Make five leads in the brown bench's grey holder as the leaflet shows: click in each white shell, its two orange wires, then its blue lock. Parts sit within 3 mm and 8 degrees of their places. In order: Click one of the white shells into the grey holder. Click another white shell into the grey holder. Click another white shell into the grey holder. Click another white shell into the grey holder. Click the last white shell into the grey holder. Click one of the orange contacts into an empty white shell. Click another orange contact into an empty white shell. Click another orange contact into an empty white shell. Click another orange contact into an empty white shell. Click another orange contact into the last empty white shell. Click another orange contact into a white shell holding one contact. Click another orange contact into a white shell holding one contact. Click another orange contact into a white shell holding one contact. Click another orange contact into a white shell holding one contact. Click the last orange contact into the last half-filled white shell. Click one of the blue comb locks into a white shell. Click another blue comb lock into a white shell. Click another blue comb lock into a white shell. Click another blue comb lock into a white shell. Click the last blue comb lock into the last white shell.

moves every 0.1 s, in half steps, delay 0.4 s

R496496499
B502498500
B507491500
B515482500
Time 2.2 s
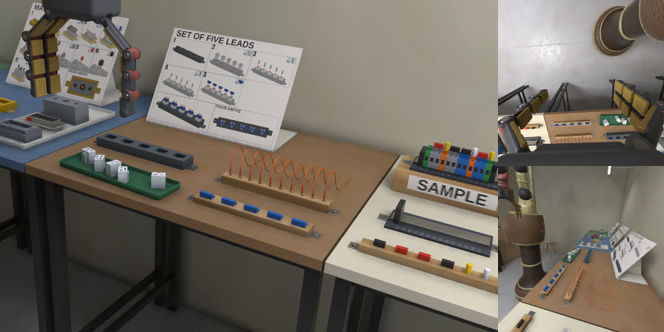C523 R449554428501600500412501548132e375410425

B522473500
B529466500
B534459499
B539454499
B542451500
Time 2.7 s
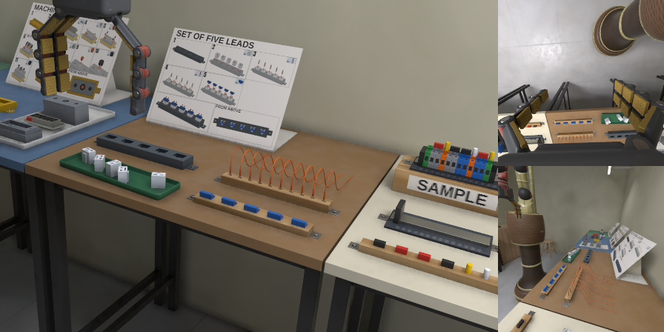C523 R456553430501600500412501548132e384410427

B543449500
B543449499
R494496497 B541451499
B538454500
B534459500
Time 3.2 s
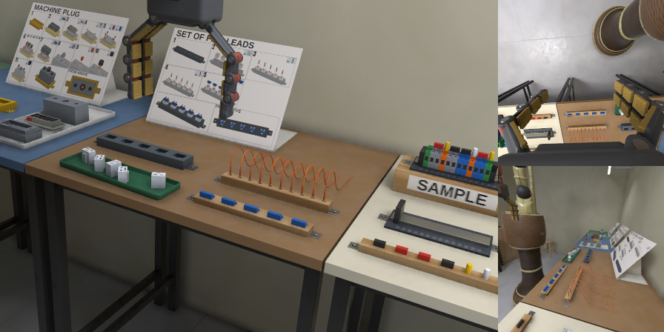C523 R488554436500600500412500548132e414410433

B528466500
B521475500
B514483500
B507492499
hold
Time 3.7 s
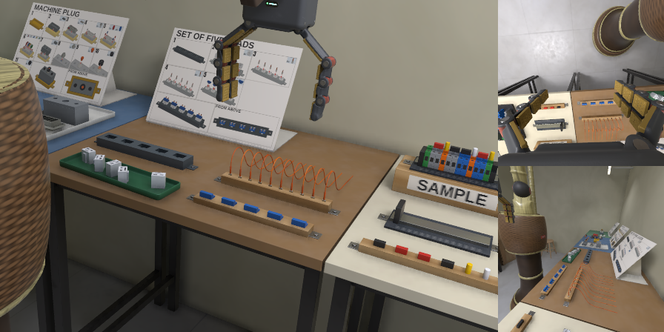C523 R517554441500600500412500548132e442409438

hold
hold
hold
hold
R500498500
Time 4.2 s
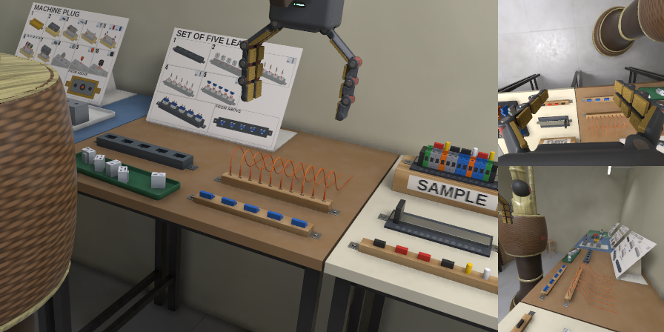C523 R521554442501600500412501548132e447409439

hold
hold
R479500517
R461504538
R441508561
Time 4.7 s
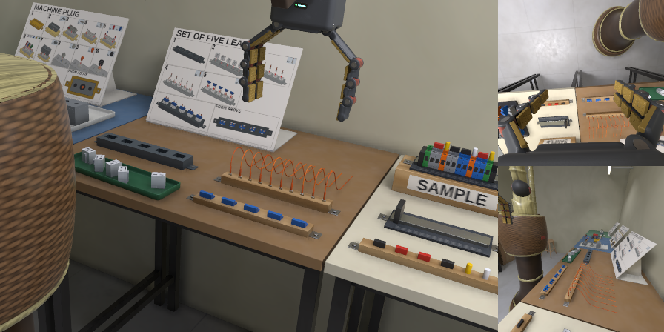C523 R522554443500600500412500548132e448410439

R431510576500498500500
R421512582
R419512582
R421512582
R419514582
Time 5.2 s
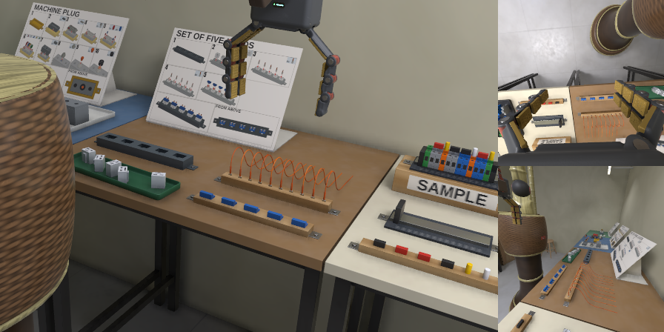C523 R511556454501600499412501548132e443408444

R421514582502498500500
R421512584
R419512584
R419512584502498502500
R421512584
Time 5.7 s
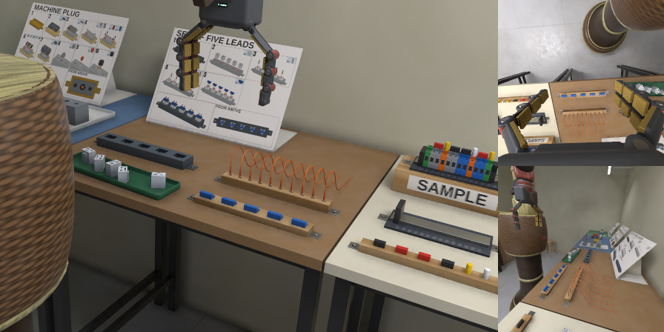C523 R493560473501600499412501548132e436406452

R421514584
R419514584504498503500
R421514584
R421512584
R421512584
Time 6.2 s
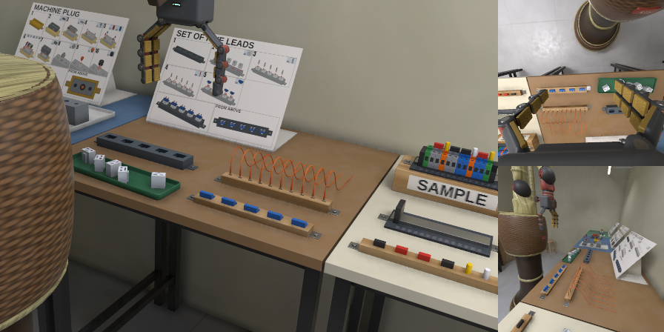C523 R471564498501600498411502546132e427407464

R421514582
R423514582502498502500
R423512584
R423512584
R426512581504498503500
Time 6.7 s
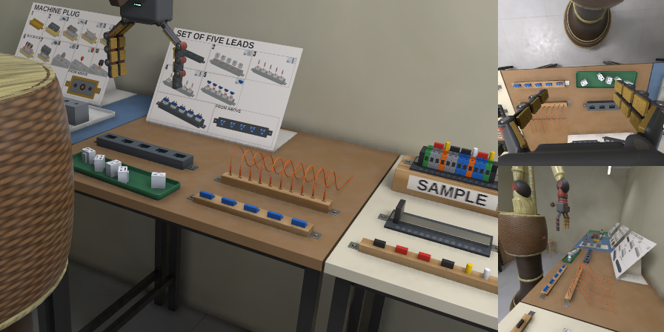C523 R453568517501600499411502546132e422408474

R431512574
R446508558
R465504539
R485500520
hold
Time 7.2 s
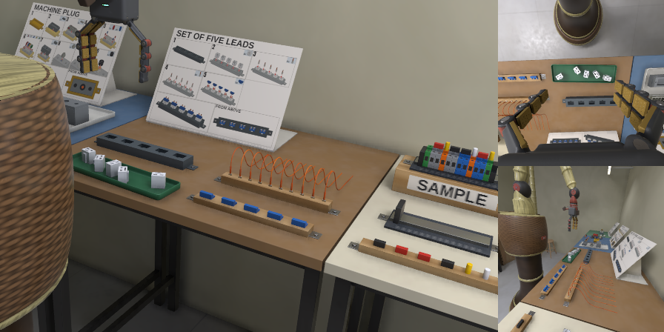C523 R431573541501600499410502545132e412414490

hold
hold
hold
hold
R500496498
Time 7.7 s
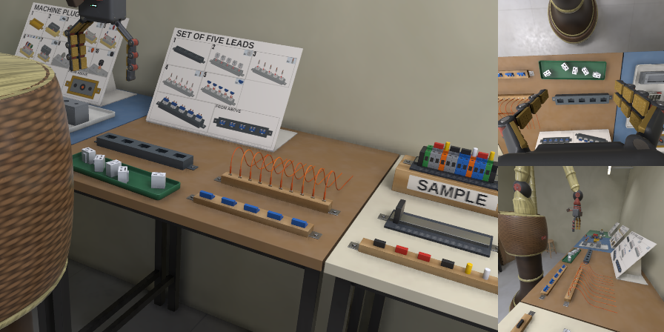C523 R426574546500600500410500545132e410415493

R501494496
hold
hold
hold
R495516503500502500460
R488538510500506500460
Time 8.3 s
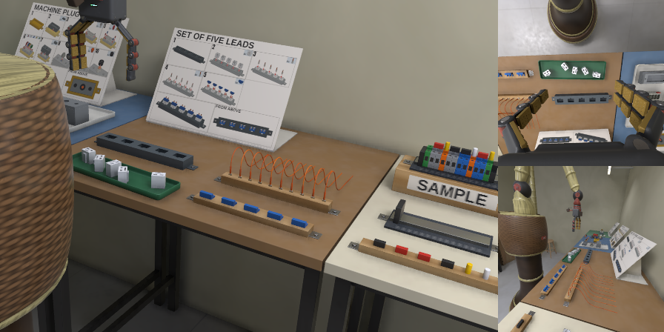C523 R426573546500600500410500544132e410415493

R479564517500512500460
R472578522500514500500
R470588523502516500500
R470590523502516500460
R470590521502516500460
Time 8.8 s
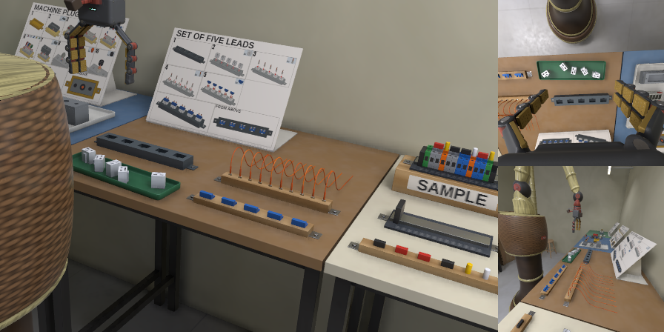C523 R425577547500600500411500546132e411418496

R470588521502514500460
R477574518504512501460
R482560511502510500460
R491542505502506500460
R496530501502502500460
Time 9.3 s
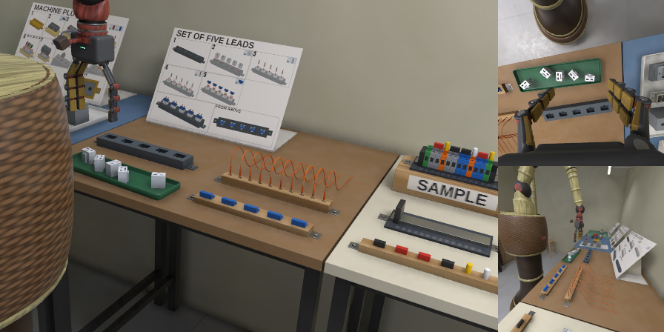C523 R417600554500600499419501558107e409435513

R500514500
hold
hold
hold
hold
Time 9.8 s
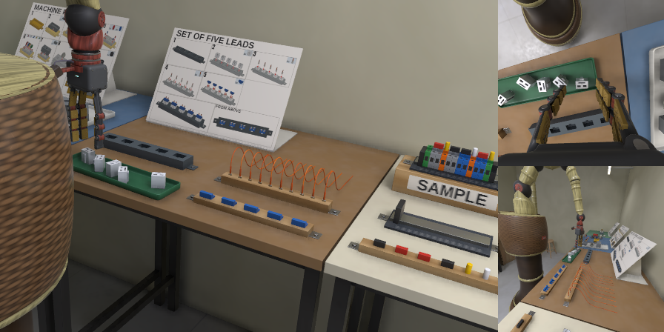C523 R413615558500600499423501564061e408448522

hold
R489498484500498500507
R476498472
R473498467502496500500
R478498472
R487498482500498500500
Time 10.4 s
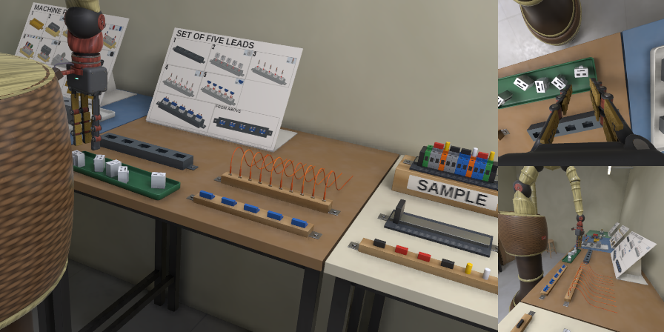C523 R413616558500600500423500564039e408448523

hold
hold
hold
hold
hold
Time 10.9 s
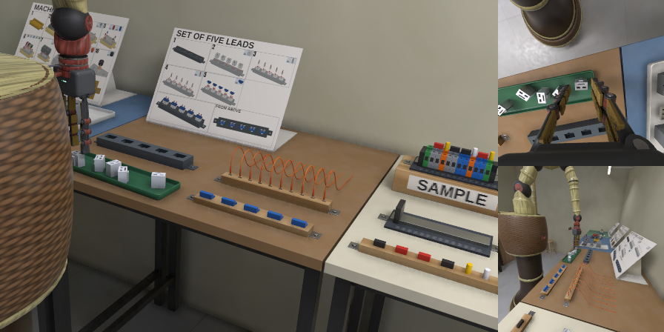C523 R408616552500600500422500562046e404447521

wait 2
R500508498
R500518498
R501522496
R502516498
R500508498
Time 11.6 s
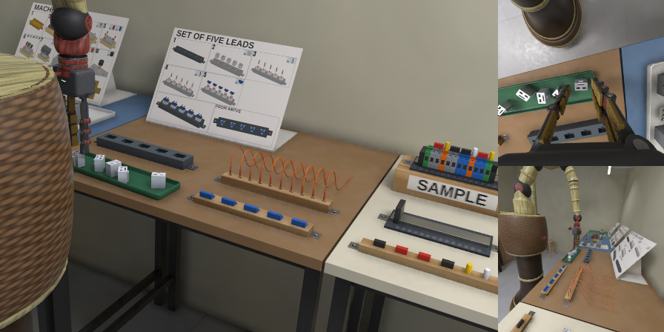C523 R408616552500600500422500562046e404448522

R500500498
hold
R501498496500500500460
R501498496500500500460
R500496498500500500460
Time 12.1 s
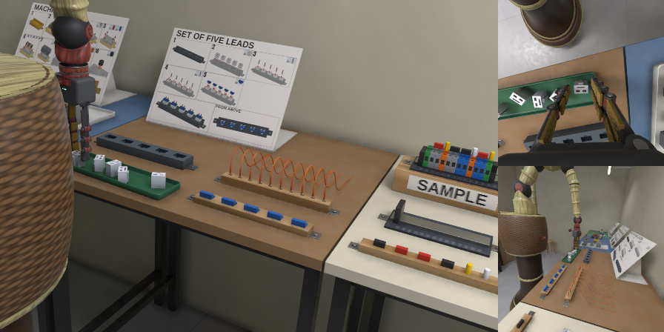C523 R408621552500600500422500562046e404451524

R500496498
R500496498500500500460
R501498496500500500464
hold
hold
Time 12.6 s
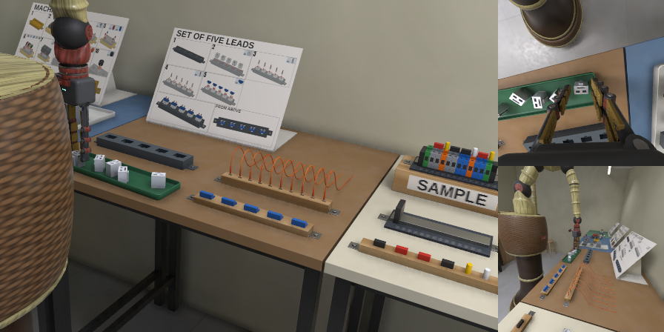C523 R408621552500600500422500562043e404451524

hold
hold
R500492498
R502472498
R504448503
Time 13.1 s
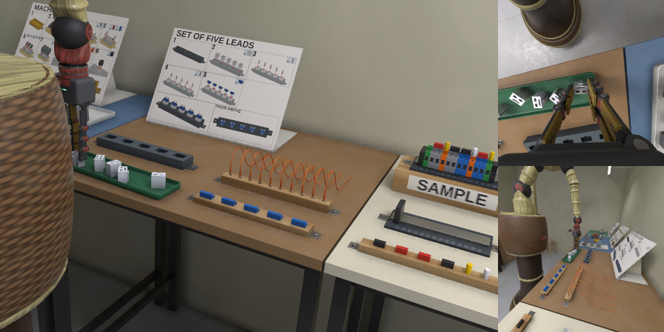C523 R408621552500600500422500562029e404451524

R508436524502496500500
R516442551500492500500
R525464583498486502500
R531488605498484502500
R534500611500482500500
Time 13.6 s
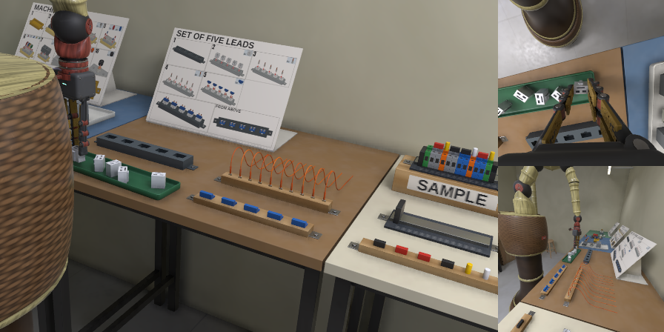C523 R408616553500600500422500562029e404447521

R534500609504484499500
R529498592504486499500
R523502571502488500500
R513512541502492500500
R507522519
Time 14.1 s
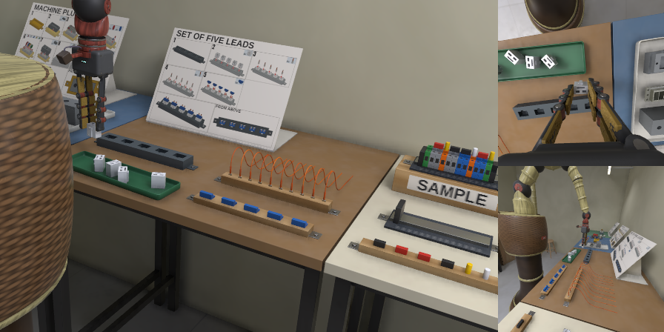C523 R414609574500600498415500552029e407448525

R501520504
R500510500
hold
hold
hold
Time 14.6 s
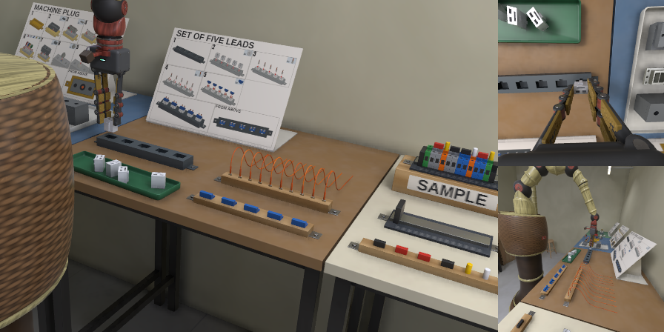C523 R419613591500600499411500545029e409458532

R501496496500498500500
hold
hold
hold
hold
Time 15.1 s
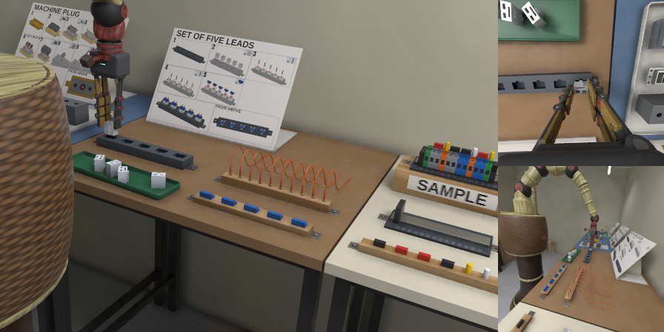C523 R419614591500600500411500545029e409458532

hold
hold
hold
R501496496
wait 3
R501504496500502500500
R501510496
R501512496
R501506496
R501502496
hold
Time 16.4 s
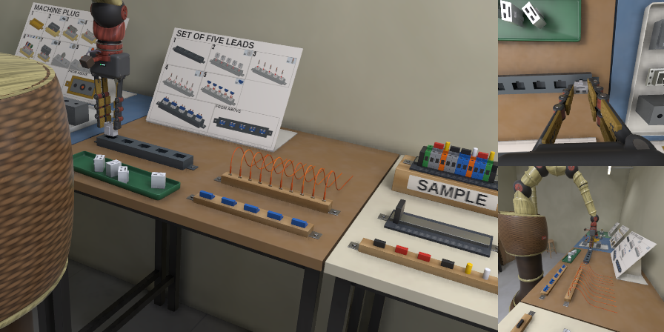C523 R419616591500600500411500545029e409459532

hold
hold
R501506496
R501514494
R501518494
R501516494
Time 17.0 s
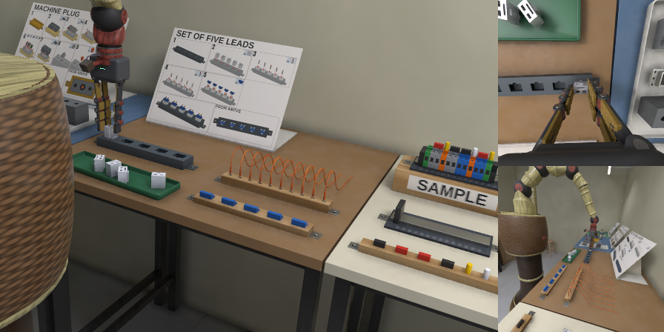C523 R419617591500600500411500545029e410460532

R501516494
R501522494
hold
hold
R501514494
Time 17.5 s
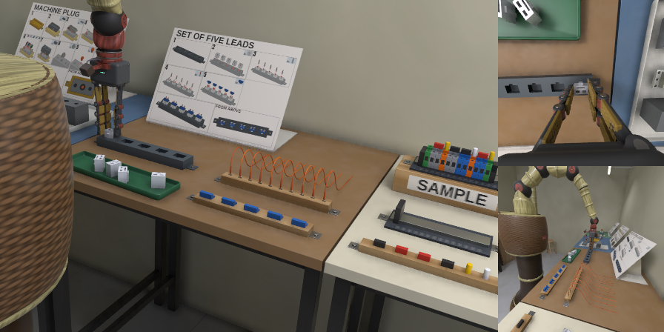C523 R419620591500600500411500545029e410463533

R501504494
R501496494
R501490494
R501488494
hold
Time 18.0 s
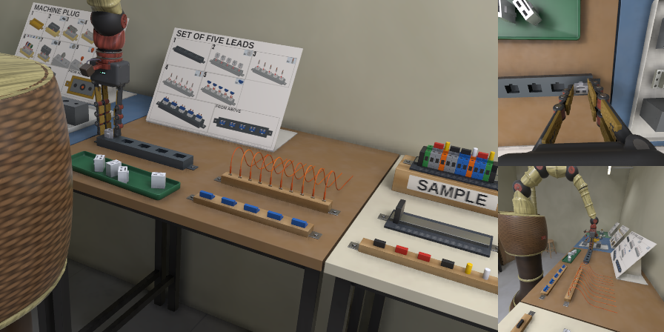C523 R419620591500600500411500545029e410464534

hold
R501488494500502500512
hold
hold
hold
hold
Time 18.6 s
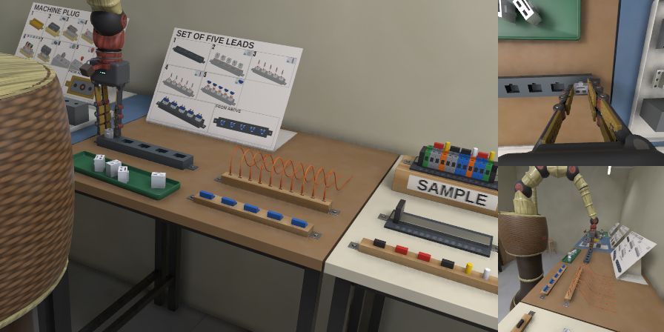C523 R419620591500600500411500545029e409462533

hold
R502488498500502500505
R503468492500508500500
R509458469500532500500
R517470436500564500500
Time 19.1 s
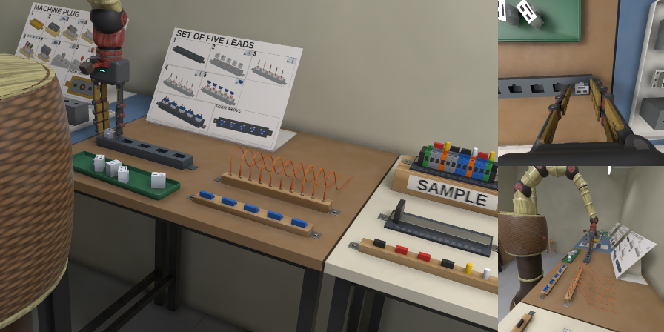C523 R419618590500600500411500545041e410461533

R523488409500590500500
R526494403500600500500
R524496405500602500500
R524496405498602500500
R524496405498600500500
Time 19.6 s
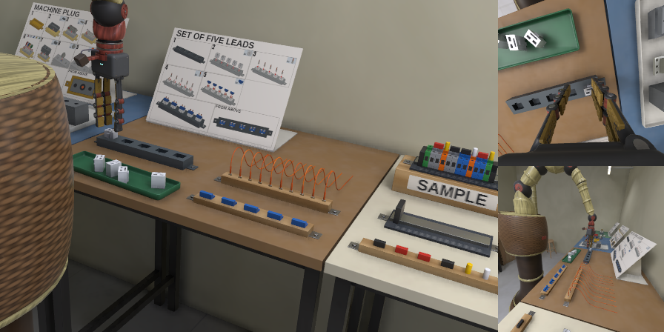C523 R421613582500600500429500571047e411454529

R526494405498600498500
R524496407498596498500
R520498418498584500500
R514508440498562500500
R510518465500536500500
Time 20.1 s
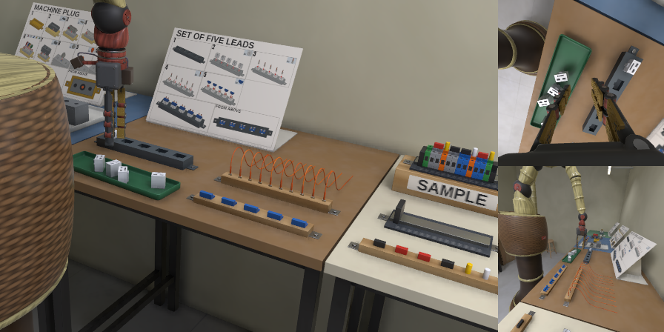C523 R429612555500600500522500598047e418445518

R505520485500516500500
hold
hold
hold
hold
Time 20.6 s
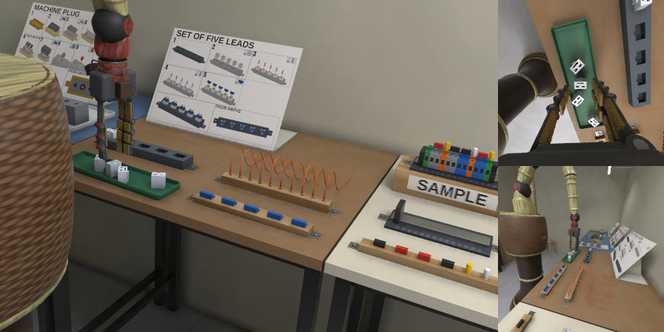C523 R432615542500600500565500576047e422445515

R499510496
R499522496
R499526496
R500520498500500500460
R501510496500500500460
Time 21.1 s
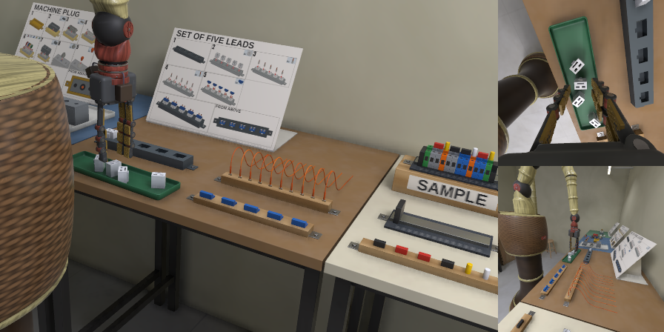C523 R432616542500600500565500576047e423446515

R501502496500500500460
hold
hold
R500496498500500500460
R500496500500500500463
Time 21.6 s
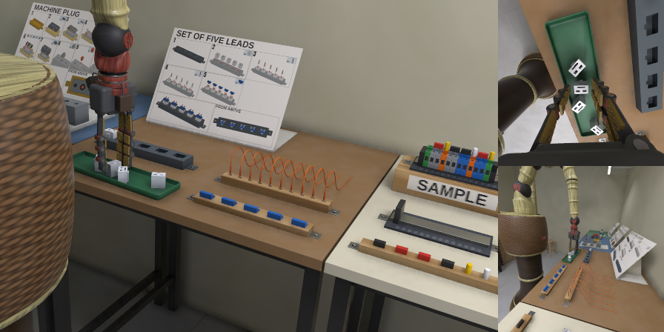C523 R432621542500600500565500576047e423451518

hold
hold
hold
R501494496
R501476496
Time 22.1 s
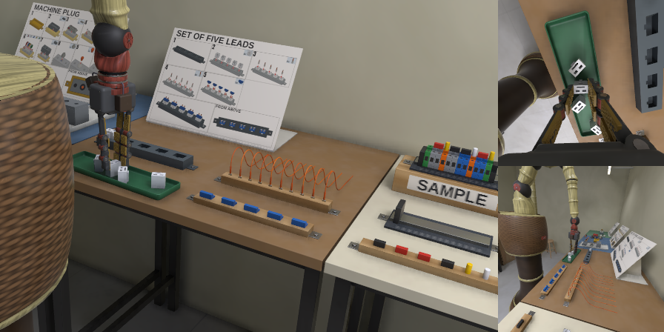C523 R432621542500600500565500576030e423451518

R502454500502496500500
R501440516502476500500
R500442535500454500500
R500464559498428500500
R500486575500412500500
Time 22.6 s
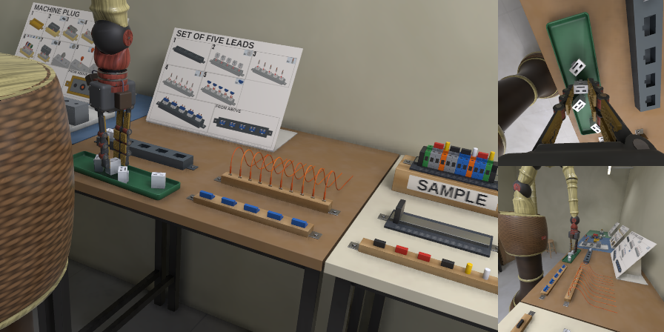C523 R432619542500600500565500576029e423450517

R501500579500404502500
R501498579502402502500
R499496577502402502500
R500496575502402500500
R499496577502402500500
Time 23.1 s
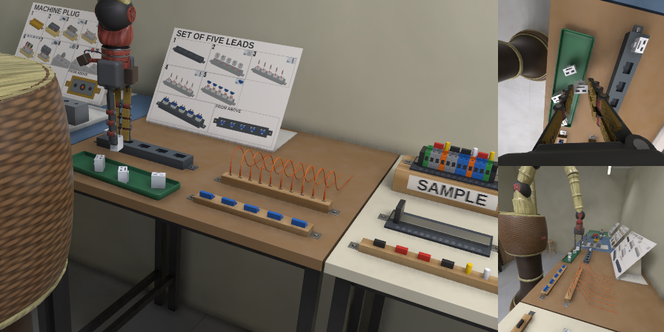C523 R431610555500600500515500599029e419444516

R500498573502408500500
R500502561502424500500
R501508545502442500500
R500516524502464500500
R500520510502482500500
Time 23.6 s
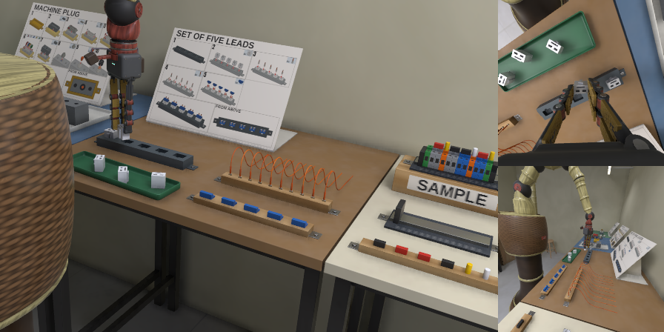C523 R431610576500600499433501574029e417450524

R500516500
R500506498
R501502496
hold
hold
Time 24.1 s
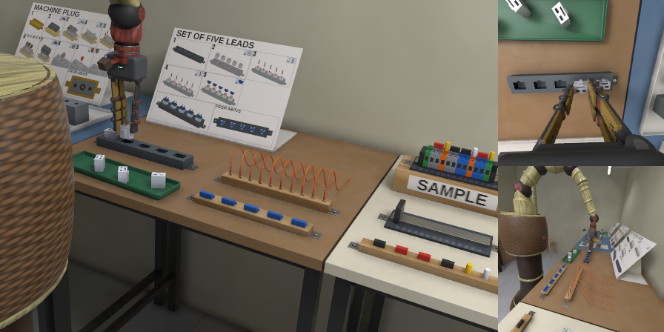C523 R431615585500600500410500544029e417457529

hold
R500498498
R500500498500502500500
R500502498
R500504498
R500504498
R500504498
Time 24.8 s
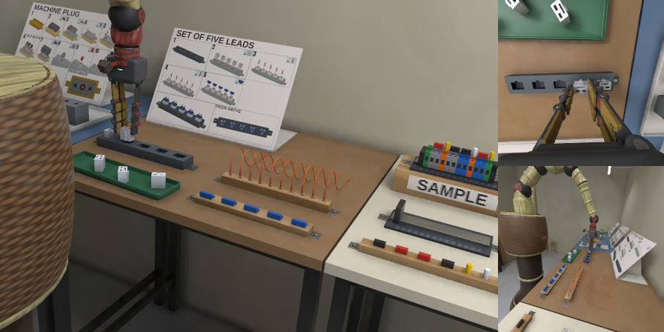C523 R431615585500600500410500544029e417458529

hold
hold
R501496496
hold
R501498496
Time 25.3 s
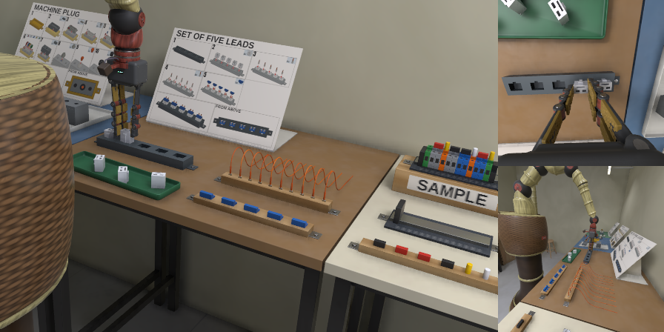C523 R431617585500600500411500545029e417459530

R501504496
R501512496
R501516496
R501518496
R501518496
R499520496
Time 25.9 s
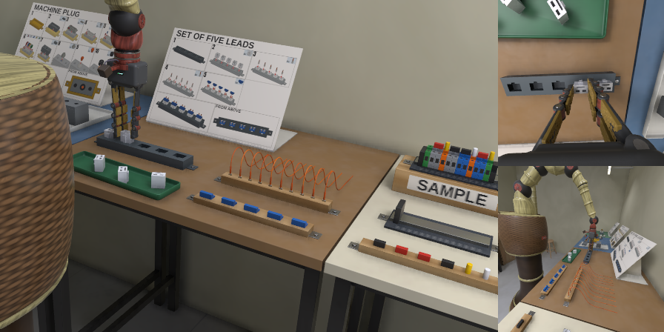C523 R431618585500600500411500545029e417460530

R499514496
R501506496
R501496496
R501490496
R501488496
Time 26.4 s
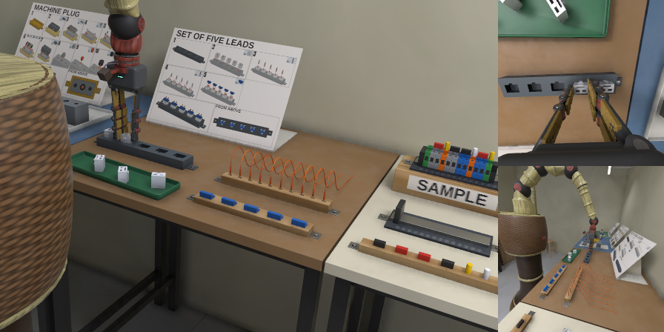C523 R431620585501600500411501545029e417463531

hold
hold
R501488496500500502512
hold
hold
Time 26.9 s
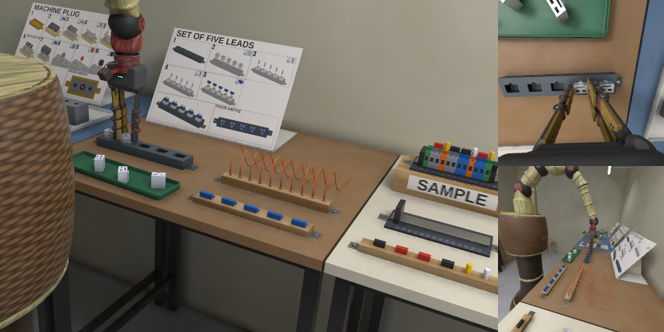C523 R431620585501600500411501545029e417461530

hold
hold
hold
hold
hold
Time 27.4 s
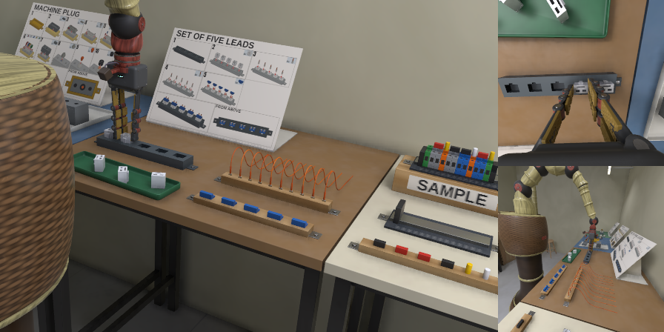C523 R431619585500600500411500545033e417461530

R501486494500504500505
R504466488500510500500
R513458472500534500500
R525474447500568500500
R535490427500592500500
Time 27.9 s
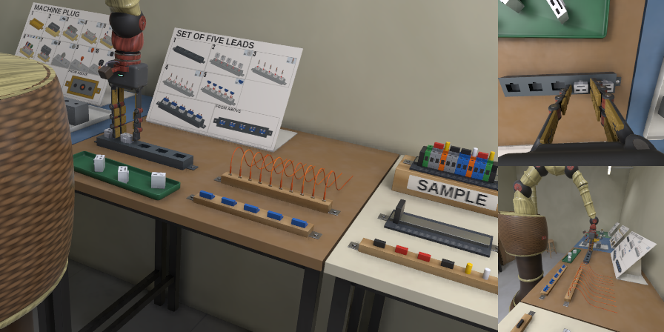C523 R431619585500600500411500545041e417461530

R541496424500602500500
R541496424500604498500
R537498423498604498500
R536496421498604500500
R537496423498604500500
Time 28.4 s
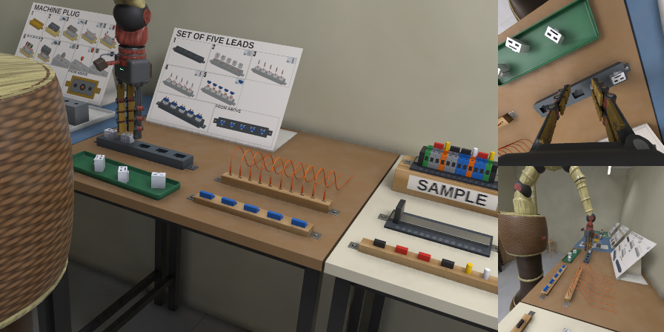C523 R438613572500600501453499588046e422452523

R540496421498604500500
R540496421498604500500
R539494423500604498500
R538496421498602498500
R537498427498596500500
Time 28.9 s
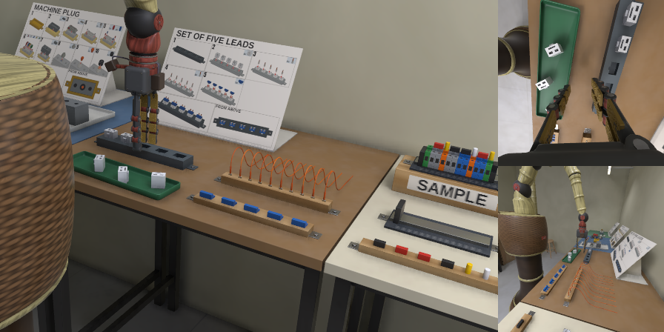C523 R447613555500600500535500594046e429448516

R533500435498586500500
R524508451498566498500
R513518470500540498500
R504520487500518500500
R501510494
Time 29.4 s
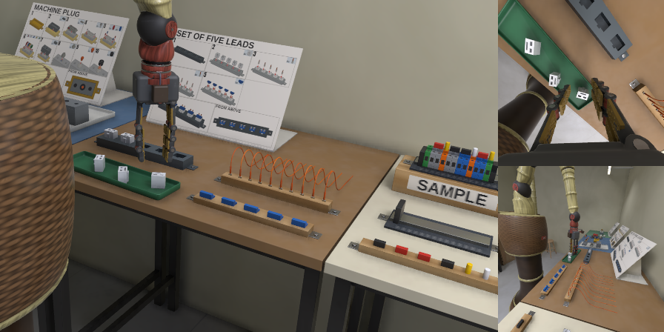C523 R457613535499600500595501530046e438445507

hold
Re504500515
hold
hold
hold
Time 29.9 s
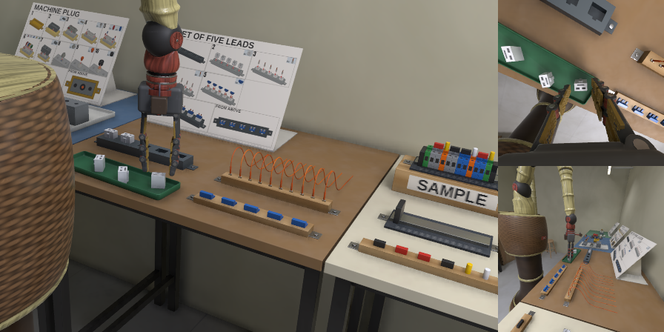C523 R460617530500600500600500504046e443447505

hold
hold
R498498500
hold
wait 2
R501508496
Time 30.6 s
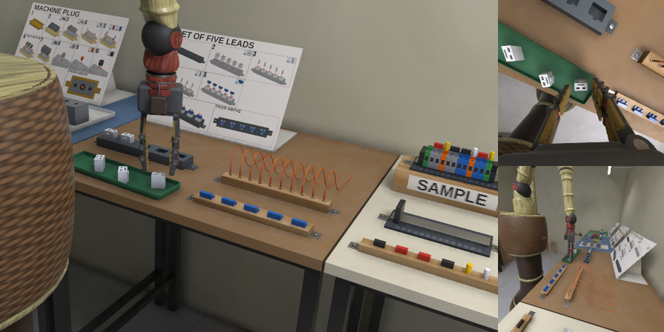C523 R460616530500600500600500505046e443447506

R499518496
R499522496
R500516498500502498460
R500510498500502498460
R498502498500500500460
hold
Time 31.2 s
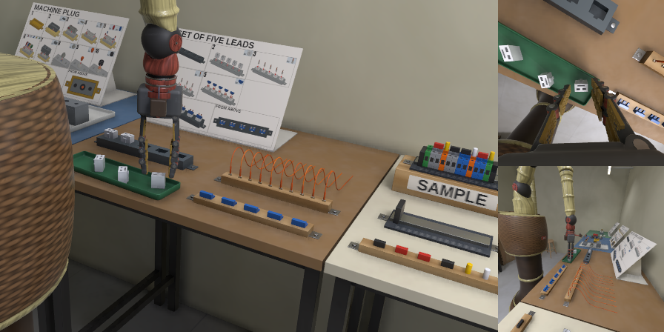C523 R459619530500600500600500505046e443449507

hold
R500496498500500500460
R500496498500500500464
hold
hold
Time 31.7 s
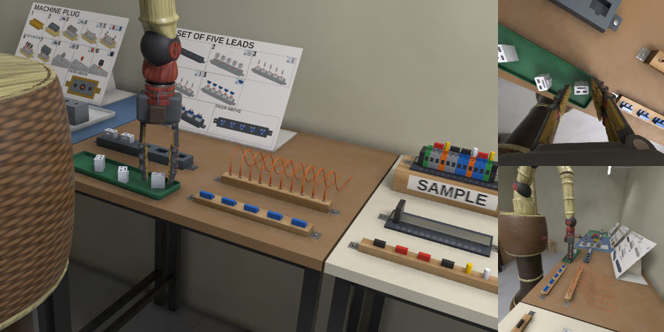C523 R459622530500600500600500504040e444451508

hold
R500494498
R500474498
R500452502500496500500
R493440515500474500500
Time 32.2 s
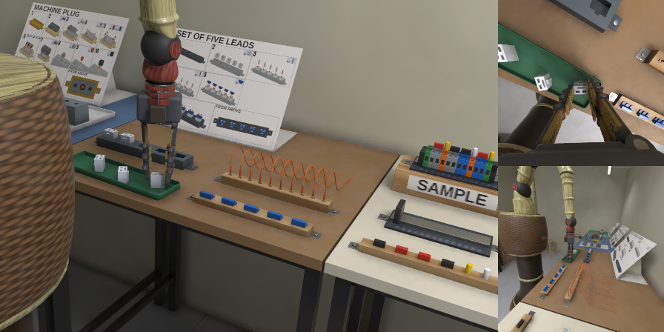C523 R459621530500600500600500504029e444451508

R487446530500448500500
R482466548500424500500
R480488559500408502500
R479498563500400502500
R479500563502400502500
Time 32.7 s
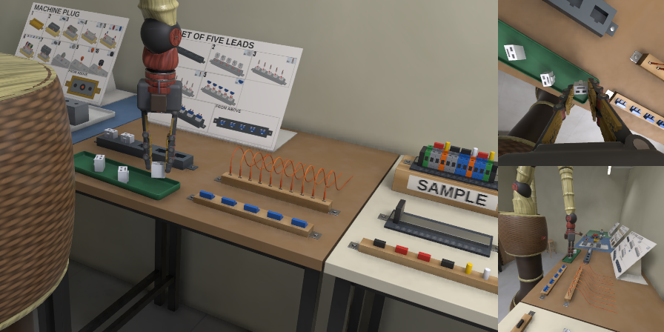C523 R459612532500600500599500516029e439443505

R479496563502400502500
R480496559502400502500
R480496559502400500500
R480498561502398500500
R479498563502398502500
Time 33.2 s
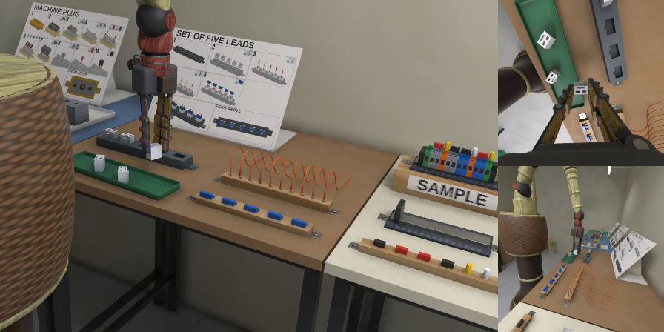C523 R454610546500600500561500579029e434444511

R480498561502400502500
R482498562502400502500
R482498558502404500500
R484500550502418500500
R487504538502436500500
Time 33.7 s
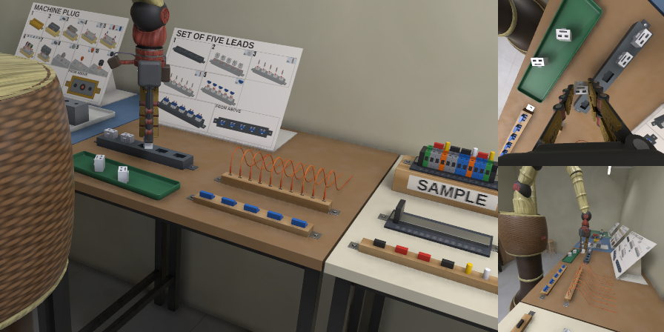C523 R448610563500600499475501597029e429448518

R492514521502460500500
R497522508500480500500
R500518500
R500508500
R500500498502500500500
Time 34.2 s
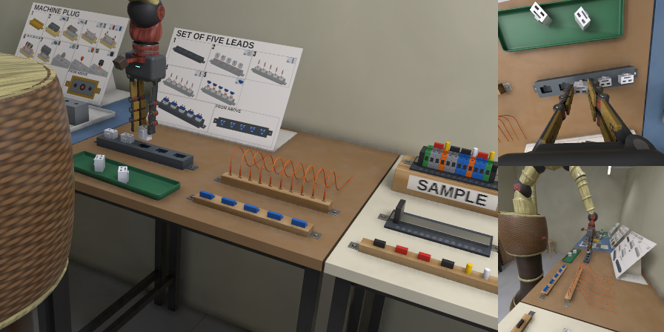C523 R444611577500600500414500552029e425453524

hold
R501498496
R501498496
hold
hold
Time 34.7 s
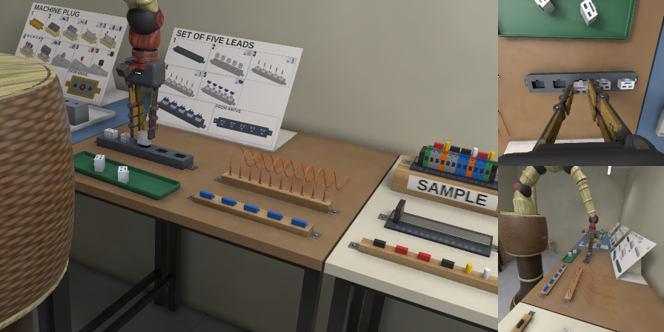C523 R443615579500600500410500544029e425457526

hold
R503494496
hold
R501496496
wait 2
R500498498
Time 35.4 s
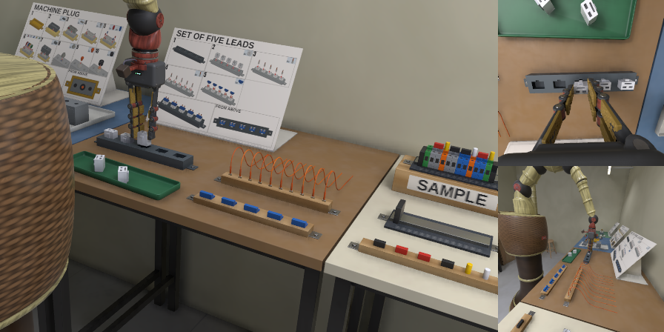C523 R443615579500600500410500544029e425457526

R500498498500502500500
R500502498
R500506498
R501508496
R501504496
R501500496
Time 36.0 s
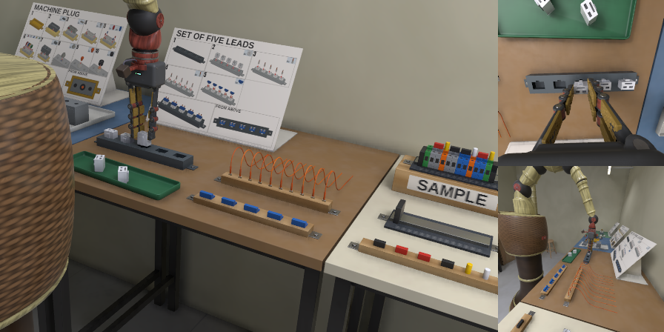C523 R443616579500600500410500544029e425457526

hold
hold
R501504496
R501514496
R501518496
R501516496
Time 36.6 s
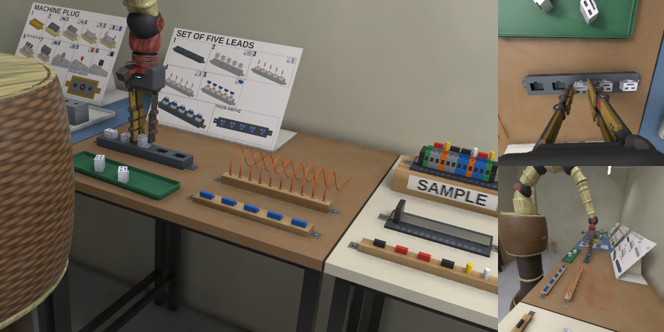C523 R443618579500600500410500545029e425458527

R501518496
R501520496
R501514496
R501506496
R501498496
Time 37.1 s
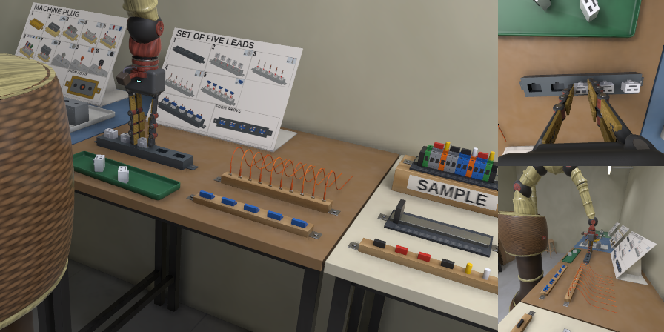C523 R443620579500600500410500544029e425461528

R501490496
hold
R501488496
hold
hold
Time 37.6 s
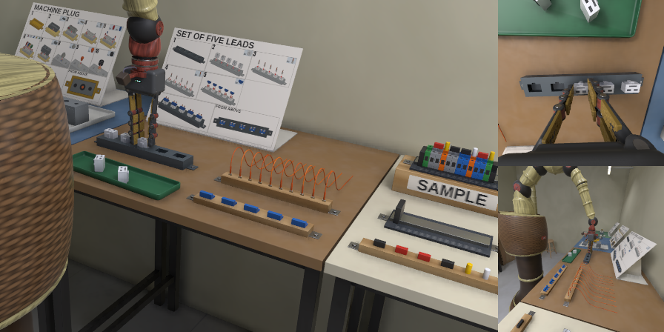C523 R443620579500600500410500544029e425461528

R501488496500500502512
hold
hold
hold
hold
hold
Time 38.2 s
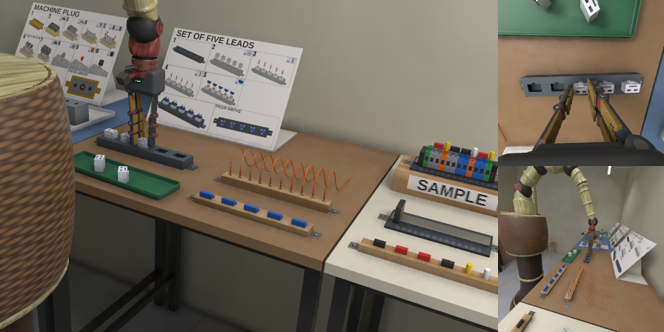C523 R443620579500600500410500544029e425460527

hold
hold
R501488496500502500505
R499468494
R488462478500518500500
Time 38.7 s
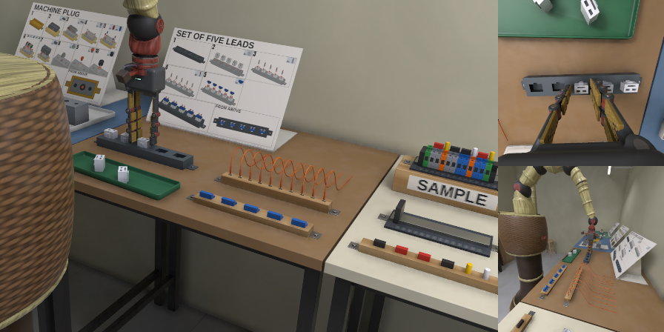C523 R443619578500600500410500544041e425459527

R468472450500546500500
R451488427500566500500
R447492420500576498500
R445494418498578500500
R445494418498578500500
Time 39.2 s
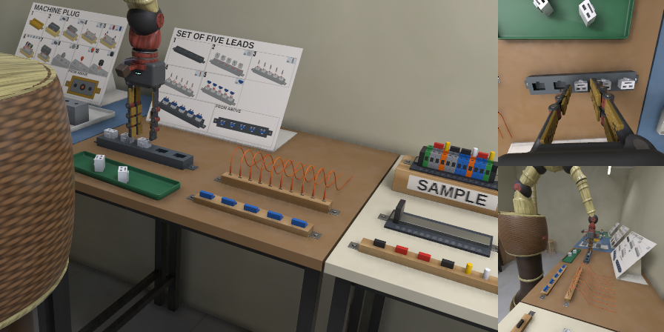C523 R442614578500600500413500549041e424455525

R452496425500570500500
R458502436500560500500
R471508455500542502500
R486516475498522502500
R496516489498508502500
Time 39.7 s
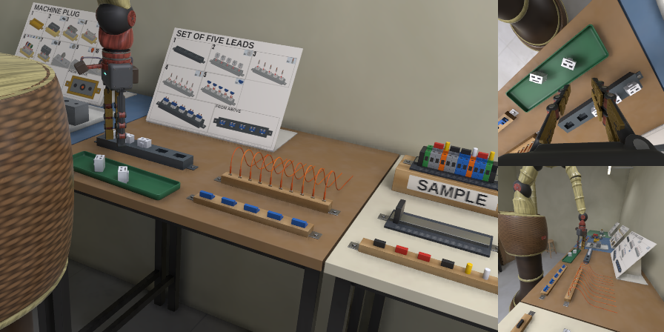C523 R429613558500600500460500592046e418447519

R499508496500504500500
hold
hold
hold
R500508498
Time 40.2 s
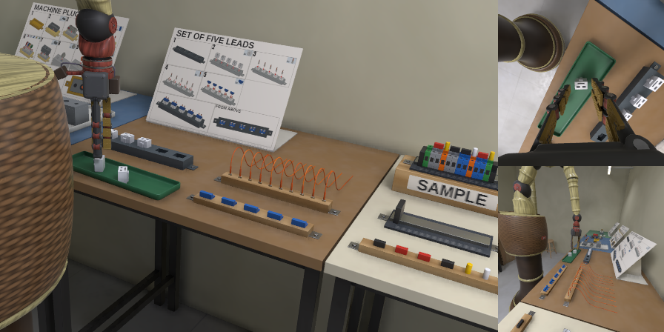C523 R422616548500600500492500600046e415447519

R502520498
R500524498
R500518500500502500460
R500510498500502500460
R501502494500500500460
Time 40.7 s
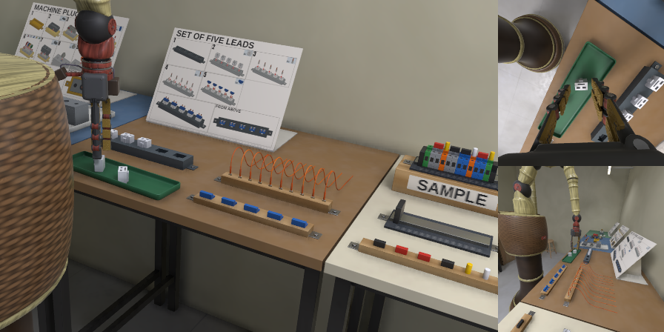C523 R422617548500600500493500600046e415447519

hold
R500496498502500500460
R500496498502500500464
R500496498500500500500
hold
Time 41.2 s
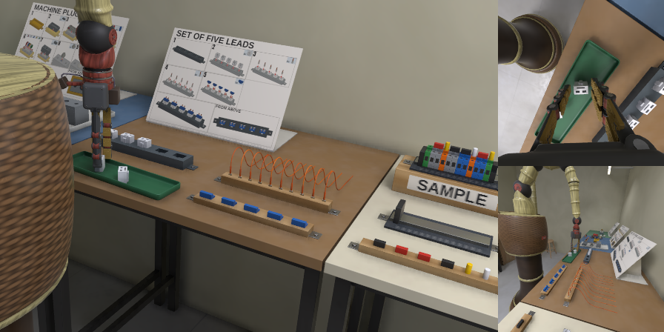C523 R422622548500600500493500600043e415452521

R500494498
R500476498
R504456499500498500500
R517442509500486500500
R535442522500470500500
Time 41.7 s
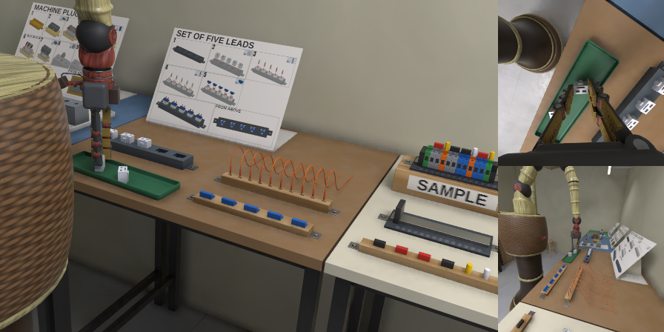C523 R422621548500600500493500600029e415451521

R558462540500450502500
R575486551500434502500
R583500559500426500500
R583500561500424498500
R580498556502426498500
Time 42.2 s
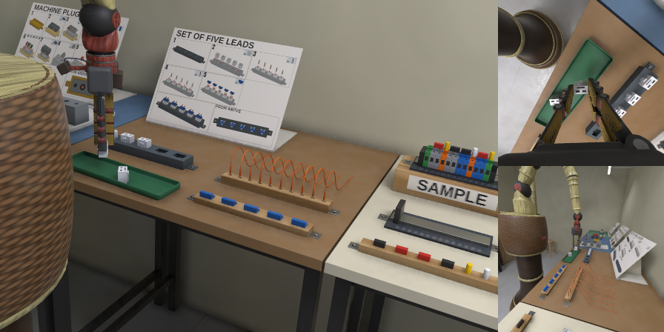C523 R425611550500600501483500599029e416443516

R575496551502432500500
R560502541502446500500
R544508530502460498500
R524518514502478498500
R509520506500490498500
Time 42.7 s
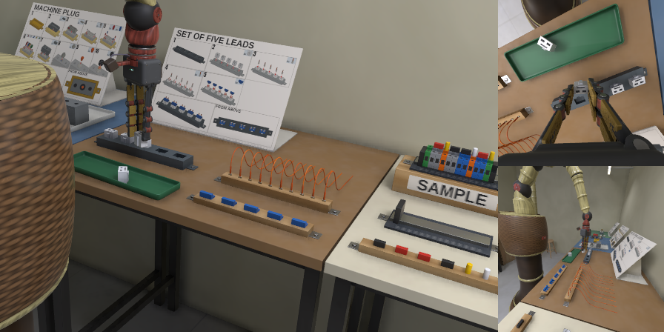C523 R446610566500600499428500569029e427449519

R502516498
R500506498
R500500498502500500500
hold
hold
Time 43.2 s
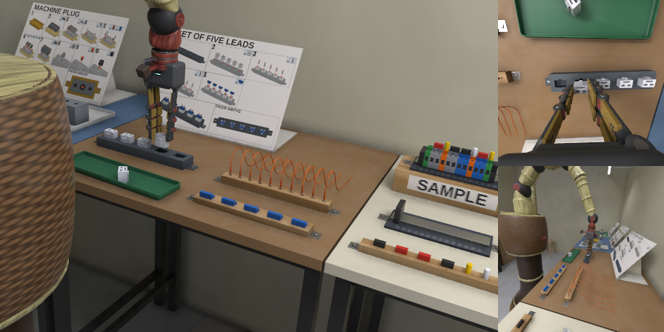C523 R455614573500600500410500544029e433455522

hold
R501500496500502500500
R501506496500504500500
R501508496
R500506498
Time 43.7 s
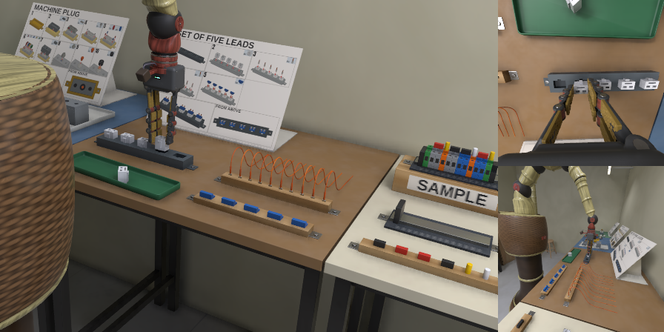C523 R455615573500600500410500543029e433457523

hold
hold
hold
R501504496
R501514496
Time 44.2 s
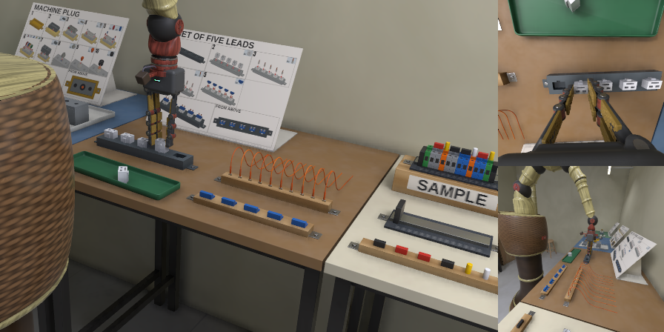C523 R455617573500600500411500545029e433458523

R501518496
R502516498
R503518496
R503522496
R503516496
R501506496
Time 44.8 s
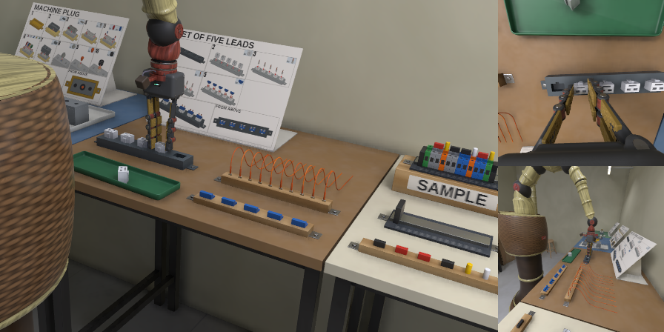C523 R455620573500600500411500545029e433460524

R501498496
R501490496
hold
hold
R503490496500500500512
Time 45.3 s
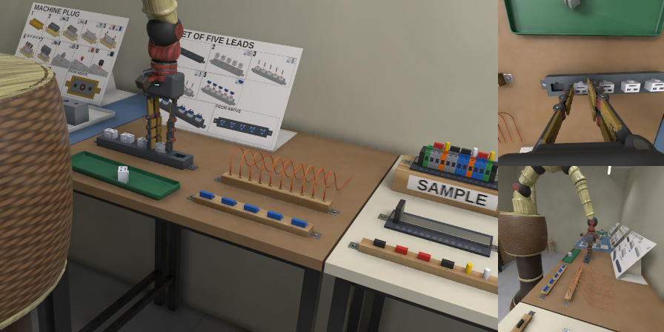C523 R455620573500600500411500545029e434461524

hold
hold
hold
hold
hold
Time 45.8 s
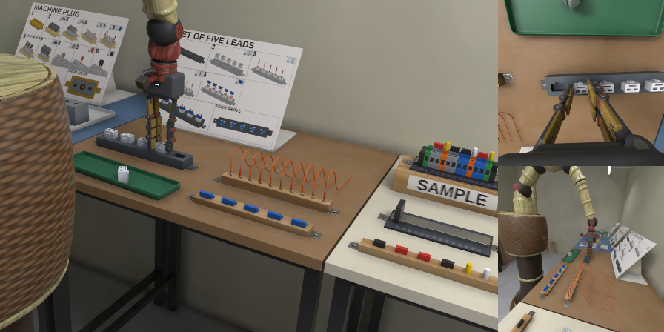C523 R455620573500600500410500545029e433460524

R498494498500500500505
R497476495500494500500
R496460487500482500500
R488464465502452500500
R479482446502422500500
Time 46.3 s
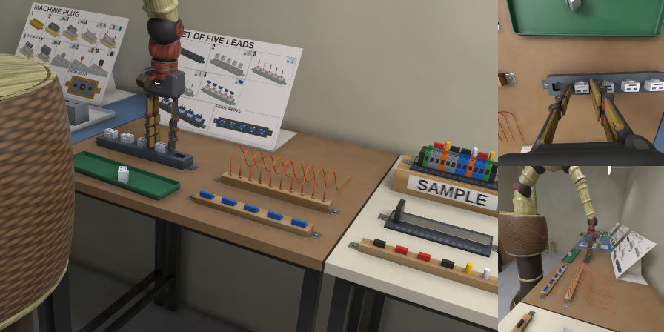C523 R456619573500600500411500545045e433459524

R474496435500404502500
R474498437500400502500
R474498435500400500500
R474496435500398500500
R472496435500398500500
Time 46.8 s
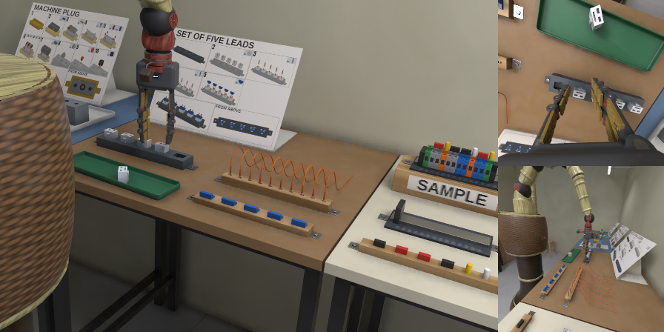C523 R452613564500600501400500496047e431451519

R472496435500400502500
R473496433498400502500
R476496437500400500500
R477498443500410500500
R480502450500426500500
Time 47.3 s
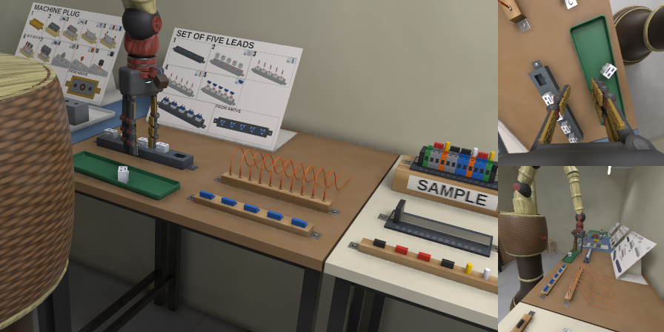C523 R445613547500600500441500419047e429446513

R487512467500450502500
R493520481500472502500
R497516491
R499506496500496500500
hold
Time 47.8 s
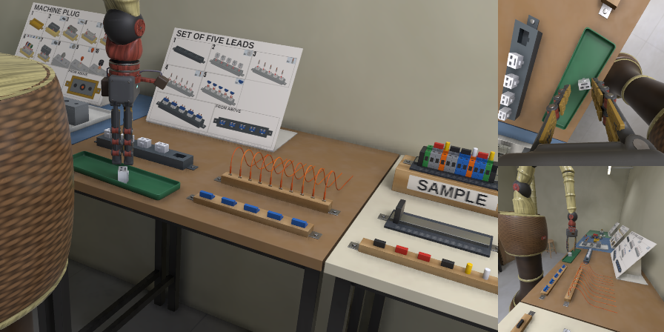C523 R439614535500600500506500400047e428443510

hold
R501506496
R500518498
R500522498
R500518498500498500460
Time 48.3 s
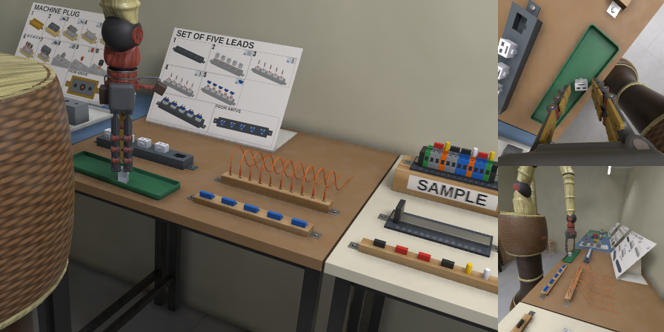C523 R439617534500600500515500401047e429446511

R501510496500498500460
R500500498500500500460
hold
R500496498500500500460
hold
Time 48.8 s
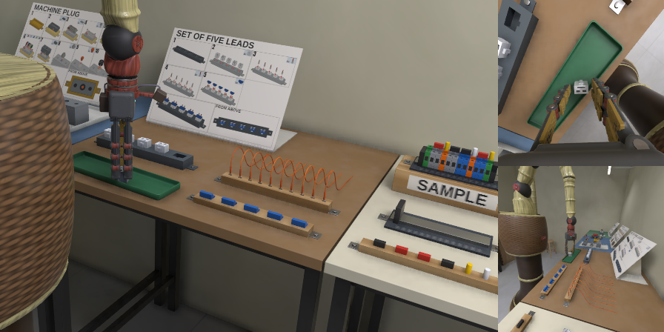C523 R439621533500600500515500401047e429450513

hold
hold
R502494498
R502476498
R502456500502504500500
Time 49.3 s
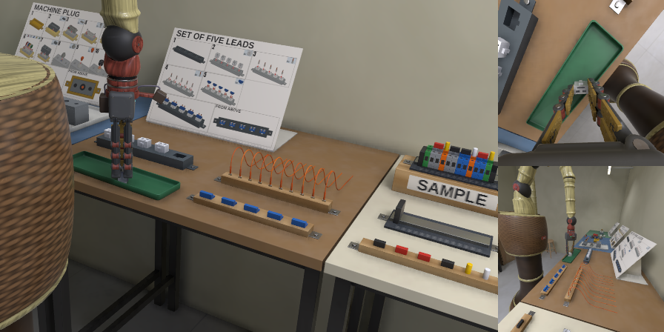C523 R439621534500600499515499401030e430450513

R511440510500522498500
R521442520500546500500
R534462536498572500500
R543486546500590500500
R548500551500596500500
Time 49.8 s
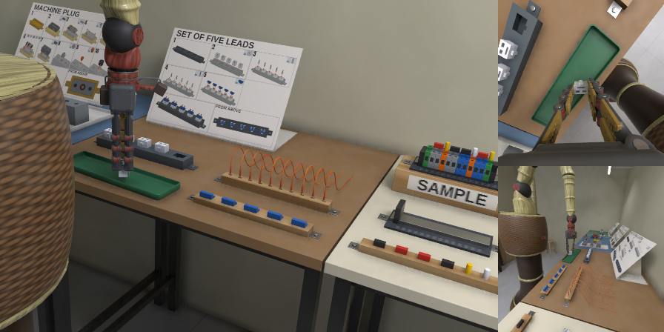C523 R439616534500600500513500401029e429446511

R547500548500598500500
R545496548500598498500
R543496546500598498500
R545498546500598498500
R547498548500598498500
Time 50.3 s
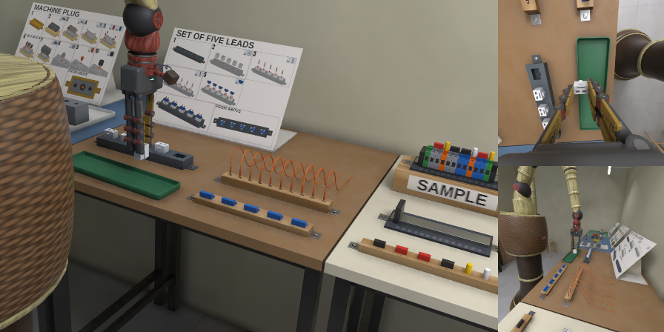C523 R449610545499600500445499417029e431443510

R545498548500596498500
R543498546502592498500
R534502536502576498500
R526506527502558500500
R516516515500536500500
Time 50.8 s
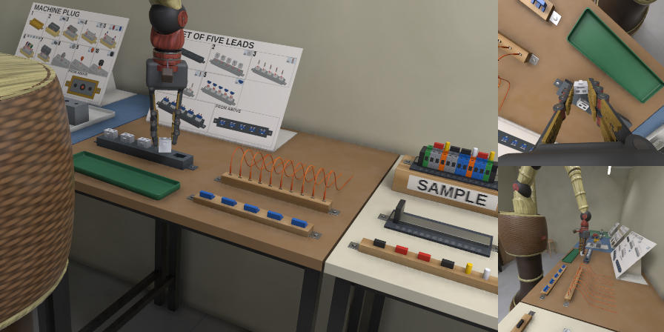C523 R461610560500600499400500498029e437449515

R509520508500518498500
R502518500
R500508498502502500500
hold
hold
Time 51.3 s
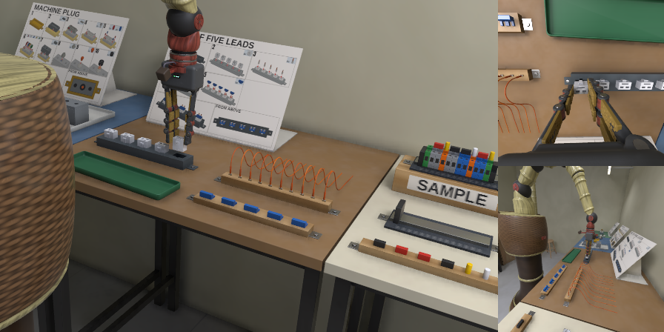C523 R468614566500600500410500543029e440455518

hold
hold
R500498498
R500500498500502500500
R498502498
R498504498
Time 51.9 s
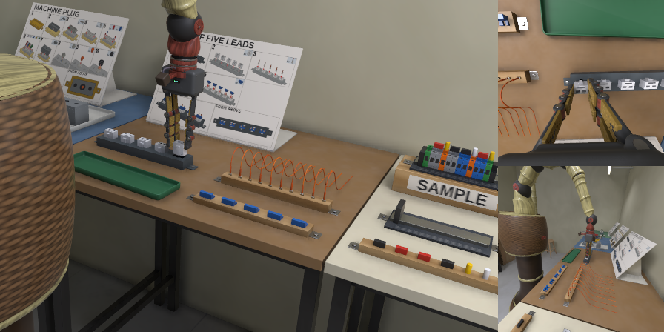C523 R468615566500600500410500544029e440456518

R500504498
R501504496
R501502496
hold
hold
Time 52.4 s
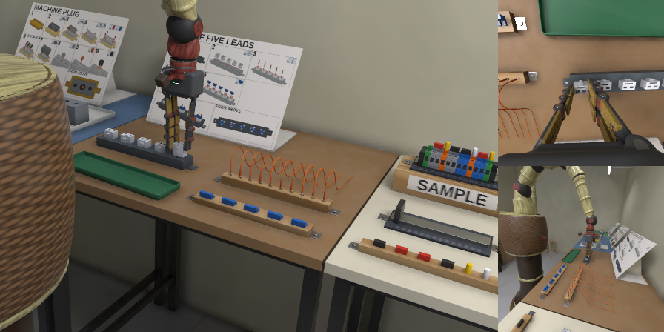C523 R467616567500600500410500544029e440457519

hold
R501504496
R501514496
R501518496
R501518496
R501516496
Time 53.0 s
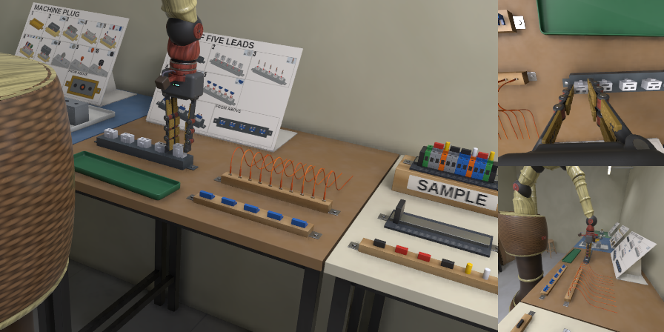C523 R467618567500600500410500544029e441458519

R501520496
R501514496
R501506496
R501496496
R501490496
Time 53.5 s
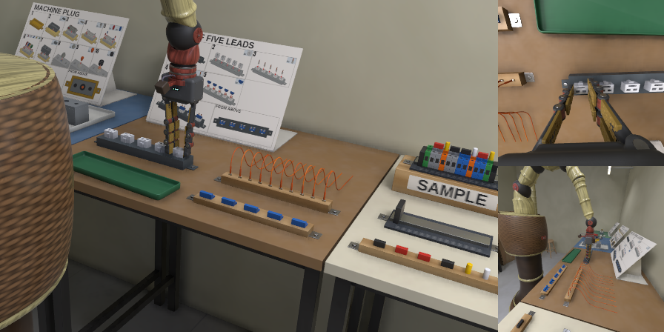C523 R467620567500600501410500544029e441460520

R501488496
hold
hold
R501488496498500500512
hold
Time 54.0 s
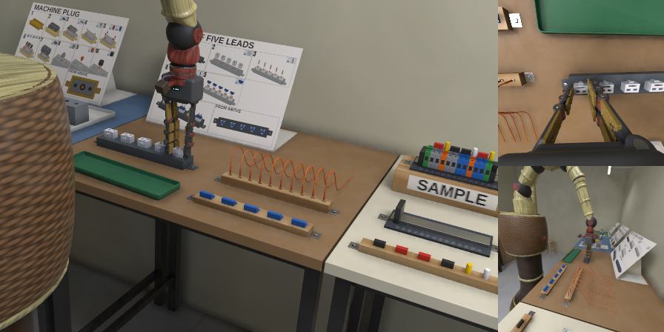C523 R467620567500600501410500544029e441460520

hold
hold
hold
hold
R502486500
R500460498
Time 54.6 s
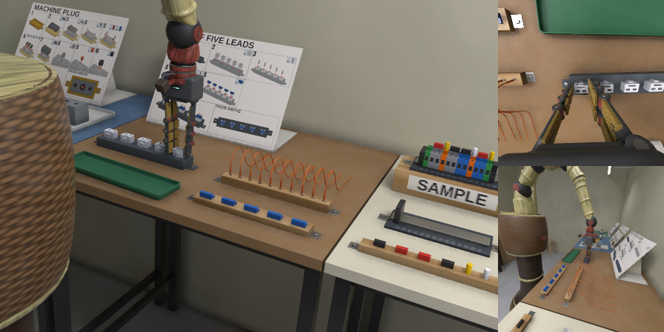C523 R467618567500600500410500544035e441459519

R509432493502508500489
R521416483500520500500
R548426469500540500500
R575456454500564500500
R595486443500580502500
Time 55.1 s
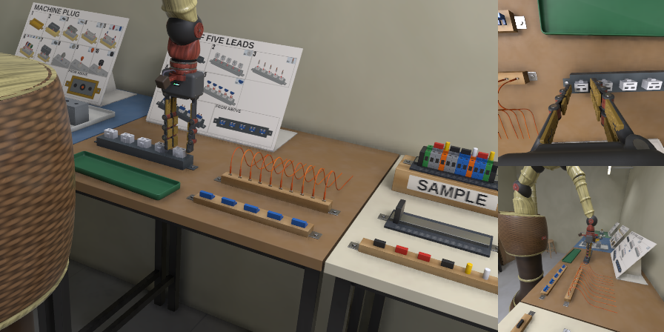C523 R468616567500600500410500544041e440457518

R601498440498584502500
R599498440498584500500
R595496439498584498500
R594496437498584498500
R595496439498586498500
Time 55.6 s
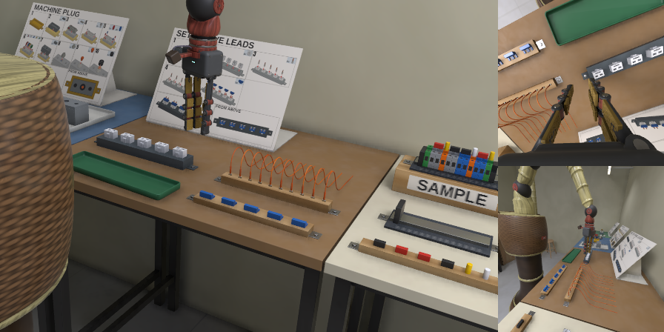C523 R482602558500600501437499578030e446447509

R597496441498586498500
R597498441498584498500
R597498441498584498500
R595496443498584498500
R593496441498584498500
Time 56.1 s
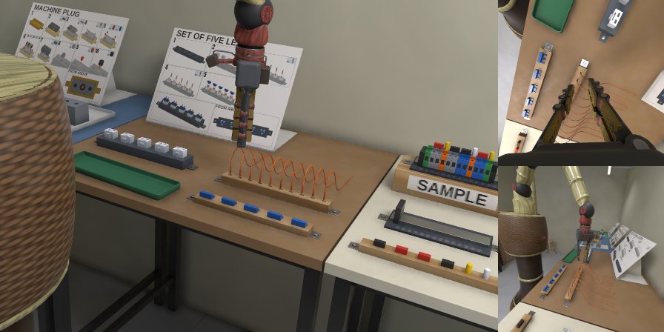C523 R508602543499600500508500600030e461450499

R593496441498584498500
R590500444500580498500
R579508450500572498500
R559522463498554498500
R532538479498532498500
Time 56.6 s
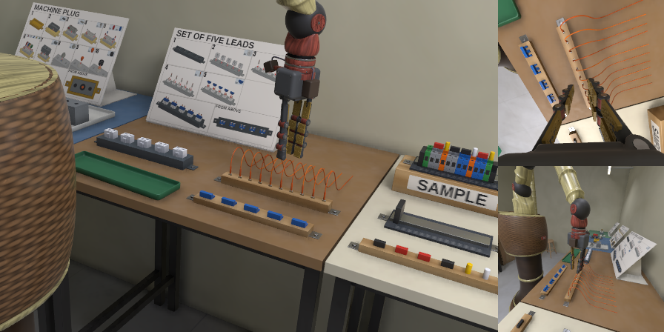C523 R533602528499600500575501566030e474455489

R510550491498514498500
R498552498
R496540499
R498520500
R498506500
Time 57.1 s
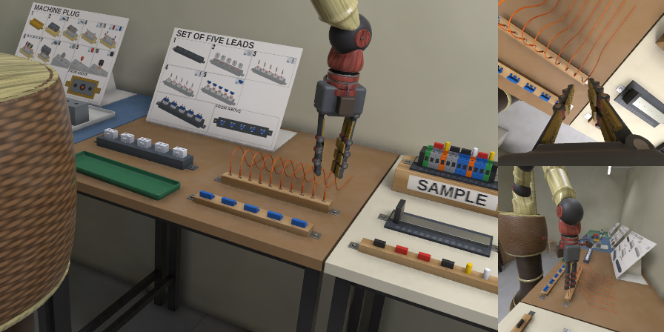C523 R552608517499600500599501515030e485468482

hold
hold
hold
hold
R496496499
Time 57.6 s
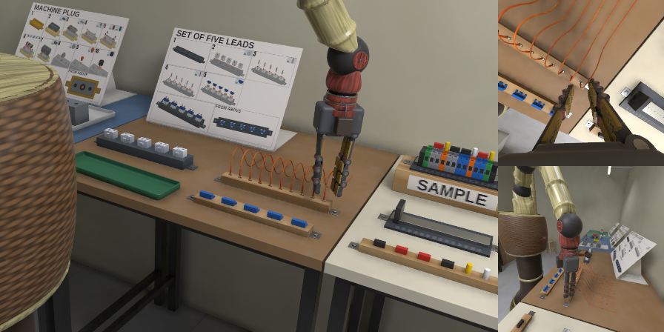C523 R553616517500600500599500515030e486473483

R494496501
R494494501
hold
hold
hold
R498506498
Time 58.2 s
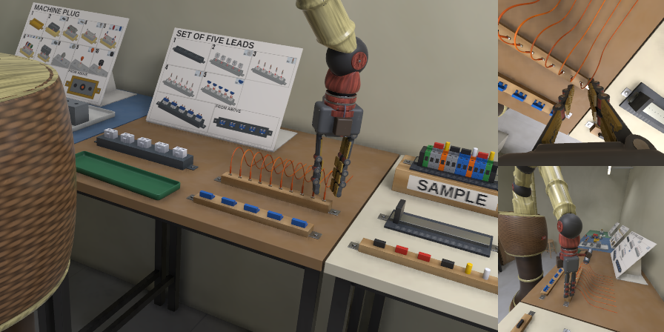C523 R552616517500600500599500515030e486472483

R499514496
R499518496
R500514498
R498508498
hold
hold
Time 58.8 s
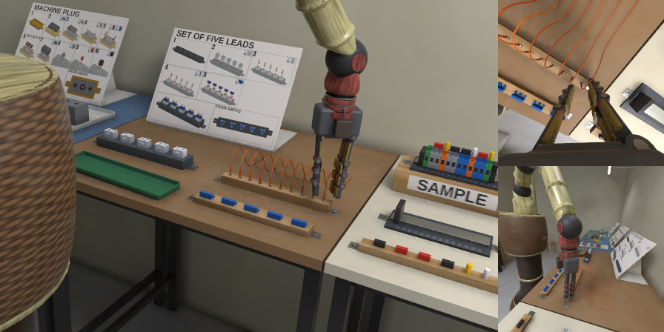C523 R552619517500600500599500515030e486475483

R496496499500500500470
R496496499
hold
hold
hold
hold
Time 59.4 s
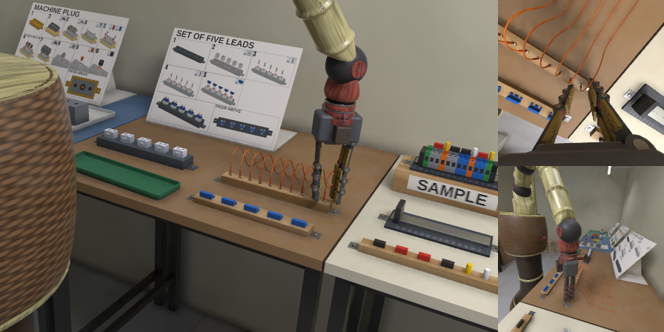C523 R552621516500600500599500515030e487476483

hold
hold
hold
hold
R498492498
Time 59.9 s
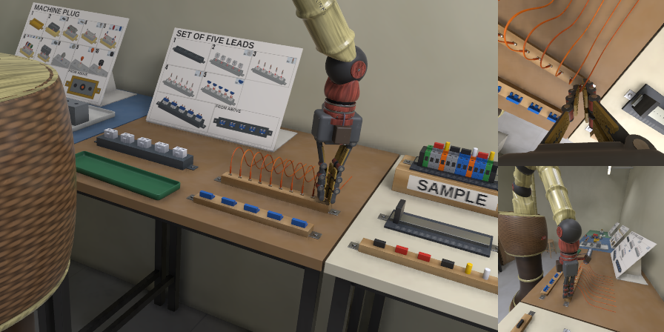C523 R552621516500600500599500515003e487476484

R498480498
R498462500
R496438499
R496420499
R498400500
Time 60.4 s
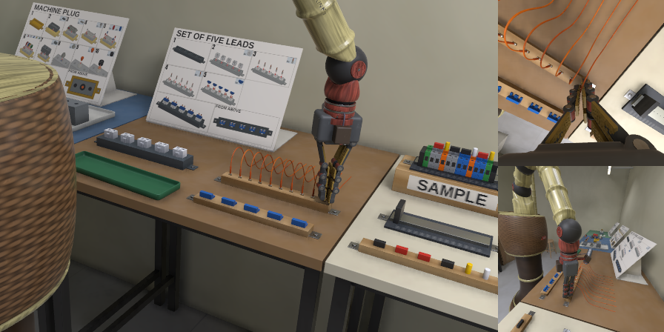C523 R552620516500600500599500515003e487476483

R498390500500500500500
R496384501
R487388504
R469398517
R444414529
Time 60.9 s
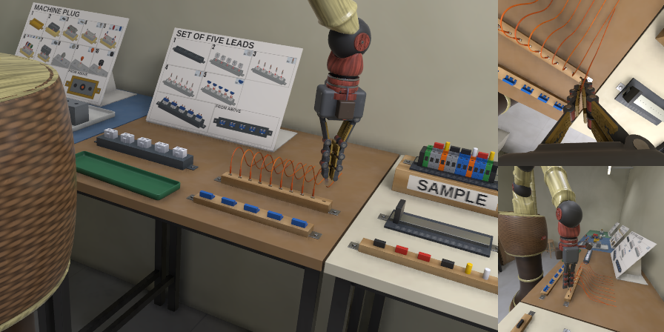C523 R552605516500600500599500515003e483463482

R420440541
R407466549
R402486554
R402494554
R402498552
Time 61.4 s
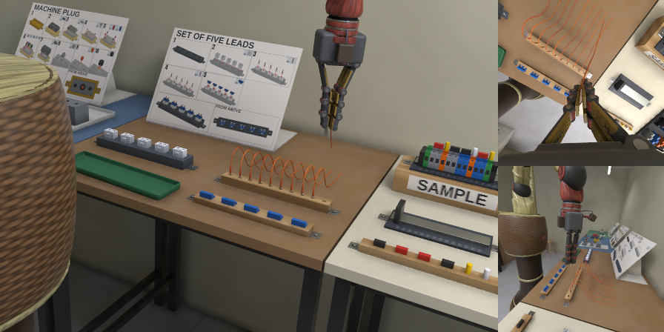C523 R547579520501600500599499515003e473444480

R400498552
R400496552
R400496552
R402494554
R400496554
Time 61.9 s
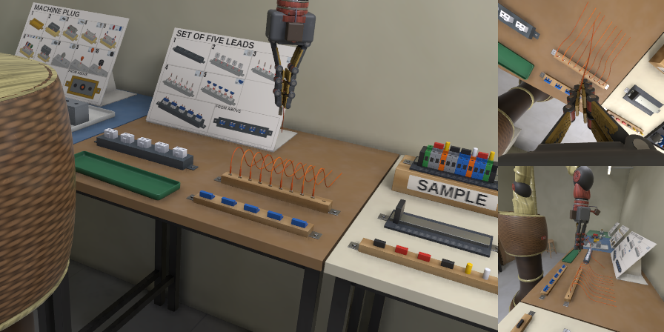C523 R520575535501600500599499515003e457433488

R400496552
R402498552
R402496552
R402496552
R402498552
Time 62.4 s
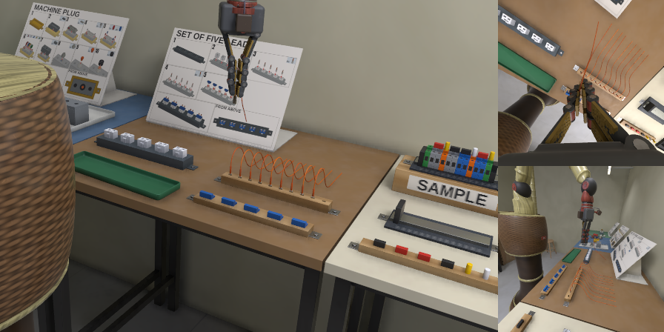C523 R497574547501600500599499515003e446430494

R402498552
R402498552
R404496551
R404496551
R404496551
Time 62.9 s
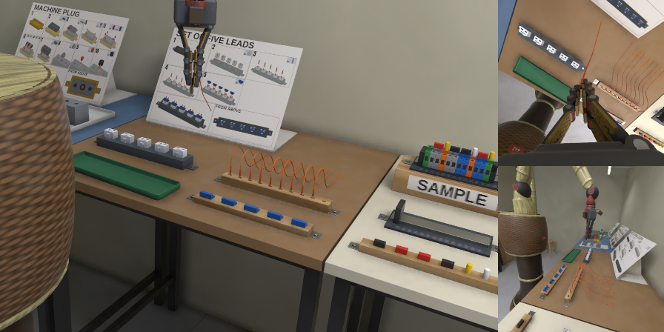C523 R471574561501600500599499515003e433428501

R404498551
R406500551
R406510551
R411524548
R426552540
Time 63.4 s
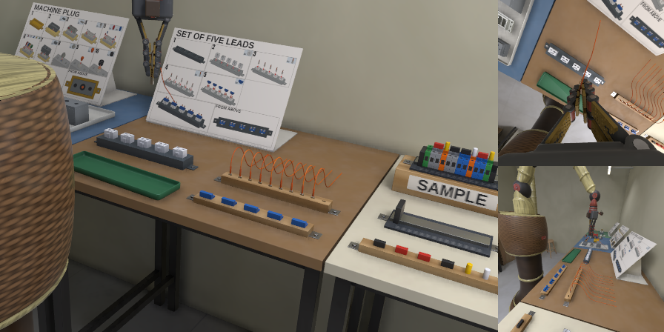C523 R446574576501600500599499515003e420428508

R444574529
R467594515
R487598506502500500500
R498588498
R501570496
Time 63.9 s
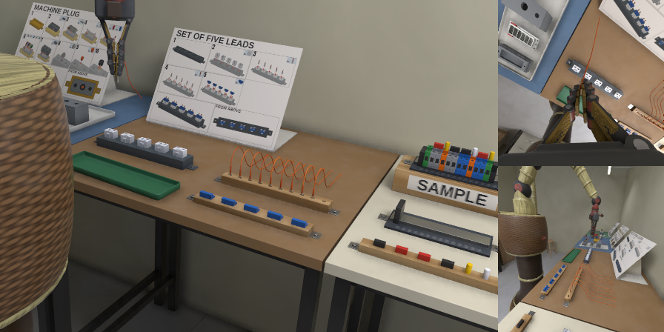C523 R422580589501600500599500515003e409435517

R503552496
R501542494
R503526496
R503512496
R502500498
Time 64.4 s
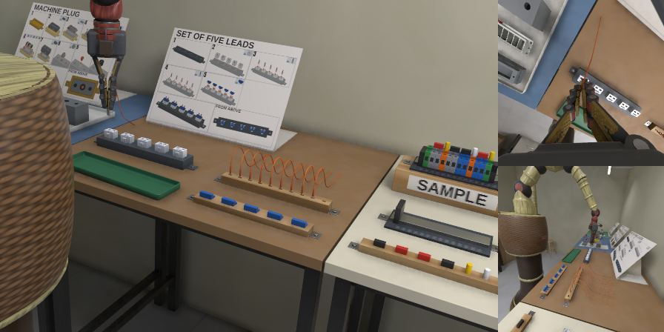C523 R417605591500600499599500515003e408453529

R501498496
hold
hold
hold
hold
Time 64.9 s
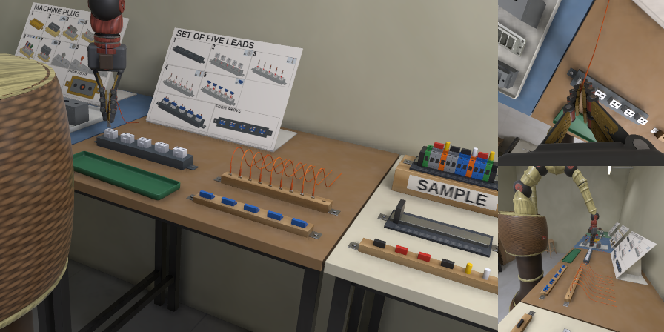C523 R418611591500600500599500515003e408456530

R503496496
hold
R503496494
hold
hold
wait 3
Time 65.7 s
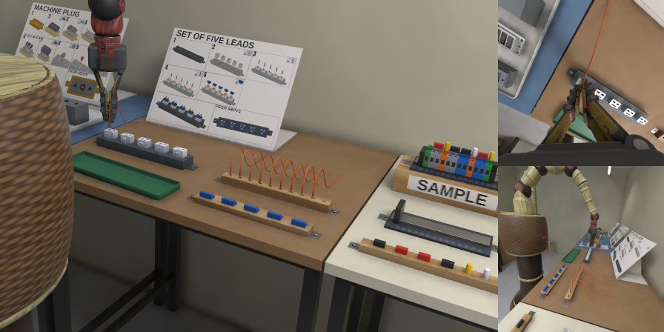C523 R418611591500600500599500515003e408456530

hold
R500498498
R500500498
R500502498
R500504498
R501506496
R501506496
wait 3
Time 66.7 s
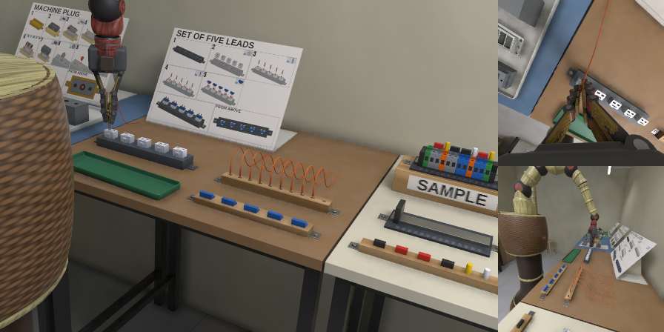C523 R418612591500600500599500515003e408457530

R500504498498500500500
R500512498
R500518498496500499500
R500518498
R501516496
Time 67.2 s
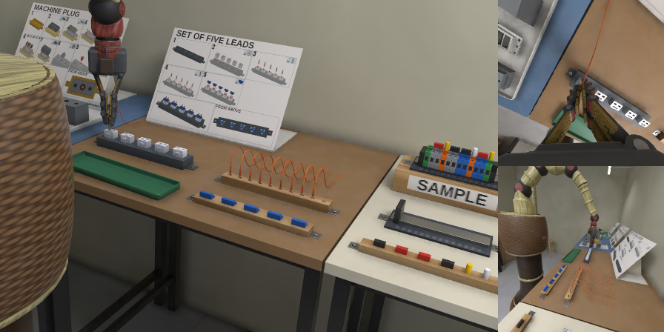C523 R418613591500600500599500515003e408458531

R501518496500500502500
R501526496
R501530496
hold
hold
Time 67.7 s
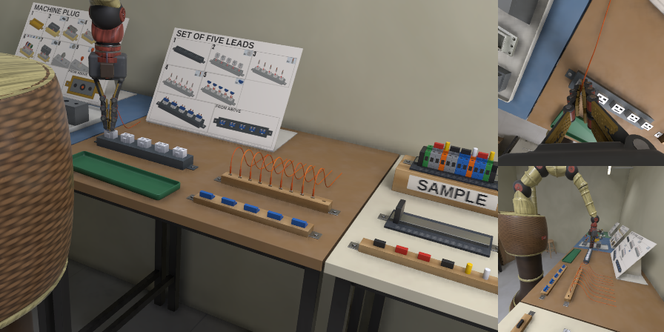C523 R418616591500600498599500515003e408461533

R501514494498502500500
R501506494498504500500
R501496494500506500500
R501490494500506500500
R501488496
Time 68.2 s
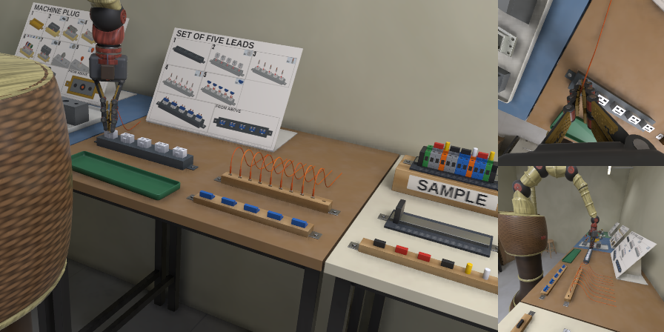C523 R418617591500600498599500515002e409463533

R501488496500502500500
hold
hold
R501488496500500500510
R501488496500500500507
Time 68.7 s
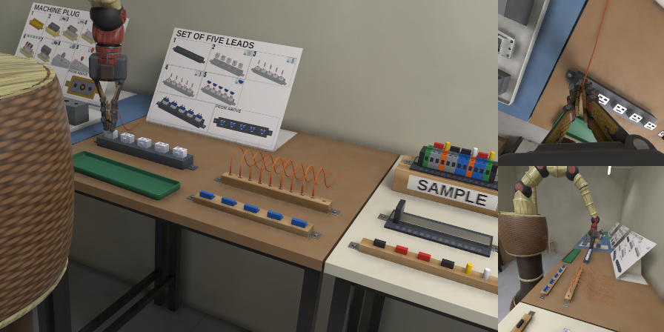C523 R418617591500600497599500512003e409462533

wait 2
R501490496
hold
R500488500
R500464500
R505434497500500500517
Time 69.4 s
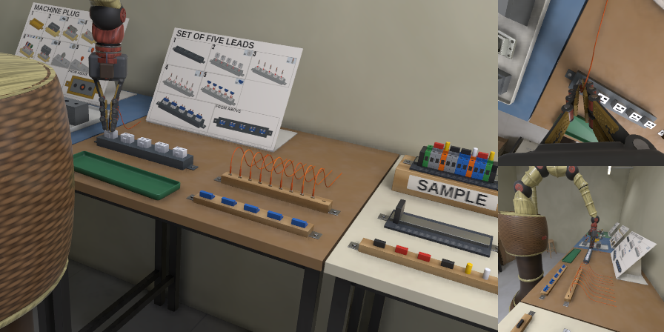C523 R418616591500600497599500511011e408461532

R510410489
R532418479
R563452462
R588486446500500502500
R599498444
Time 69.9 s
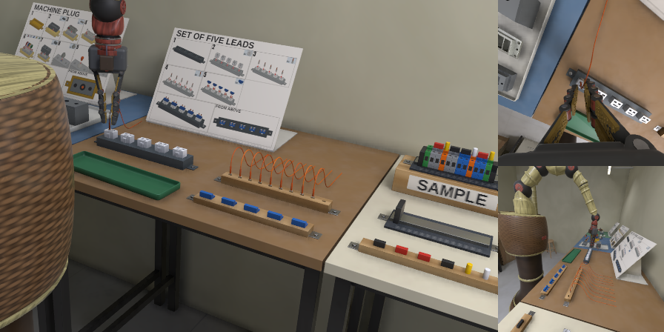C523 R418610591500600497599500511013e408456530

R598500445
R595500443
R593500441500498498500
R595498443
R595498443
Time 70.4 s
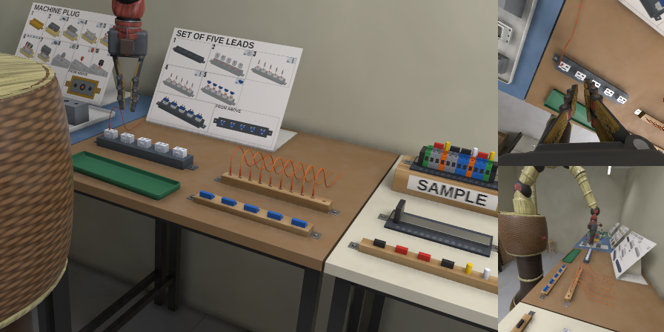C523 R434599582499600498599501511015e418446522

R595500443
R597500443
R597500443500498498500
R595498443
R595498443
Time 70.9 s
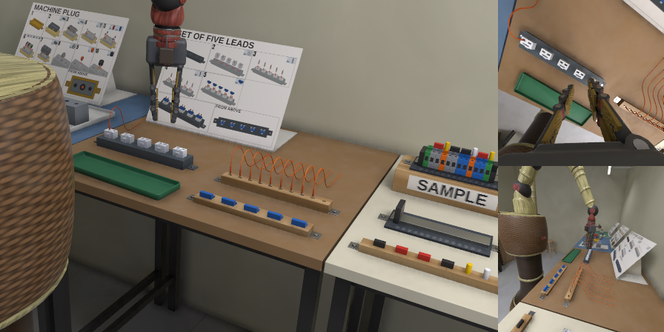C523 R459600568500600498599501512030e433445515

R594500445500500500500
R594500445
R594498445500498498500
R594500445
R594500445
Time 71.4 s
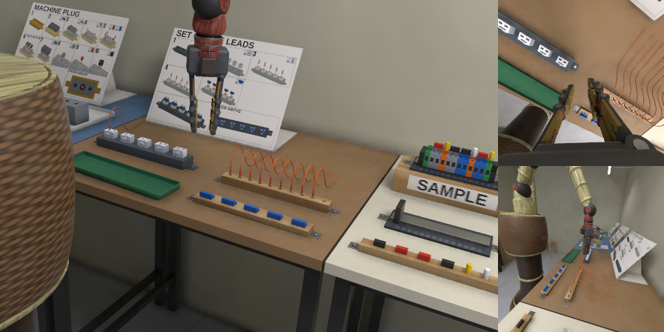C523 R484600554500600499599500513030e447446506

R592500445500500498500
R592498445
R594498447
R592498447500498500500
R592498447
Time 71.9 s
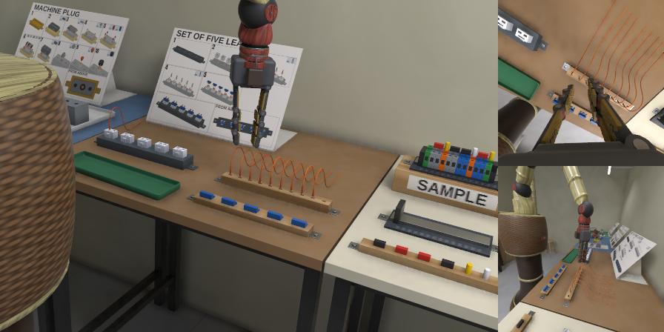C523 R510601540499600499599501514030e462449497

R586504449
R572514455500500498500
R550526468
R525540482
R507548495
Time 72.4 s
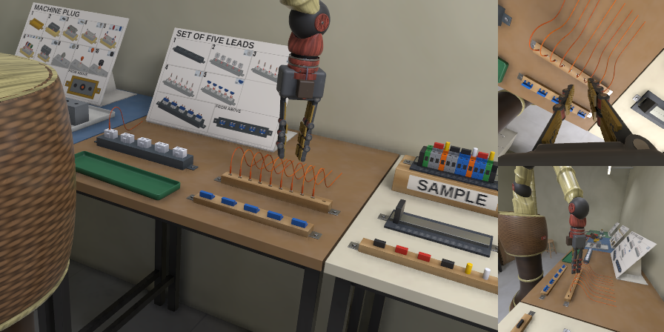C523 R535602526499600500599501515030e475456488

R500550498
R498536500
R496520497
R498504500
hold
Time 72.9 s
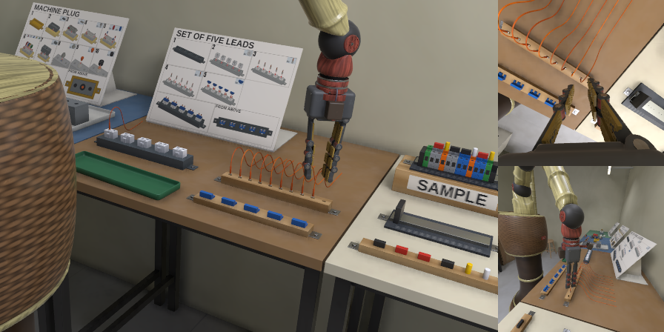C523 R547611519499600500599501515030e482466484

hold
hold
hold
R496496499
R494496501
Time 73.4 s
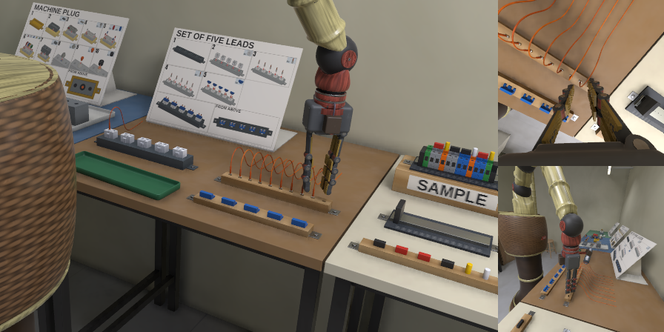C523 R547616519499600500599501515030e484471485

Re507500509
hold
hold
hold
R496504499
R496514499
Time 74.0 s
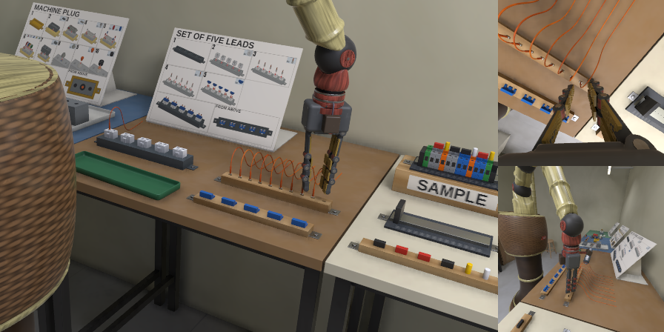C523 R547616519500600500599500515030e484470485

R496518499
R498514500
R496506499
hold
hold
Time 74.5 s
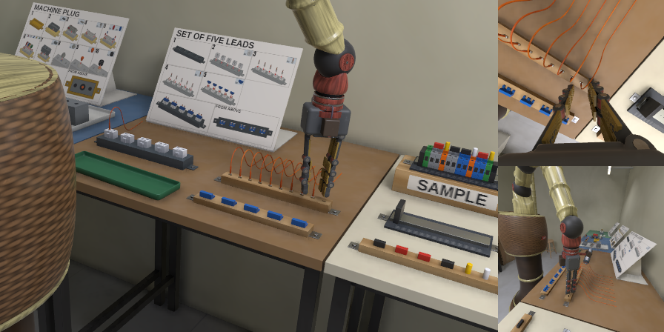C523 R546619519499600500599501515030e484471486

R498496498500500498470
hold
hold
hold
hold
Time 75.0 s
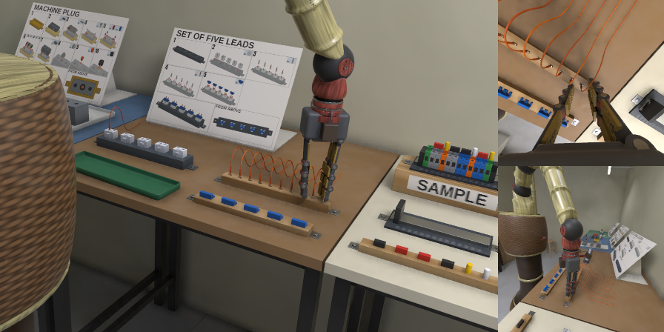C523 R546621519500600500599500515030e484473486

hold
hold
hold
hold
hold
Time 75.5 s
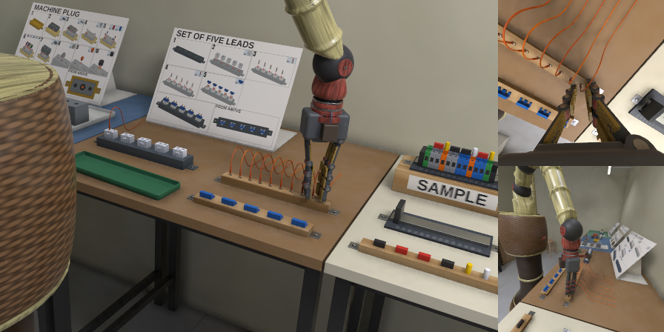C523 R547621519500600500599500515013e484473486

R496492499
R496478499
R498460500
R498438500
R496420499
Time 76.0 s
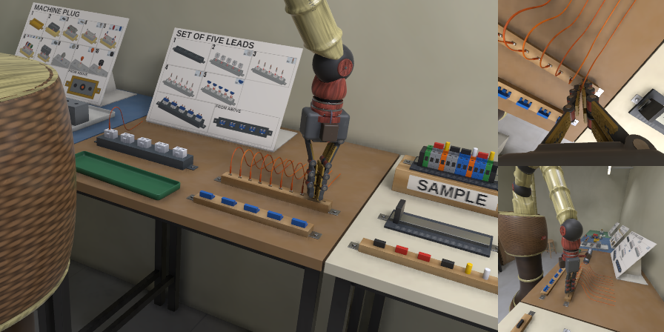C523 R547621519500600500599500515003e484473486

R498400500
R498388500
R494384501
R487386506
R466398519
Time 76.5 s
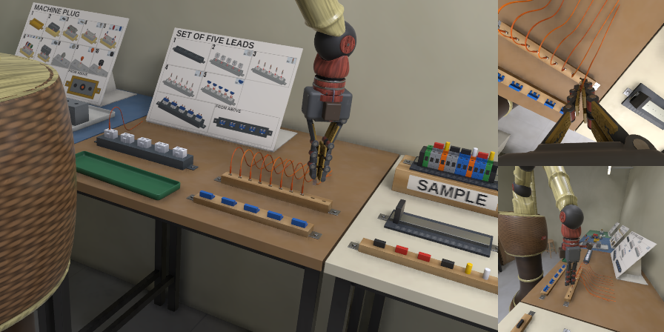C523 R546607519501600500599499515003e482464484

R442414533
R418444543
R406468551
R400490554
R401494556
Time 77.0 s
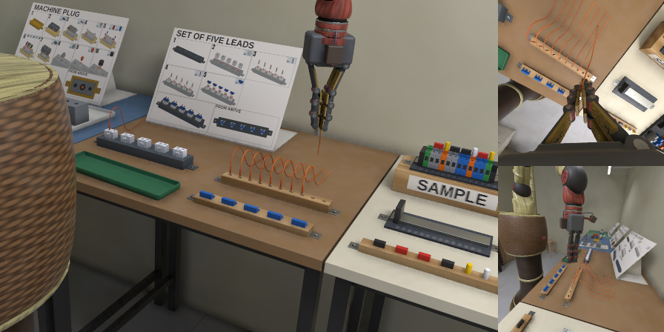C523 R542580522501600500599499515003e473444481

R400498554
R400496552
R400496552
R400496554
R399496556
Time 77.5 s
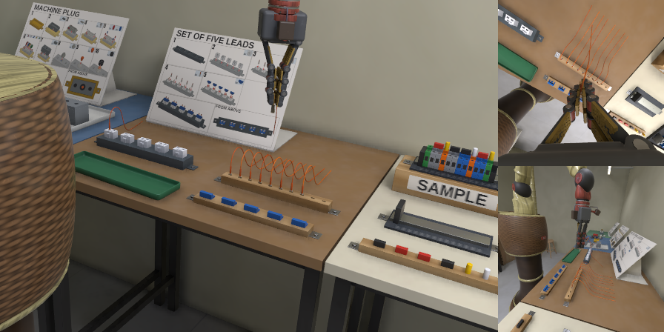C523 R518575536501600500599499515003e459434487

R399496556
R400498554
R400498552
R402496552
R402496554
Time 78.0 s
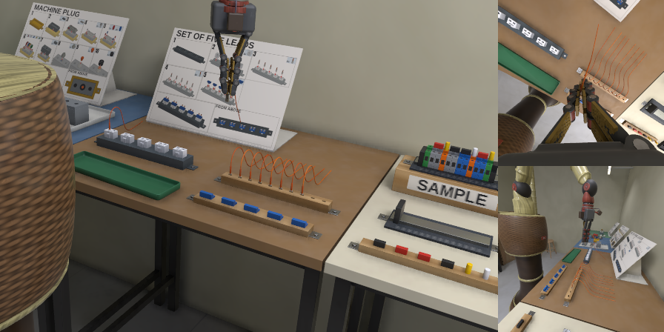C523 R490574551501600500599499515003e443429496

R402496554500498502500
R402498554
R404498555
R404500553
R404506551
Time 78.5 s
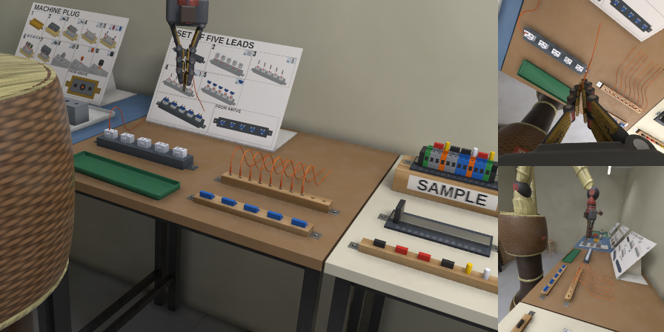C523 R467575564501600500599499515003e432428502

R409520548
R422548542
R440576531
R465596516
R487600508
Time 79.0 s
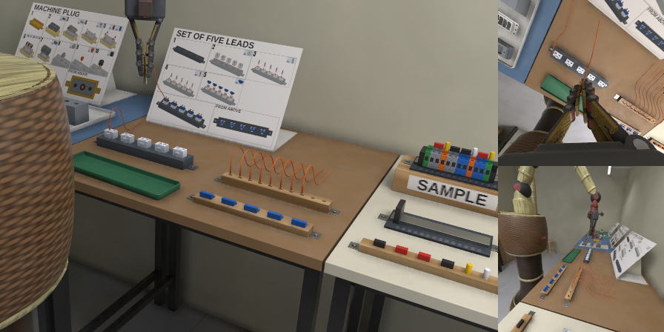C523 R441576579501600499599500516003e419429510

R498588500
R501572494
R501556494
R503544496
R502528498502500498500
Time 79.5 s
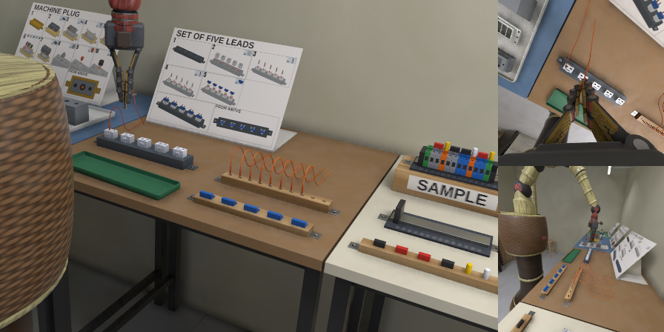C523 R429598585500600498599500516003e414444522

R503514496
hold
hold
hold
hold
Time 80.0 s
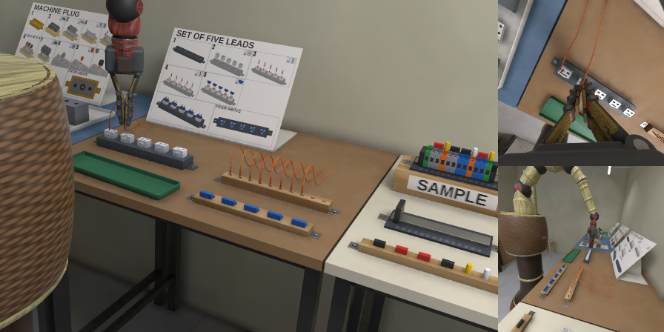C523 R429610585500600500599500516003e416454527

hold
hold
R503498496
R503498494
R503496494
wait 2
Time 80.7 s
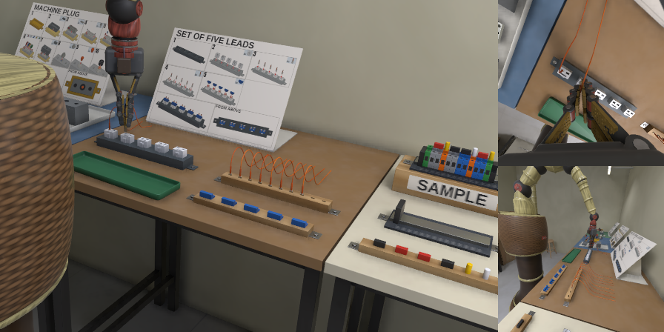C523 R430611585500600500599500516003e416454527

hold
R500498498
R500500498
R501504496
R501506496
R501506496
R500504498
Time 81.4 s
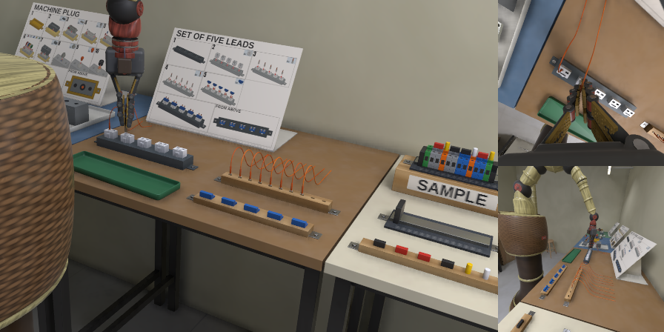C523 R430611585500600500599500516003e416454527

hold
hold
hold
R500504498498500500500
R500512498
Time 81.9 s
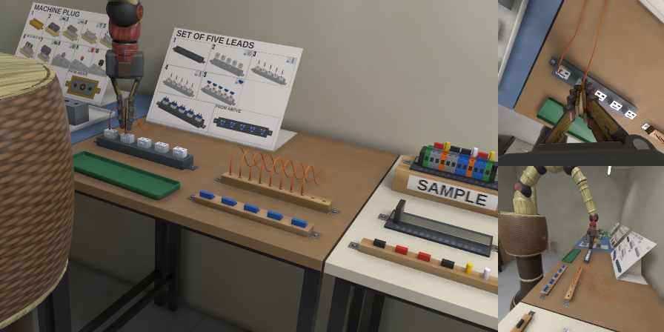C523 R430613585500600500599500516003e416456528

R500518498496500501500
R501518496
R501516496
R501518496500500500500
R501524496
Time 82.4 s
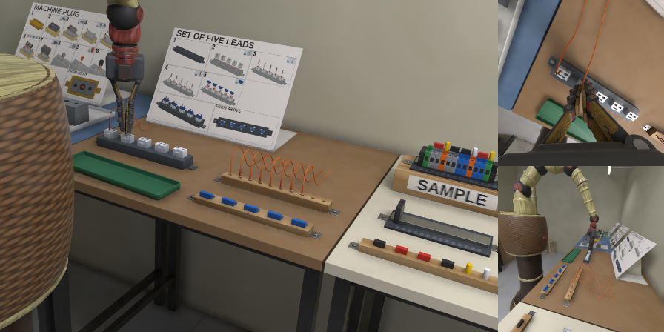C523 R430615585500600498599500516003e416458529

R501528496
R501516496498502500500
R501506496498506500500
R501498496498506500500
R501490494500506500500
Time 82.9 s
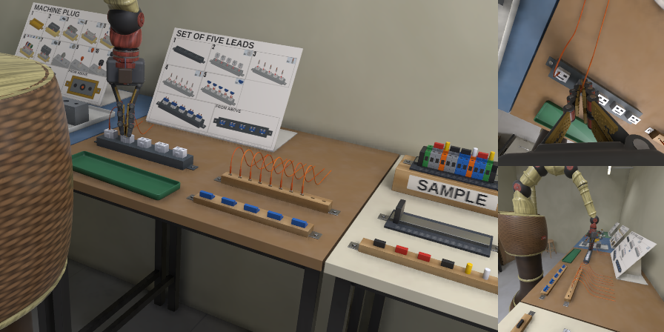C523 R430617585500600498599500516003e417461531

R501488494
hold
hold
R501488496500500500510
R501488496500500500507
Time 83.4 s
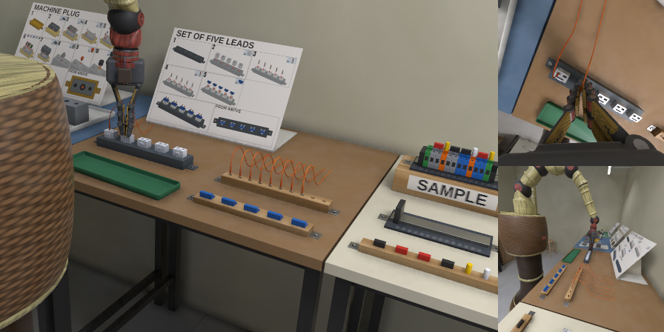C523 R430617585500600497599500512003e416460530

hold
hold
hold
hold
R500486500
R500464498
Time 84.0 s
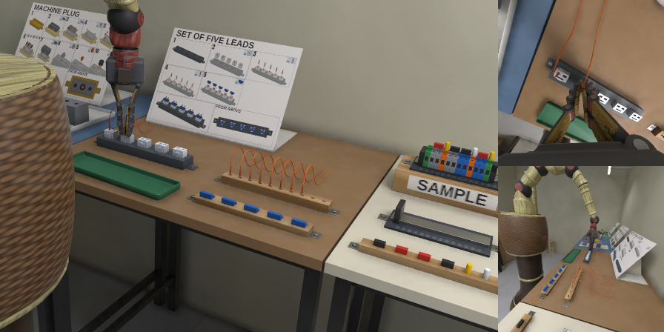C523 R430617585500600497599500512008e416459530

R505434497500500500517
R512410490
R534418477
R565452460
R588486446500500502500
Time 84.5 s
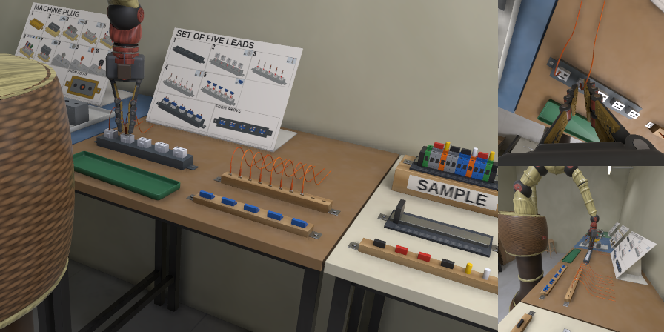C523 R430613585500600497599500512013e416457529

R599500444
R599500444500498500500
R595500441
R593500441
R595500441
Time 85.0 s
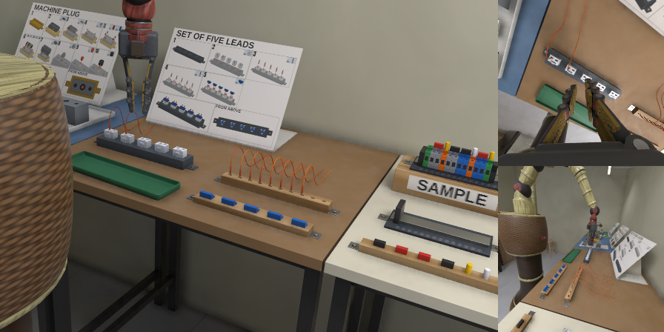C523 R444599577500600498599501512026e425445519

R597500441
R599500442502498498500
R597500443
R597500443
R595500443
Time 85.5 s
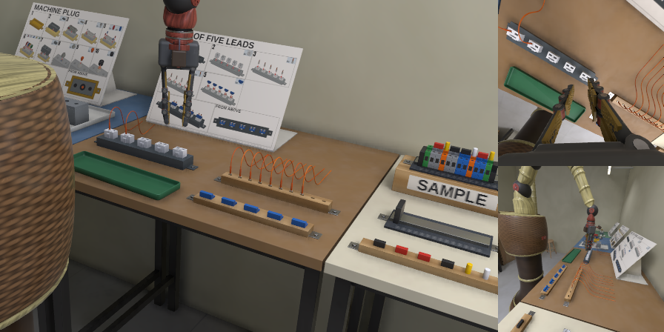C523 R470600562500600498599501512030e440445511

R595500443
R595500443
R595498443500498498500
R595500443
R594500445
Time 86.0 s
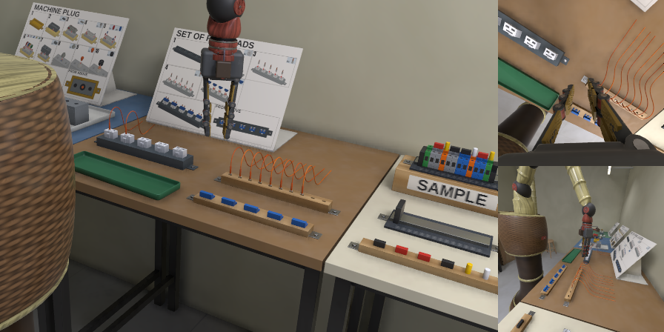C523 R495601548500600499599501513030e455447502

R594500445500500500500
R594500445
R588504448502500498500
R575512454
R552524466
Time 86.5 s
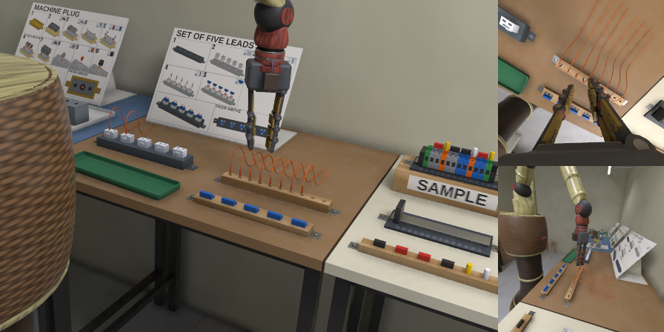C523 R521602534499600499599501514030e469452492

R528540480498498498500
R507550493
R500550498
R498538500
R496520497
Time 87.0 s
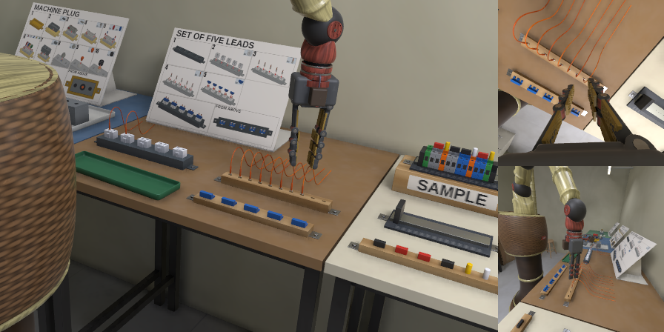C523 R540606522499600500599501515030e479461486

R498504500
R496498499
Re507504505
hold
hold
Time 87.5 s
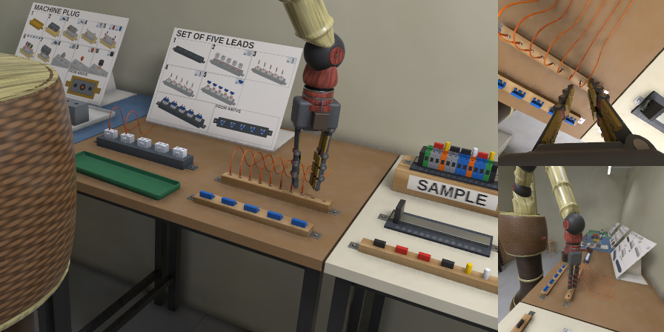C523 R541616522499600500599501515030e481468487

hold
hold
hold
R494494499
hold
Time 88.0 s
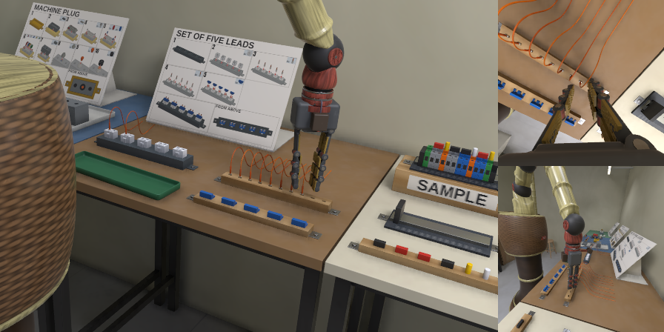C523 R541617522500600500599500515030e481468487

hold
R496496499
hold
R496498499
R498504500
R498514500
R498518500
R496516497
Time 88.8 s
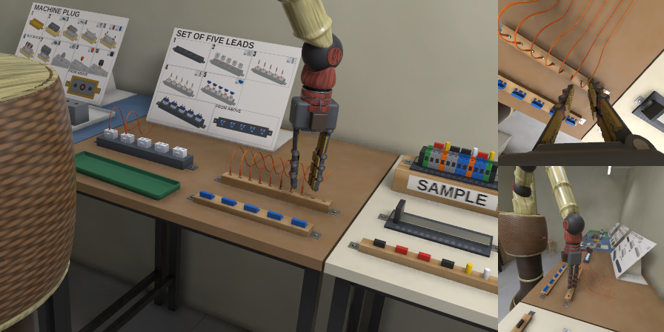C523 R541616522500600500599500515030e481467488

R496508497
hold
R498494500
R498494500500500500470
hold
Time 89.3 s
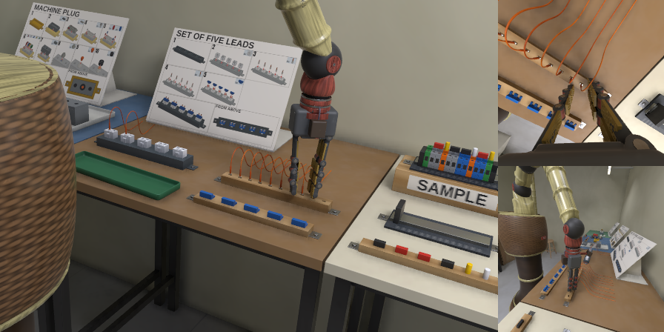C523 R541621522500600500599500515030e482471488

hold
hold
hold
hold
hold
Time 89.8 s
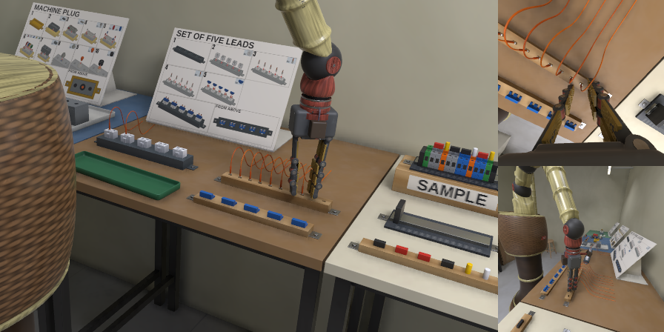C523 R541621522500600500599501515030e482471488

hold
hold
hold
R496494499
R496480499
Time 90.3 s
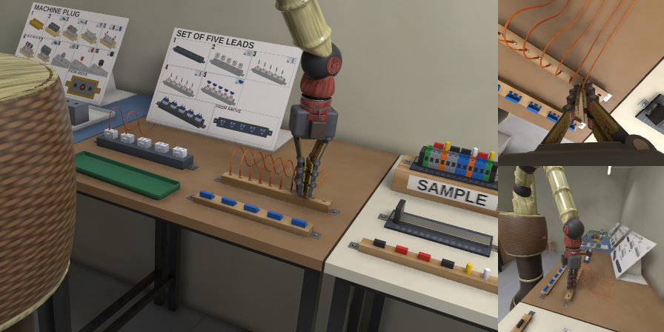C523 R541621522500600500599500515003e482471488

R496462499
R498436500
R496418499
R500398500
R498388500
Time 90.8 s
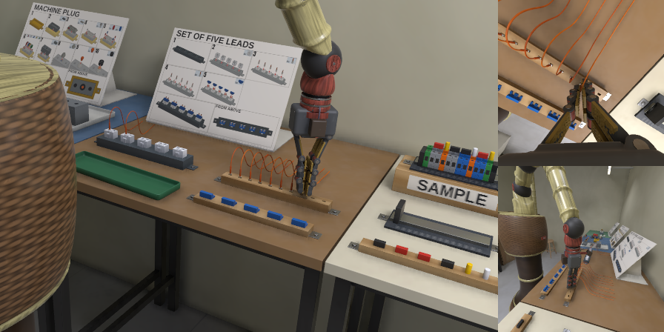C523 R541619522500600500599500515003e482470488

R496382501
R485386506
R464398518
R441414535
R417442547
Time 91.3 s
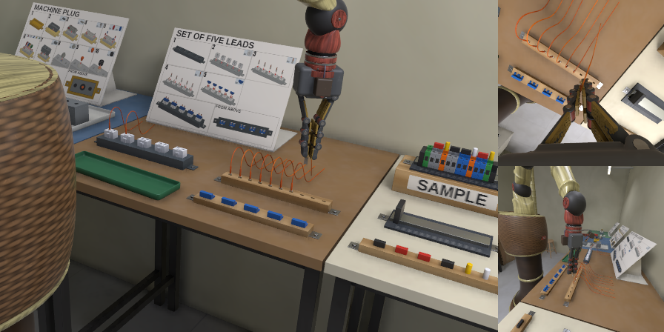C523 R541596522500600500599500515003e477454485

R404470553
R397490556
R399496556
R399496556
R399496556
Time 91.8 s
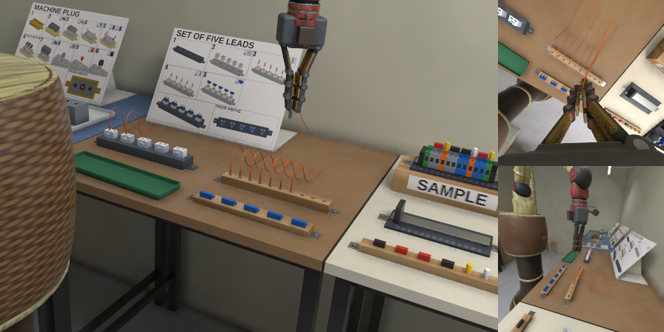C523 R527575530500600500599500515003e464436484

R397496556500500500500
R397498556
R399496558
R399496556
R399496556
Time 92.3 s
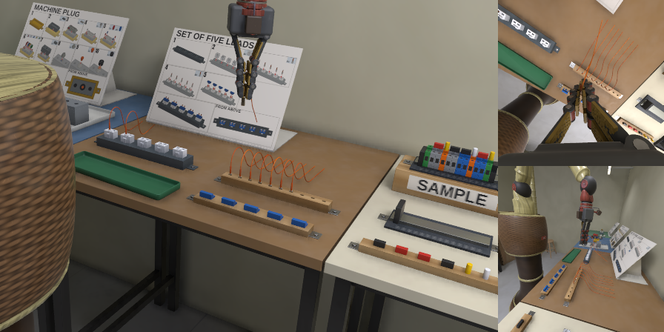C523 R502575545500600499599500515003e451431492

R400498554
R400498554500498502500
R400498554
R402504554
R406516553
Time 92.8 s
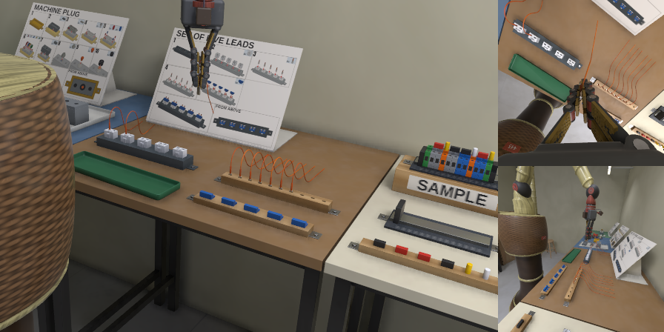C523 R473575561501600499599499515003e434428501

R417544545
R433570535
R458594521
R482600511
R496594499
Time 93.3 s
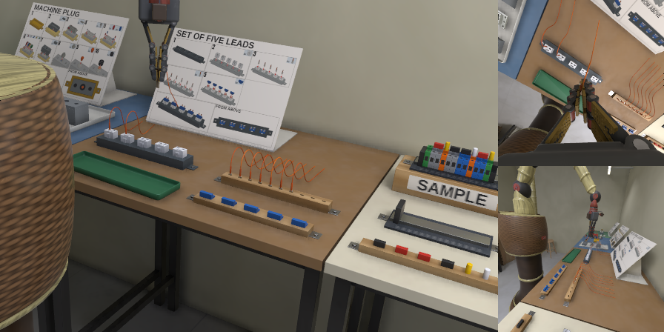C523 R450577574501600498599500516003e424430508

R501576496
R503560494
R503546496502500498500
R501532496
R500514498
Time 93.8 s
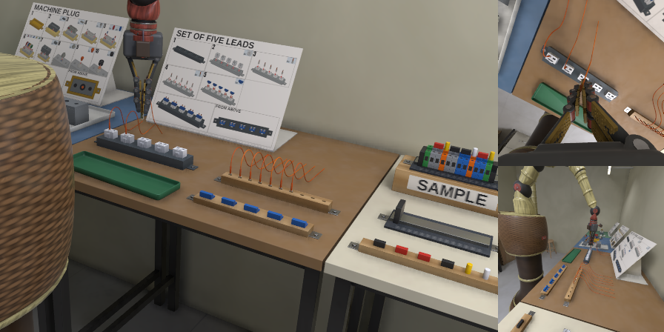C523 R442601579500600498599501516003e422445521

R502502498
hold
hold
hold
hold
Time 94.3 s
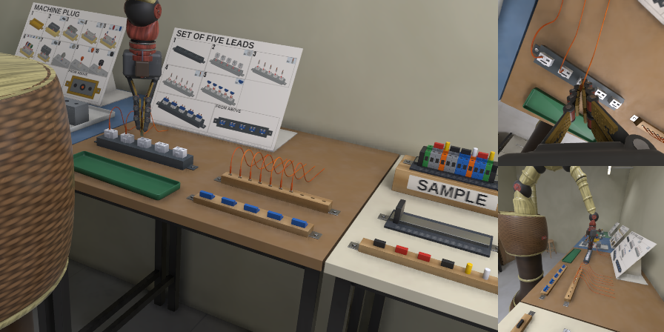C523 R442611579500600499599500516003e423453525

hold
R503498496
hold
hold
R503496496
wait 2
R499498496
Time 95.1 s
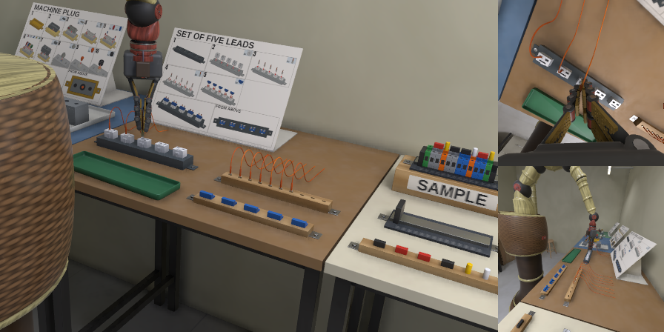C523 R442611579500600499599500516003e423454525

R499500496
R499502496
R500504498
R500506498
R501506496
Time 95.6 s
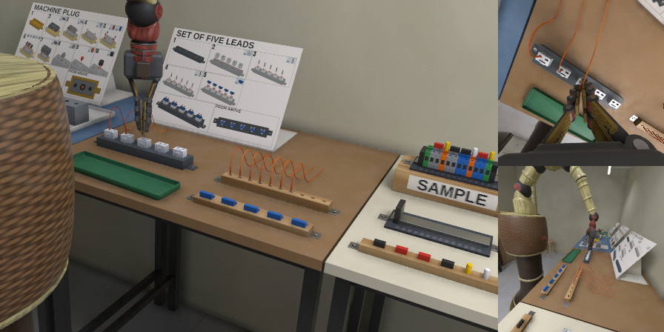C523 R442611579500600499599500516003e424454525

R501504496
hold
hold
hold
hold
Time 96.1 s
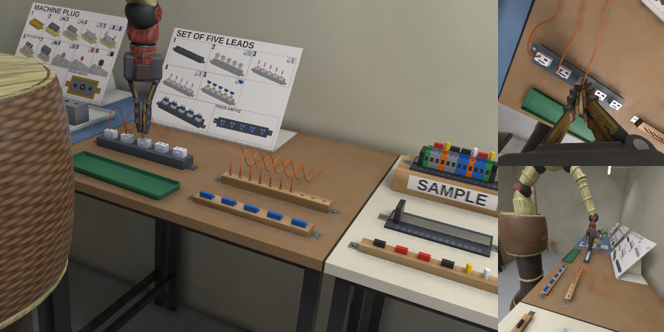C523 R442613579500600499599500516003e424455525

hold
R500504498
R500514498498500500500
R500518498496500501500
R502516498496500501500
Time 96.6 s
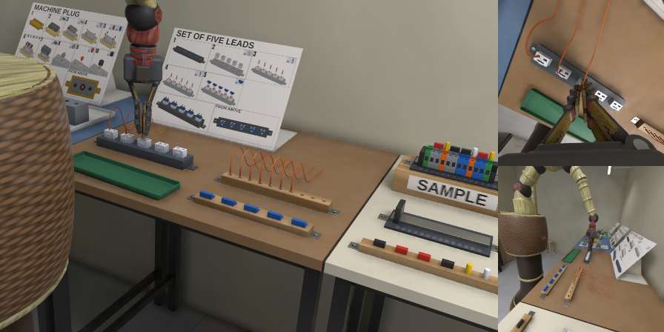C523 R442613579500600499599500516003e424455525

R500516498498500500500
R501518496
R501526496
R501526496
R501516496498502500500
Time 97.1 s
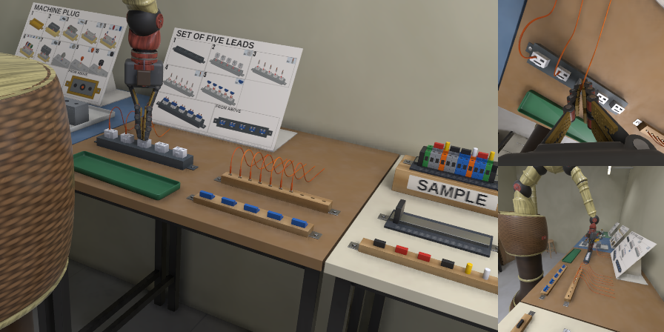C523 R442616579500600496599501516003e424459527

R501506496498504500500
R501498496498506500500
R501490496500506500500
R501488496
hold
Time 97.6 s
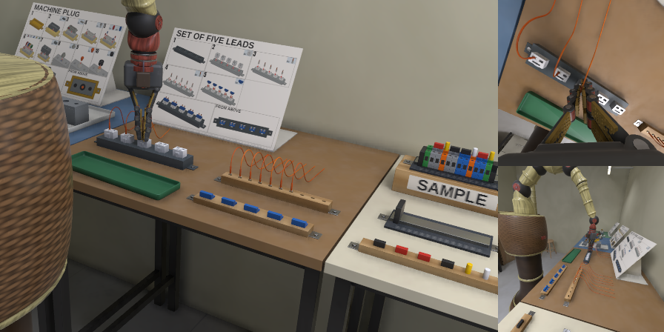C523 R442617579500600497599500515003e424460528

R501488496500502500500
hold
hold
R501488496500500500510
R501488496500500500507
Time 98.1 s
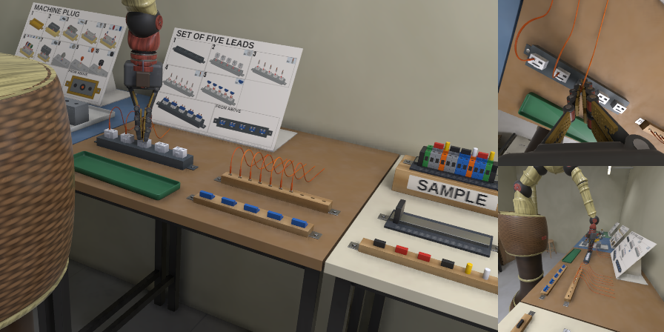C523 R442617579500600496599500512003e424459527

hold
R501490496
hold
hold
R500494500
R500472498
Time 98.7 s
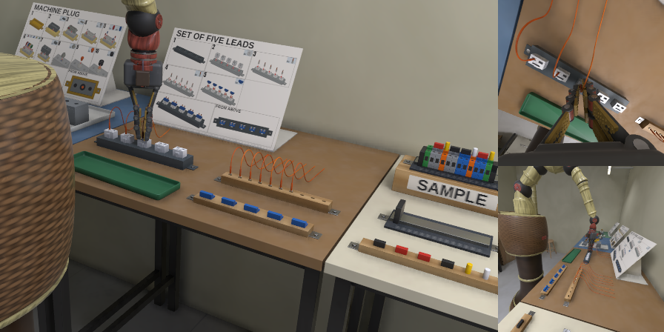C523 R442616579500600496599500512010e424458527

R503446496502500500517
R510420491
R521410483
R552436468
R581474451
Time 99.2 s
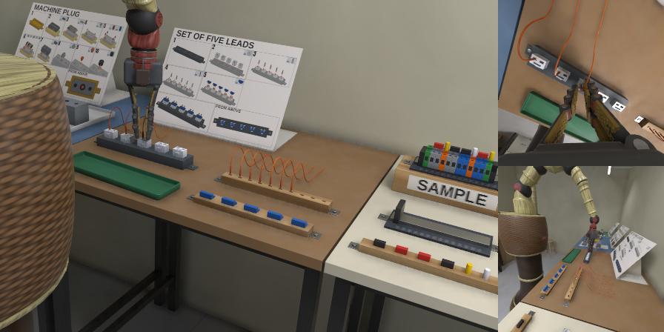C523 R442615579500600496599500512013e424457527

R599498442500498502500
R601502442
R599502440
R595500439
R595500439500498498500
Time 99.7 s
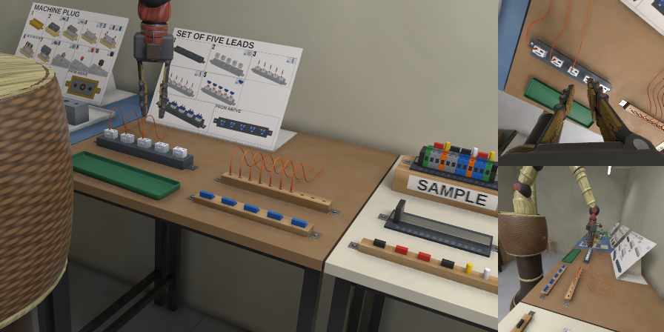C523 R452599573500600497599500512030e428445518

R597500439
R599502440502500498500
R599500442
R597502441500498498500
R597500441500498498500
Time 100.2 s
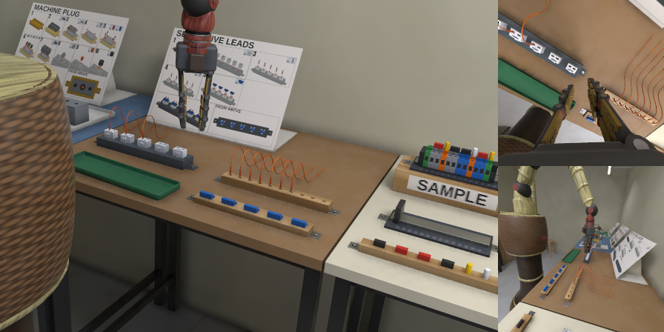C523 R480600557500600498599501513030e447446508

R595500441
R597500443
R595500443500498498500
R593502443
R586506447
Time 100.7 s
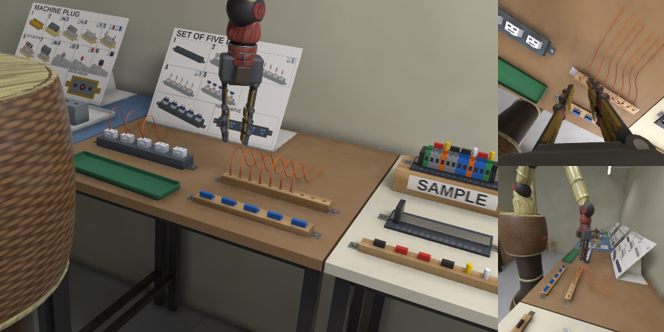C523 R504601543499600499599501514030e458448500

R570516455500500498500
R545532471
R521546485500500498500
R503552496
R496548499
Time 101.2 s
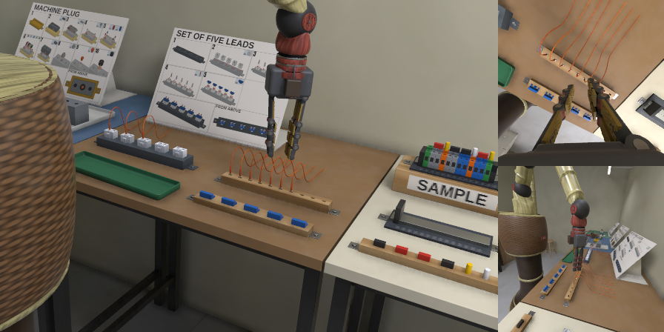C523 R529603529500600499599501515030e472454490

R498530502
R498512500
hold
hold
hold
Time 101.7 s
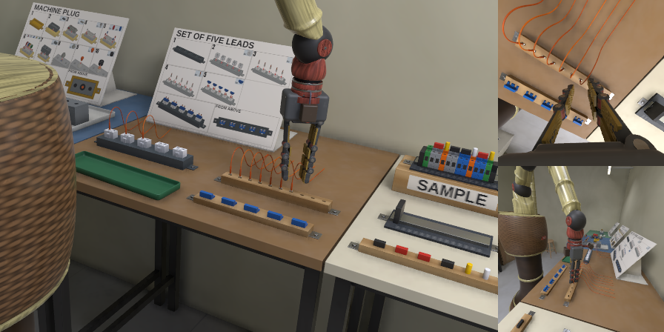C523 R535616525500600500599500515030e478466489

Re511508506
hold
hold
R496506499
R496514499
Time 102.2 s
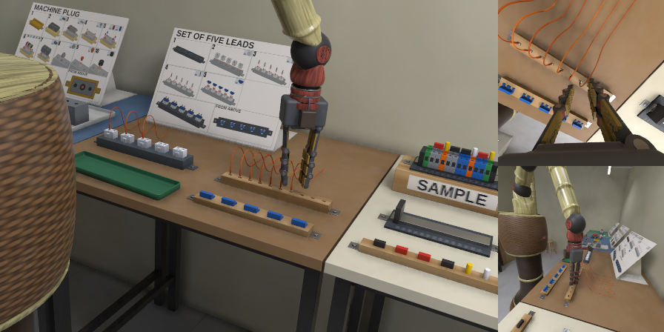C523 R535616525500600500599500515030e479466490

R496520499
R498516500
hold
hold
R496494497500500500470
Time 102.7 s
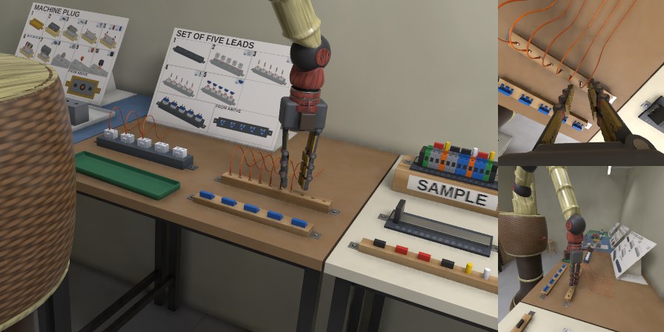C523 R535618525500600500599500515030e479467490

hold
hold
hold
hold
hold
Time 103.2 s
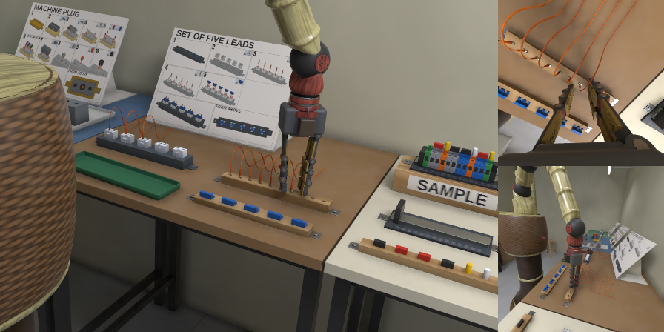C523 R535621525500600500599500515030e480469490

hold
hold
hold
hold
hold
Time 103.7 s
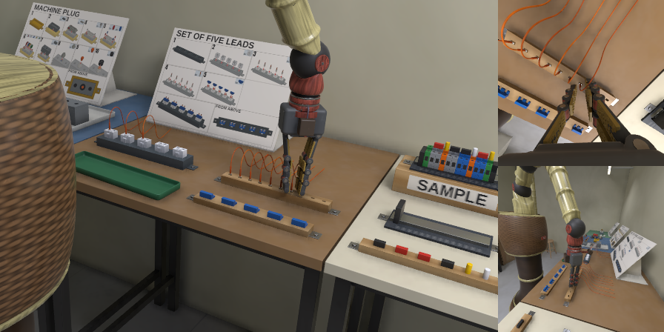C523 R535621525500600500599500515014e480469490

hold
R498494500
R498480500
R498462500
R498438500
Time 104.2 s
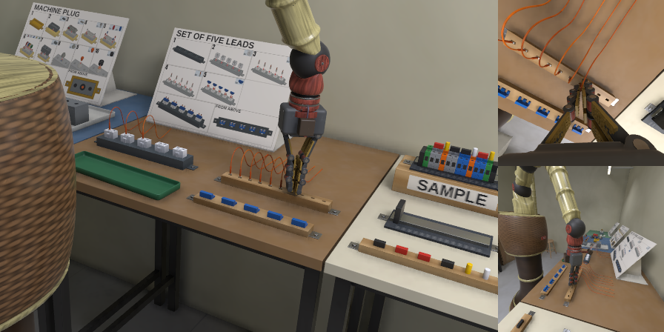C523 R535621525500600499599500515003e480469490

R498422500
R498404500
R496394499
R496386501
R489386504
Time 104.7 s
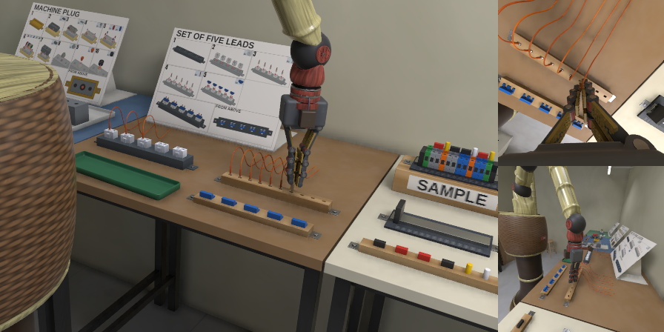C523 R535615525500600500599500515003e478464489

R471396515
R451410528
R426438542
R411464550
R402486554
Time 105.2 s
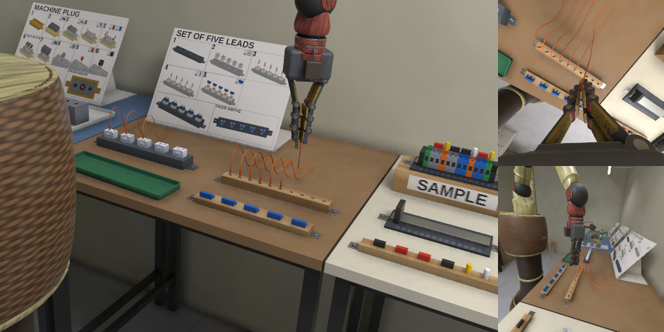C523 R534585526501600500599499515003e468441485

R404494555
R404496555
R402498552
R402496554502498500500
R404496555
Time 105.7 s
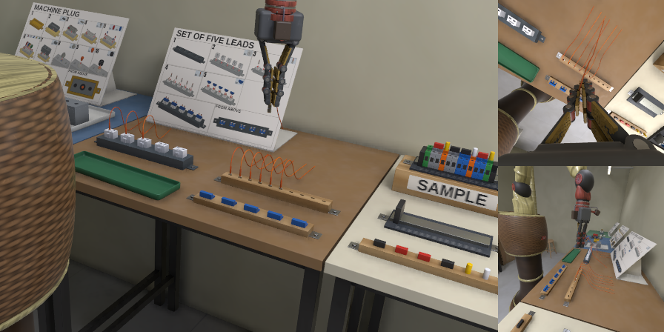C523 R516575536501600499599500515003e457433488

R404494555
R404496555500500502500
R404498555
R404500555
R406512551
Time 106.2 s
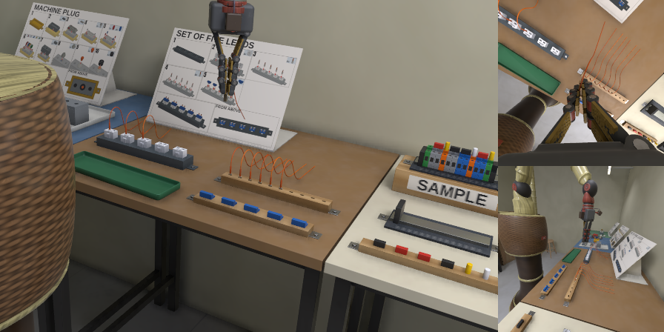C523 R492575551501600500599499516003e444429496

R413528548
R429554539
R446576530
R471594515
R489598506
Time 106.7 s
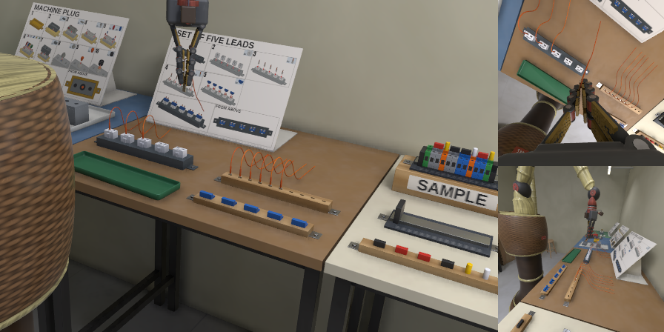C523 R464577566501600499599500516003e430430506

R498588498
R501568496
R501552496
R501542494
R501528496
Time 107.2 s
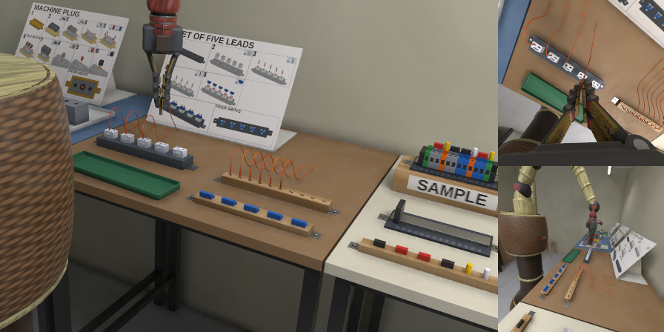C523 R454596573500600499599500516003e429442516

R502512498
hold
hold
hold
R501498494
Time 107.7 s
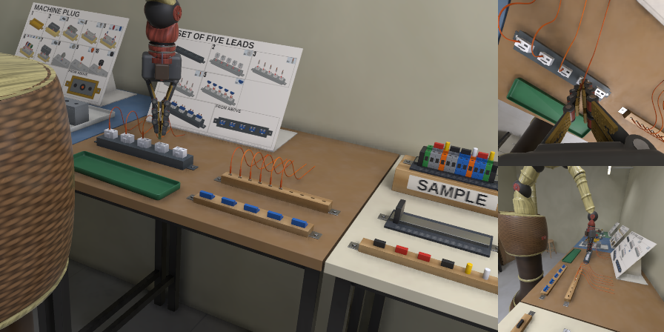C523 R454610572500600500599500516003e431452521

R501500494
R501504494
R501506496
R500506498
R500504498
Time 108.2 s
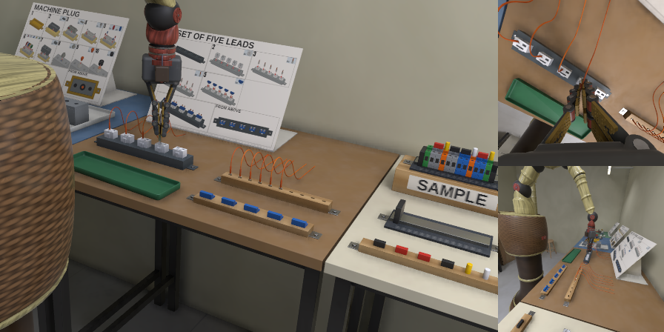C523 R454611572500600500599500516003e431453521

R500506498
hold
hold
hold
R501500496
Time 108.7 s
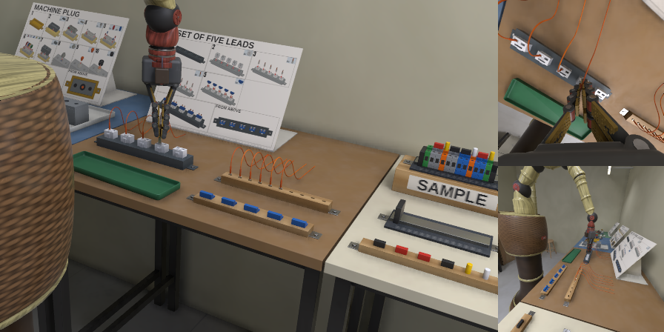C523 R454612572500600500599500516003e432454521

R501494496
R501492496
hold
hold
R500496498
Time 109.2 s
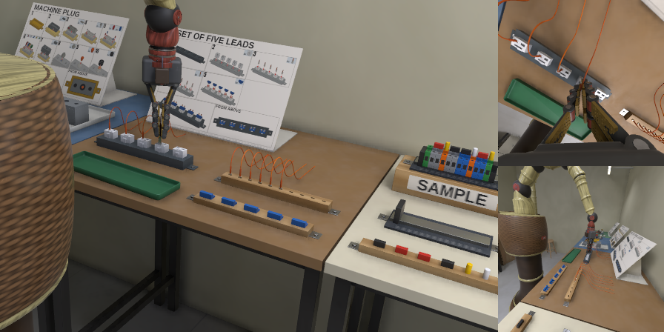C523 R454612572500600500599500516003e432454521

hold
R502498500
R502500498
R500504498
R501504496
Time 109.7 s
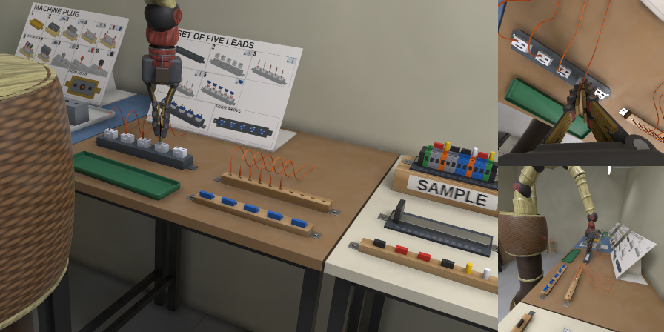C523 R454611572500600500599500516003e431453521

R500504498
hold
hold
hold
R501504496498500500500
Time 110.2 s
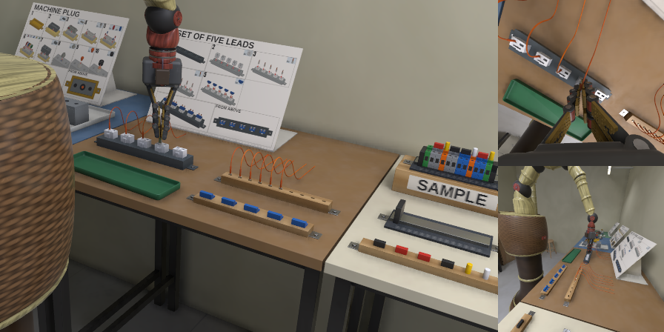C523 R454613572500600500599500516003e432454521

R501512496
R500518498496500499500
R500518498
R500516498
R501518496
R501526496
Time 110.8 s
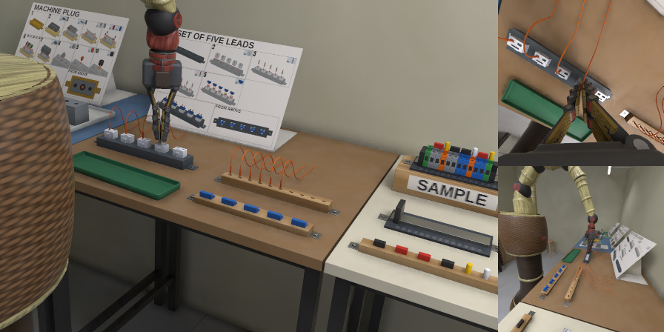C523 R454614572500600499599500516003e432456522

R501530496498500502500
hold
hold
R501516496498502500500
R501506496498504500500
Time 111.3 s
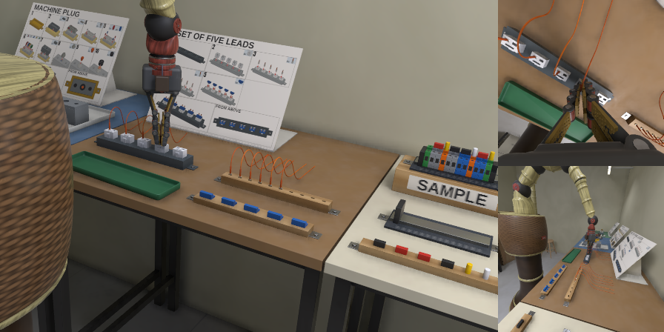C523 R454617573500600498599500516003e432459524

R501498496500506500500
R501490496500508500500
hold
hold
R501490496502500500510
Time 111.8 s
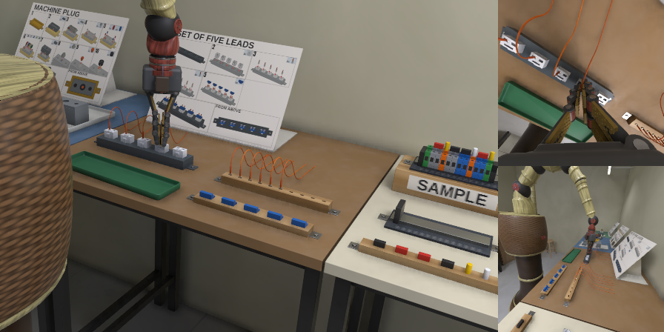C523 R454617573500600497599500515003e432460524

R501490496502500500507
R500490498500500500500
hold
hold
hold
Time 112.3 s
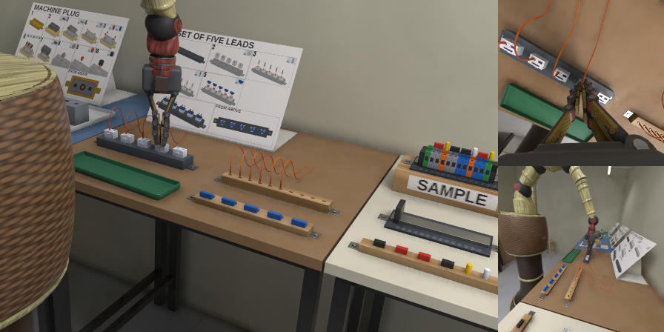C523 R454617572500600497599500512003e432458524

R500494498
R500476498
R503452496500500500517
R505424495
R514412488
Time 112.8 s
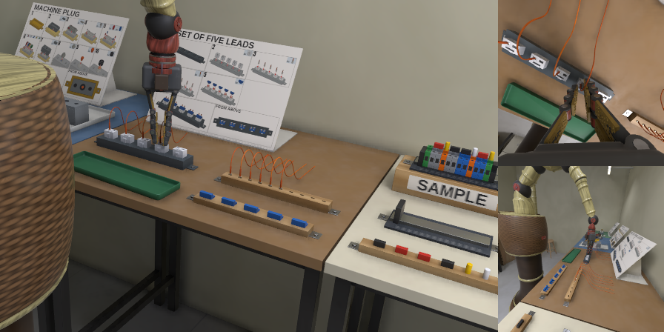C523 R454616572500600497599500512013e432458524

R543432471
R573468451500498502500
R591496442
R597502443502500500500
R595502443
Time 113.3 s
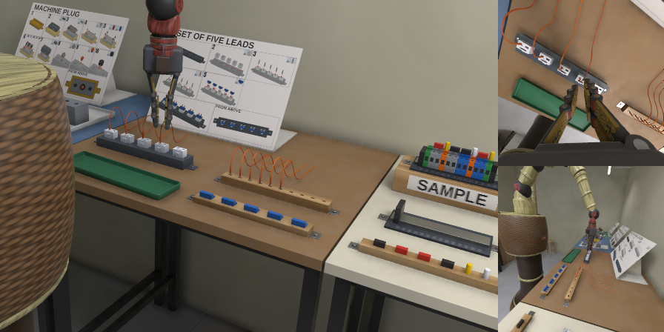C523 R456601571500600497599500512014e432445516

R591500442500498498500
R589500442
R589502442500498498500
R591502442
R592502445
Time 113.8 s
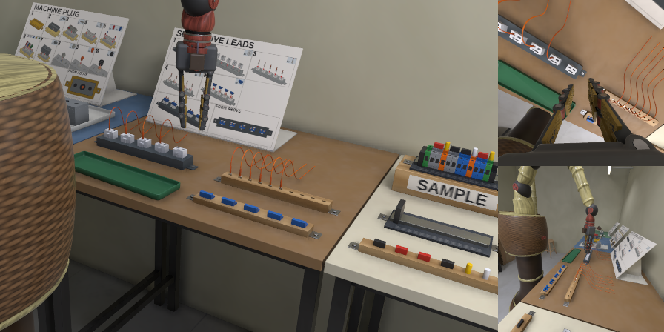C523 R478600559499600498599501512030e443445509

R592500445502498498500
R590502444
R589500444
R586502446
R573512451500498498500
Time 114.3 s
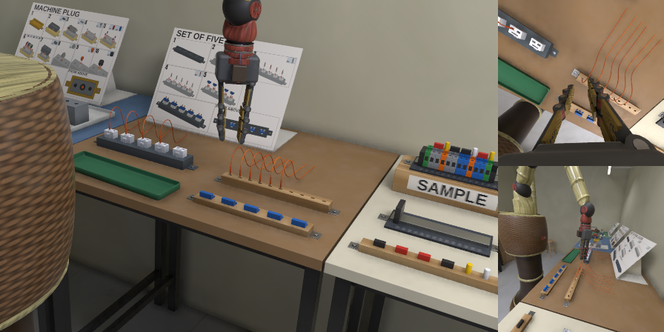C523 R501601545500600499599500513030e457448501

R559522463
R532538477
R514546490
R498548498
R496542499
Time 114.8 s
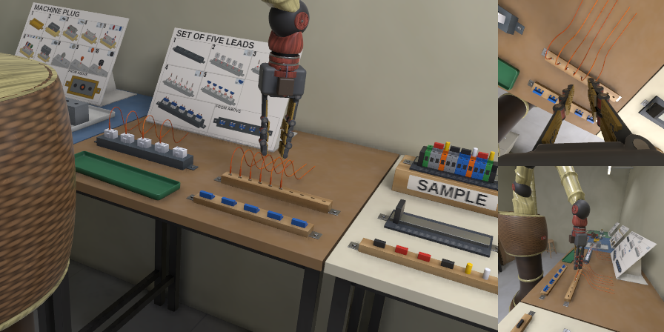C523 R525603531500600500599500515030e470453491

R496526499
R496512497
hold
hold
hold
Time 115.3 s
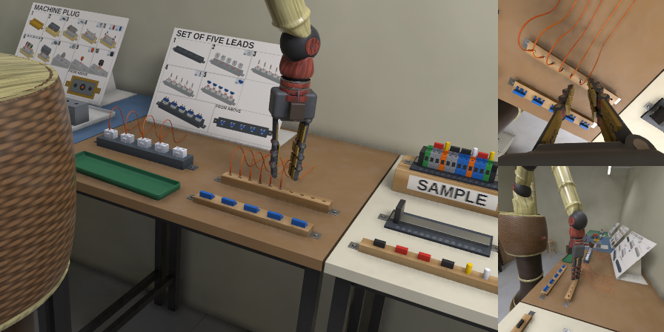C523 R530615528500600500599500515030e475463492

hold
hold
R498496500
R496496501
hold
hold
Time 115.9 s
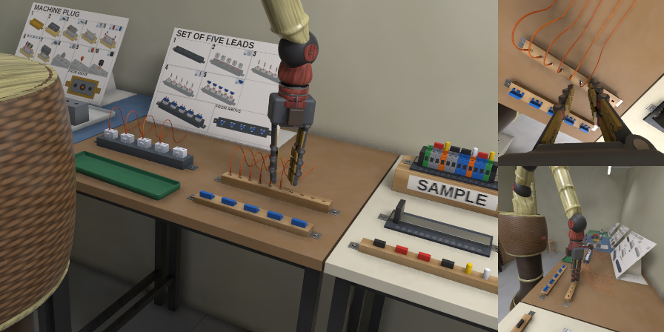C523 R530617528500600500599500515030e476464492

hold
R496504499
R496514499
R496518499
R498514502
hold
R496500499
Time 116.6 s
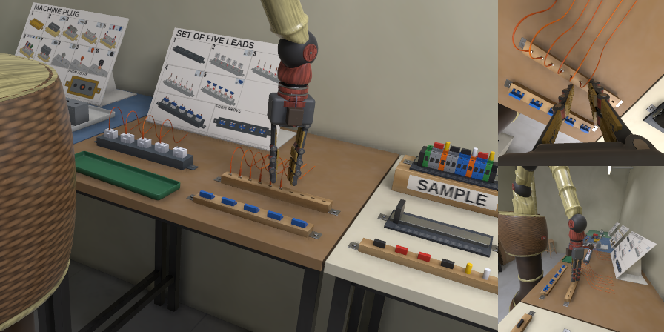C523 R529617528500600500599500515030e476465492

hold
R496496497500500500470
hold
hold
R498496500
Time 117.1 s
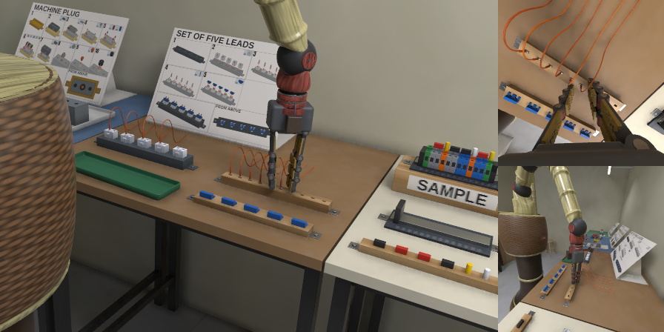C523 R529621528500600500599500515030e476467493

hold
hold
hold
hold
hold
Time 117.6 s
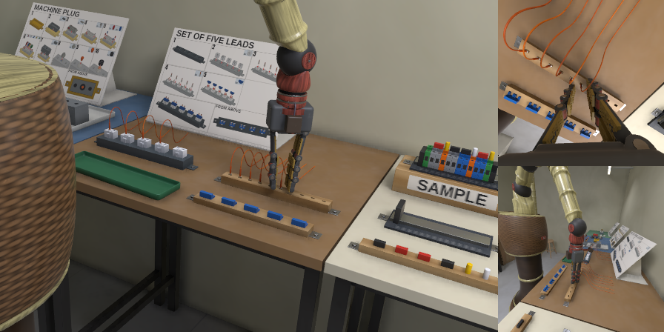C523 R529621528500600500599500515018e476467493

hold
R498494500
R498480500
R498460500
R498438500
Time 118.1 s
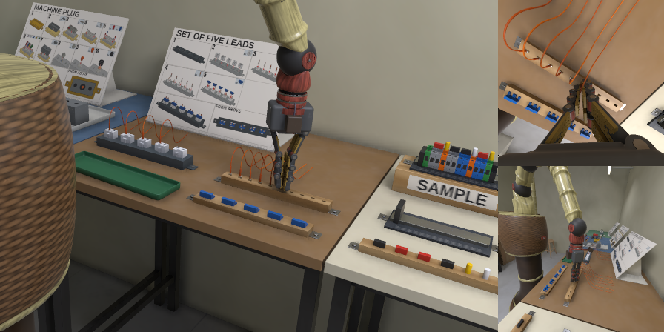C523 R529621528500600500599500515003e476467493

R496420499
R496402499
R496390499500500502500
R496386501
R489388506
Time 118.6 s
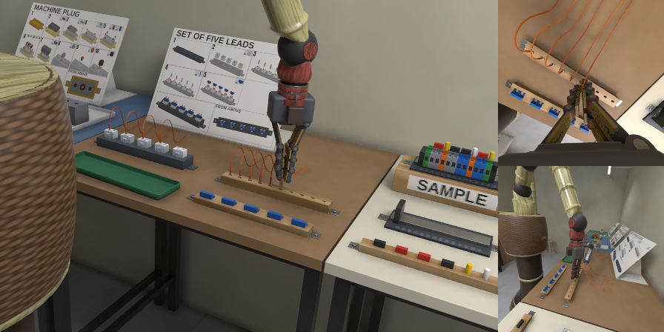C523 R529614528501600500599499515003e475462492

R468398519
R446412531
R422442544
R408468553
R403488559
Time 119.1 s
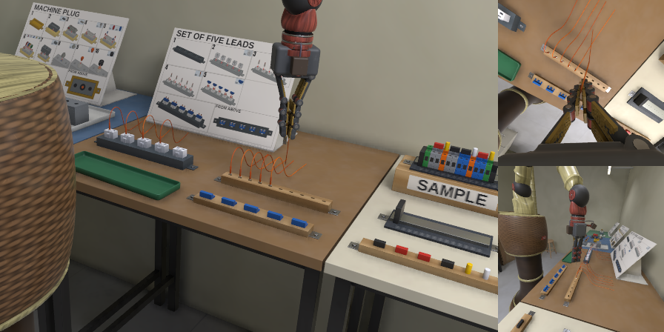C523 R528588529501600500599499515003e467443487

R405494559
R403496557
R401496556
R401496556
R403500557
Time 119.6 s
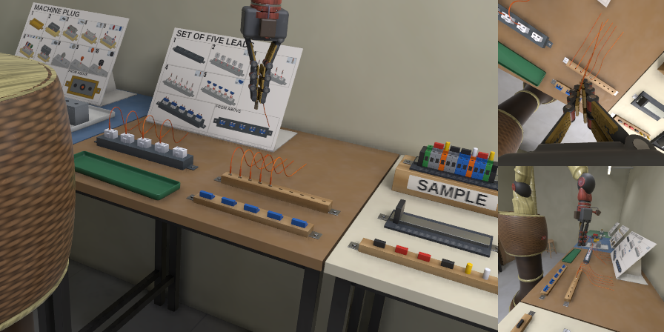C523 R509575540501600500599499515003e453432490

R406510555
R410524554
R424550544
R442576533
R465596516
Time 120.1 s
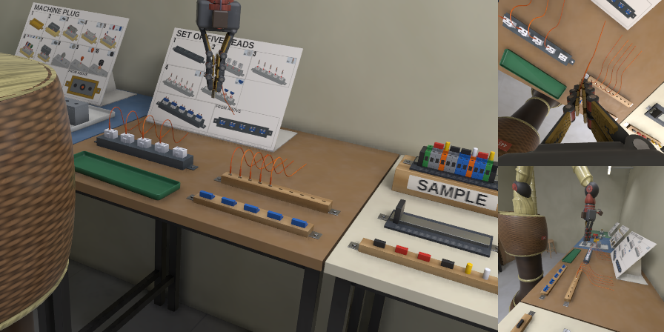C523 R484575556500600500599500515003e440429498

R485600508502500500500
R498588500
R501572496
R501554494
R501544494
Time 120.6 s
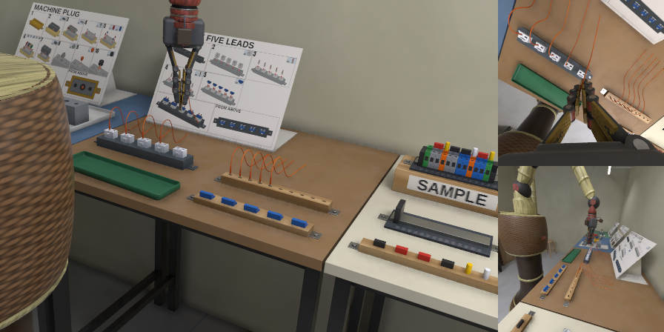C523 R466590567500600499599500515003e435439510

R501526496
R501514496
hold
hold
hold
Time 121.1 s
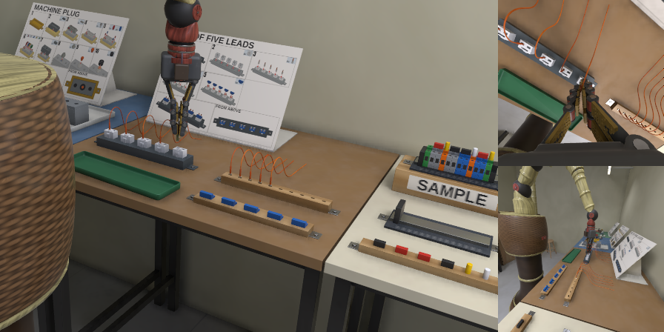C523 R466608567500600500599500515003e438451516

R500498498
hold
hold
hold
R500500498
R500504498
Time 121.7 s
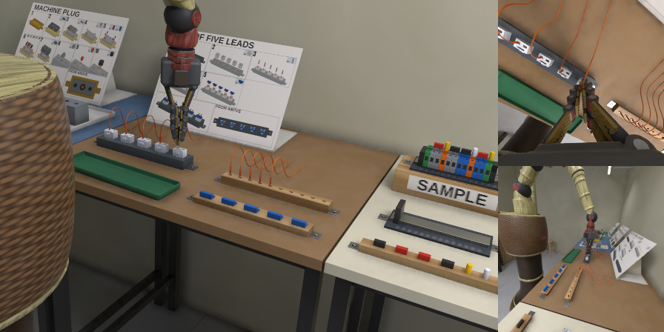C523 R466611567500600500599500515003e438453517

R501508496
R501506496
R501504496
hold
hold
R498500498
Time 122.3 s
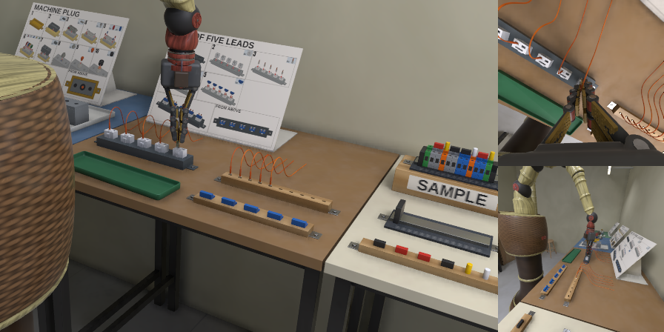C523 R466612567500600500599500515003e439454517

R498494500
R498492500
R498492498
R499494494
R501496492
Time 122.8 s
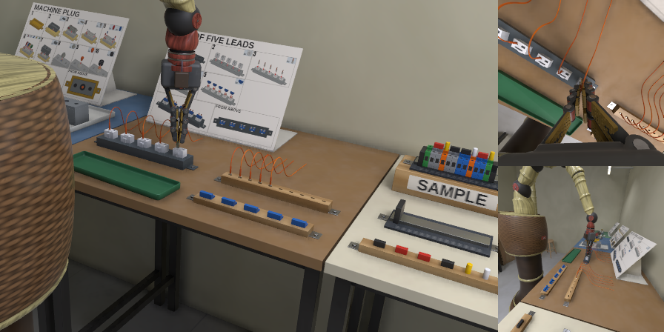C523 R466612567500600500599500515003e439454518

hold
R503500496
R502502498
R500504498
R500504498
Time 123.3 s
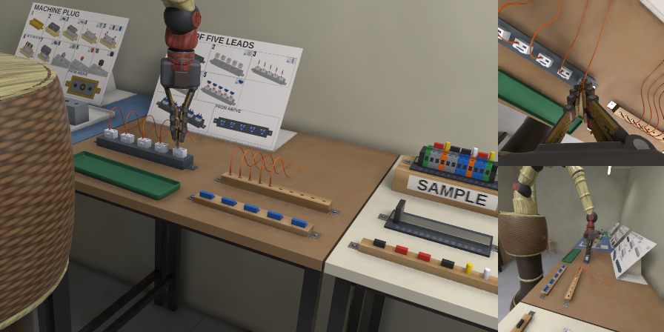C523 R466611567500600500599500515003e439453517

R498504498
R498504498
hold
hold
R498498498
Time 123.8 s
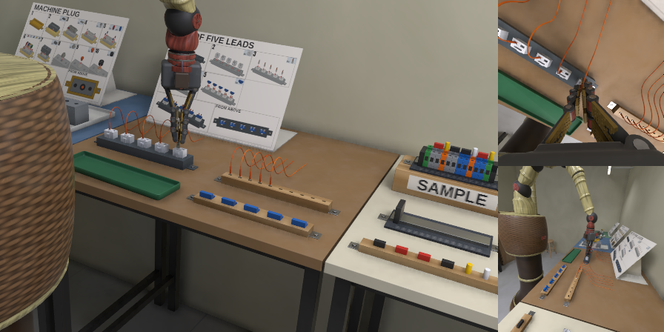C523 R466612567500600500599500515003e439454517

R498490500
R498486500
hold
R499496496
R501502492
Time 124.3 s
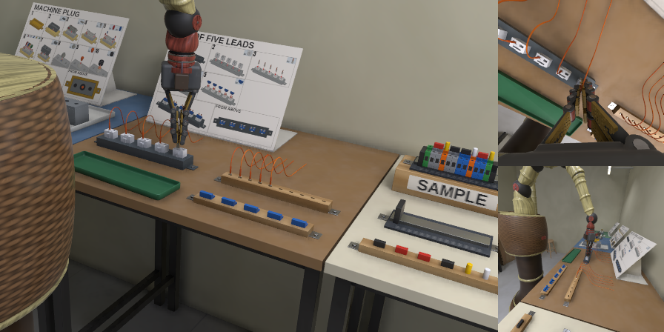C523 R466613567500600500599500515003e439455518

R503504494
R504500499
hold
R500496500
R498496500
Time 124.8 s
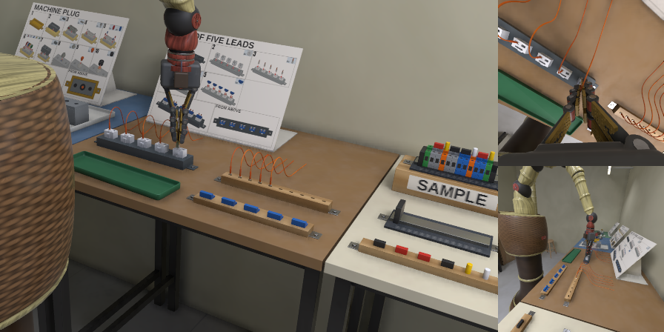C523 R466612567500600500599500515003e439454517

R498496500
R498496498
R496496497
R497496495
R499496494
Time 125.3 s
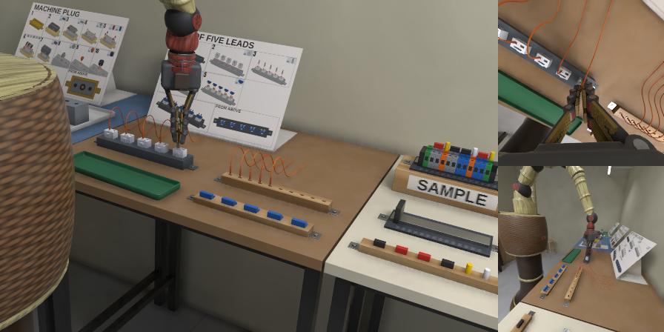C523 R466612567500600500599500515003e439454518

hold
R501498496
hold
R500500498
R500502498
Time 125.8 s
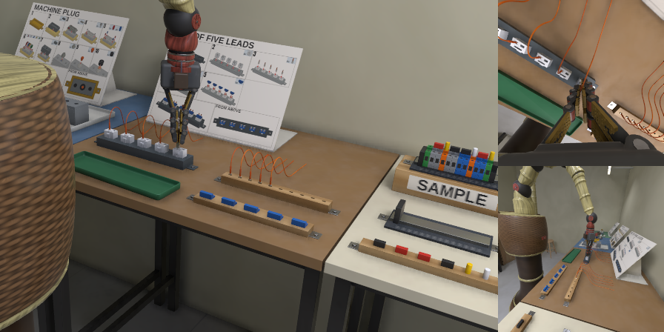C523 R466612567500600500599500515003e439454517

R500502498
R500500498
hold
hold
hold
hold
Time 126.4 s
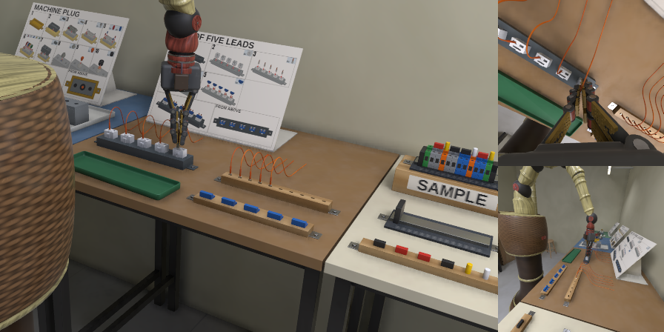C523 R466613567500600500599500515003e439455518

R501496496
R503496496
hold
R501498496
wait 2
R501504496498500500500
R500514498496500499500
R500520498496500499500
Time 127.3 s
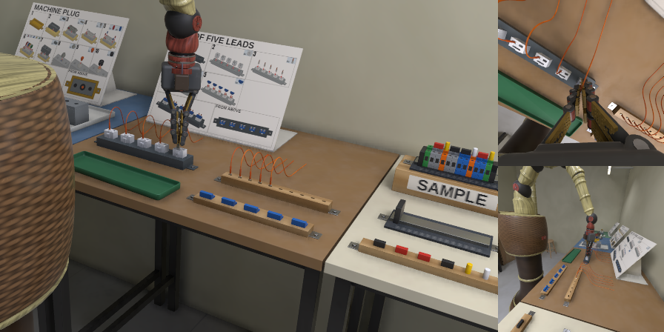C523 R466613567500600500599500515003e439455518

R500520498496500499500
R500514498
R501520496
R501528496
R501530496
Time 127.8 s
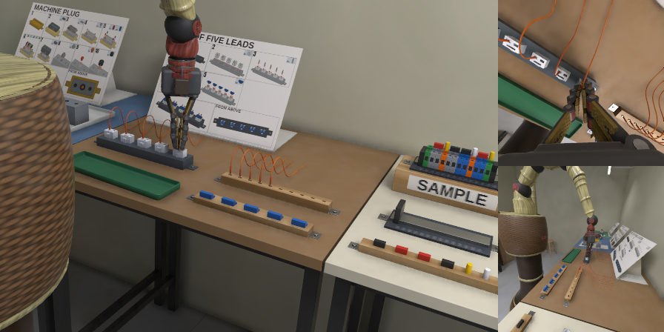C523 R466616567500600498599500515003e439458519

hold
R501528496
hold
hold
R499518496500502500500
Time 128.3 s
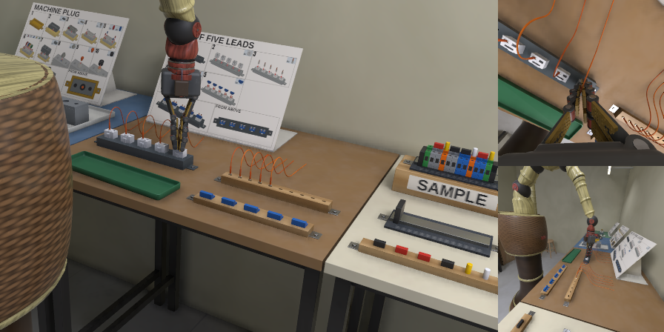C523 R466617567500600498599500515003e440460520

R499508496500504500500
R499498496498506500500
R501490496500506500500
R501488496500504500500
hold
hold
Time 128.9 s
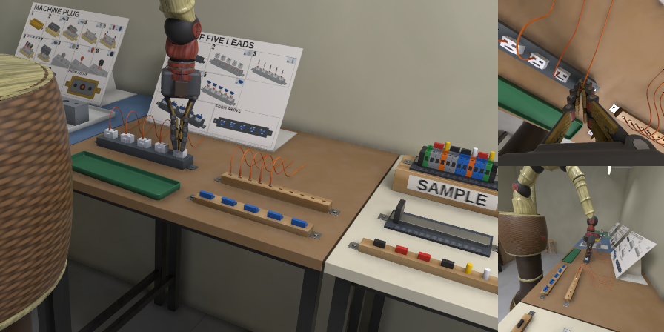C523 R466617567500600497599500514002e440460520

R501490496502500500510
R501490496502500500507
hold
hold
hold
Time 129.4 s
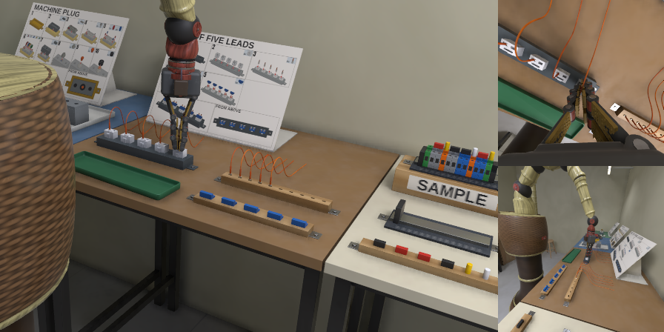C523 R466617567500600497599500511003e439459520

hold
R500494500
R500474500
R500450498500500500517
R507422495
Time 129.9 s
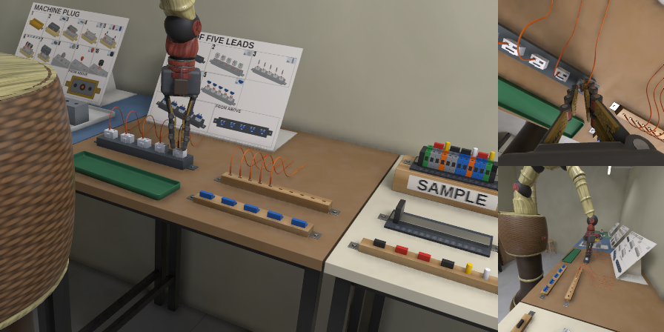C523 R466616566500600498599500511013e439458519

R517412485
R546434469
R575472450
R593498441500498502500
R597504441
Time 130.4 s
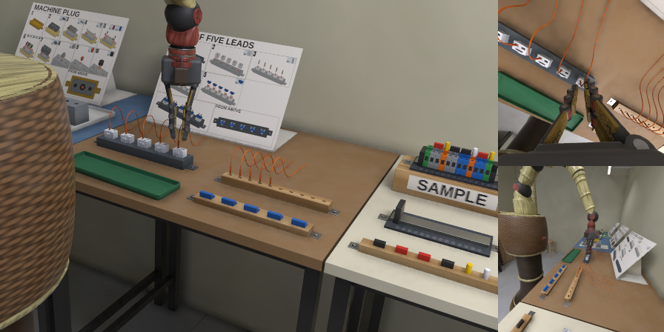C523 R467608566500600497599500511013e438451516

R593504439502498500500
R591502438
R590502438500498498500
R589502440500498498500
R591504440500498498500
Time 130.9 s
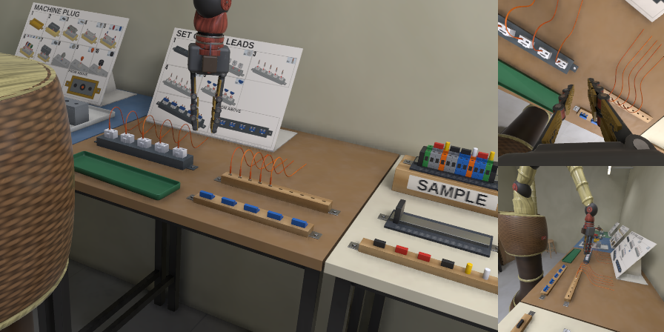C523 R485600555499600498599501512030e447446507

R589504442500498498500
R578512448500498498500
R562520460
R535536473500498498500
R514548488
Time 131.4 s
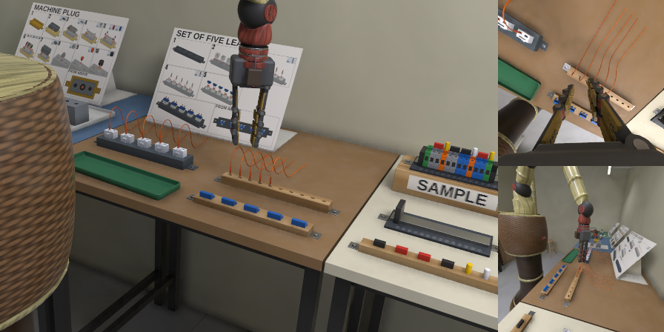C523 R512602538499600499599501514030e464450495

R501550496500500498500
R498544500
R498528500
R496512497
hold
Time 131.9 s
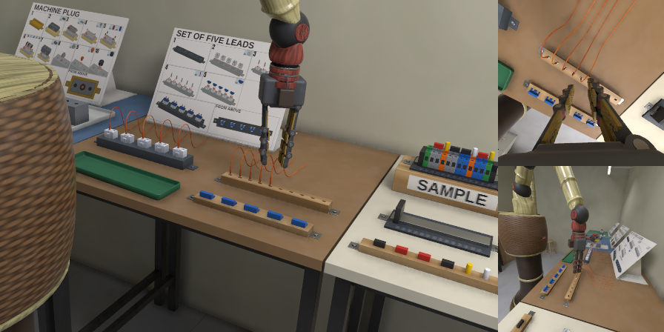C523 R524609531499600500599501516030e471457493

R496496499
hold
hold
hold
hold
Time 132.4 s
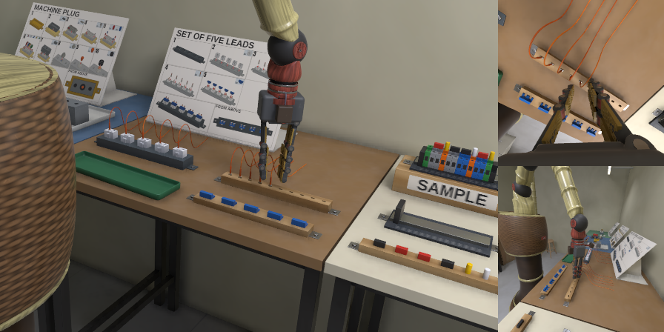C523 R524616531500600500599500515030e473463494

hold
R496496499
hold
R496496501
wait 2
R496506497
R496514497
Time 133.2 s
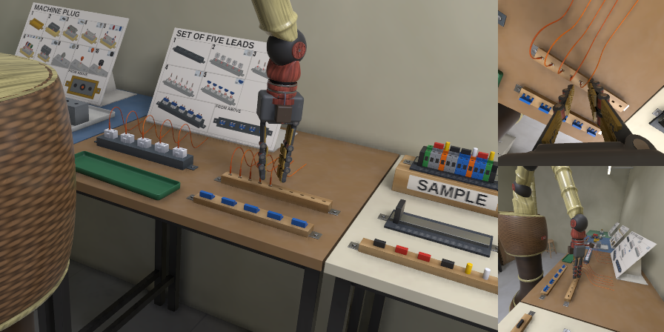C523 R523617531500600500599500515030e473463494

R496518497
R500512502
R498506500
R496500499
hold
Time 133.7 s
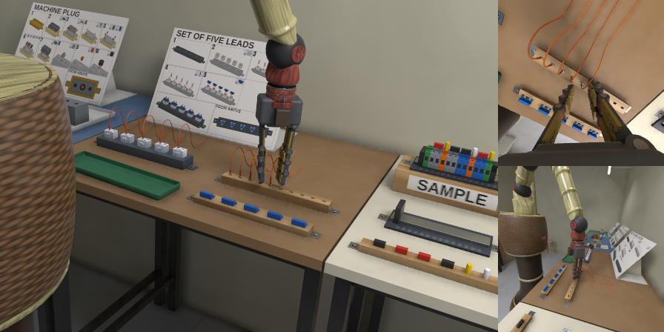C523 R523619531500600500599500515030e473464494

R496496499500500500470
hold
hold
hold
hold
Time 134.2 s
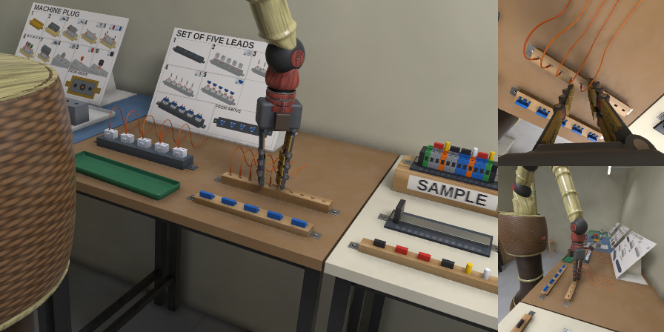C523 R523621531500600500599500515030e473466495

hold
hold
hold
hold
hold
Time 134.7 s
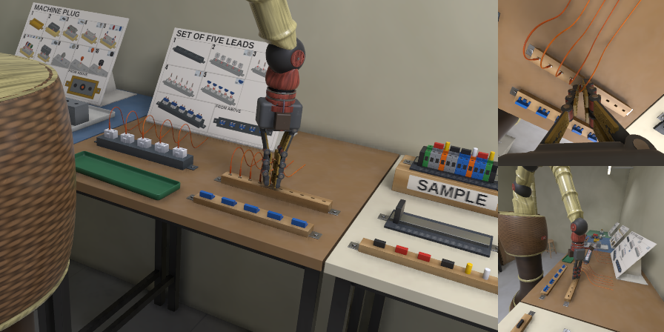C523 R523621531500600500599500515004e473466495

R498494498
R498480498
R498462500
R496438499
R496420499
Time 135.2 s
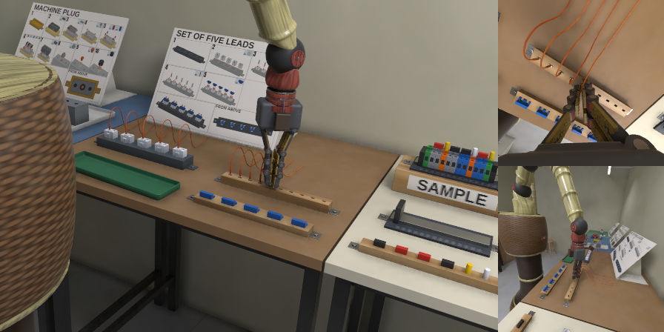C523 R523621531500600500599500515003e473466495

R498404500
R498392500
R496386501
R489388504
R471398517
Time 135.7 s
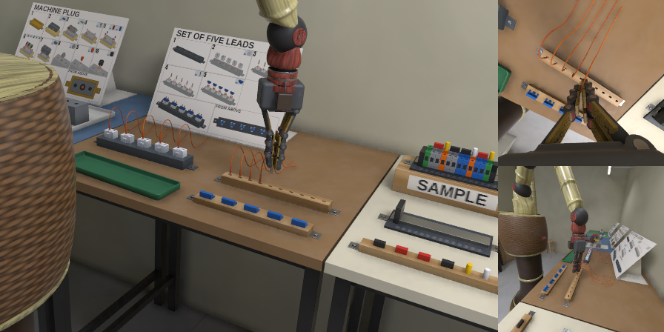C523 R523608531500600500599500515003e471457493

R448412530
R424440542
R411464550
R402486552
R402494554
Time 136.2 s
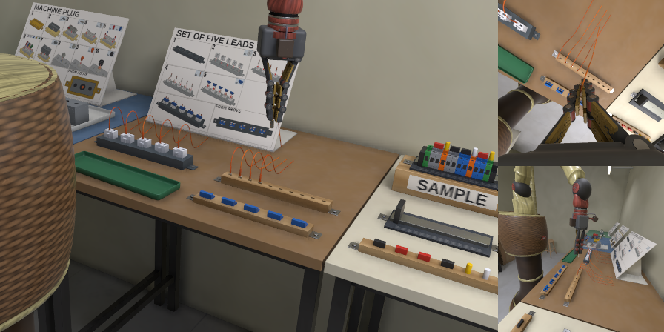C523 R519581533500600500599500515003e461438488

R402498554
R402496552
R402496553
R402498553
R402498553
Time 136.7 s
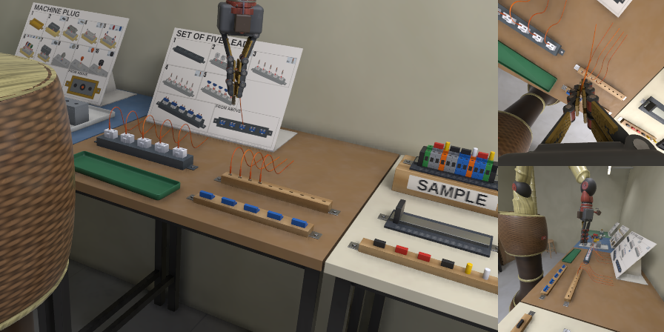C523 R494575548500600499599500515003e445430494

R404496555
R404496553
R404496553
R404498553
R406496553
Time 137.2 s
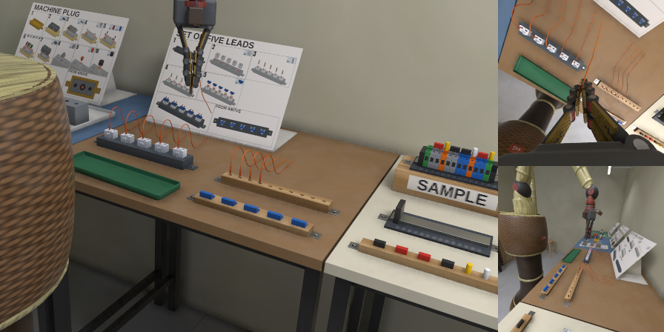C523 R471575561500600499599500515003e434428500

R406498551
R406500551
R409512550
R413526548
R428552541502500500500
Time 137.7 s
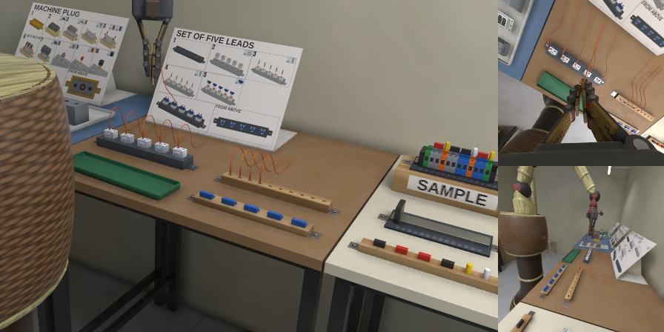C523 R443574577500600500599500515003e419429508

R444576529
R469594515
R487598504
R499588496
R503568496502500500500
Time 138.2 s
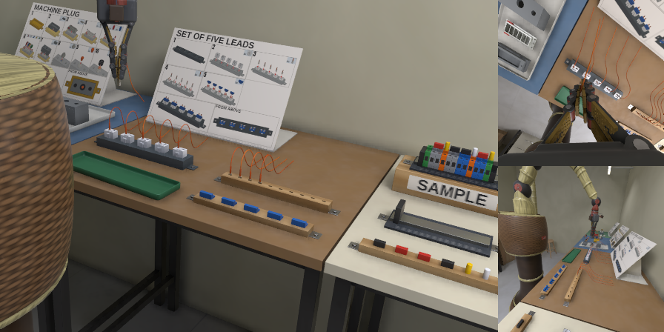C523 R424583588501600499599500515003e410435517

R503552496
R503542496
R501528494
R502512498
hold
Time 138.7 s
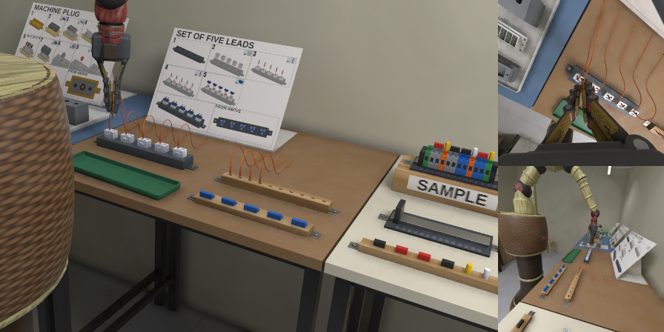C523 R420605590500600499599500515003e409451527

hold
hold
R501496496
hold
R503496494
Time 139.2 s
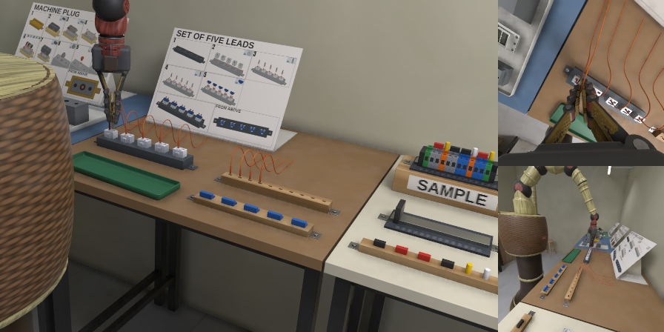C523 R421611590500600500599500515003e410456529

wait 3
R503498496
R503500496
R503502496
R503504496
R501506496
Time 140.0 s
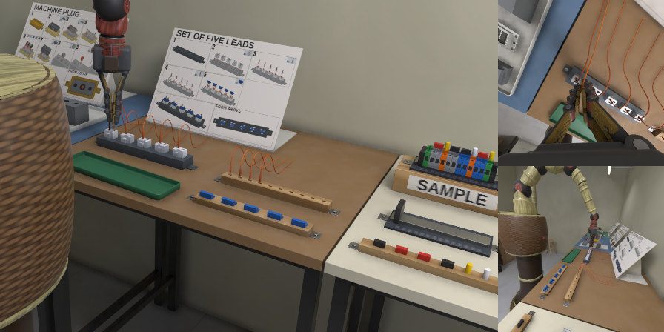C523 R421611589500600500599500515003e410456529

R500506498
hold
hold
hold
R501500496
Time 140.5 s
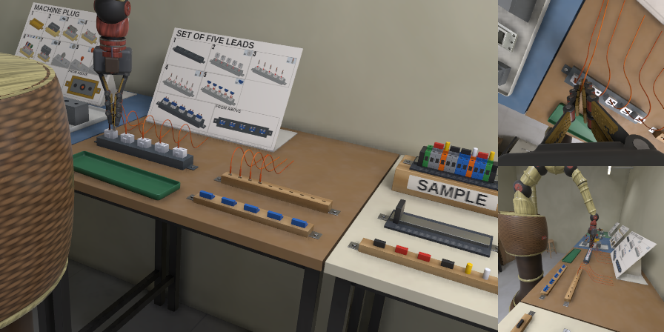C523 R421612589500600500599500515003e411456529

R501494494
R501492494
hold
R500492498
hold
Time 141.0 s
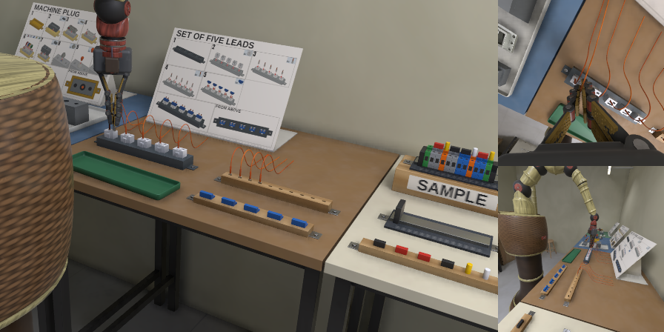C523 R421612589500600500599500515003e411457529

R500496500
R500500498
R500502498
R500502498
R500504498
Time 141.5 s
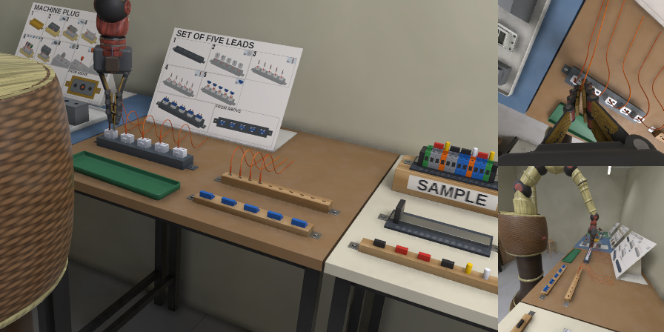C523 R422611589500600500599500515003e411456529

R501506496
hold
hold
R501500496
R501494496
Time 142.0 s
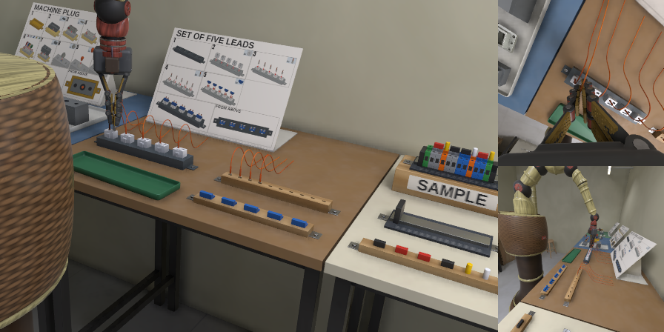C523 R421612590500600500599500515003e411457530

R501492496
hold
R498496498
R496500499
hold
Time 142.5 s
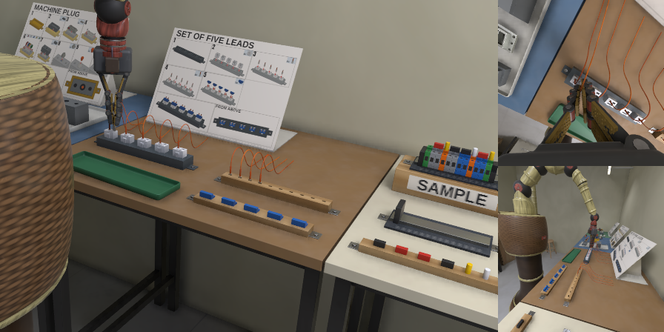C523 R421612590500600500599500515003e411457530

R499500496
R501498494
R503496492
hold
R505498495
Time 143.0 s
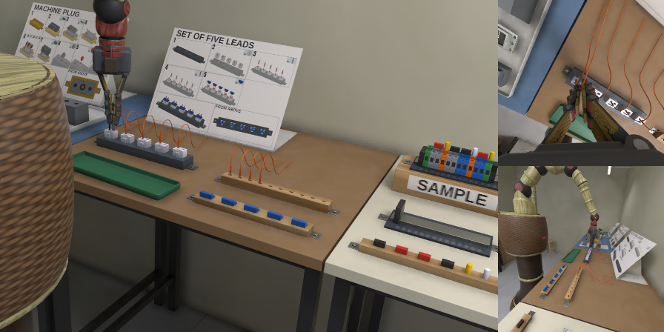C523 R421612590500600500599500515003e410457530

R505498497
R504498499
R502498500
R500498502
hold
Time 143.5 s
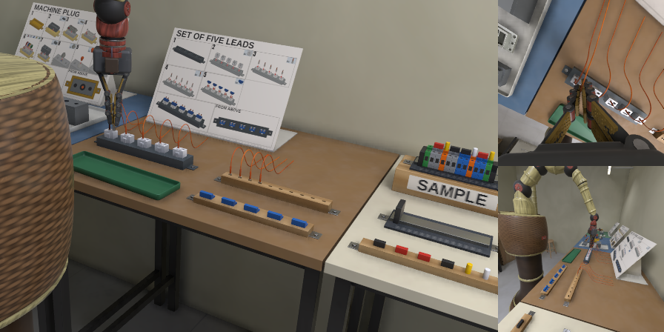C523 R421612589500600500599500515003e411457529

R498498498
hold
R501500496
R501500496
R501502496
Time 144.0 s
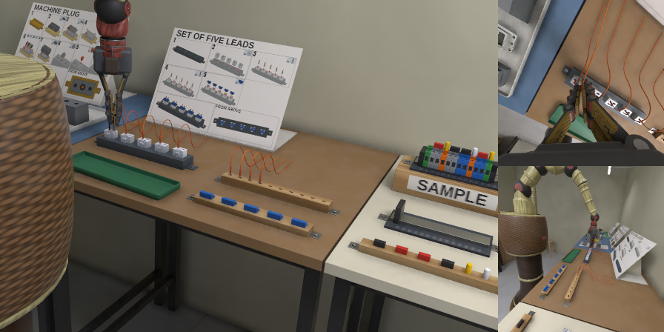C523 R421612590500600499599500515003e411457530

hold
hold
hold
R501504496500500502500
R501512496
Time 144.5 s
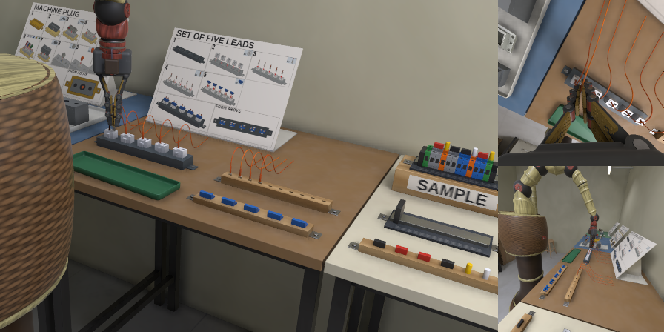C523 R421613590500600500599500515003e410458530

R501518496497500504500
R501518496497500504500
R501516496
R501518496
R501526496
R501530496
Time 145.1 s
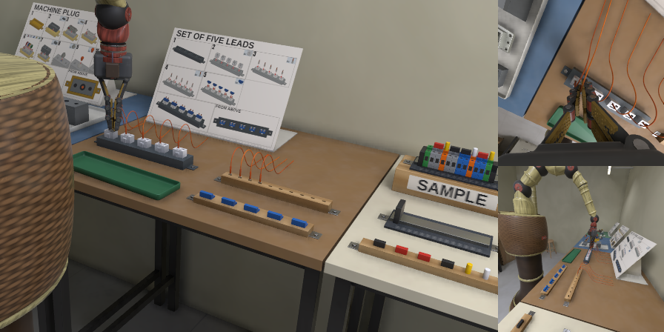C523 R421616590499600499599501515003e411460531

hold
hold
R501516496498502502500
R501506494498504500500
R501498494498506500500
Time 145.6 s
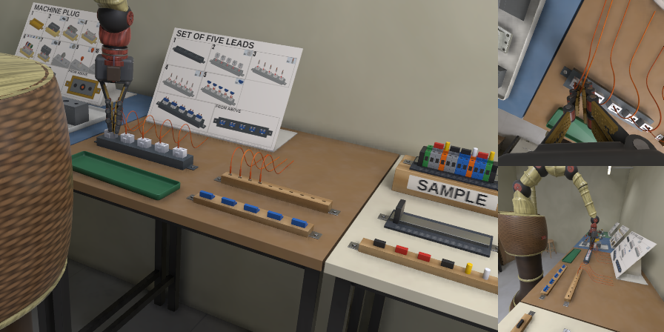C523 R421617590498600499599502515003e412463532

R501490494500506500500
R501488494
hold
hold
R501488496500502500510
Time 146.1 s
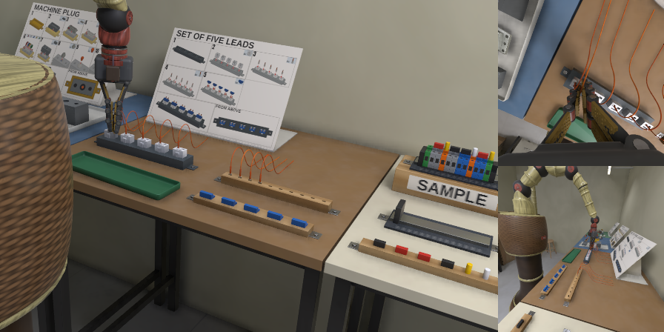C523 R421617590498600498599502513003e412462532

R501488496500502502507
hold
hold
hold
hold
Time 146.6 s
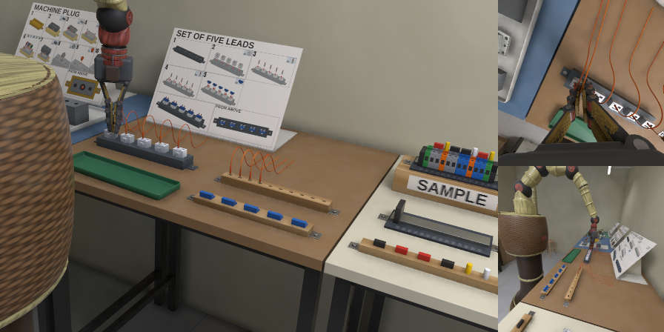C523 R421617590498600498599502511003e411461531

hold
hold
R500486498
R501460496
R507430495500500498517
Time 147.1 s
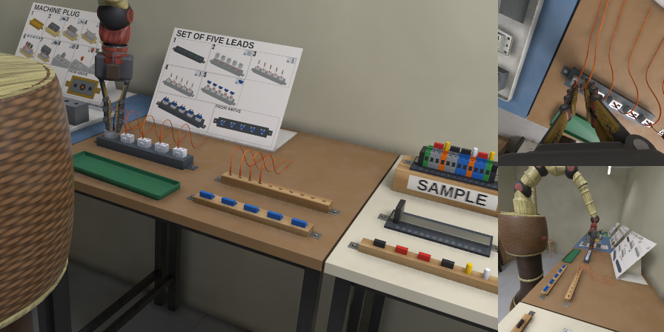C523 R421616589497600498599503511013e412460531

R516408489
R539418474500498500500
R570454457
R597490443
R604504438500500500500
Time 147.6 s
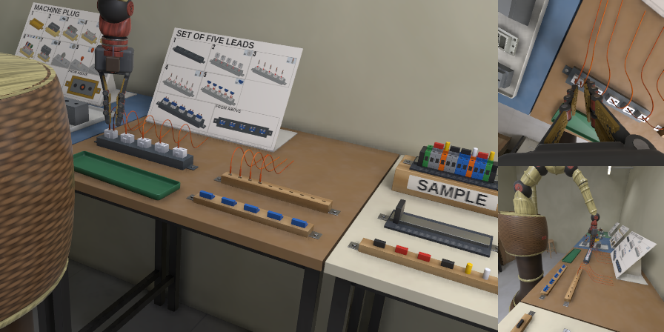C523 R422609589498600498599502511013e411455529

R601502440
R600500438500498498500
R599498440
R600500438
R600500438
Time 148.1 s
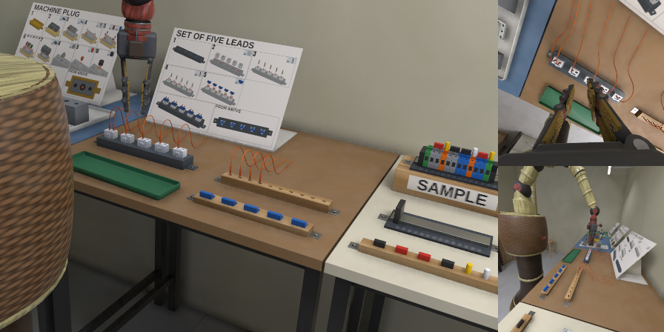C523 R440600579498600499599502512030e422446520

R602500438500498498500
R600502438
R600502438
R599500440
R601500440500498498500
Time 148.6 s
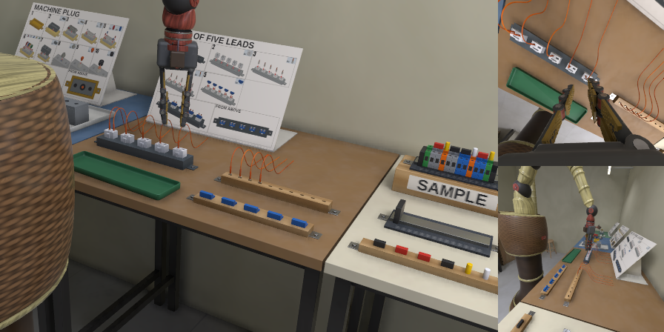C523 R466600564498600499599502513030e437445512

R599500440
R599500440
R595504443501500496500
R588508450501498496500
R564524460
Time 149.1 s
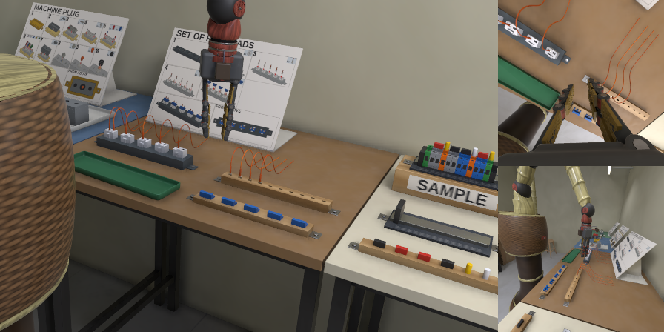C523 R492601549498600500599502514030e453447503

R537540476
R512552488
R500552498
R498540502
R496522499
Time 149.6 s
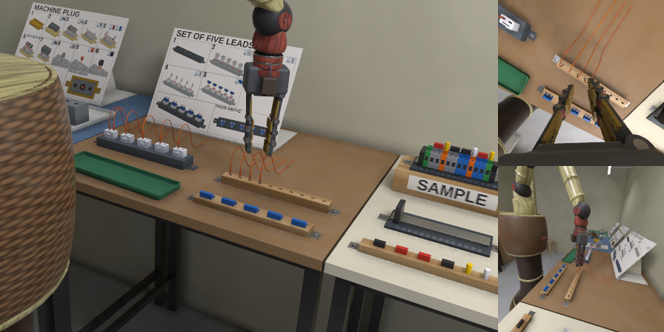C523 R516604535499600500599501515030e466452494

R498506500
hold
hold
R496496499
hold
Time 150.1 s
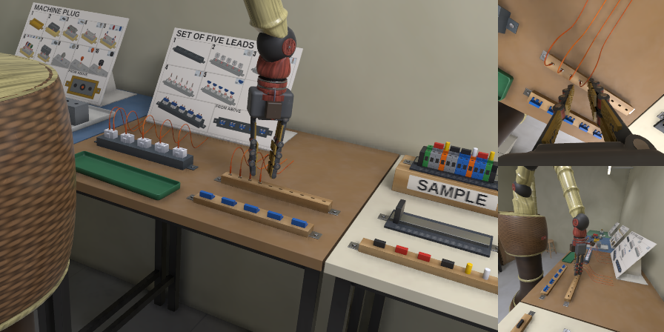C523 R518616534500600500599500515030e470462496

hold
hold
R496496501
hold
R496496501
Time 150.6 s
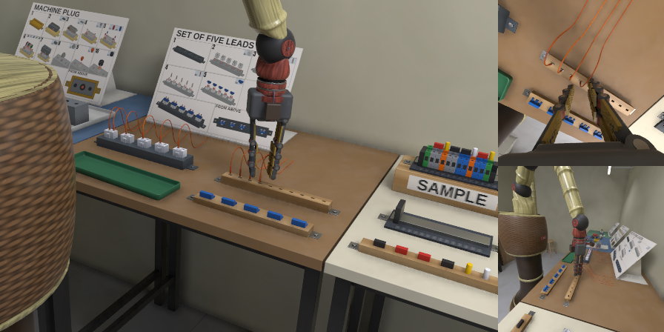C523 R518617534500600500599500515030e470462496

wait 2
R496506499
R496514499
R496518499
R498514500
R496508497
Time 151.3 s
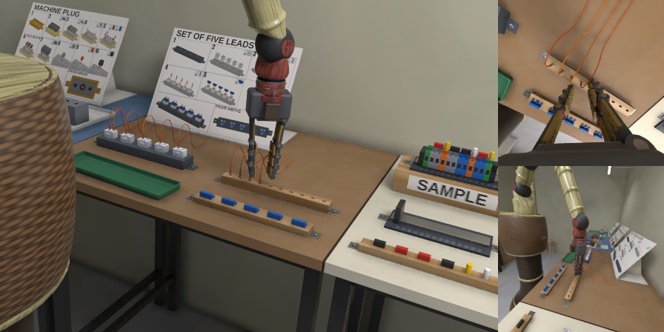C523 R518617534500600500599500515030e469462496

hold
hold
R498496500500500500470
R498496500
hold
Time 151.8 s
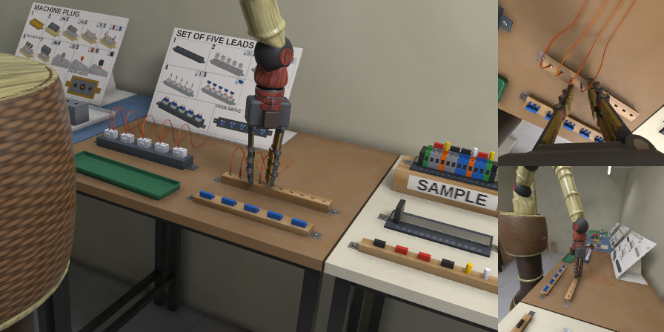C523 R517621534500600500599500515030e470465497

hold
hold
hold
hold
hold
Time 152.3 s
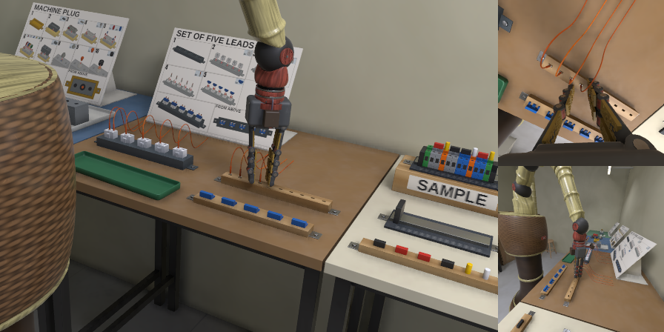C523 R517621534500600500599500515026e470465497

hold
hold
R498494500
R498480500
R498460500
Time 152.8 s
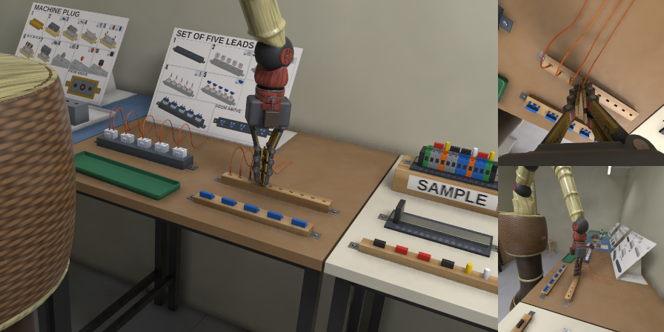C523 R517621534500600500599500515003e470465497

R496438499
R496420497
R498402500
R498390500
R494386501
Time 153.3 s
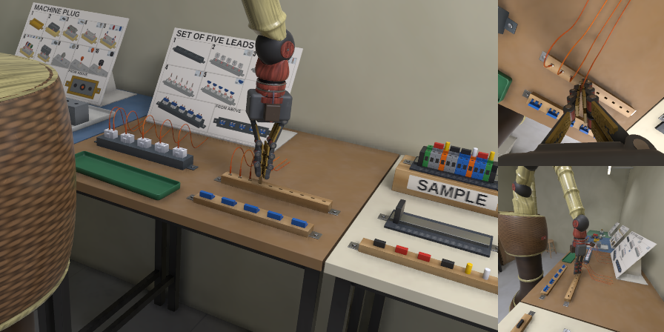C523 R518616534500600500599500515003e470462496

R487386506
R466396519
R444412531
R422444544
R408470553
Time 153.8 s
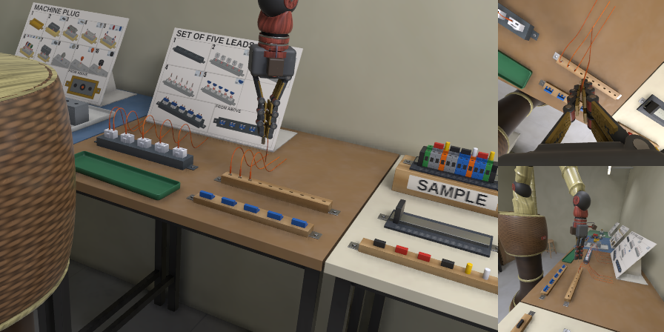C523 R517590534500600500599500515003e463444491

R401488556
R401494556
R402498554
R402498554
R402496554
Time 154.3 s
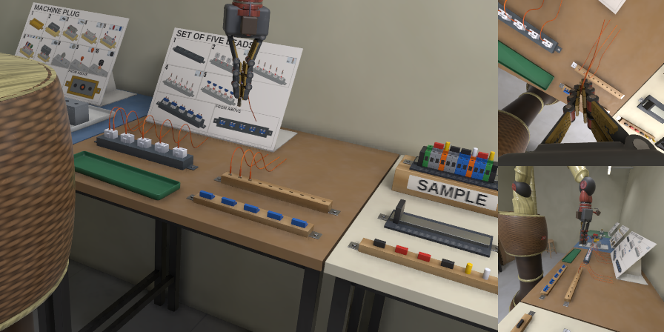C523 R500575545501600500599500515003e449431491

R402496554
R403496557
R404498555
R404496555
R404498555502500500500
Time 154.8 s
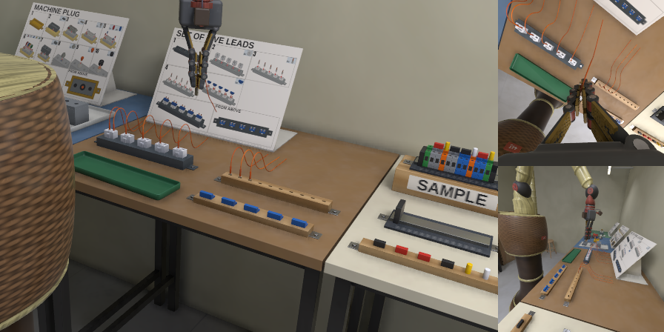C523 R472575561500600500599500515003e433428500

R406508555
R411524550
R424550542
R442574533
R467596517
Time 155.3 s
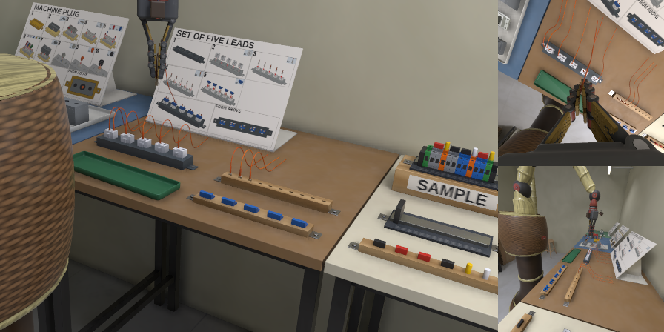C523 R449575574501600500599499515003e423429506

R485602506
R498590498
R501570496
R503554494
R501546494
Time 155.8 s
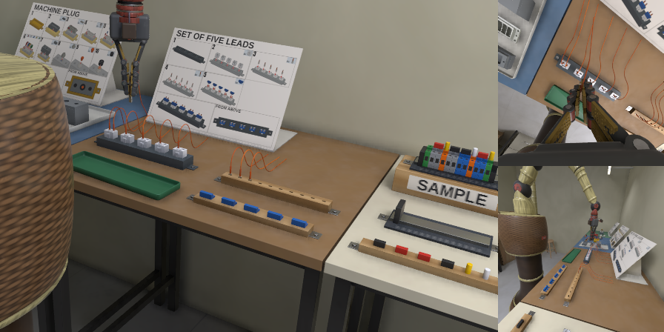C523 R433595584500600499599500515003e416444521

R501528496
R502512498
hold
hold
R501496496
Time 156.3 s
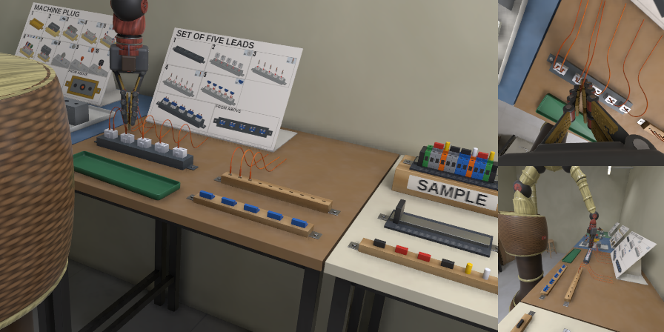C523 R433610584500600500599500515003e417454526

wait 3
R503496496
hold
R503496496
hold
hold
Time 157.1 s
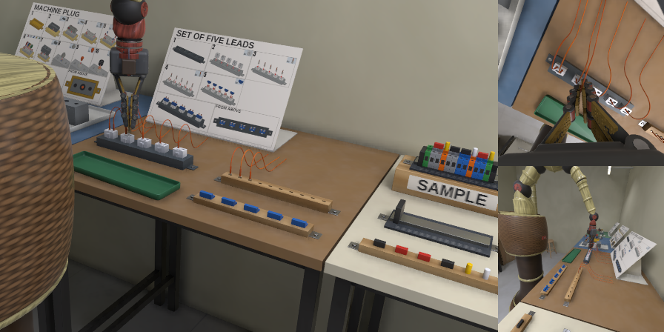C523 R433611583500600500599500515003e418454526

hold
R501502496
R501508496
R500510498
R500506498
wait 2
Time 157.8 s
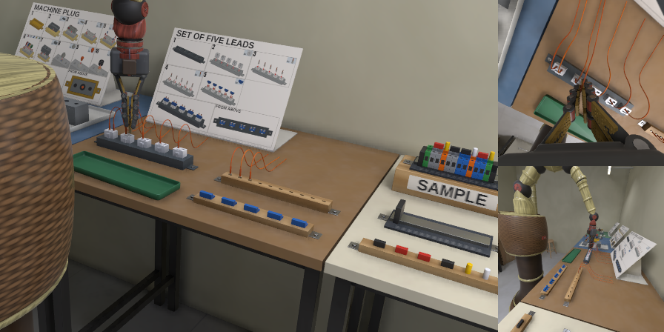C523 R433611583500600500599500515003e418454526

hold
hold
hold
R500504498498498502500
R500512498
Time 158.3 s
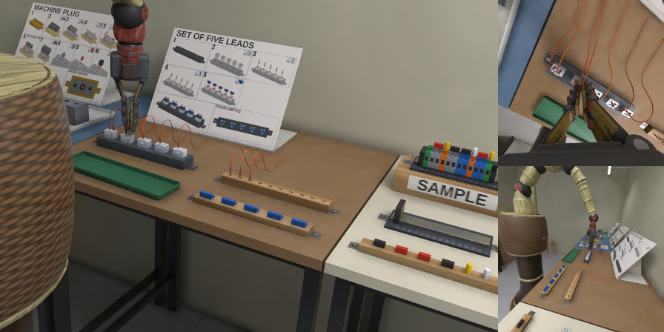C523 R433613583500600500599500515003e418456527

R503518496497500504500
R503518496
R501516496500500502500
R501518496
R501526496
R501528496
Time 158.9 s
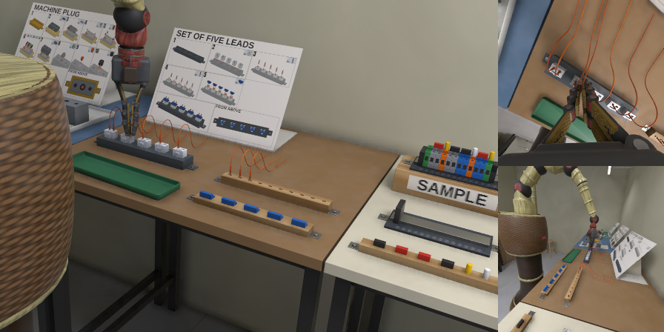C523 R433616583498600498599502516003e419459528

R501514494498502500500
R501506494498506502500
R501496494498506502500
R501490494500506502500
R501488494500504500500
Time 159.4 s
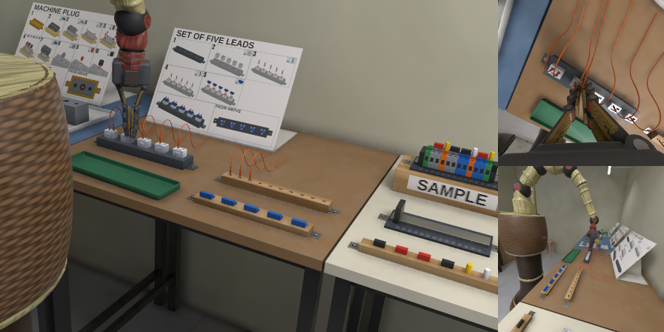C523 R433617584498600499599502515003e419461529

hold
hold
R501488496500500500510
R501488496500500500507
hold
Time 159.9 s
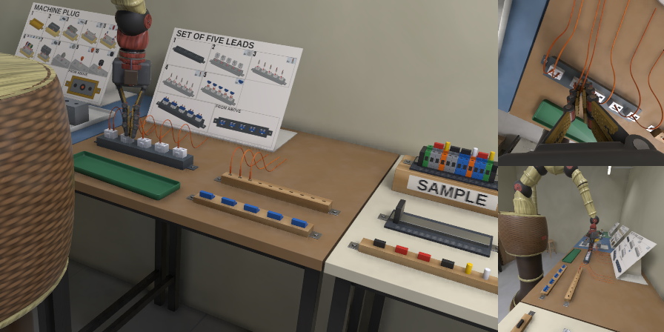C523 R433617584498600498599502512003e419460528

hold
hold
hold
R500496498
R500476498
R502448498500500500517
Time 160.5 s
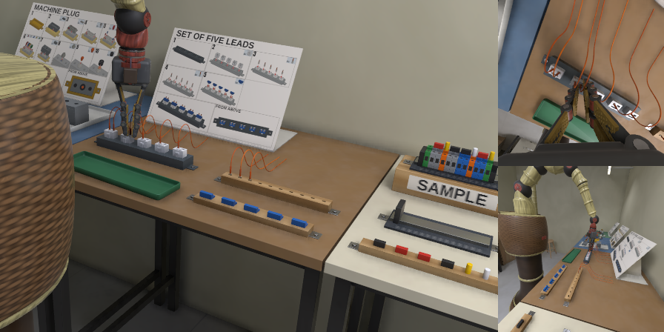C523 R433616583498600498599502512013e419459528

R507420495
R518410487
R548434468
R577470452
R595498443500498500500
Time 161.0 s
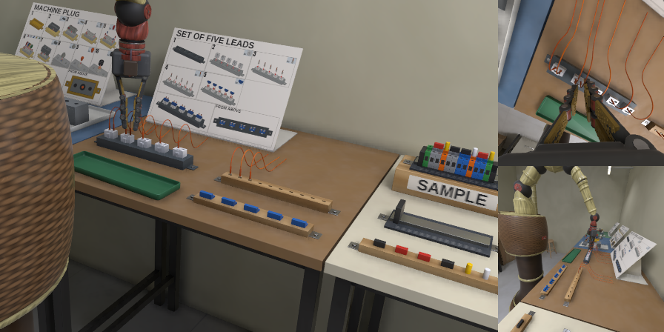C523 R433610583498600498599502512013e419456527

R599502444
R595502441
R591500438
R591500438500498498500
R595500441
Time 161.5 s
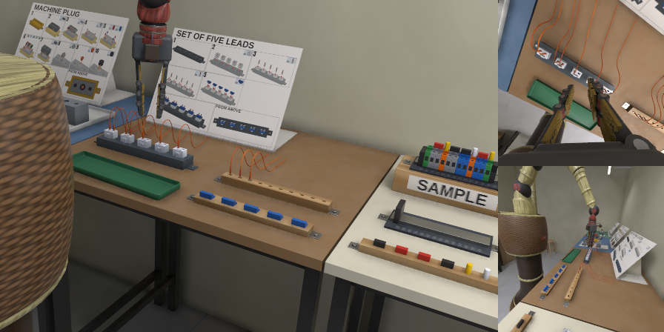C523 R450599574498600499599502512030e426445518

R595502441
R595502441500498498500
R595502441
R595500443
R595502443
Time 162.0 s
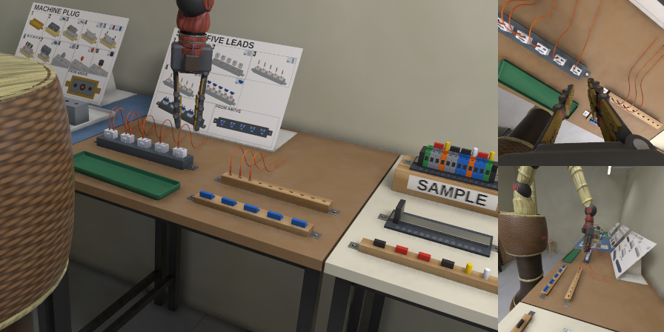C523 R474600559498600499599502513030e441445510

R591502442500498498500
R580510448
R564520458
R539536474
R518546489
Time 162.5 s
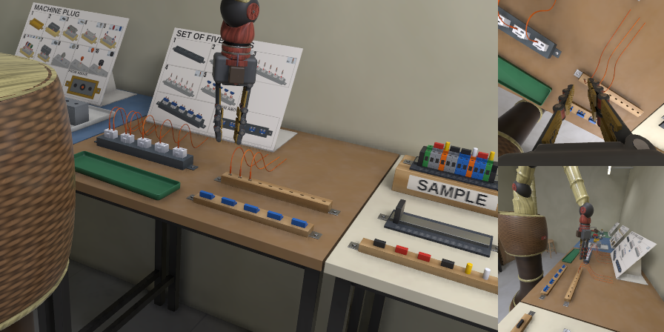C523 R500602544499600500599501514030e455447501

R502550498
R498544500501500496500
R496528499
R496512497
hold
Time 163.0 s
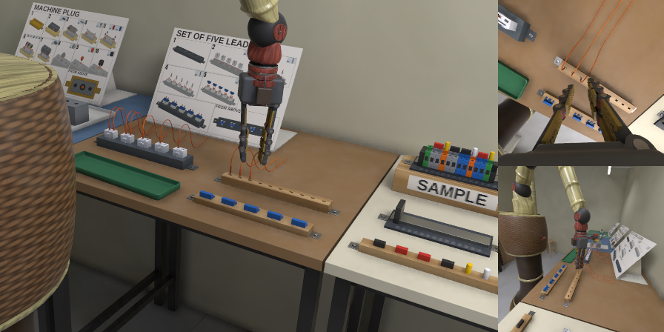C523 R512611537499600500599501515030e465455497

hold
hold
hold
hold
hold
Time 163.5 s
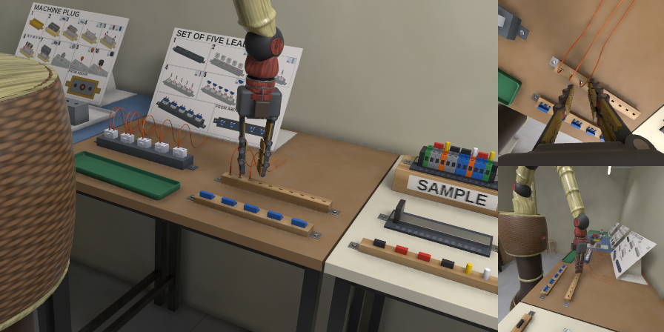C523 R512616537500600500599500515030e467460498

R496496501
R494496501
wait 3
R498506500
R496516499
R496520499
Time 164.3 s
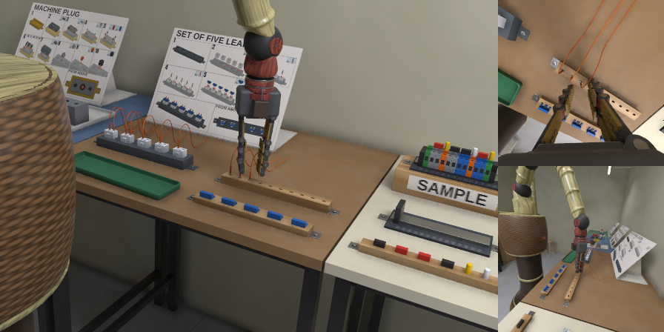C523 R512616537500600500599500515030e466460498

R496514499
R498506500
hold
hold
R496496497500500500470
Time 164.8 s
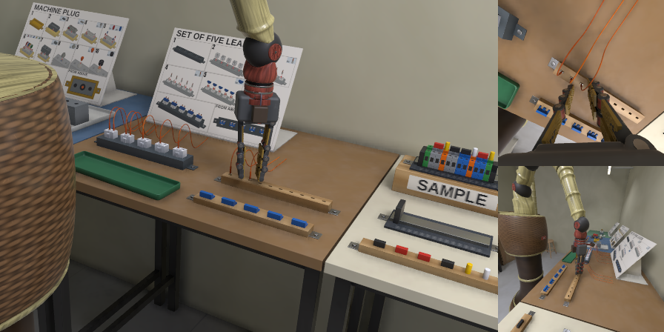C523 R511620537500600500599500515030e467463499

hold
hold
R498496500
hold
hold
hold
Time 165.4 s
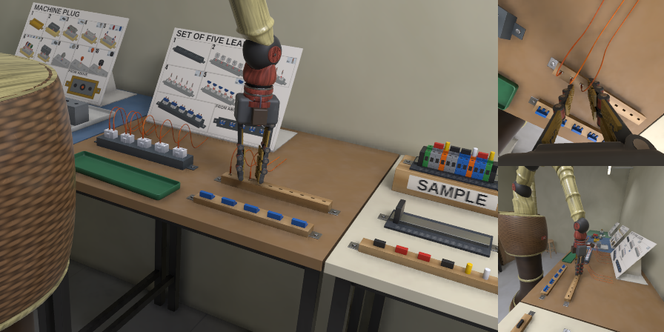C523 R511621537500600500599500515030e467464499

hold
hold
hold
R496494499
R496478499
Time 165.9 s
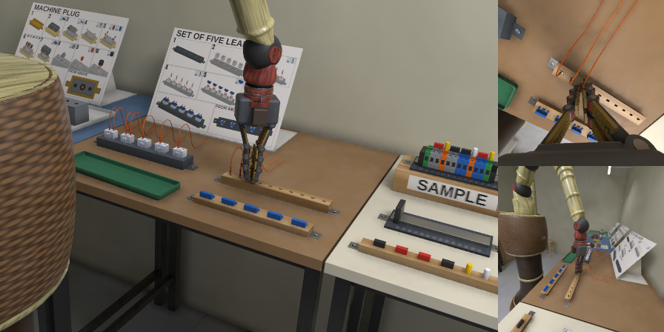C523 R512621537500600500599500515003e467464499

R496460499
R496434499
R496418497
R500398500
R498388500
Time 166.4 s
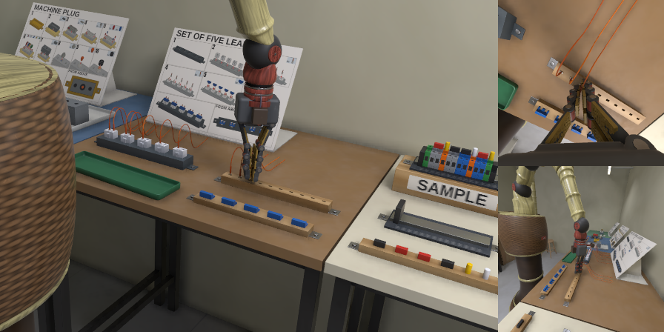C523 R512620537500600500599500515003e467463499

R495382503
R487384508
R464398522
R441416537
R419446549
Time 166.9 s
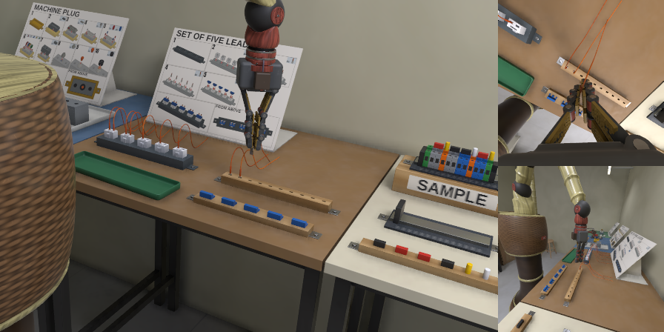C523 R511595537501600501599499515003e459442493

R405472557
R399490558
R401494560
R401496558
R401498556500498502500
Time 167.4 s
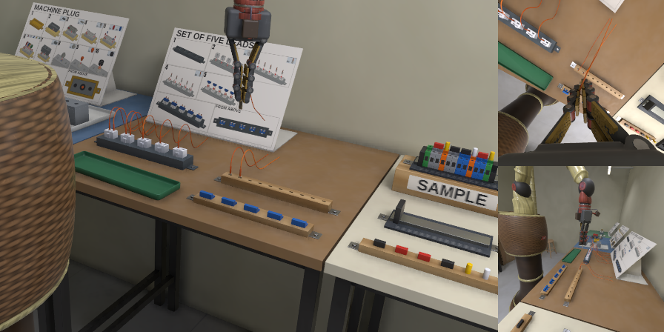C523 R501575544501600500599499515003e448431492

R401496556
R401498558
R403506557
R408520555
R421546548502500500500
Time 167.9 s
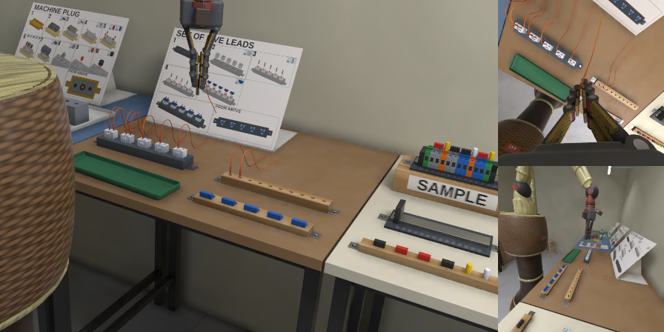C523 R475575559500600499599500516003e435429500

R437572536
R462594520
R483602507
R496592499
R501574496
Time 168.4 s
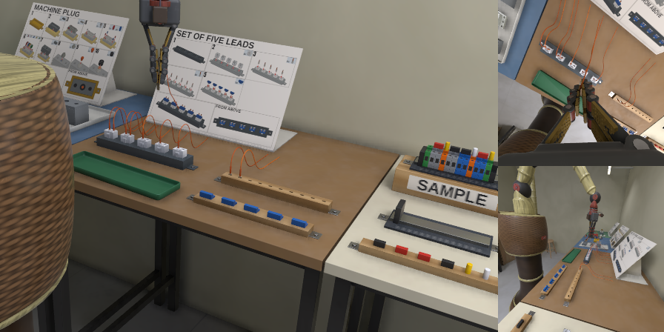C523 R450579574501600499599500516003e423432509

R501558494
R501546496
R502528498
R502514498
R502502498
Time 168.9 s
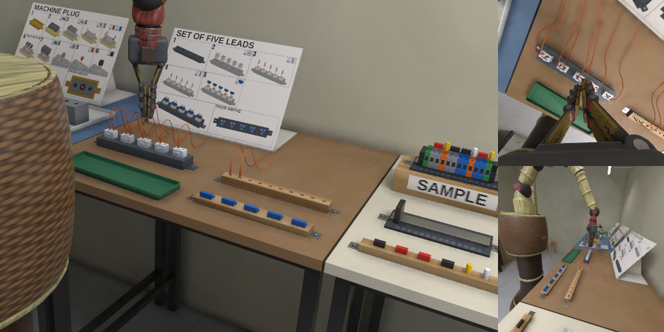C523 R445603578500600499599500516003e424448520

hold
hold
hold
hold
hold
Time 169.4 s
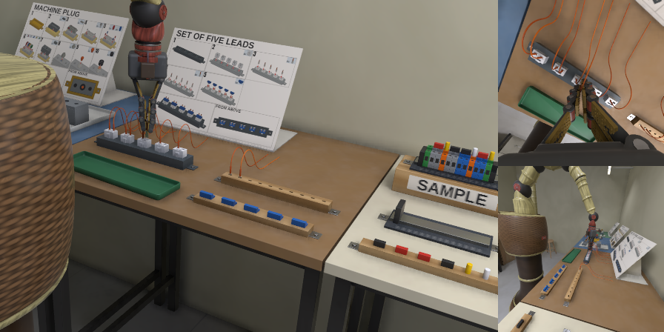C523 R445611578500600500599500516003e425454523

R503498496
hold
R503496496
R503496496
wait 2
R500498498
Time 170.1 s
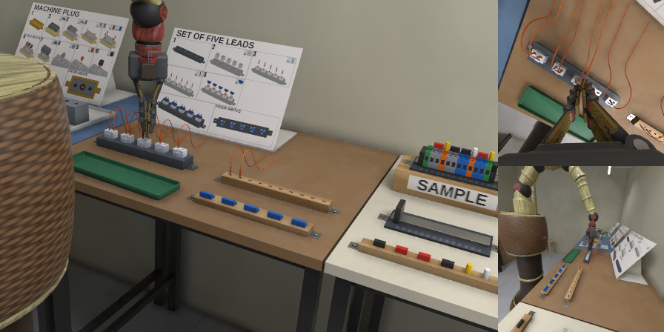C523 R445611577500600500599500516003e425454523

R498500498
R498502498
R500504498
R501506496
R501506496
hold
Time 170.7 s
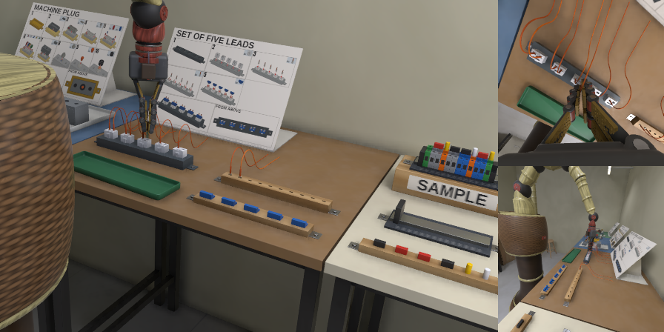C523 R445611577500600500599500516003e425454523

hold
hold
R500504498500500502500
R500512498
R502518498497500504500
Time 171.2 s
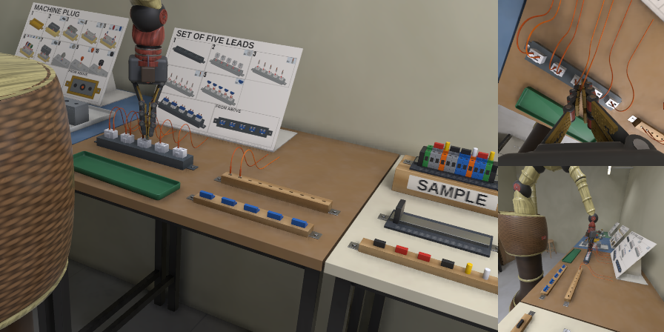C523 R445613577500600500599500516003e426456524

R502518498
R500516498
R501516496
R501524496
R501526496
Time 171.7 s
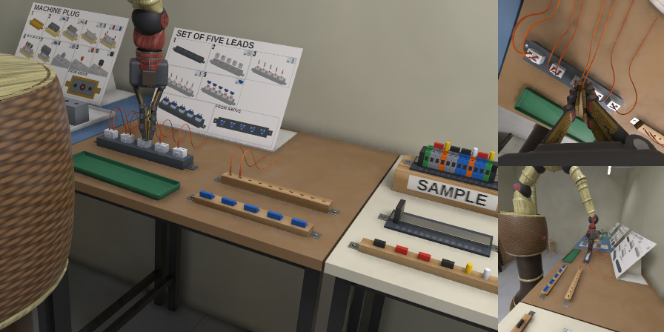C523 R445616577499600498599502516003e426458525

R501516496498502500500
R501506496498506502500
R501498496500506502500
R501490496500506502500
hold
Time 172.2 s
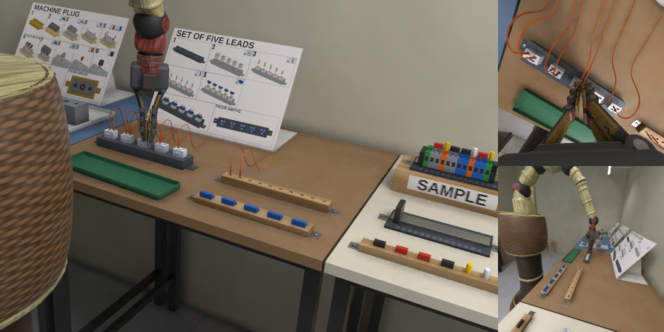C523 R445617577498600499599502516003e427460526

R501488496
hold
hold
R500488498500500500510
R500488498500500500507
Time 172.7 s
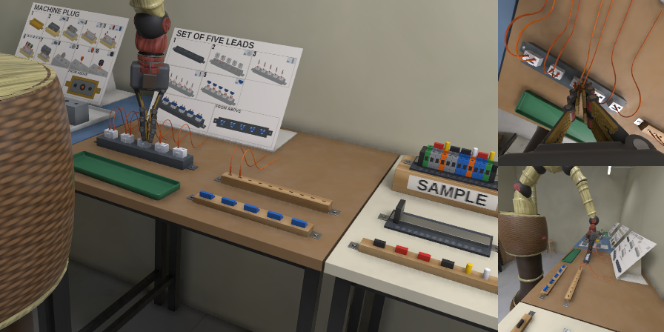C523 R445617577498600498599503512003e427460525

hold
R501490496
hold
hold
R502486498
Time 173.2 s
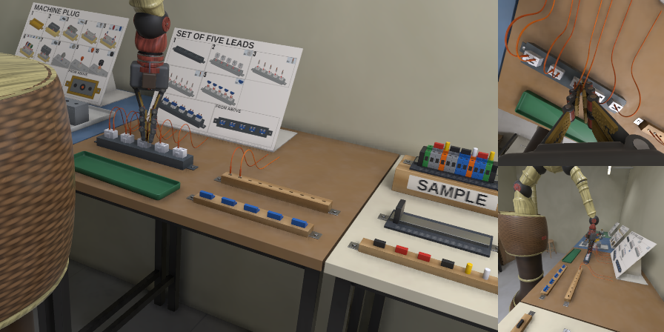C523 R445617578498600498599502512007e427459525

R500462498
R505432495500500500517
R512410490
R535420475500500500500
R566456456
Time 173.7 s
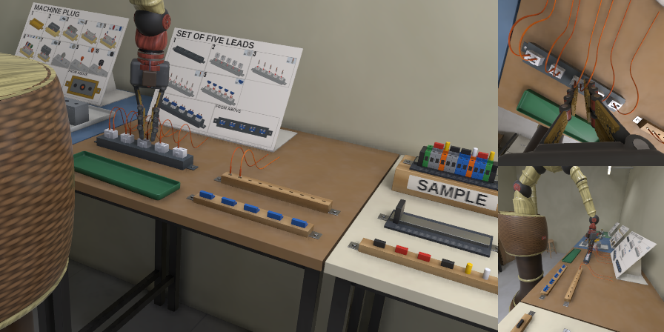C523 R446613577498600498599503512013e427456524

R589492440500498500500
R598504437
R598504437500498498500
R596502437
R594502437500498498500
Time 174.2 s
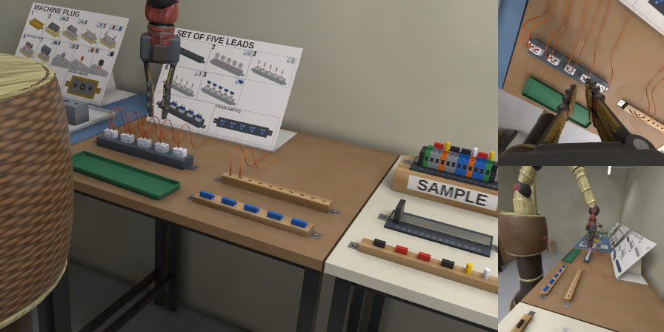C523 R457599570498600498599502512027e432445515

R594502437
R596504437500498498500
R596504437
R589506442501498496500
R578512448
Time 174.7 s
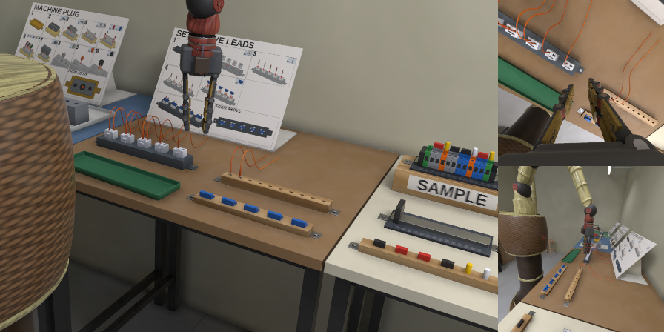C523 R480601556498600499599502514030e444446508

R557526461
R530542477
R510552491500500498500
R498552498
R498540500
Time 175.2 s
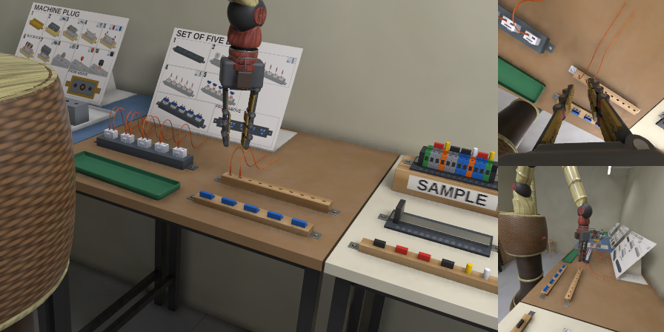C523 R504605541499600500599501515030e460450498

R498520500
R498506500
hold
hold
hold
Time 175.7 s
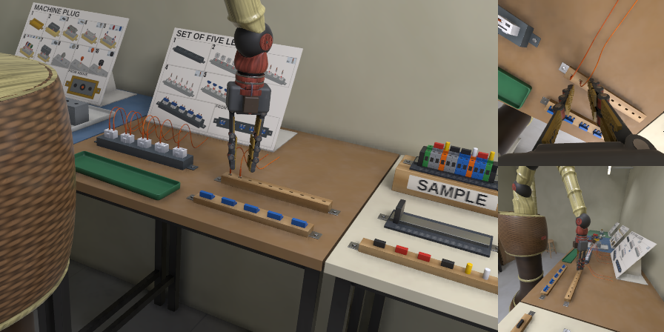C523 R506616540500600500599500515030e463459500

hold
hold
R494496499
hold
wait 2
R498506500
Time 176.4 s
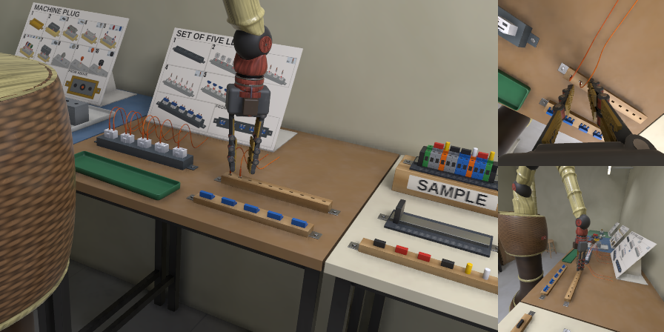C523 R506617540500600500599500515030e463460501

R496514499
R496518499
R498514500
R498506500
R496500497
hold
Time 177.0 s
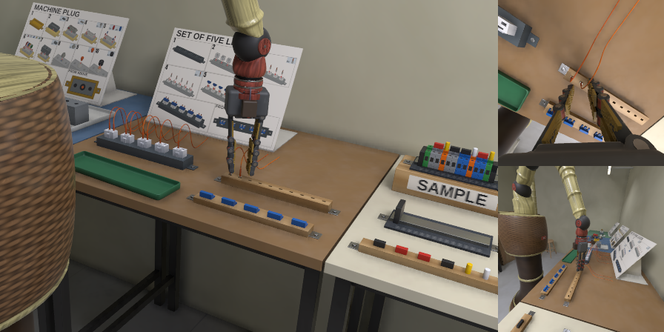C523 R506618540500600500599500515030e464461501

R496496497500500500470
R498496500
hold
hold
hold
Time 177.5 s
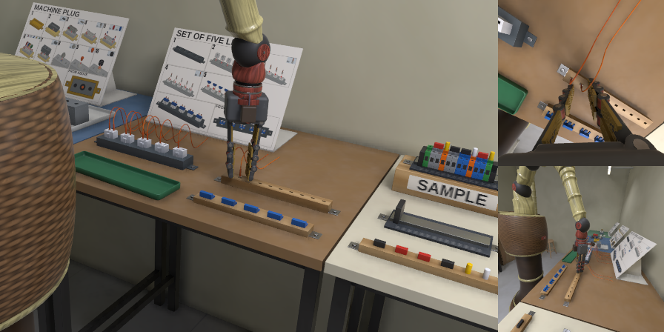C523 R505621540500600500599500515030e464463502

hold
hold
hold
hold
hold
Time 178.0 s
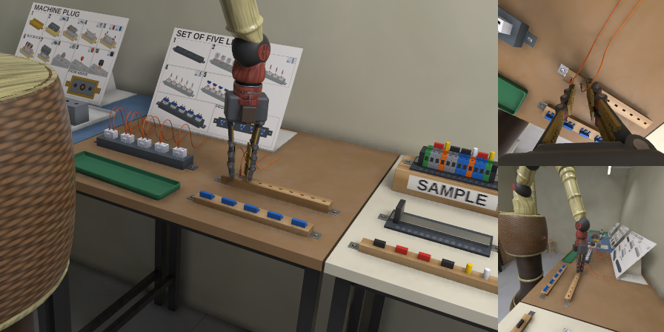C523 R506621540500600500599500515017e464463502

hold
hold
R496488499
R496472499
R496450499
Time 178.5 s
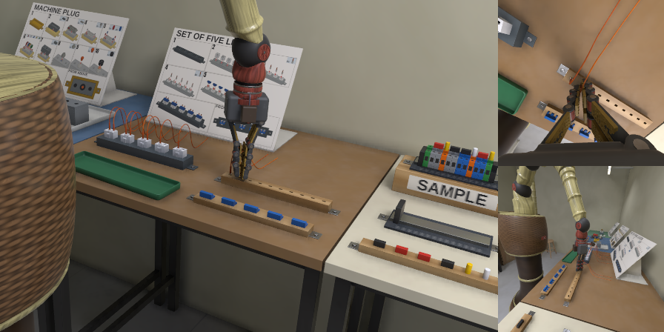C523 R506621540500600500599500515003e464463502

R498430500
R498414500
R500400500
R498390500
R496388501
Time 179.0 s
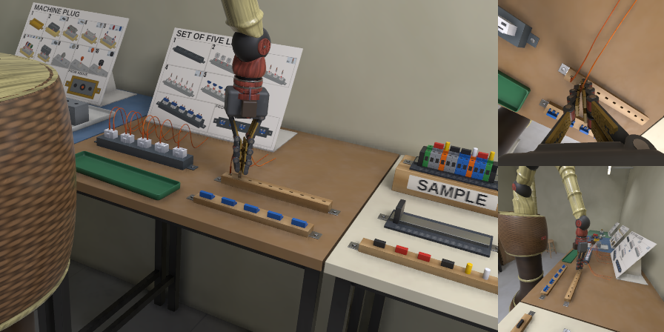C523 R506616540500600500599500515003e463459501

R482394509
R466402523
R443420537
R423448548
R411474556
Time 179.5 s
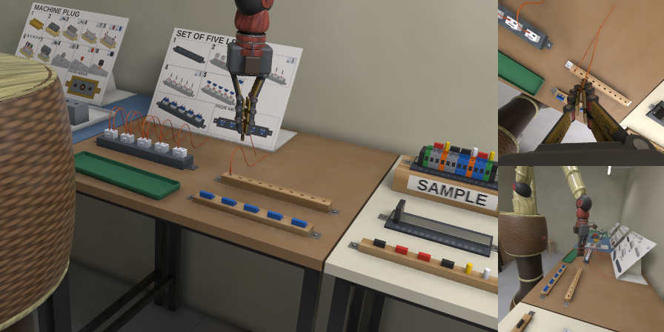C523 R505589540501600500599499515003e454437493

R407490559500498502500
R407496557
R408498555
R410506556502500500500
R412520554
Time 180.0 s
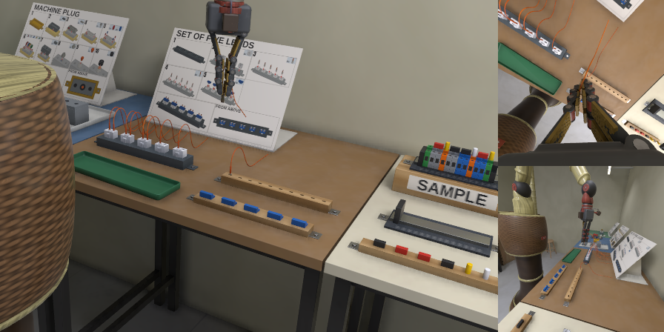C523 R490575550501600500599499515003e443429495

R423544546
R441568537
R462590522
R482598509
R496592499
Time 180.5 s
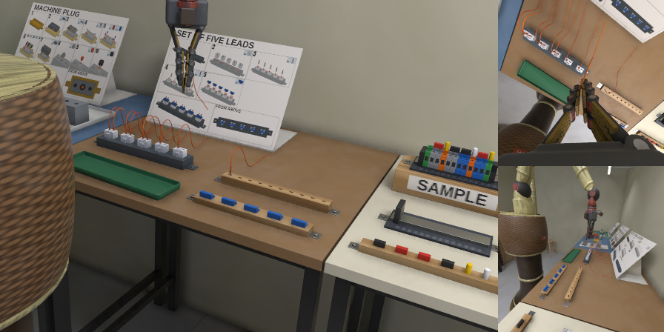C523 R467577565501600499599499516003e431430503

R501574496
R501556496
R501546496
R501534496
R500520498
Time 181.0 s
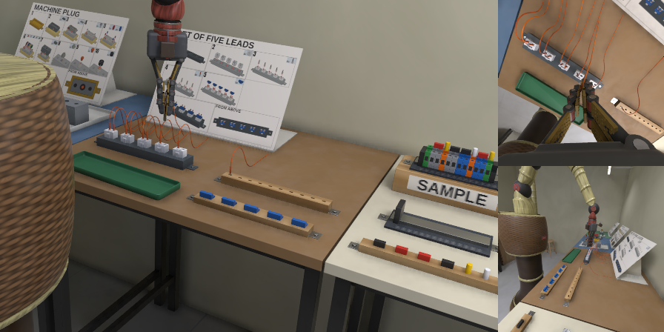C523 R457599571500600499599500516003e431445515

Re510510522
R501500496
hold
hold
hold
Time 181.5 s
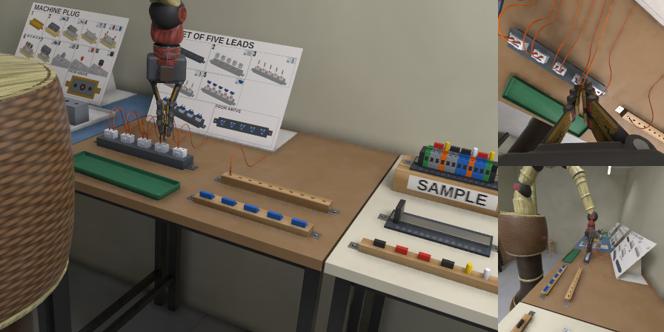C523 R457610571500600500599500516003e433453519

hold
hold
R503496496
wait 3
R503498496
R503500494
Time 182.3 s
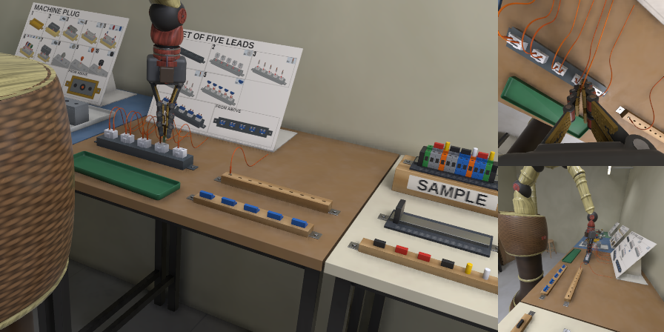C523 R457611571500600500599500516003e433453520

R503504494
R501506496
R500506498
R500504498
R500506498
hold
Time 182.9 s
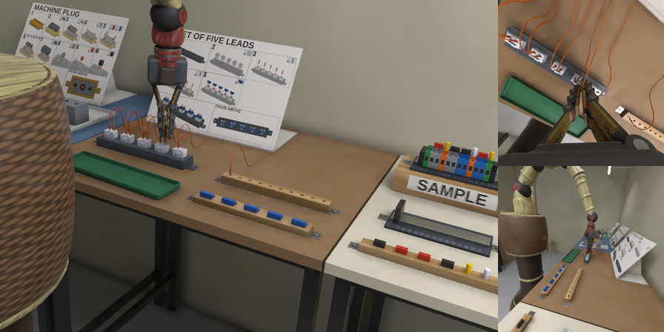C523 R458612571500600500599500516003e434454520

hold
R501500496
R501494496
hold
R501492496
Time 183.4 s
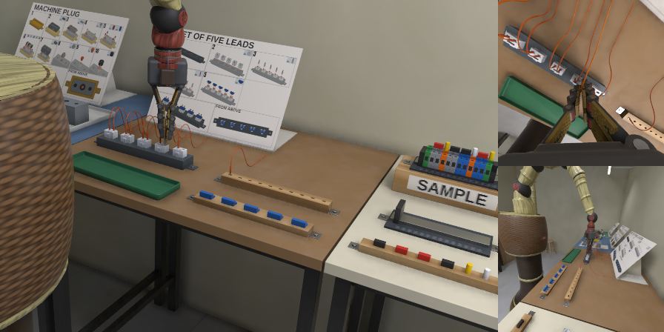C523 R458612571500600500599500516003e434454520

hold
R500494500
R500498500
R500500500
R500502498
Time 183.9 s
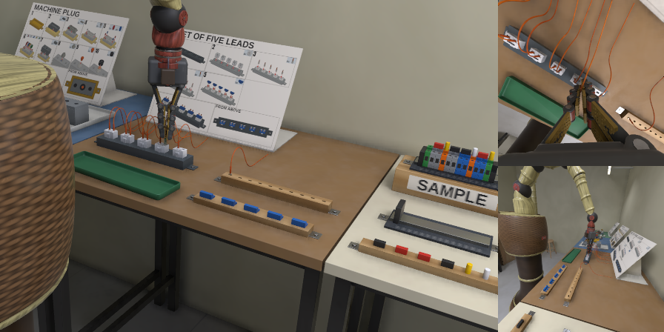C523 R458612571500600500599500516003e434453520

R500502498
R501504496
R501506496
hold
hold
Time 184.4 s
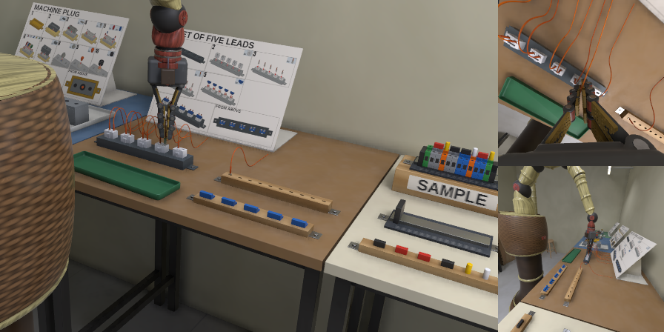C523 R458612571500600500599500516003e434454520

R501500496
R501494496
hold
R500492498
R496496497
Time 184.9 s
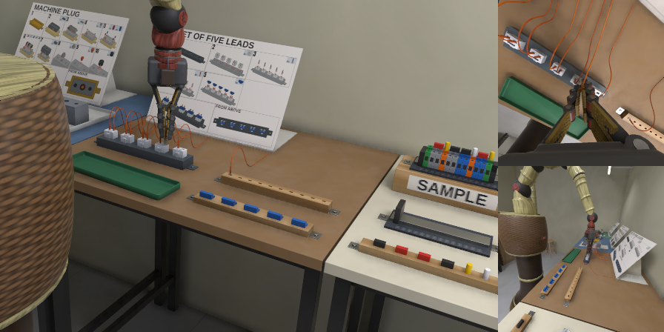C523 R458612571500600500599500516003e434454520

R494500499
hold
R501500496
hold
R503500494
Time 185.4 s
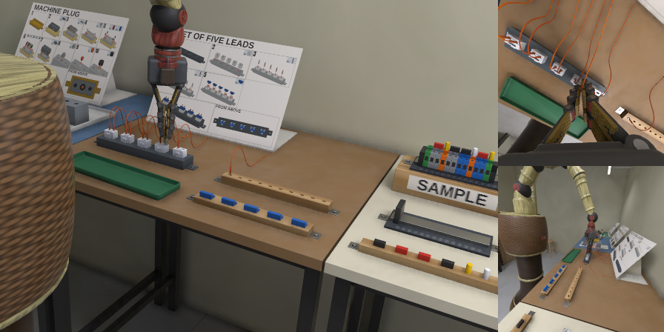C523 R457612571500600500599500516003e433453520

R505500495
R505500497
R504500499
hold
R502500500
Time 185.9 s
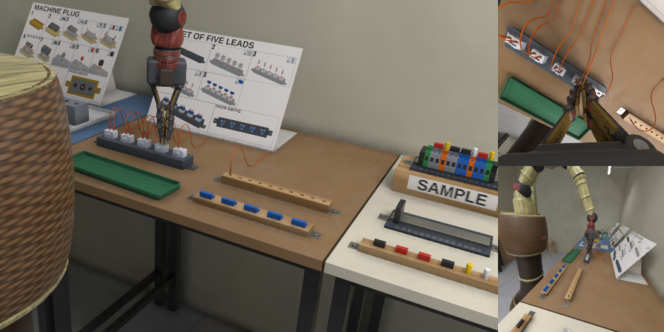C523 R457612571500600500599500516003e433454520

R500500500
hold
R496494497
R499496496
R501498496
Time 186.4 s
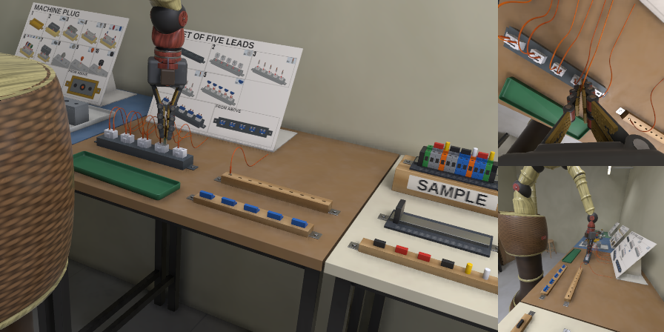C523 R458612571500600500599500516003e434454520

R503500496
R503502496
hold
hold
hold
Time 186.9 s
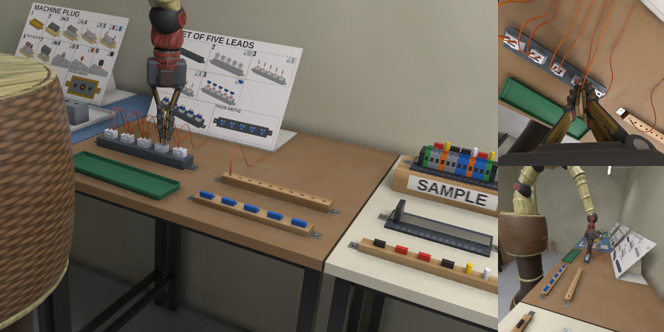C523 R457613571500600500599500516003e433454520

R501504496498500502500
R501512496
R501520496497500504500
R501520496
R501516496
R501518496
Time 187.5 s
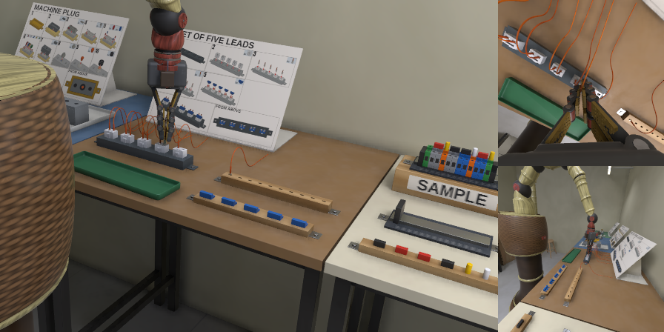C523 R458614571499600499599501516003e434456521

R501526496
R501530496
hold
R501526496498500502500
hold
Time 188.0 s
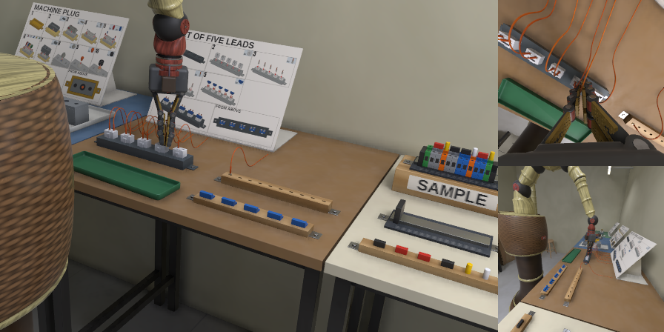C523 R458617571498600499599502516003e435459522

hold
R501516496498502500500
R501506496498504500500
R501498496500506502500
R501490496500506502500
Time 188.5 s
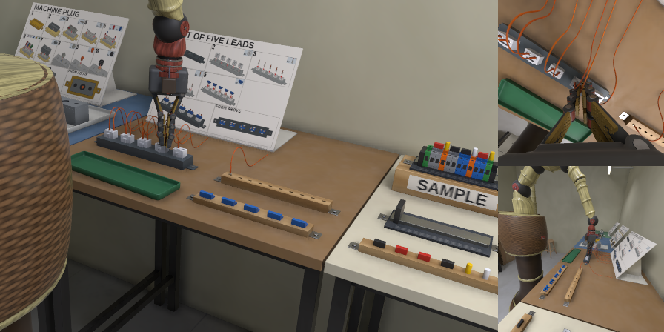C523 R458617571498600499599502516002e435460523

hold
R501490496
R501490496502502500500
hold
hold
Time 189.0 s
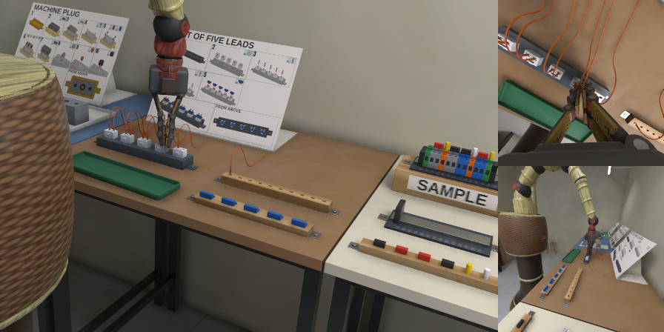C523 R457617571498600498599503513003e435459523

R501490496500500500510
R501490496500500500507
hold
hold
hold
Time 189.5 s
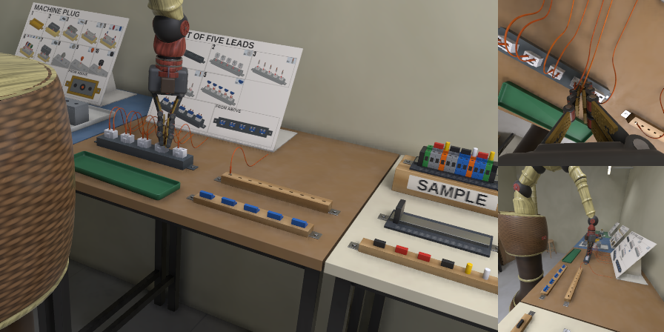C523 R457617571498600498599502511003e435458522

hold
R502494498
R502476500
R502452498
R503424496
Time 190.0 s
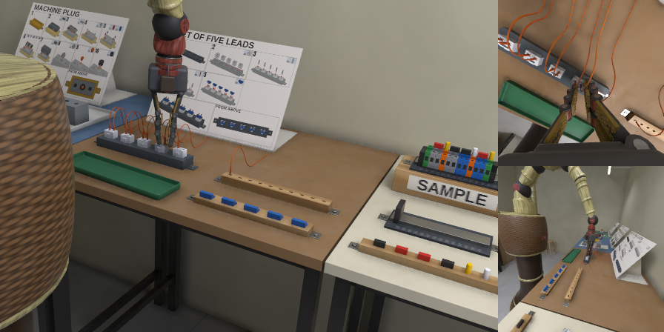C523 R457616571498600498599502511013e435458522

R510414488500500500517
R539434470500498500500
R569470451
R585498439500498500500
R589504440
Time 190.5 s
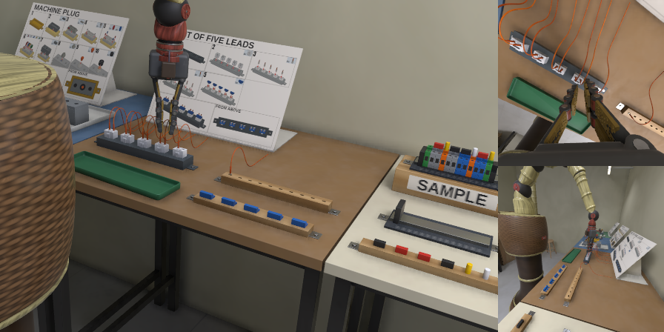C523 R458606571498600498599502511013e434451519

R588504438500498498500
R586504437500498498500
R584504437500498498500
R583506441500498498500
R569514451500498498500
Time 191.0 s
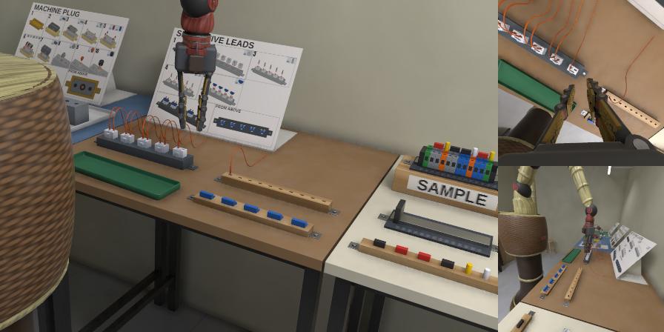C523 R477600559498600499599502513030e442445510

R551528462500498498500
R528540478
R512548490
R500548498
R498542500
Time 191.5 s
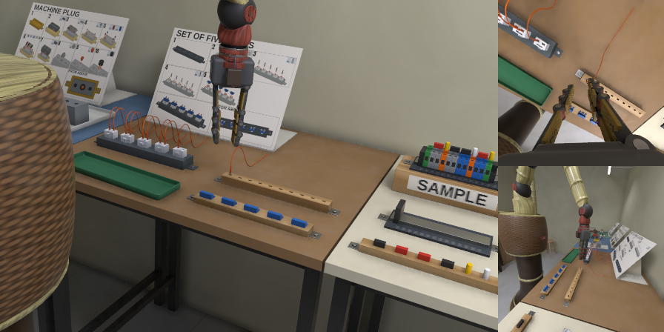C523 R497604544499600500599501515030e455447502

R496524499
R496510497
hold
hold
hold
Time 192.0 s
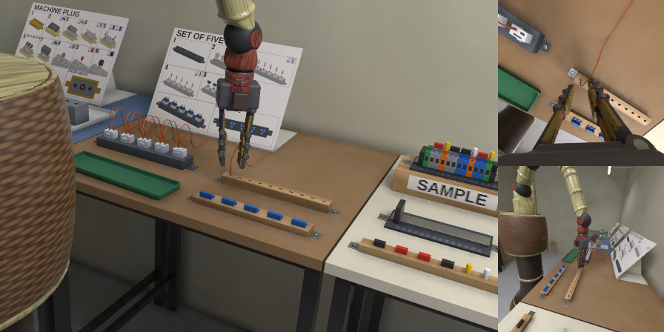C523 R500616543499600499599501515030e461457503

hold
hold
hold
R496496501
hold
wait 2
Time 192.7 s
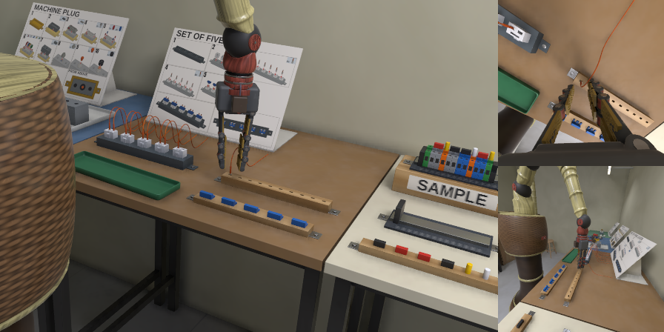C523 R500617543500600500599500515030e461458503

R498506500
R498516500
R496520499
R498514500
R498506500
hold
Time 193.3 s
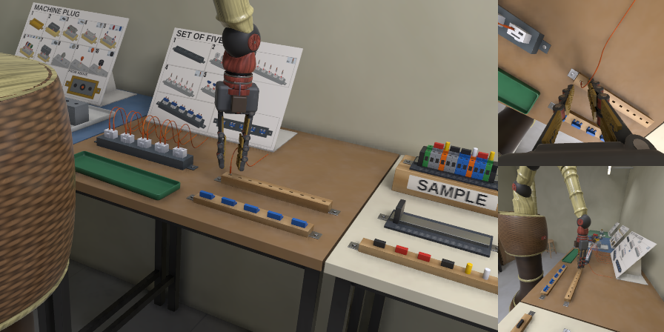C523 R500617543500600500599500515030e461459504

hold
R498496498500500498470
hold
R498496500500500500500
hold
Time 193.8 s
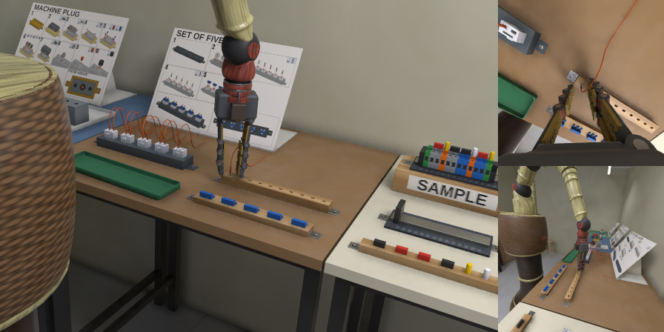C523 R500621543500600500599500515030e462462505

hold
hold
hold
hold
hold
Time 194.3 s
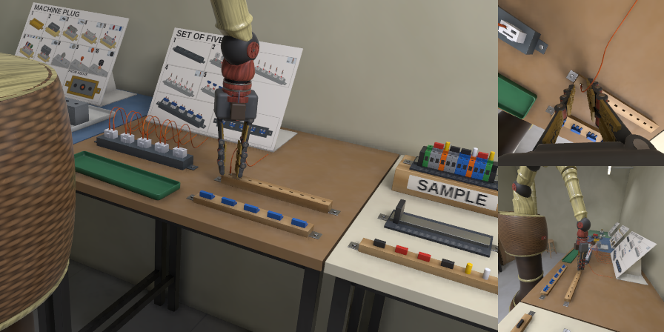C523 R500621543500600500599500515022e461462505

hold
R496494497
R496480497
R498462498
R498438498
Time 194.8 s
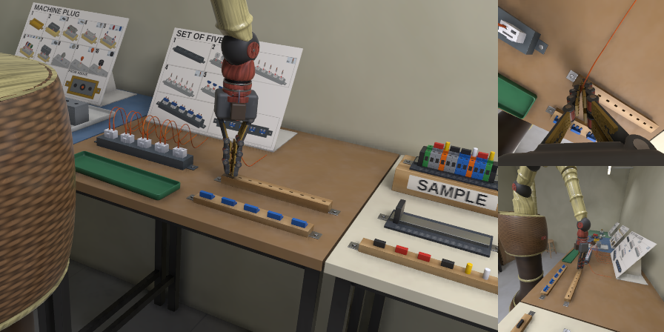C523 R500621543500600500599500515003e461462505

R498420498
R500402500
R498392502
R495386503
R489388506
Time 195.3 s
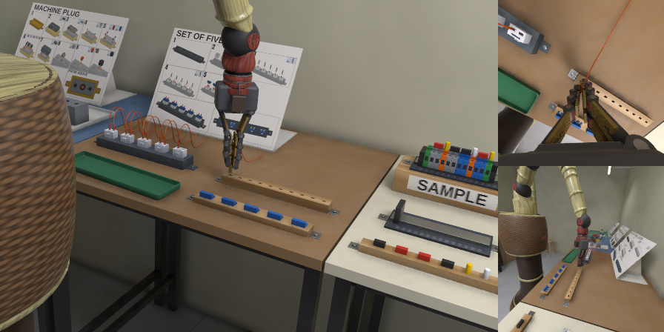C523 R500612543500600500599500515003e459453502

R472396520
R451410536
R431440551
R415470561
R410500564
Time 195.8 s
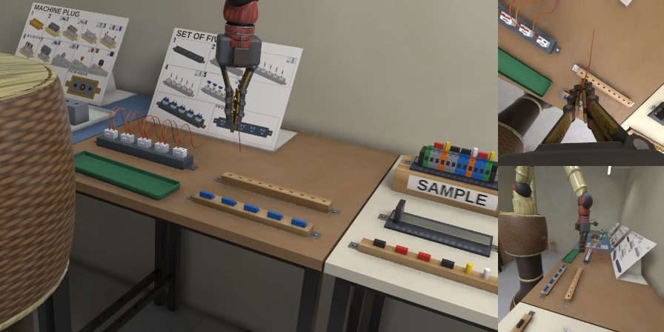C523 R498585544501600500599499515003e449434495

R415520561
R429552549
R447578536
R469598517
R487600506
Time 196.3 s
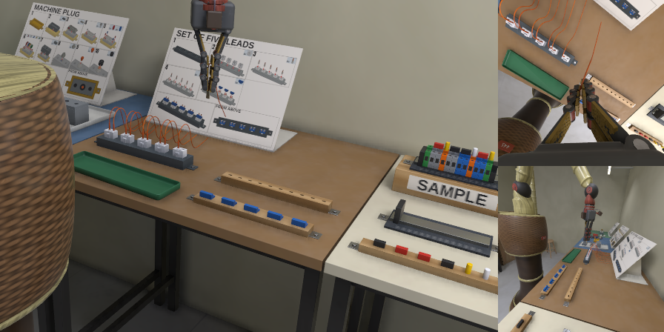C523 R481576556501600499599499515003e439429499

R496588497
R501570496
R501554496
R501544496
R499528496
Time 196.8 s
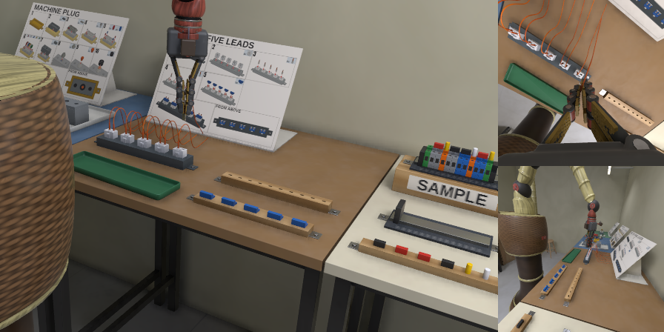C523 R469596565500600499599500515003e437442511

R500512498
hold
hold
hold
hold
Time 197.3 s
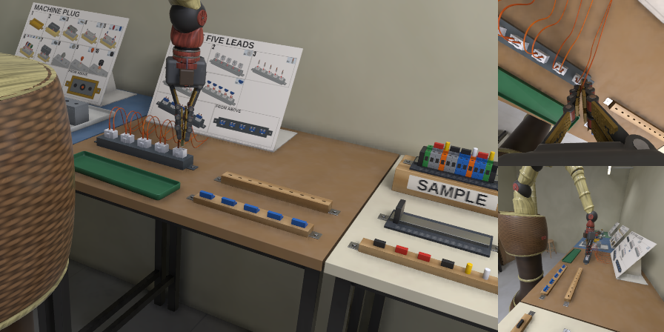C523 R469610565500600500599500515003e440453516

R501498496
R503498496
hold
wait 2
R498498498
R498500498
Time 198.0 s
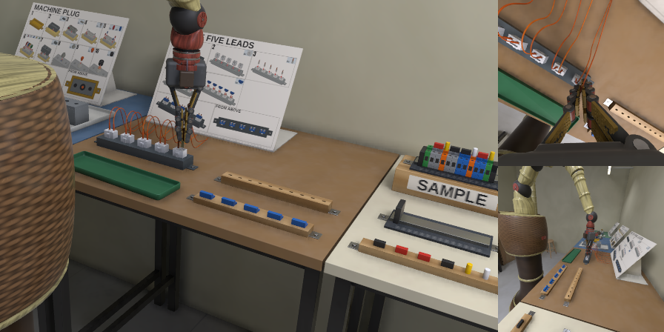C523 R469611565500600500599500515003e440453516

R500504498
R500506498
R501506496
R501504496
hold
hold
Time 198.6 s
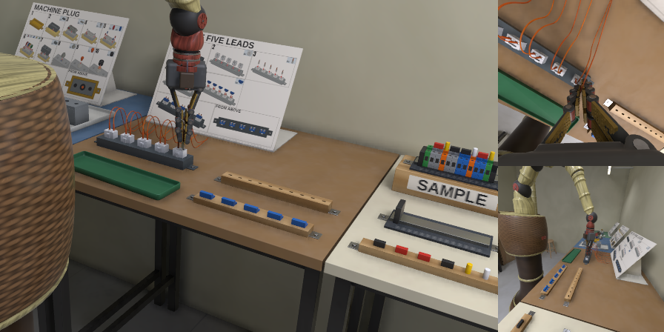C523 R469612565500600500599500515003e441454516

hold
R500506498498500500500
R500514498498500502500
R500518498497500504500
R500518498
R501516496498500502500
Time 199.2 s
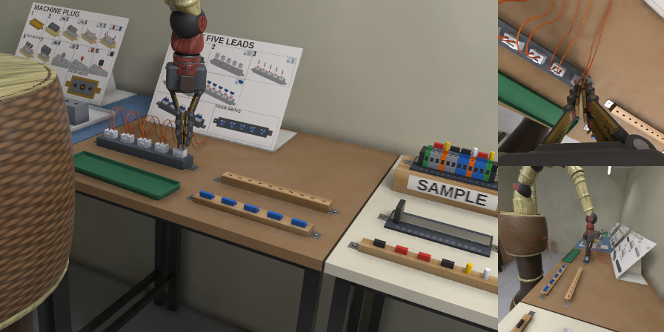C523 R470613565500600500599500515003e441455516

R501518496
R501526496
R501528496
R499516496500502500500
R499506496500504502500
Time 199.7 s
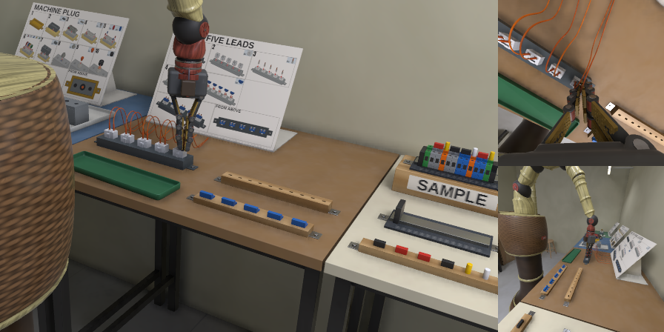C523 R470616565498600498599502515003e442459518

R499498496500506502500
R501490496500506502500
R501488496500504500500
hold
hold
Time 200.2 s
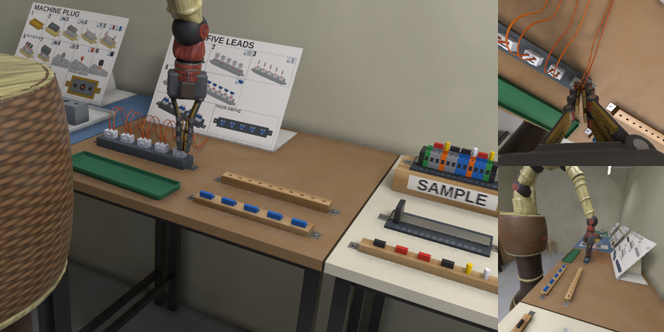C523 R470617565498600498599502513003e442460519

R501488496500500500510
R501488496500500500507
hold
hold
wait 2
R500496498
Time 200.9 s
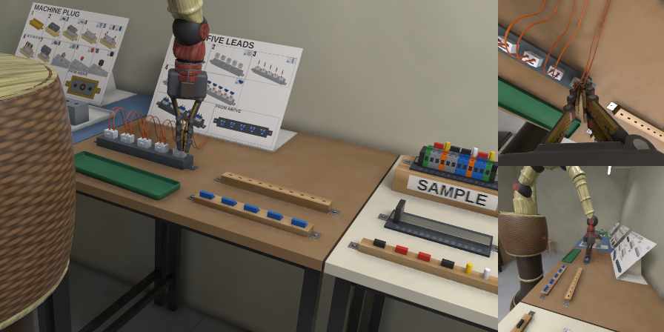C523 R470617565498600498599502511003e442459518

R500478500
R500454498500498500529
R503424494500492500500
R505414483500480500500
R512442464502450500500
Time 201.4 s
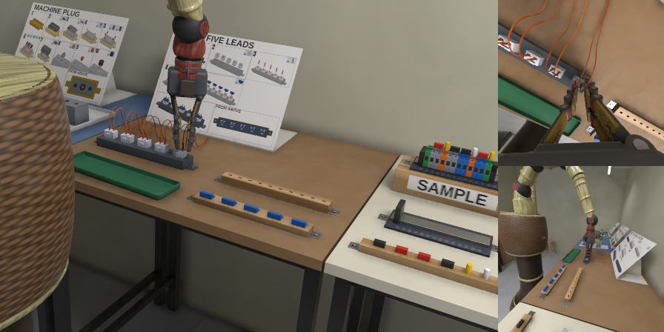C523 R470616565498600498599502511013e442458518

R519484444500420502500
R525512433500404502500
R527518436500402500500
R523520433500402500500
R523518435502400500500
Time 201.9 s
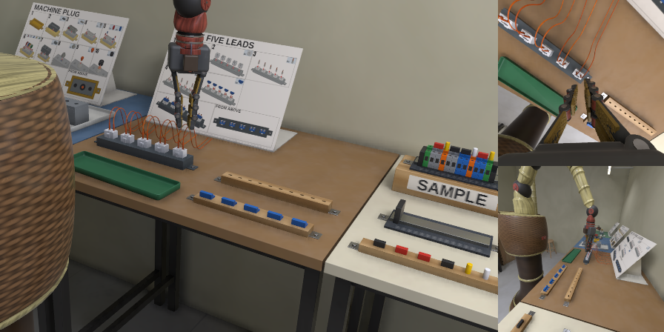C523 R471600562499600499596501528017e440445511

R523518433502400500500
R523518433502402500500
R523518433500402500500
R523518435500402500500
R523518435500400502500
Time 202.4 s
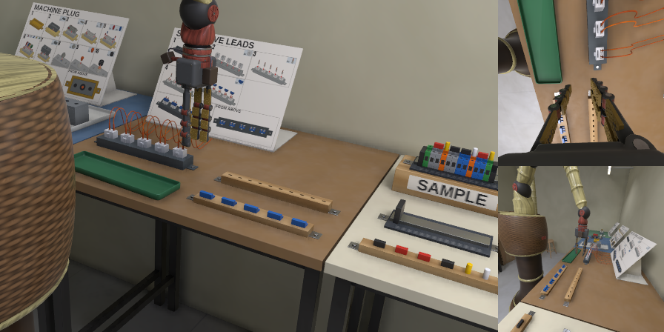C523 R478606544500600499532501595042e447445504

R523518437500402502500
R520520441500408500500
R517522446500420500500
R511526461500442500500
R506528477500464500500
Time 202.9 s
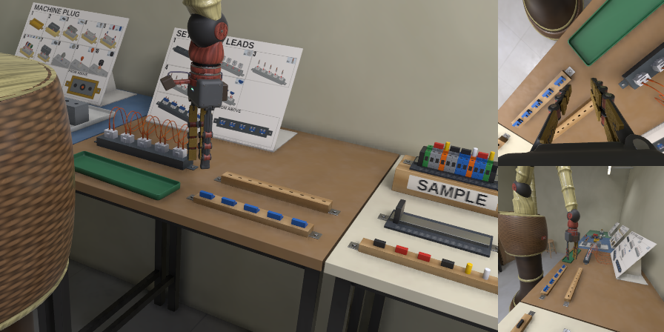C523 R484611529500600500454500589042e453446498

R502522490
R500510498
hold
hold
hold
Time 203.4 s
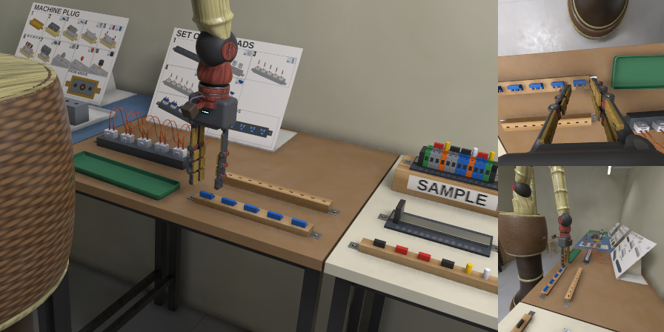C523 R488619517499600500411499545042e461452493

hold
hold
R496496501
hold
hold
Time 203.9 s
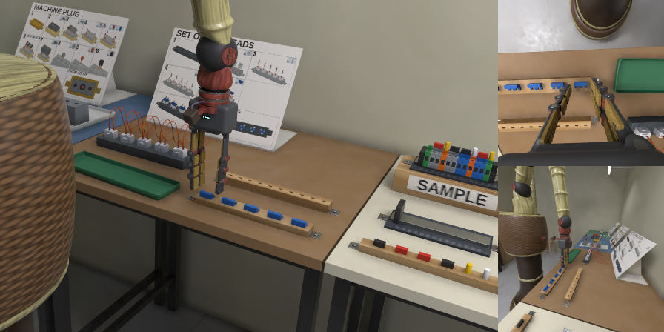C523 R488620517500600500411500545042e461452494

R498498498500498500500
hold
hold
R498506500
R498514498
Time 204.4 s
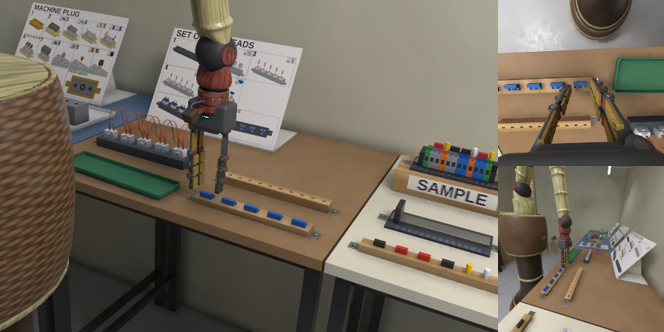C523 R488620517500600500411500545042e461452494

R498518498
R500514498
R498508498
hold
hold
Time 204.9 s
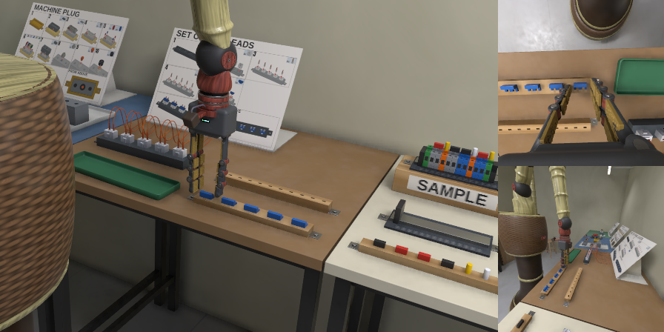C523 R488622517500600500410500544042e461454494

R498500500500498500460
R498500500500498500460
R498500500500500500460
hold
Re513502508
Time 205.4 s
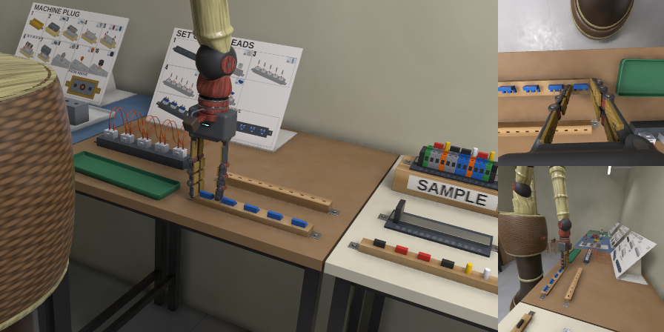C523 R488624517500600500410500544042e462456495

R496500499500500500464
hold
hold
R499496496
R499480496
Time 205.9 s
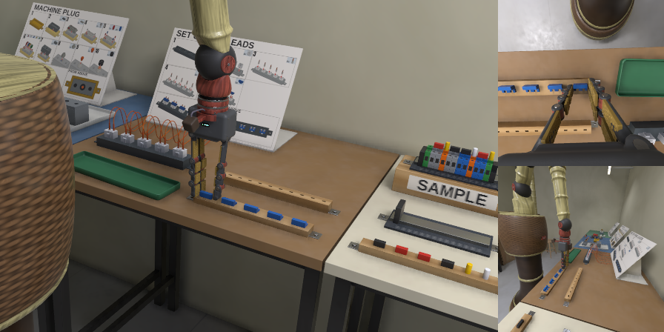C523 R488624517500600500410500544031e462456495

R498458498
R494428501
R487412506
R469416529
R445436552
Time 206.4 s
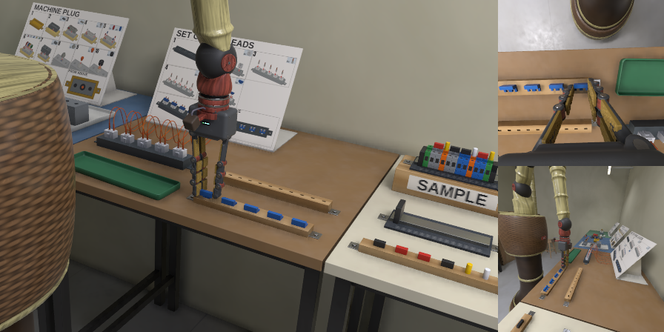C523 R489622517500600500410500544029e462455495

R425464571
R416486577
R414498579
R414498577
R414498577
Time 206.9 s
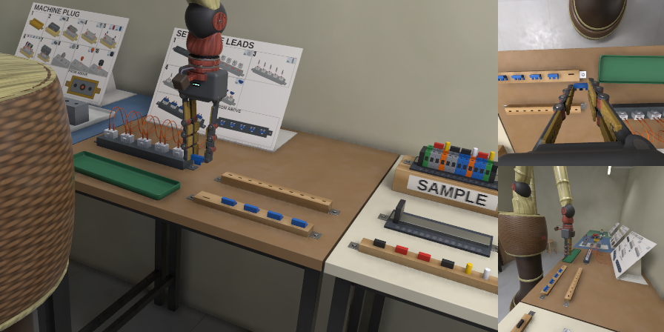C523 R479603526501600500410501544029e449438496

R414498577
R414498577
R414498577
R416498579
R416496579
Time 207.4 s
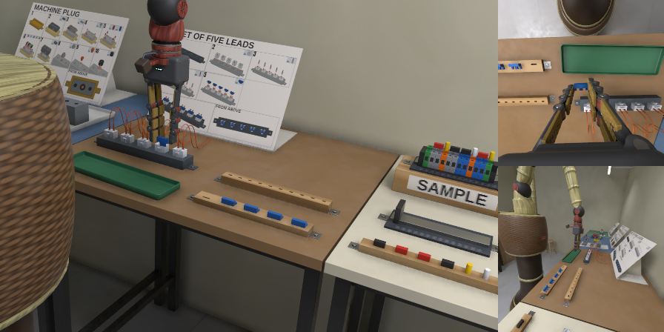C523 R459603545501600499410501544029e437439506

R416496577
R416498575
R418498578
R422498576
R443498574
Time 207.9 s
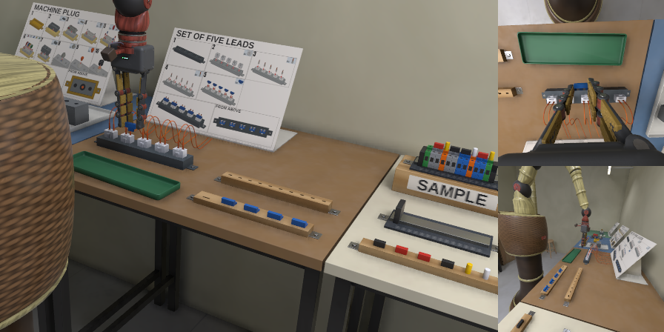C523 R436603565501600499410501544029e422442516

R468500568
R496508550
R509514534
R510514514
R503506505
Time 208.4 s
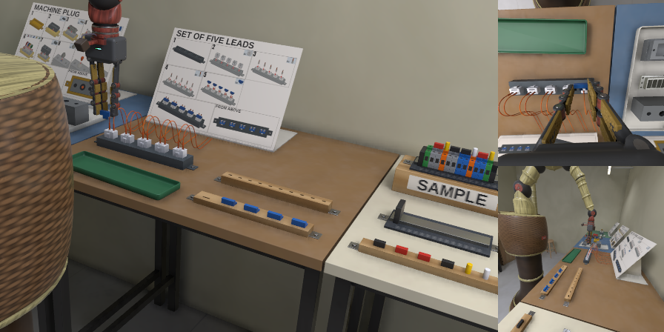C523 R417604586500600499410501544029e408449527

R500500498
hold
hold
hold
hold
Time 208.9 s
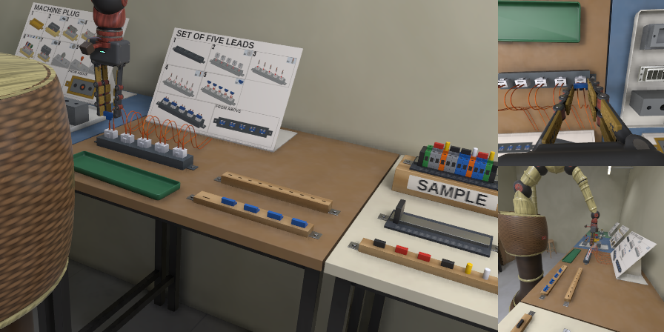C523 R419607592500600500410500544029e409453529

hold
R503496496
hold
R503496496
hold
hold
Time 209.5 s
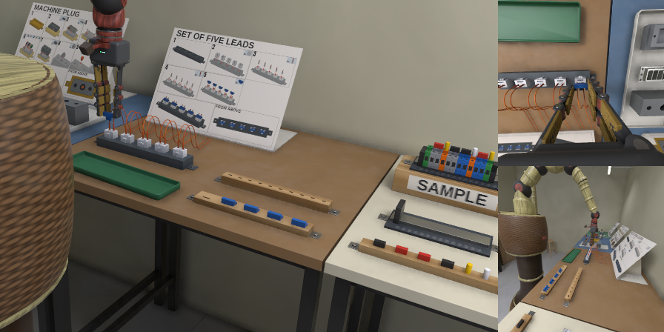C523 R419607591500600500410500544029e409453529

hold
R500498498500504500500
R502500498500506500500
R502510498
R500518498
R501524496
R501522496
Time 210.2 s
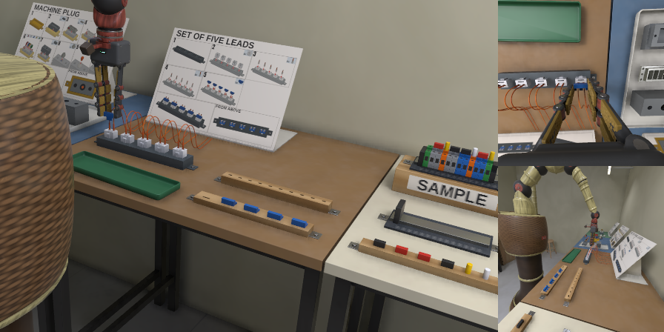C523 R419607591500600500411500546029e409453529

R501518496
R500512498
R500508498
R501506496
R501502496
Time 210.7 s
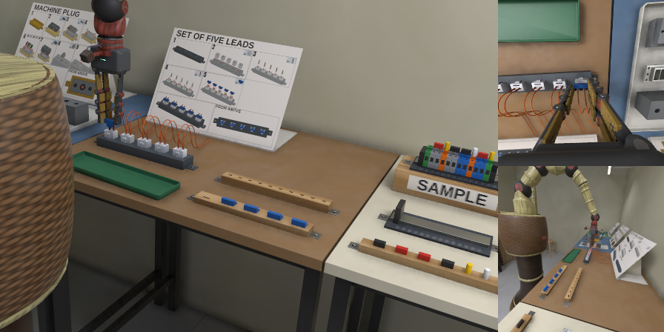C523 R419612591500600499411500546029e409457531

hold
hold
R501502496
R501508496
R501512496
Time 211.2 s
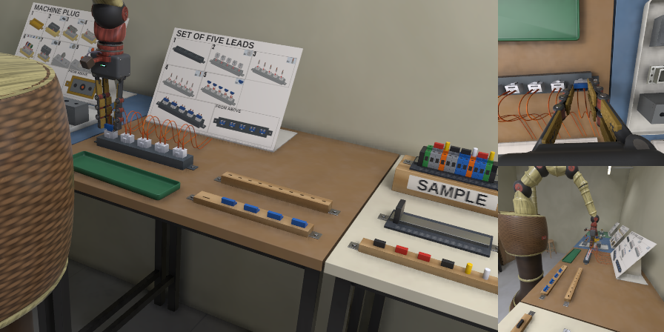C523 R419615591500600500411500546029e410460532

R501514496
R501520496
R501524496
R501524496
hold
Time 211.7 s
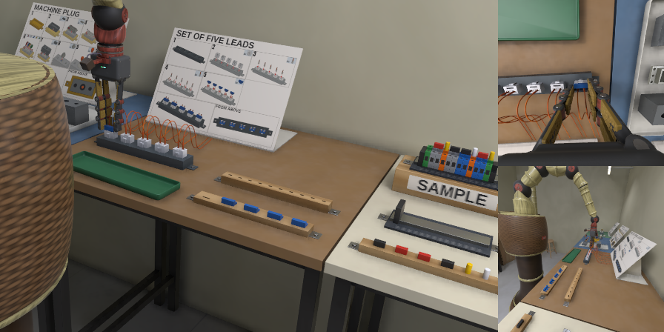C523 R419616592500600500411500546029e410461532

hold
R501514496
R501504496
R501496496
R501490496
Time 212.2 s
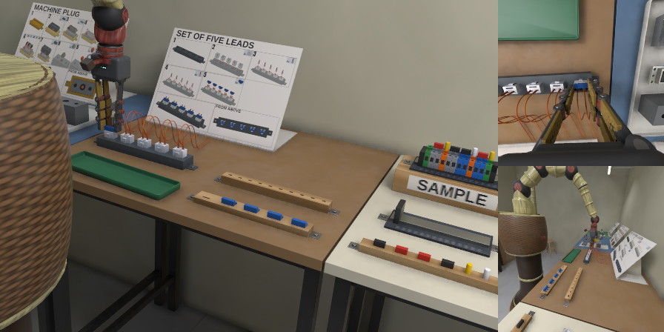C523 R419617592500600499411500546029e410462533

R501488496
hold
hold
R501488496500500500511
hold
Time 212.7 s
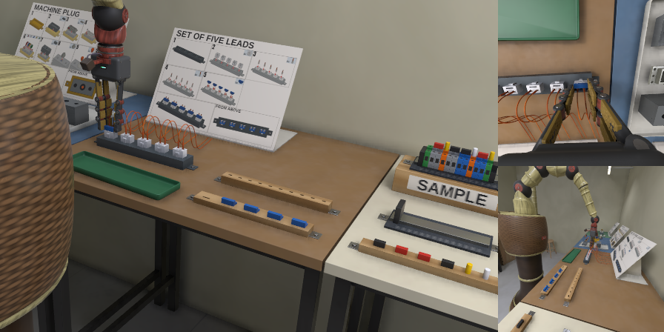C523 R419617592500600499411500546029e410461533

hold
hold
hold
hold
R496494489
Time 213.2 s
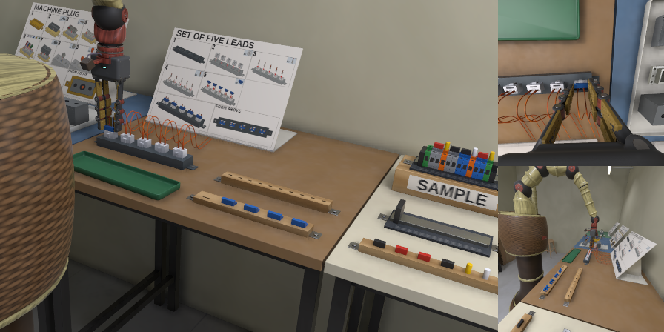C523 R419616592500600500411500546033e410460532

R487482469
R491474446
R509472424
R539480415
R566492420
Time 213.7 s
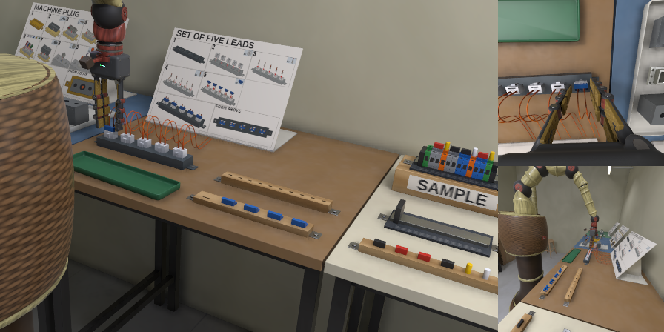C523 R419615590500600499411500546040e409459532

R581500426500500500500
R587502429
R585502427
R583502427
R583500427
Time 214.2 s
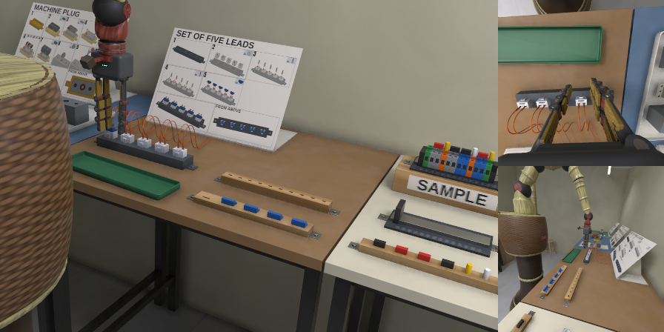C523 R429611570500600500411500546040e417449523

R584502425500498500500
R585500427
R585502427
R585502427
R583502427
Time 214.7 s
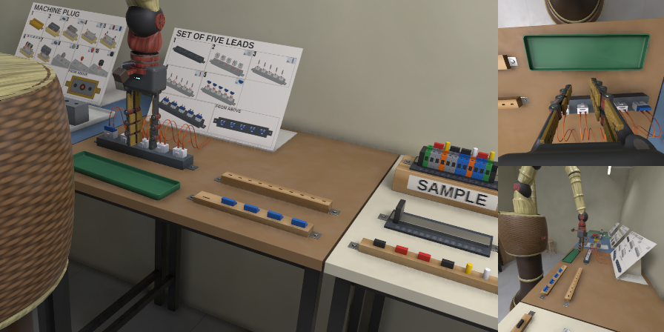C523 R451612552499600501411499546040e433447514

R585500427
R585502427
R585502427498498498500
R583502429
R581502430
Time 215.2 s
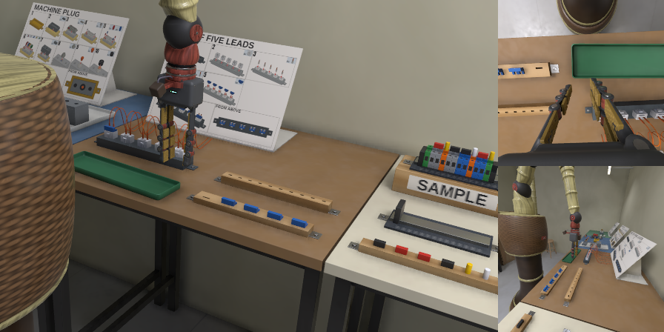C523 R471613535499600501411499546040e446447505

R576504434
R562510447
R540520468
R517524485
R505516497
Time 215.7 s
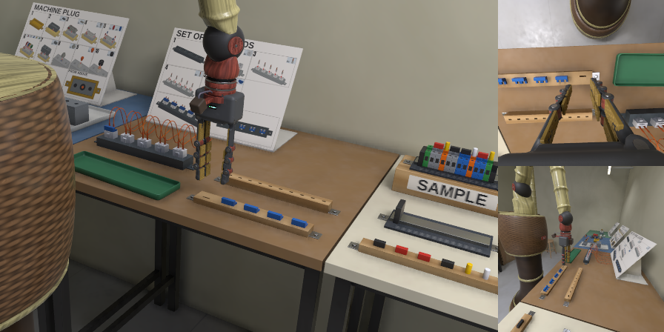C523 R495615515499600501411499545040e463449490

R498506500
hold
hold
hold
hold
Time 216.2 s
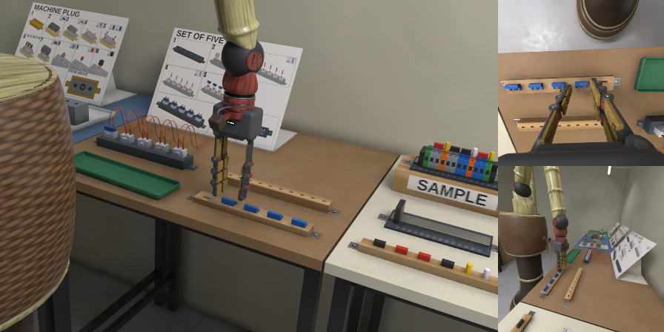C523 R501620511500600500411500545040e468454488

hold
R496498501
R494496501
hold
hold
hold
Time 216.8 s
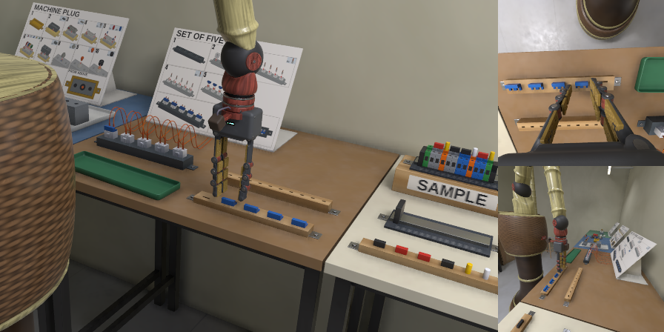C523 R501620511500600500411500545040e468454488

R498506500
R498516500
R496520499500498500500
R498514500
R496506499
Re513506508
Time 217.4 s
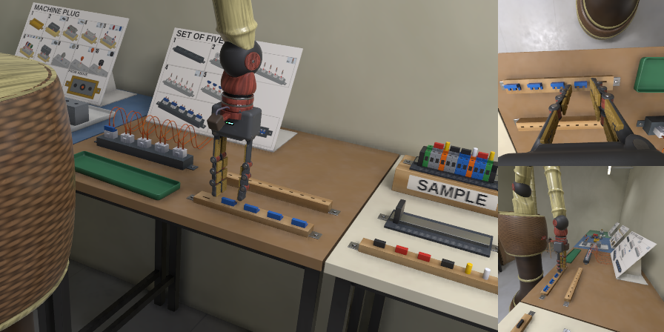C523 R501620511500600500411500545040e468454488

R496498497500500500460
hold
hold
hold
hold
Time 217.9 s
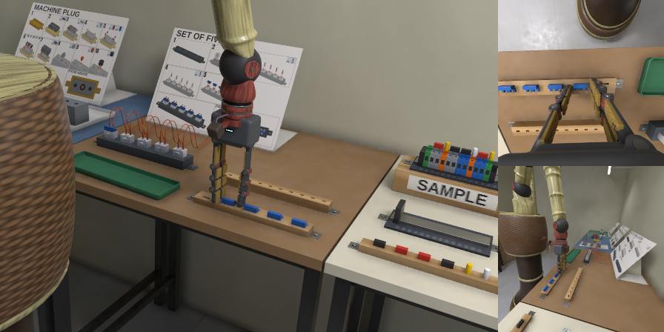C523 R501624511500600500410500544040e469457489

hold
R498498500
hold
R498488500
R498470500
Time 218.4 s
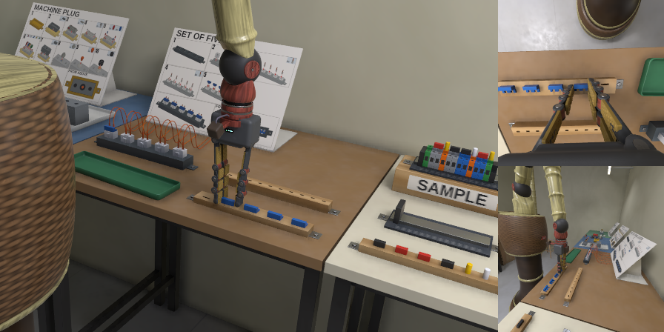C523 R501624511500600500410500544030e469457489

R498444502
R493418503
R479412517
R455424539
R433452562
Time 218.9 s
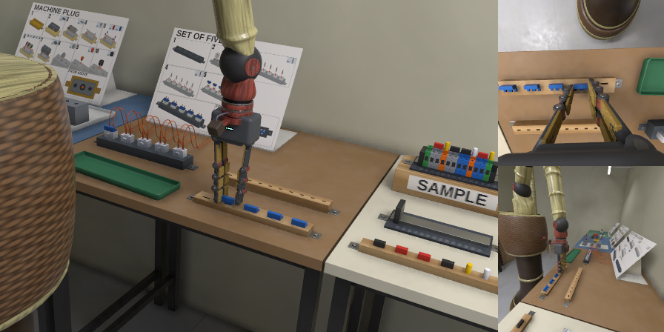C523 R501622511500600500410500544029e469455489

R420476576
R416494579
R414498577
R414498575
R412496577
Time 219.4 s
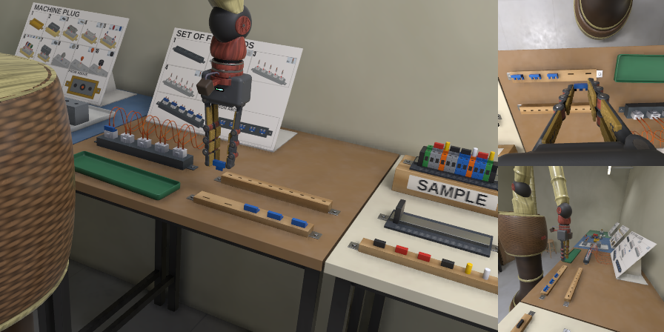C523 R493604518501600500410501544029e457440489

R412498577
R414498577
R416498579
R416498579
R416498577
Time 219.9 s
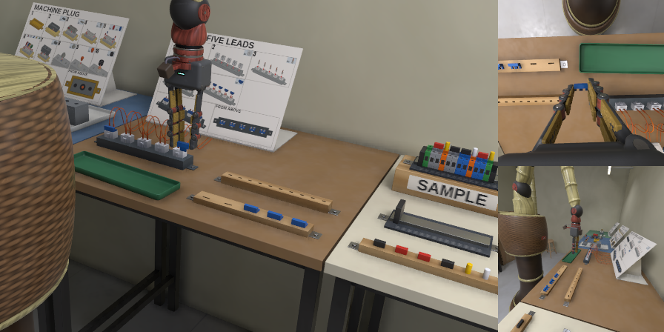C523 R471603539501600499410501544029e443440502

R416498577
R416498577
R418496578
R433498574
R456498570
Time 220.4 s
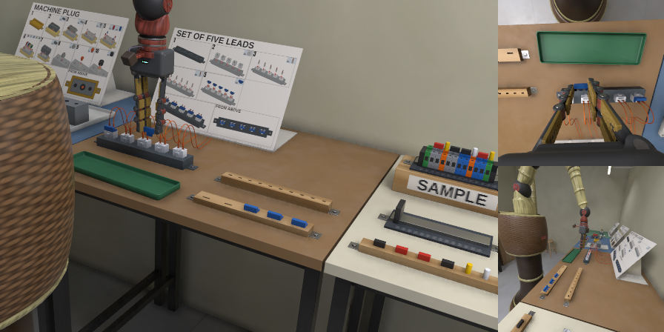C523 R449603559500600499410501544029e428442514

R482504558
R503512543
R510516524
R507510509
R502504498
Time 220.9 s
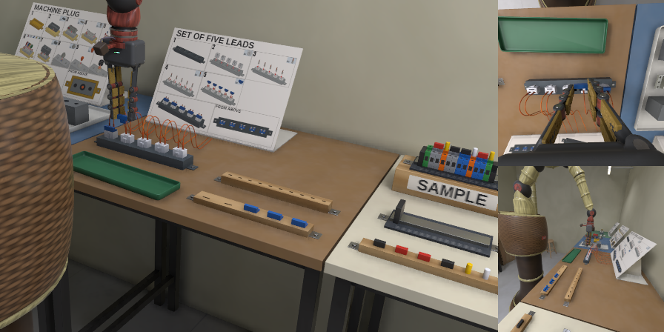C523 R430603579500600499410501544029e416446523

hold
hold
hold
hold
hold
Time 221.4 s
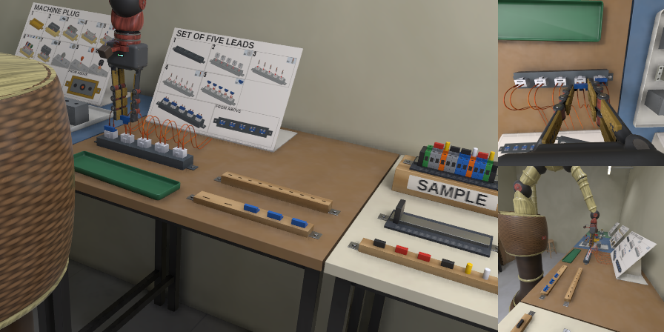C523 R431607586499600500410500544029e416451526

hold
R503496496
R503496494
hold
hold
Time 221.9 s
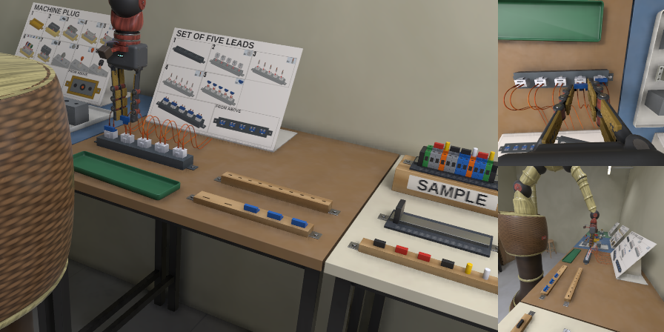C523 R431607585500600500410500544029e416451526

hold
R500498498
R500502498
R500510498
R501518496
R501524496
R501524496
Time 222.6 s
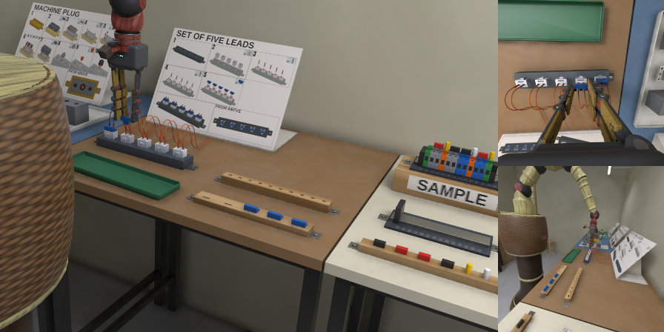C523 R431607585500600500410500544029e417452527

R500518498
R500512498
R500508498
R501506496
hold
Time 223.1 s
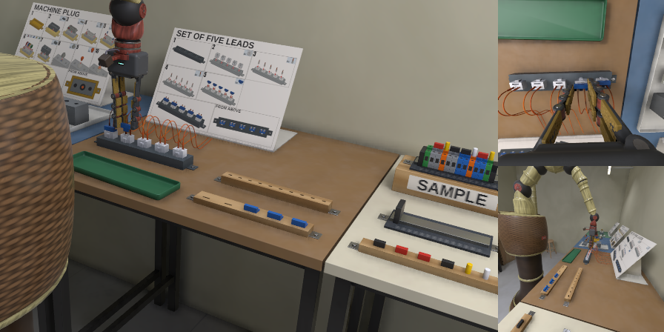C523 R431612585500600500410500544029e417456528

hold
hold
R500502498
R501510496
R501512496
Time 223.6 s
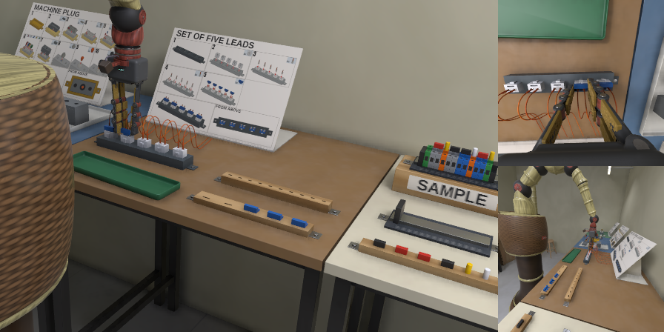C523 R431615585500600500410500544029e417458529

R501514496
R501520496
R501522496
R501516496
R501506496
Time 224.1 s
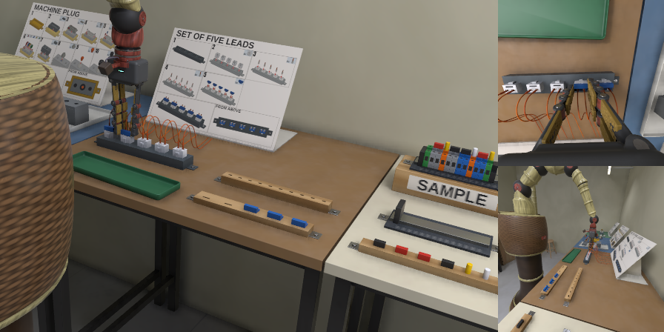C523 R431616585500600500410500544029e418459530

R501498496
R501490496
hold
hold
R501490496500500498511
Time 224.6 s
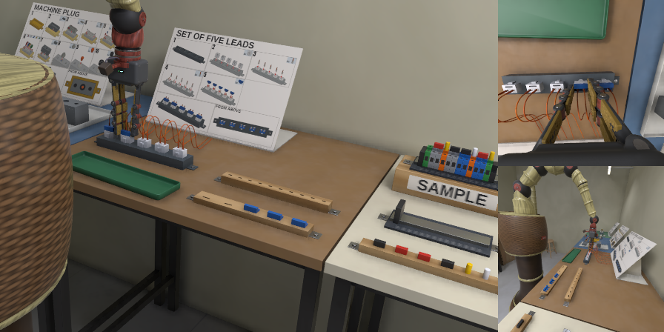C523 R431617585499600500410500544029e418459530

hold
hold
hold
hold
hold
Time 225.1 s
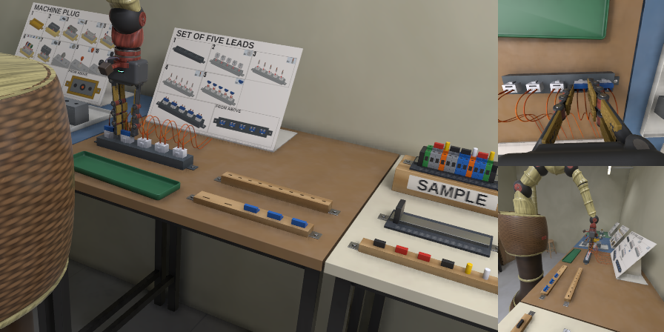C523 R431616585500600500410500544029e417459529

hold
R501490496
hold
hold
R499498496
R491488478
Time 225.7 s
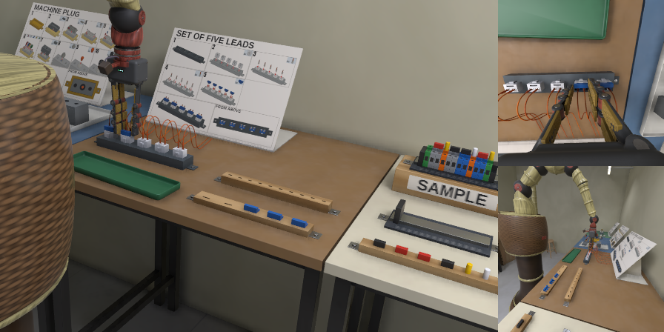C523 R431616585500600500410500544035e417458529

R487478457
R499472435
R522476418
R552486418
R576496421
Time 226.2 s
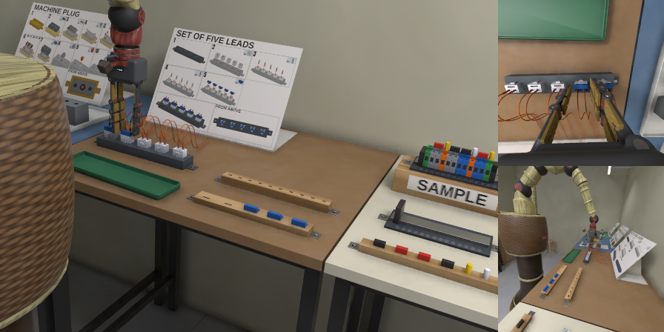C523 R430614583500600500410500544040e416455527

R585502427
R585502429
R583502429500500500503
R583500427
R584502425
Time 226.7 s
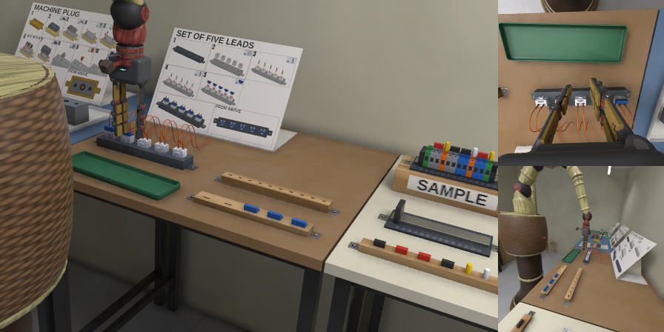C523 R441611564500600500410500544040e426448518

R585500427
R585500427
R585500429
R585502429
R585502429
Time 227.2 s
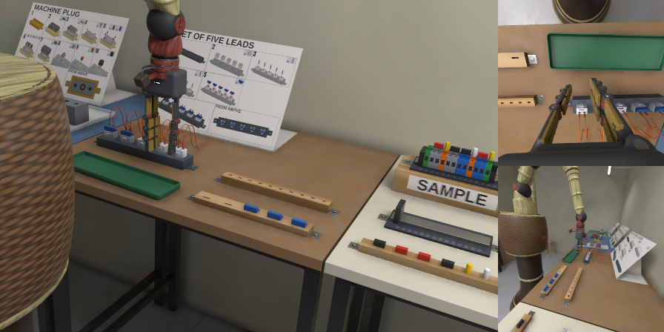C523 R461612547499600501410499544041e439447510

R585502429
R585500429
R585500429
R583500429
R578502432498502500500
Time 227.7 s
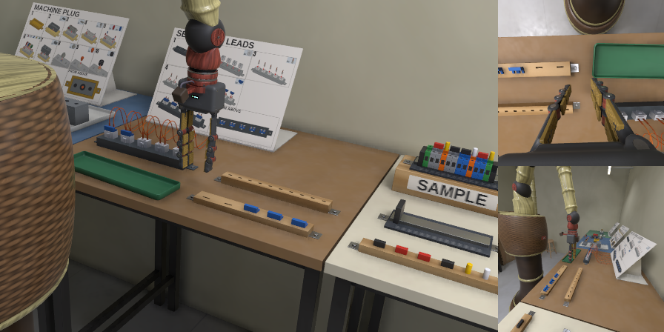C523 R483613529499600501410499544043e455448499

R571504441
R550516458
R528524476
R510522491
R502510498
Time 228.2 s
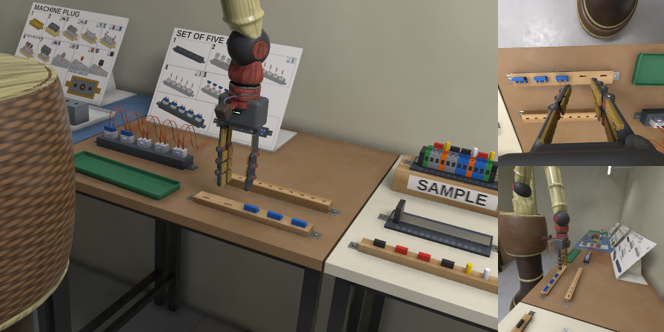C523 R505614511499600501410499544043e468451486

hold
R496498499500500498500
hold
hold
hold
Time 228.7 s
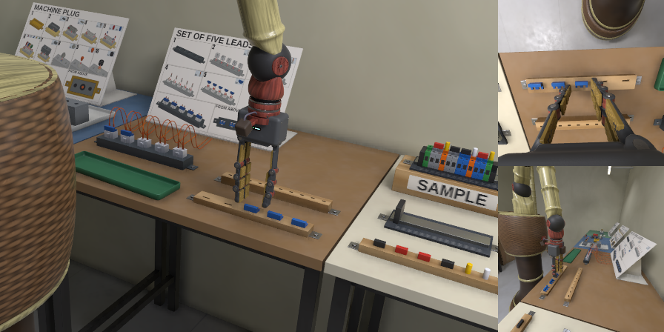C523 R513620505499600500410499545043e474456482

hold
R496496499
R494496501
hold
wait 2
R498506500
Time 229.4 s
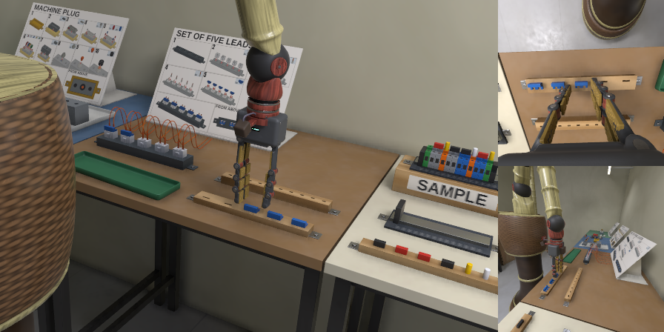C523 R513620505500600500410500545043e474456482

R496514499
R496518499
R498512500
R498506500
hold
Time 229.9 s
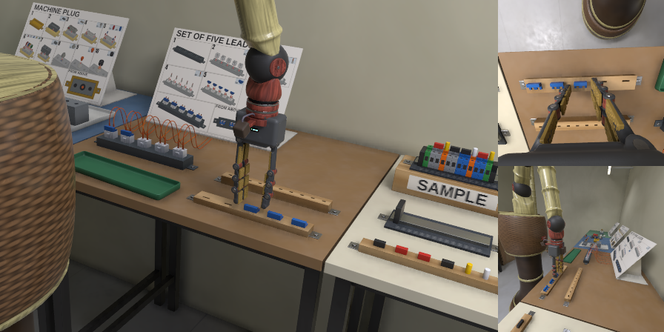C523 R513621505500600500410500545043e474456483

hold
R496498497500498500460
R496498497500498500460
R496498497500500500460
hold
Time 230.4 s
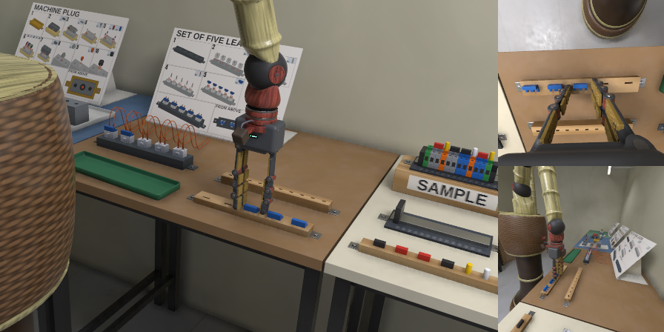C523 R512624505500600500410500545043e475459483

R496498499500500500460
hold
hold
Re513506506
R498496500
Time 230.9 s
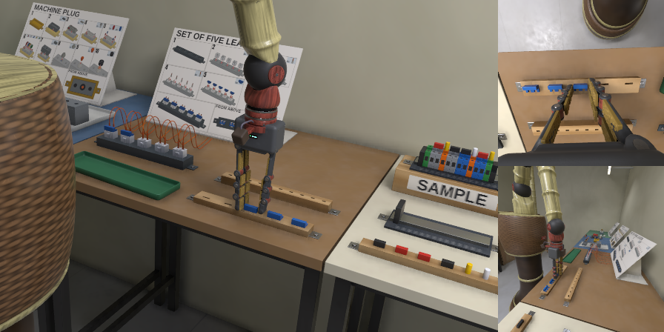C523 R512624505500600500410500544030e475459483

R498480500
R496458501
R496428501
R489410506
R467416527
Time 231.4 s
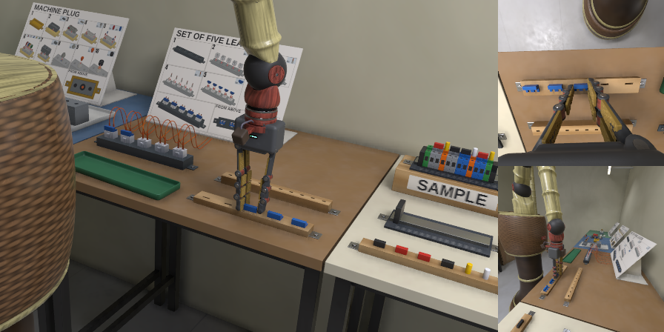C523 R513623505500600500410500544029e475458483

R443436551
R425466571
R418486579
R414498579
R416496577
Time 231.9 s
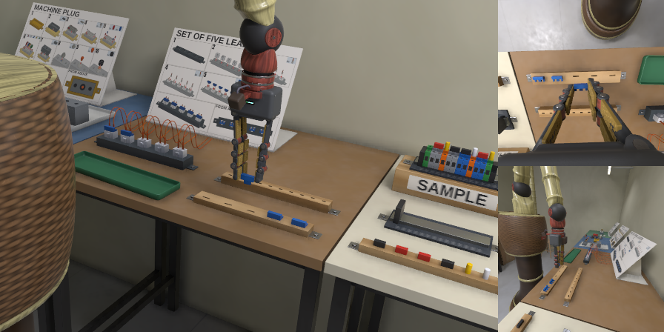C523 R508606508501600500410501544029e468445482

R414496575
R412498575
R412498577
R414498579
R416498579
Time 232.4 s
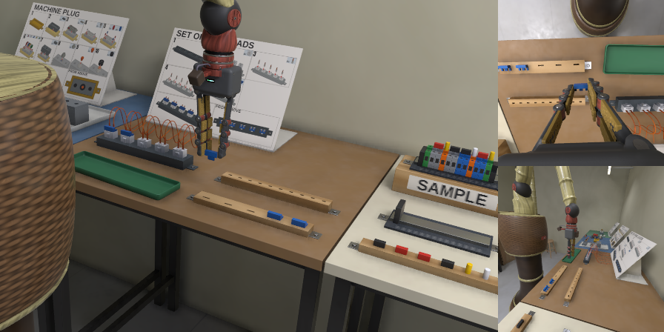C523 R487603529501600499410501544029e454441494

R416498577
R416498577
R416498577
R418496578
R422496576
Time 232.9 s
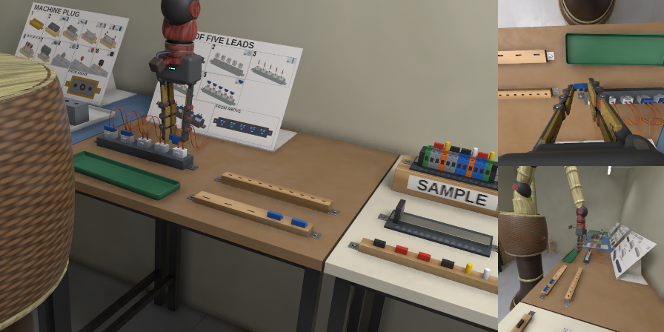C523 R463603551501600499410501544029e437441509

R443498574
R468502568
R495508552502498502500
R509516532
R511514516502500500500
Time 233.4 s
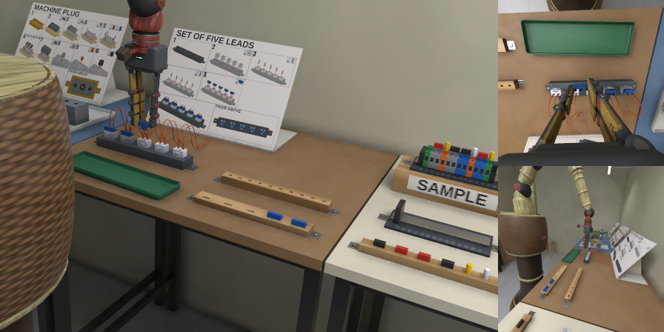C523 R444603569501600499410501544029e426444517

R506506503
R500500498
hold
hold
hold
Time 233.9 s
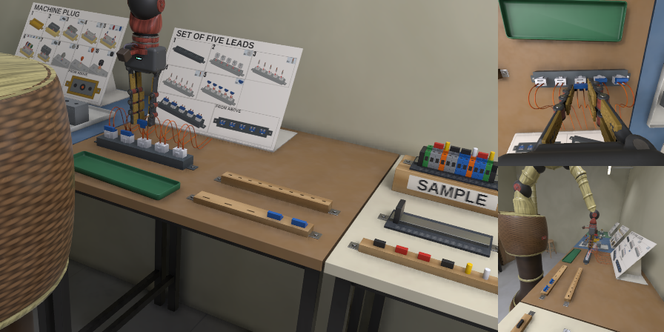C523 R443607580500600500410500543029e424450523

hold
hold
R501496494
R503496494
hold
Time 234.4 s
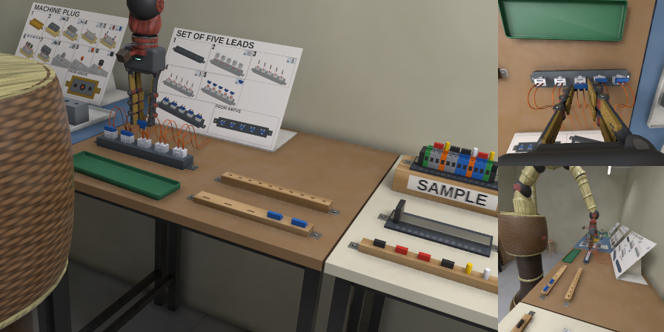C523 R443607580500600500410500543029e424451524

R503496496
hold
hold
R500498498500502500500
R500500498500504500500
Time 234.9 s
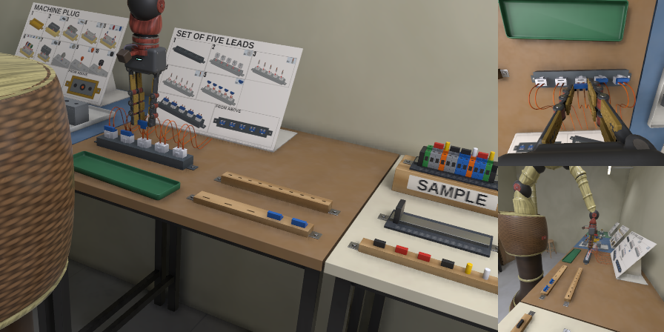C523 R443607579500600500410500543029e424451523

R500510498
R500520498
R501524496
R502522498
R500518498
R501514496
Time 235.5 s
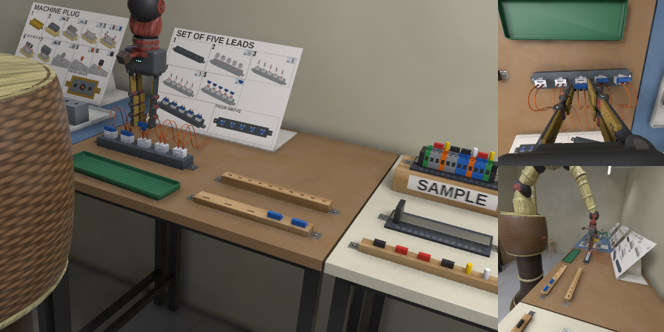C523 R443609579500600499411500545029e424451524

R501508496
R501506496
hold
hold
hold
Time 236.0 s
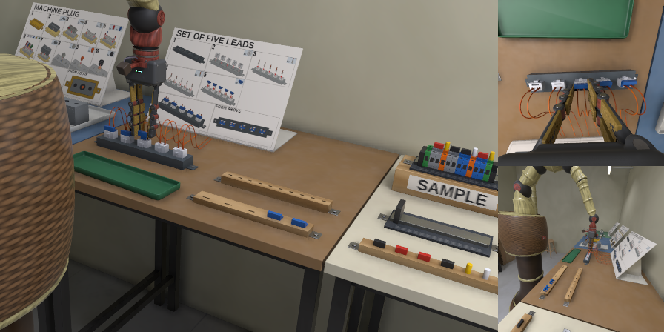C523 R443614579500600500411500545029e425456526

hold
R501502496
R501510496
R501514496
R500514498
R503518496
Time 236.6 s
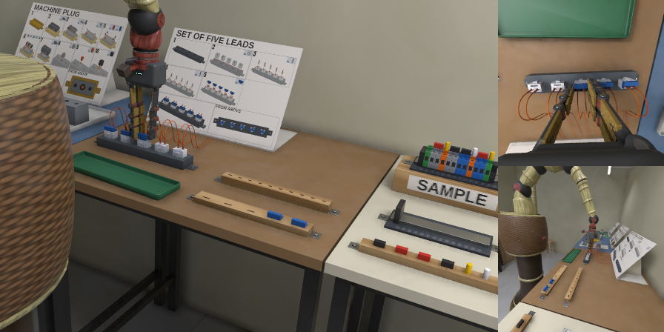C523 R443615579500600500411500545029e425457526

R503522496
R501516496
R501506496
R501498496
R501490496
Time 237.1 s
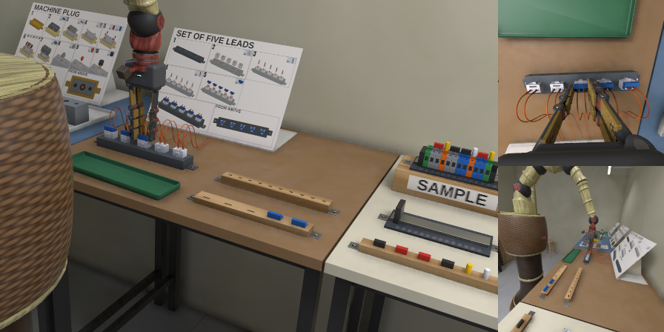C523 R443617579500600500411500545029e425459527

hold
hold
R503490496502500500511
hold
hold
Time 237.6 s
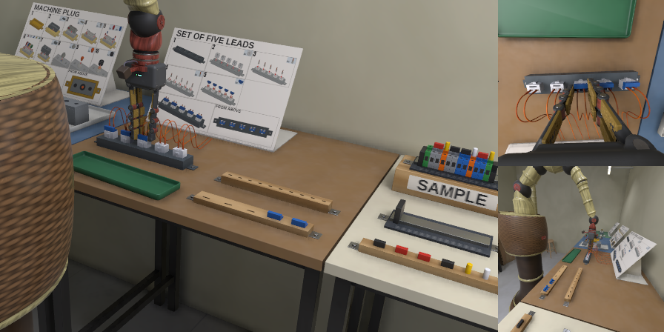C523 R443617579500600499411500545029e425458527

hold
hold
R499496496
R497496495
R489488480
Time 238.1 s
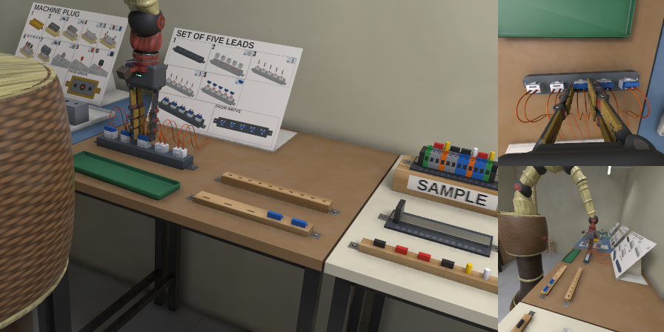C523 R443616579500600500411499545032e425457526

R487478459
R499474435
R522474418
R553486416
R576496423
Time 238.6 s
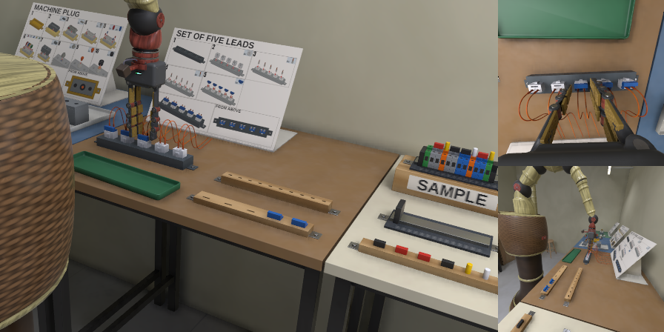C523 R443615578500600500411500545040e425456526

R585504427
R585504429
R583500429
R583500427
R583500427
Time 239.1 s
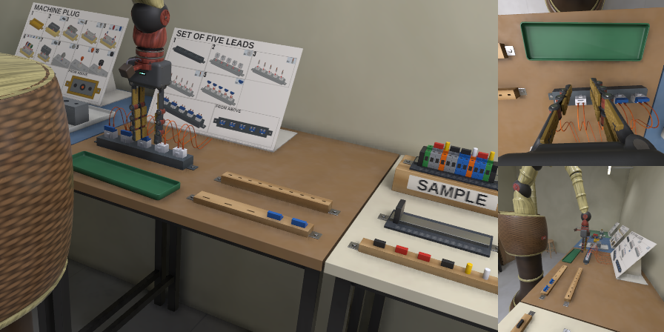C523 R451611559500600501411499545040e432448516

R585502427
R585502427
R585502427
R583502429
R583502429
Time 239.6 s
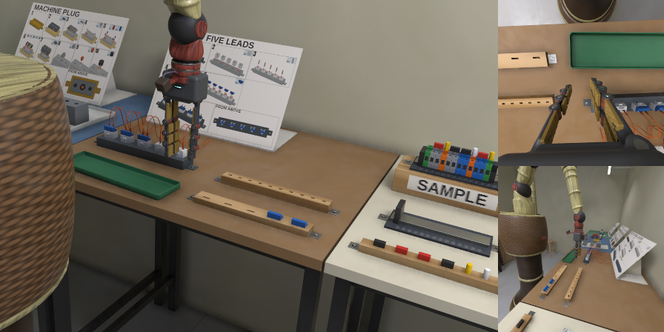C523 R475612539499600501411499545040e450448504

R583500429
R585500429
R583500429
R583502431
R578502434
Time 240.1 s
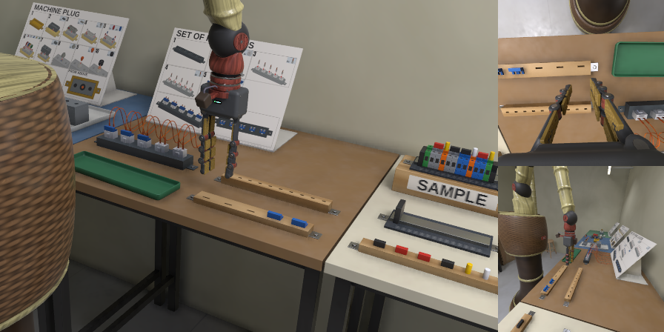C523 R498614521499600501411499545040e464450491

R569504441
R550514458
R526524476
R508522491498498498503
R500510498
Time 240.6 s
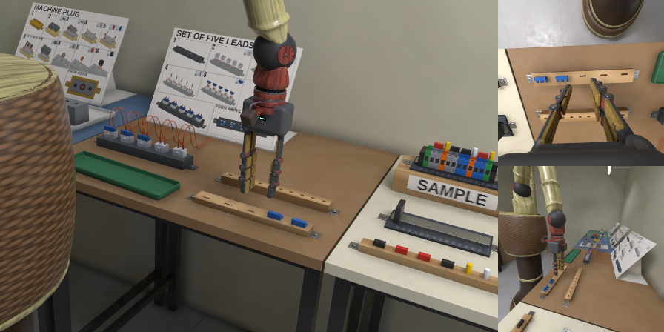C523 R519615503499600500411499545040e476454478

R498500500500500498500
hold
hold
hold
hold
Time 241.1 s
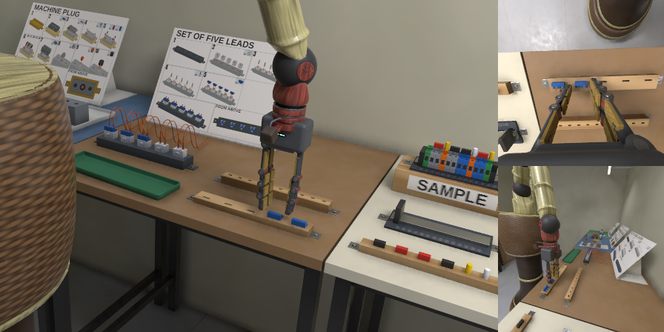C523 R525620499500600500410500544040e479459477

hold
hold
R496496499
R494496501
R494496501
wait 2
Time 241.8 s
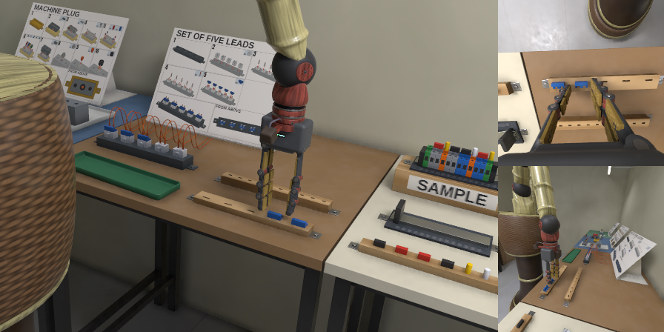C523 R525620499500600500411500545043e479459477

R496504499
R496514499
R496518499500498500500
R498514500
R498506500
hold
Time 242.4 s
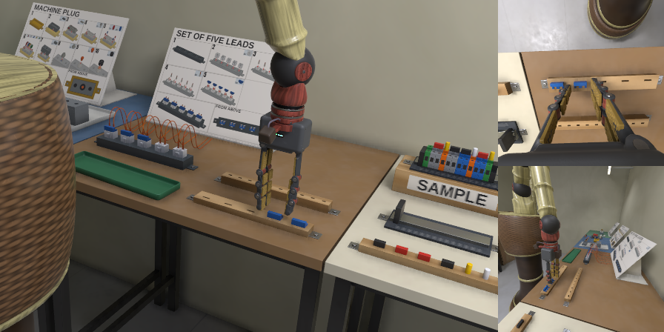C523 R524621499500600500411500545043e479460477

hold
R496498499500500500460
R496498499500500500460
R496498499500500500460
hold
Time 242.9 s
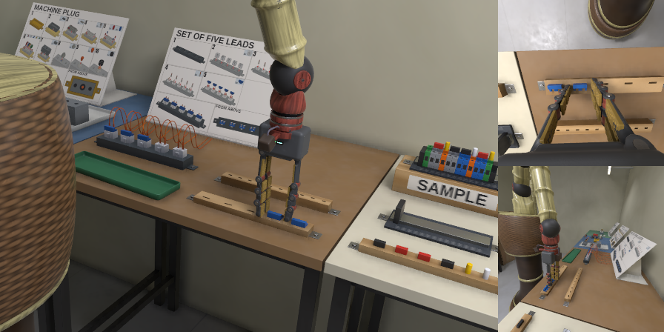C523 R524624499500600500410500544043e480462478

hold
R496498499500500500462
R496498499
hold
hold
hold
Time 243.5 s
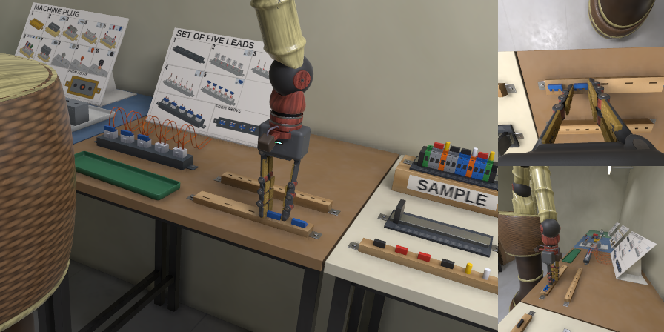C523 R525624499500600500410500544030e480462478

R496488499
R496470499
R494442501
R493416503
R481410517
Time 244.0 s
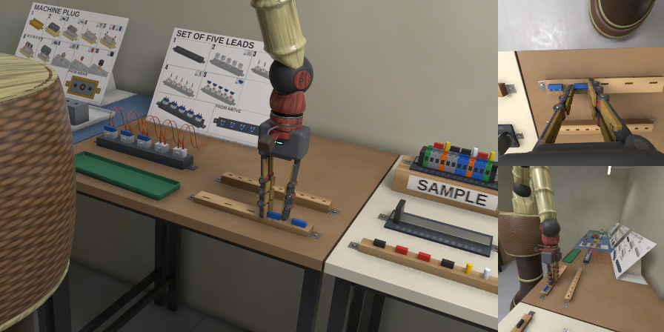C523 R525624499500600500410501544029e480462478

R457424539500500502500
R433452560
R421478572
R414494577
R416496577
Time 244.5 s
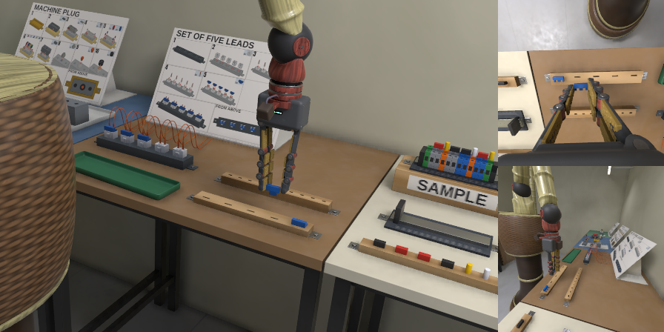C523 R522607501501600500410501544029e474450476

R414496577
R414496577
R414496577
R414496577
R414498577
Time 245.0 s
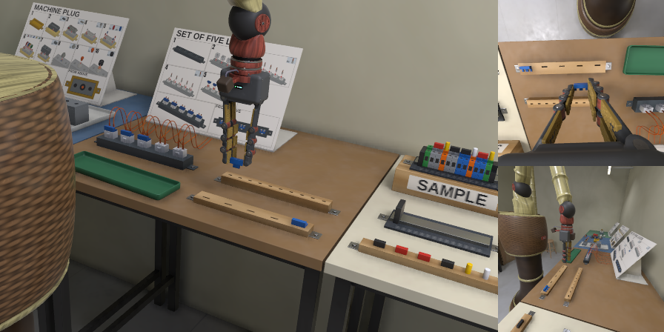C523 R501603520500600499410501544029e462443488

R414498577
R414498577
R416496577
R416496575
R418496576
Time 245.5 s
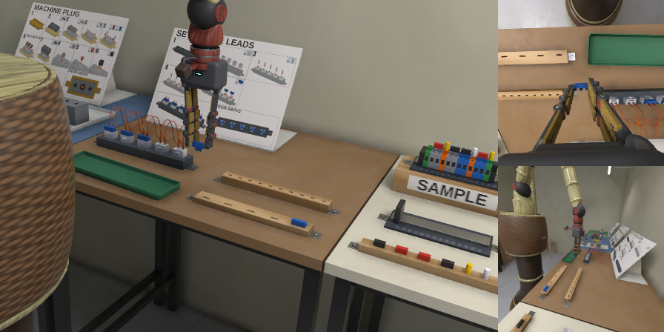C523 R477603543500600500410501544029e446442503

R433498574
R456500572
R484504560
R503512543
R511516522502500500500
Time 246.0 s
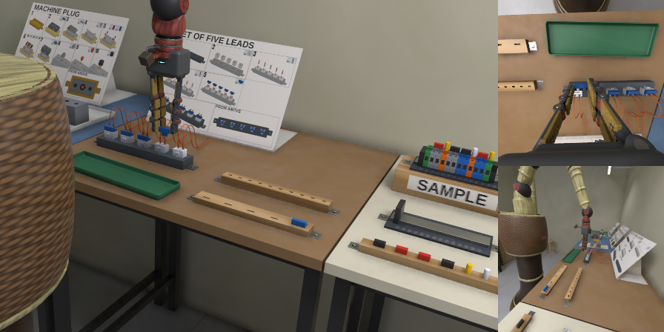C523 R458603561500600500410500544029e434443512

R509510508
R504502501
hold
hold
hold
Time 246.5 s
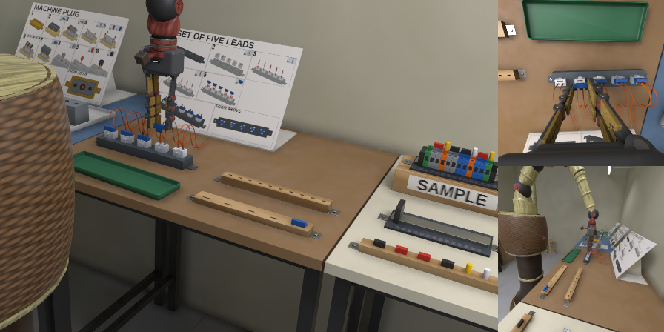C523 R455606573500600500410500544029e431449519

hold
R505498495
R505498495
hold
hold
hold
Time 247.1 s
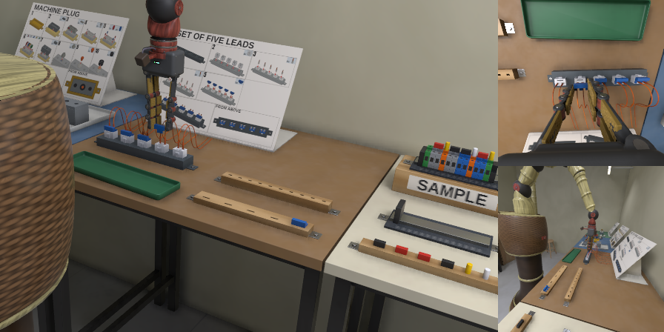C523 R455607573500600500410500544029e431450520

R500498498500502500500
R502502498500506500500
R502510498
R500518498
R500524498
R500524498
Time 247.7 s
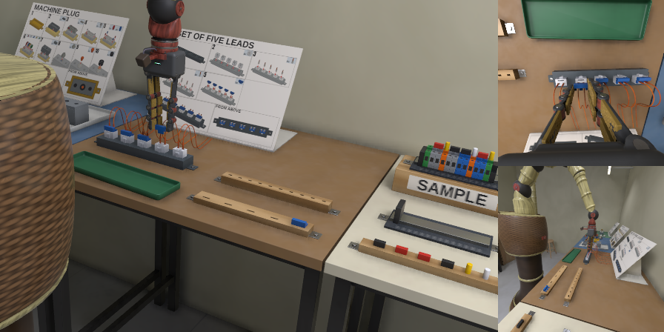C523 R455607573500600500411500545029e431450519

R501518496
R501512496
R501510496
R500506498
R501504496
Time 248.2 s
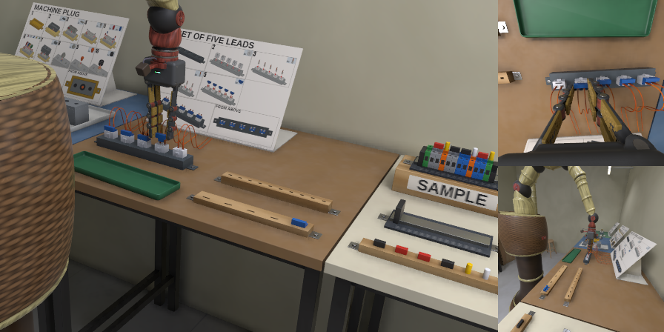C523 R456613573500600500411500546029e432455522

hold
hold
hold
hold
hold
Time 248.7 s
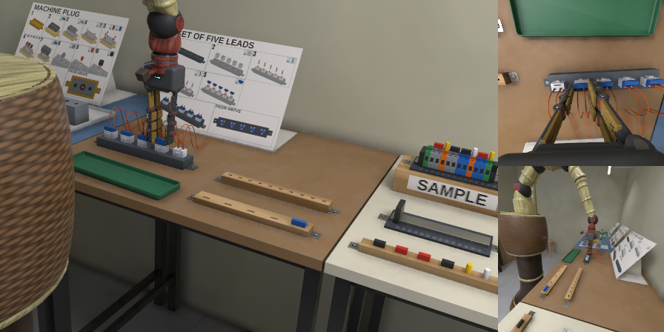C523 R456616573500600500411500546029e433457522

R501494496
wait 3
R501502496
R501508496
R501514496
R501514496
R501520496
R501522496
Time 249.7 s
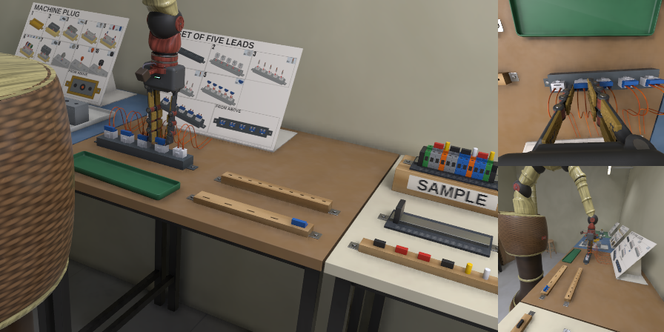C523 R456615573500600500411500546029e433457522

R501514494
R501504494
R501496494
R501488494
hold
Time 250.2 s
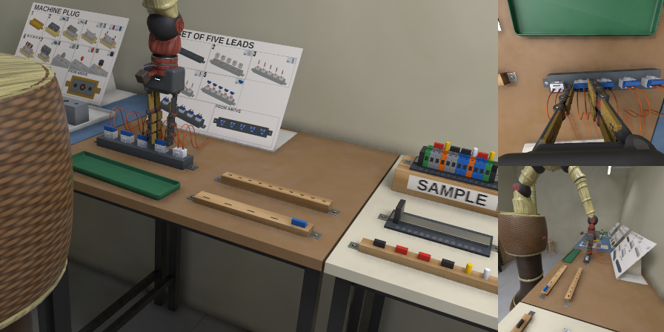C523 R456617573500600500411500546029e433459523

hold
R501488496500500500511
hold
hold
hold
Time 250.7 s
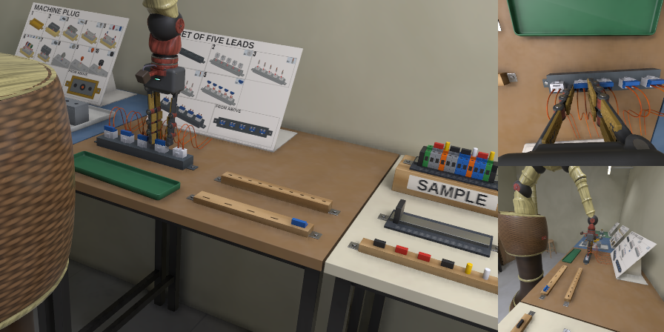C523 R456617573500600500411499546029e433457522

R501488496
Re501506516
R499498496
R491490480
R487478459
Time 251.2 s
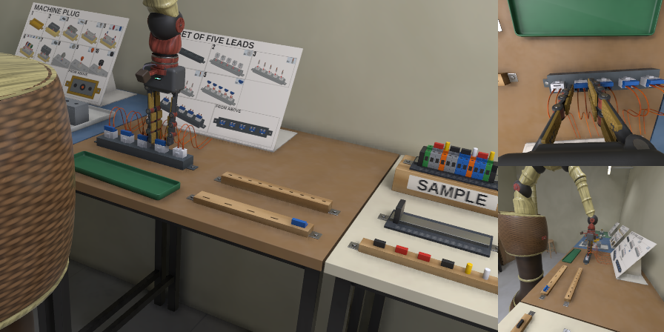C523 R456615573500600501411499546035e433456522

R499472435
R522474418
R551486415
R574496423
R585504429498500500500
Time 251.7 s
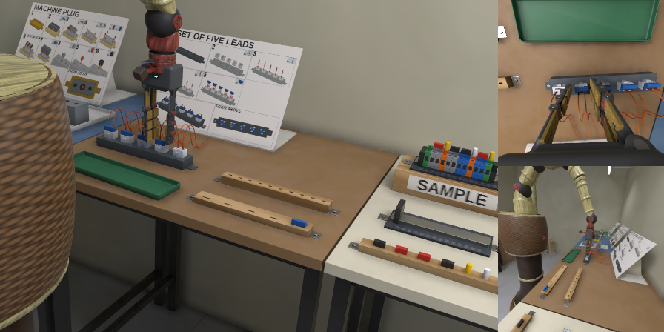C523 R454614569500600500411500546040e432453521

R587504431
R583502427
R583500427
R583500427
R585500427
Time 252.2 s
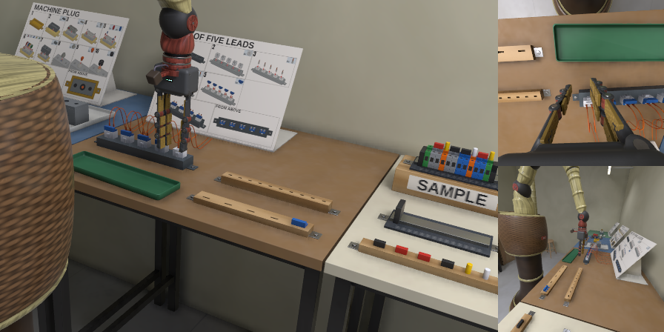C523 R470611548499600500411499546040e445448508

R585502429500498500500
R585502429
R583502429
R583500429
R581500428
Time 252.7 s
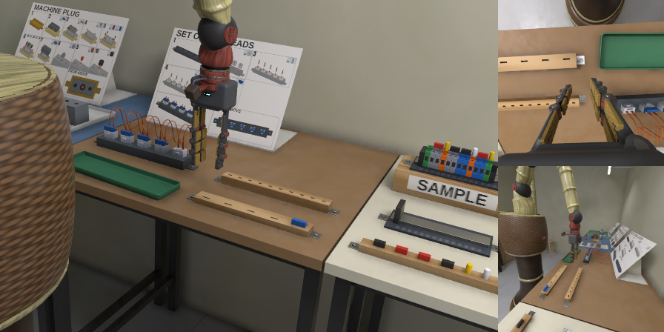C523 R490612531499600500411499546040e457449499

R583502429
R583502431
R581500430
R576500434
R569504441
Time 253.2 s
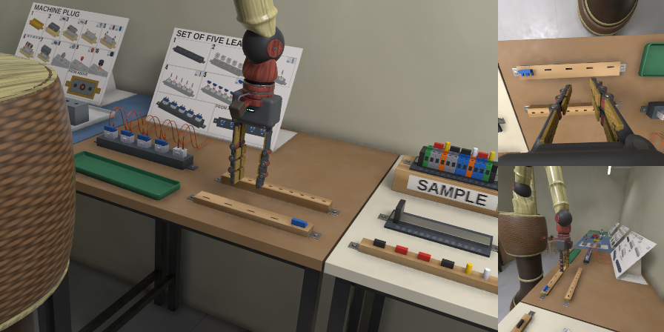C523 R512613513499600501411499545040e471452485

R548516457498498498500
R526524476
R510520491
R500510498
hold
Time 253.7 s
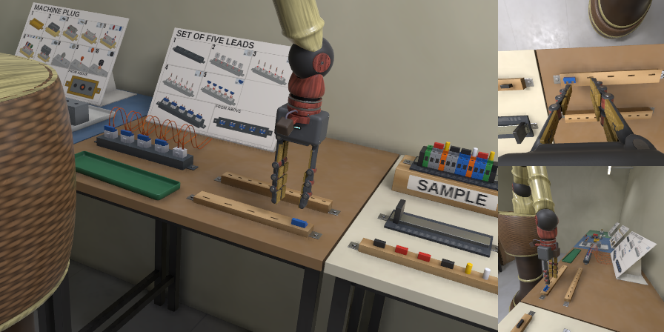C523 R533615496499600501411499545040e481457473

hold
hold
hold
hold
hold
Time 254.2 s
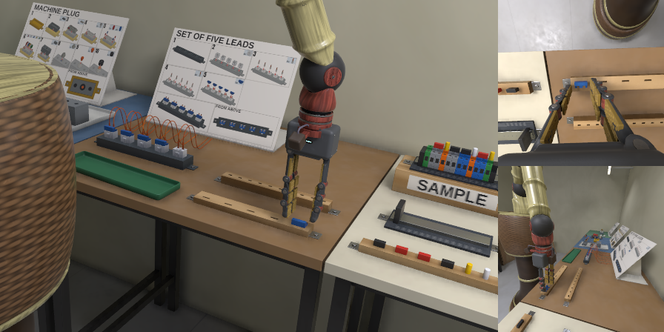C523 R537620493499600500410500544040e484462472

R496496501
R493496503
hold
hold
hold
R498506498
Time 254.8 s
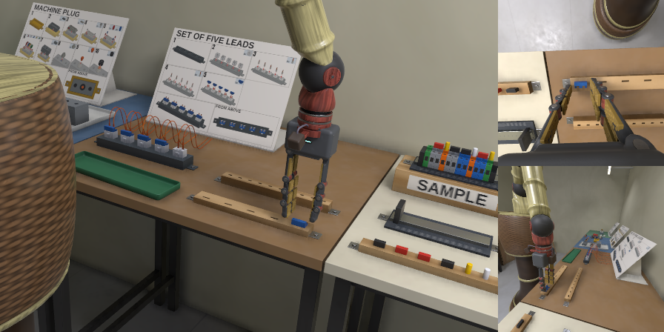C523 R537620493500600500410500544040e484462472

R498514498
R496518499
R498514500
R498506500
R498500500
R496498499500500500503
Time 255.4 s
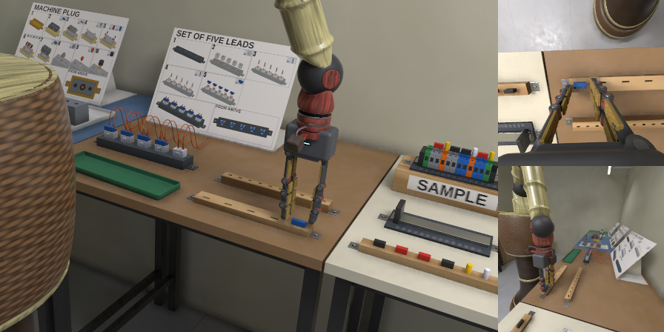C523 R536621493499600500410500544040e484463472

R496498499500500500460
hold
hold
hold
hold
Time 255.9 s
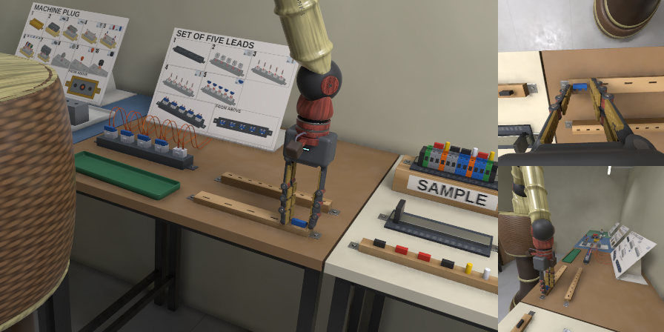C523 R537624493500600500410500544041e485465473

hold
hold
hold
R496496499
R496480499
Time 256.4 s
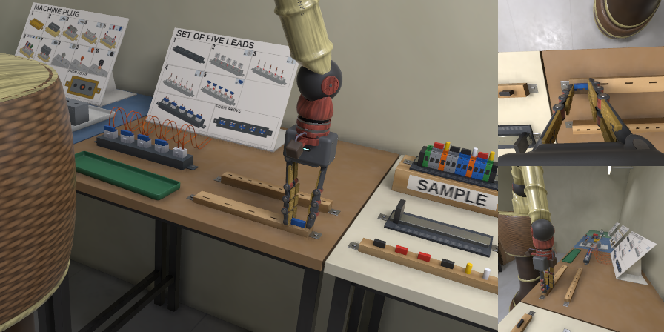C523 R537624493500600500410500544030e485465473

R496458501
R493426503
R487410508
R469416527
R445436550
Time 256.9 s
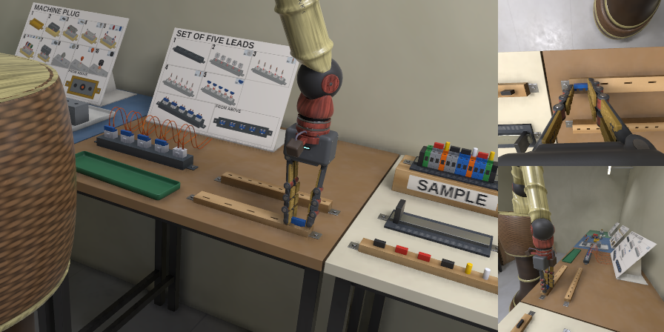C523 R537622493500600500410500544029e485464473

R426464569
R418486577
R412498577
R414498577
R414496575
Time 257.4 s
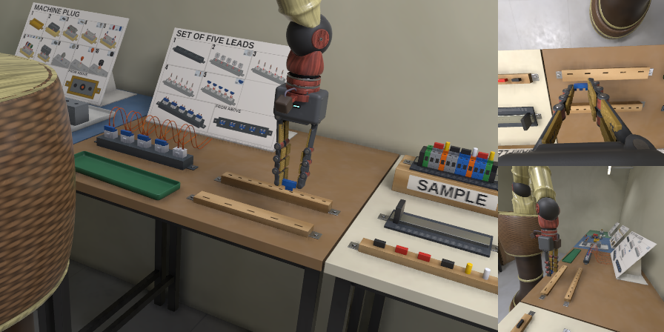C523 R529604500500600500410500544029e476449474

R416496577
R414496577
R414496577
R414496577
R414498577
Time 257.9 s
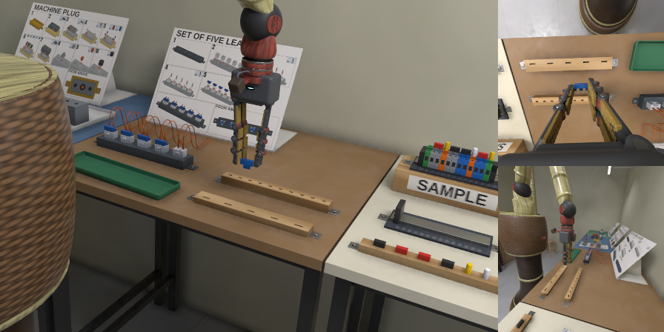C523 R507603520500600499410501544029e464445487

R414496577
R416496577
R416496577
R422498576
R443498574
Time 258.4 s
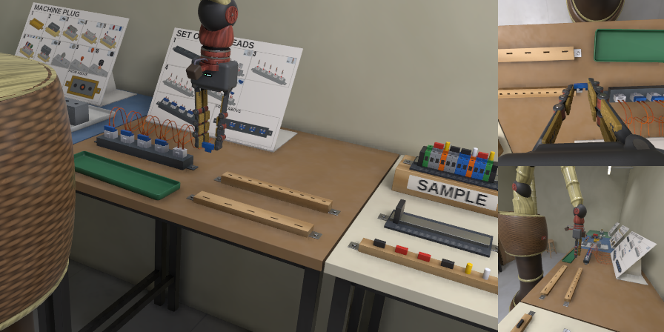C523 R485603541500600499410500544029e451443500

R468500568502500500500
R493508552
R509514534
R511514516
R506508503
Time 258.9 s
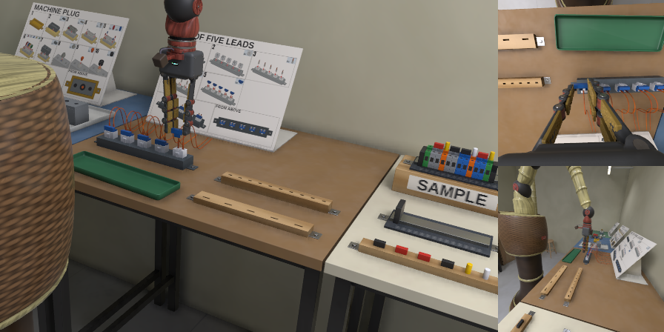C523 R466603561500600499410500544029e439445511

hold
hold
hold
hold
hold
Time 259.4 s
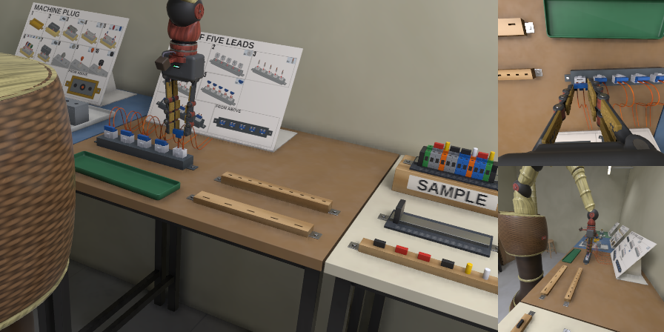C523 R467607567500600500410500544029e438450516

hold
R503498496
R503498494
hold
R503496496
hold
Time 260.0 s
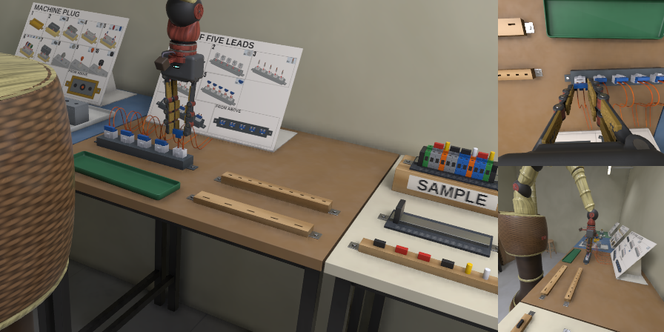C523 R467607567500600500410500544029e438450516

hold
R500498498500502500500
R500502498500504500500
R500510498
R500520498
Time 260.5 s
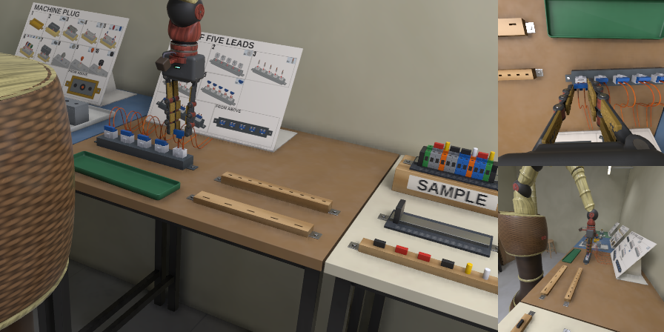C523 R468607567500600500410500544029e439450516

R498524498
R499522496
R500516498
R501514496
R501510496
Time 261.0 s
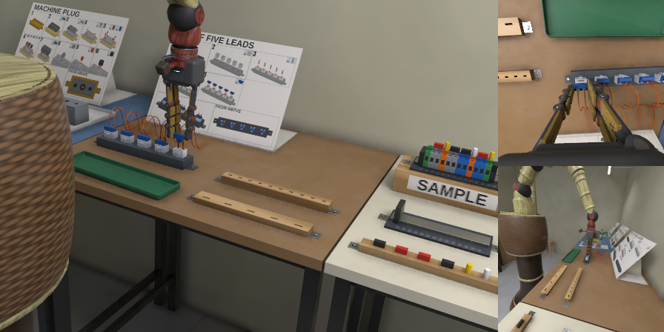C523 R467611567500600500411500546029e440454517

R500506498
R500502498
hold
hold
hold
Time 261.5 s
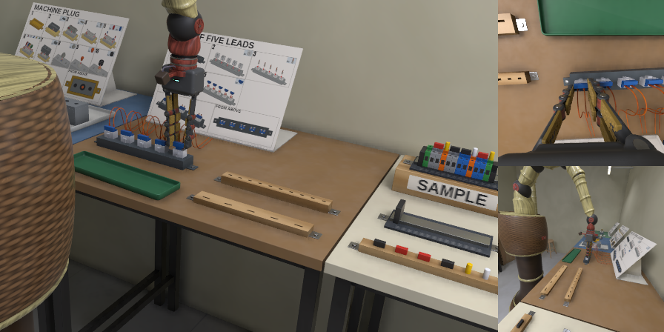C523 R468615567500600500411500546029e440456518

R500502498
R500508498
R500512498
R500516498
R501520496
R501522496
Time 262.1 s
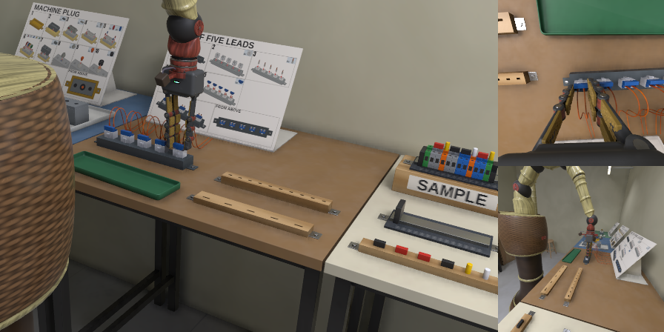C523 R468616567500600500411500546029e440458519

R501516496
R501506496
R501498496
R501490496
hold
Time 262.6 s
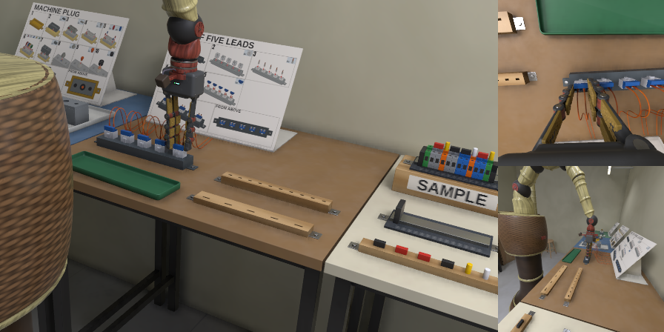C523 R468617567500600500411500546029e441459519

hold
R500488498500500498511
hold
hold
hold
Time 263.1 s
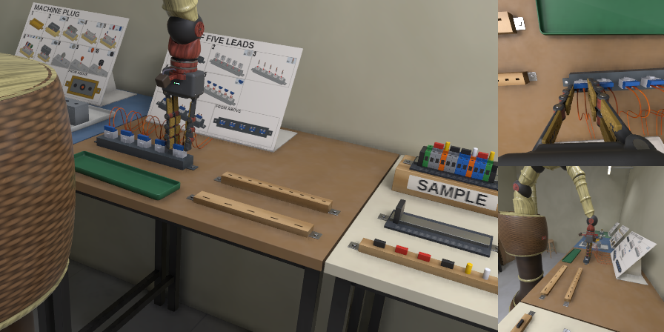C523 R468617567499600500411500546029e441458519

hold
hold
R500496498
R500476498
R499450496
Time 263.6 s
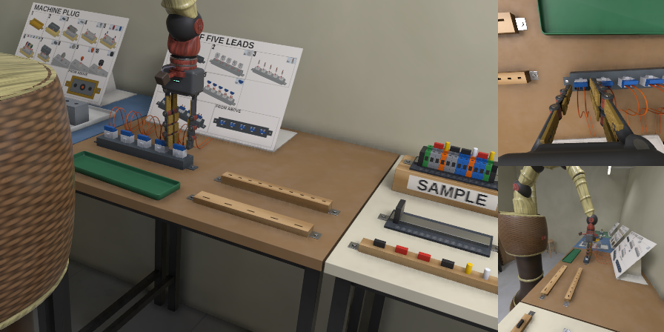C523 R468615567500600500411500546040e440456519

R496420497
R488402500500500502540
R464402508500500502540
R438416516500498502540
R424432520498498500540
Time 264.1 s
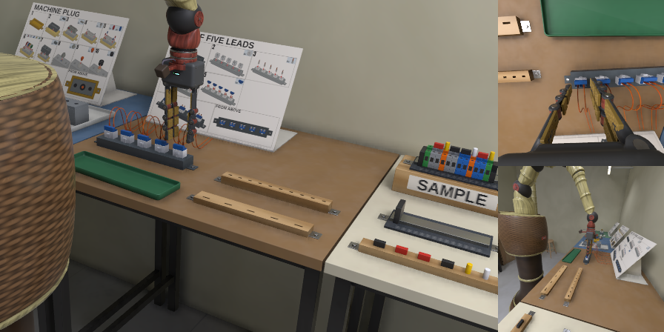C523 R467609567501600500411500546040e439453517

R423442522498498500540
R438456516500498502540
R460468509500498502540
R482484501500500502540
R494492499500500502540
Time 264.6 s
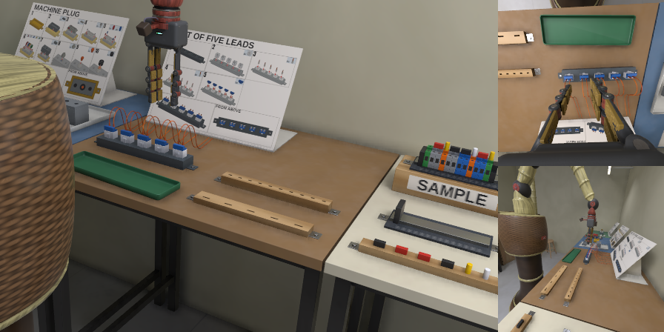C523 R455588571501600500411501545044e429437511

R498498498500500502540
R500498498500500500540
R501498496500500500540
R499496496500500500534
hold
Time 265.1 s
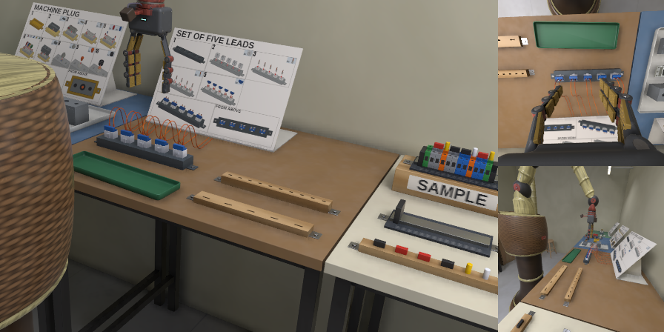C523 R447583573500600500410500544085e423432510

hold
hold
hold
hold
hold
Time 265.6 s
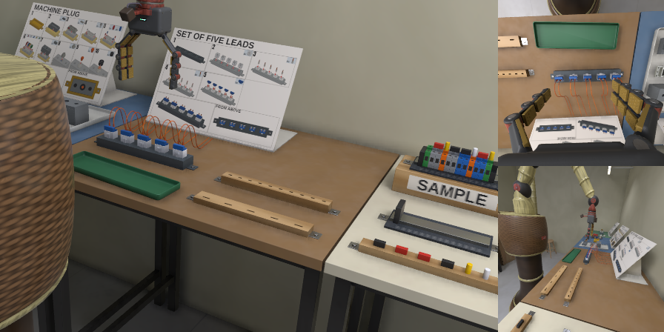C523 R447583573500600500410500544129e422432510

hold
hold
hold
hold
hold
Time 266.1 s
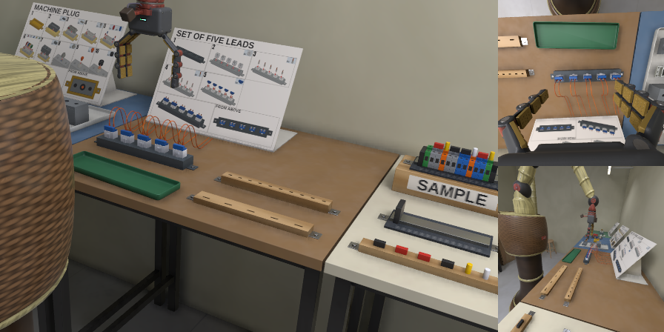C523 R447583573500600500410500544132e423432510

hold
hold
hold
hold
hold
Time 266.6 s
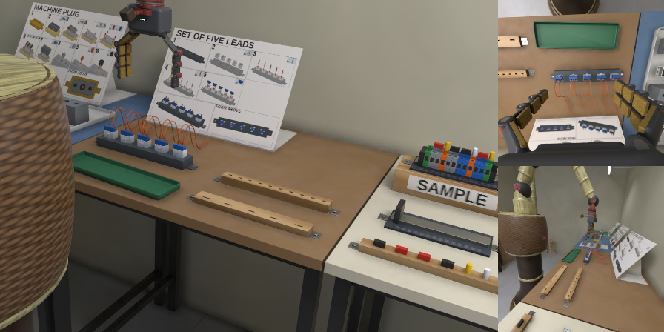C523 R447583573500600500410500544132e423432510

done
